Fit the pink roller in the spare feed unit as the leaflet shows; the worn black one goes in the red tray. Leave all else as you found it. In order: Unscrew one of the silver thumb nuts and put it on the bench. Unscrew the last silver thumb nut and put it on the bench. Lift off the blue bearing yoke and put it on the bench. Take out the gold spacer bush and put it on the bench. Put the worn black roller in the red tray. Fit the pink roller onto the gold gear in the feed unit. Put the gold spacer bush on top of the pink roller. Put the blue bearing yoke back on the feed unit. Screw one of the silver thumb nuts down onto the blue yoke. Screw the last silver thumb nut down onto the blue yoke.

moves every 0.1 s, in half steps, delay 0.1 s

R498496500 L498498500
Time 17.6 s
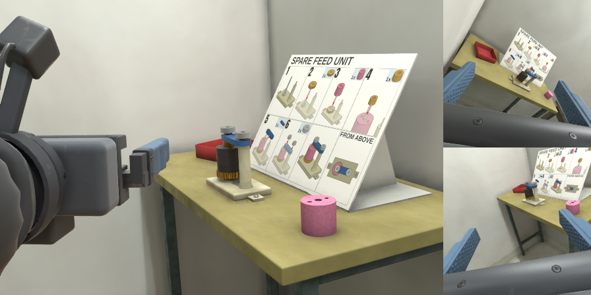C512 R466521359513507599599503487110e408504190 L362499531598507519520458412110e220563463

L504502497
L513506490
L533516476
L553526462
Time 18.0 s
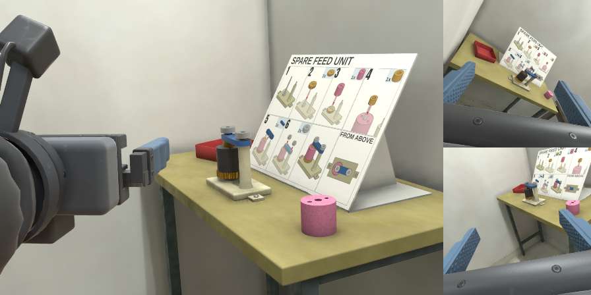C512 R466520359513507599599503487110e408504190 L365500530598507519520458412110e221563463

L568534452
L575536449
L579538445
R496498500 L579540443
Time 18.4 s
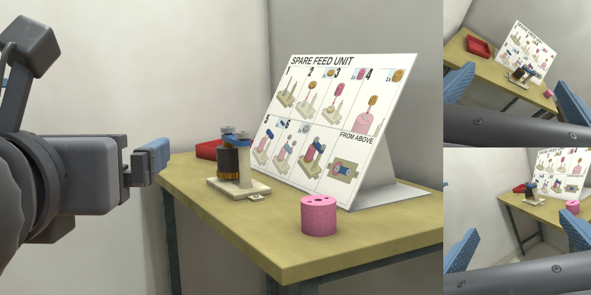C512 R466521359513507599599503487110e408504190 L380508520598507519520458412110e229570462

L575540447e573550479
L571536450e571546476
L557528461e561536479
L537518474
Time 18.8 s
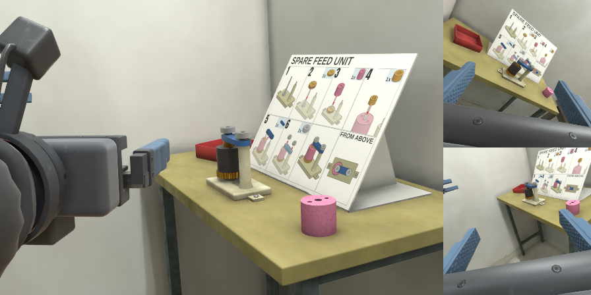C512 R466521359513507599599503487110e408504190 L396516509598507519520458412110e244581457

L518510486
L505504495
hold
hold
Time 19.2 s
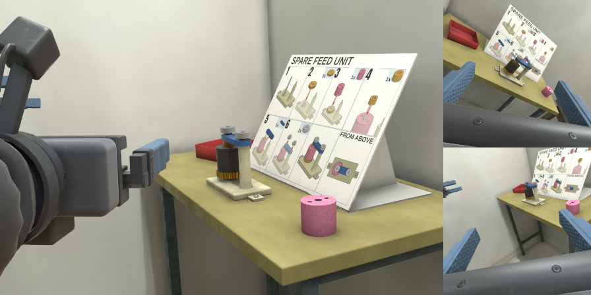C512 R466521359513507599599503487110e408504190 L400518506598507519520458412110e250584454

hold
hold
L496498502
L494496503
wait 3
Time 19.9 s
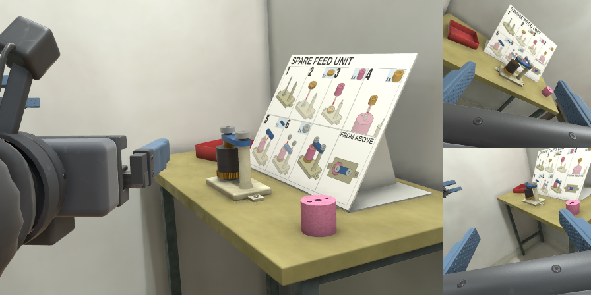C512 R466521359513507599599503487110e408504190 L399518506598507519520458412110e250584455

B504501505
B514503516
B526505530
B535507541
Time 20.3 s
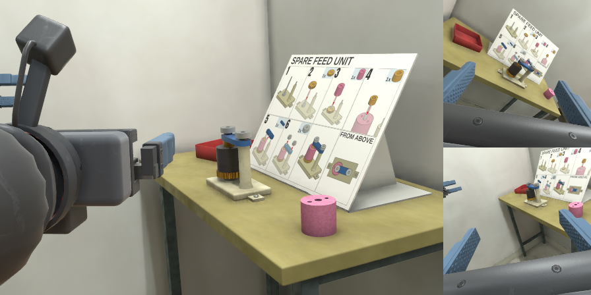C512 R468520365510507599599503490110e413504194 L397517510597507522523458412110e250584455

B541509548
L502502504 B540509546
B534508540
B524506528
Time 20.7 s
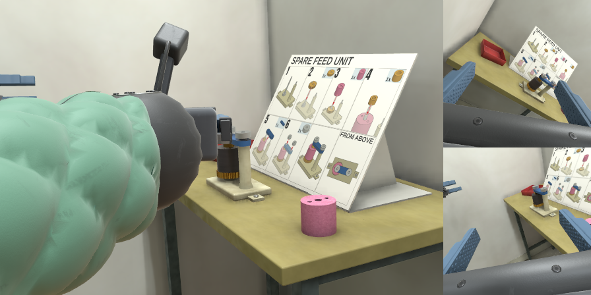C512 R479521396497507600600503503110e445504217 L390519532594508534534457416110e250584457

hold
hold
hold
hold
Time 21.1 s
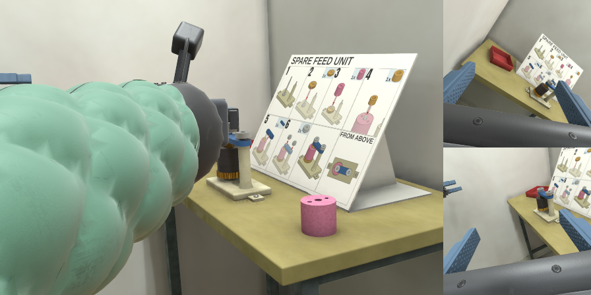C512 R479520404494507600600503506110e455504227 L386517536593507537536458417110e249584457

hold
hold
hold
hold
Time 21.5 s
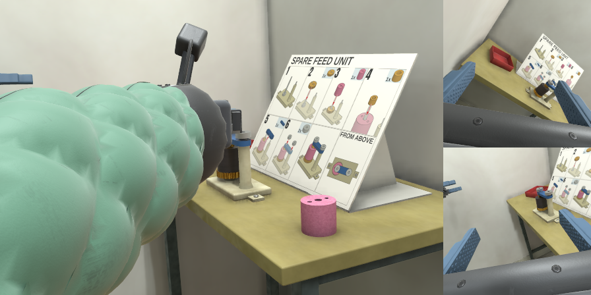C512 R480521404494507600600503506110e456504228 L387518537592507537537458417110e250584457

hold
hold
R498498502
R499498512496500498500
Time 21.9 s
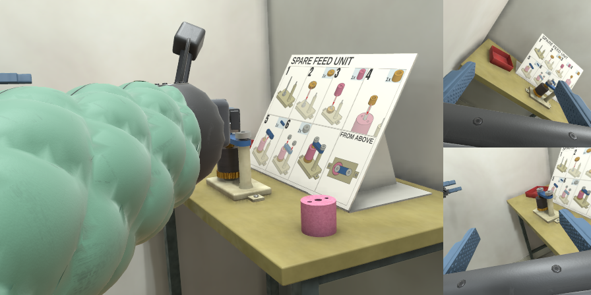C512 R480521404494507600600503506110e455504228 L387518536593507537537458417110e249584457

R499498522492498497500e542470521
R501500526490498497500e549462526
R501500522490498497500e542468523
R500498518492498497500e534472518
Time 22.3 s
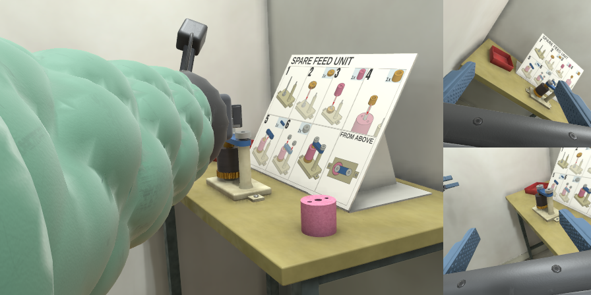C512 R481521408493512599600502507110e462499231 L387518537592507537537458417110e250584457

R498498514494498497500
R498498514494498497500
R498500514494500497500
R500498514494500497500
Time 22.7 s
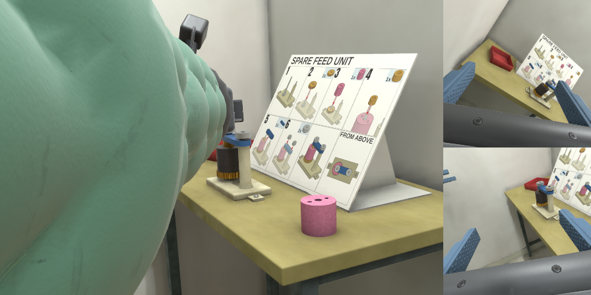C512 R481521412492517598600500508110e468493234 L387518536593507537537458417110e249584457

R500500514494498497500
R500498514492498497500
R501500512492500497500
R501498512494500497500e520488517
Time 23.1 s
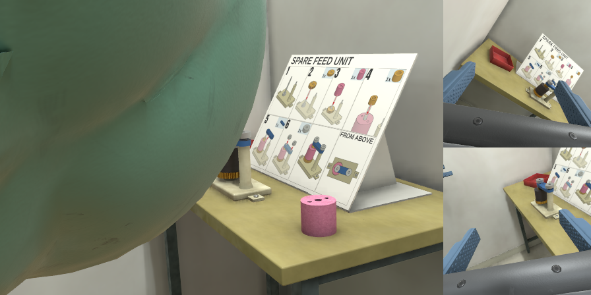C512 R481522415492521597600499509110e473488238 L387518536593507537537458417110e249584457

R500498514494498497500e520496521
R500500516494498497500e520498519
R502498520493498495500e523496523
R501500528489498495500e528504532
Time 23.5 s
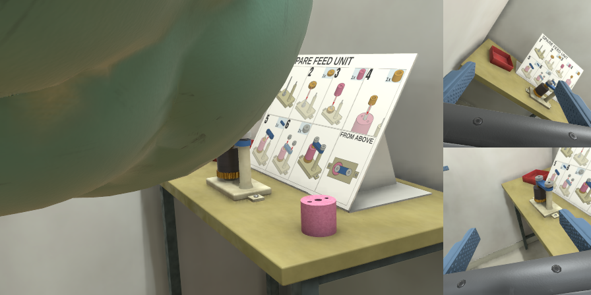C512 R482522418491525596599497510110e477485241 L387518536593507537537458417110e249584457

R504500535485498494500e533510542
R503502539485498494500e531524542
R503502539485498494500e529532544
R506504549481496492500e535544559
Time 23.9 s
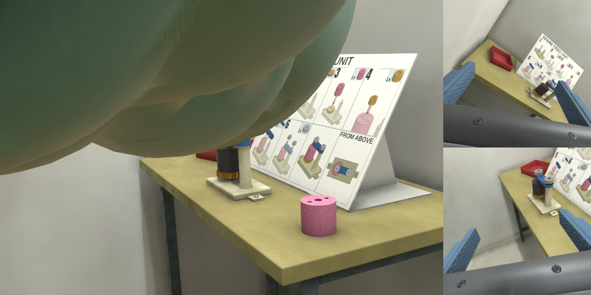C512 R483523425491535593599494512110e483487248 L387518536593507537537458417110e249584457

R512504570471494486500e552552589
R513504588465494486500e564554619
R515506594463494485500e568540637
R515506594462494483500
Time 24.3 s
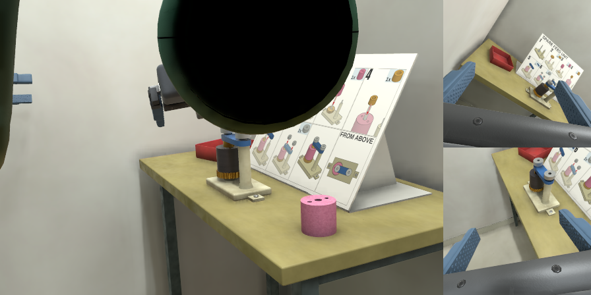C512 R486525440491553584598489518110e492496265 L387518536592507537537458417110e249584457

R517504593462494483500
R515504589462494483500
R515504589462494483500
R515504590462492483500
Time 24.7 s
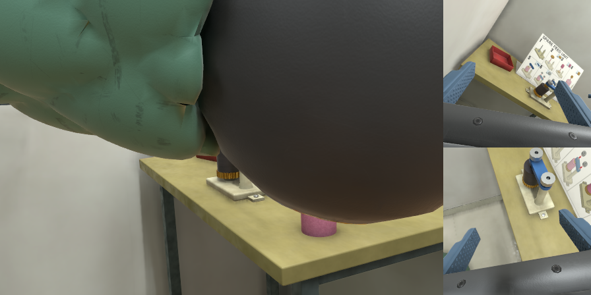C512 R490527459495575566595484526110e505500294 L387518537592507537537458417110e249584457

R517504591462492483500
R517504589462494483500
R518506587462494483500e515460659
R518508585464494484500
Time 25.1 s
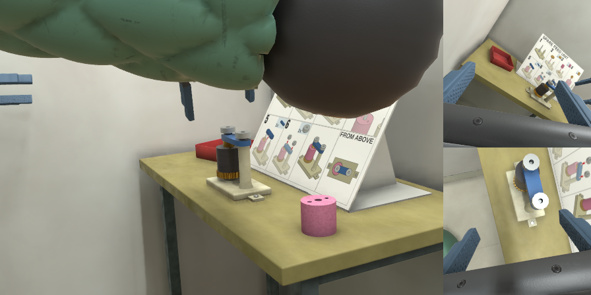C512 R494528478501590543592482536110e512496327 L387518537592507537537458417110e249584457

R520510585464494484500
R517514577467494486500
R513512556475496489500
R508510531485498492500
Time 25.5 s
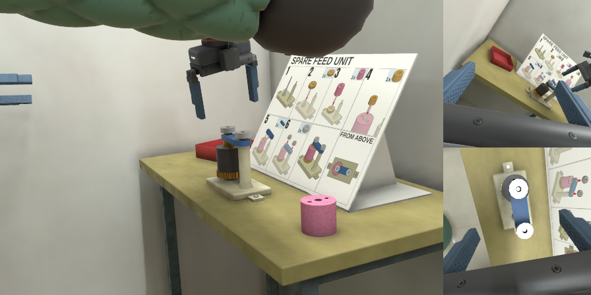C512 R498531495509598520588483545110e511488357 L387518537593507537537457417110e249584457

hold
hold
hold
hold
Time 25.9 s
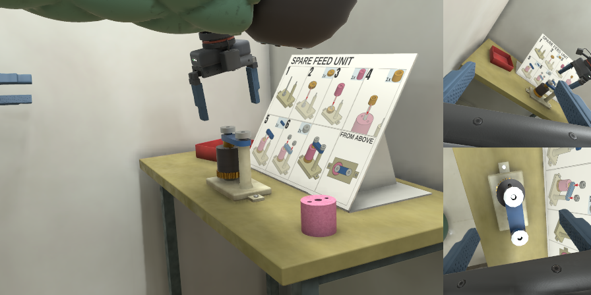C512 R499532498511598516587483546110e510486364 L386518537593507537537458417110e249584457

hold
hold
R498496498
hold
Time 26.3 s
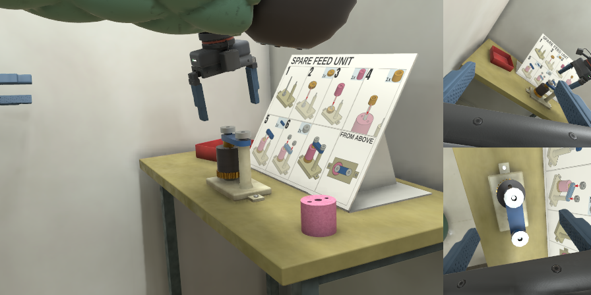C512 R499532498511598516587483546110e510486364 L386518537593507537537457417110e249584457

hold
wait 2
R498500504498506502460
R497504510495512505460
R496510518491520509460
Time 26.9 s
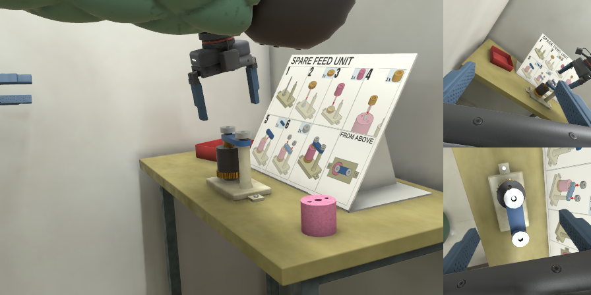C512 R499533499511598514589484543105e510486365 L386518537593507537537457417110e249584457

R497514522491524511460
R493516523491526511472
R494518519489528511500
R494520513489526511500
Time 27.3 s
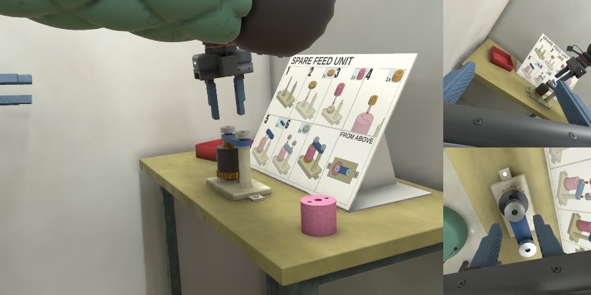C512 R498536504505600506596494528044e507488373 L386518537593507537537457417110e249584457

R497524508491524509500
R498526502495516505500
R498524498
R498520496
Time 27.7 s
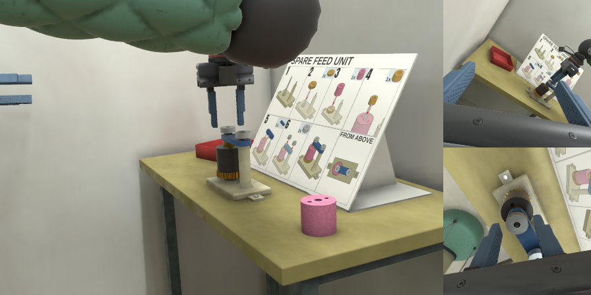C512 R497542506499600500599501514044e505491379 L387518537593507537537457417110e249584457

R500514498500506500500
R500506498500540500500
R500500498500580498500
R500498496500602498500
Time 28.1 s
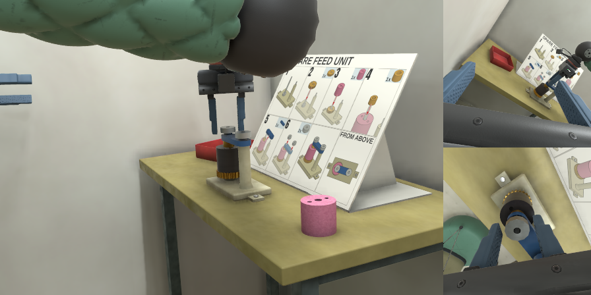C512 R497545506499600500600501496044e504493379 L386518537593507537537457417110e249584457

R498498496500604500500
R498498498502604500500
R498496498500606500500
R500496498500606500500
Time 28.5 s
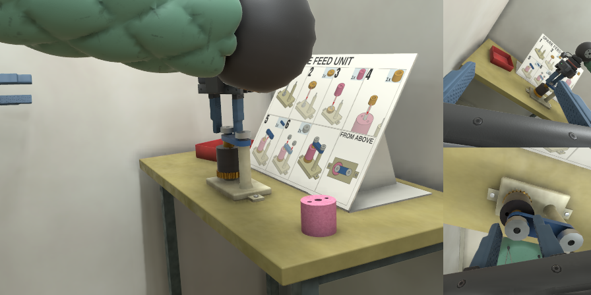C512 R497545506500600500571500429044e503497379 L386518537593507537537457417110e249584457

R498496498500606500500
R498498498500606500500
R500498498500606500500
R500498496500604500500
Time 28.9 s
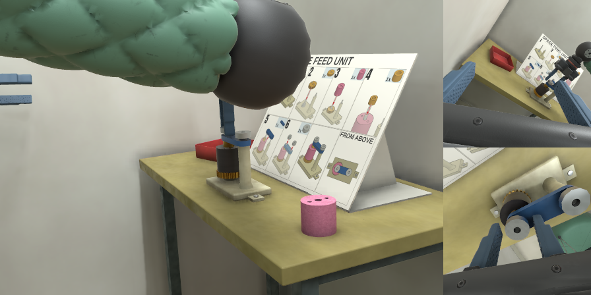C512 R497545506500600500503500400044e502501379 L386518537593507537537457417110e249584457

R498498496500606500500
R500496498500606498500e482534514
R500496498500596500500
R498498498500564500500
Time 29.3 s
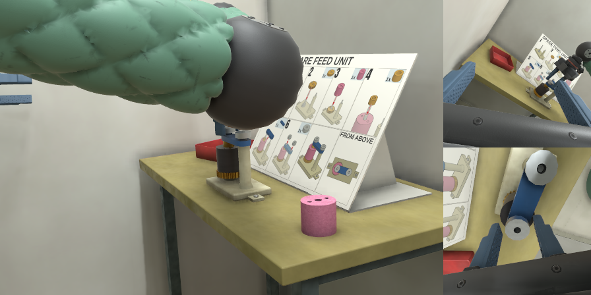C512 R497545506500600500435500424044e500506380 L386518537593507537537457417110e249584457

R500496496500528500500
hold
R500498496500500500460
R498498498500498500460
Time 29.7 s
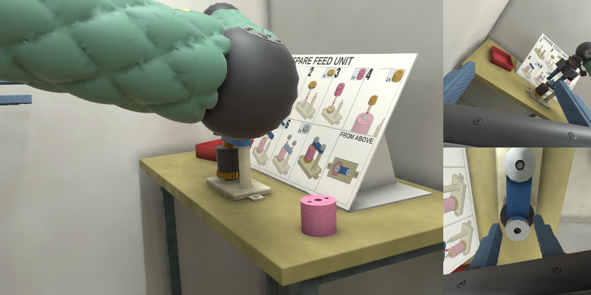C512 R497545505500600500421500439044e499509380 L386518537593507537537457417110e249584457

R498496498500498500460
R498496498500500500470
R498496498500492500500
R498496498500456500500
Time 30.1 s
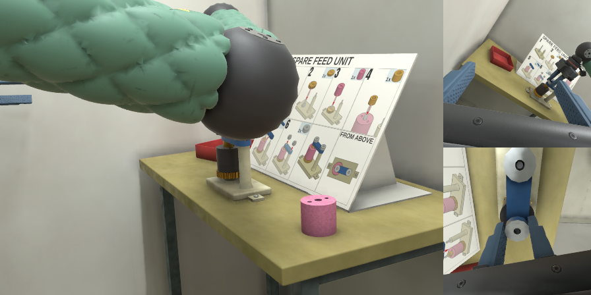C512 R497545505500600500421500439030e499509380 L387518537593507537537457417110e249584457

R498496498500416500500
R498496498500394500500
R498496498500386500500
R498496498500388500500
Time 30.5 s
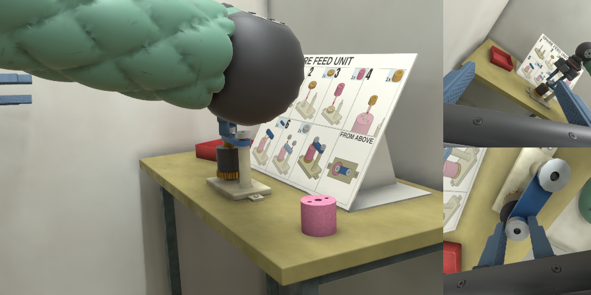C512 R497545505500600500468500405030e500505380 L387518537593507537537457417110e249584457

R498496498500388500500
R498496498500388500500
R498496498500390500500
R498496498500388500500
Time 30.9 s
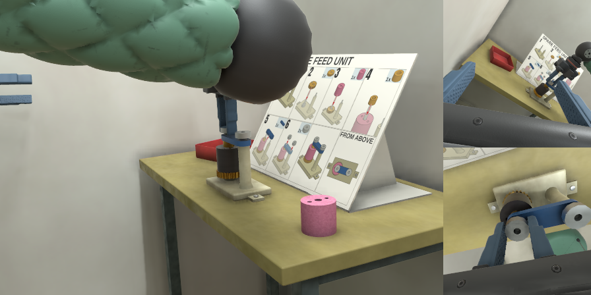C512 R497545506500600500545500411030e502500379 L386518537593507537537457417110e249584457

R498496496500390500500
R498496496500388500500
R498496496500388500500
R498496496500390500500
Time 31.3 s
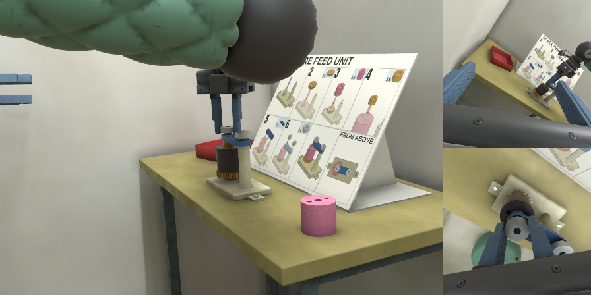C512 R497545506500600500595500470030e504495379 L386518537593507537537457417110e249584457

R498496496500388500500
R498496496500390500500
R500496496500390500500
R500496496500388500500
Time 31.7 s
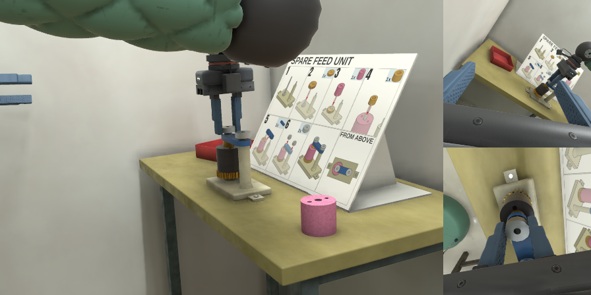C512 R497545506500600500588500547030e505491379 L386518537593507537537457417110e249584457

R500496496500388500500
R500496496500390500500
R500496496500390500500
R500496496500388500500
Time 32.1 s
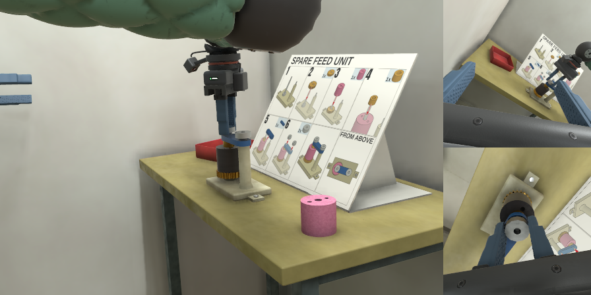C512 R497545506500600500528500596030e505487379 L386518537593507537537457417110e249584457

R500496496500390500500
R500496498500388500500
R500496498500388500500
R500496498500388500500
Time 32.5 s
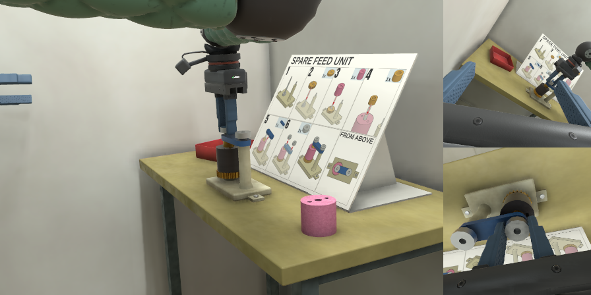C512 R497545505500600500452500588030e506484379 L386518537593507537537457417110e249584457

R500496498500388500500
R500496498500388500500
R500496498500398500500
R500496498500434500500
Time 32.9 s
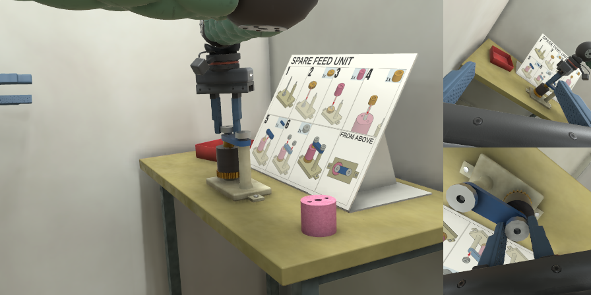C512 R497545505500600500404500527030e506482379 L386518537593507537537457417110e249584457

hold
hold
R500496498500500500500
hold
hold
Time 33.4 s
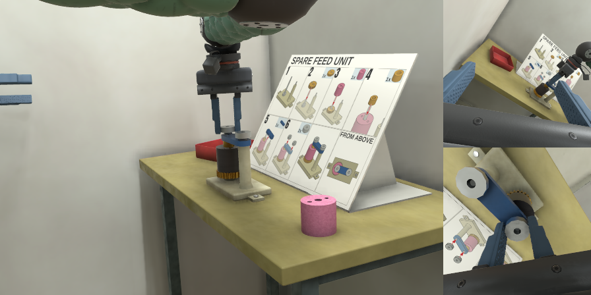C512 R497545505500600500400500507030e506481379 L386518537593507537537457417110e249584457

R500496498500500500510
R500496498500502500509
R500496498500502500500
hold
R498496498500508500500
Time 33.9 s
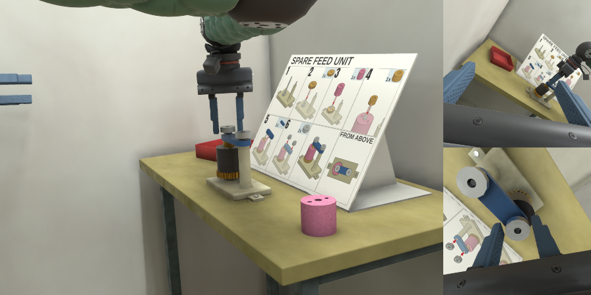C512 R497545505500600500400500507039e506481379 L386518537593507537537457417110e249584457

R498496498500546500500
R498496498500588500500
R500498496500610500500
R500498496500614500500
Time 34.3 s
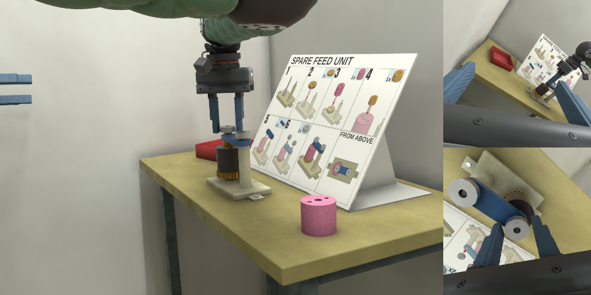C512 R497545506500600500407500538039e506482380 L386518537593507537537457417110e249584457

R500498496500614500500e493526507
R498496498500616500500
R498498498500614500500
R498496498500614498500
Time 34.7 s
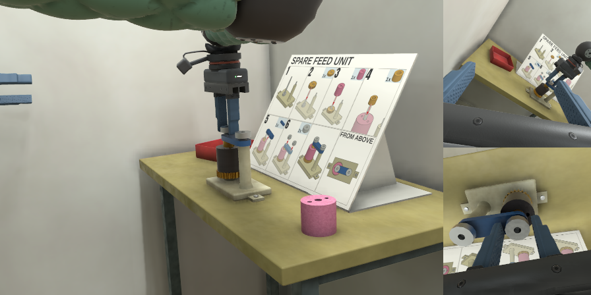C512 R497545505500600500464500593039e506485379 L386518537593507537537457417110e249583457

R500496498500614498500
R500496498500616500500
R498498496500616500500
R498498496500614500500
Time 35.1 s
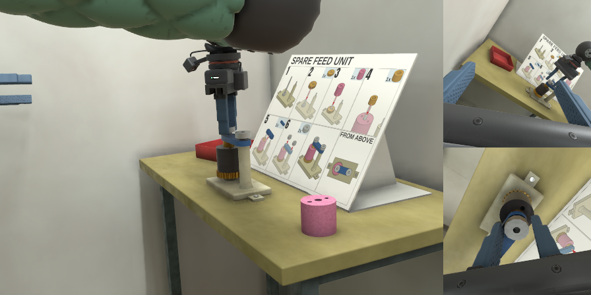C512 R497545506500600499544501590039e505488379 L386518537593507537537457417110e249583457

R498496498500616500500
R500496498500614500500
R500496498500616498500
R498498498500616498500
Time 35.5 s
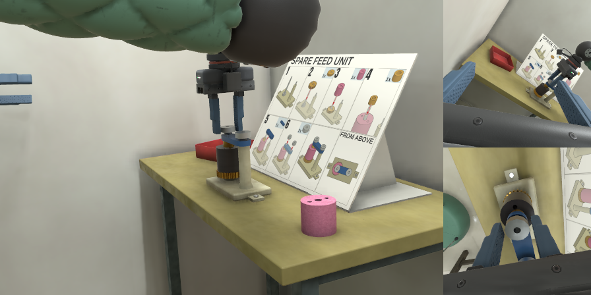C512 R497544506499600500596501529039e504491379 L386518537593507537537457417110e249583457

R498496498500618500500
R500496498500616500500
R500498496500616498500
R498498498500614498500
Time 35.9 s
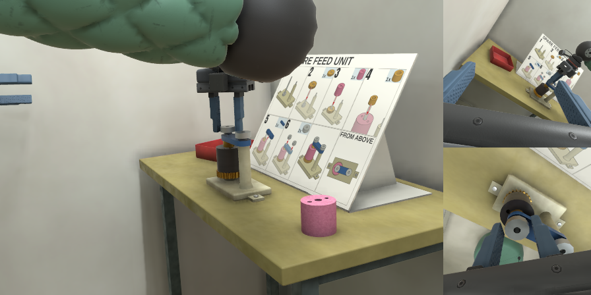C512 R497544506499600500586500449039e504495379 L386518537593507537537457417110e249583457

R498496498500616500500
R498496498500616500500
R498498496500618500500e487534510
R500498498500616498500
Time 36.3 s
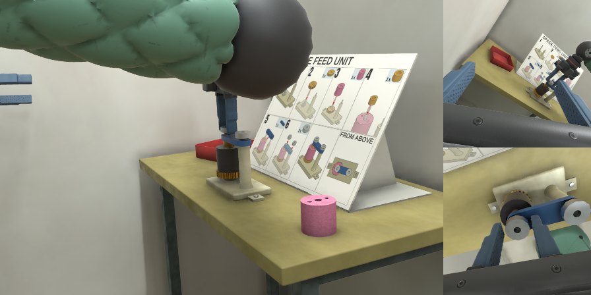C512 R497544506500600500522500402039e502499380 L386518537593507537537457417110e249583457

R500498498500616500500
R500496498500614500500
R498496496500614500500
R498496496500606498500
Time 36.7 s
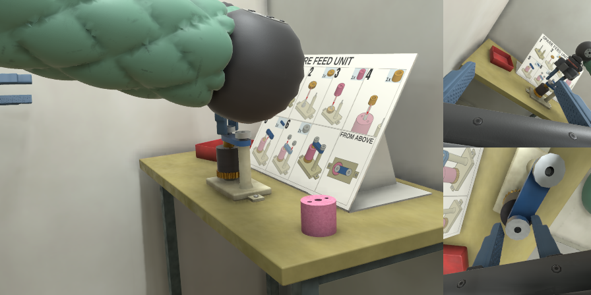C512 R497545506500600500442500418039e500505380 L386518537593507537537457417110e249584457

R498498496500570500500
R500498498500528500500
hold
R498496498500500500461
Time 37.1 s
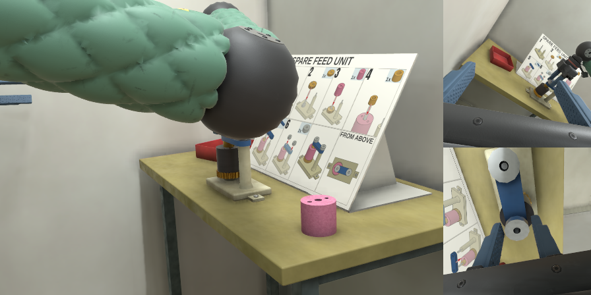C512 R497545505500600500410500457039e499509381 L386518537593507537537457417110e249584457

hold
hold
hold
R500496498500492500500
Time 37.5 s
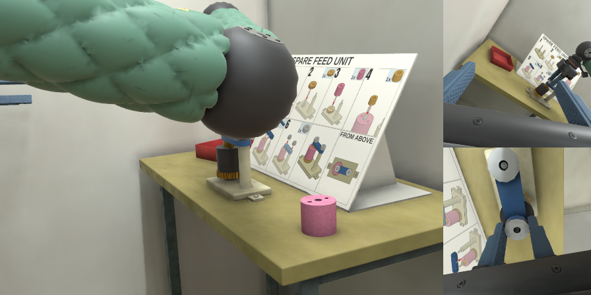C512 R497545506500600500410500457030e499509381 L386518537593507537537457417110e249584457

R500496498500454500500
R500496498502412500500
R500496498502390500500
R500496498502384500500
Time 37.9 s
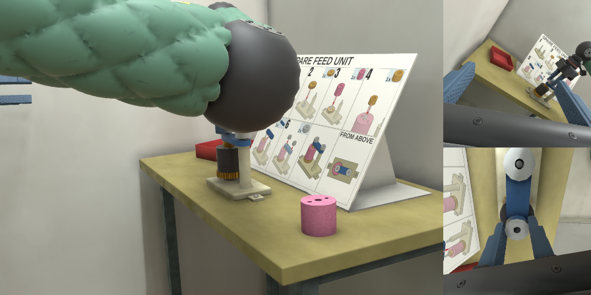C512 R497544506500600500427500432030e500507381 L386518537593507537537457417110e249584457

R500496498502386500500
R500496498502384500500
R500496498500386500500
R500496498500384500500
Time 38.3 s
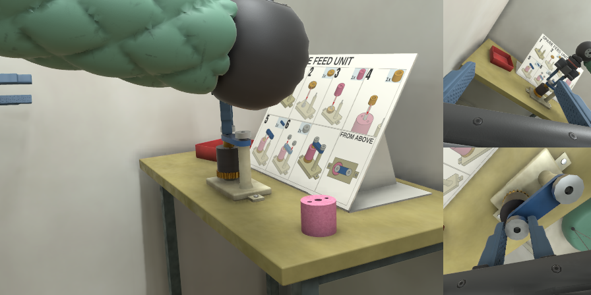C512 R497544506500600500501500400030e502501380 L386518537593507537537457417110e249584457

R500496498502384502500
R500496498500386502500
R500496498500386500500
R498496498500386500500
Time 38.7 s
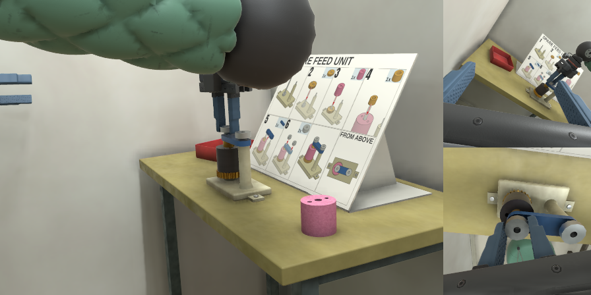C512 R497544506500600500574500433030e503495379 L386518537593507537537457417110e249584457

R498496498500384502500
R498496498500384502500
R498496498500384500500
R498496498500386500500
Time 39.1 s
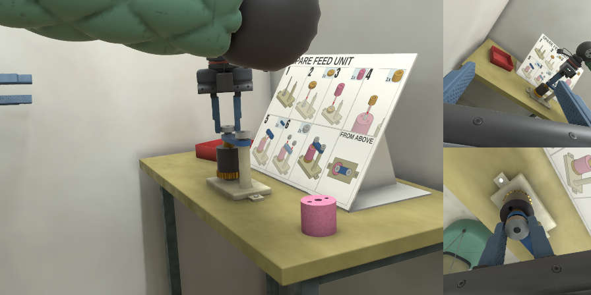C512 R497544506500600500600500508030e505491379 L387518537593507537537457417110e249584457

R498496498500386502500
R498496498500386500500
R498496498500386500500
R498496498500386500500
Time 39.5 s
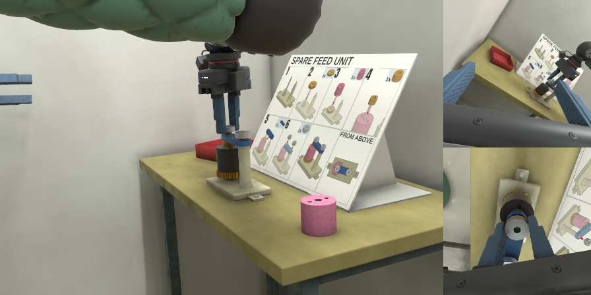C512 R497544506500600500562500579030e505487379 L386518537593507537537457417110e249584457

R498496498500384500500
R498496498498384500500
R498496498500384500500
R498496498500384500500
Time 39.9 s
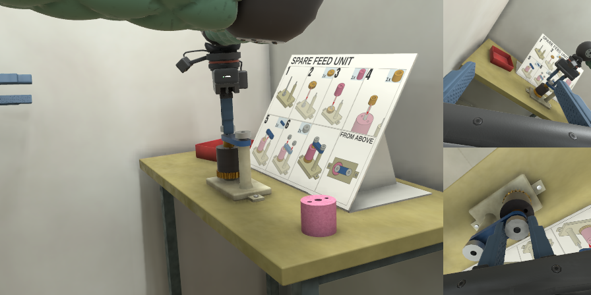C512 R497544506500600500485500599030e506484379 L386518537593507537537457417110e249584457

R498496498500384500500
R498496498500384500500
R498496498500382500500
R498496498500392500500
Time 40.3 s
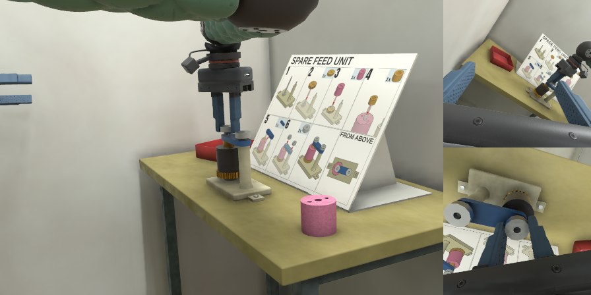C512 R497544506500600500417500556030e506482380 L386518537593507537537457417110e249584457

R498496498500432500500
hold
hold
R500498498500500500500
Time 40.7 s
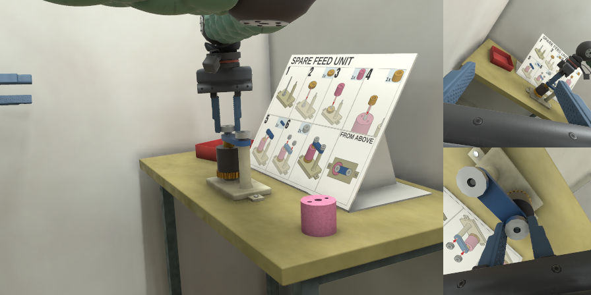C512 R497544506500600500400500508030e506480380 L386518537593507537537457417110e249584457

hold
hold
R498498498500500500510
R498498498500500500509
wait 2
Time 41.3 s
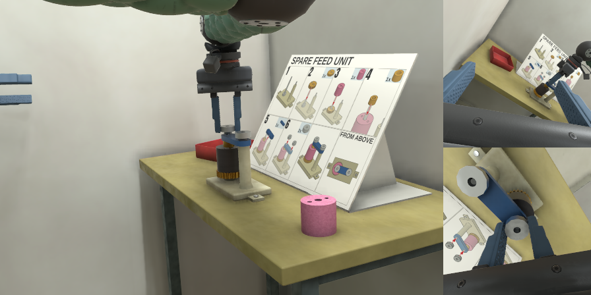C512 R497544506500600500400500507033e506480380 L386518537593507537537457417110e249584457

R500496496500508500500
R500496496500546500500
R500496496500588498500
R500496496500612498500
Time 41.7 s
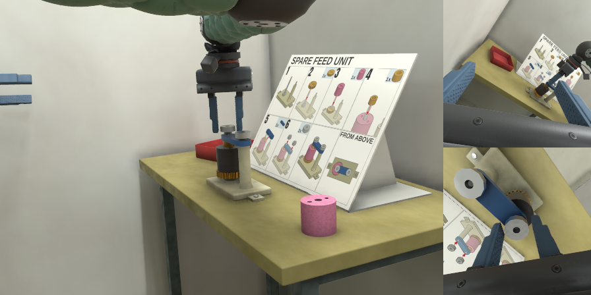C512 R497544506500600500402500519039e506481380 L386518537593507537537457417110e249584457

R500496498500618500500
R500498498500616500500e493524507
R498498498500614500500
R498496496502616500500
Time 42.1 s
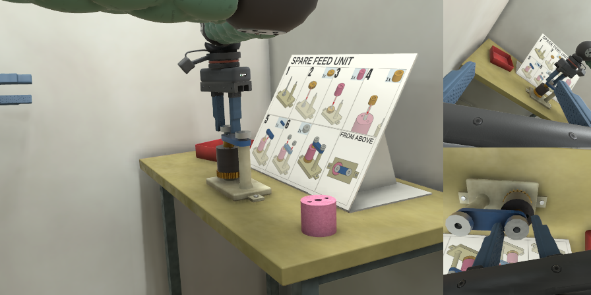C512 R497544506500600499446501584039e506483380 L386518537593507537537457417110e249584457

R498496496500616500500
R500496496500618500500
R500496498500616500500
R500498498500616498500
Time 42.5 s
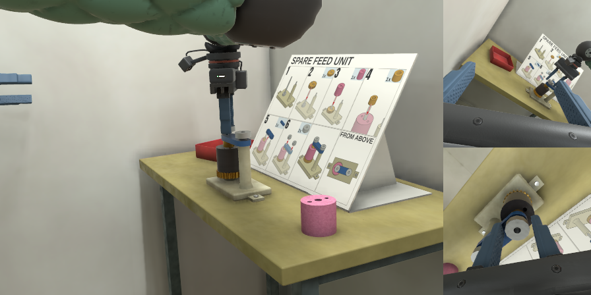C512 R497544506500600499525501597039e505486379 L386518537593507537537457417110e249584457

R498498498500614498500
R498498498500612500500
R500496496500616500500
R500496496500616500500
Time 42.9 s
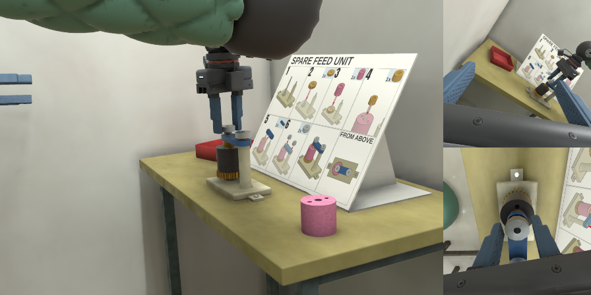C512 R497544506500600500588500548039e505489379 L386518537593507537537457417110e249584457

R498496498502616500500
R498498498500616500500
R498498498500614500500e489530511
R500496498500618498500
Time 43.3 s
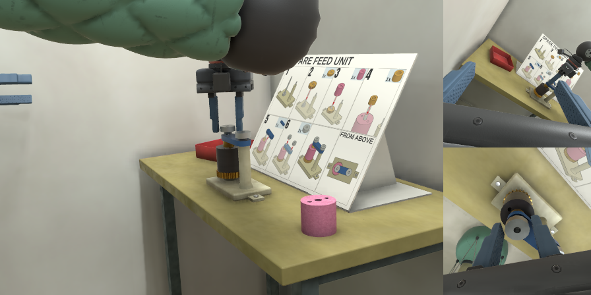C512 R497544506499600500595501469039e504493379 L386518537593507537537457417110e249584457

R498498498500614498500
R498496498500614500500
R498498498500616500500
R500498496500616500500
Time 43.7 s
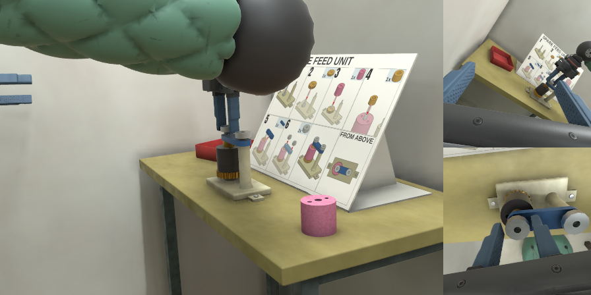C512 R497544506500600500541500409039e503498379 L386518537593507537537457417110e249584457

R500496498500616500500
R498496496500616500500
R498498498500614500500
R500498498500614500500
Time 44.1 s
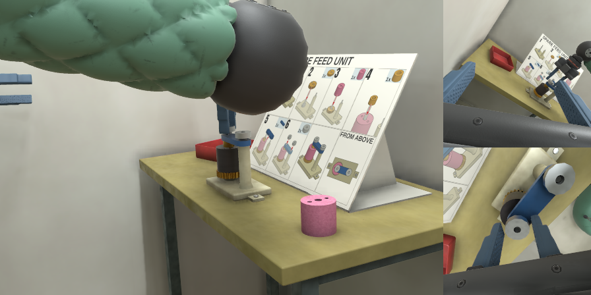C512 R497544506500600500460500408039e501503380 L386518537593507537537457417110e249584457

R500498498500608500500
R500498496500568500500
R500496496500526500500
hold
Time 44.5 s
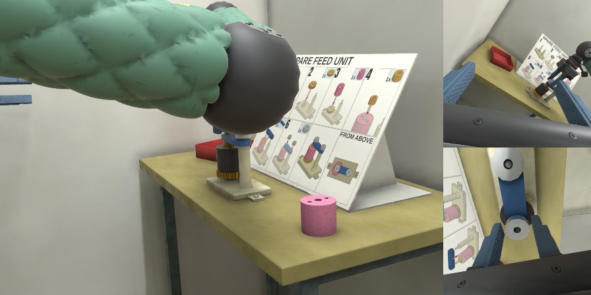C512 R497544506500600500411500455039e499508381 L386518537593507537537457417110e249584457

R498498498500500500461
hold
hold
hold
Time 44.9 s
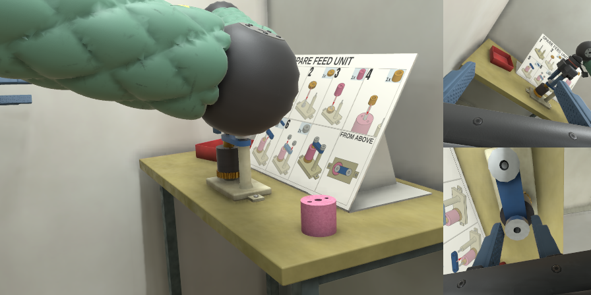C512 R497544506500600500410500457038e499508381 L386518537593507537537457417110e249584457

hold
hold
R500496496500492500500
R500496496500454500500
R500496498500412500500
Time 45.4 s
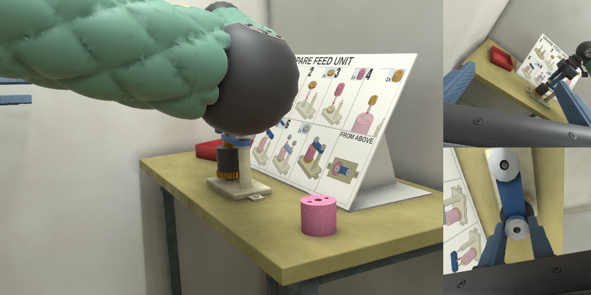C512 R497544506500600500411500455030e499508381 L386518537593507537537457417110e249584457

R500496498500390500500
R500496498500386500500
R500496498500384500500
R500496498500386500500
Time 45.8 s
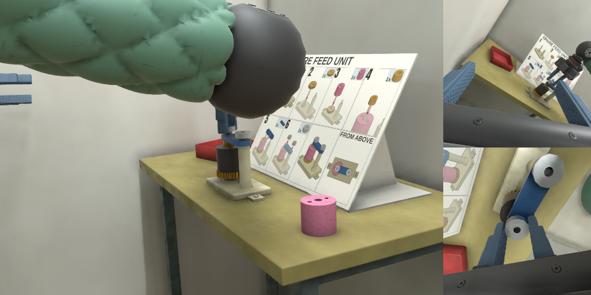C512 R497544506500600500461500408030e501503380 L386518537593507537537457417110e249584457

R500496498500384500500
R500496498500386500500
R500496498500384500500
R500496498500384500500
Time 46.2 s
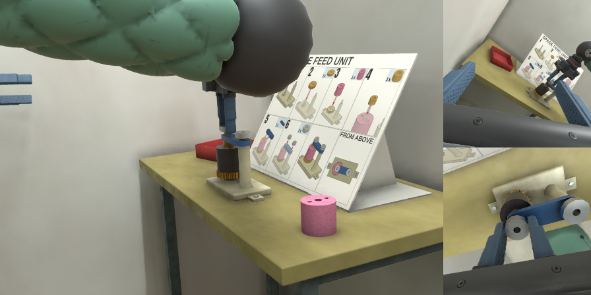C512 R497544506500600500540500408030e503497380 L386518537593507537537457417110e249584457

R500496498500386500500
R500496498500386500500
R500496498500382500500
R500496498500386500500
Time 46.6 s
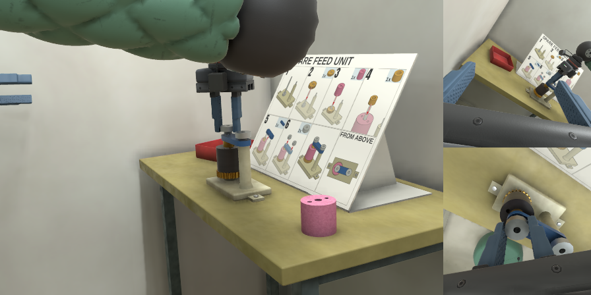C512 R497544505500600500595500468030e504493379 L386518537593507537537457417110e249584457

R498496498500384500500
R498496498500386500500
R498496498500384500500
R498496498500384500500e497498510
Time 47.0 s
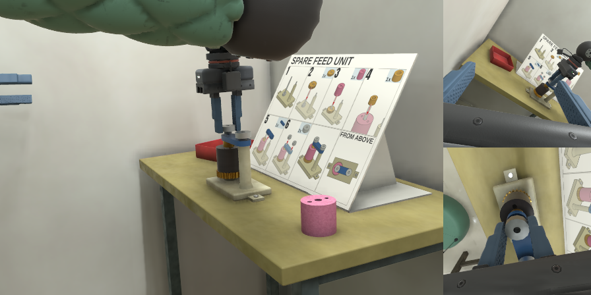C512 R497544505500600500588500547030e505489379 L387518537593507537537457417110e249584457

R498496498500386500500
R498494498500386500500
R498494498500382500500
R498494498500386500500
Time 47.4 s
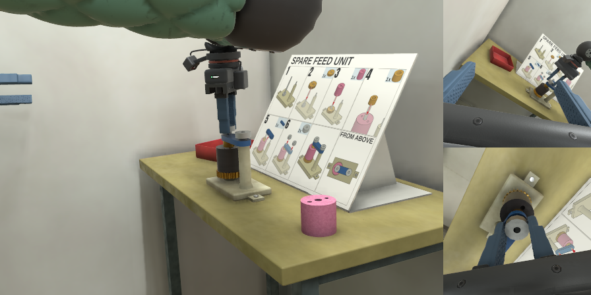C512 R497544506500600500525500597030e505487379 L387518537593507537537457417110e249583457

R498492498500386500500
R498492498500384500500
R498492498500382500500
R498490498500384500500
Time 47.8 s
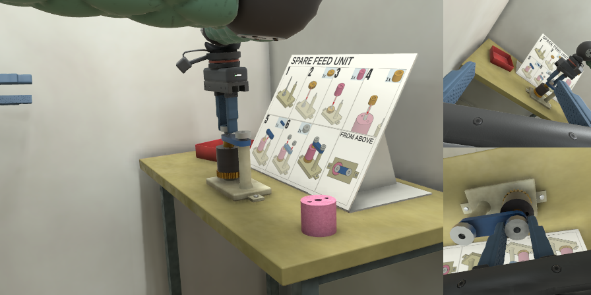C512 R497544506500600500446500584030e506484379 L387518537593507537537457417110e249583457

R498490496500382500500
R498490496500392500500
R498490496500430500500
hold
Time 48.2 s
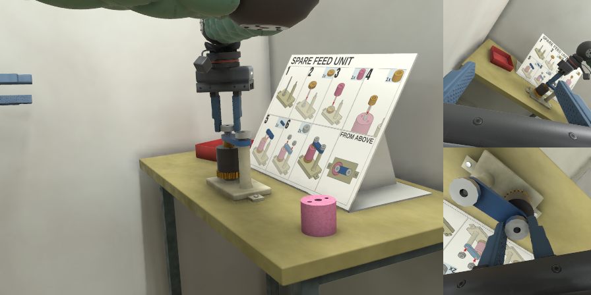C512 R497544506500600500402500520030e506481379 L387518537593507537537457417110e249583456

R498490496500496500500
hold
R498490496500500500510
R498490496500500500509
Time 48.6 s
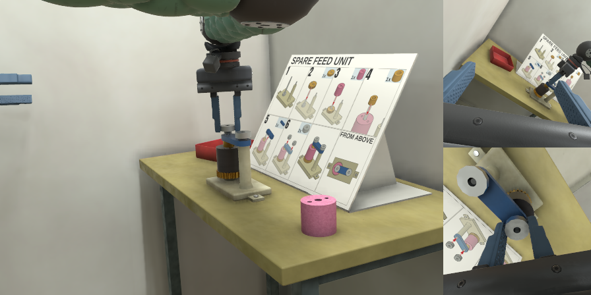C512 R497544506500600500400500507030e506481379 L386518537593507537537457417110e249583456

hold
hold
R500500498500508500500
R502500500500546500500
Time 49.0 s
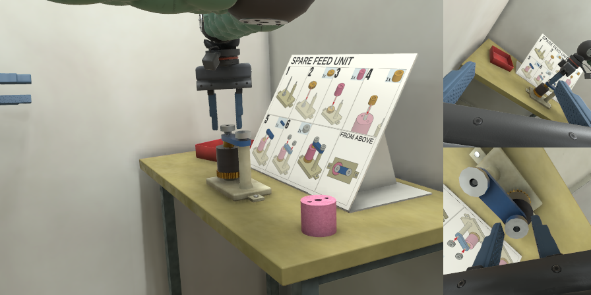C512 R497543505500600500400500507039e506480379 L386518537593507537537457417110e249583456

R500498498500586500500
R500498496500608500500
R498498496500614500500
R500496496500614500500
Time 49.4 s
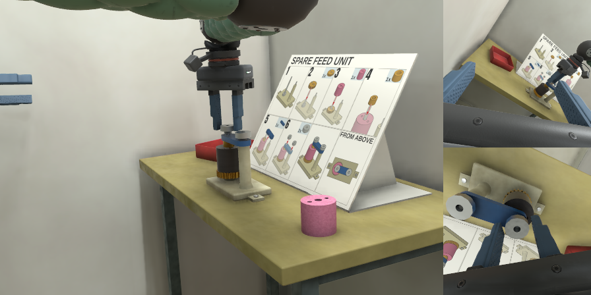C512 R497543506500600500422500562039e506482379 L386518537593507537537457417110e249583457

R500496498500614500500
R500498498500614500500
R498500498500612500500
R498498496500612500500
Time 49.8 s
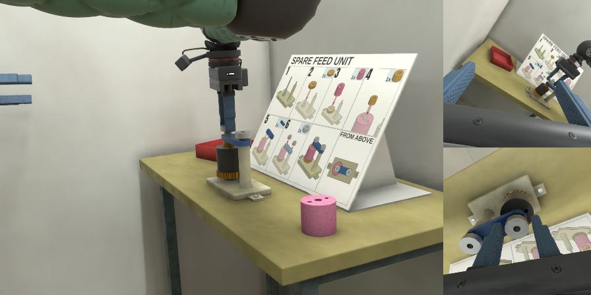C512 R497543506500600500492500600039e506484379 L386518537593507537537457417110e249583456

R498496498500612500500
R500496498500614500500
R500498498500612500500
R500498496500614498500
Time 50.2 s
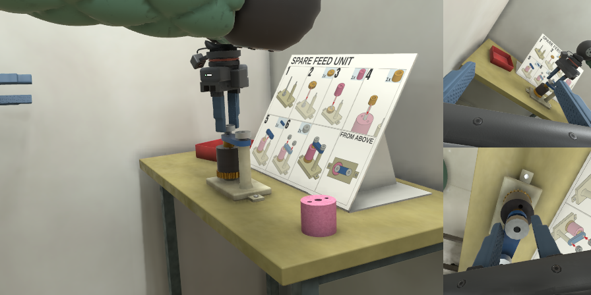C512 R497543506499600500565501576039e505487379 L386518537593507537537457417110e249583457

R498498496500614498500
R498498498500612500500
R498498498500614500500
R500498498500612500500
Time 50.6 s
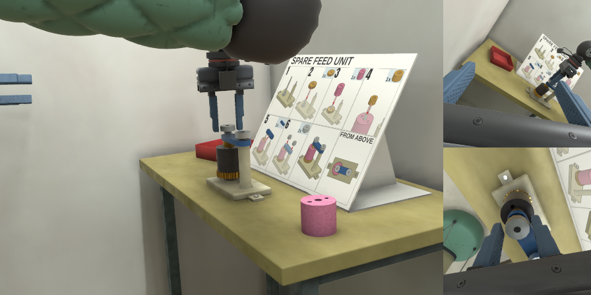C512 R497544506499600500600501505039e505490379 L386518537593507537537457417110e249583457

R500498498500612500500e491528509
R500496498500614500500
R498498496500612498500
R498498498500614498500
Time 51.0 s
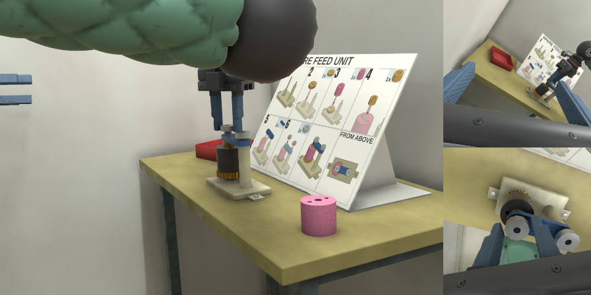C512 R497544506499600500573500432039e504495379 L386518537593507537537457417110e249584457

R498498498500614500500
R498496498500612500500
R498498496500612500500
R498498498500614500500
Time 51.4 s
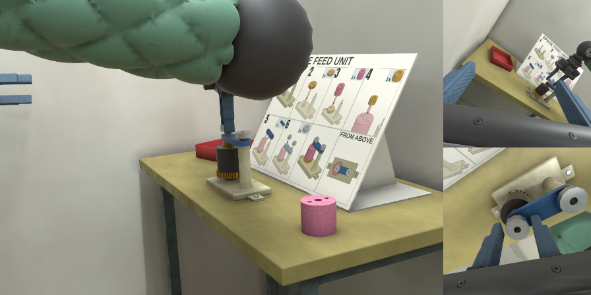C512 R497544506500600500501500400039e503499380 L386518537593507537537457417110e249584457

R500496498500604500500
R500498498500568500500
R500498496500526500500
hold
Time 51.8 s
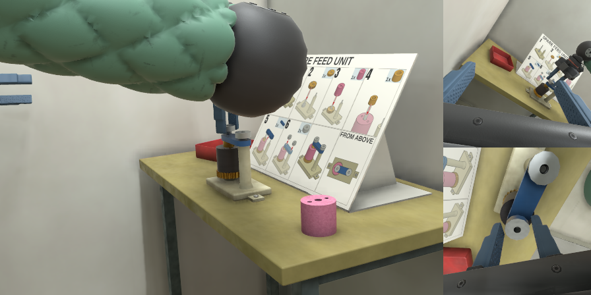C512 R497544506500600500444500417039e501503380 L386518537593507537537457417110e249584457

R500496496500500500461
hold
hold
hold
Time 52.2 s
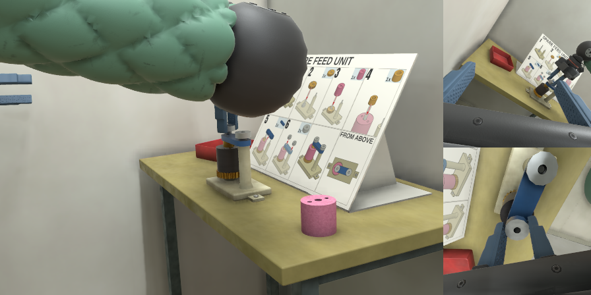C512 R497544506500600500444500417030e501503380 L386518537593507537537457417110e249584457

R498498498500492498500
R498498498500454498500
R498496498500414500500
R498496498500392500500
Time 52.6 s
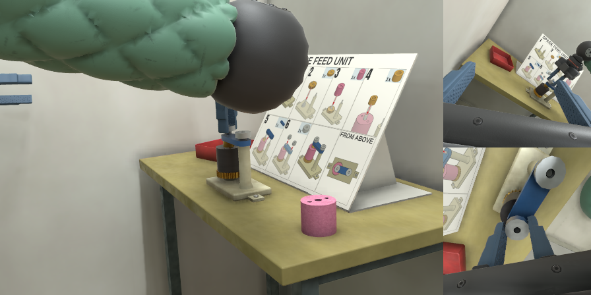C512 R497544506500600500462500407030e501502380 L387518537593507537537457417110e249584457

R498496498500386500500
R498496498500386500500
R498494498502388500500
R498494498500386500500
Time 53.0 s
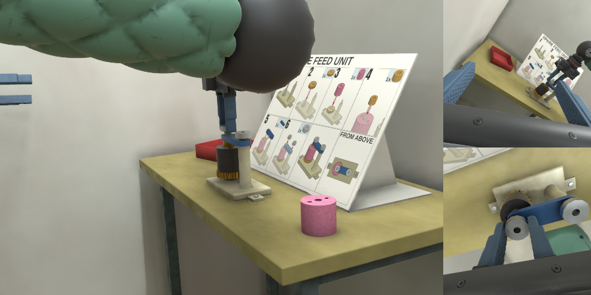C512 R497544506500600500540500408030e503497380 L386518537593507537537457417110e249584457

R498494498500384500500
R498492498500384500500
R498492498500384500500
R498492498500386502500
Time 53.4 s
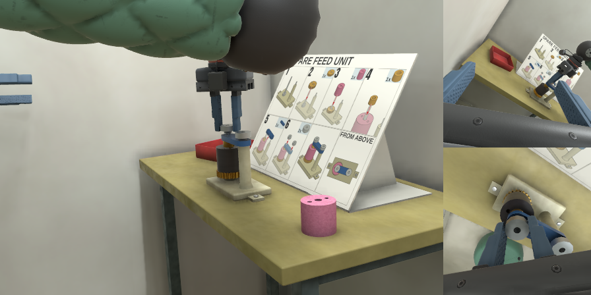C512 R497544506500600500594500467030e504492379 L387518537593507537537457417110e249584457

R498490498500394502500
R498490498500434500500
R498490496500474500500
hold
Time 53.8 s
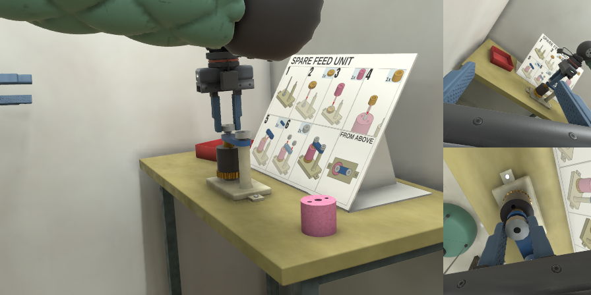C512 R497544506500600500596500526030e505489379 L387518537593507537537457417110e249584457

hold
R498490498500456502500
R498490498500412502500
R498490498500390500500
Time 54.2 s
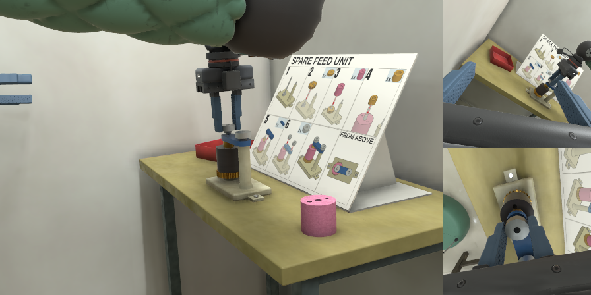C512 R497544506500600500589500546030e505489379 L386518537593507537537457417110e249584457

R498490498500388500500
R500490498500388502500
R500490498500386500500
R500490496500388500500
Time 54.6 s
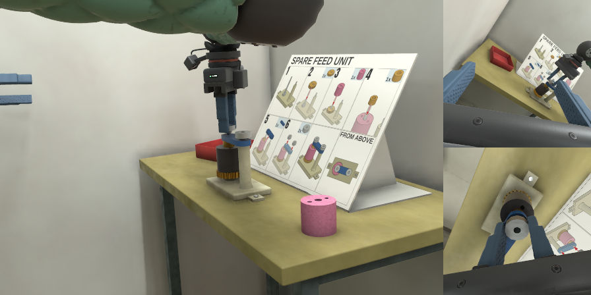C512 R497544506500600500530500595030e506486379 L386518537593507537537457417110e249584457

R500494496500388500500
R500500496500388500500
R500498498500388500500
R500496498500388500500
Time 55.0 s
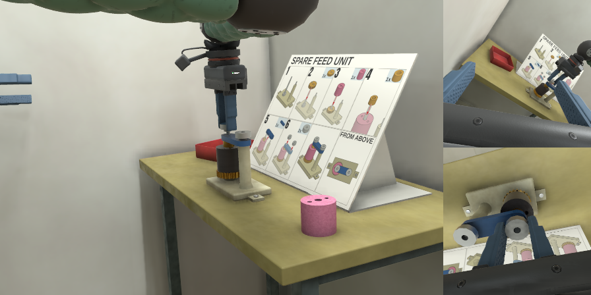C512 R497543506500600500452500588030e506483379 L386518537593507537537457417110e249584457

R500494498500390500500
R500496496500388500500
R498496496500394500500
R498498496500434500500
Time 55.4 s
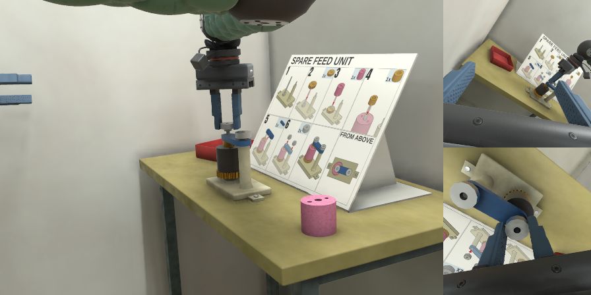C512 R497543506500600500404500528030e506480379 L386518537593507537537457417110e249584457

R500496498500474500500
R500496498
hold
hold
hold
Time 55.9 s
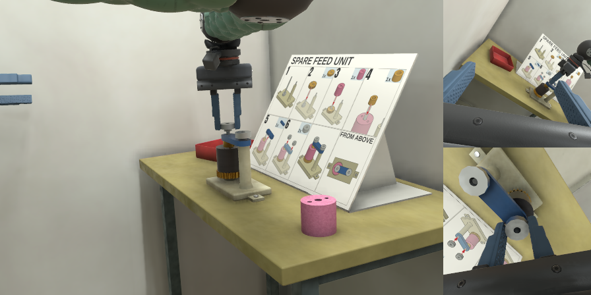C512 R497543506500600500400500508030e506480380 L386518537593507537537457417110e249584457

hold
R498496496
hold
R500496496
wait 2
R498486498
R498478500
R490468517500512500500
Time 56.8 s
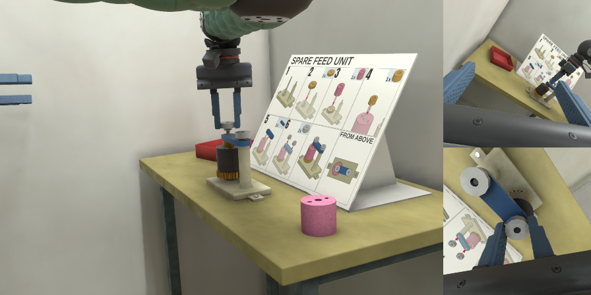C512 R497542505500600500400500508030e507479379 L386518537593507537537457417110e249584457

R479468538500526500500
R471478559500534498500
R466496568500536498500
R466516566500536500500
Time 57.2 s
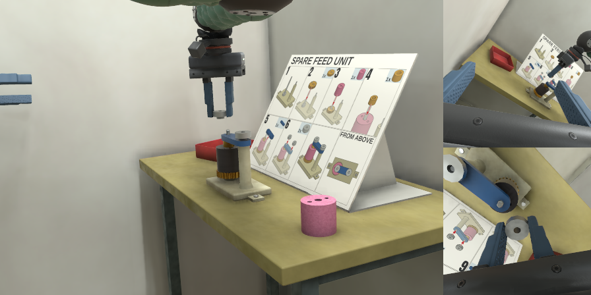C512 R493537515500600499403500526030e504477387 L386518537593507537537457417110e249584457

R468530563500536500500
R473544553502536500500
R477554543502536498500
R482566532500538500500
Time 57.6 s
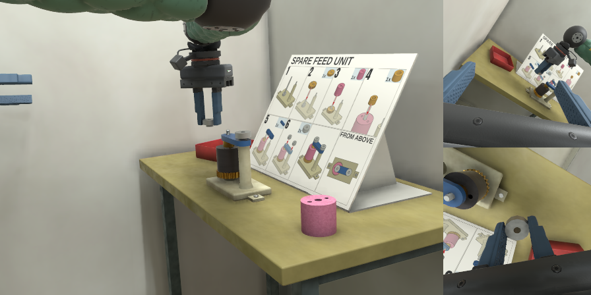C512 R487545528500600499414500550030e496480400 L387518537593507537537457417110e249584457

R485570526500538500500
R490574517502538500500
R495576509502536498500
R498564504500530500500
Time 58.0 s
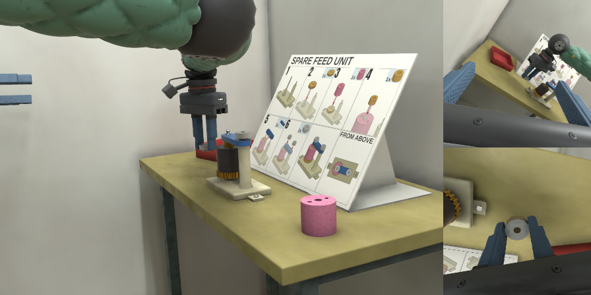C512 R484560533500600499430500572030e491489407 L386518537593507537537457417110e249584457

R496554500500524500500
R500538498502516500500
R498528496
R500510498
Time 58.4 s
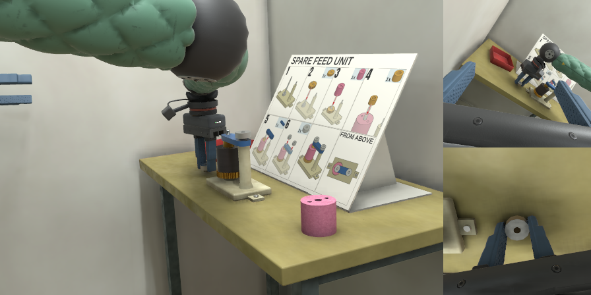C512 R484572534499600500442500581030e488495409 L386518537593507537537457417110e249584457

hold
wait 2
R498498496500500500513
hold
hold
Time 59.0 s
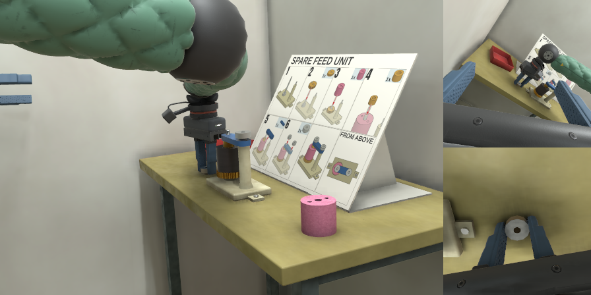C512 R484573534499600500442500581030e488496409 L386518537593507537537457417110e249584457

R500498498
R500492498
R500476498e493502509
R500458496500502500500
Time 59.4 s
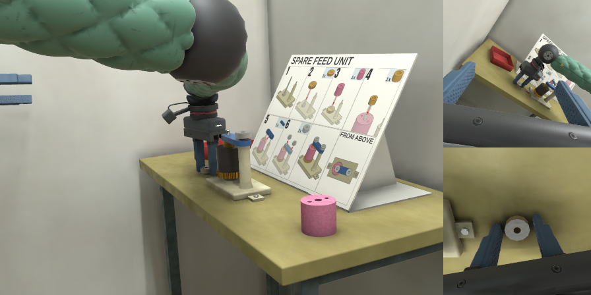C512 R484573534499600500442500581043e488496409 L386518537593507537537457417110e249584457

R501438494500512500500
R501422490500526500503
R506416483500534500500
R509416473500536500500
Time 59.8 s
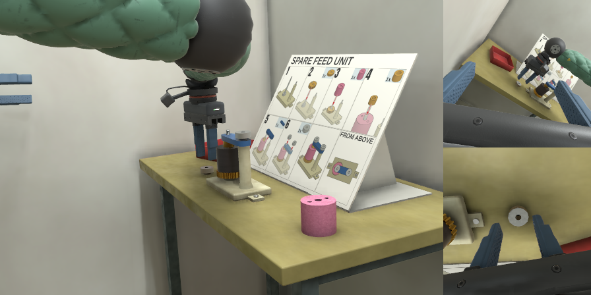C512 R484562533499600500449500586043e490492407 L386518537593507537537457417110e249584457

R517422462500536500500
R520428450500536500500
R526436439500538500500
R529450429500538500500
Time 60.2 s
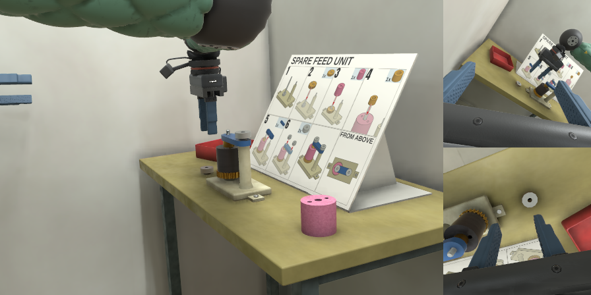C512 R487546526500600500473500596046e496485399 L386518537593507537537457417110e249584457

R533464423500536500500
R534472421498536500500
R534480420498536500500
R536486418500538500500
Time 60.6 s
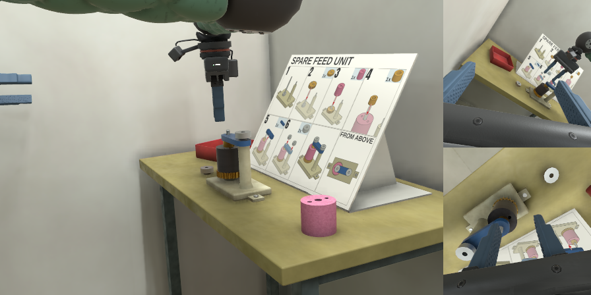C512 R494538511500600500500500600046e504482385 L386518537593507537537457417110e249584457

R536494416500538500500
R536500418500536502500
R528512433500530502500
R522522448500526500500
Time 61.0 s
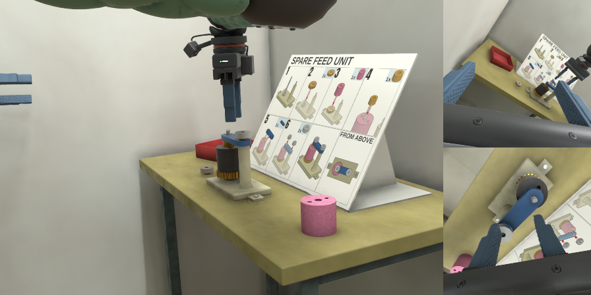C512 R501537495500600500526500597046e510482369 L386518537593507537537458417110e249584457

R509526473500516500500
R503524488
R498520498
R498516498500506500500
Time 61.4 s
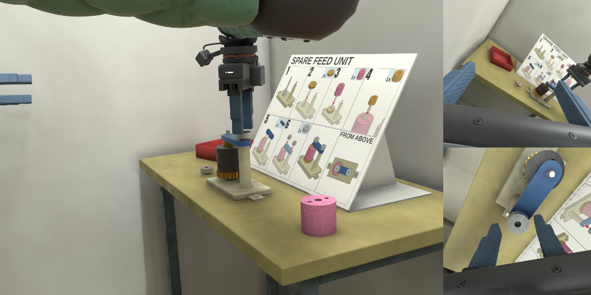C512 R504542488500600500538500593046e511485362 L386518537593507537537457417110e249584457

R498508498500544500500
R500500496500586500500
R500498498500610500500
R500498498500612500500
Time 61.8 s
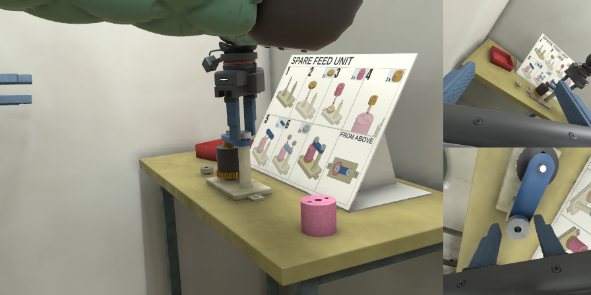C512 R504545488499600500564500577046e510487362 L386518537593507537537457417110e249584457

R498496498500616500500
R498496498500614500500
R498496498500616500500
R500498496500614500500e491530509
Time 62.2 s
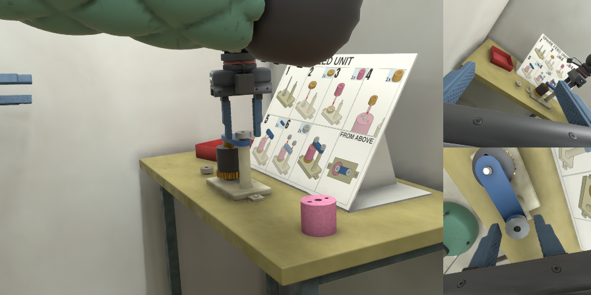C512 R504544488499600500600501507046e510491362 L386518537593507537537457417110e249584457

R500498496500616500500
R500498498500614500500
R500496498500612498500
R498498498498612500500
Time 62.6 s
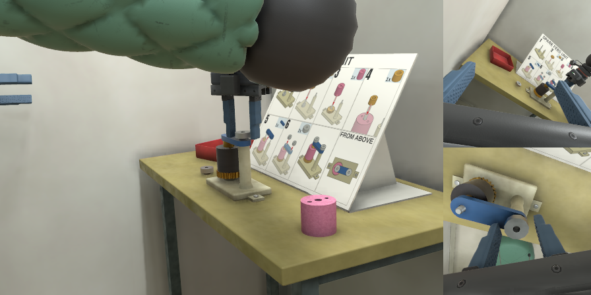C512 R504545488500600500573501431046e509496362 L386518537593507537537457417110e249583456

R498498498500616500500
R500496498500614500500
R498496498500614500500
R498498498500614500500
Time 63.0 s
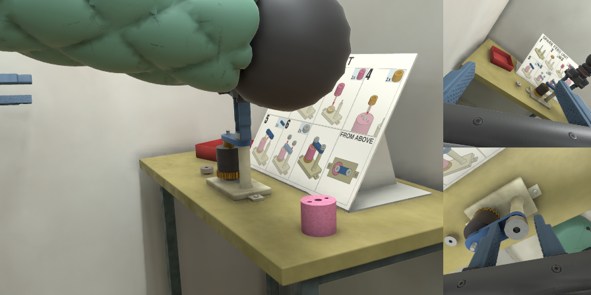C512 R504544488500600500501500400046e507500362 L386518537593507537537457417110e249583457

R500498498500614500500
R500498496500606500500
R500498496500568500500
hold
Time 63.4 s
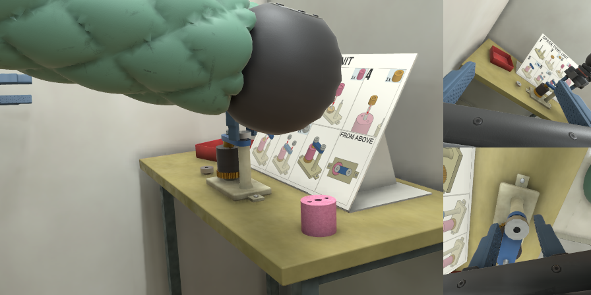C512 R504545488500600500429500429046e505505363 L386518537593507537537457417110e249583457

R498496498500504500500
R498496498500500500460
R498496498500500500460
R500498496500500500462
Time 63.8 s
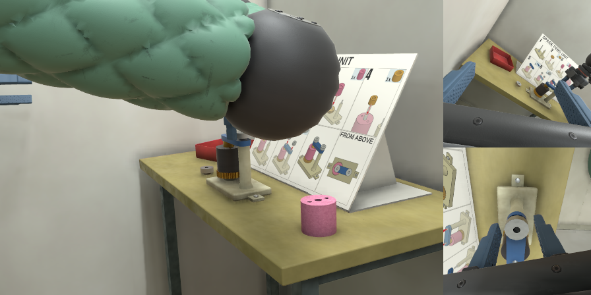C512 R504545488500600500421500439038e505506363 L386518537593507537537457417110e249583457

hold
hold
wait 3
R498498496500456500500
R498498496500412500500
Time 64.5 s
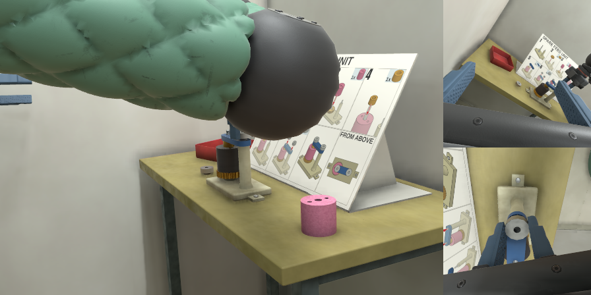C512 R504545489500600500421500439030e505506363 L386518537593507537537457417110e249583456

R498498496500390500500
R498498496500388500500
R498498496500388500500
R498498496500386500500
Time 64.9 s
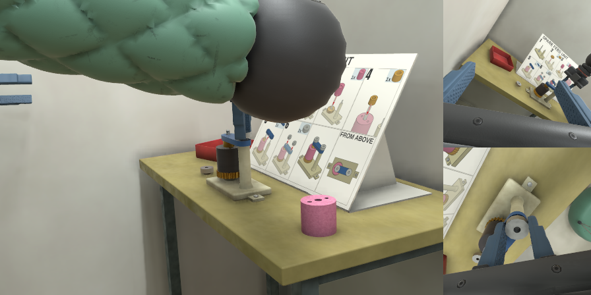C512 R504544489500600500478500403030e507502363 L386518537593507537537457417110e249583456

R498498496500386500500
R498498496500388500500
R498498496500386500500
R498498496500386500500
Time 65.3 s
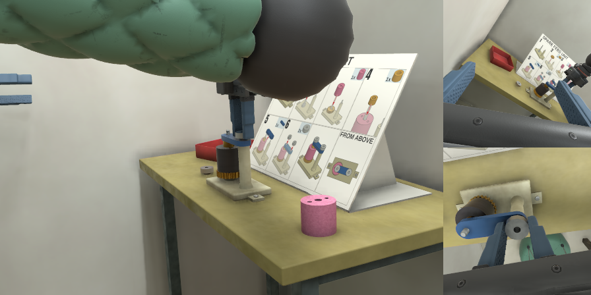C512 R504544489500600500554500416030e508497362 L386518537593507537537457417110e249583456

R498498496500386500500
R498498496500388500500
R498498496500386500500
R498498496500388500500
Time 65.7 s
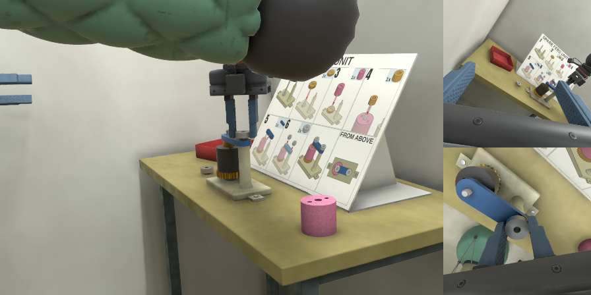C512 R504544489500600500598500479030e509493362 L386518537593507537537457417110e249583457

R498498496500386500500
R498498496500386500500
R498498496500386500500
R498498496500388500500
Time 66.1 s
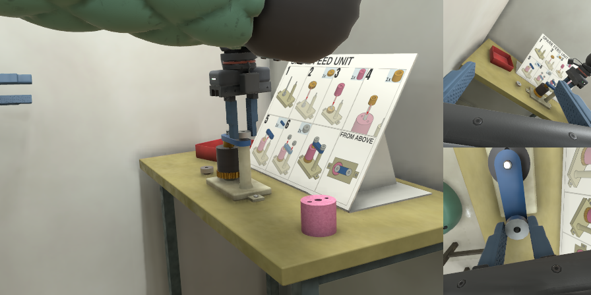C512 R504544489500600500583500555030e510489362 L386518537593507537537457417110e249583457

R498498496500386500500
R498498496500386500500
R498498496500388500500
R498498496500386500500
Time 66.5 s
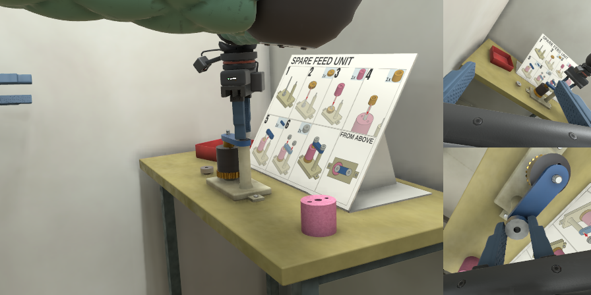C512 R504544489500600500520500598030e510486362 L386518537593507537537457417110e249583456

R498498496500388500500
R498498496500388500500
R498498496500386500500
R498498496500386500500
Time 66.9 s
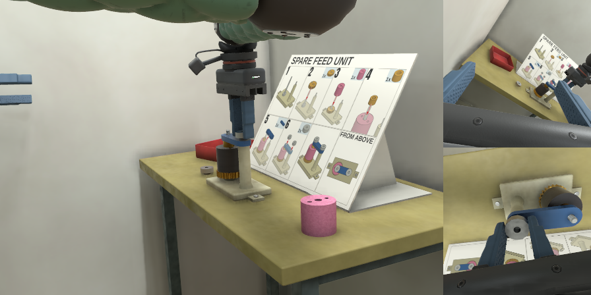C512 R504544489500600500444500583030e511483362 L386518537593507537537457417110e249583456

R498498496500386500500
R498498496500396500500
R498498496500434500500
R498498496500474500500
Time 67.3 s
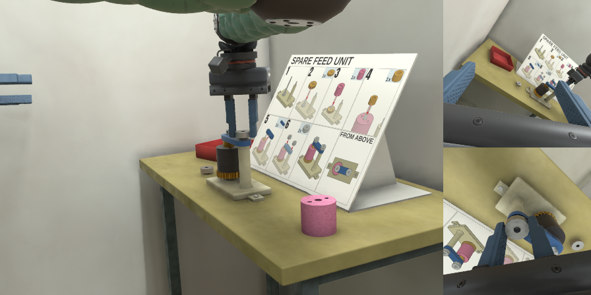C512 R504544489500600500402500519030e511481362 L386518537593507537537457417110e249583456

hold
hold
R498500496500498500510
R498500496500498500509
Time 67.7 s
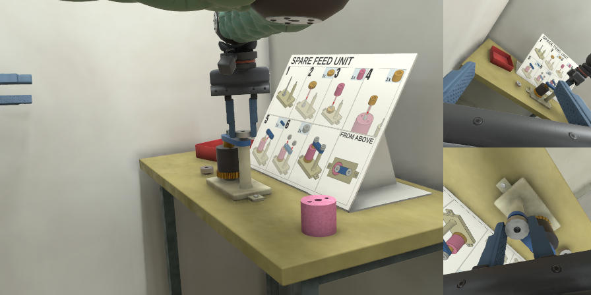C512 R504544489500600500400500508030e511481362 L386518537593507537537457417110e249583456

R498500496500500500500
hold
R500496498500508500500
R500496498500546500500
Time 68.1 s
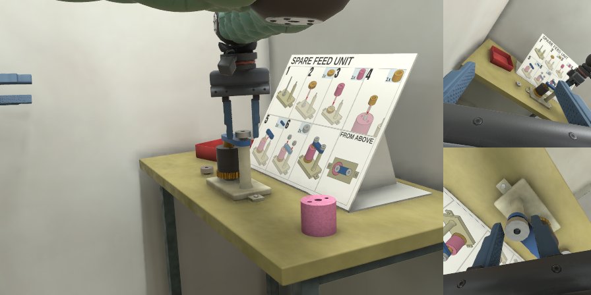C512 R504545488500600500400500508039e511481362 L386518537593507537537457417110e249583457

R500496498500588500500
R498498498500610500500
R498498496500614500500
R500498496500616500500
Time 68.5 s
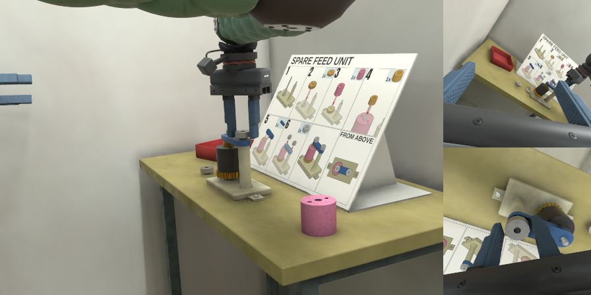C512 R504545488500600500423500564039e511482362 L386518537593507537537457417110e249583457

R500496496500616500500
R498496498500614500500
R498496498500614500500
R500498498500616500500
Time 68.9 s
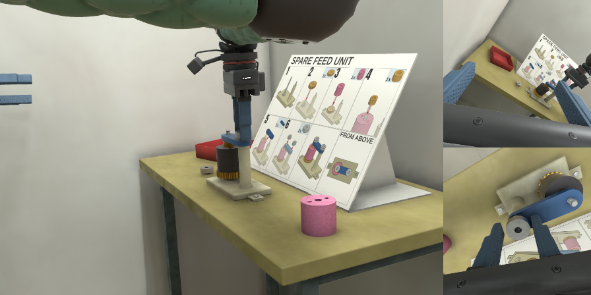C512 R504544488500600500495500600039e511485362 L386518537593507537537457417110e249583457

R500498498500614500500
R500498498500616498500
R500496498500616498500
R498496496500616500500
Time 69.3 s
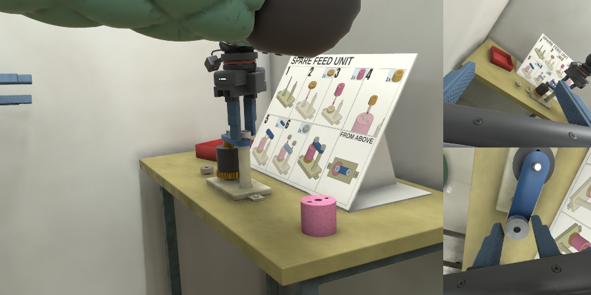C512 R504544488500600500569500573039e510488362 L386518537593507537537457417110e249583457

R498498496500616500500
R500498498500616500500
R500498498500614500500
R498496498500616500500
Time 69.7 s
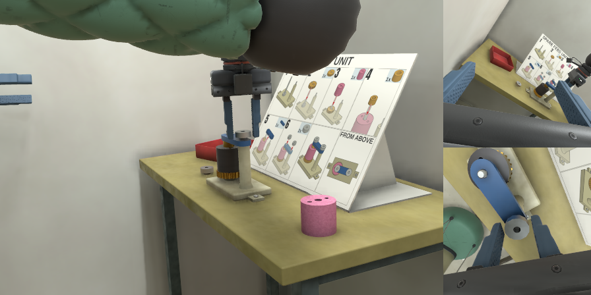C512 R504545488499600500600501498039e509492362 L386518537593507537537457417110e249583457

R498498496500614498500
R498496498500614498500
R500496498500616500500
R498498498500614500500
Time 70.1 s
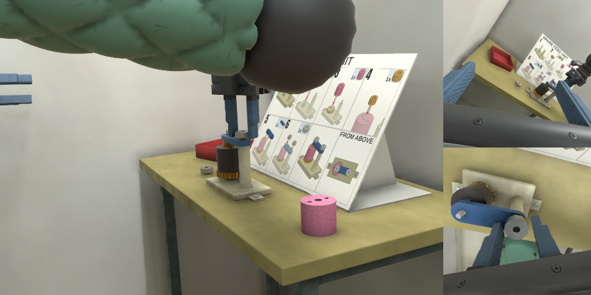C512 R504544488500600500567500426039e508496362 L386518537593507537537457417110e249583457

R500498498500616500500e493520509
R500496498500616500500
R500496498500616500500
R498498498500616500500
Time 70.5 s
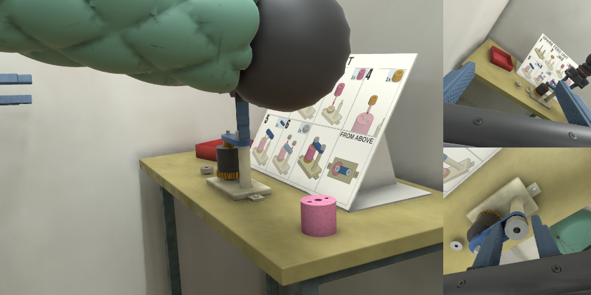C512 R504544488500600500491500400039e507500362 L386518537593507537537457417110e249584457

R498498498500616498500
R498498496500614498500
R498498496500608500500
R500496496500568500500
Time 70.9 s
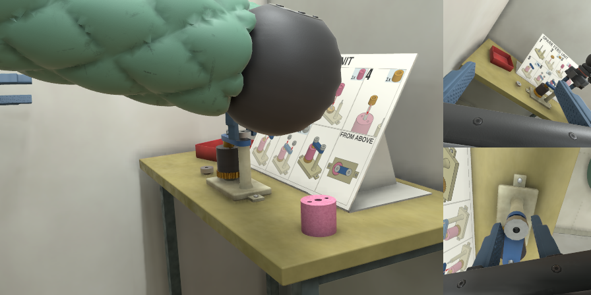C512 R504545488501600500421501439039e506505363 L386518537593507537537457417110e249584457

hold
R500498498500504500500
R500498498500500500461
hold
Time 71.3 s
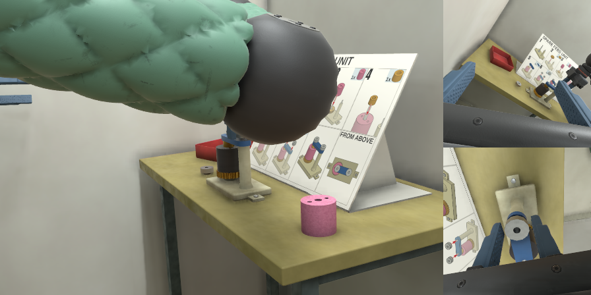C512 R504544488500600500410500457039e505507363 L386518537593507537537457417110e249584457

hold
hold
R498496496500492500500
R498496496500454500500
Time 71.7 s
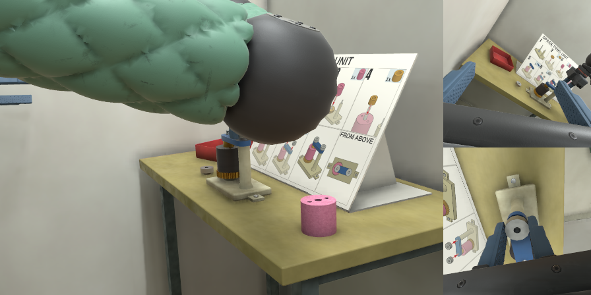C512 R504544488500600500410500456030e505507363 L386518537593507537537457417110e249584457

R498496496500412500500
R498496496500390500500
R498496496500382500500
R498496496500382500500
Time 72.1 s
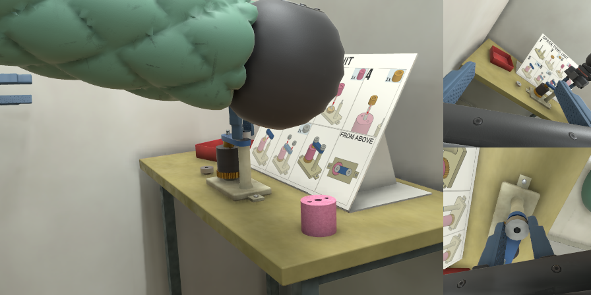C512 R504544489500600500451500413030e506504363 L386518537593507537537457417110e249583457

R498496496500386500500
R498496496500384500500
R498496496500382500500
R498496496500382500500
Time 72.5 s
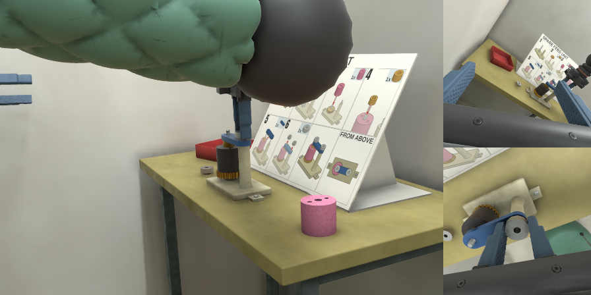C512 R504544489500600500530500405030e508499362 L386518537593507537537457417110e249584457

R498496496500382500500
R498496496500384500500
R498496496500382500500
R498496496500382500500
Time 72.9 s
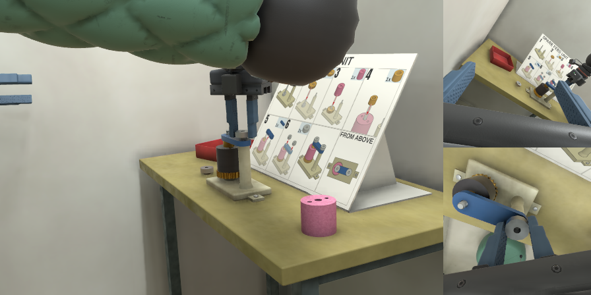C512 R504544489500600500590500457030e509494362 L386518537593507537537457417110e249584457

R498496496500382500500
R498496496500384500500
R498496496500384500500
R498496496500384500500
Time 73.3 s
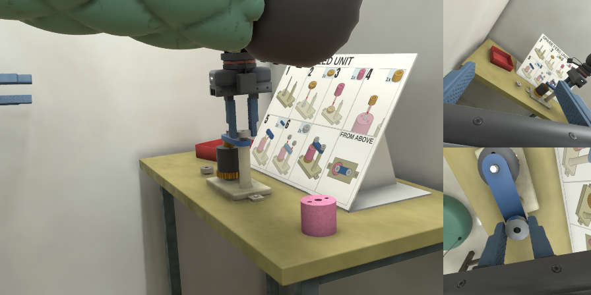C512 R504544489500600500593500537030e510490362 L386518537593507537537457417110e249584457

R498496496500382500500
R498496496500384500500
R500496496500384500500
R500496496500384500500
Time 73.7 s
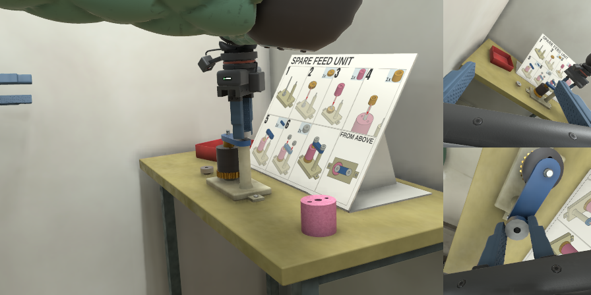C512 R504544489500600500536500593030e510487362 L386518537593507537537457417110e249584457

R500496496500384500500
R500496496500382500500
R500496496500384500500
R500496496500382500500
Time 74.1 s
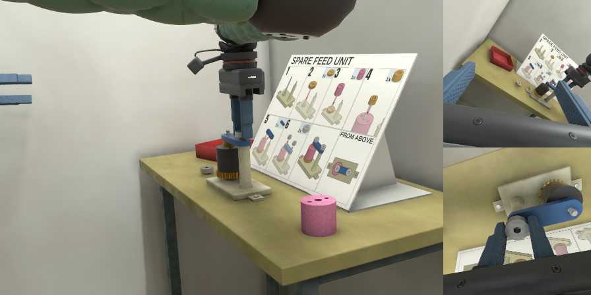C512 R504544489500600500455500589030e511484362 L386518537593507537537457417110e249584457

R500496496500386500500
R500496496500384500500
R500496496500394500500
R500496496500430500500
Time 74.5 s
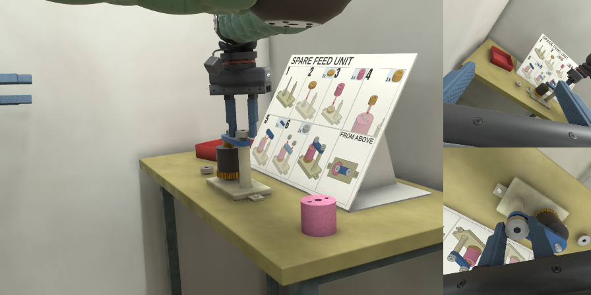C512 R504544488500600500404500529030e511482362 L386518537593507537537457417110e249584457

hold
hold
R498496496500500500500
R498496496500500500510
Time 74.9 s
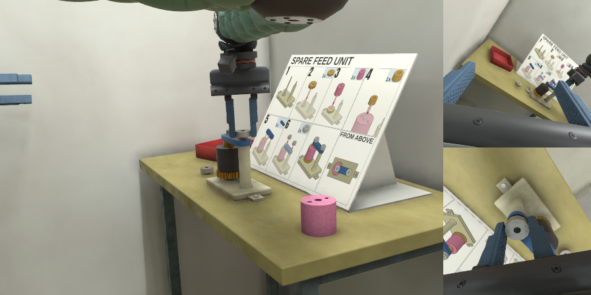C512 R504544488500600500400500507030e511481362 L386518537593507537537457417110e249584457

R498496496500500500509
hold
hold
R500498498500510500500
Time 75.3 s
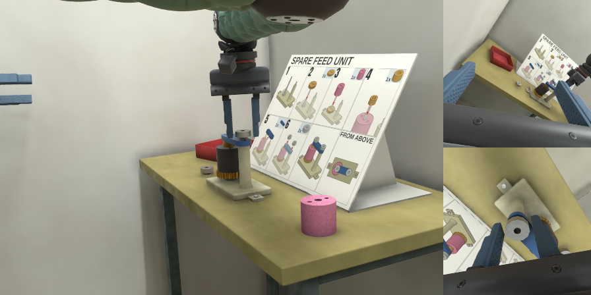C512 R504544488500600500400500507039e511481362 L386518537593507537537457417110e249584457

R500498500500546500500
R500498498500588500500
R498496498500610500500
R498498496500616500500
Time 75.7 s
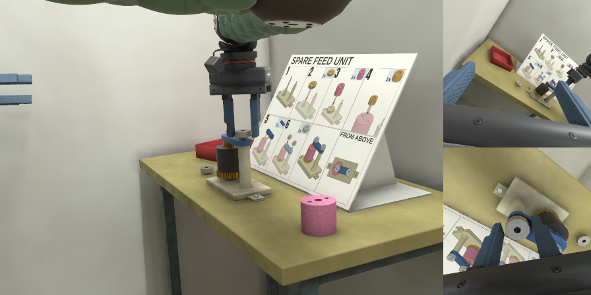C512 R504544488500600499411500546039e511482363 L386518537593507537537457417110e249584457

R498498498500618500500
R500498498500616500500
R500496498500616498500
R500496496500616498500
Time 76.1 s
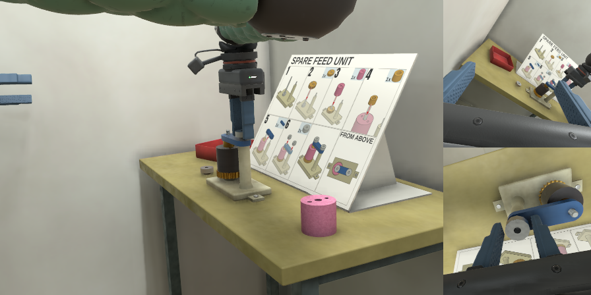C512 R504544488500600499474501597039e511484363 L386518537593507537537457417110e249584457

R498496496502614500500
R498498496502616500500
R500498498500616500500
R500496500500614500500e497508510
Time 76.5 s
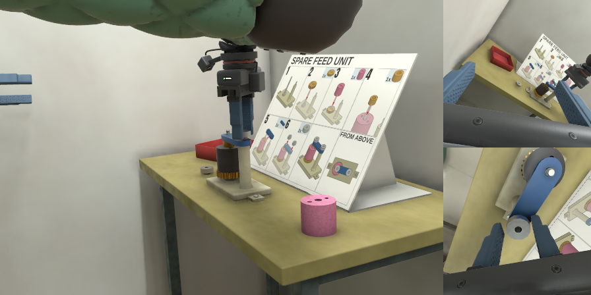C512 R504544488500600500554500584039e510488362 L386518537593507537537457417110e249584457

R498498498500614500500
R498498496500614500500
R500496496500616500500
R500496498500616500500
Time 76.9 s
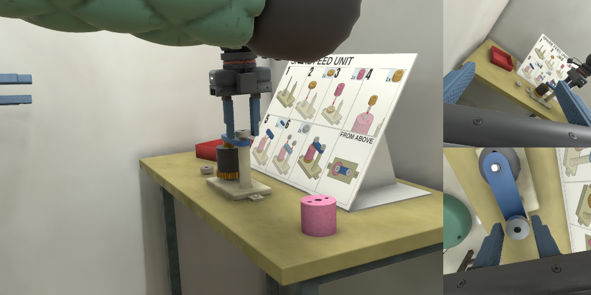C512 R504544488499600500598501519039e510489362 L386518537593507537537457417110e249584457

R498498498500616500500
R498498498500616498500
R500496498500616498500
R500498498500614500500
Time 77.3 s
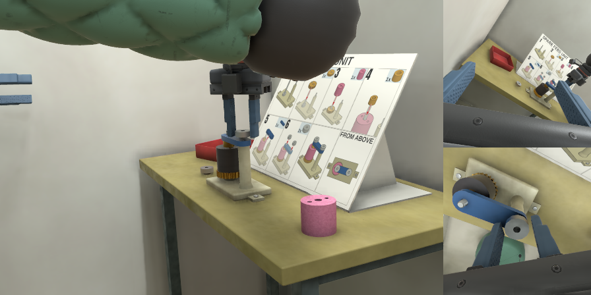C512 R504544488500600500580500441039e509493362 L386518537593507537537457417110e249584457

R500498496500614500500
R500496496500614500500
R498498498500614500500
R498498498500616500500
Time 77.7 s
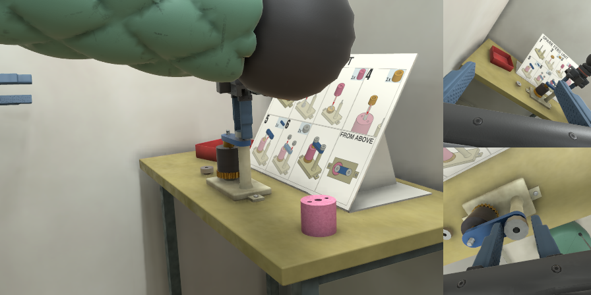C512 R504544488500600500511500401039e508497362 L386518537593507537537457417110e249584457

R498496498500614500500
R498496498500614500500
R498498498500614500500
R500498498500606500500
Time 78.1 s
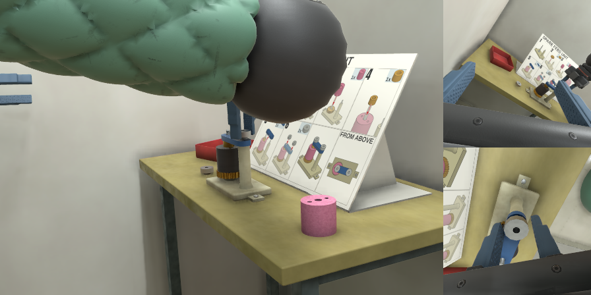C512 R504544488500600500435500424039e507502363 L386518537593507537537457417110e249584457

R500498496500570500500
hold
hold
R498498498500500500461
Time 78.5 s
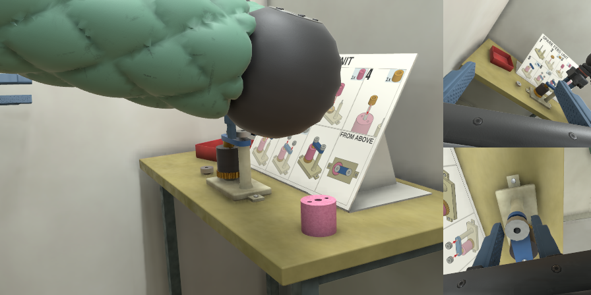C512 R504544488500600500410500457039e506506363 L386518537593507537537457417110e249584457

hold
hold
hold
R498496496500492500500
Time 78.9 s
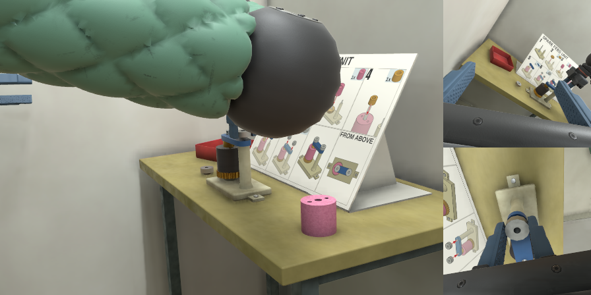C512 R504544488500600500410500457030e506506363 L387518537593507537537457417110e249584457

R498496496500454500500
R498496496500412500500
R498496496500390500500
R498496496500386500500
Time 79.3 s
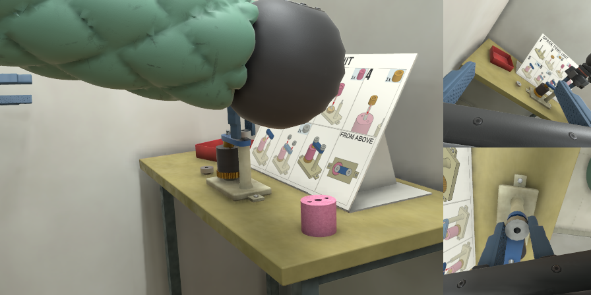C512 R504544488500600500434500425030e506504363 L386518537593507537537457417110e249584457

R498496496500384500500
R498496496500384500500
R498496496500382500500
R498496496500384500500
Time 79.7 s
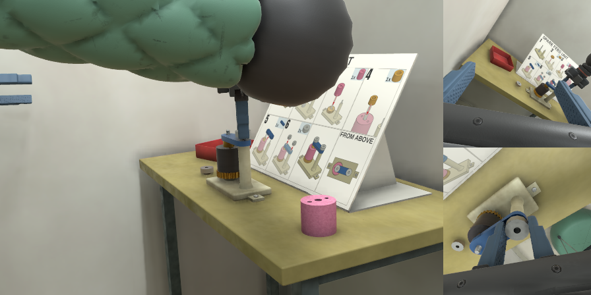C512 R504544489500600500510500401030e508499362 L386518537593507537537457417110e249584457

R498496496500384500500
R498496496500382500500
R498496496500382500500
R498496496500384500500
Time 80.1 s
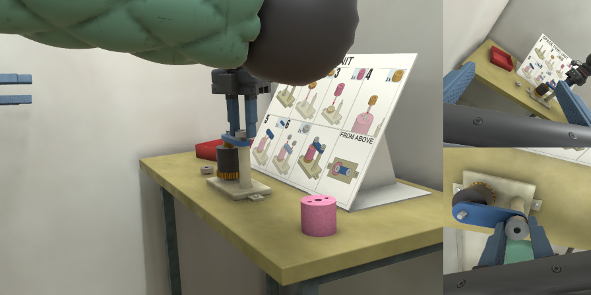C512 R504544489500600500579500439030e509494362 L386518537593507537537457417110e249584457

R498496496500382500500
R498496496500382500500
R498496496500382500500
R498496496500384500500
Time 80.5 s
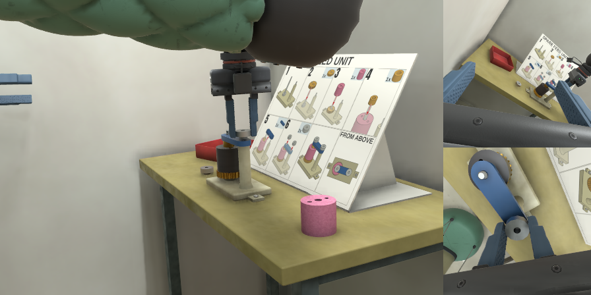C512 R504544489500600500599500517030e510490362 L386518537593507537537457417110e249584457

R498496496500382500500
R498496496500382500500
R500496496500382500500
R500496496500380500500
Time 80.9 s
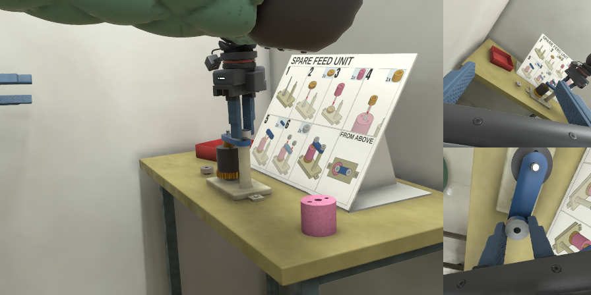C512 R504544489500600500554500584030e510487362 L386518537593507537537457417110e249584457

R500496496500386500500
R500496496500386500500
R500496496500384500500
R500496496500384500500
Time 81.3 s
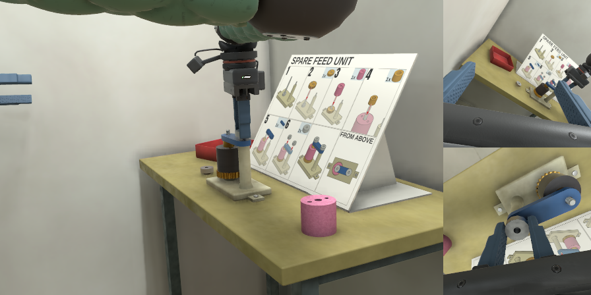C512 R504544489500600500474500597030e511484362 L386518537593507537537457417110e249584457

R500496496500384500500
R500496496500384500500
R500496496500386500500
R500496496500390500500
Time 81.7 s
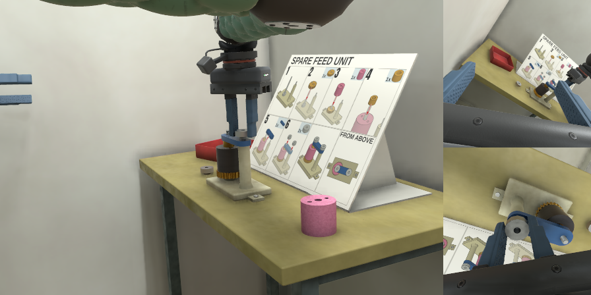C512 R504544488500600500412500547030e511482362 L386518537593507537537457417110e249584457

R500496496500432500500
R500496496500470500500
hold
hold
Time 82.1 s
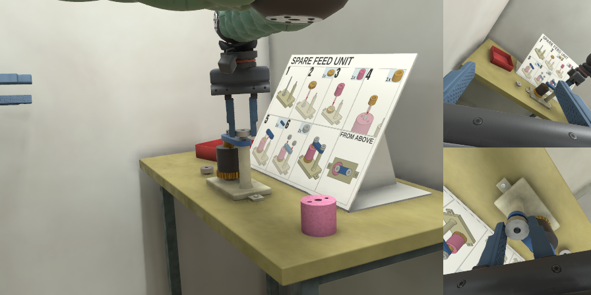C512 R504544488500600500400500507030e511481362 L386518537593507537537457417110e249584457

R498496496500502500510
R498496496500502500509
hold
hold
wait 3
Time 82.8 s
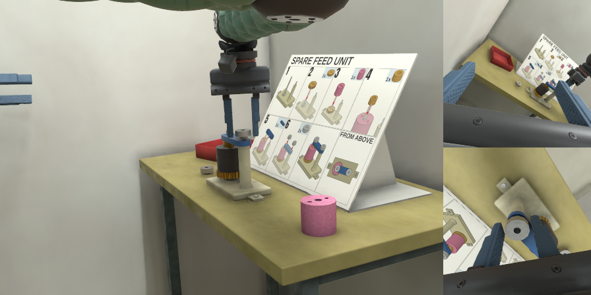C512 R504544488500600500400500507039e511481362 L386518537593507537537457417110e249584457

hold
R500498500500508500500
R500498500500544500500
R500498498500586500500
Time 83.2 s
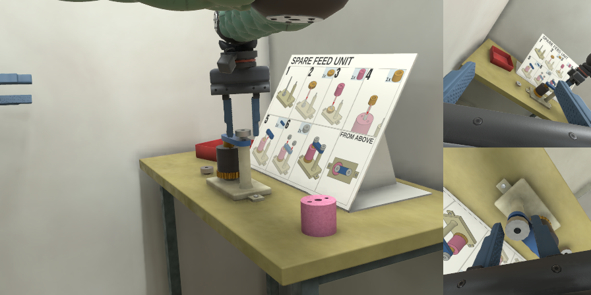C512 R504544488500600500401500512039e511481362 L386518537593507537537457417110e249584457

R498496496500610500500
R498496496500612500500
R498496496500612500500
R500498498500614500500
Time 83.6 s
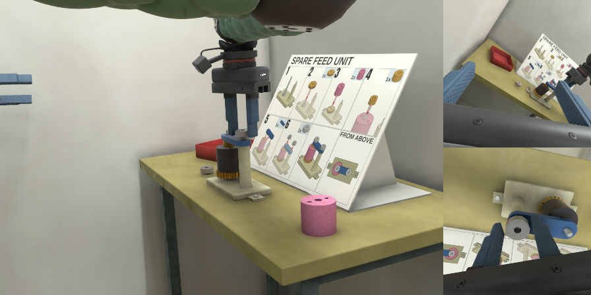C512 R504544488500600500436500576039e511483362 L386518537593507537537457417110e249584457

R500498498500614500500
R500498498500612498500
R498496498500614498500
R498498498500612500500
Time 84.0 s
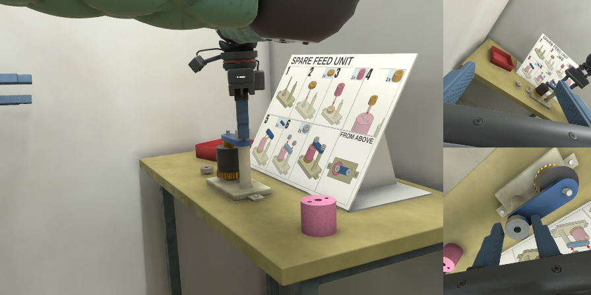C512 R504544488500600500511500599039e511485362 L386518537593507537537457417110e249584457

R498498496500614500500
R500498496500612500500
R500496498500612500500
R500498498500612500500
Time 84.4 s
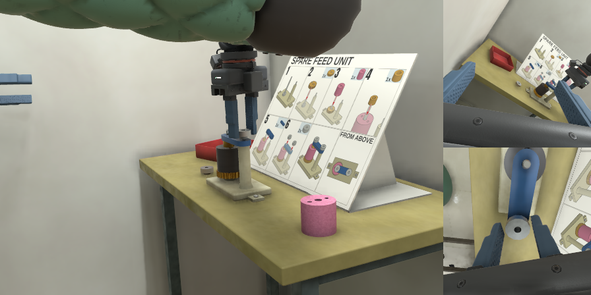C512 R504544488500600500579501561039e510488362 L386518537593507537537457417110e249584457

R498498498500614500500
R498496496500614498500e495514505
R500496496500612498500
R500496498500612498500
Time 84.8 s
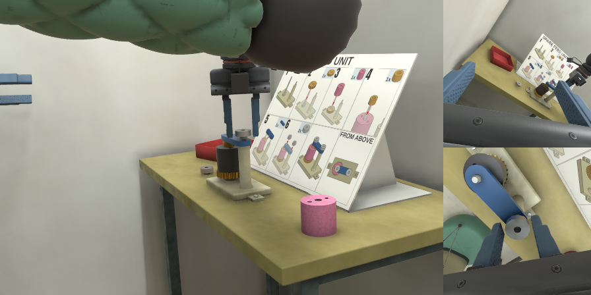C512 R504544488500600500599500484039e510491362 L386518537593507537537457417110e249584457

R498498498500612500500
R498498498500614500500
R500498498502612500500
R500496498500612500500
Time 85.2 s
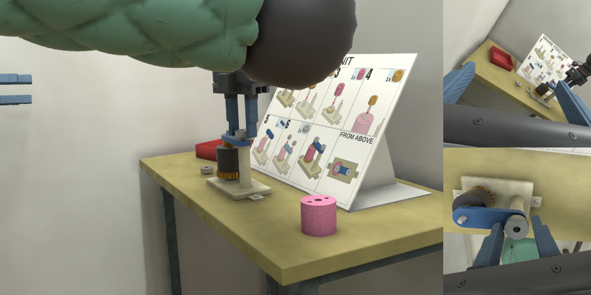C512 R504544488500600500558500418039e509495362 L386518537593507537537457417110e249584457

R498498496500614500500
R498498498500612500500
R500498498500610498500
R500496498500606500500
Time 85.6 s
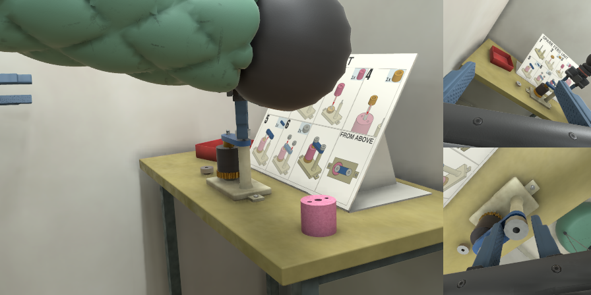C512 R504544488500600500480500402039e508500362 L386518537593507537537457417110e249584457

R498498498500568500500
hold
R498496496500504500500
R500496496500500500461
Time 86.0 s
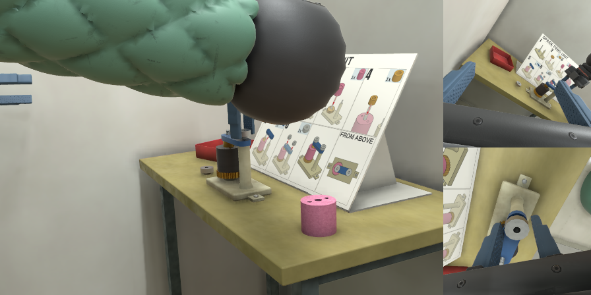C512 R504544489500600500444500417039e506503363 L386518537593507537537457417110e249584457

hold
hold
hold
R498498498500492500500
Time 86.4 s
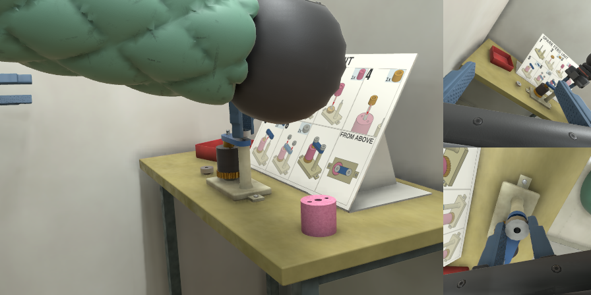C512 R504544488500600500443500418030e507502363 L386518537593507537537457417110e249584457

R498498498500456500500
R498498498500418500500
R498498496500398500500
R498498496500392500500
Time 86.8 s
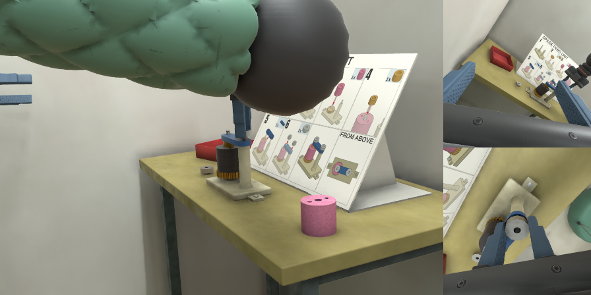C512 R504544489500600500478500402030e507501363 L386518537593507537537457417110e249584457

R498498496500392500500
R498498496500392500500
R498498496500392500500
R498498496500392500500
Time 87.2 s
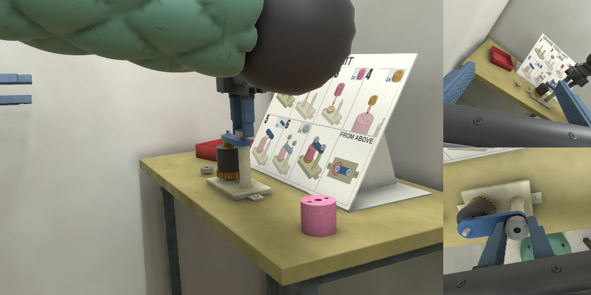C512 R504544489500600500552500415030e508496362 L386518537593507537537457417110e249584457

R498498496500392500500
R498498496500392500500
R498498496500392500500
R499496494500392500500
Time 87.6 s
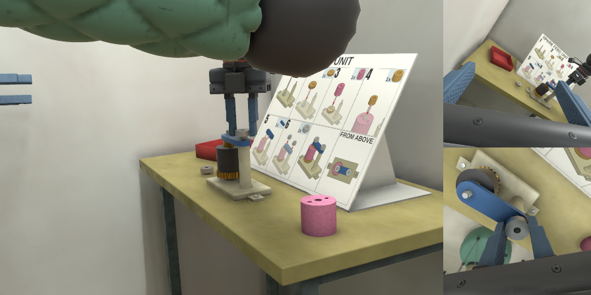C512 R504544489500600500597500475030e509492362 L386518537593507537537457417110e249584457

R499496494500390500500
R499496494500392500500
R499494494500392500500
R499494494500392500500
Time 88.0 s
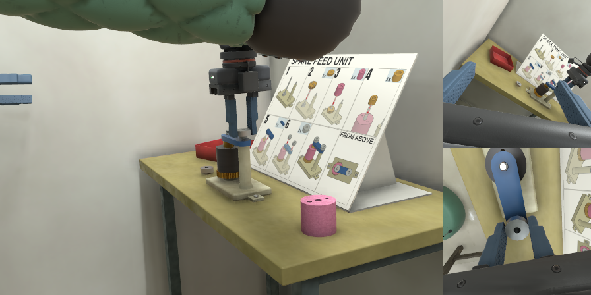C512 R504544489500600500587500550030e510489362 L386518537593507537537457417110e249584457

R501494494500392500500
R500492496500390500500
R500492496500390500500
R500492496500400500500
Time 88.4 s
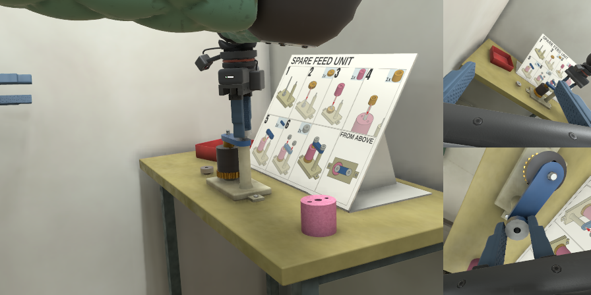C512 R504543489500600500527500596030e511486362 L386518537593507537537457417110e249584457

R500494496500438500500
R500496496500474500500
hold
hold
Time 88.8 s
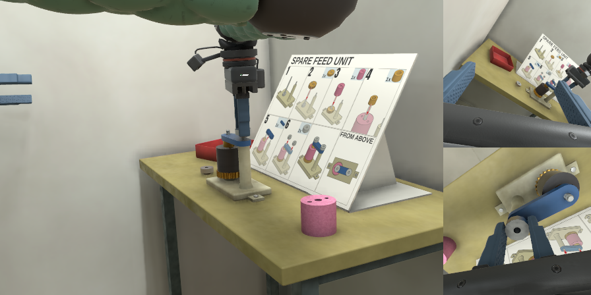C512 R504543488500600500490500599030e511484362 L386518537593507537537457417110e249584457

R500486498
R501478494
R509468475500510500500
R520468450500520500500
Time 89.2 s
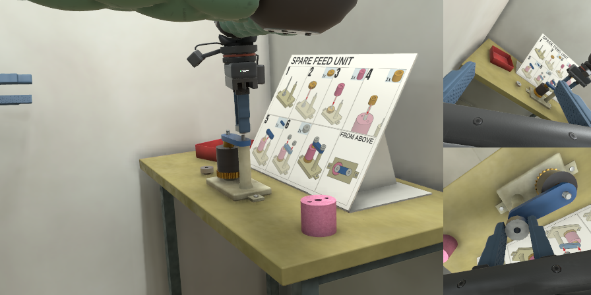C512 R504541488500600500490500600030e511483362 L387518537593507537537457417110e249584457

R533482425500528500500
R539504412500532500500
R539532414500534500500
R535550424500534500500
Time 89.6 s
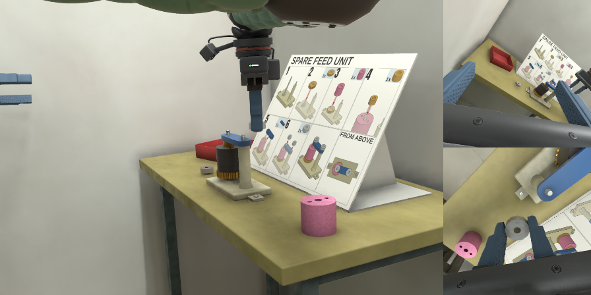C512 R511539473500600500511500599030e513482349 L386518537593507537537458417110e249584457

R528572439498534500500
R520584454500534500500
R512594471500534500500
R507592479500532500500e491544491
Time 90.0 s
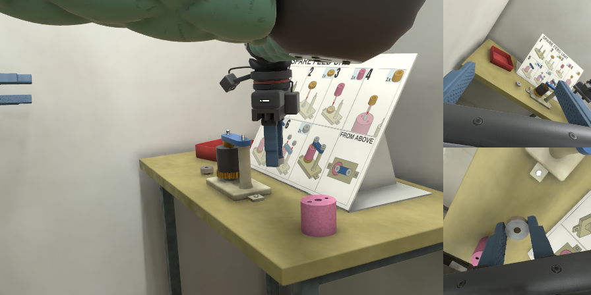C512 R517555462500600500535500594030e513489337 L387518537593507537537458417110e249584457

R501576490500526500500e493532507
R500554496500518500500e493528507
R498538498500510500500e495522511
R498524498e495518509
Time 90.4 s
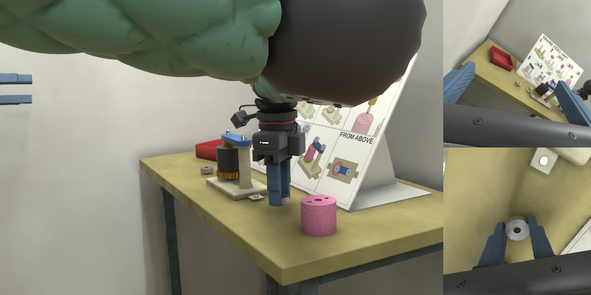C512 R517570460499600499550501587030e512496335 L387518537593507537537458417110e249584457

R500510498e497510508
hold
hold
hold
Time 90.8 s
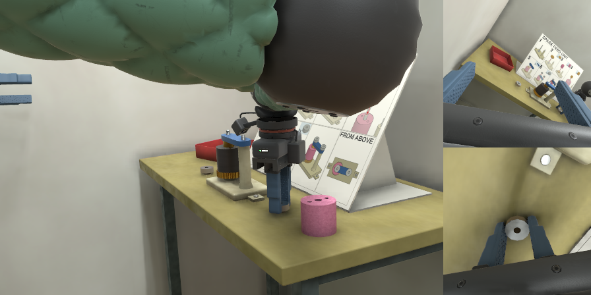C512 R518573460500600500551500586030e511498335 L386518537593507537537457417110e249584457

R498502498
R498504498500500500513
hold
hold
hold
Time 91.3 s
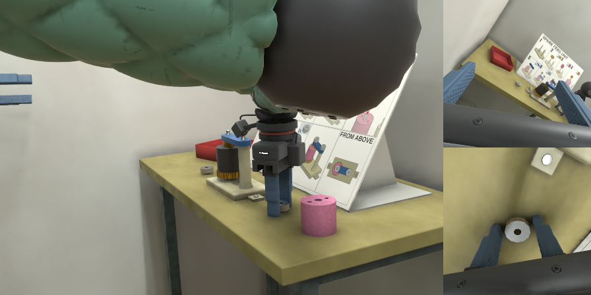C512 R517573460500600500551501586043e511498335 L387518537593507537537457417110e249584457

R500492498
R500476498
R498454500500502500500
R498434502500510500500
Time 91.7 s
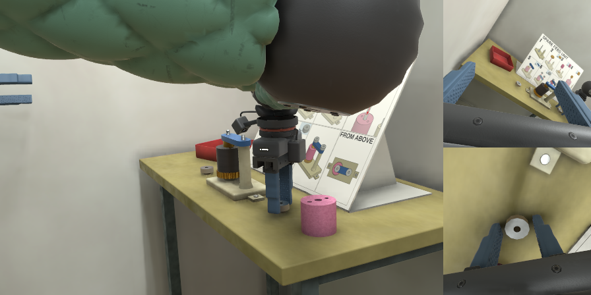C512 R518571460499600500551501586043e511497335 L387518537593507537537458417110e249584457

R495420505500520500500
R490408515500526500500
R484404528500530500500
R478410548500532500500
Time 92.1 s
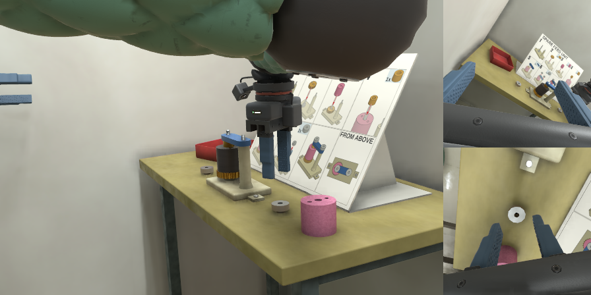C512 R516555462499600500563501578043e513492335 L387518537593507537537458417110e249584457

R470422563500532500500
R463440576500532500500
R460460582500532500500
R457474589500532498500
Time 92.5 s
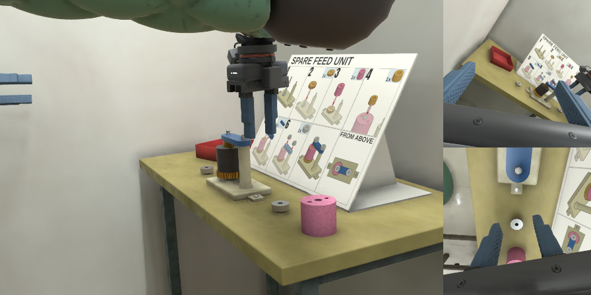C512 R510541476499600500579501561043e513487347 L387518537593507537537457417110e249584457

R459488590500532498500
R462506578500528500500
R468522563502524500500
R482532536502516500500
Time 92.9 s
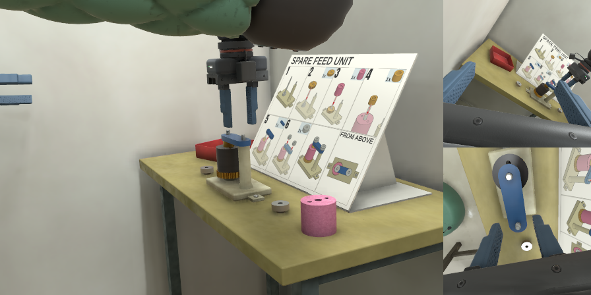C512 R502540494499600499590501543043e510487366 L386518537593507537537457417110e249584457

R495534511
R500528498
R498520496
R498508496
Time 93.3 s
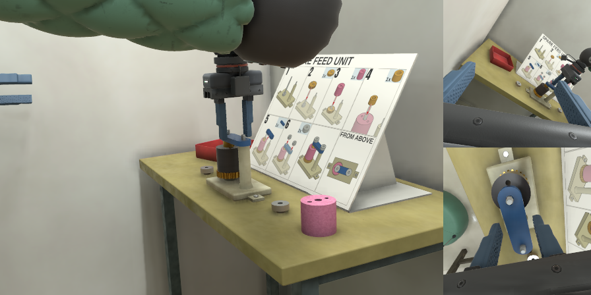C512 R501547497499600500592501538043e508491371 L387518537593507537537457417110e249584457

hold
hold
R500498498500500500460
R500498498500500500460
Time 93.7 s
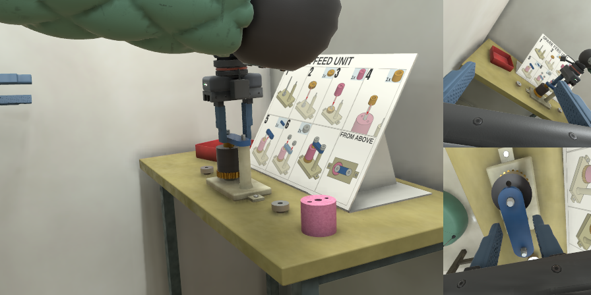C512 R500548497499600500592501538043e507491370 L386518537593507537537457417110e249584457

R500496498500500500460
R500496498500500500471
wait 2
R498496496
hold
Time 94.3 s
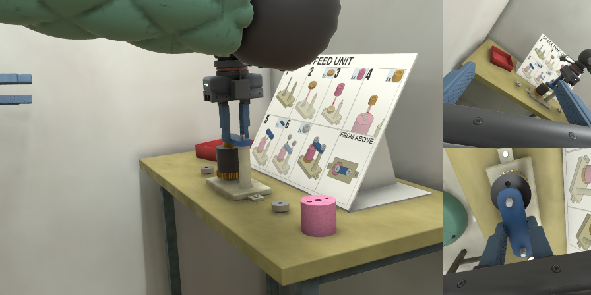C512 R501548497499600500592501538029e507491371 L386518537593507537537457417110e249584457

hold
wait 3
R500486498
R500476498
R500464498
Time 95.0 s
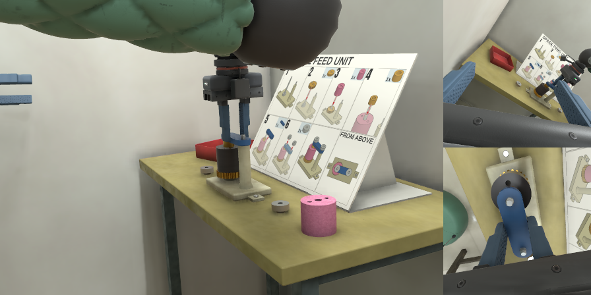C512 R501547497499600500592501538029e507491371 L387518537593507537537457417110e249584457

R499458492
R504454466
R508460434
R514476405
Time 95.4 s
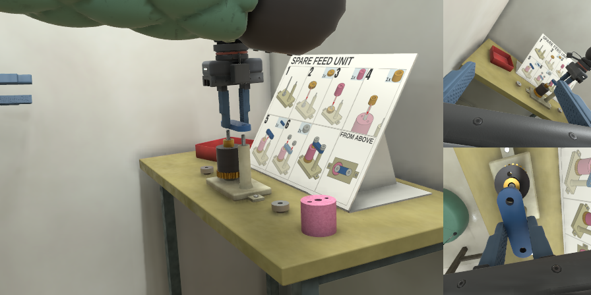C512 R501539493500600500592500538029e509488368 L386518537593507537536457417110e249584457

R516490387
R516504383
R516514385e511502397
R516528385
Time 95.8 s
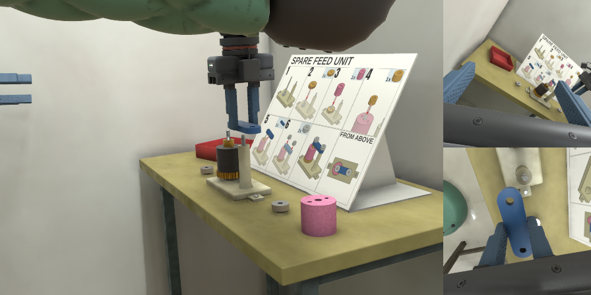C512 R504538471500600500592500538029e513487348 L387518537593507537537458417110e249584457

R513540391
R512558401
R513574413
R508592434
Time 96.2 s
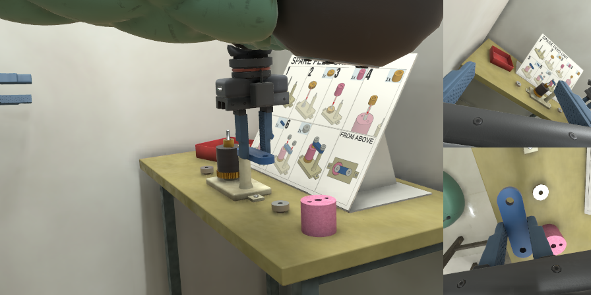C512 R508548450500600500592500538029e513489326 L386518537593507537537458417110e249584457

R505596456
R501588474
R499566490
R498544498
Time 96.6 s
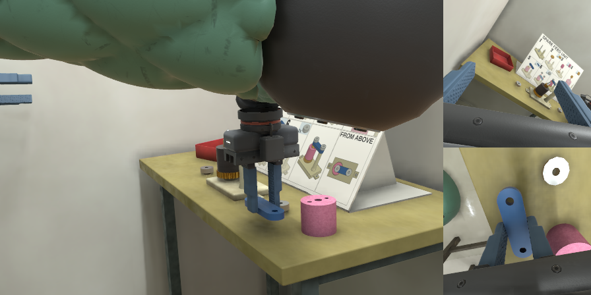C512 R509568442499600500592501538029e511497316 L387518537593507537537458417110e249584457

R498526500
hold
R498500500
R498498498
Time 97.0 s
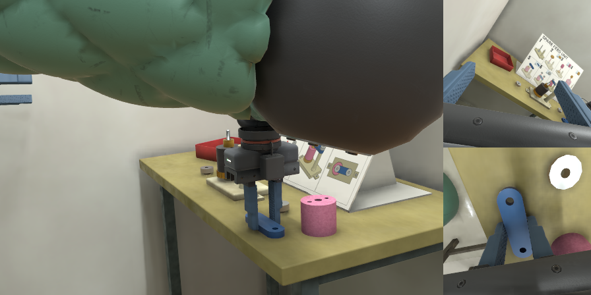C512 R509573441499600500592501538029e510500317 L387518537593507537537458417110e249584457

hold
hold
hold
R498498500500500500512
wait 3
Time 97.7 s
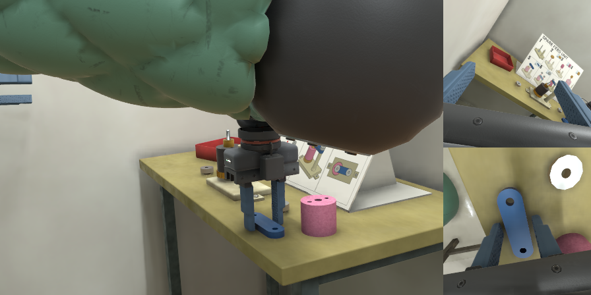C512 R509573442499600500592501538041e510500317 L387518537593507537537458417110e249584457

R500490498
R500476498
R498450502502504500496
R495424509506512501500e508470503
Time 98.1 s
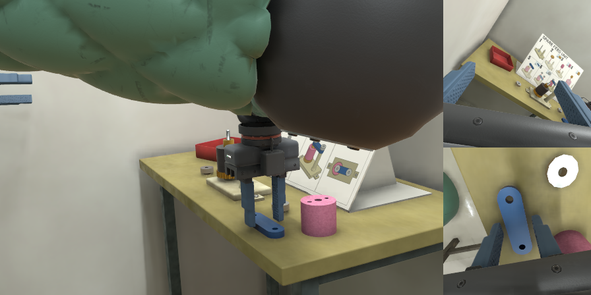C512 R509570441499600500592501538041e510499316 L387518537593507537537458417110e249584457

R495406526510518501500
R492398545512522501500
R486404567512524501500
R481418586512524499500
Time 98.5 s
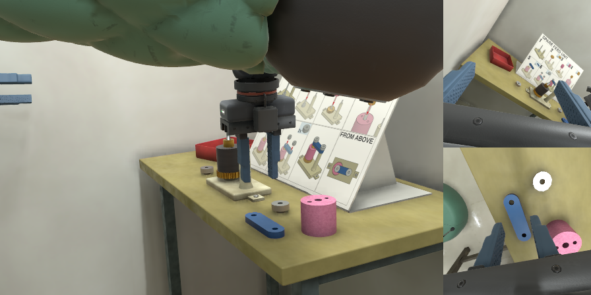C512 R508552448499600507597499525037e511493317 L387518536593507537537458417110e249584457

R480440600512524499500
R478452612514526502500
R476468614514524502500
R478476614512524499500
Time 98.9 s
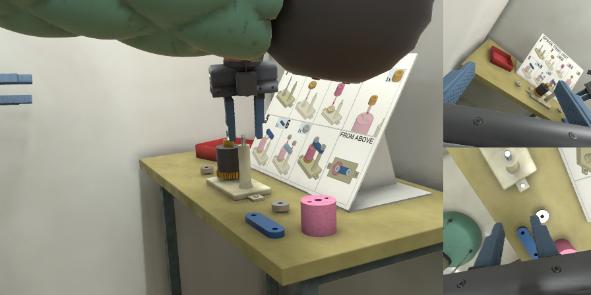C512 R504540470500599516600499507037e513492333 L387518537593507537537457417110e249584457

R478486614512524499500
R478492618514526500500
R479502610514524500500
R482516599512522499500e480516584
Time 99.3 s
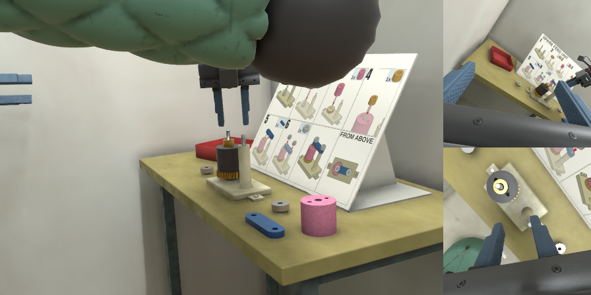C512 R499538494503597524599499490037e511494353 L387518537593507537537457417110e249584457

R488534567510516501500
R494548530
R500550502
R501538494
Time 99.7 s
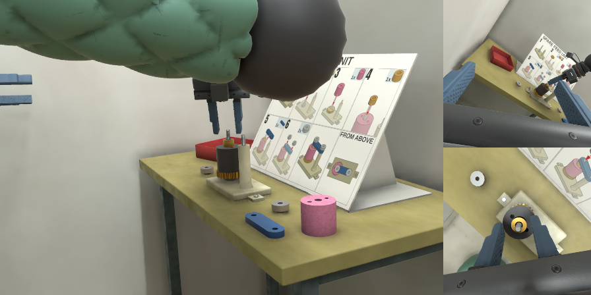C512 R497546506505596528598501481037e507498365 L386518537593507537537457417110e249584457

R500522496
hold
hold
hold
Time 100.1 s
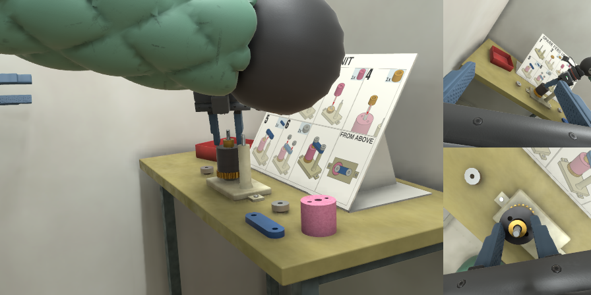C512 R497551506505596529598500481037e507501365 L386518537593507537537457417110e249584457

R500498496500500500463
hold
hold
hold
hold
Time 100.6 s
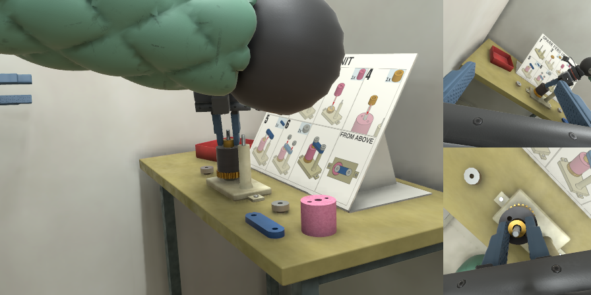C512 R497551506505596529598500481022e507501365 L386518537593507537537457417110e249584457

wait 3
R498480498
R498462498
R500446498
R501442492
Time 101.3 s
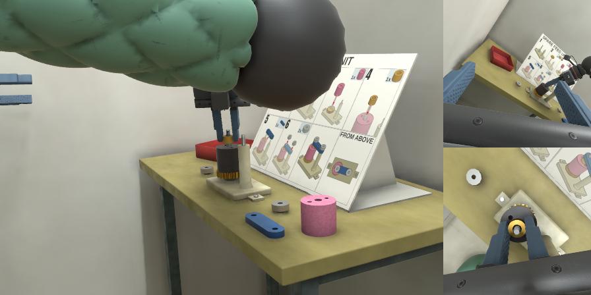C512 R497547506505596528598500481022e507499365 L387518537593507537537457417110e249584457

R500446470
R499458439
R501480411
R503500396
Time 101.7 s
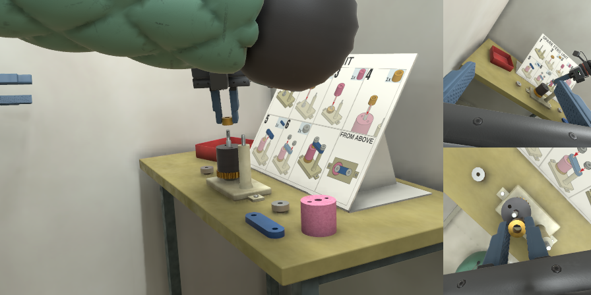C512 R497538500505596529598500481022e509495359 L386518537593507537536457417110e249584457

R503526394
R502546400
R500566419
R500582436
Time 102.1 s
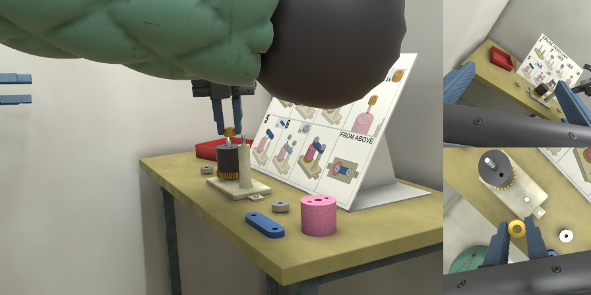C512 R498542480505596529598500481022e511497339 L386518537593507537537458417110e249584457

R500596454
R500598470e487540476
R500584484e489532491
R499564492
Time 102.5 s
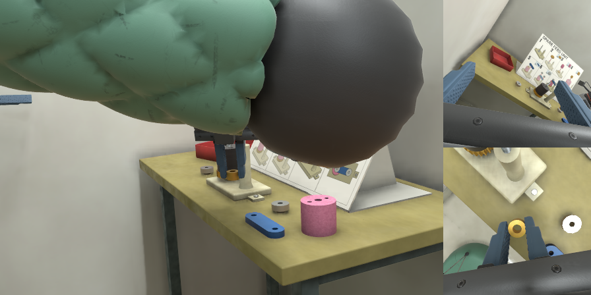C512 R498561470505596528598501481022e509505329 L387518537593507537537458417110e249584457

R498542498
R498526498
R498510498
R498502498
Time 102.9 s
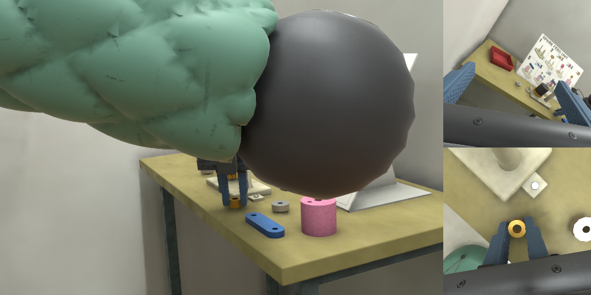C512 R498572469505596529598501481022e508509328 L387518537593507537537458417110e249584457

hold
hold
R500498500500500500512
hold
hold
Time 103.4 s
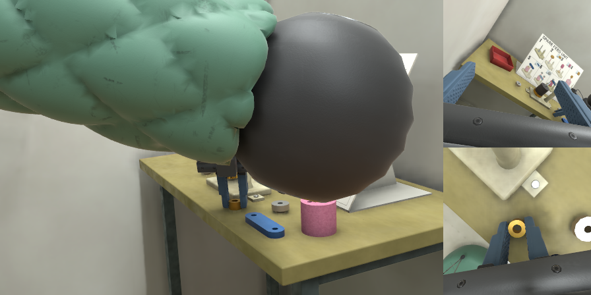C512 R498572469505596529598500481022e508510328 L387518537593507537537458417110e249584457

R498498498
R498488498
R498470498
R500444500502504498534
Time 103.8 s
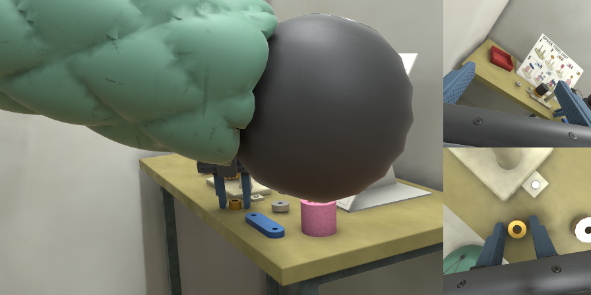C512 R498572469505596528598501481034e508510328 L387518537593507537537457417110e249584457

R502420504504512498500
R500402516506518497500
R500392534506522497500
R499398556508524497500e511466560
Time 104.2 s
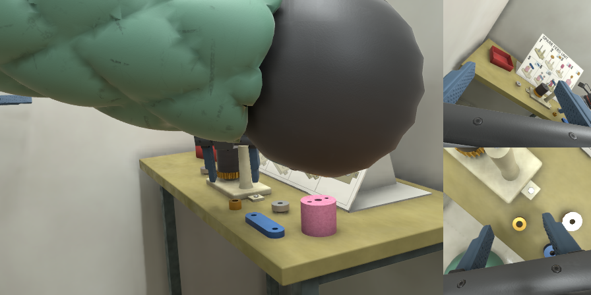C512 R498558470508595531597500474068e509505328 L387518537593507537537458417110e249584457

R499412578508524497500e506472581
R496436596509524495500
R497458610509524495500
R497486610509522495500
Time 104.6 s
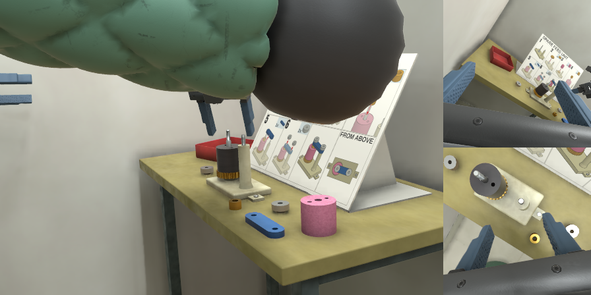C512 R498540485516593534591500458068e510499343 L387518537593507537537458417110e249583457

R498510597508520497500
R498534570506516497500
R498552530
R500562504502504498500
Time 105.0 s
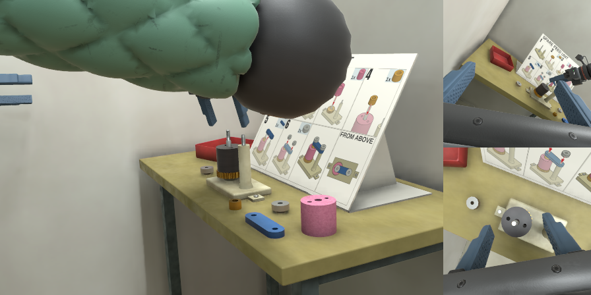C512 R498541506523591535584500445068e507502362 L387518537593507537537457417110e249584457

R501564494
R500554496
R500538498
R498522498
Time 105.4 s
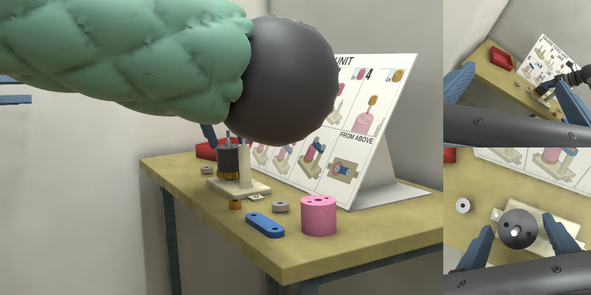C512 R498554507524590536583500444068e505508363 L387518537593507537537458417110e249584457

hold
hold
R500496498500500500460
R500496498500500500460
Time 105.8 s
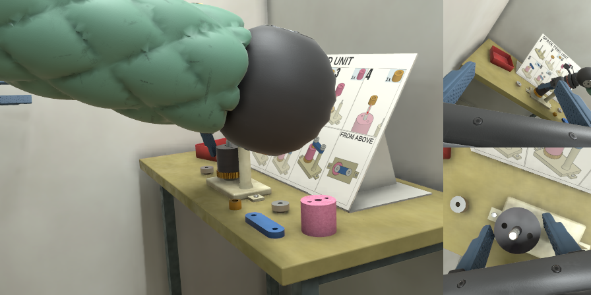C512 R498557507524590536583500444068e504510362 L386518537593507537537457417110e249583457

R500496498500500500460
R500496498500500500460
R500496496500500500490
R498496496500500500490
R498496496500500500490
R498496498
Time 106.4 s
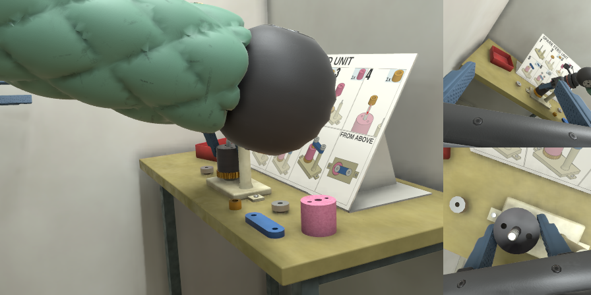C512 R498557507524590535583500444054e504510362 L386518537593507537537457417110e249583457

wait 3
R500484498
R500472498
R500456498e507478507
R498448496
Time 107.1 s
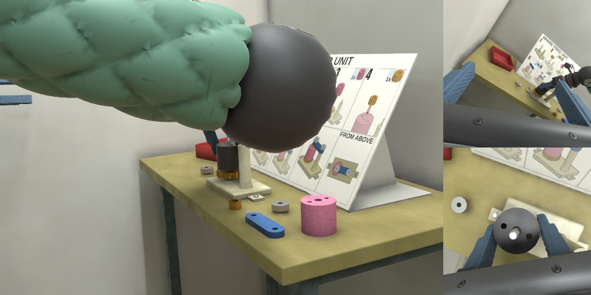C512 R498555507524590535583500444054e504509363 L387518537593507537537457417110e249583457

R498444496
R498444498
R500448498
R500448498
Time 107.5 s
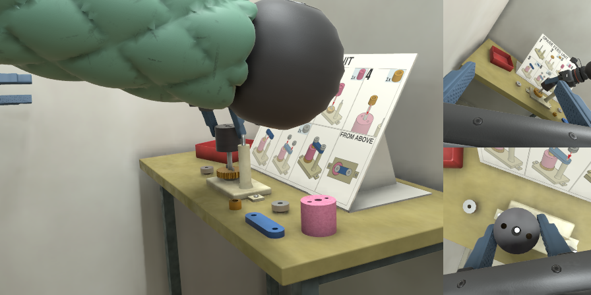C512 R498545507524590535583500444054e506503363 L386518537593507537537457417110e249584457

R500446498
R498446502
R497454528502498500500
R499462560502496500500
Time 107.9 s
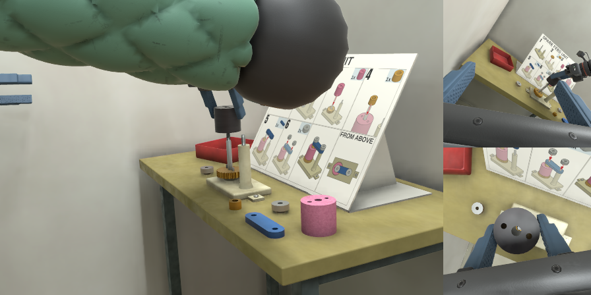C512 R498535507524590535583500444054e507499364 L386518537593507537537457417110e249584457

R499474593500494500500
R497488608500494498500
R496496616500494498500
R498500617500494498500
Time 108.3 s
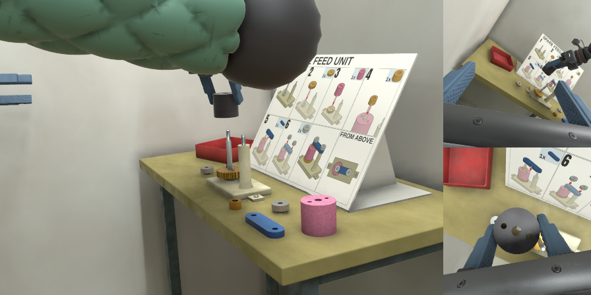C512 R498531524523591536585500447054e503496380 L386518537592507537537457417110e249584457

R498504613502494500500
R498512615502494500500
R499522609502494498500
R497532606500494498500
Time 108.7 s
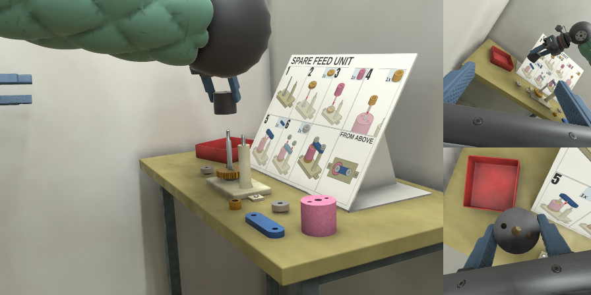C512 R498533549521591537587500450054e493493402 L387518537593507537537457417110e249584457

R498550598502494498500
R498564582502494498500
R499582556502494498500
R498584532
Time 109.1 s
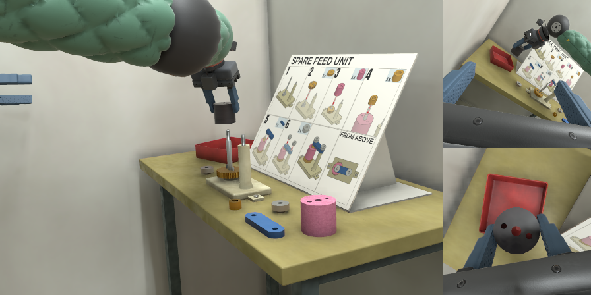C512 R497544570519591538589500454054e478494422 L386518537593507537537457417110e249584457

R501576510500498500500
R500556500500498500500
R501538494
R499528494
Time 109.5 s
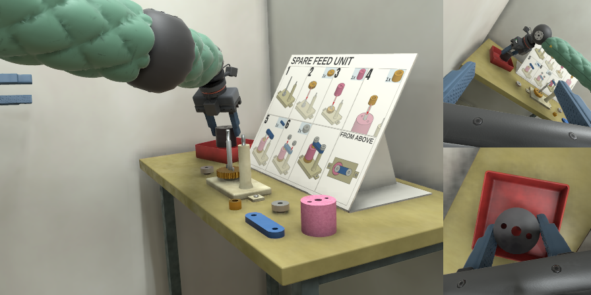C512 R497559575519591538590500456054e470500428 L387518537593507537537457417110e249584457

R498518496
R498512498
hold
hold
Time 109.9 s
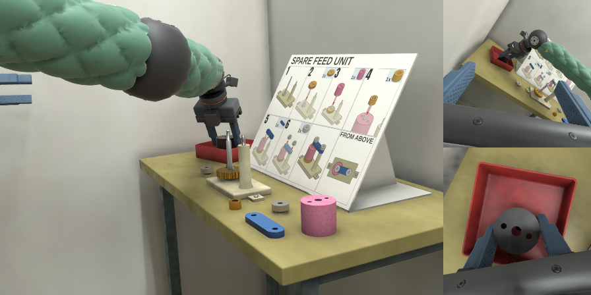C512 R497565575519591538590500457054e469502428 L386518537593507537537457417110e249584457

hold
hold
R498500496500500500512
hold
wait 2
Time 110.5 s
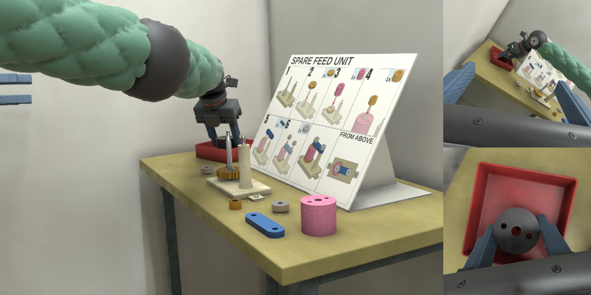C512 R497565575519590538590500457062e469503428 L386518537593507537537457417110e249584457

R500490496
R500478496
R498464496
R498454498
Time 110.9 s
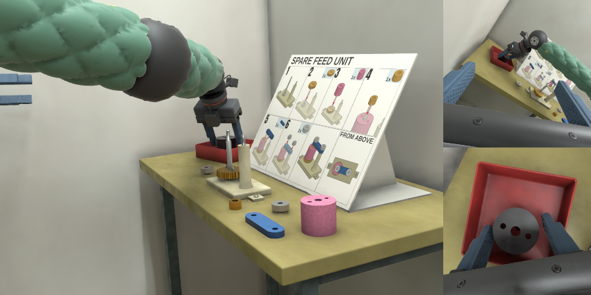C512 R497564574519590538590500457066e469502428 L386518537593507537537457417110e249584457

R502450482500504500505
R512452451500514500500
R522464418500520502500
R527478396498524504500
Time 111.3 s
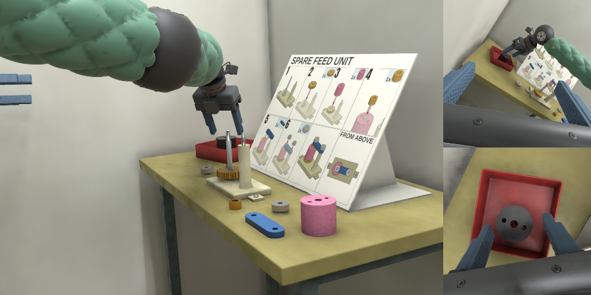C512 R498556571521590537588499453071e475499423 L386518537593507537536457417110e249584457

R528492387498526504500
R526498384498528504500
R526500384498526504500
R527500380498526504500
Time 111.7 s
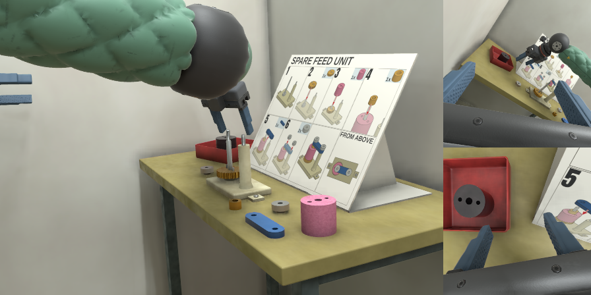C512 R504553549525591533578501438071e489501404 L387518537593507537537458417110e249584457

R529498379497528506500
R529498381497528506500
R529498381498528504500
R526500382498526504500
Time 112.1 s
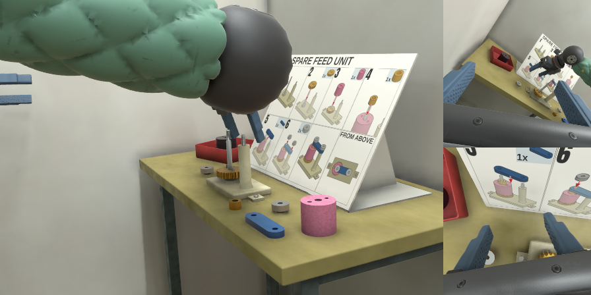C512 R509553525528592526565502424071e499503384 L386518537593507537537457417110e249584457

R528500383498526504500
R528500385498526504500
R527500380498528504500
R526498382498528504500
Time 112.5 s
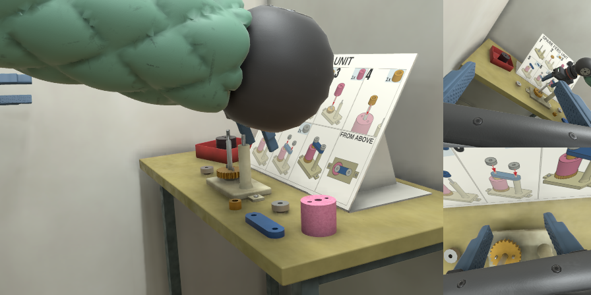C512 R515553501531593520549502413071e505505364 L386518537593507537537457417110e249584457

R526498382498526504500
R527500380498526504500
R526500382498526504500
R528498385498528504500
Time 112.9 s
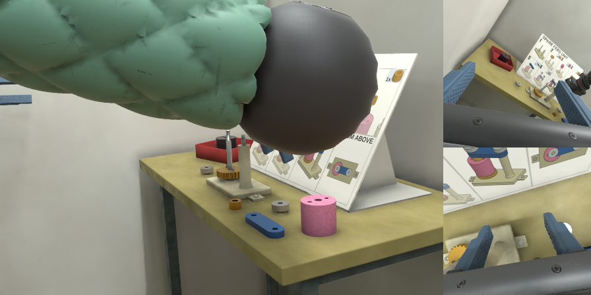C512 R521553477532594513532502405071e508506344 L386518537593507537537457417110e249584457

R528498383498528504500
R526500382498528504500
R524498388498526504500
R523502392498524504500
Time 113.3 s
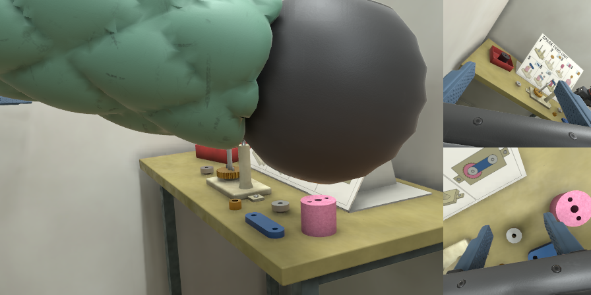C512 R527553453531595505512502401071e509506324 L387518537593507537537458417110e249584457

R519510412498520504500
R513516441498516502500
R506518470
R499508490498504500500
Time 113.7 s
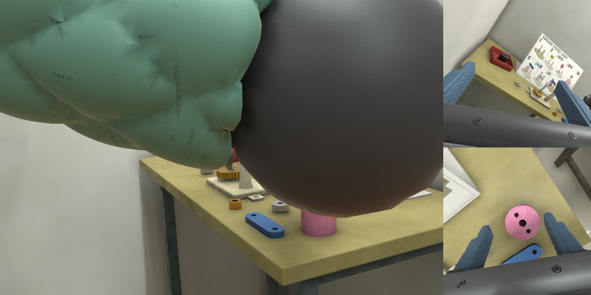C512 R531556435529596500498501400071e507506310 L387518536593507537537458417110e249584457

hold
R498496502500500500500
hold
R498496500
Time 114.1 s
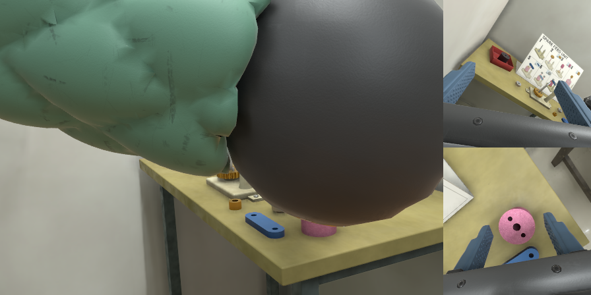C512 R531557434529596499496500400071e507506309 L387518537593507537537458417110e249584457

hold
hold
R498496502
hold
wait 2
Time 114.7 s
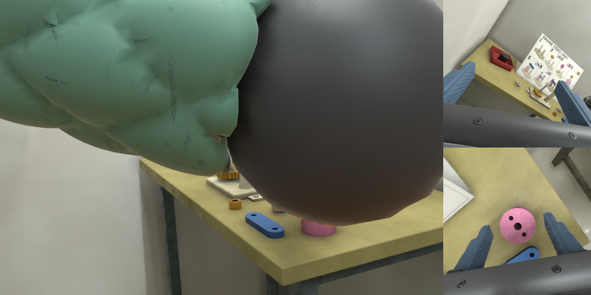C512 R531557434529596499496500400071e507506309 L387518537593507537537458417110e249584457

R496508500
R496522502
R496534502
R498536502
R498532500e497510506
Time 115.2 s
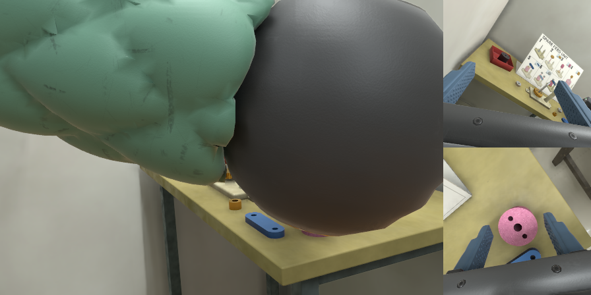C512 R531561435529596499496500400071e506508310 L387518537593507537537458417110e249584457

R498520498
R498508498
hold
hold
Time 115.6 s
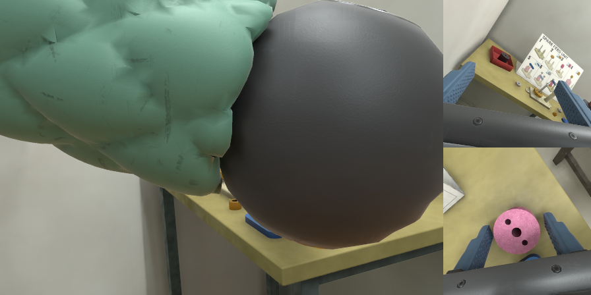C512 R530567435529596499496500400071e506509310 L387518537593507537537458417110e249584457

R498496500500500500460
R498496500500500500460
R498496500500500500460
R500496500500500500460
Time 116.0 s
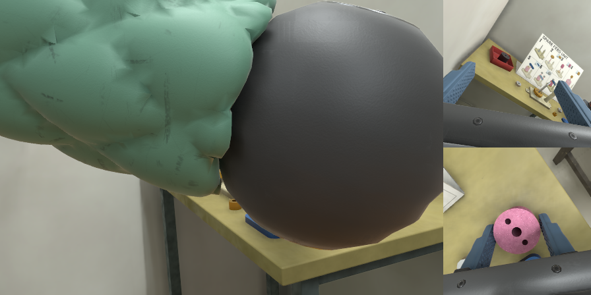C512 R530567435529596499496500400054e506509310 L387518537593507537537458417110e249584457

R500496498500500500490
R498496498500500500490
R498496498500500500490
R498496500
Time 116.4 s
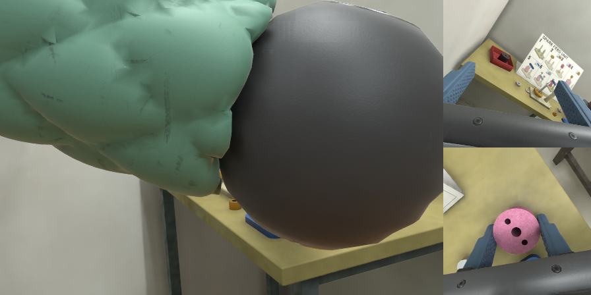C512 R531567435529596499496500400054e506509310 L387518537593507537537458417110e249584457

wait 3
R498490500
R498482500500498500500
R498458504500488498500
R495434507500474498500
R490418517500466500500
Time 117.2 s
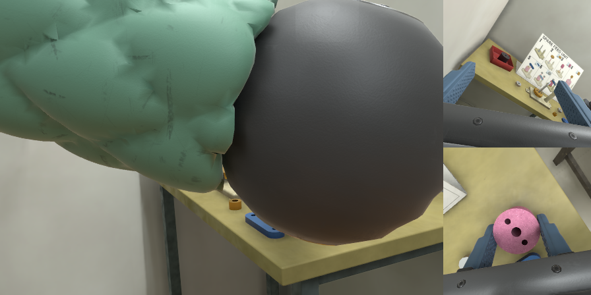C512 R531564435529596500499500400054e506508309 L387518537593507537537458417110e249584457

R485418524500464500500
R481424538500462500500
R478430546500462500500
R473438555500462500500
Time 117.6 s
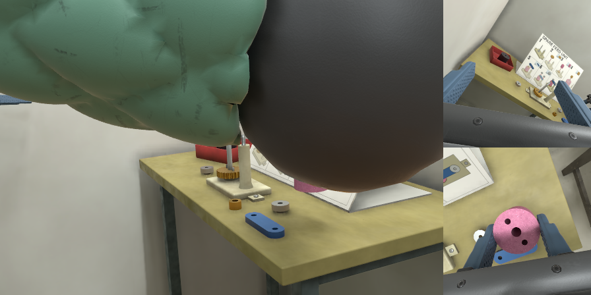C512 R528548440529596507525500403054e508502310 L387518536593507537537458417110e249584457

R470446561502462500500e512478548
R468456567502462500500
R467458571500460500500
R466468568500462500500
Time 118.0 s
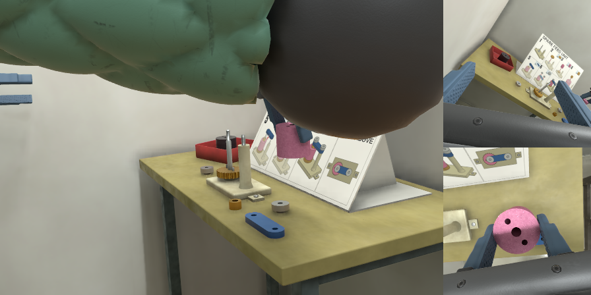C512 R523538453525596515550500414054e511497319 L387518537593507537537458417110e249584457

R463472570500462500500
R463478572500462500500
R463480574502462498500
R463484574502462498500
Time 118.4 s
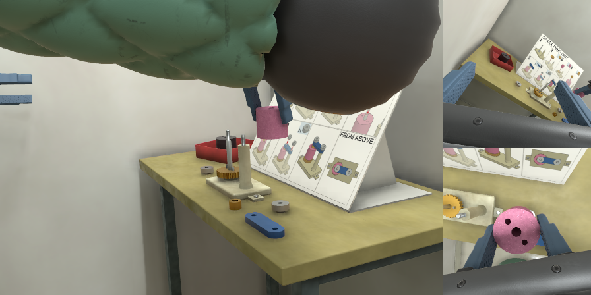C512 R516533468520596520572500431054e512496331 L387518537593507537537458417110e249584457

R463488572500464500500
R463490574500462500500
R463492572500462500500
R463492570502462500500
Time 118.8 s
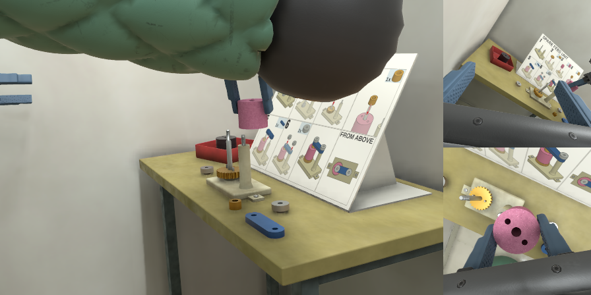C512 R508531484514596525588500453054e511496345 L387518537593507537537457417110e249584457

R463492572502462500500
R463498572502462500500
R464504566500464500500
R474510547500472500500
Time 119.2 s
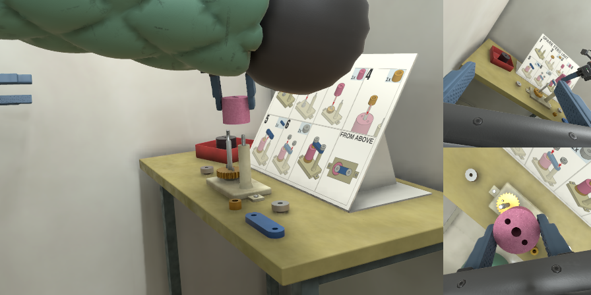C512 R501531499506596528598500479054e509495359 L386518537593507537537457417110e249584457

R485512526502480500500
R493508507
R498500498
R500494496500500498500
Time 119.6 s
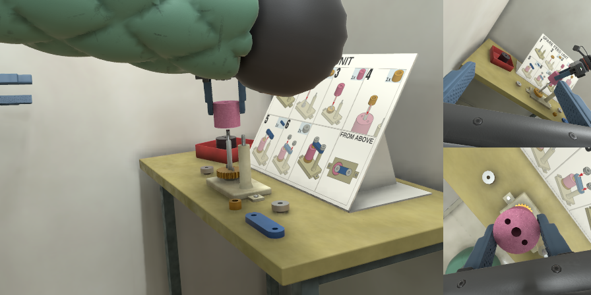C512 R497534507501596529600500494054e508497365 L387518537593507537537457417110e249584457

hold
R498496498
hold
hold
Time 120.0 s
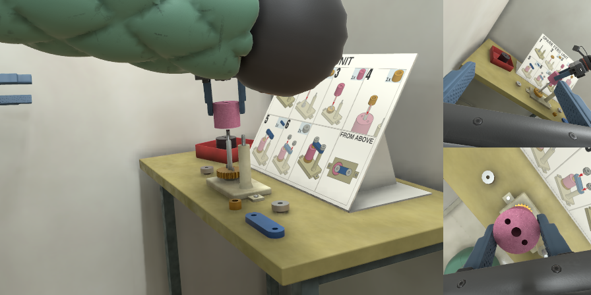C512 R497535507502596529600499494054e508497366 L386518537593507537537457417110e249584457

R501494494
hold
R501494494
hold
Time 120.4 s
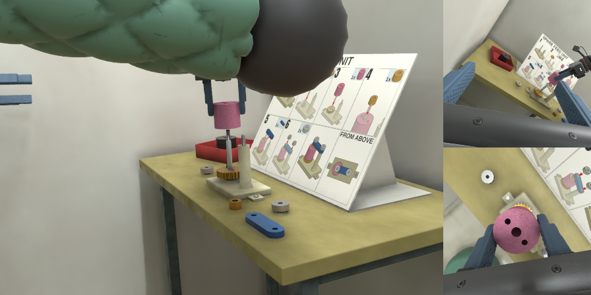C512 R497535506502596529600500494054e508497365 L386518537593507537537457417110e249584457

hold
hold
R500498498
R500504498
R498508498
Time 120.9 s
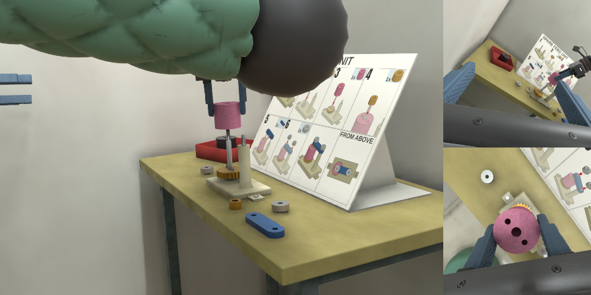C512 R497535506502596529600500494054e508497365 L386518537593507537537457417110e249584457

R498510498
R500520496
R500532496
R498540496
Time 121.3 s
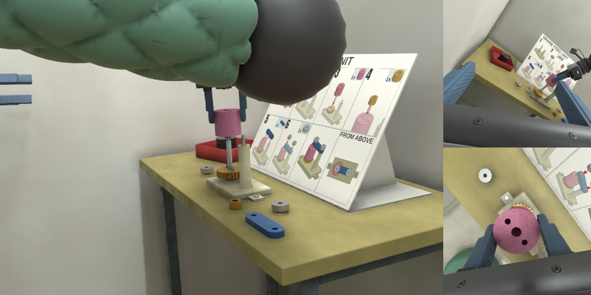C512 R497540506502596529600499494054e507499365 L386518537593507537537457417110e249584457

R498544496
R500546496
R500546496
R498540498
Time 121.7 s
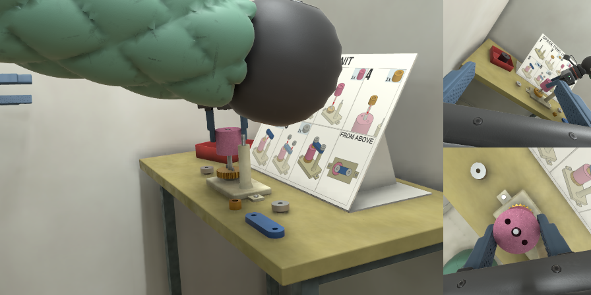C512 R497550506502596529600500494054e506503364 L386518537593507537537457417110e249584457

R498534498
R500522498
R500514496
R498504496
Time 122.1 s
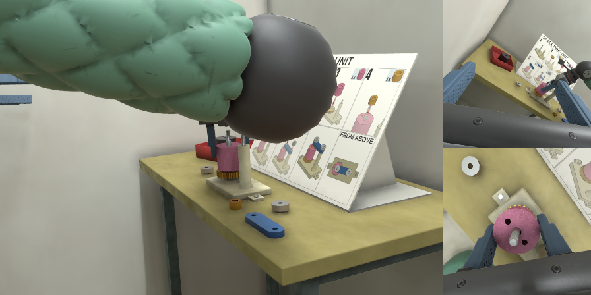C512 R497557506502596529600500494054e505507364 L386518537593507537537457417110e249584457

hold
hold
R500498498
R500500498500500500511
hold
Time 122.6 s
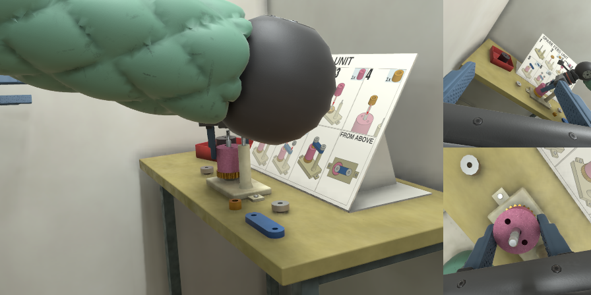C512 R497558506502596529600500494054e505507364 L386518537593507537537457417110e249584457

hold
hold
R498494498
R498482498
R500464498
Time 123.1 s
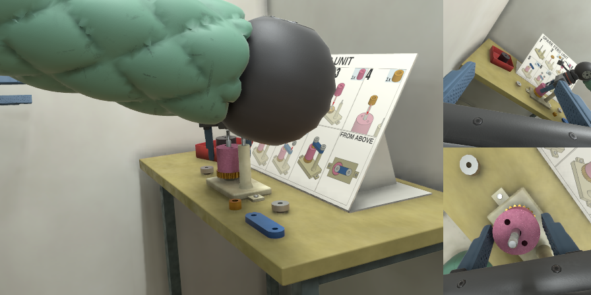C512 R497558506502596529600500494065e505508364 L386518537593507537537457417110e249584457

R500448496
R500440496
R498436498
R499438494500500500474
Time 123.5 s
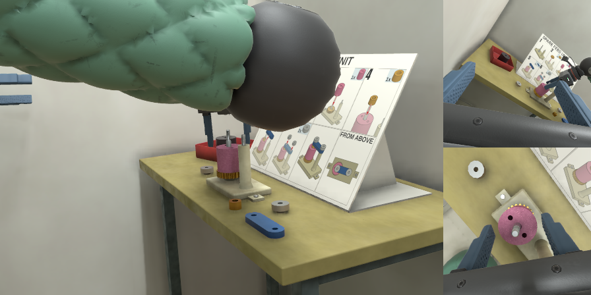C512 R497549506502596529600499494065e506504364 L386518537593507537537457417110e249584457

R500446468500502500500
R502458438500504500500e516482450
R501480409500506502500e517492424
R502498398500508502500
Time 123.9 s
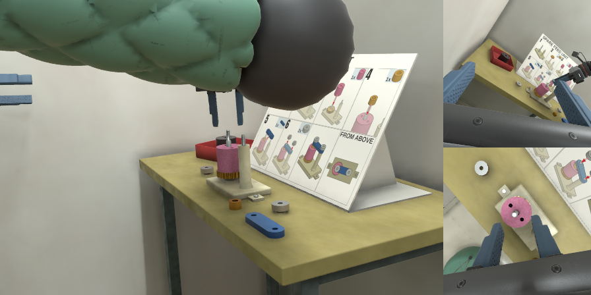C512 R497539500503596529600499492039e508499359 L387518537593507537536457417110e249584457

R503522394500508502500
R500538399500508500500
R500562413500508500500
R500578432500508500500
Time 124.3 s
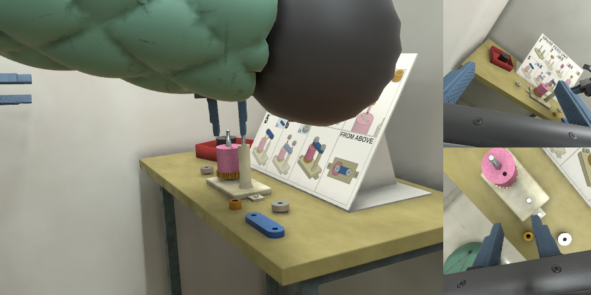C512 R498542480504596529599500487039e511500339 L386518537593507537537458417110e249584457

R500588454500506502500
R499586472500506500500
R500568486
R499544494500504500500
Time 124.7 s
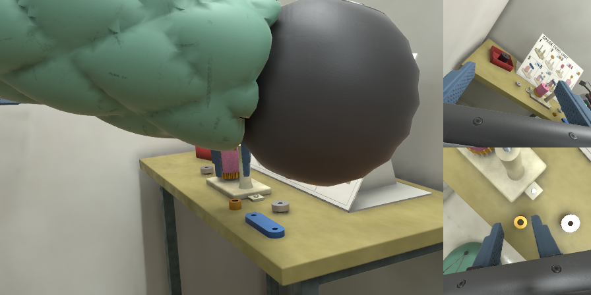C512 R498560469505596529598500482039e508508328 L387518537593507537537458417110e249584457

R498518498
hold
hold
hold
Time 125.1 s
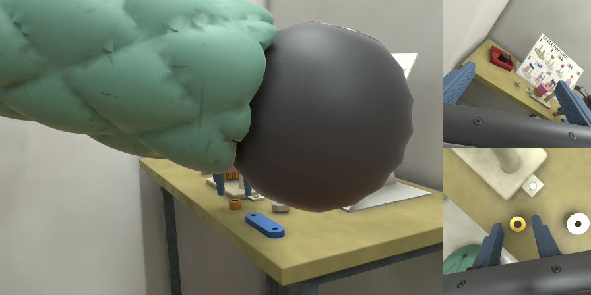C512 R498566468506596529598500480039e507511327 L387518537593507537537458417110e249584457

hold
hold
hold
R498498500
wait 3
R500510500
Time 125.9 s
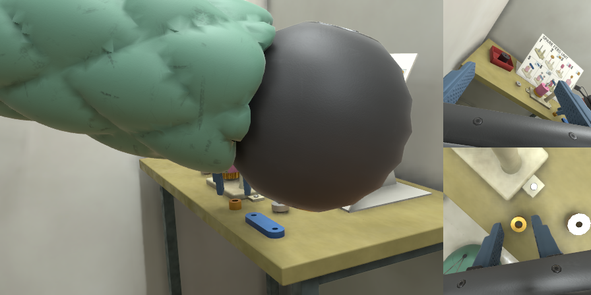C512 R498566469506596529598500480039e507511327 L387518537593507537537457417110e249584457

R500524500
R500530500
R500524498
hold
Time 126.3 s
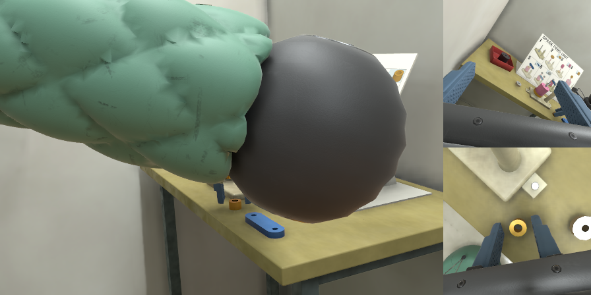C512 R498571469505596529598501480039e506513328 L387518537593507537537457417110e249584457

R498502498
hold
R498498498500500500461
hold
hold
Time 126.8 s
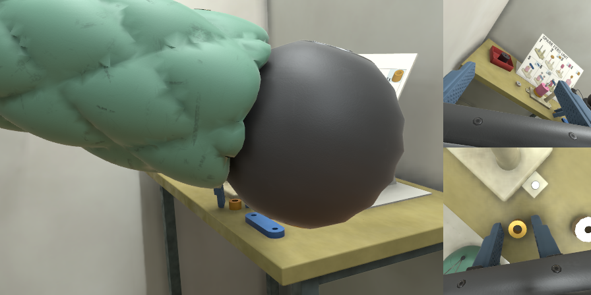C512 R498572469505596529598500480039e506514328 L387518537593507537537458417110e249584457

hold
hold
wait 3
R500492498
R500480498
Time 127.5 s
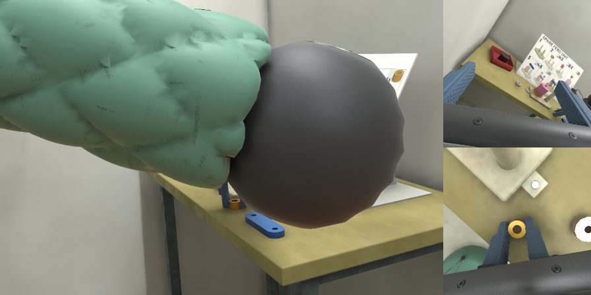C512 R498572469505596529598500480022e506514328 L387518537593507537537458417110e249584457

R500452500e507480507
R499424506e512466514
R498398516e515458526
R497390528e515458540
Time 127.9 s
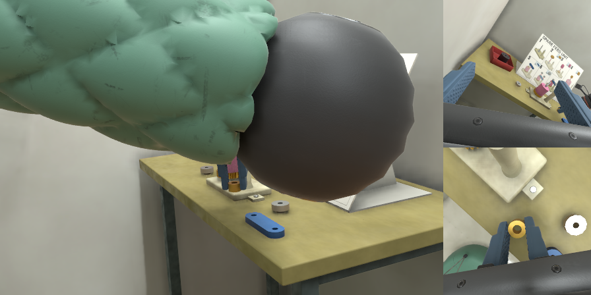C512 R498562470506596529598500480022e508510328 L387518537593507537537458417110e249584457

R498392550
R498408570
R495430590
R495448604
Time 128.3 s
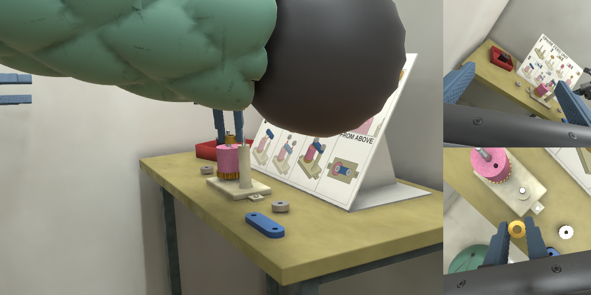C512 R498542481505596529598501480022e510501339 L387518537593507537537458417110e249584457

R497476608
R498492602
R497510572
R497516540
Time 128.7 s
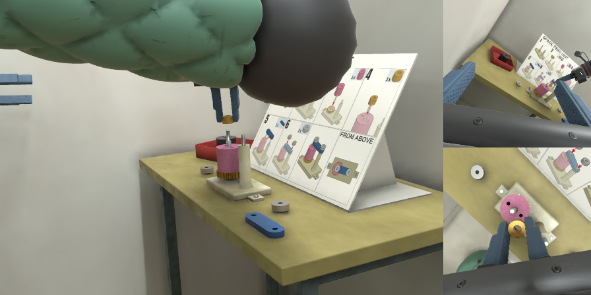C512 R497538503505596528598501480022e508499361 L387518537593507537537457417110e249584457

R501514512
hold
hold
hold
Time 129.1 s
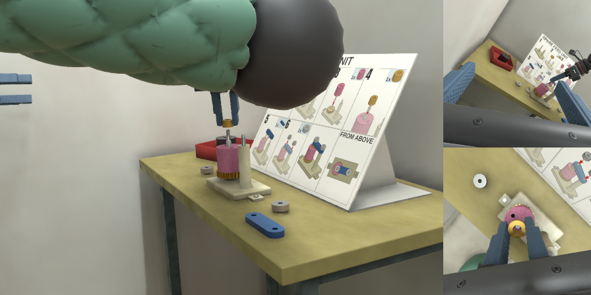C512 R497540506505596529598500480022e507500366 L387518537593507537537458417110e249584457

R498502498
R498506496
R498508496
R500512496
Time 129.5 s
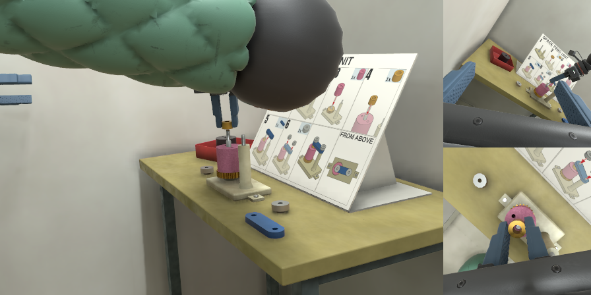C512 R497541507505596529598500480022e507500366 L386518537593507537537457417110e249584457

R500526498
R500540498
R498540498
R500528498
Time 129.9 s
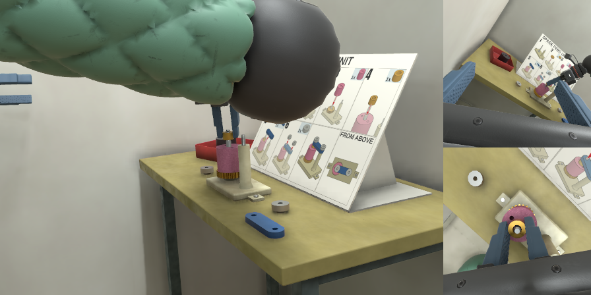C512 R497548506505596528598500480022e506503365 L386518537593507537537457417110e249584457

R500514498
hold
hold
R498500498500500500512
hold
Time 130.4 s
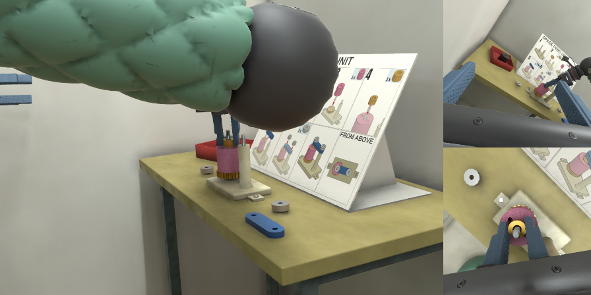C512 R497551506506596529598500480022e505505365 L386518537593507537537457417110e249584457

hold
hold
R500488496
R500474496
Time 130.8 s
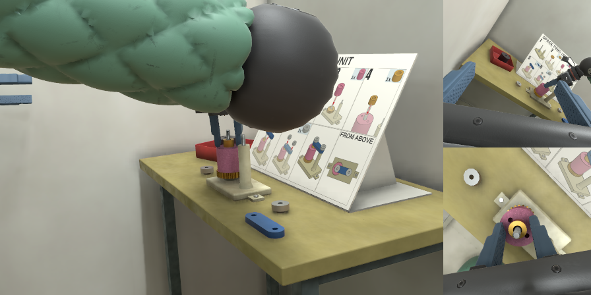C512 R497551507505596529598500480034e505505365 L386518537593507537537457417110e249584457

R500458496
R498448498
R502446482498496500512
R508452453494488499500
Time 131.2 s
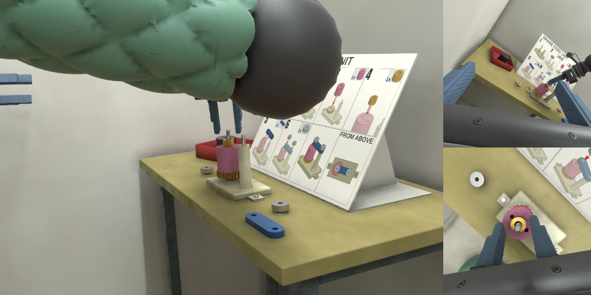C512 R497543506505596529598500480034e506502365 L386518537593507537537457417110e249584457

R514468419492482499500
R516484397490478501500
R517496389488478501500
R520502386488476499500
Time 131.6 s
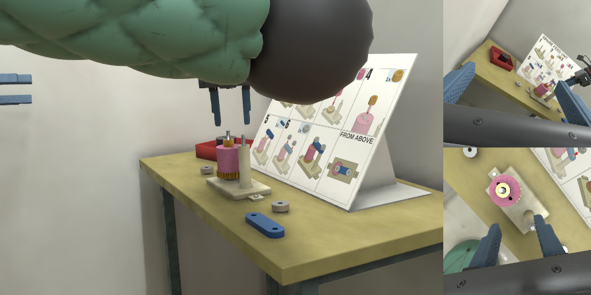C512 R500538490503597523600499493046e510497354 L387518537593507537537458417110e249584457

R518508387488476499500
R518514387488476501500
R518524387486476500500
R519534392486478498500
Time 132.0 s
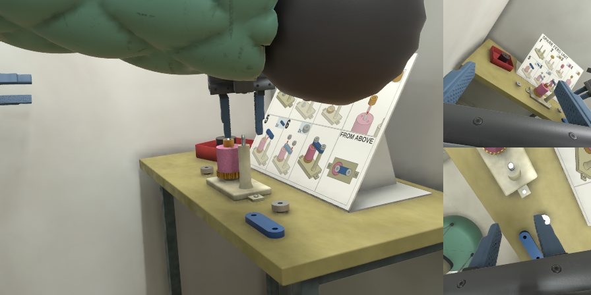C512 R504540467500599515599498510046e512495335 L386518537593507537537457417110e249584457

R518550397488478499500e497496429
R515564411488476499500e493506441
R511574429488478499500e491518459
R506584450488478499500e492524483
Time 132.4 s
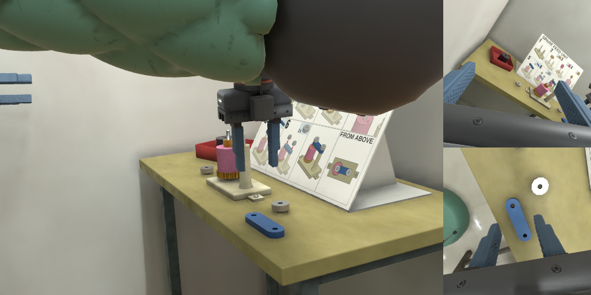C512 R508552447500600507596499527046e511495319 L387518537593507537537458417110e249584457

R504578470490482499500
R502558486492488499500
R499530494496494500500
hold
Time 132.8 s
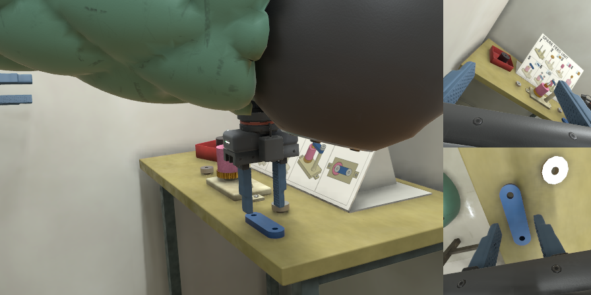C512 R509567441500600500593500537046e510499316 L387518537593507537537458417110e249584457

R498500498
hold
hold
R498508502
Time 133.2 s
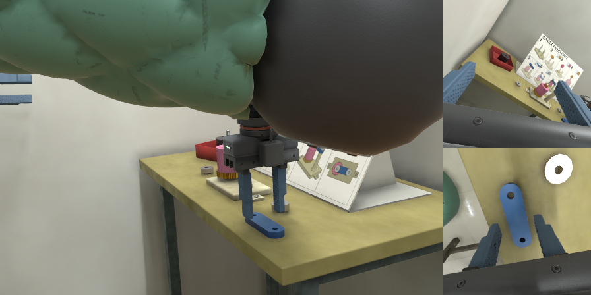C512 R509568441500600500593500538046e510500316 L387518537593507537537458417110e249584457

R498520502
R498526500500498500500
R500520500
R500510500
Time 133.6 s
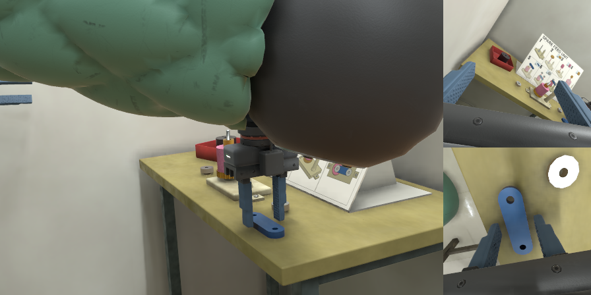C512 R509572441500600500592500539046e509501316 L387518537593507537537458417110e249584457

hold
R498498498
R498498498500500500460
R498498498500500500460
R498498498500500500460
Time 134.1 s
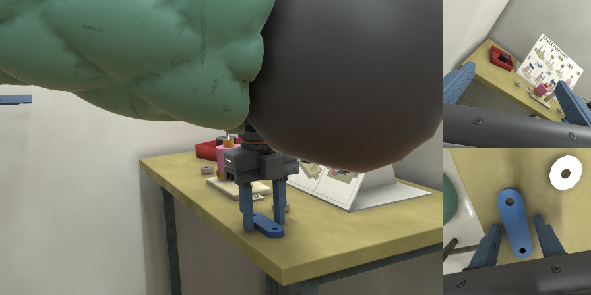C512 R509573442500600500592500539046e509502316 L387518537593507537537458417110e249584457

R498496498500500500464
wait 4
R498492500
R498482500
R498456502
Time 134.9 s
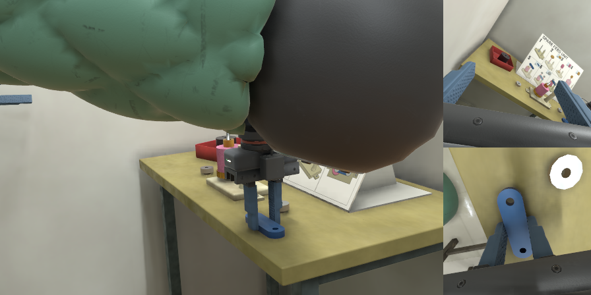C512 R509573441499600500592500539029e509502316 L387518537593507537537458417110e249584457

R499430506
R496406520
R492398531
R492402551
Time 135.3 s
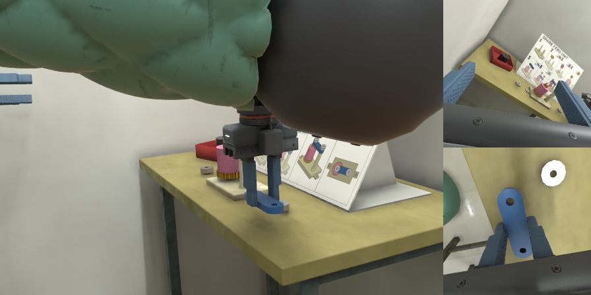C512 R509561443500600500592500539029e510498317 L387518537593507537537458417110e249584457

R490414567
R486432581
R485444591
R484460597
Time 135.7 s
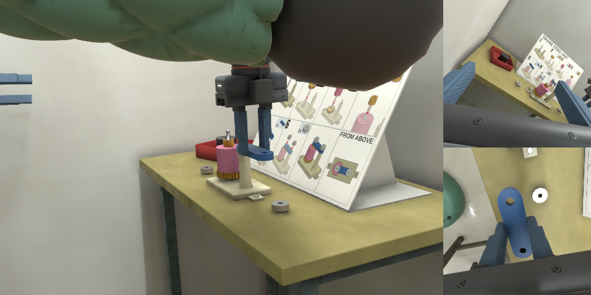C512 R507544456499600500592501539029e513492331 L387518537593507537537458417110e249584457

R484470603
R484482603e488494611
R484488603e485492611
R484496597
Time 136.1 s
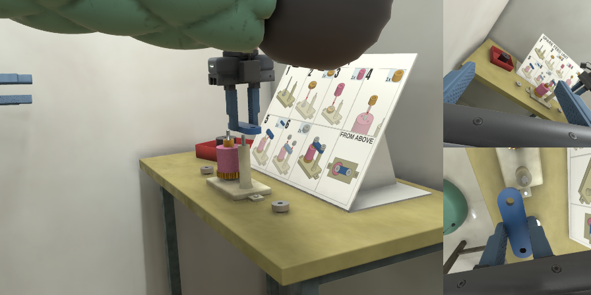C512 R504538478499600499592501539029e512490352 L387518537593507537537457417110e249584457

R485504591
R488514563
R494516532
R499510508
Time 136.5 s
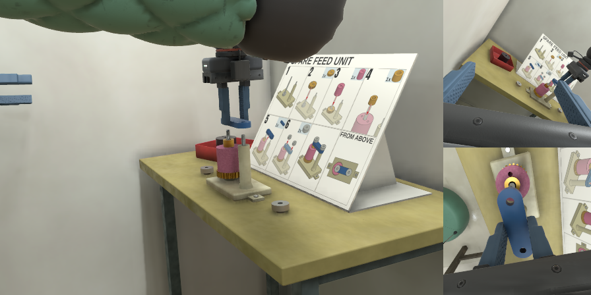C512 R501539496499600499592501539029e508489370 L386518537593507537537457417110e249584457

hold
hold
hold
R500502498
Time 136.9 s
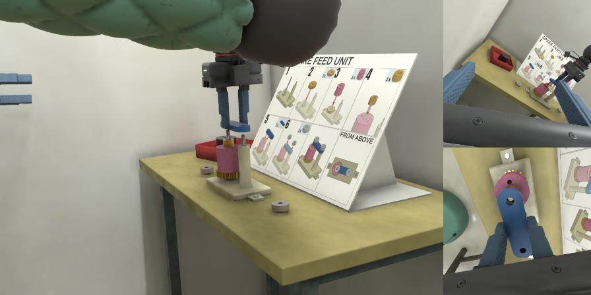C512 R501541497500600500592500539029e507490371 L387518537593507537537458417110e249584456

R500506498
R500508496
R498508496
R498512496
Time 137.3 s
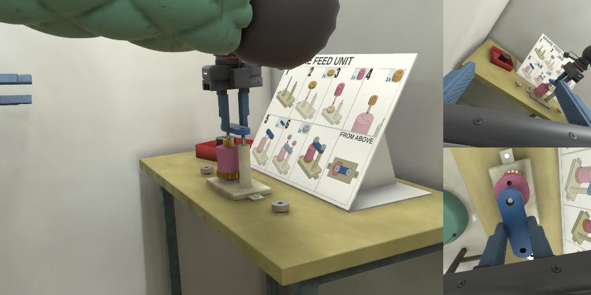C512 R501542498500600500592500539029e507491371 L386518537593507537537457417110e249584457

R498518498
R500518498
R500516498
R500508498
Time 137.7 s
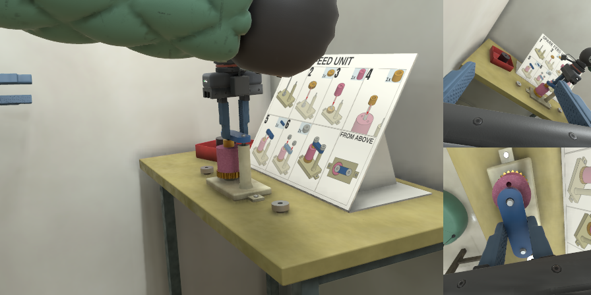C512 R501547497500600500592500539029e507493371 L386518537593507537537457417110e249584457

hold
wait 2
R498500498500500500512
hold
hold
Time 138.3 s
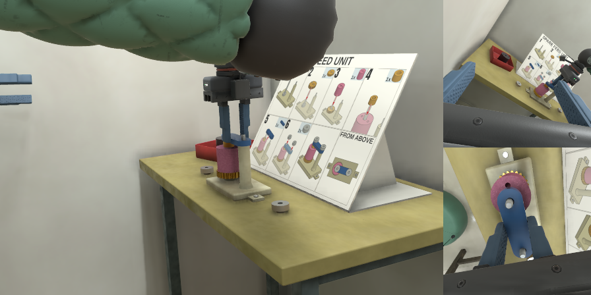C512 R501548497500600500592501539029e507494371 L386518537593507537537457417110e249584457

hold
hold
hold
R500492496
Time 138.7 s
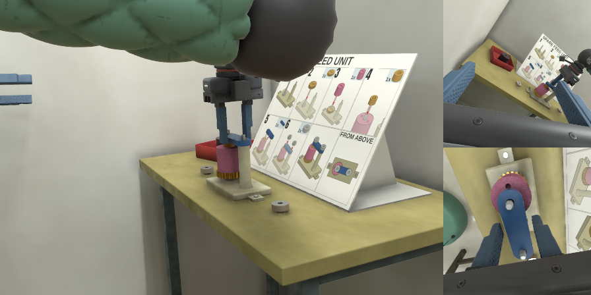C512 R501548498499600500592501539041e507494371 L386518537593507537537457417110e249584457

R500484496
R500474496
R498464498
R506458483500494500507
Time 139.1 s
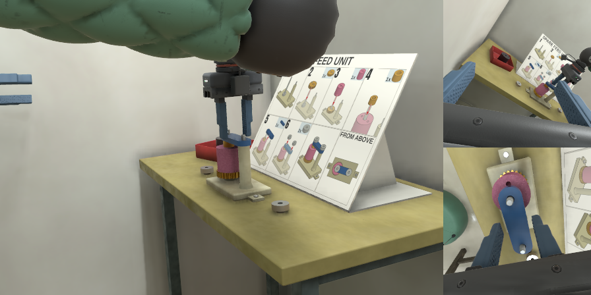C512 R501545497500600500592501539041e507493371 L386518537593507537537457417110e249584457

R519458456500482500500
R533470425500472500500
R540488404500466500500
R545508395500464500500
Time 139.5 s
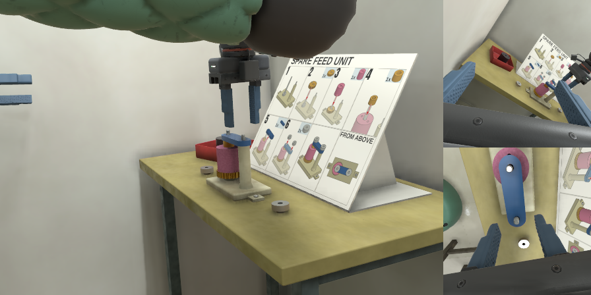C512 R505538487500600500586500552048e510489363 L386518537593507537536457417110e249584457

R545524399500466502500
R542546406500464502500
R534566421500464500500
R526582439500464500500
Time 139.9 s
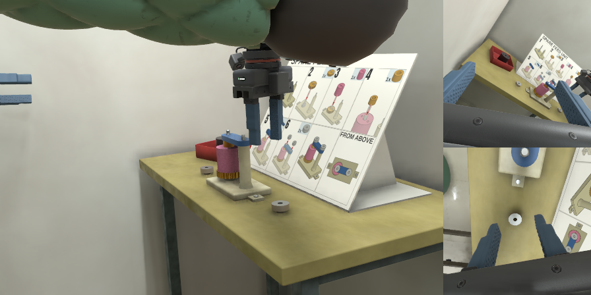C512 R514545467499600500570500572048e513489343 L386518537593507537537458417110e249583457

R517592458500466500500
R509584475500472500500
R503560488500480500500
R500530498500490500500
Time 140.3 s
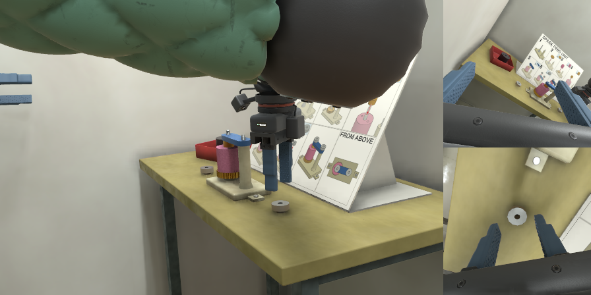C512 R518563460499600500552501585048e512496334 L387518537593507537537458417110e249584457

R498510500500496500500
hold
R498496498
hold
hold
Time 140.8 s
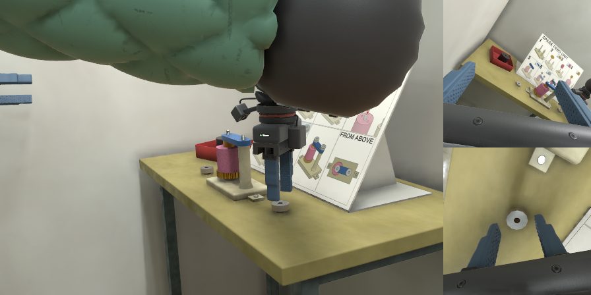C512 R518566460499600500550501587048e511498334 L387518537593507537537458417110e249584457

R498512500
R498526500
R498532498
R500524498500500498500
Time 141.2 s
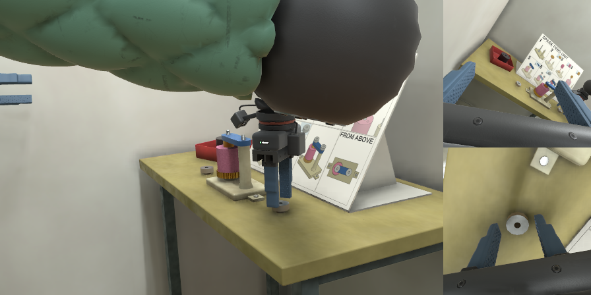C512 R517570460499600500550501587048e511499335 L387518537593507537537457417110e249584457

R500512498
R498504498
hold
R498498498500500500460
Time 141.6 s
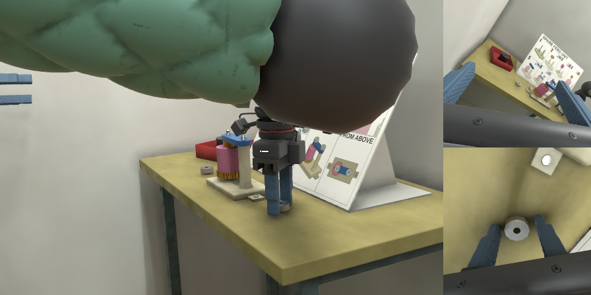C512 R518573460500600500550500587048e511500335 L387518537593507537537458417110e249584457

R500498498500500500460
R500498498500500500460
R500498498502500500490
R498498498502500500490
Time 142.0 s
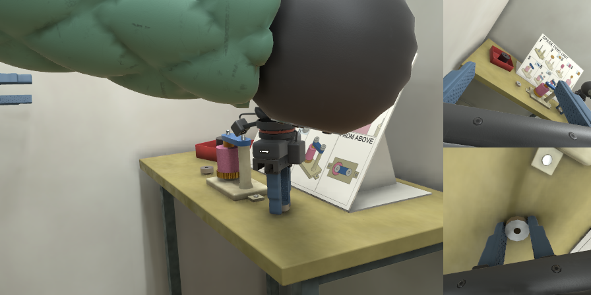C512 R518573460500600500550500587030e511500335 L387518537593507537537458417110e249584457

R498498498500500500490
hold
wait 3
R498492498
R498482498500498500500
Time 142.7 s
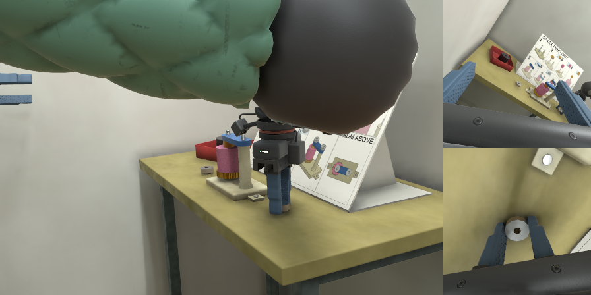C512 R518573460500600500550500587030e511500335 L387518537593507537537458417110e249584457

R500460500500486500500
R498440502500474500500
R497426506500468500500
R493422509500466500500
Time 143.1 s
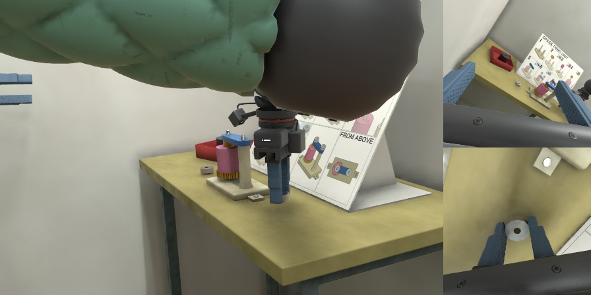C512 R518566460500600500541500591030e511497334 L387518537593507537537458417110e249584457

R492420513500464500500
R490426519500464500500
R486428529500462500500
R482436534500464500500
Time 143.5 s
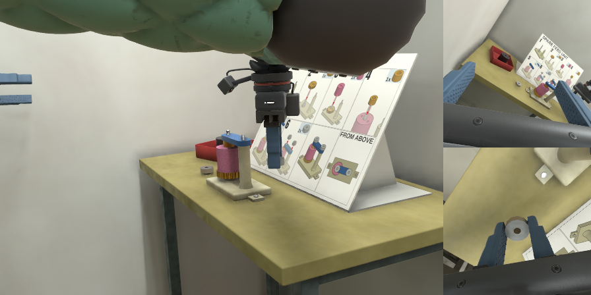C512 R516551463500600500517500599030e513490337 L387518537593507537537458417110e249584457

R477444543500464500500
R471454553500464500500
R471466559500464500500
R468476565500462500500
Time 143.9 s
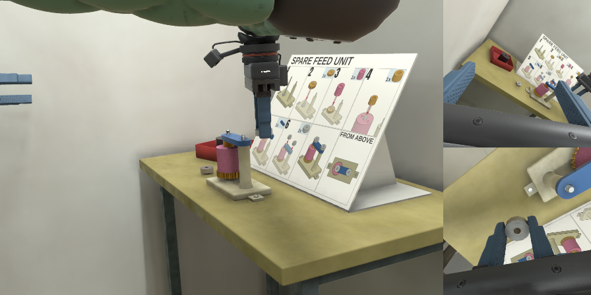C512 R512540472500600500491500600030e513485346 L387518537593507537537458417110e249584457

R468492563500464500500
R471502559502466500500
R479512542502474500500
R487516523500482500500
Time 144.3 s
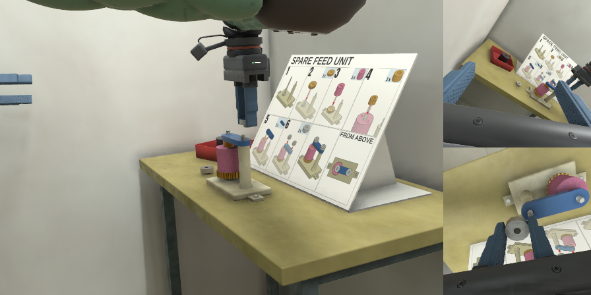C512 R506538485500600500465500594030e512484359 L387518537593507537537457417110e249584457

R493510507500490500500
hold
hold
hold
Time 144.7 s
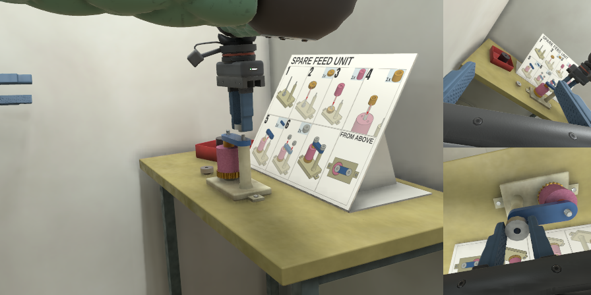C512 R504541489500600499457500590030e511485363 L387518537593507537537457417110e249584457

hold
hold
R500498496
hold
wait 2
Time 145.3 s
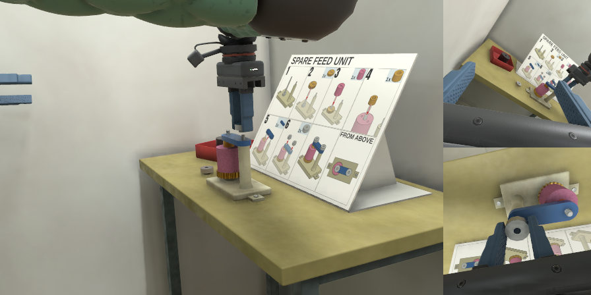C512 R504541489500600499457500591030e511485362 L386518537593507537537457417110e249584457

R498500498
R498504498
R500508496
R500508496
R500508496
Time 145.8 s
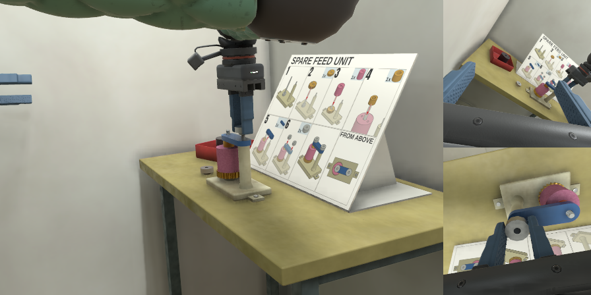C512 R504543488500600499457500591030e511485362 L386518537593507537537457417110e249584457

R498508498502506500500
R498504498502544500500
R500500498500586500500
R500500498500610500500
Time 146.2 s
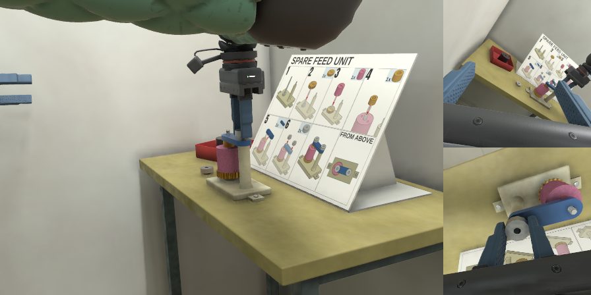C512 R504544489500600500476500597030e510487362 L386518537593507537537457417110e249583457

R500500498500614500500
R500500496500616500500
R500500496500616500500
R500500496500614500500
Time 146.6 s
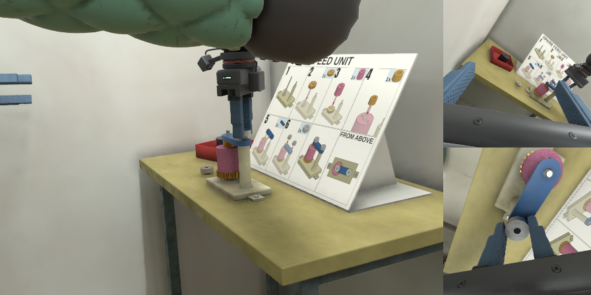C512 R504544489500600500553500585030e510490362 L386518537593507537537457417110e249584457

R500500496500616500500
R500500496500616500500
R498500496500616500500
R498500496500616500500
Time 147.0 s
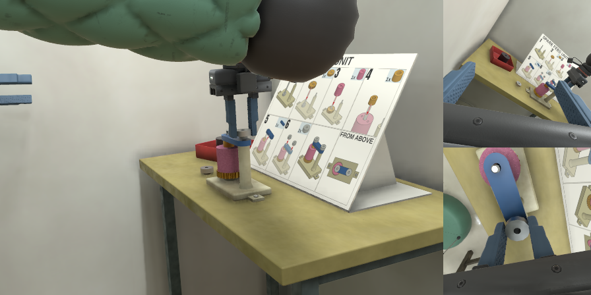C512 R504544489500600500598500520030e509493362 L386518537593507537537457417110e249584457

R498500496498616500500
R498500496500616500500
R498500496500614500500
R498500496498616500500
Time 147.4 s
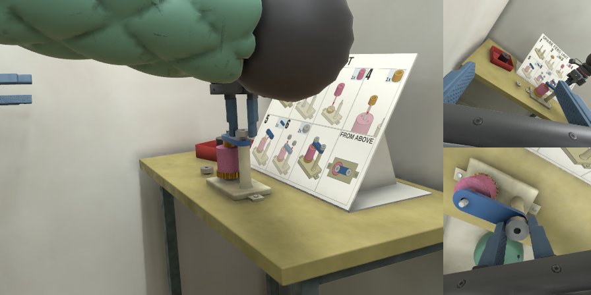C512 R504544489500600500581500442030e508497362 L387518537593507537537457417110e249584457

R498500496500614500500
R498500496500614500500
R498500496500616500500
R498500498500614500500
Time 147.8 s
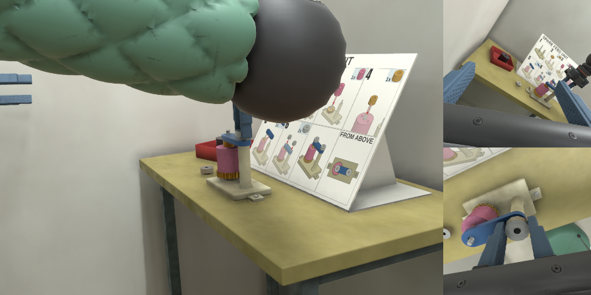C512 R504544489500600500514500401030e507502363 L386518537593507537537457417110e249584457

R498500498500614502500
R498500498500614500500
R498500498500616500500
R498500498500618500500
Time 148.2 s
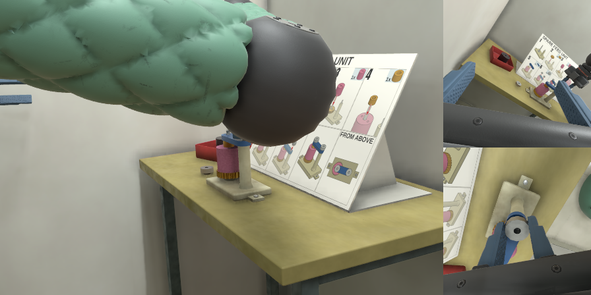C512 R504544488500600500438500422030e505508364 L386518537593507537537457417110e249584457

R498500498500606500500
R498500498500570500500
R498500498500530500500
hold
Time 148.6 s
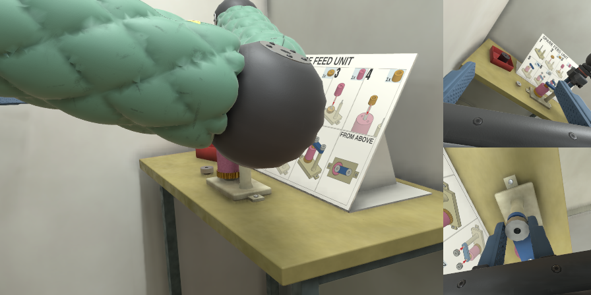C512 R504544488500600500404500471030e502513365 L386518537593507537537457417110e249584457

hold
R500500498500500500510
R500500498500500500509
hold
hold
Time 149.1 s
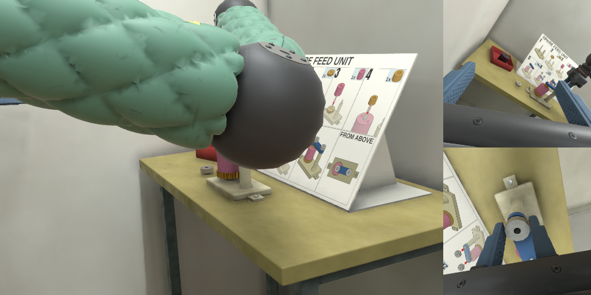C512 R504544488500600500404500472039e502513365 L386518537593507537537457417110e249584457

R498498498500492500500
R498496498502454500500
R498496498502414500500
R500494496500390500500
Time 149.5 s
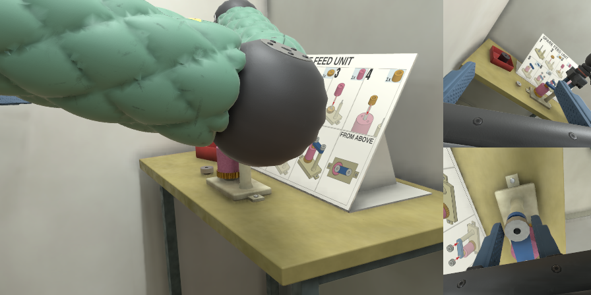C512 R504545489500600500412500453039e503513364 L386518537593507537537457417110e249584457

R500496498500386500500
R498496498500386500500
R500496498500384500500
R498496496500384500500
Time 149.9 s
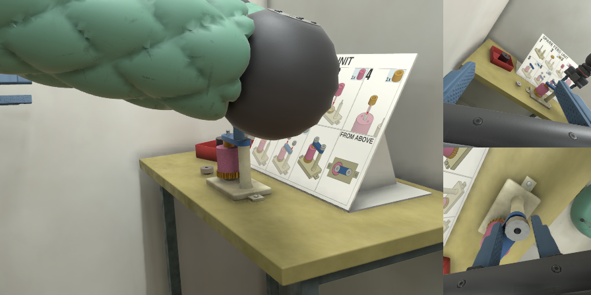C512 R504544489500600500474500404039e505506363 L386518537593507537537457417110e249584457

R500496496500384500500
R498496496500384500500
R500496498500386500500
R500496498500384500500
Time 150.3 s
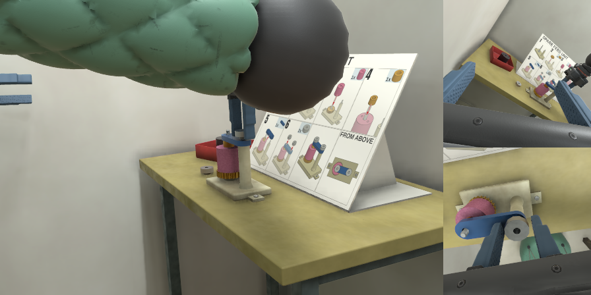C512 R504544488500600500553499415039e507500363 L386518537593507537537457417110e249584457

R498498498500384502500
R498496498500382502500
R500496498502386500500
R500496496502386500500
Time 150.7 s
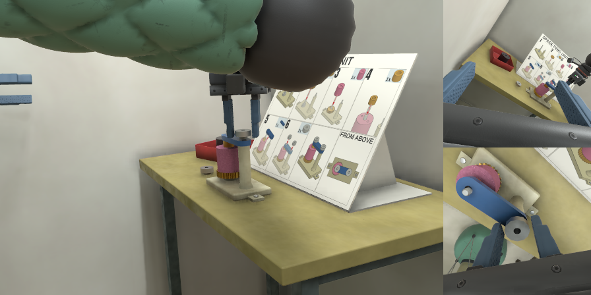C512 R504544489500600499598500482039e508495363 L386518537593507537537457417110e249584457

R500496496500386500500
R500496498500384500500
R498498498500384500500
R498496498500384500500
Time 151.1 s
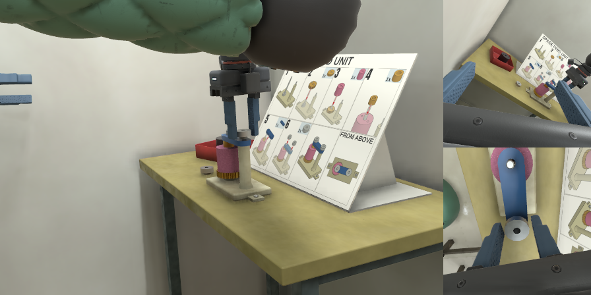C512 R504544489500600500580500560039e509491362 L386518537593507537537457417110e249584457

R500496496500386500500
R500496496500384502500
R500498496500386502500
R498496498500384500500
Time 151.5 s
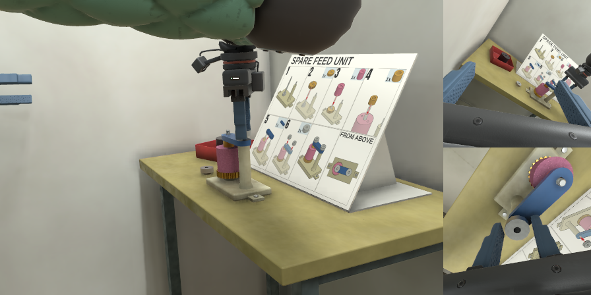C512 R504544488500600500511500599039e510488362 L386518537593507537537457417110e249584457

R498496498502386500500
R498496498500384500500
R500498496500384500500
R500496498500384500500
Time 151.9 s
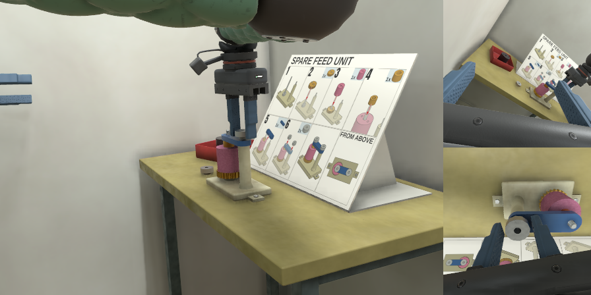C512 R504544488500600500434500575039e511485362 L386518537593507537537457417110e249584457

R500496498500394500500
R498496498500430500500
R498498498500472500500
hold
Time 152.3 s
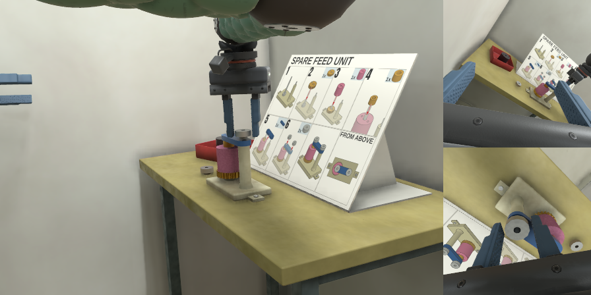C512 R504544489500600500403500524039e511482362 L386518537593507537537457417110e249584457

R500496498500500500461
R500496496
hold
hold
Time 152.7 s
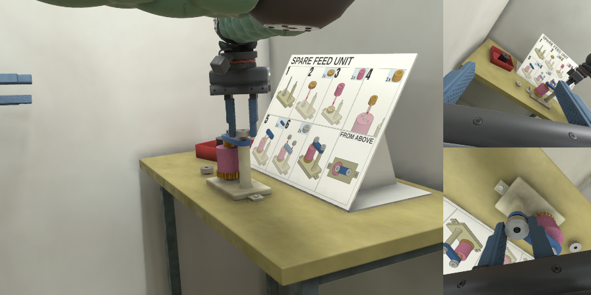C512 R504544489500600500403500524030e511482363 L386518537593507537537457417110e249584457

R500498496500508500500
R498498496500546500500
R498498496500588500500
R498498496500610500500
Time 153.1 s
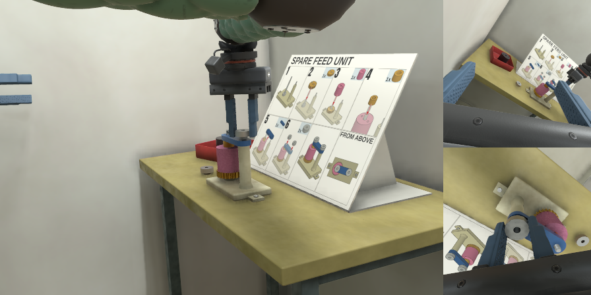C512 R504544489500600500410500543030e511483363 L386518537593507537537457417110e249584457

R498498496500616500500
R498498496500618500500
R498498498500616500500
R498498498500618500500
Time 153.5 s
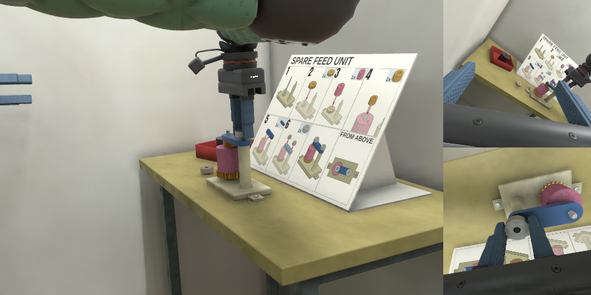C512 R504544489500600500470500595030e511485362 L386518537593507537537457417110e249584457

R498498498500614500500
R498498498500616500500
R498498498500618500500
R498498498500618500500
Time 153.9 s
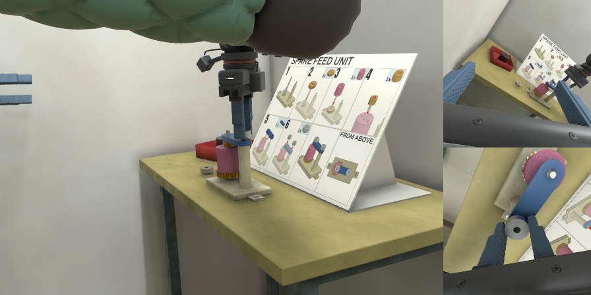C512 R504544488500600500550500587030e510489362 L386518537593507537537457417110e249584457

R498498498500614500500
R500498498500614500500
R500498498500614500500
R500498498500618500500
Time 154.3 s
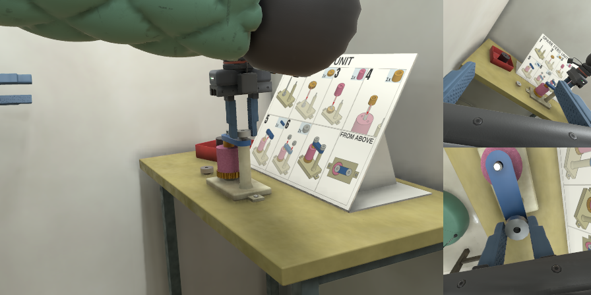C512 R504544488500600500597500523030e509492362 L386518537593507537537457417110e249583457

R500498498500616500500
R500498498500616500500
R500498498500616500500
R500498498500616500500
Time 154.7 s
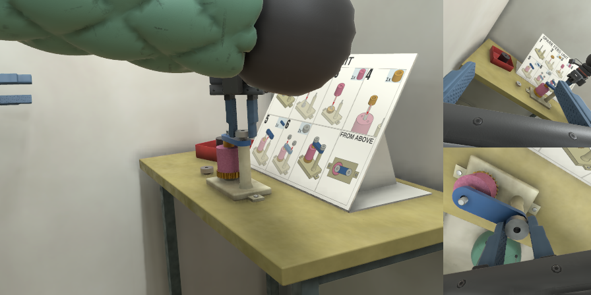C512 R504544488500600500583500445030e508496362 L386518537593507537537457417110e249584457

R500498498500616500500
R500498498500614500500
R500498498500616500500
R500498498500616500500
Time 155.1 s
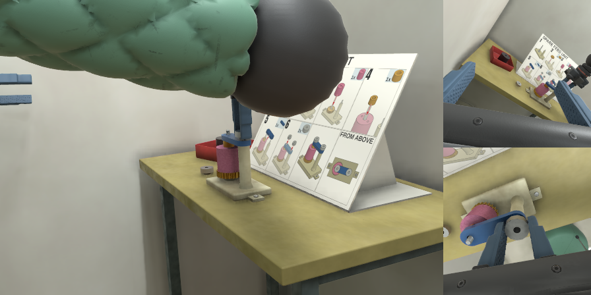C512 R504544489500600500516500401030e507501363 L386518537593507537537457417110e249584457

R500498498500616500500
R500498498500616500500
R500498498500616500500
R500498498500616500500
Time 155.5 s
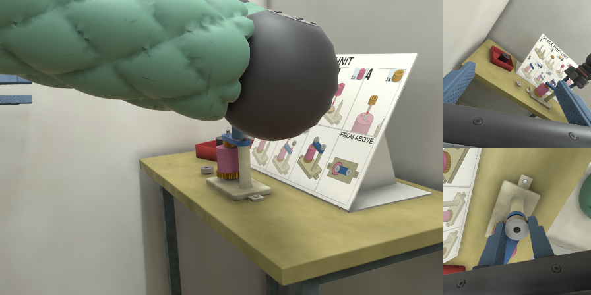C512 R504544489500600500438500422030e505506363 L386518537593507537537457417110e249584457

R500498496500608500500
R500498496500570500500
R500498496500528500500
hold
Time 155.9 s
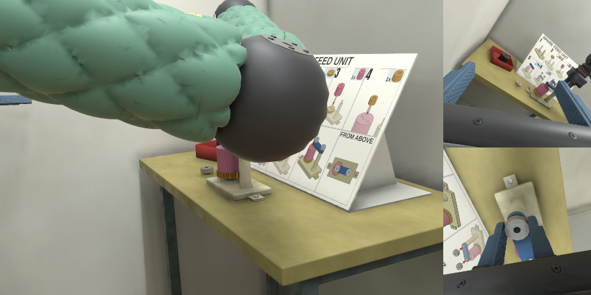C512 R504544489500600500404500472030e503512364 L386518537593507537537457417110e249584457

hold
R500498496500498500510
R500498496500498500509
hold
hold
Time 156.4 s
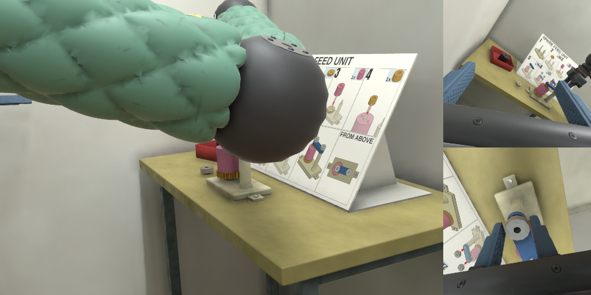C512 R504544488500600500404500472040e503512364 L386518537593507537537457417110e249584457

R498496498500492500500
R498496500500454500500
R498496500500412500500
R498496498502390500500
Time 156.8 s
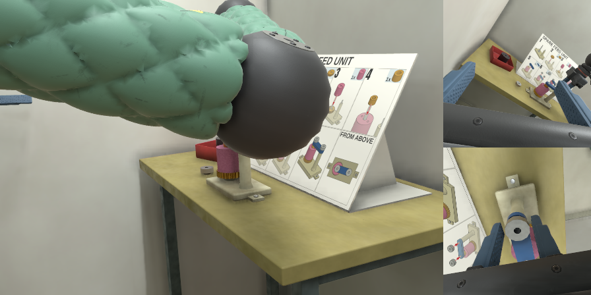C512 R504545489500600499412500452039e503511364 L387518537593507537537457417110e249584457

R498498496502386502500
R500496496500384500500
R500496496500386500500
R500496498500386500500
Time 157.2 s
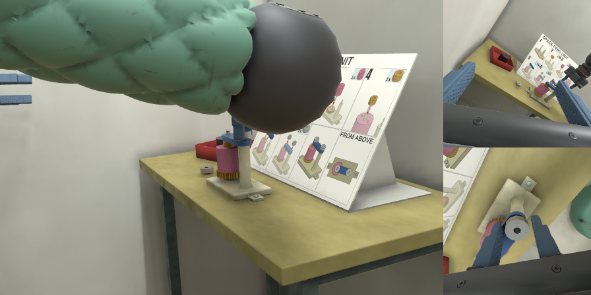C512 R504545489500600500475500403039e506505363 L386518537593507537537457417110e249584457

R500496498500386500500
R498498498500386500500
R498496496500384500500
R498498496500384502500
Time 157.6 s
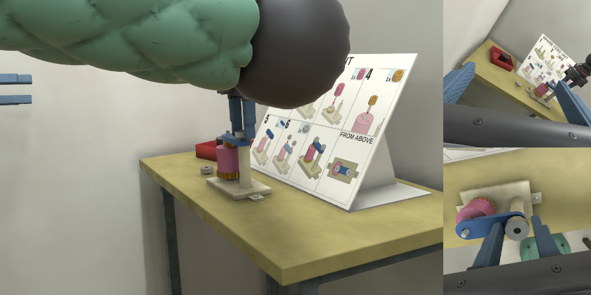C512 R504545489500600499553499415039e507499363 L386518537593507537537457417110e249584457

R500496498502384500500
R500496498502386500500
R498496498500384500500
R500496498500386500500
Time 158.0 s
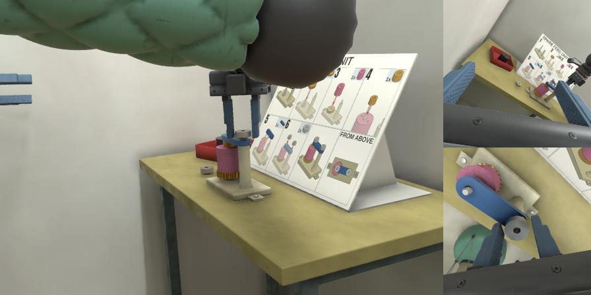C512 R504545489500600500598500482039e509495362 L386518537593507537537457417110e249584457

R500496498500386500500
R498498496500384500500
R498496496500386500500
R500496496500386502500
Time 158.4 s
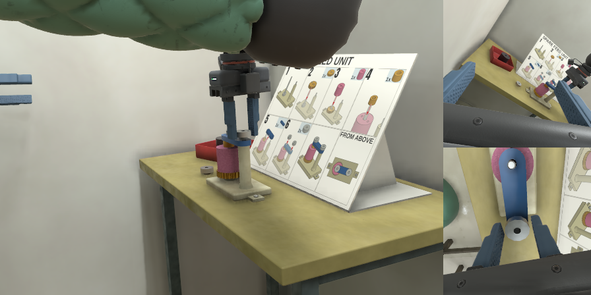C512 R504544489500600500580500560039e510491362 L386518537593507537537457417110e249584457

R500496498500386502500
R500498498500386500500
R498498498500386500500
R500496498500384500500
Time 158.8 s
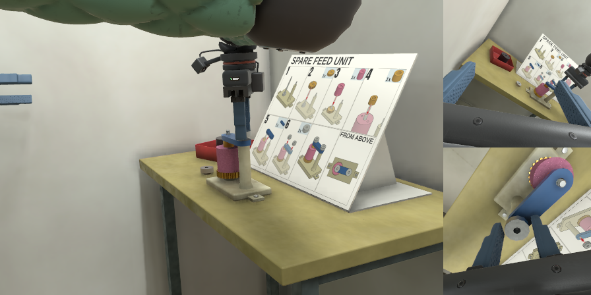C512 R504545489500600500511500599039e510487362 L386518537593507537537457417110e249584457

R500496496500384500500
R500498496500386500500
R498496498500386502500
R498496498500386502500
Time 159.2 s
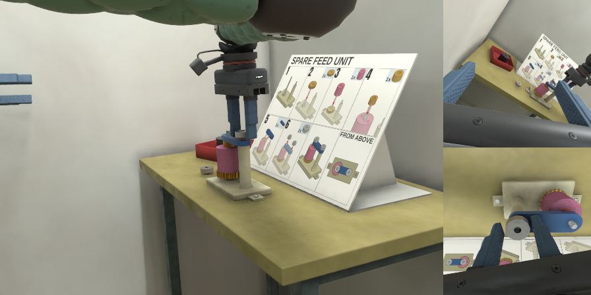C512 R504544488500600500435500576039e511484362 L386518537593507537537457417110e249584457

R498498498502392500500
R500498496502432500500
R500496496500472500500
hold
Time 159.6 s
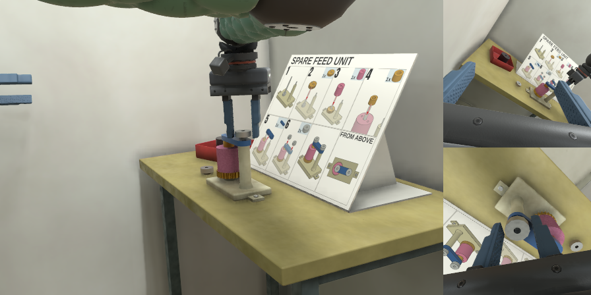C512 R504544488500600500403500524039e511482362 L386518537593507537537457417110e249584457

R498498498500500500461
R498498498
hold
hold
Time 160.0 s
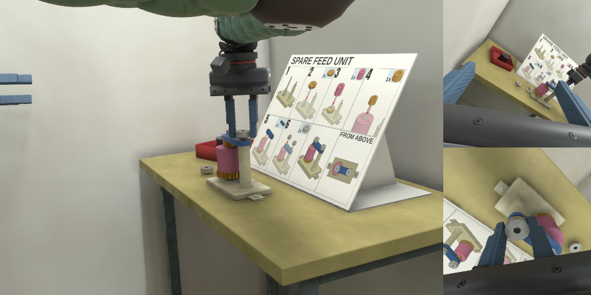C512 R504544489500600500403500524030e511482362 L386518537593507537537457417110e249584457

R500496498500508500500
R500496498500546500500
R500496498500588500500
R500496498500610500500
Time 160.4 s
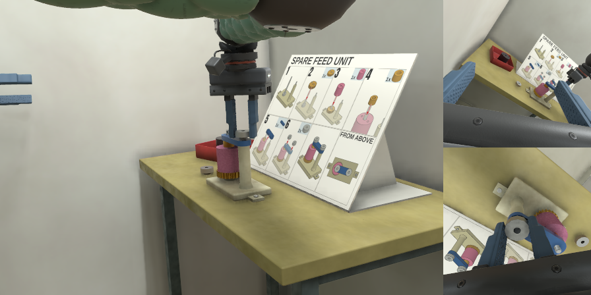C512 R504544489500600500410500544030e511483362 L386518537593507537537457417110e249584457

R500496498500614500500
R500496498500614500500
R500496498500616500500
R500496498500616500500
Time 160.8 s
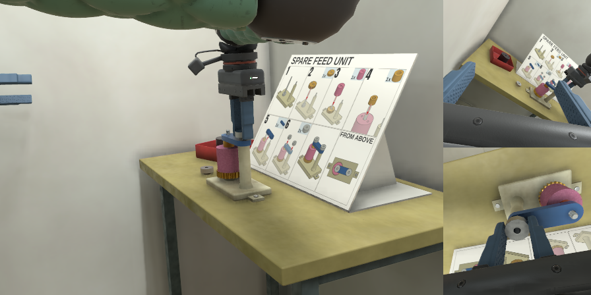C512 R504545489500600500470500595030e511485362 L386518537593507537537457417110e249584457

R500496498500616500500
R500496498500614500500
R500496498500614500500
R500496498500616500500
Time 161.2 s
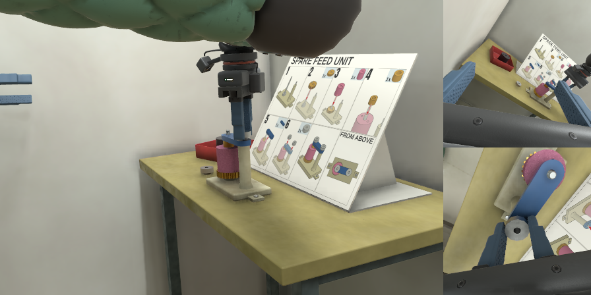C512 R504545489500600500549500587030e510488362 L386518537593507537537457417110e249584457

R500496498500616500500
R500496498500616500500
R500496496500616500500
R500496496500616500500
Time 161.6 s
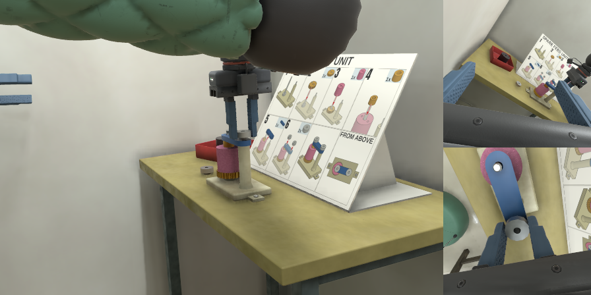C512 R504545489500600500597500523030e509492362 L386518537593507537537457417110e249584457

R500496498500616500500
R500496498500614500500
R500496498500616500500
R500496498500616500500
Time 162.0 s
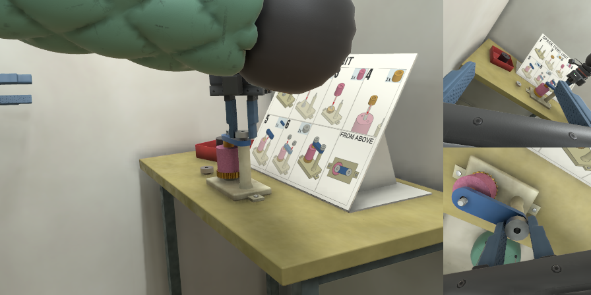C512 R504545489500600500583500444030e508496362 L386518537593507537537457417110e249584457

R500496498500614500500
R500496498500616500500
R498496498500618500500
R498496498500614500500
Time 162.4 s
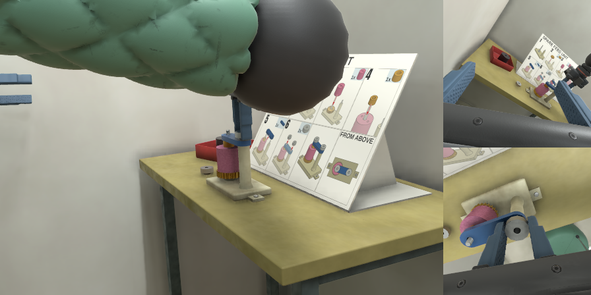C512 R504545489500600500515500401030e507501363 L386518537593507537537457417110e249584457

R498496498500616500500
R498496498500614500500
R500496498500616500500
R500496498500618500500
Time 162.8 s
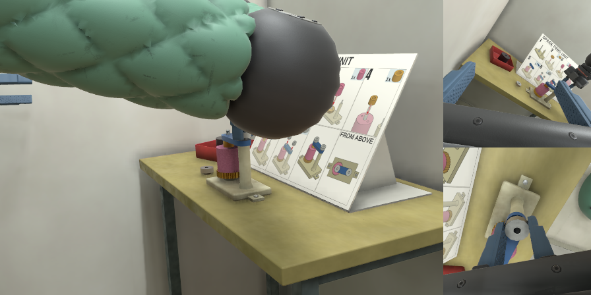C512 R504545489500600500438500422030e505506363 L387518537593507537537457417110e249584457

R500496498500606500500
R500496498500570500500
hold
hold
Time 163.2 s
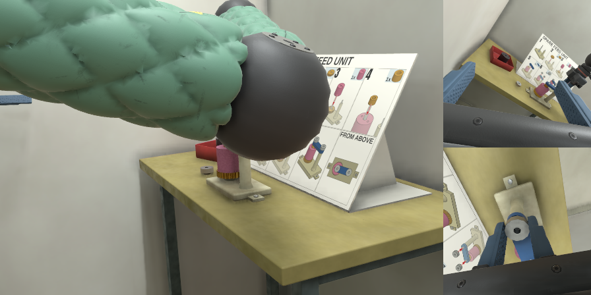C512 R504545488500600500404500472030e503511364 L386518537593507537537457417110e249584457

hold
R500496498500500500510
R500496498500500500509
hold
hold
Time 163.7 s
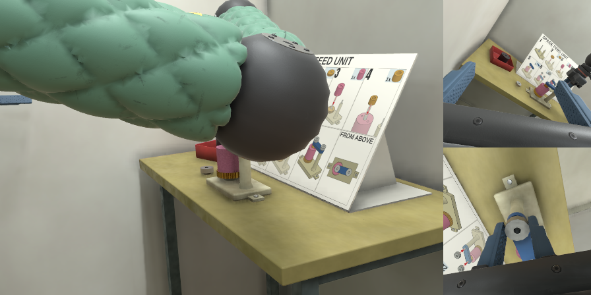C512 R504545489500600500404500473040e503511364 L386518537593507537537457417110e249584457

hold
hold
R498498498500474500500
R498498498500430500500
R498496496502398500500
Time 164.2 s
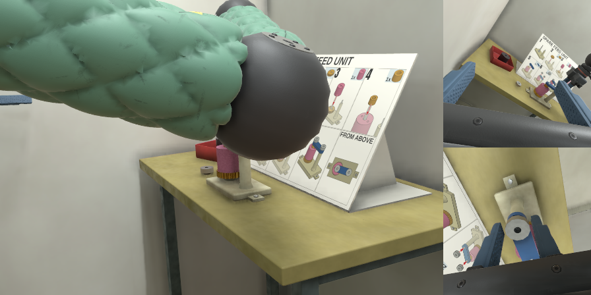C512 R504545489500600499406500467039e503511364 L386518537593507537537457417110e249584457

R498496496502388500500
R500496496500384500500
R500498498500386500500
R500498498500386500500
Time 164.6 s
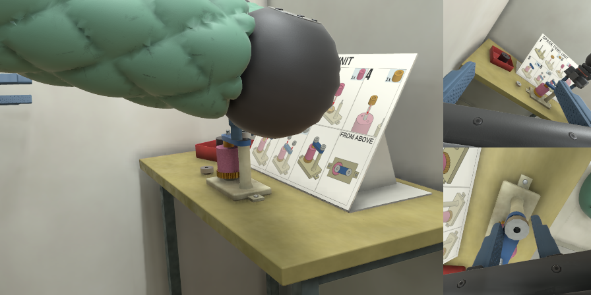C512 R504545489500600500455500411039e506505363 L386518537593507537537457417110e249584457

R500496498500386500500
R498496496500384500500
R500496496502386500500
R498498498502384502500
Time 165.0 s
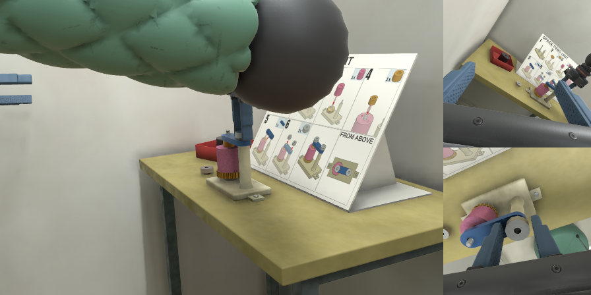C512 R504545489500600499535499406039e507499363 L386518537593507537537457417110e249584457

R498496498500386500500
R500496498500386500500
R500496498500386500500
R500496498500386500500
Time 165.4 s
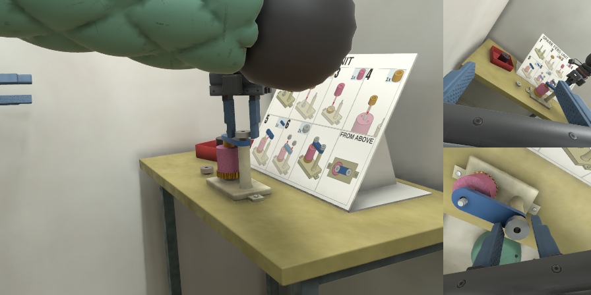C512 R504545489500600500593500462039e509495362 L386518537593507537537457417110e249584457

R498496496500386500500
R498498496500386500500
R500496496502384502500
R500496498500384502500
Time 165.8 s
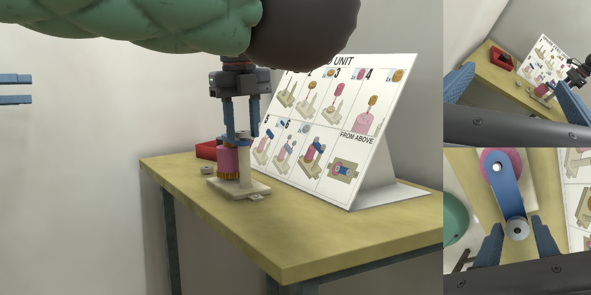C512 R504545489500600500591500542039e510491362 L386518537593507537537457417110e249584457

R500498498500386500500
R498498498500386500500
R498496496500388500500
R500494498502386500500
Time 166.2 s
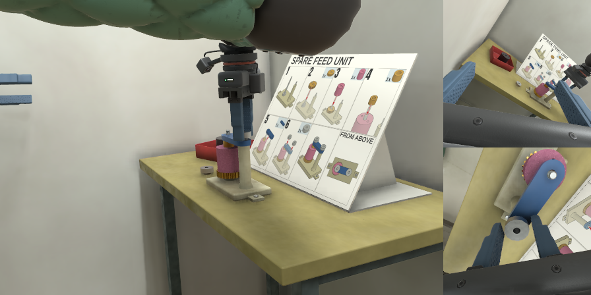C512 R504545489500600500530500595039e510488362 L386518537593507537537457417110e249584457

R500496498502386500500
R500498496500384500500
R498498498500386500500
R498496498500386500500
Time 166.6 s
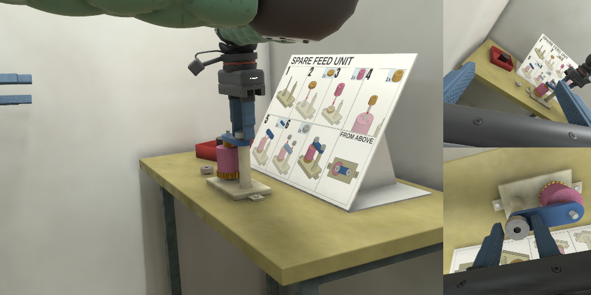C512 R504545488500600500451500587039e511485362 L386518537593507537537457417110e249584457

R498498498500386500500
R500496496500408500500
R500498496500452500500
R500496498500486500500
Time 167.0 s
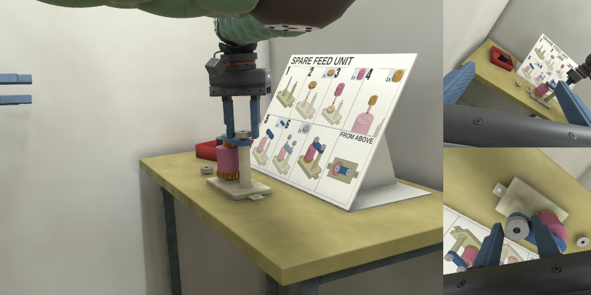C512 R504545489500600500404500530039e511482362 L386518537593507537537457417110e249584457

hold
R498496498500500500461
hold
hold
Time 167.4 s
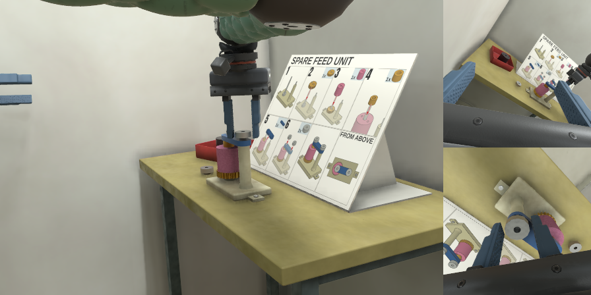C512 R504545489500600500403500523039e511482363 L386518537593507537537457417110e249584457

hold
hold
hold
R500498496500524500500
R500498496500568500500
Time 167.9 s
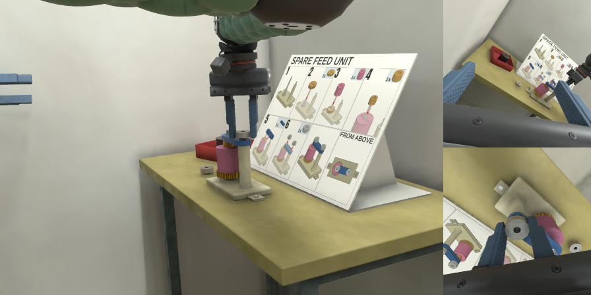C512 R504545489500600500403500523030e511482362 L386518537593507537537457417110e249584457

R500498496500600500500
R500498498500612500500
R500498498500614500500
R498498498500612500500
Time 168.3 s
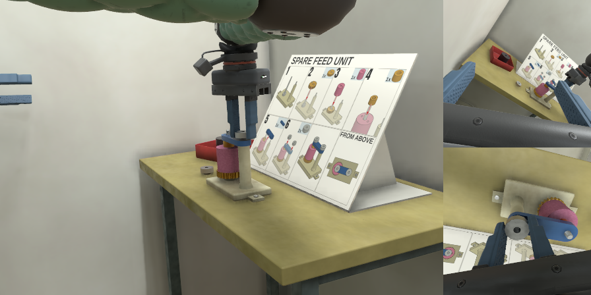C512 R504545489500600500433500575030e511484362 L386518537593507537537457417110e249584457

R498498498500614500500
R498498498500612500500
R500498498500612500500
R500498498500612500500
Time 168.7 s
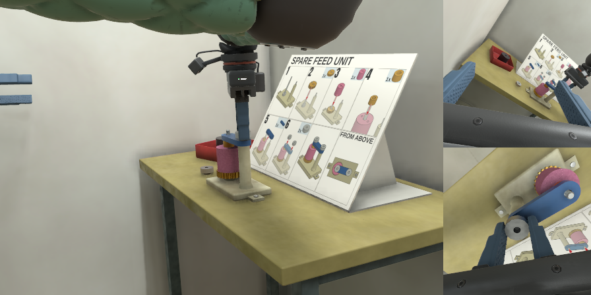C512 R504545489500600500508500600030e510487362 L387518537593507537537457417110e249584457

R500498498500614500500
R500498498500614500500
R500498498500612500500
R500498498500612500500
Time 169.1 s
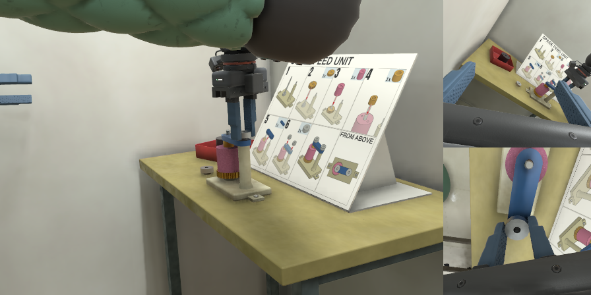C512 R504545489500600500577500563030e510490362 L386518537593507537537457417110e249584457

R500498498500614500500
R500498498500614500500
R500498498500612500500
R500498498500612500500
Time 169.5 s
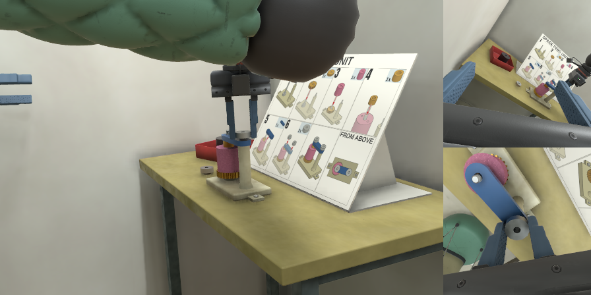C512 R504545488500600500599500488030e509494362 L386518537593507537537457417110e249584457

R500498498500612500500
R500498498500612500500
R500498498500614500500
R500498498500614500500
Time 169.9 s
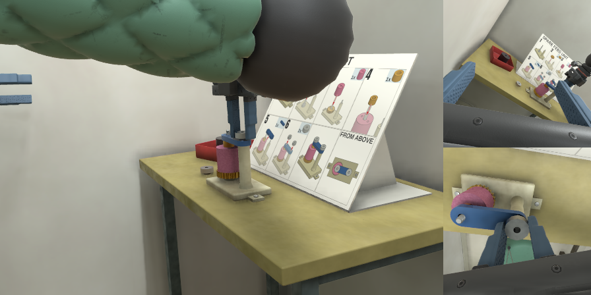C512 R504545489500600500561500421030e508498362 L386518537593507537537457417110e249584457

R500498498500610500500
R500498498500612500500
R500498498500616500500
R500498498500618500500
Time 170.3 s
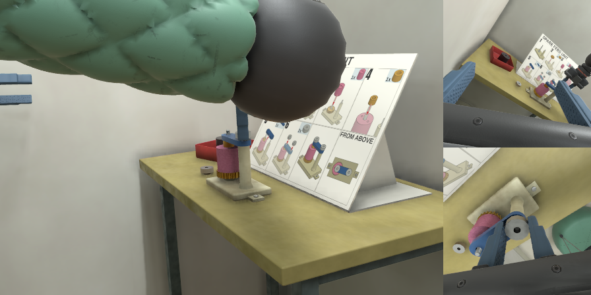C512 R504545489500600500487500401030e506503363 L386518537593507537537457417110e249584457

R498498498500596500500
R498498498500554500500
R500498498500518500500
hold
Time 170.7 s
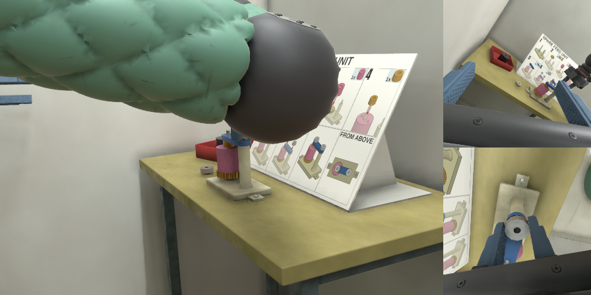C512 R504545489500600500433500425031e505507363 L386518537593507537537457417110e249584457

hold
R500498498500506500513
hold
hold
hold
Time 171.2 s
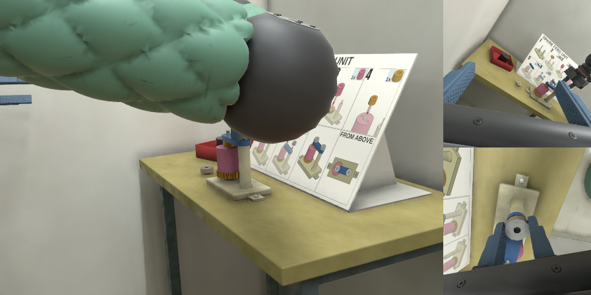C512 R504545489500600500433500426031e505507363 L386518537593507537537457417110e249584457

hold
R498496496
R498486496
R498470496
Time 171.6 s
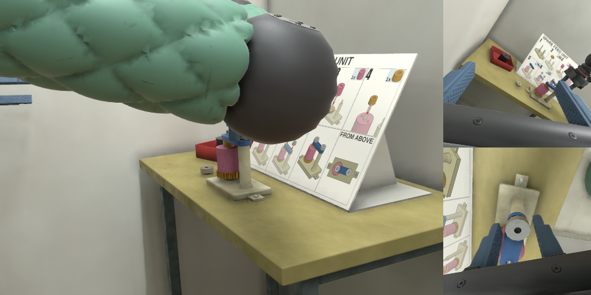C512 R504545489500600500431500427043e505507363 L386518537593507537537457417110e249584457

R492458513500494500505
R481460540500480500500
R468470569500468500500
R459484586500462500500
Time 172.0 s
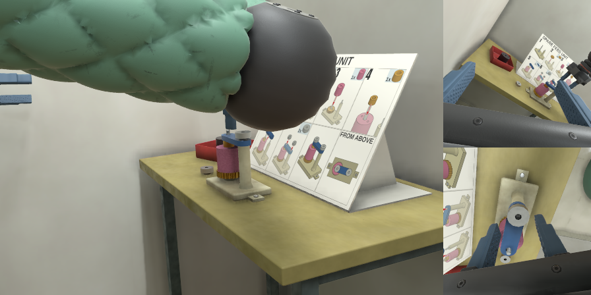C512 R503539492500600500436500424048e505504368 L386518537593507537537458417110e249584457

R456500593500462500500
R456508593502460498500
R457520587502460498500
R459530586502460500500
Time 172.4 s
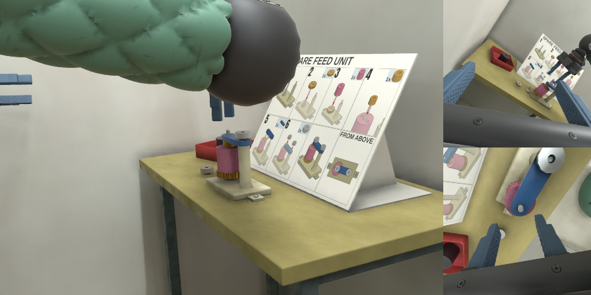C512 R494538511500600499459499409048e499500386 L386518537593507537537457417110e249584457

R462546578500462500500
R468564569500462500500
R473580553502462498500
R484588534502462500500
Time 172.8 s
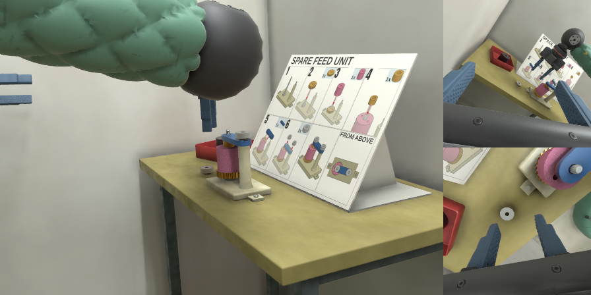C512 R486548528500600499486499401048e491501402 L386518537593507537537457417110e249584457

R492578515502468500500
R495560505502476500500
R498532500502486498500
hold
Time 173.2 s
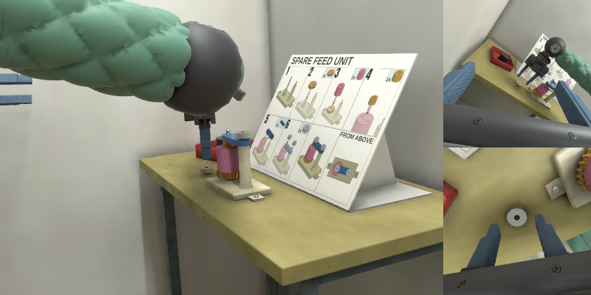C512 R484564534500600500509500400048e486506407 L387518537593507537537457417110e249584457

hold
hold
hold
R500512496
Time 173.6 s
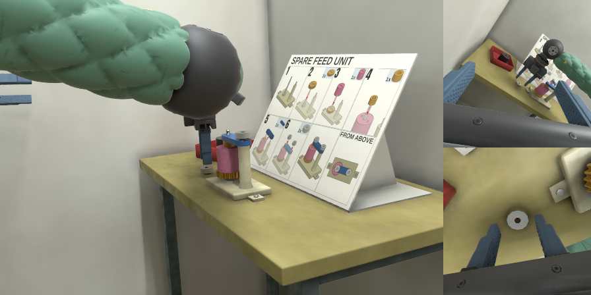C512 R484566534500600500512500401048e485507407 L386518537593507537537457417110e249584456

R500528496
R498532496500498500500
R498524498
R498512498500500500500
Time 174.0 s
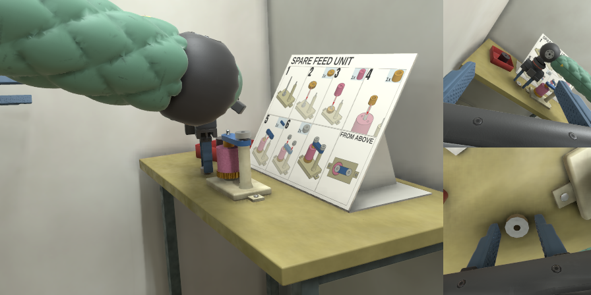C512 R484572534500600500512500401048e485509407 L386518537593507537537457417110e249584457

hold
hold
R500496498500500500460
R500496498500500500460
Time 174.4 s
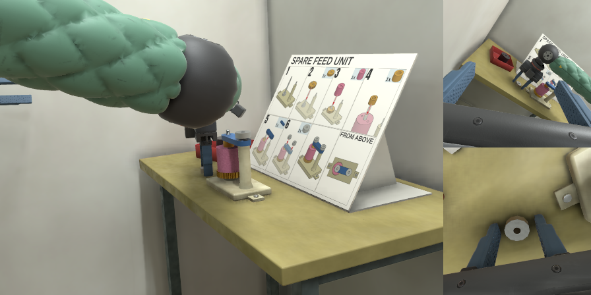C512 R484573534500600500512500401048e484510407 L386518537593507537537457417110e249584457

R500496498500500500460
R498496496500500500490
R498496496500500500490
R500496498502500500490
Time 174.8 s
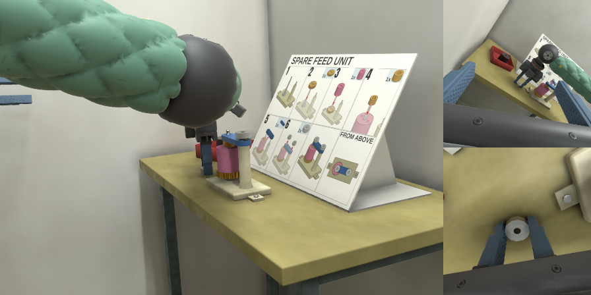C512 R484573533500600499512499401030e484509407 L386518537593507537537457417110e249584457

R500496498
R500496498500500500500
hold
R498496498
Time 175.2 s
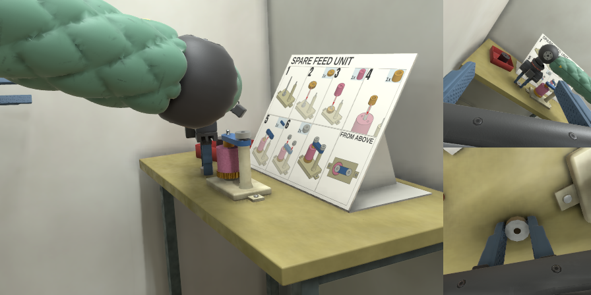C512 R484573534500600500512500401030e484510407 L386518537593507537537457417110e249584457

hold
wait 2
R500490496
R500482496500498500500
R500460496500486500500
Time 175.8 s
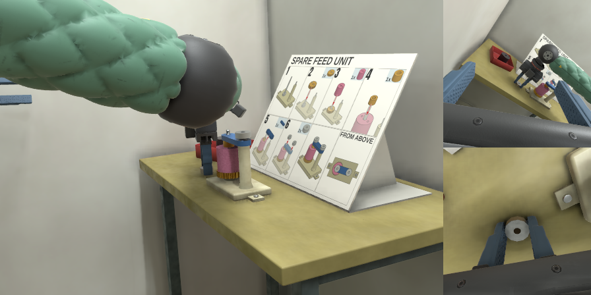C512 R484573534500600500512500401030e484509407 L386518537593507537537457417110e249584457

R498440496500474500500
R501426492500468500500
R503424488500466500500
R508424483500464500500
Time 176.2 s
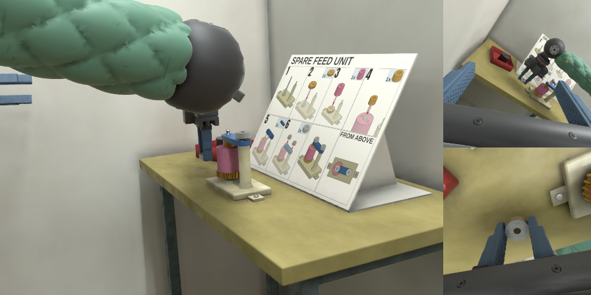C512 R484563533500600500527500404030e487504406 L386518537593507537537457417110e249584456

R509428479500462500500
R512428471500462502500
R516434464500464502500
R522442452500464500500
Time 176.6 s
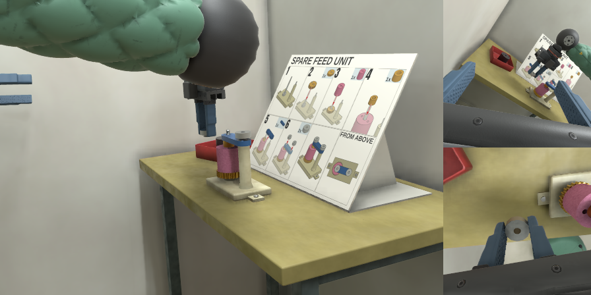C512 R486548529500600500551500414030e492496403 L386518537593507537537457417110e249584457

R523452444500464500500
R528466439500464500500e526494453
R530476435500464500500
R531492431500464502500
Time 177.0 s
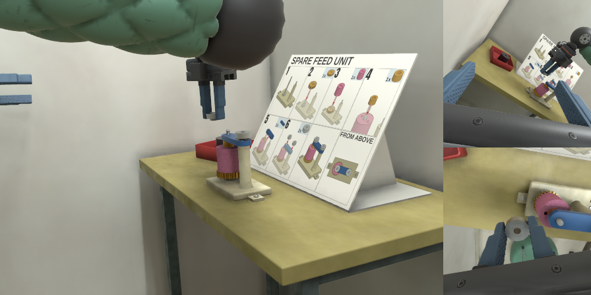C512 R491538519500600500572500430030e499491393 L386518537593507537537457417110e249584457

R528502435500466502500
R520512452500472500500
R512516471500474500500
R503510488500446500500
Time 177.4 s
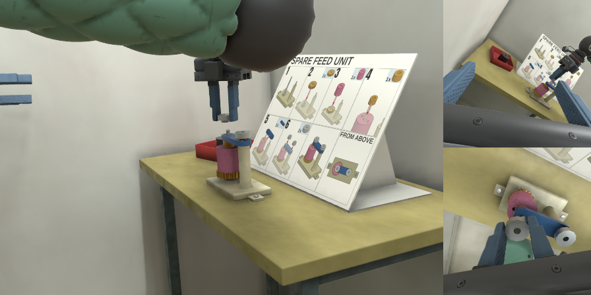C512 R497539507500600500586500449030e504492381 L386518537593507537537458417110e249584457

R500502496500412500500
R500496498500392500500
R498496496500390500500
R498496496500390500500
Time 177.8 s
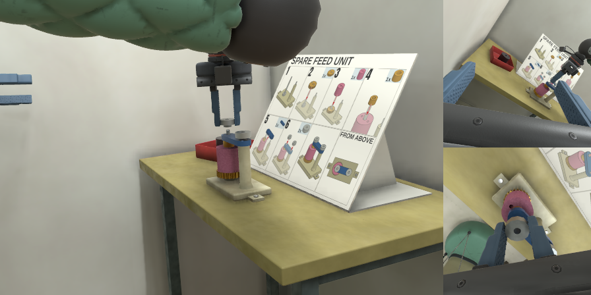C512 R497541506500600500600500501030e505490379 L386518537593507537537457417110e249583457

R500496496500390500500
R500496498502386500500
R500496498502388502500
R498498498500388500500
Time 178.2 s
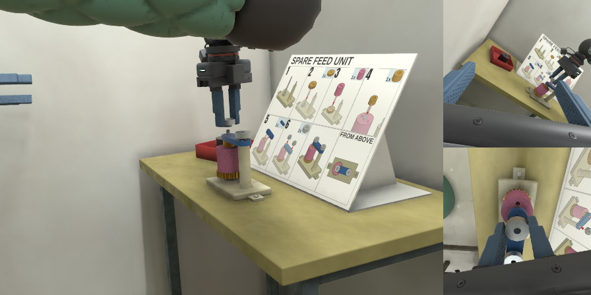C512 R497541506500600500570500572030e505486379 L387518537593507537537457417110e249584457

R500496498500394500500
R498496498500434500500
R500496496500474500500
hold
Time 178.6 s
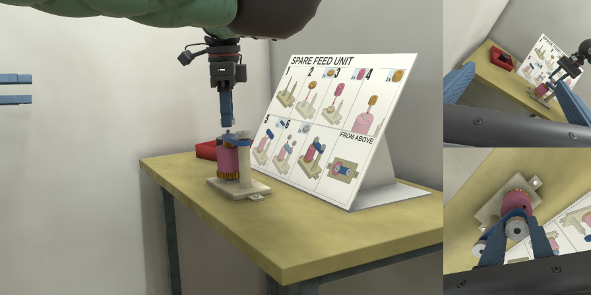C512 R497541506500600500509500600030e506484379 L386518537593507537537457417110e249583457

hold
R498500498500500500500
R498506498
R498508498
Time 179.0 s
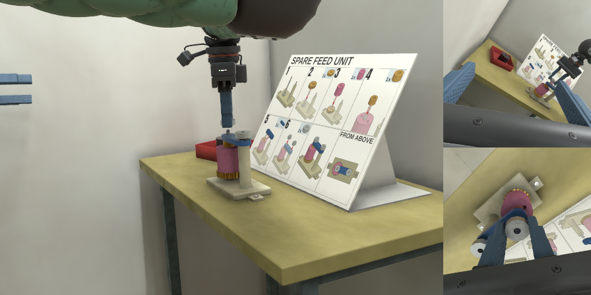C512 R497541506500600500507500600030e506484379 L386518537593507537537457417110e249583457

R498508498
R498506498
R500506496500506500500
R500502498502544500500
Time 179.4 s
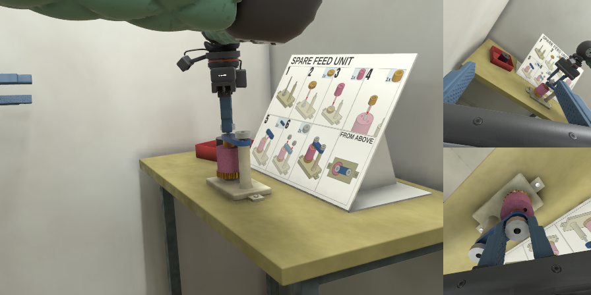C512 R497544506500600500507500600030e506485379 L386518537593507537537457417110e249584457

R500500498500584500500
R500500498500606500500
R500502496500610500500
R500502496500610500500
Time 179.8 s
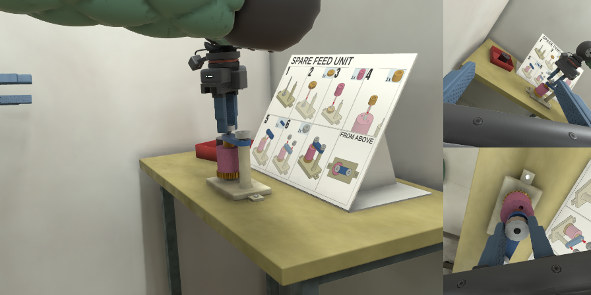C512 R497544506500600500561500579030e505487379 L386518537593507537537457417110e249584457

R500502496500612500500
R500502496500614500500
R500502496500612500500e491530509
R498502496500614500500
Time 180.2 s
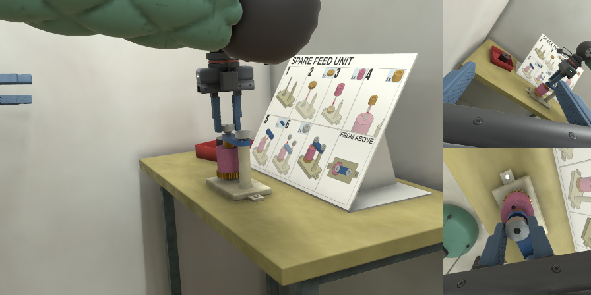C512 R497544506500600500599500513030e505490379 L386518537593507537537457417110e249584457

R498502496500610500500
R498502496500612500500
R498500496500614500500
R498500496500612500500
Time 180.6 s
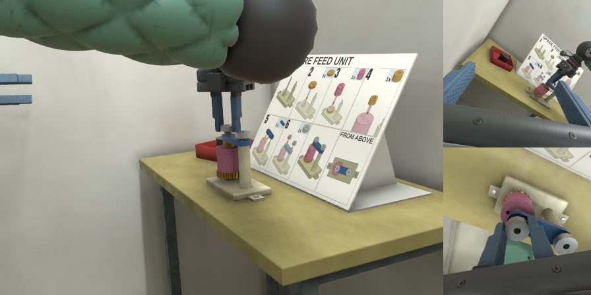C512 R497544506500600500579500438030e504495379 L386518537593507537537457417110e249584457

R498500496500612500500
R498500496500614500500
R498500496498614500500
R498500498498612500500
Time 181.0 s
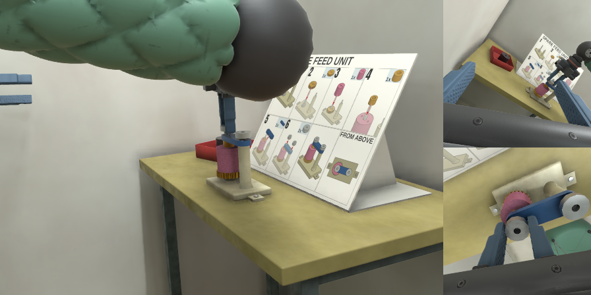C512 R497544506500600500511500401030e503499379 L386518537593507537537457417110e249584457

R498500498500612500500
R498500498500612500500
R498502498500614500500e482538514
R498502498500610500500
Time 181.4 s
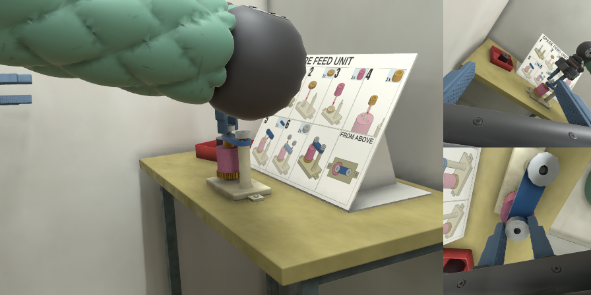C512 R497544505500600500437500422030e501504380 L386518537593507537537457417110e249584457

R498502498500606500500
R500500498500570500500
hold
hold
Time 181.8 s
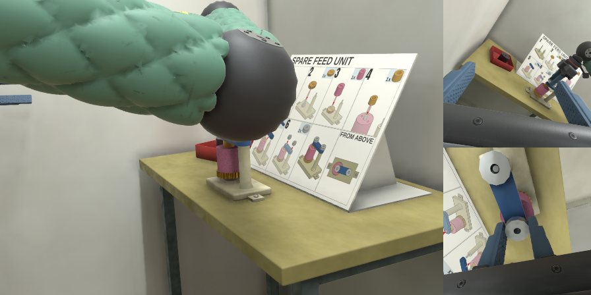C512 R497544505500600500404500470030e499510381 L386518537593507537537457417110e249584457

hold
R500502498500500500510
R500502498500500500509
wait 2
R498496498500476500500
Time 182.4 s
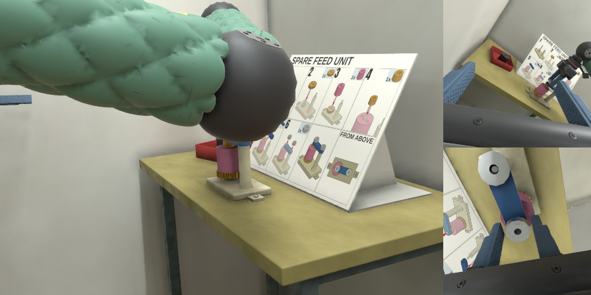C512 R497545505500600500404500471039e498510381 L386518537593507537537457417110e249584457

R496494498500432500500
R498494498500398500500
R500496496500388500500
R500496496500386500500
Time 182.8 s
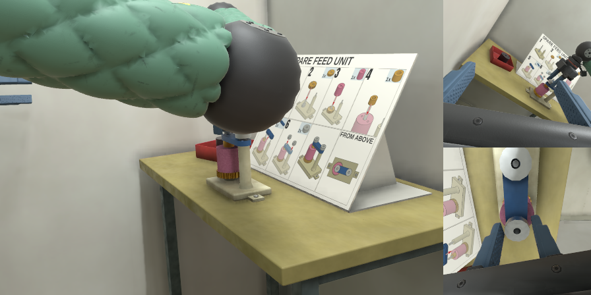C512 R497545506500600500424500435039e500507380 L386518537593507537537457417110e249584457

R500496496500384500500
R500496498500384502500
R500496498500386502500
R498498498500384500500
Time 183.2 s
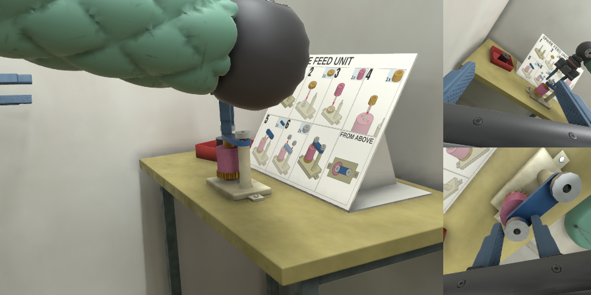C512 R497544506500600500495500400039e502501380 L386518537593507537537457417110e249584457

R500494498502384500500
R498496496502386500500
R498496496500384500500
R498496498500384500500
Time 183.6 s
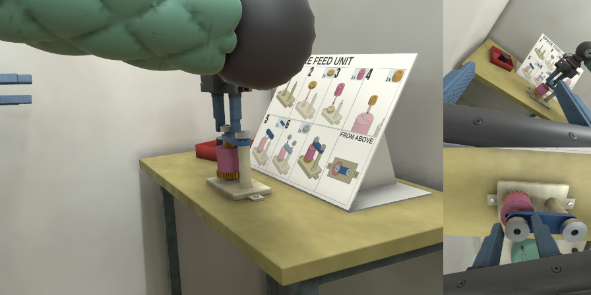C512 R497545506500600500570500429039e503496379 L386518537593507537537457417110e249584457

R500496498500386500500
R500496496500388500500
R500494498500386500500
R498496498500384502500
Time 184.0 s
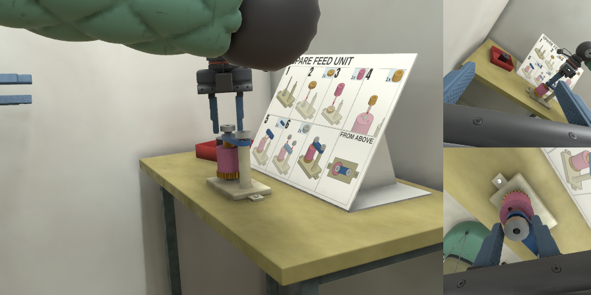C512 R497544505501600500600499503039e505491379 L386518537593507537537457417110e249584457

R498498498500386502500
R500496496502386500500
R500496496502386500500
R500496496500386500500
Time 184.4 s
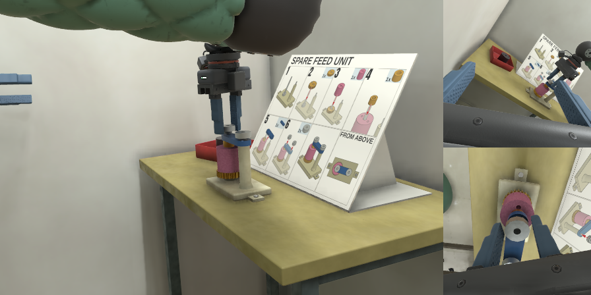C512 R497544506500600500565500576039e505487379 L386518537593507537537457417110e249584457

R498498498500384500500
R500496498500384500500
R500494498500386500500
R498496498500384500500
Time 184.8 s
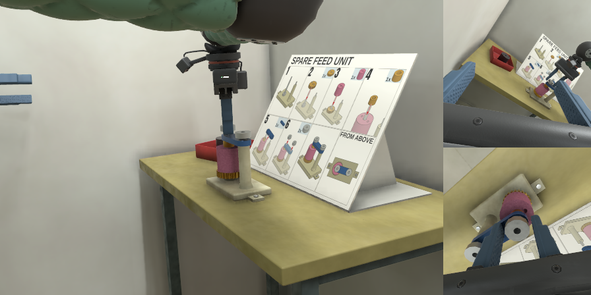C512 R497544506500600500490500599039e506484379 L386518537593507537537457417110e249584457

R498498496500384500500
R500496496500386500500
R500494496500384500500
R498496498500410500500
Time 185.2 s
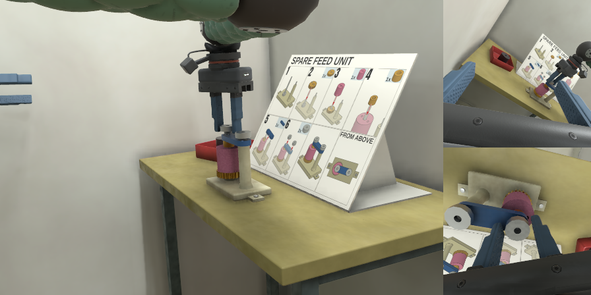C512 R497544505500600500420500560039e506482379 L386518537593507537537457417110e249584457

R498498498500452500500
hold
hold
R500496498500500500461
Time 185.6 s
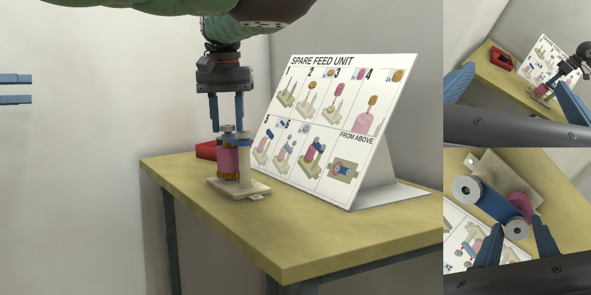C512 R497544506500600500403500523039e506481379 L386518537593507537537457417110e249584457

hold
hold
hold
hold
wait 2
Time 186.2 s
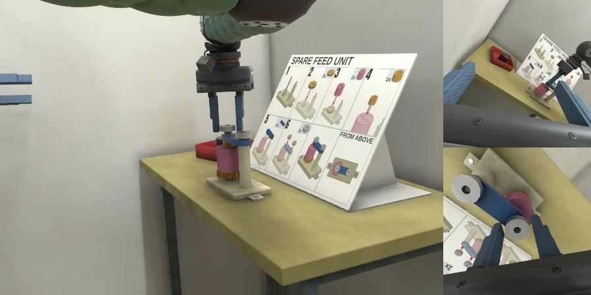C512 R497544506500600500403500523031e506481380 L386518537593507537537457417110e249584457

hold
R500498496500524500500
R500498496500568500500
R500498496500604500500
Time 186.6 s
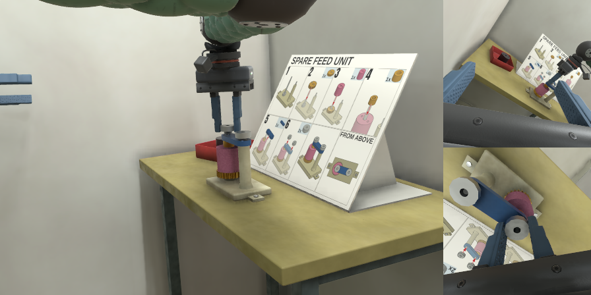C512 R497544506500600500406500534030e506481380 L386518537593507537537457417110e249584457

R500498496500614500500
R500498496500614500500
R500498496500614500500
R500498498500616500500e493524507
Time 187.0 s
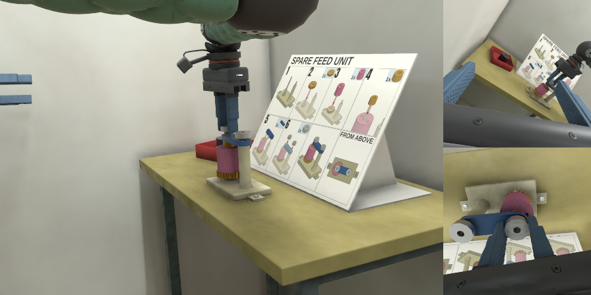C512 R497544506500600500460500592030e506483379 L386518537593507537537457417110e249584457

R500498498500614500500
R500498498500614500500
R500498498500616500500
R500498498500614500500
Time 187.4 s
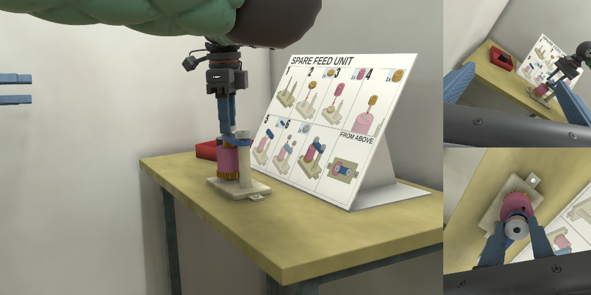C512 R497544506500600500540500592030e506486379 L386518537593507537537457417110e249584457

R500498498500614500500
R500498498500614500500
R500498498500618500500
R500498498500614500500
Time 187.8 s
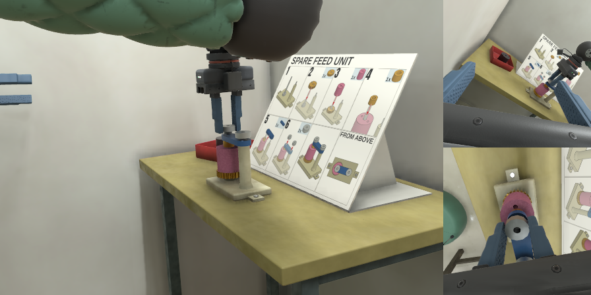C512 R497544505500600500594500534030e505489379 L386518537593507537537457417110e249584457

R500498498500616500500
R500498498500616500500
R500498498500618500500e489528511
R500498498500614500500
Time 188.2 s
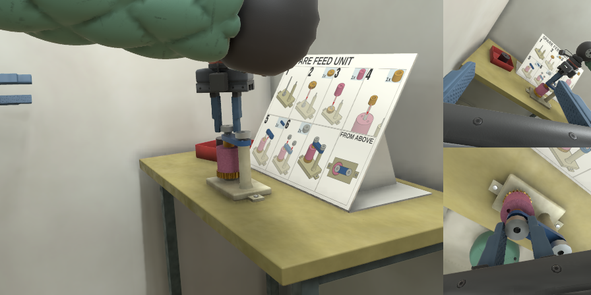C512 R497544505500600500589500454030e504493379 L386518537593507537537457417110e249584457

R500498498500616500500
R500498498500614500500
R500498498500616500500
R500498498500616500500
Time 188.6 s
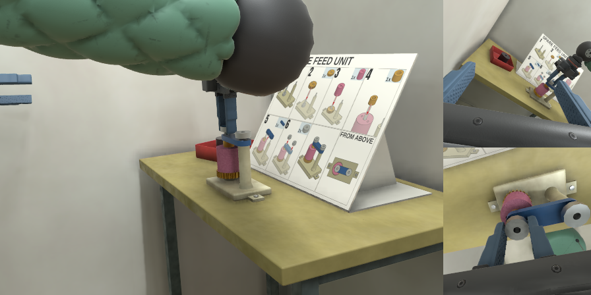C512 R497544506500600500526500404030e503498379 L386518537593507537537457417110e249584457

R500498498500614500500
R500498498500614500500
R500498498500616500500
R500498496500614500500
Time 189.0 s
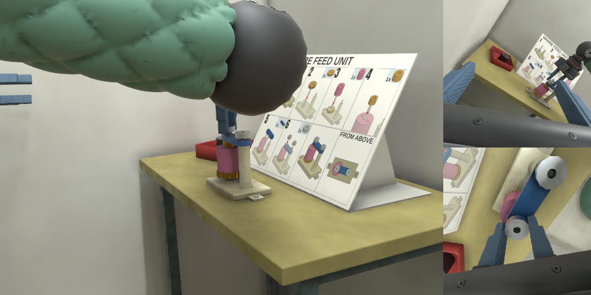C512 R497544506500600500447500415030e501503380 L386518537593507537537457417110e249584457

R500498496500616500500
R500498496500592500500
R500498496500546500500
R500496496500514500500
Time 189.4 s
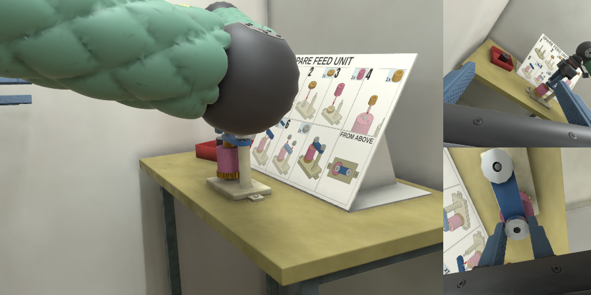C512 R497544506500600500405500469030e499508380 L386518537593507537537457417110e249584457

hold
hold
R500496496500498500510
R500496496500498500509
hold
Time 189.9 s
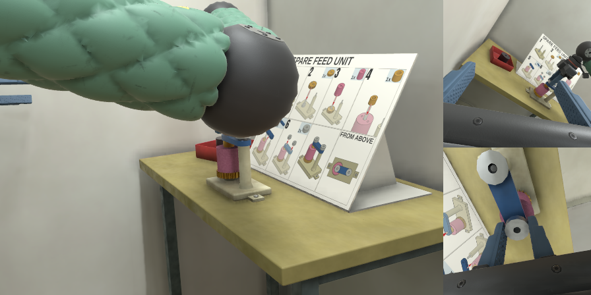C512 R497544506500600500404500471030e499508381 L386518537593507537537457417110e249584457

R498498498
R498498500500476500500
R498498500500432500500
R498496498500398500500
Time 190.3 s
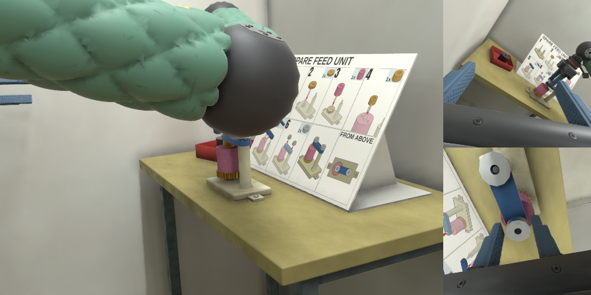C512 R497545505500600500406500466039e499508380 L387518537593507537537457417110e249584457

R498496496500384500500
R500496496500384500500
R500496496500386502500
R500496498502386502500
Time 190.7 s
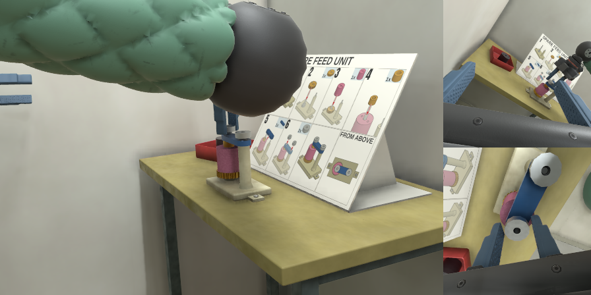C512 R497545505500600499457500410039e501502380 L386518537593507537537457417110e249584457

R498498498502386500500
R500496498500386500500
R498494498500384500500
R498496498500386500500
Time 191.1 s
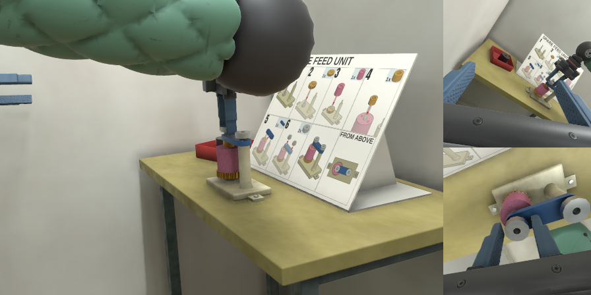C512 R497545506500600500536500407039e503497380 L386518537593507537537457417110e249584457

R500496496502382500500e501490506
R500496498502386500500
R498498496500386500500
R498496498500386500500
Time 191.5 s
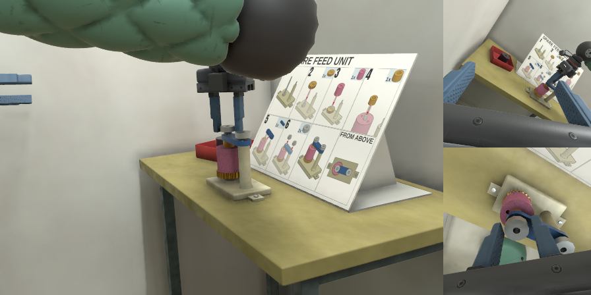C512 R497544506500600500593500463039e504493379 L386518537593507537537457417110e249584457

R500496498500384500500
R500498498500384500500
R500498496500384500500
R500496496500384500500
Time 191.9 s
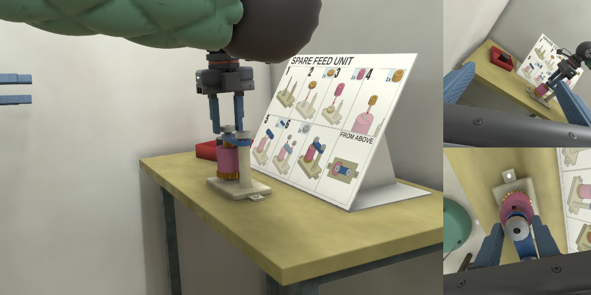C512 R497545506500600500591500542039e505489379 L386518537593507537537457417110e249584457

R498496496500386502500
R498496498500384502500
R500498498500386500500
R500496498500386500500
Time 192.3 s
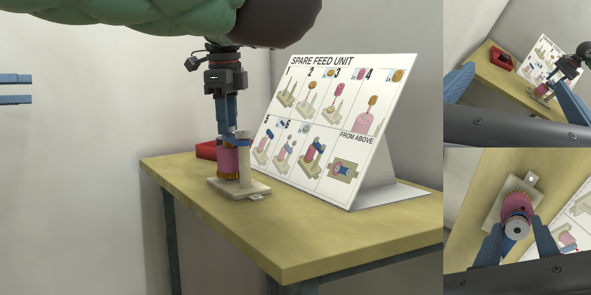C512 R497544506500600500530500596039e506486379 L386518537593507537537457417110e249584457

R498496496500384500500
R498496496502384500500
R500498496500386500500
R500496498500386500500
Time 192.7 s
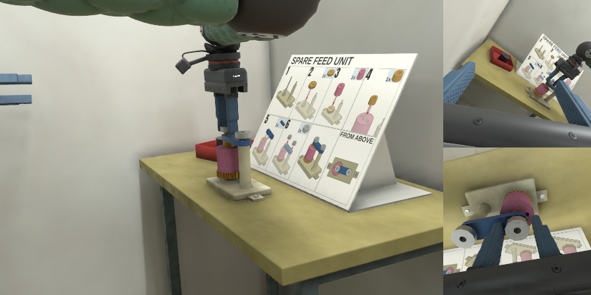C512 R497544505500600500450500587039e506483379 L386518537593507537537457417110e249584457

R498496500500384500500
R498496498500410500500
R500496496500456500500
R500496496500486500500
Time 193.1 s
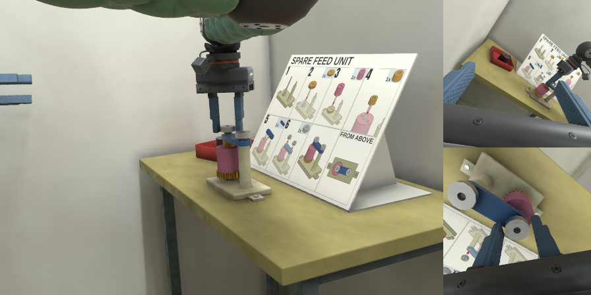C512 R497544506500600500404500528039e506481379 L386518537593507537537457417110e249584457

hold
R498498498500500500461
hold
hold
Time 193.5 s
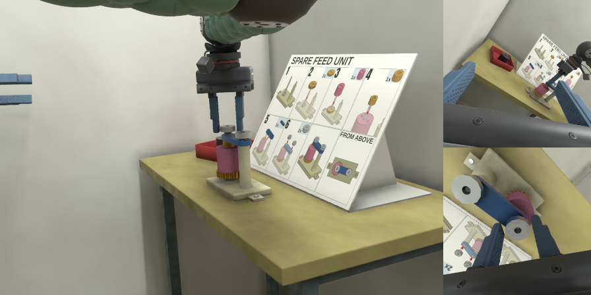C512 R497544505500600500403500522039e506481379 L386518537593507537537457417110e249584457

hold
R500496498500526500500
R500496498500570500500
R500496498500602500500
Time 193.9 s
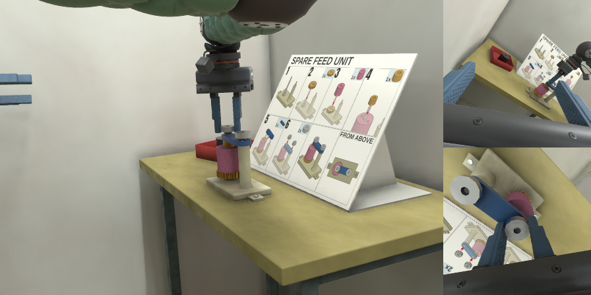C512 R497544505500600500404500528030e506481380 L386518537593507537537457417110e249584457

R500496498500614500500
R500496498500616500500
R500496498500616500500
R500496498500614500500
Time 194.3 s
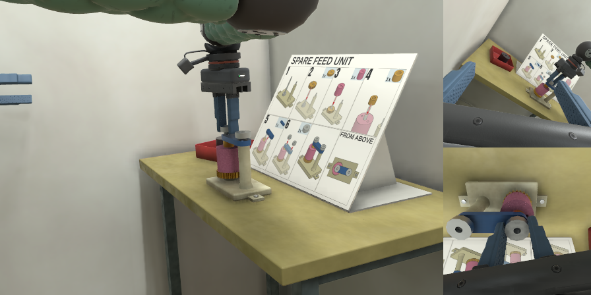C512 R497544506500600500451500587030e506483379 L386518537593507537537457417110e249584457

R500496498500614500500
R500496498500614500500
R500496496500614500500
R500496496500614500500e493524507
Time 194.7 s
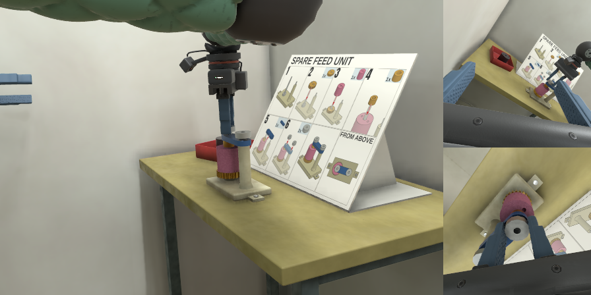C512 R497545506500600500530500595030e506486379 L386518537593507537537457417110e249584457

R500496496500614500500
R500496496500614500500
R500496496500616500500
R500496496500616500500
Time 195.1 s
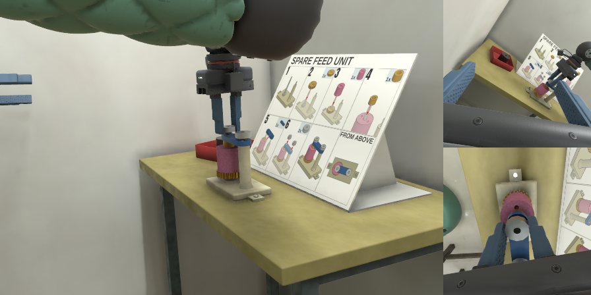C512 R497545506500600500590500543030e505489379 L386518537593507537537457417110e249584457

R500496496500616500500
R500496496500618500500
R500496496498614500500
R500496496498616500500
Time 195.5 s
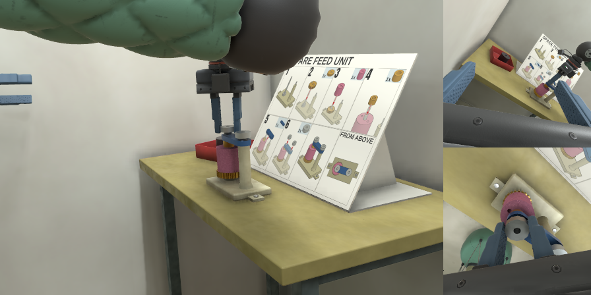C512 R497545506500600500593500463030e504493379 L386518537593507537537457417110e249584457

R500496496500614500500
R500496496500616500500
R500496496498614500500e486530514
R500496496500616500500
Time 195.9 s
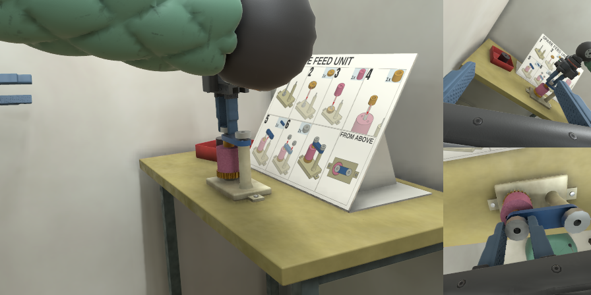C512 R497545506500600500537500407030e503497379 L386518537593507537537457417110e249584457

R498496498500616500500
R498496498500616500500
R500496498500614500500
R500496498500616500500
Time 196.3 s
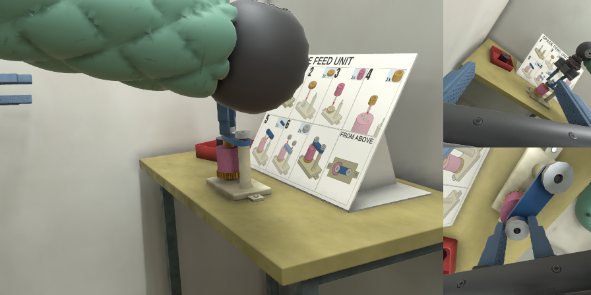C512 R497545506500600500456500410030e501503380 L387518537593507537537457417110e249584457

R500496498500618500500
R500496498500590500500
R500496498500546500500
hold
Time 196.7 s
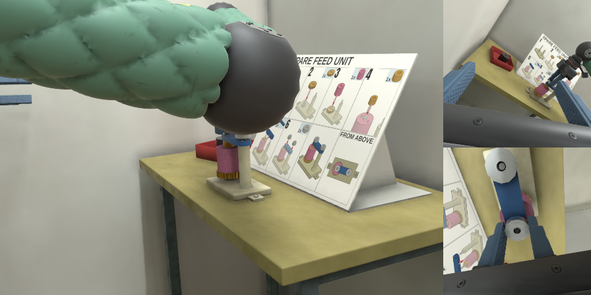C512 R497545505500600500406500465030e499508380 L386518537593507537537457417110e249584457

hold
hold
R500496498500500500510
R500496498500500500509
hold
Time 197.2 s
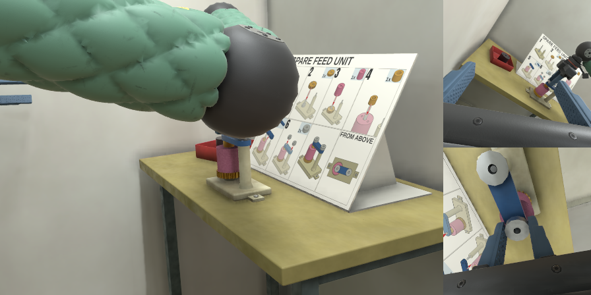C512 R497545505500600500404500472030e499509381 L386518537593507537537457417110e249584457

hold
hold
hold
R498498498500474500500
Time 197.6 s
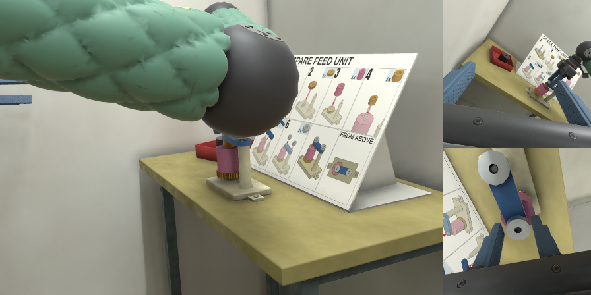C512 R497545506500600500404500471039e499508381 L387518537593507537537457417110e249584457

R498498496500430500500
R498496496500398500500
R498494498500386500500
R500496498500384500500
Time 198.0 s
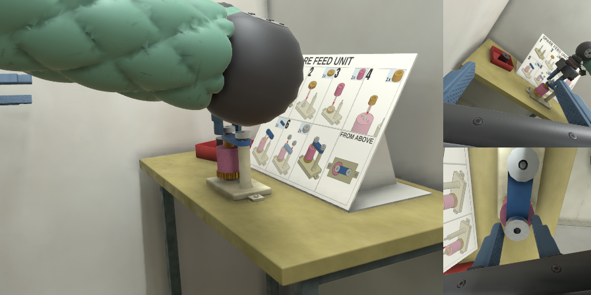C512 R497545506500600500431500428039e500505380 L386518537593507537537457417110e249584457

R500498496500386502500
R500496496500384502500
R498496498500386500500
R500496498502384500500
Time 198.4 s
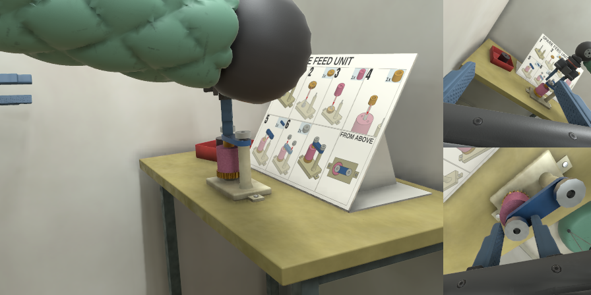C512 R497545505500600499506499400039e502500380 L386518537593507537537457417110e249584457

R498498498502384500500
R498496496500386500500
R498496498500386500500
R500496498500384500500
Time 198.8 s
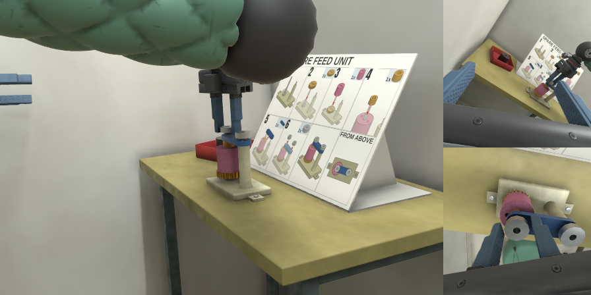C512 R497545505501600500577499437039e504495379 L386518537593507537537457417110e249584457

R500498496500386500500
R500494498500386500500
R498496498500384502500
R498496498500386502500
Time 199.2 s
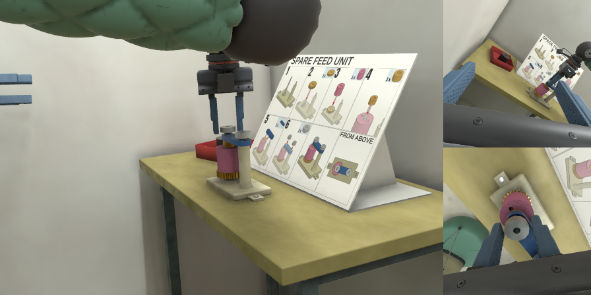C512 R497545506501600500599499513039e505490379 L386518537593507537537457417110e249584457

R500498496500386500500
R500496496502386500500
R500496496502386500500
R500498496500386500500
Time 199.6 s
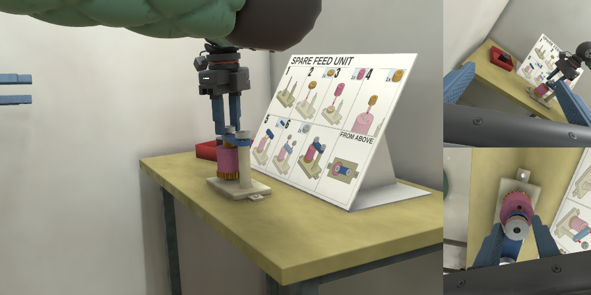C512 R497545506500600500558500582039e505487379 L386518537593507537537457417110e249584457

R498498498500384500500
R498496500500384500500
R500496498500384500500
R500496496500386500500
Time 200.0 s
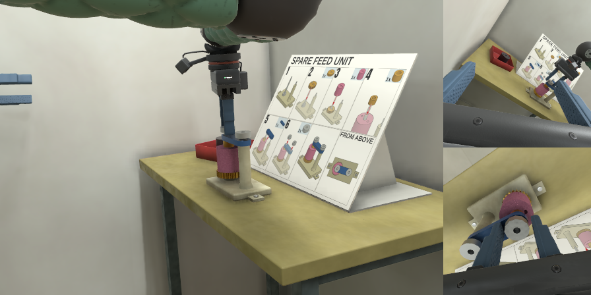C512 R497545506500600500479500598039e506484379 L386518537593507537537457417110e249584457

R500496496500386500500
R498496498500386500500
R498496498500384500500
R498496498500408500500
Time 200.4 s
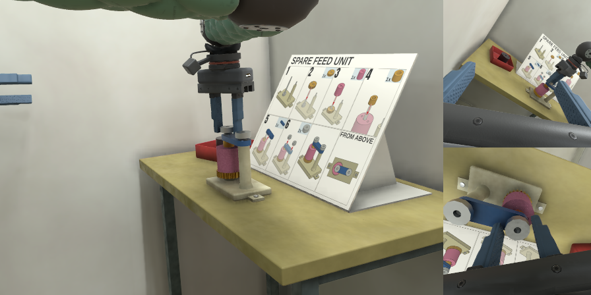C512 R497545506500600500414500551039e506482379 L386518537593507537537457417110e249584457

R500496496500454500500
hold
hold
R498498498500500500461
hold
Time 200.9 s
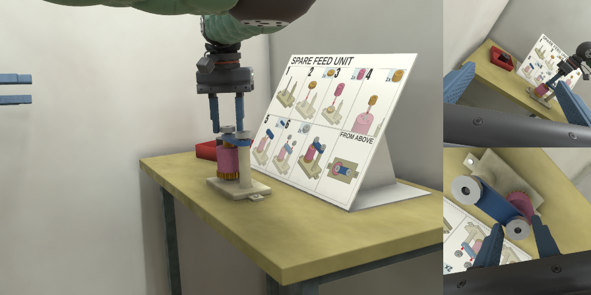C512 R497545505500600500403500523039e506480379 L386518537593507537537457417110e249584457

hold
hold
hold
hold
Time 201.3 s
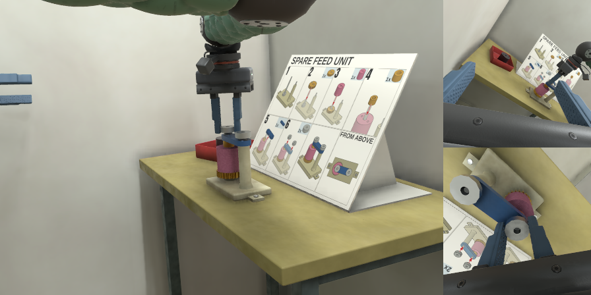C512 R497545506500600500403500523030e506480379 L386518537593507537537457417110e249584457

R500496498500524500500
R500496498500568500500
R500496498500602500500
R500496498500614500500
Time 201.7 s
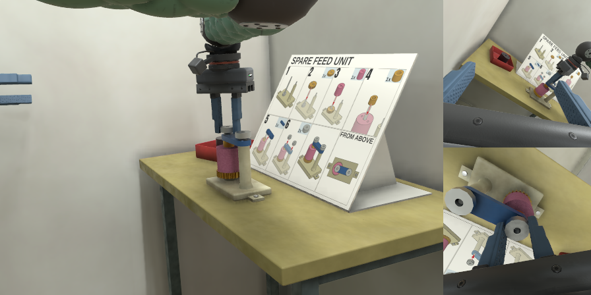C512 R497545506500600500414500551030e506481379 L386518537593507537537457417110e249584457

R500496498500616500500
R500496498500612500500
R500496498500616500500
R500496498500618500500e493524507
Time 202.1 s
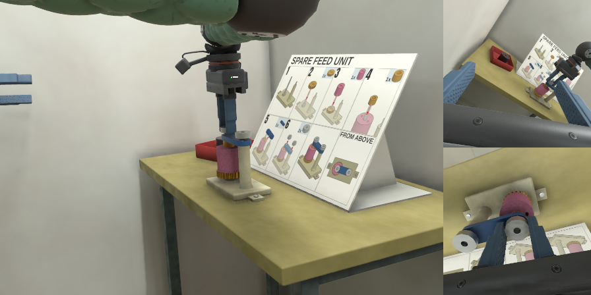C512 R497545506500600500478500597030e506483379 L386518537593507537537457417110e249584457

R500496496500618500500
R500496496500616500500
R500496496500616500500
R500496498500614500500
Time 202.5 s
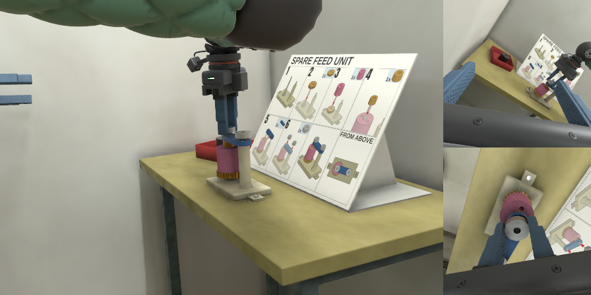C512 R497545506500600500557500582030e506487379 L386518537593507537537457417110e249584457

R500496498500616500500
R500496498500618500500
R500496496500616500500
R500496496500612500500
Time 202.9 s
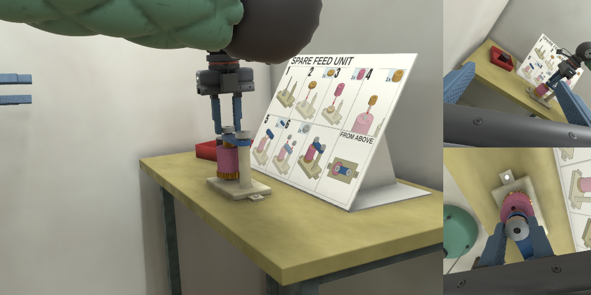C512 R497545506500600500599500513030e505490379 L386518537593507537537457417110e249584457

R500496496500614500500
R500496496500614500500
R500496496500616500500
R500496496500614500500
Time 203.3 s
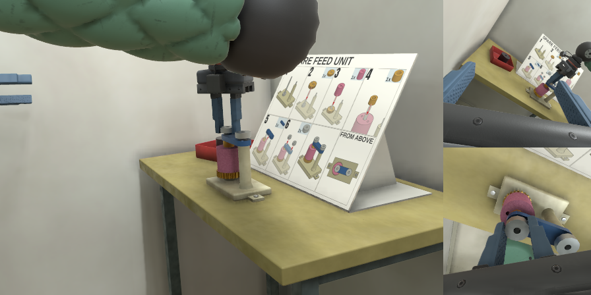C512 R497545506500600500578500437030e504493379 L386518537593507537537457417110e249584457

R500496498500614500500
R500496498500616500500e486532512
R500496498500616500500
R500496498500616500500
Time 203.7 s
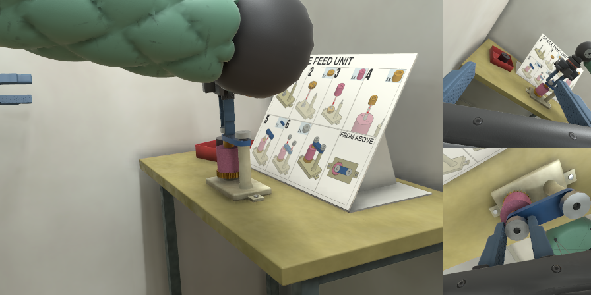C512 R497545506500600500507500400030e503498379 L386518537593507537537457417110e249584457

R500496498500616500500
R500496498500620500500
R498496498500620500500
R498496498500618500500
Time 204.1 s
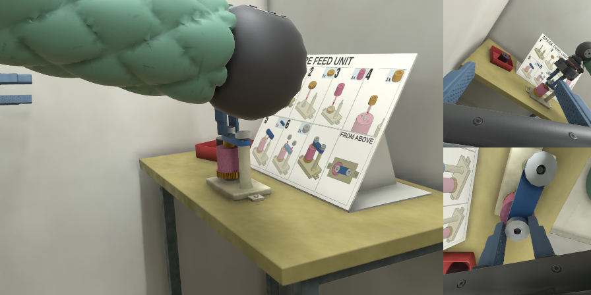C512 R498545505500600500433500426031e501504380 L387518537593507537537457417110e249584457

R498496500500594500500
R498496500500552500500
R500496500500520500500
hold
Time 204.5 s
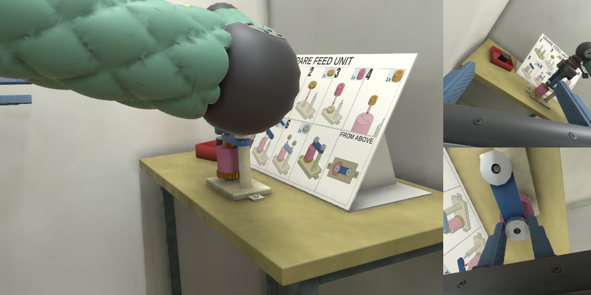C512 R497545505500600500406500467030e499508380 L386518537593507537537457417110e249584457

hold
R500498498500506500513
hold
hold
R498496498
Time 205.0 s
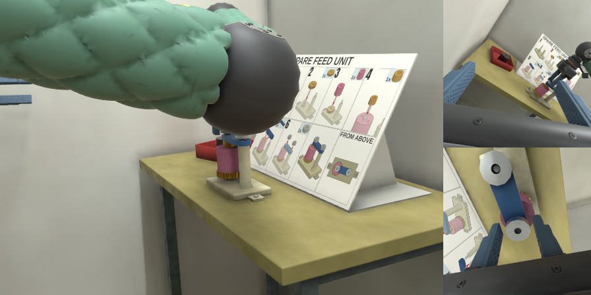C512 R497545505500600500405500469043e499508381 L386518537593507537537457417110e249584457

R498486498
R498470498
R498452498504496497540
R500438498511488491540
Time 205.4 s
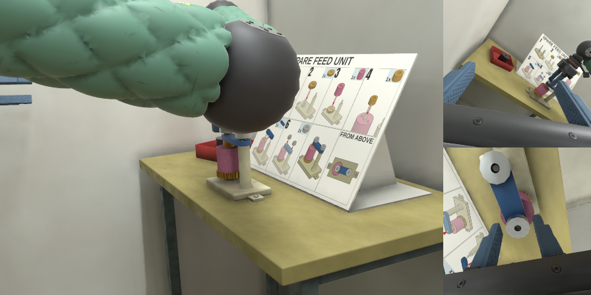C512 R497543506500600499405500470043e499507381 L386518537593507537537457417110e249584457

R498430496518482486540
R497426490518478484538
R492428485518478484500
R488430480518478484500
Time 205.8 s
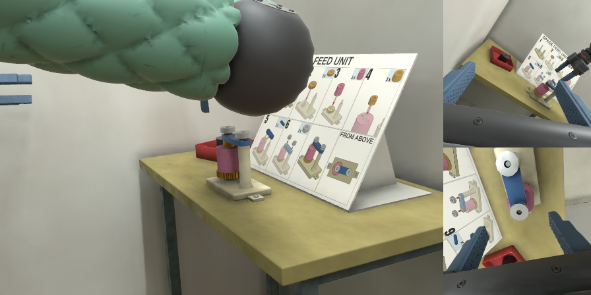C512 R497530505508599510409512460093e503502376 L386518537593507537537457417110e249584457

R487442478516482486500
R488460482511488489500
R491478489507492495500
R497490494
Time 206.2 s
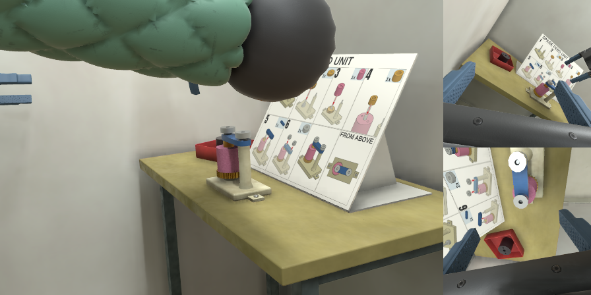C512 R495518502516596522417525451110e506498369 L386518537593507537537457417110e249584457

hold
hold
hold
hold
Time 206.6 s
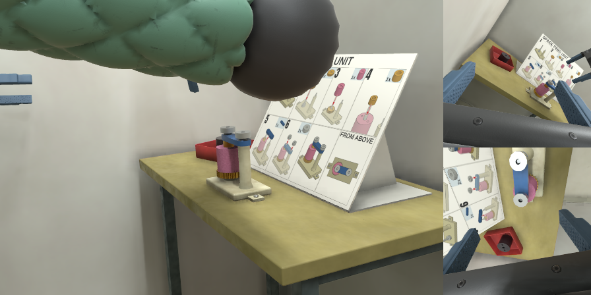C512 R494517501516596524418526450110e506498368 L387518537593507537537457417110e249584457

hold
hold
hold
hold
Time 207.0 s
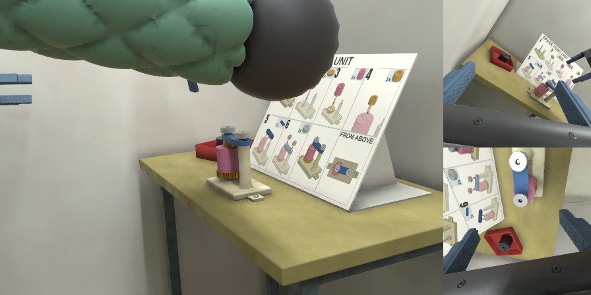C512 R494517501516596524418526450110e506498368 L386518537593507537537457417110e249584457

hold
hold
hold
hold
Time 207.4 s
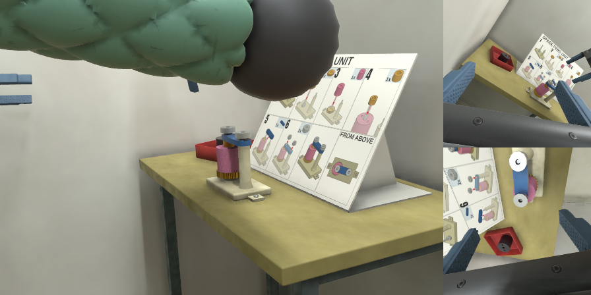C512 R494517501516596524418526450110e506498368 L386518537593507537537457417110e249584457

done
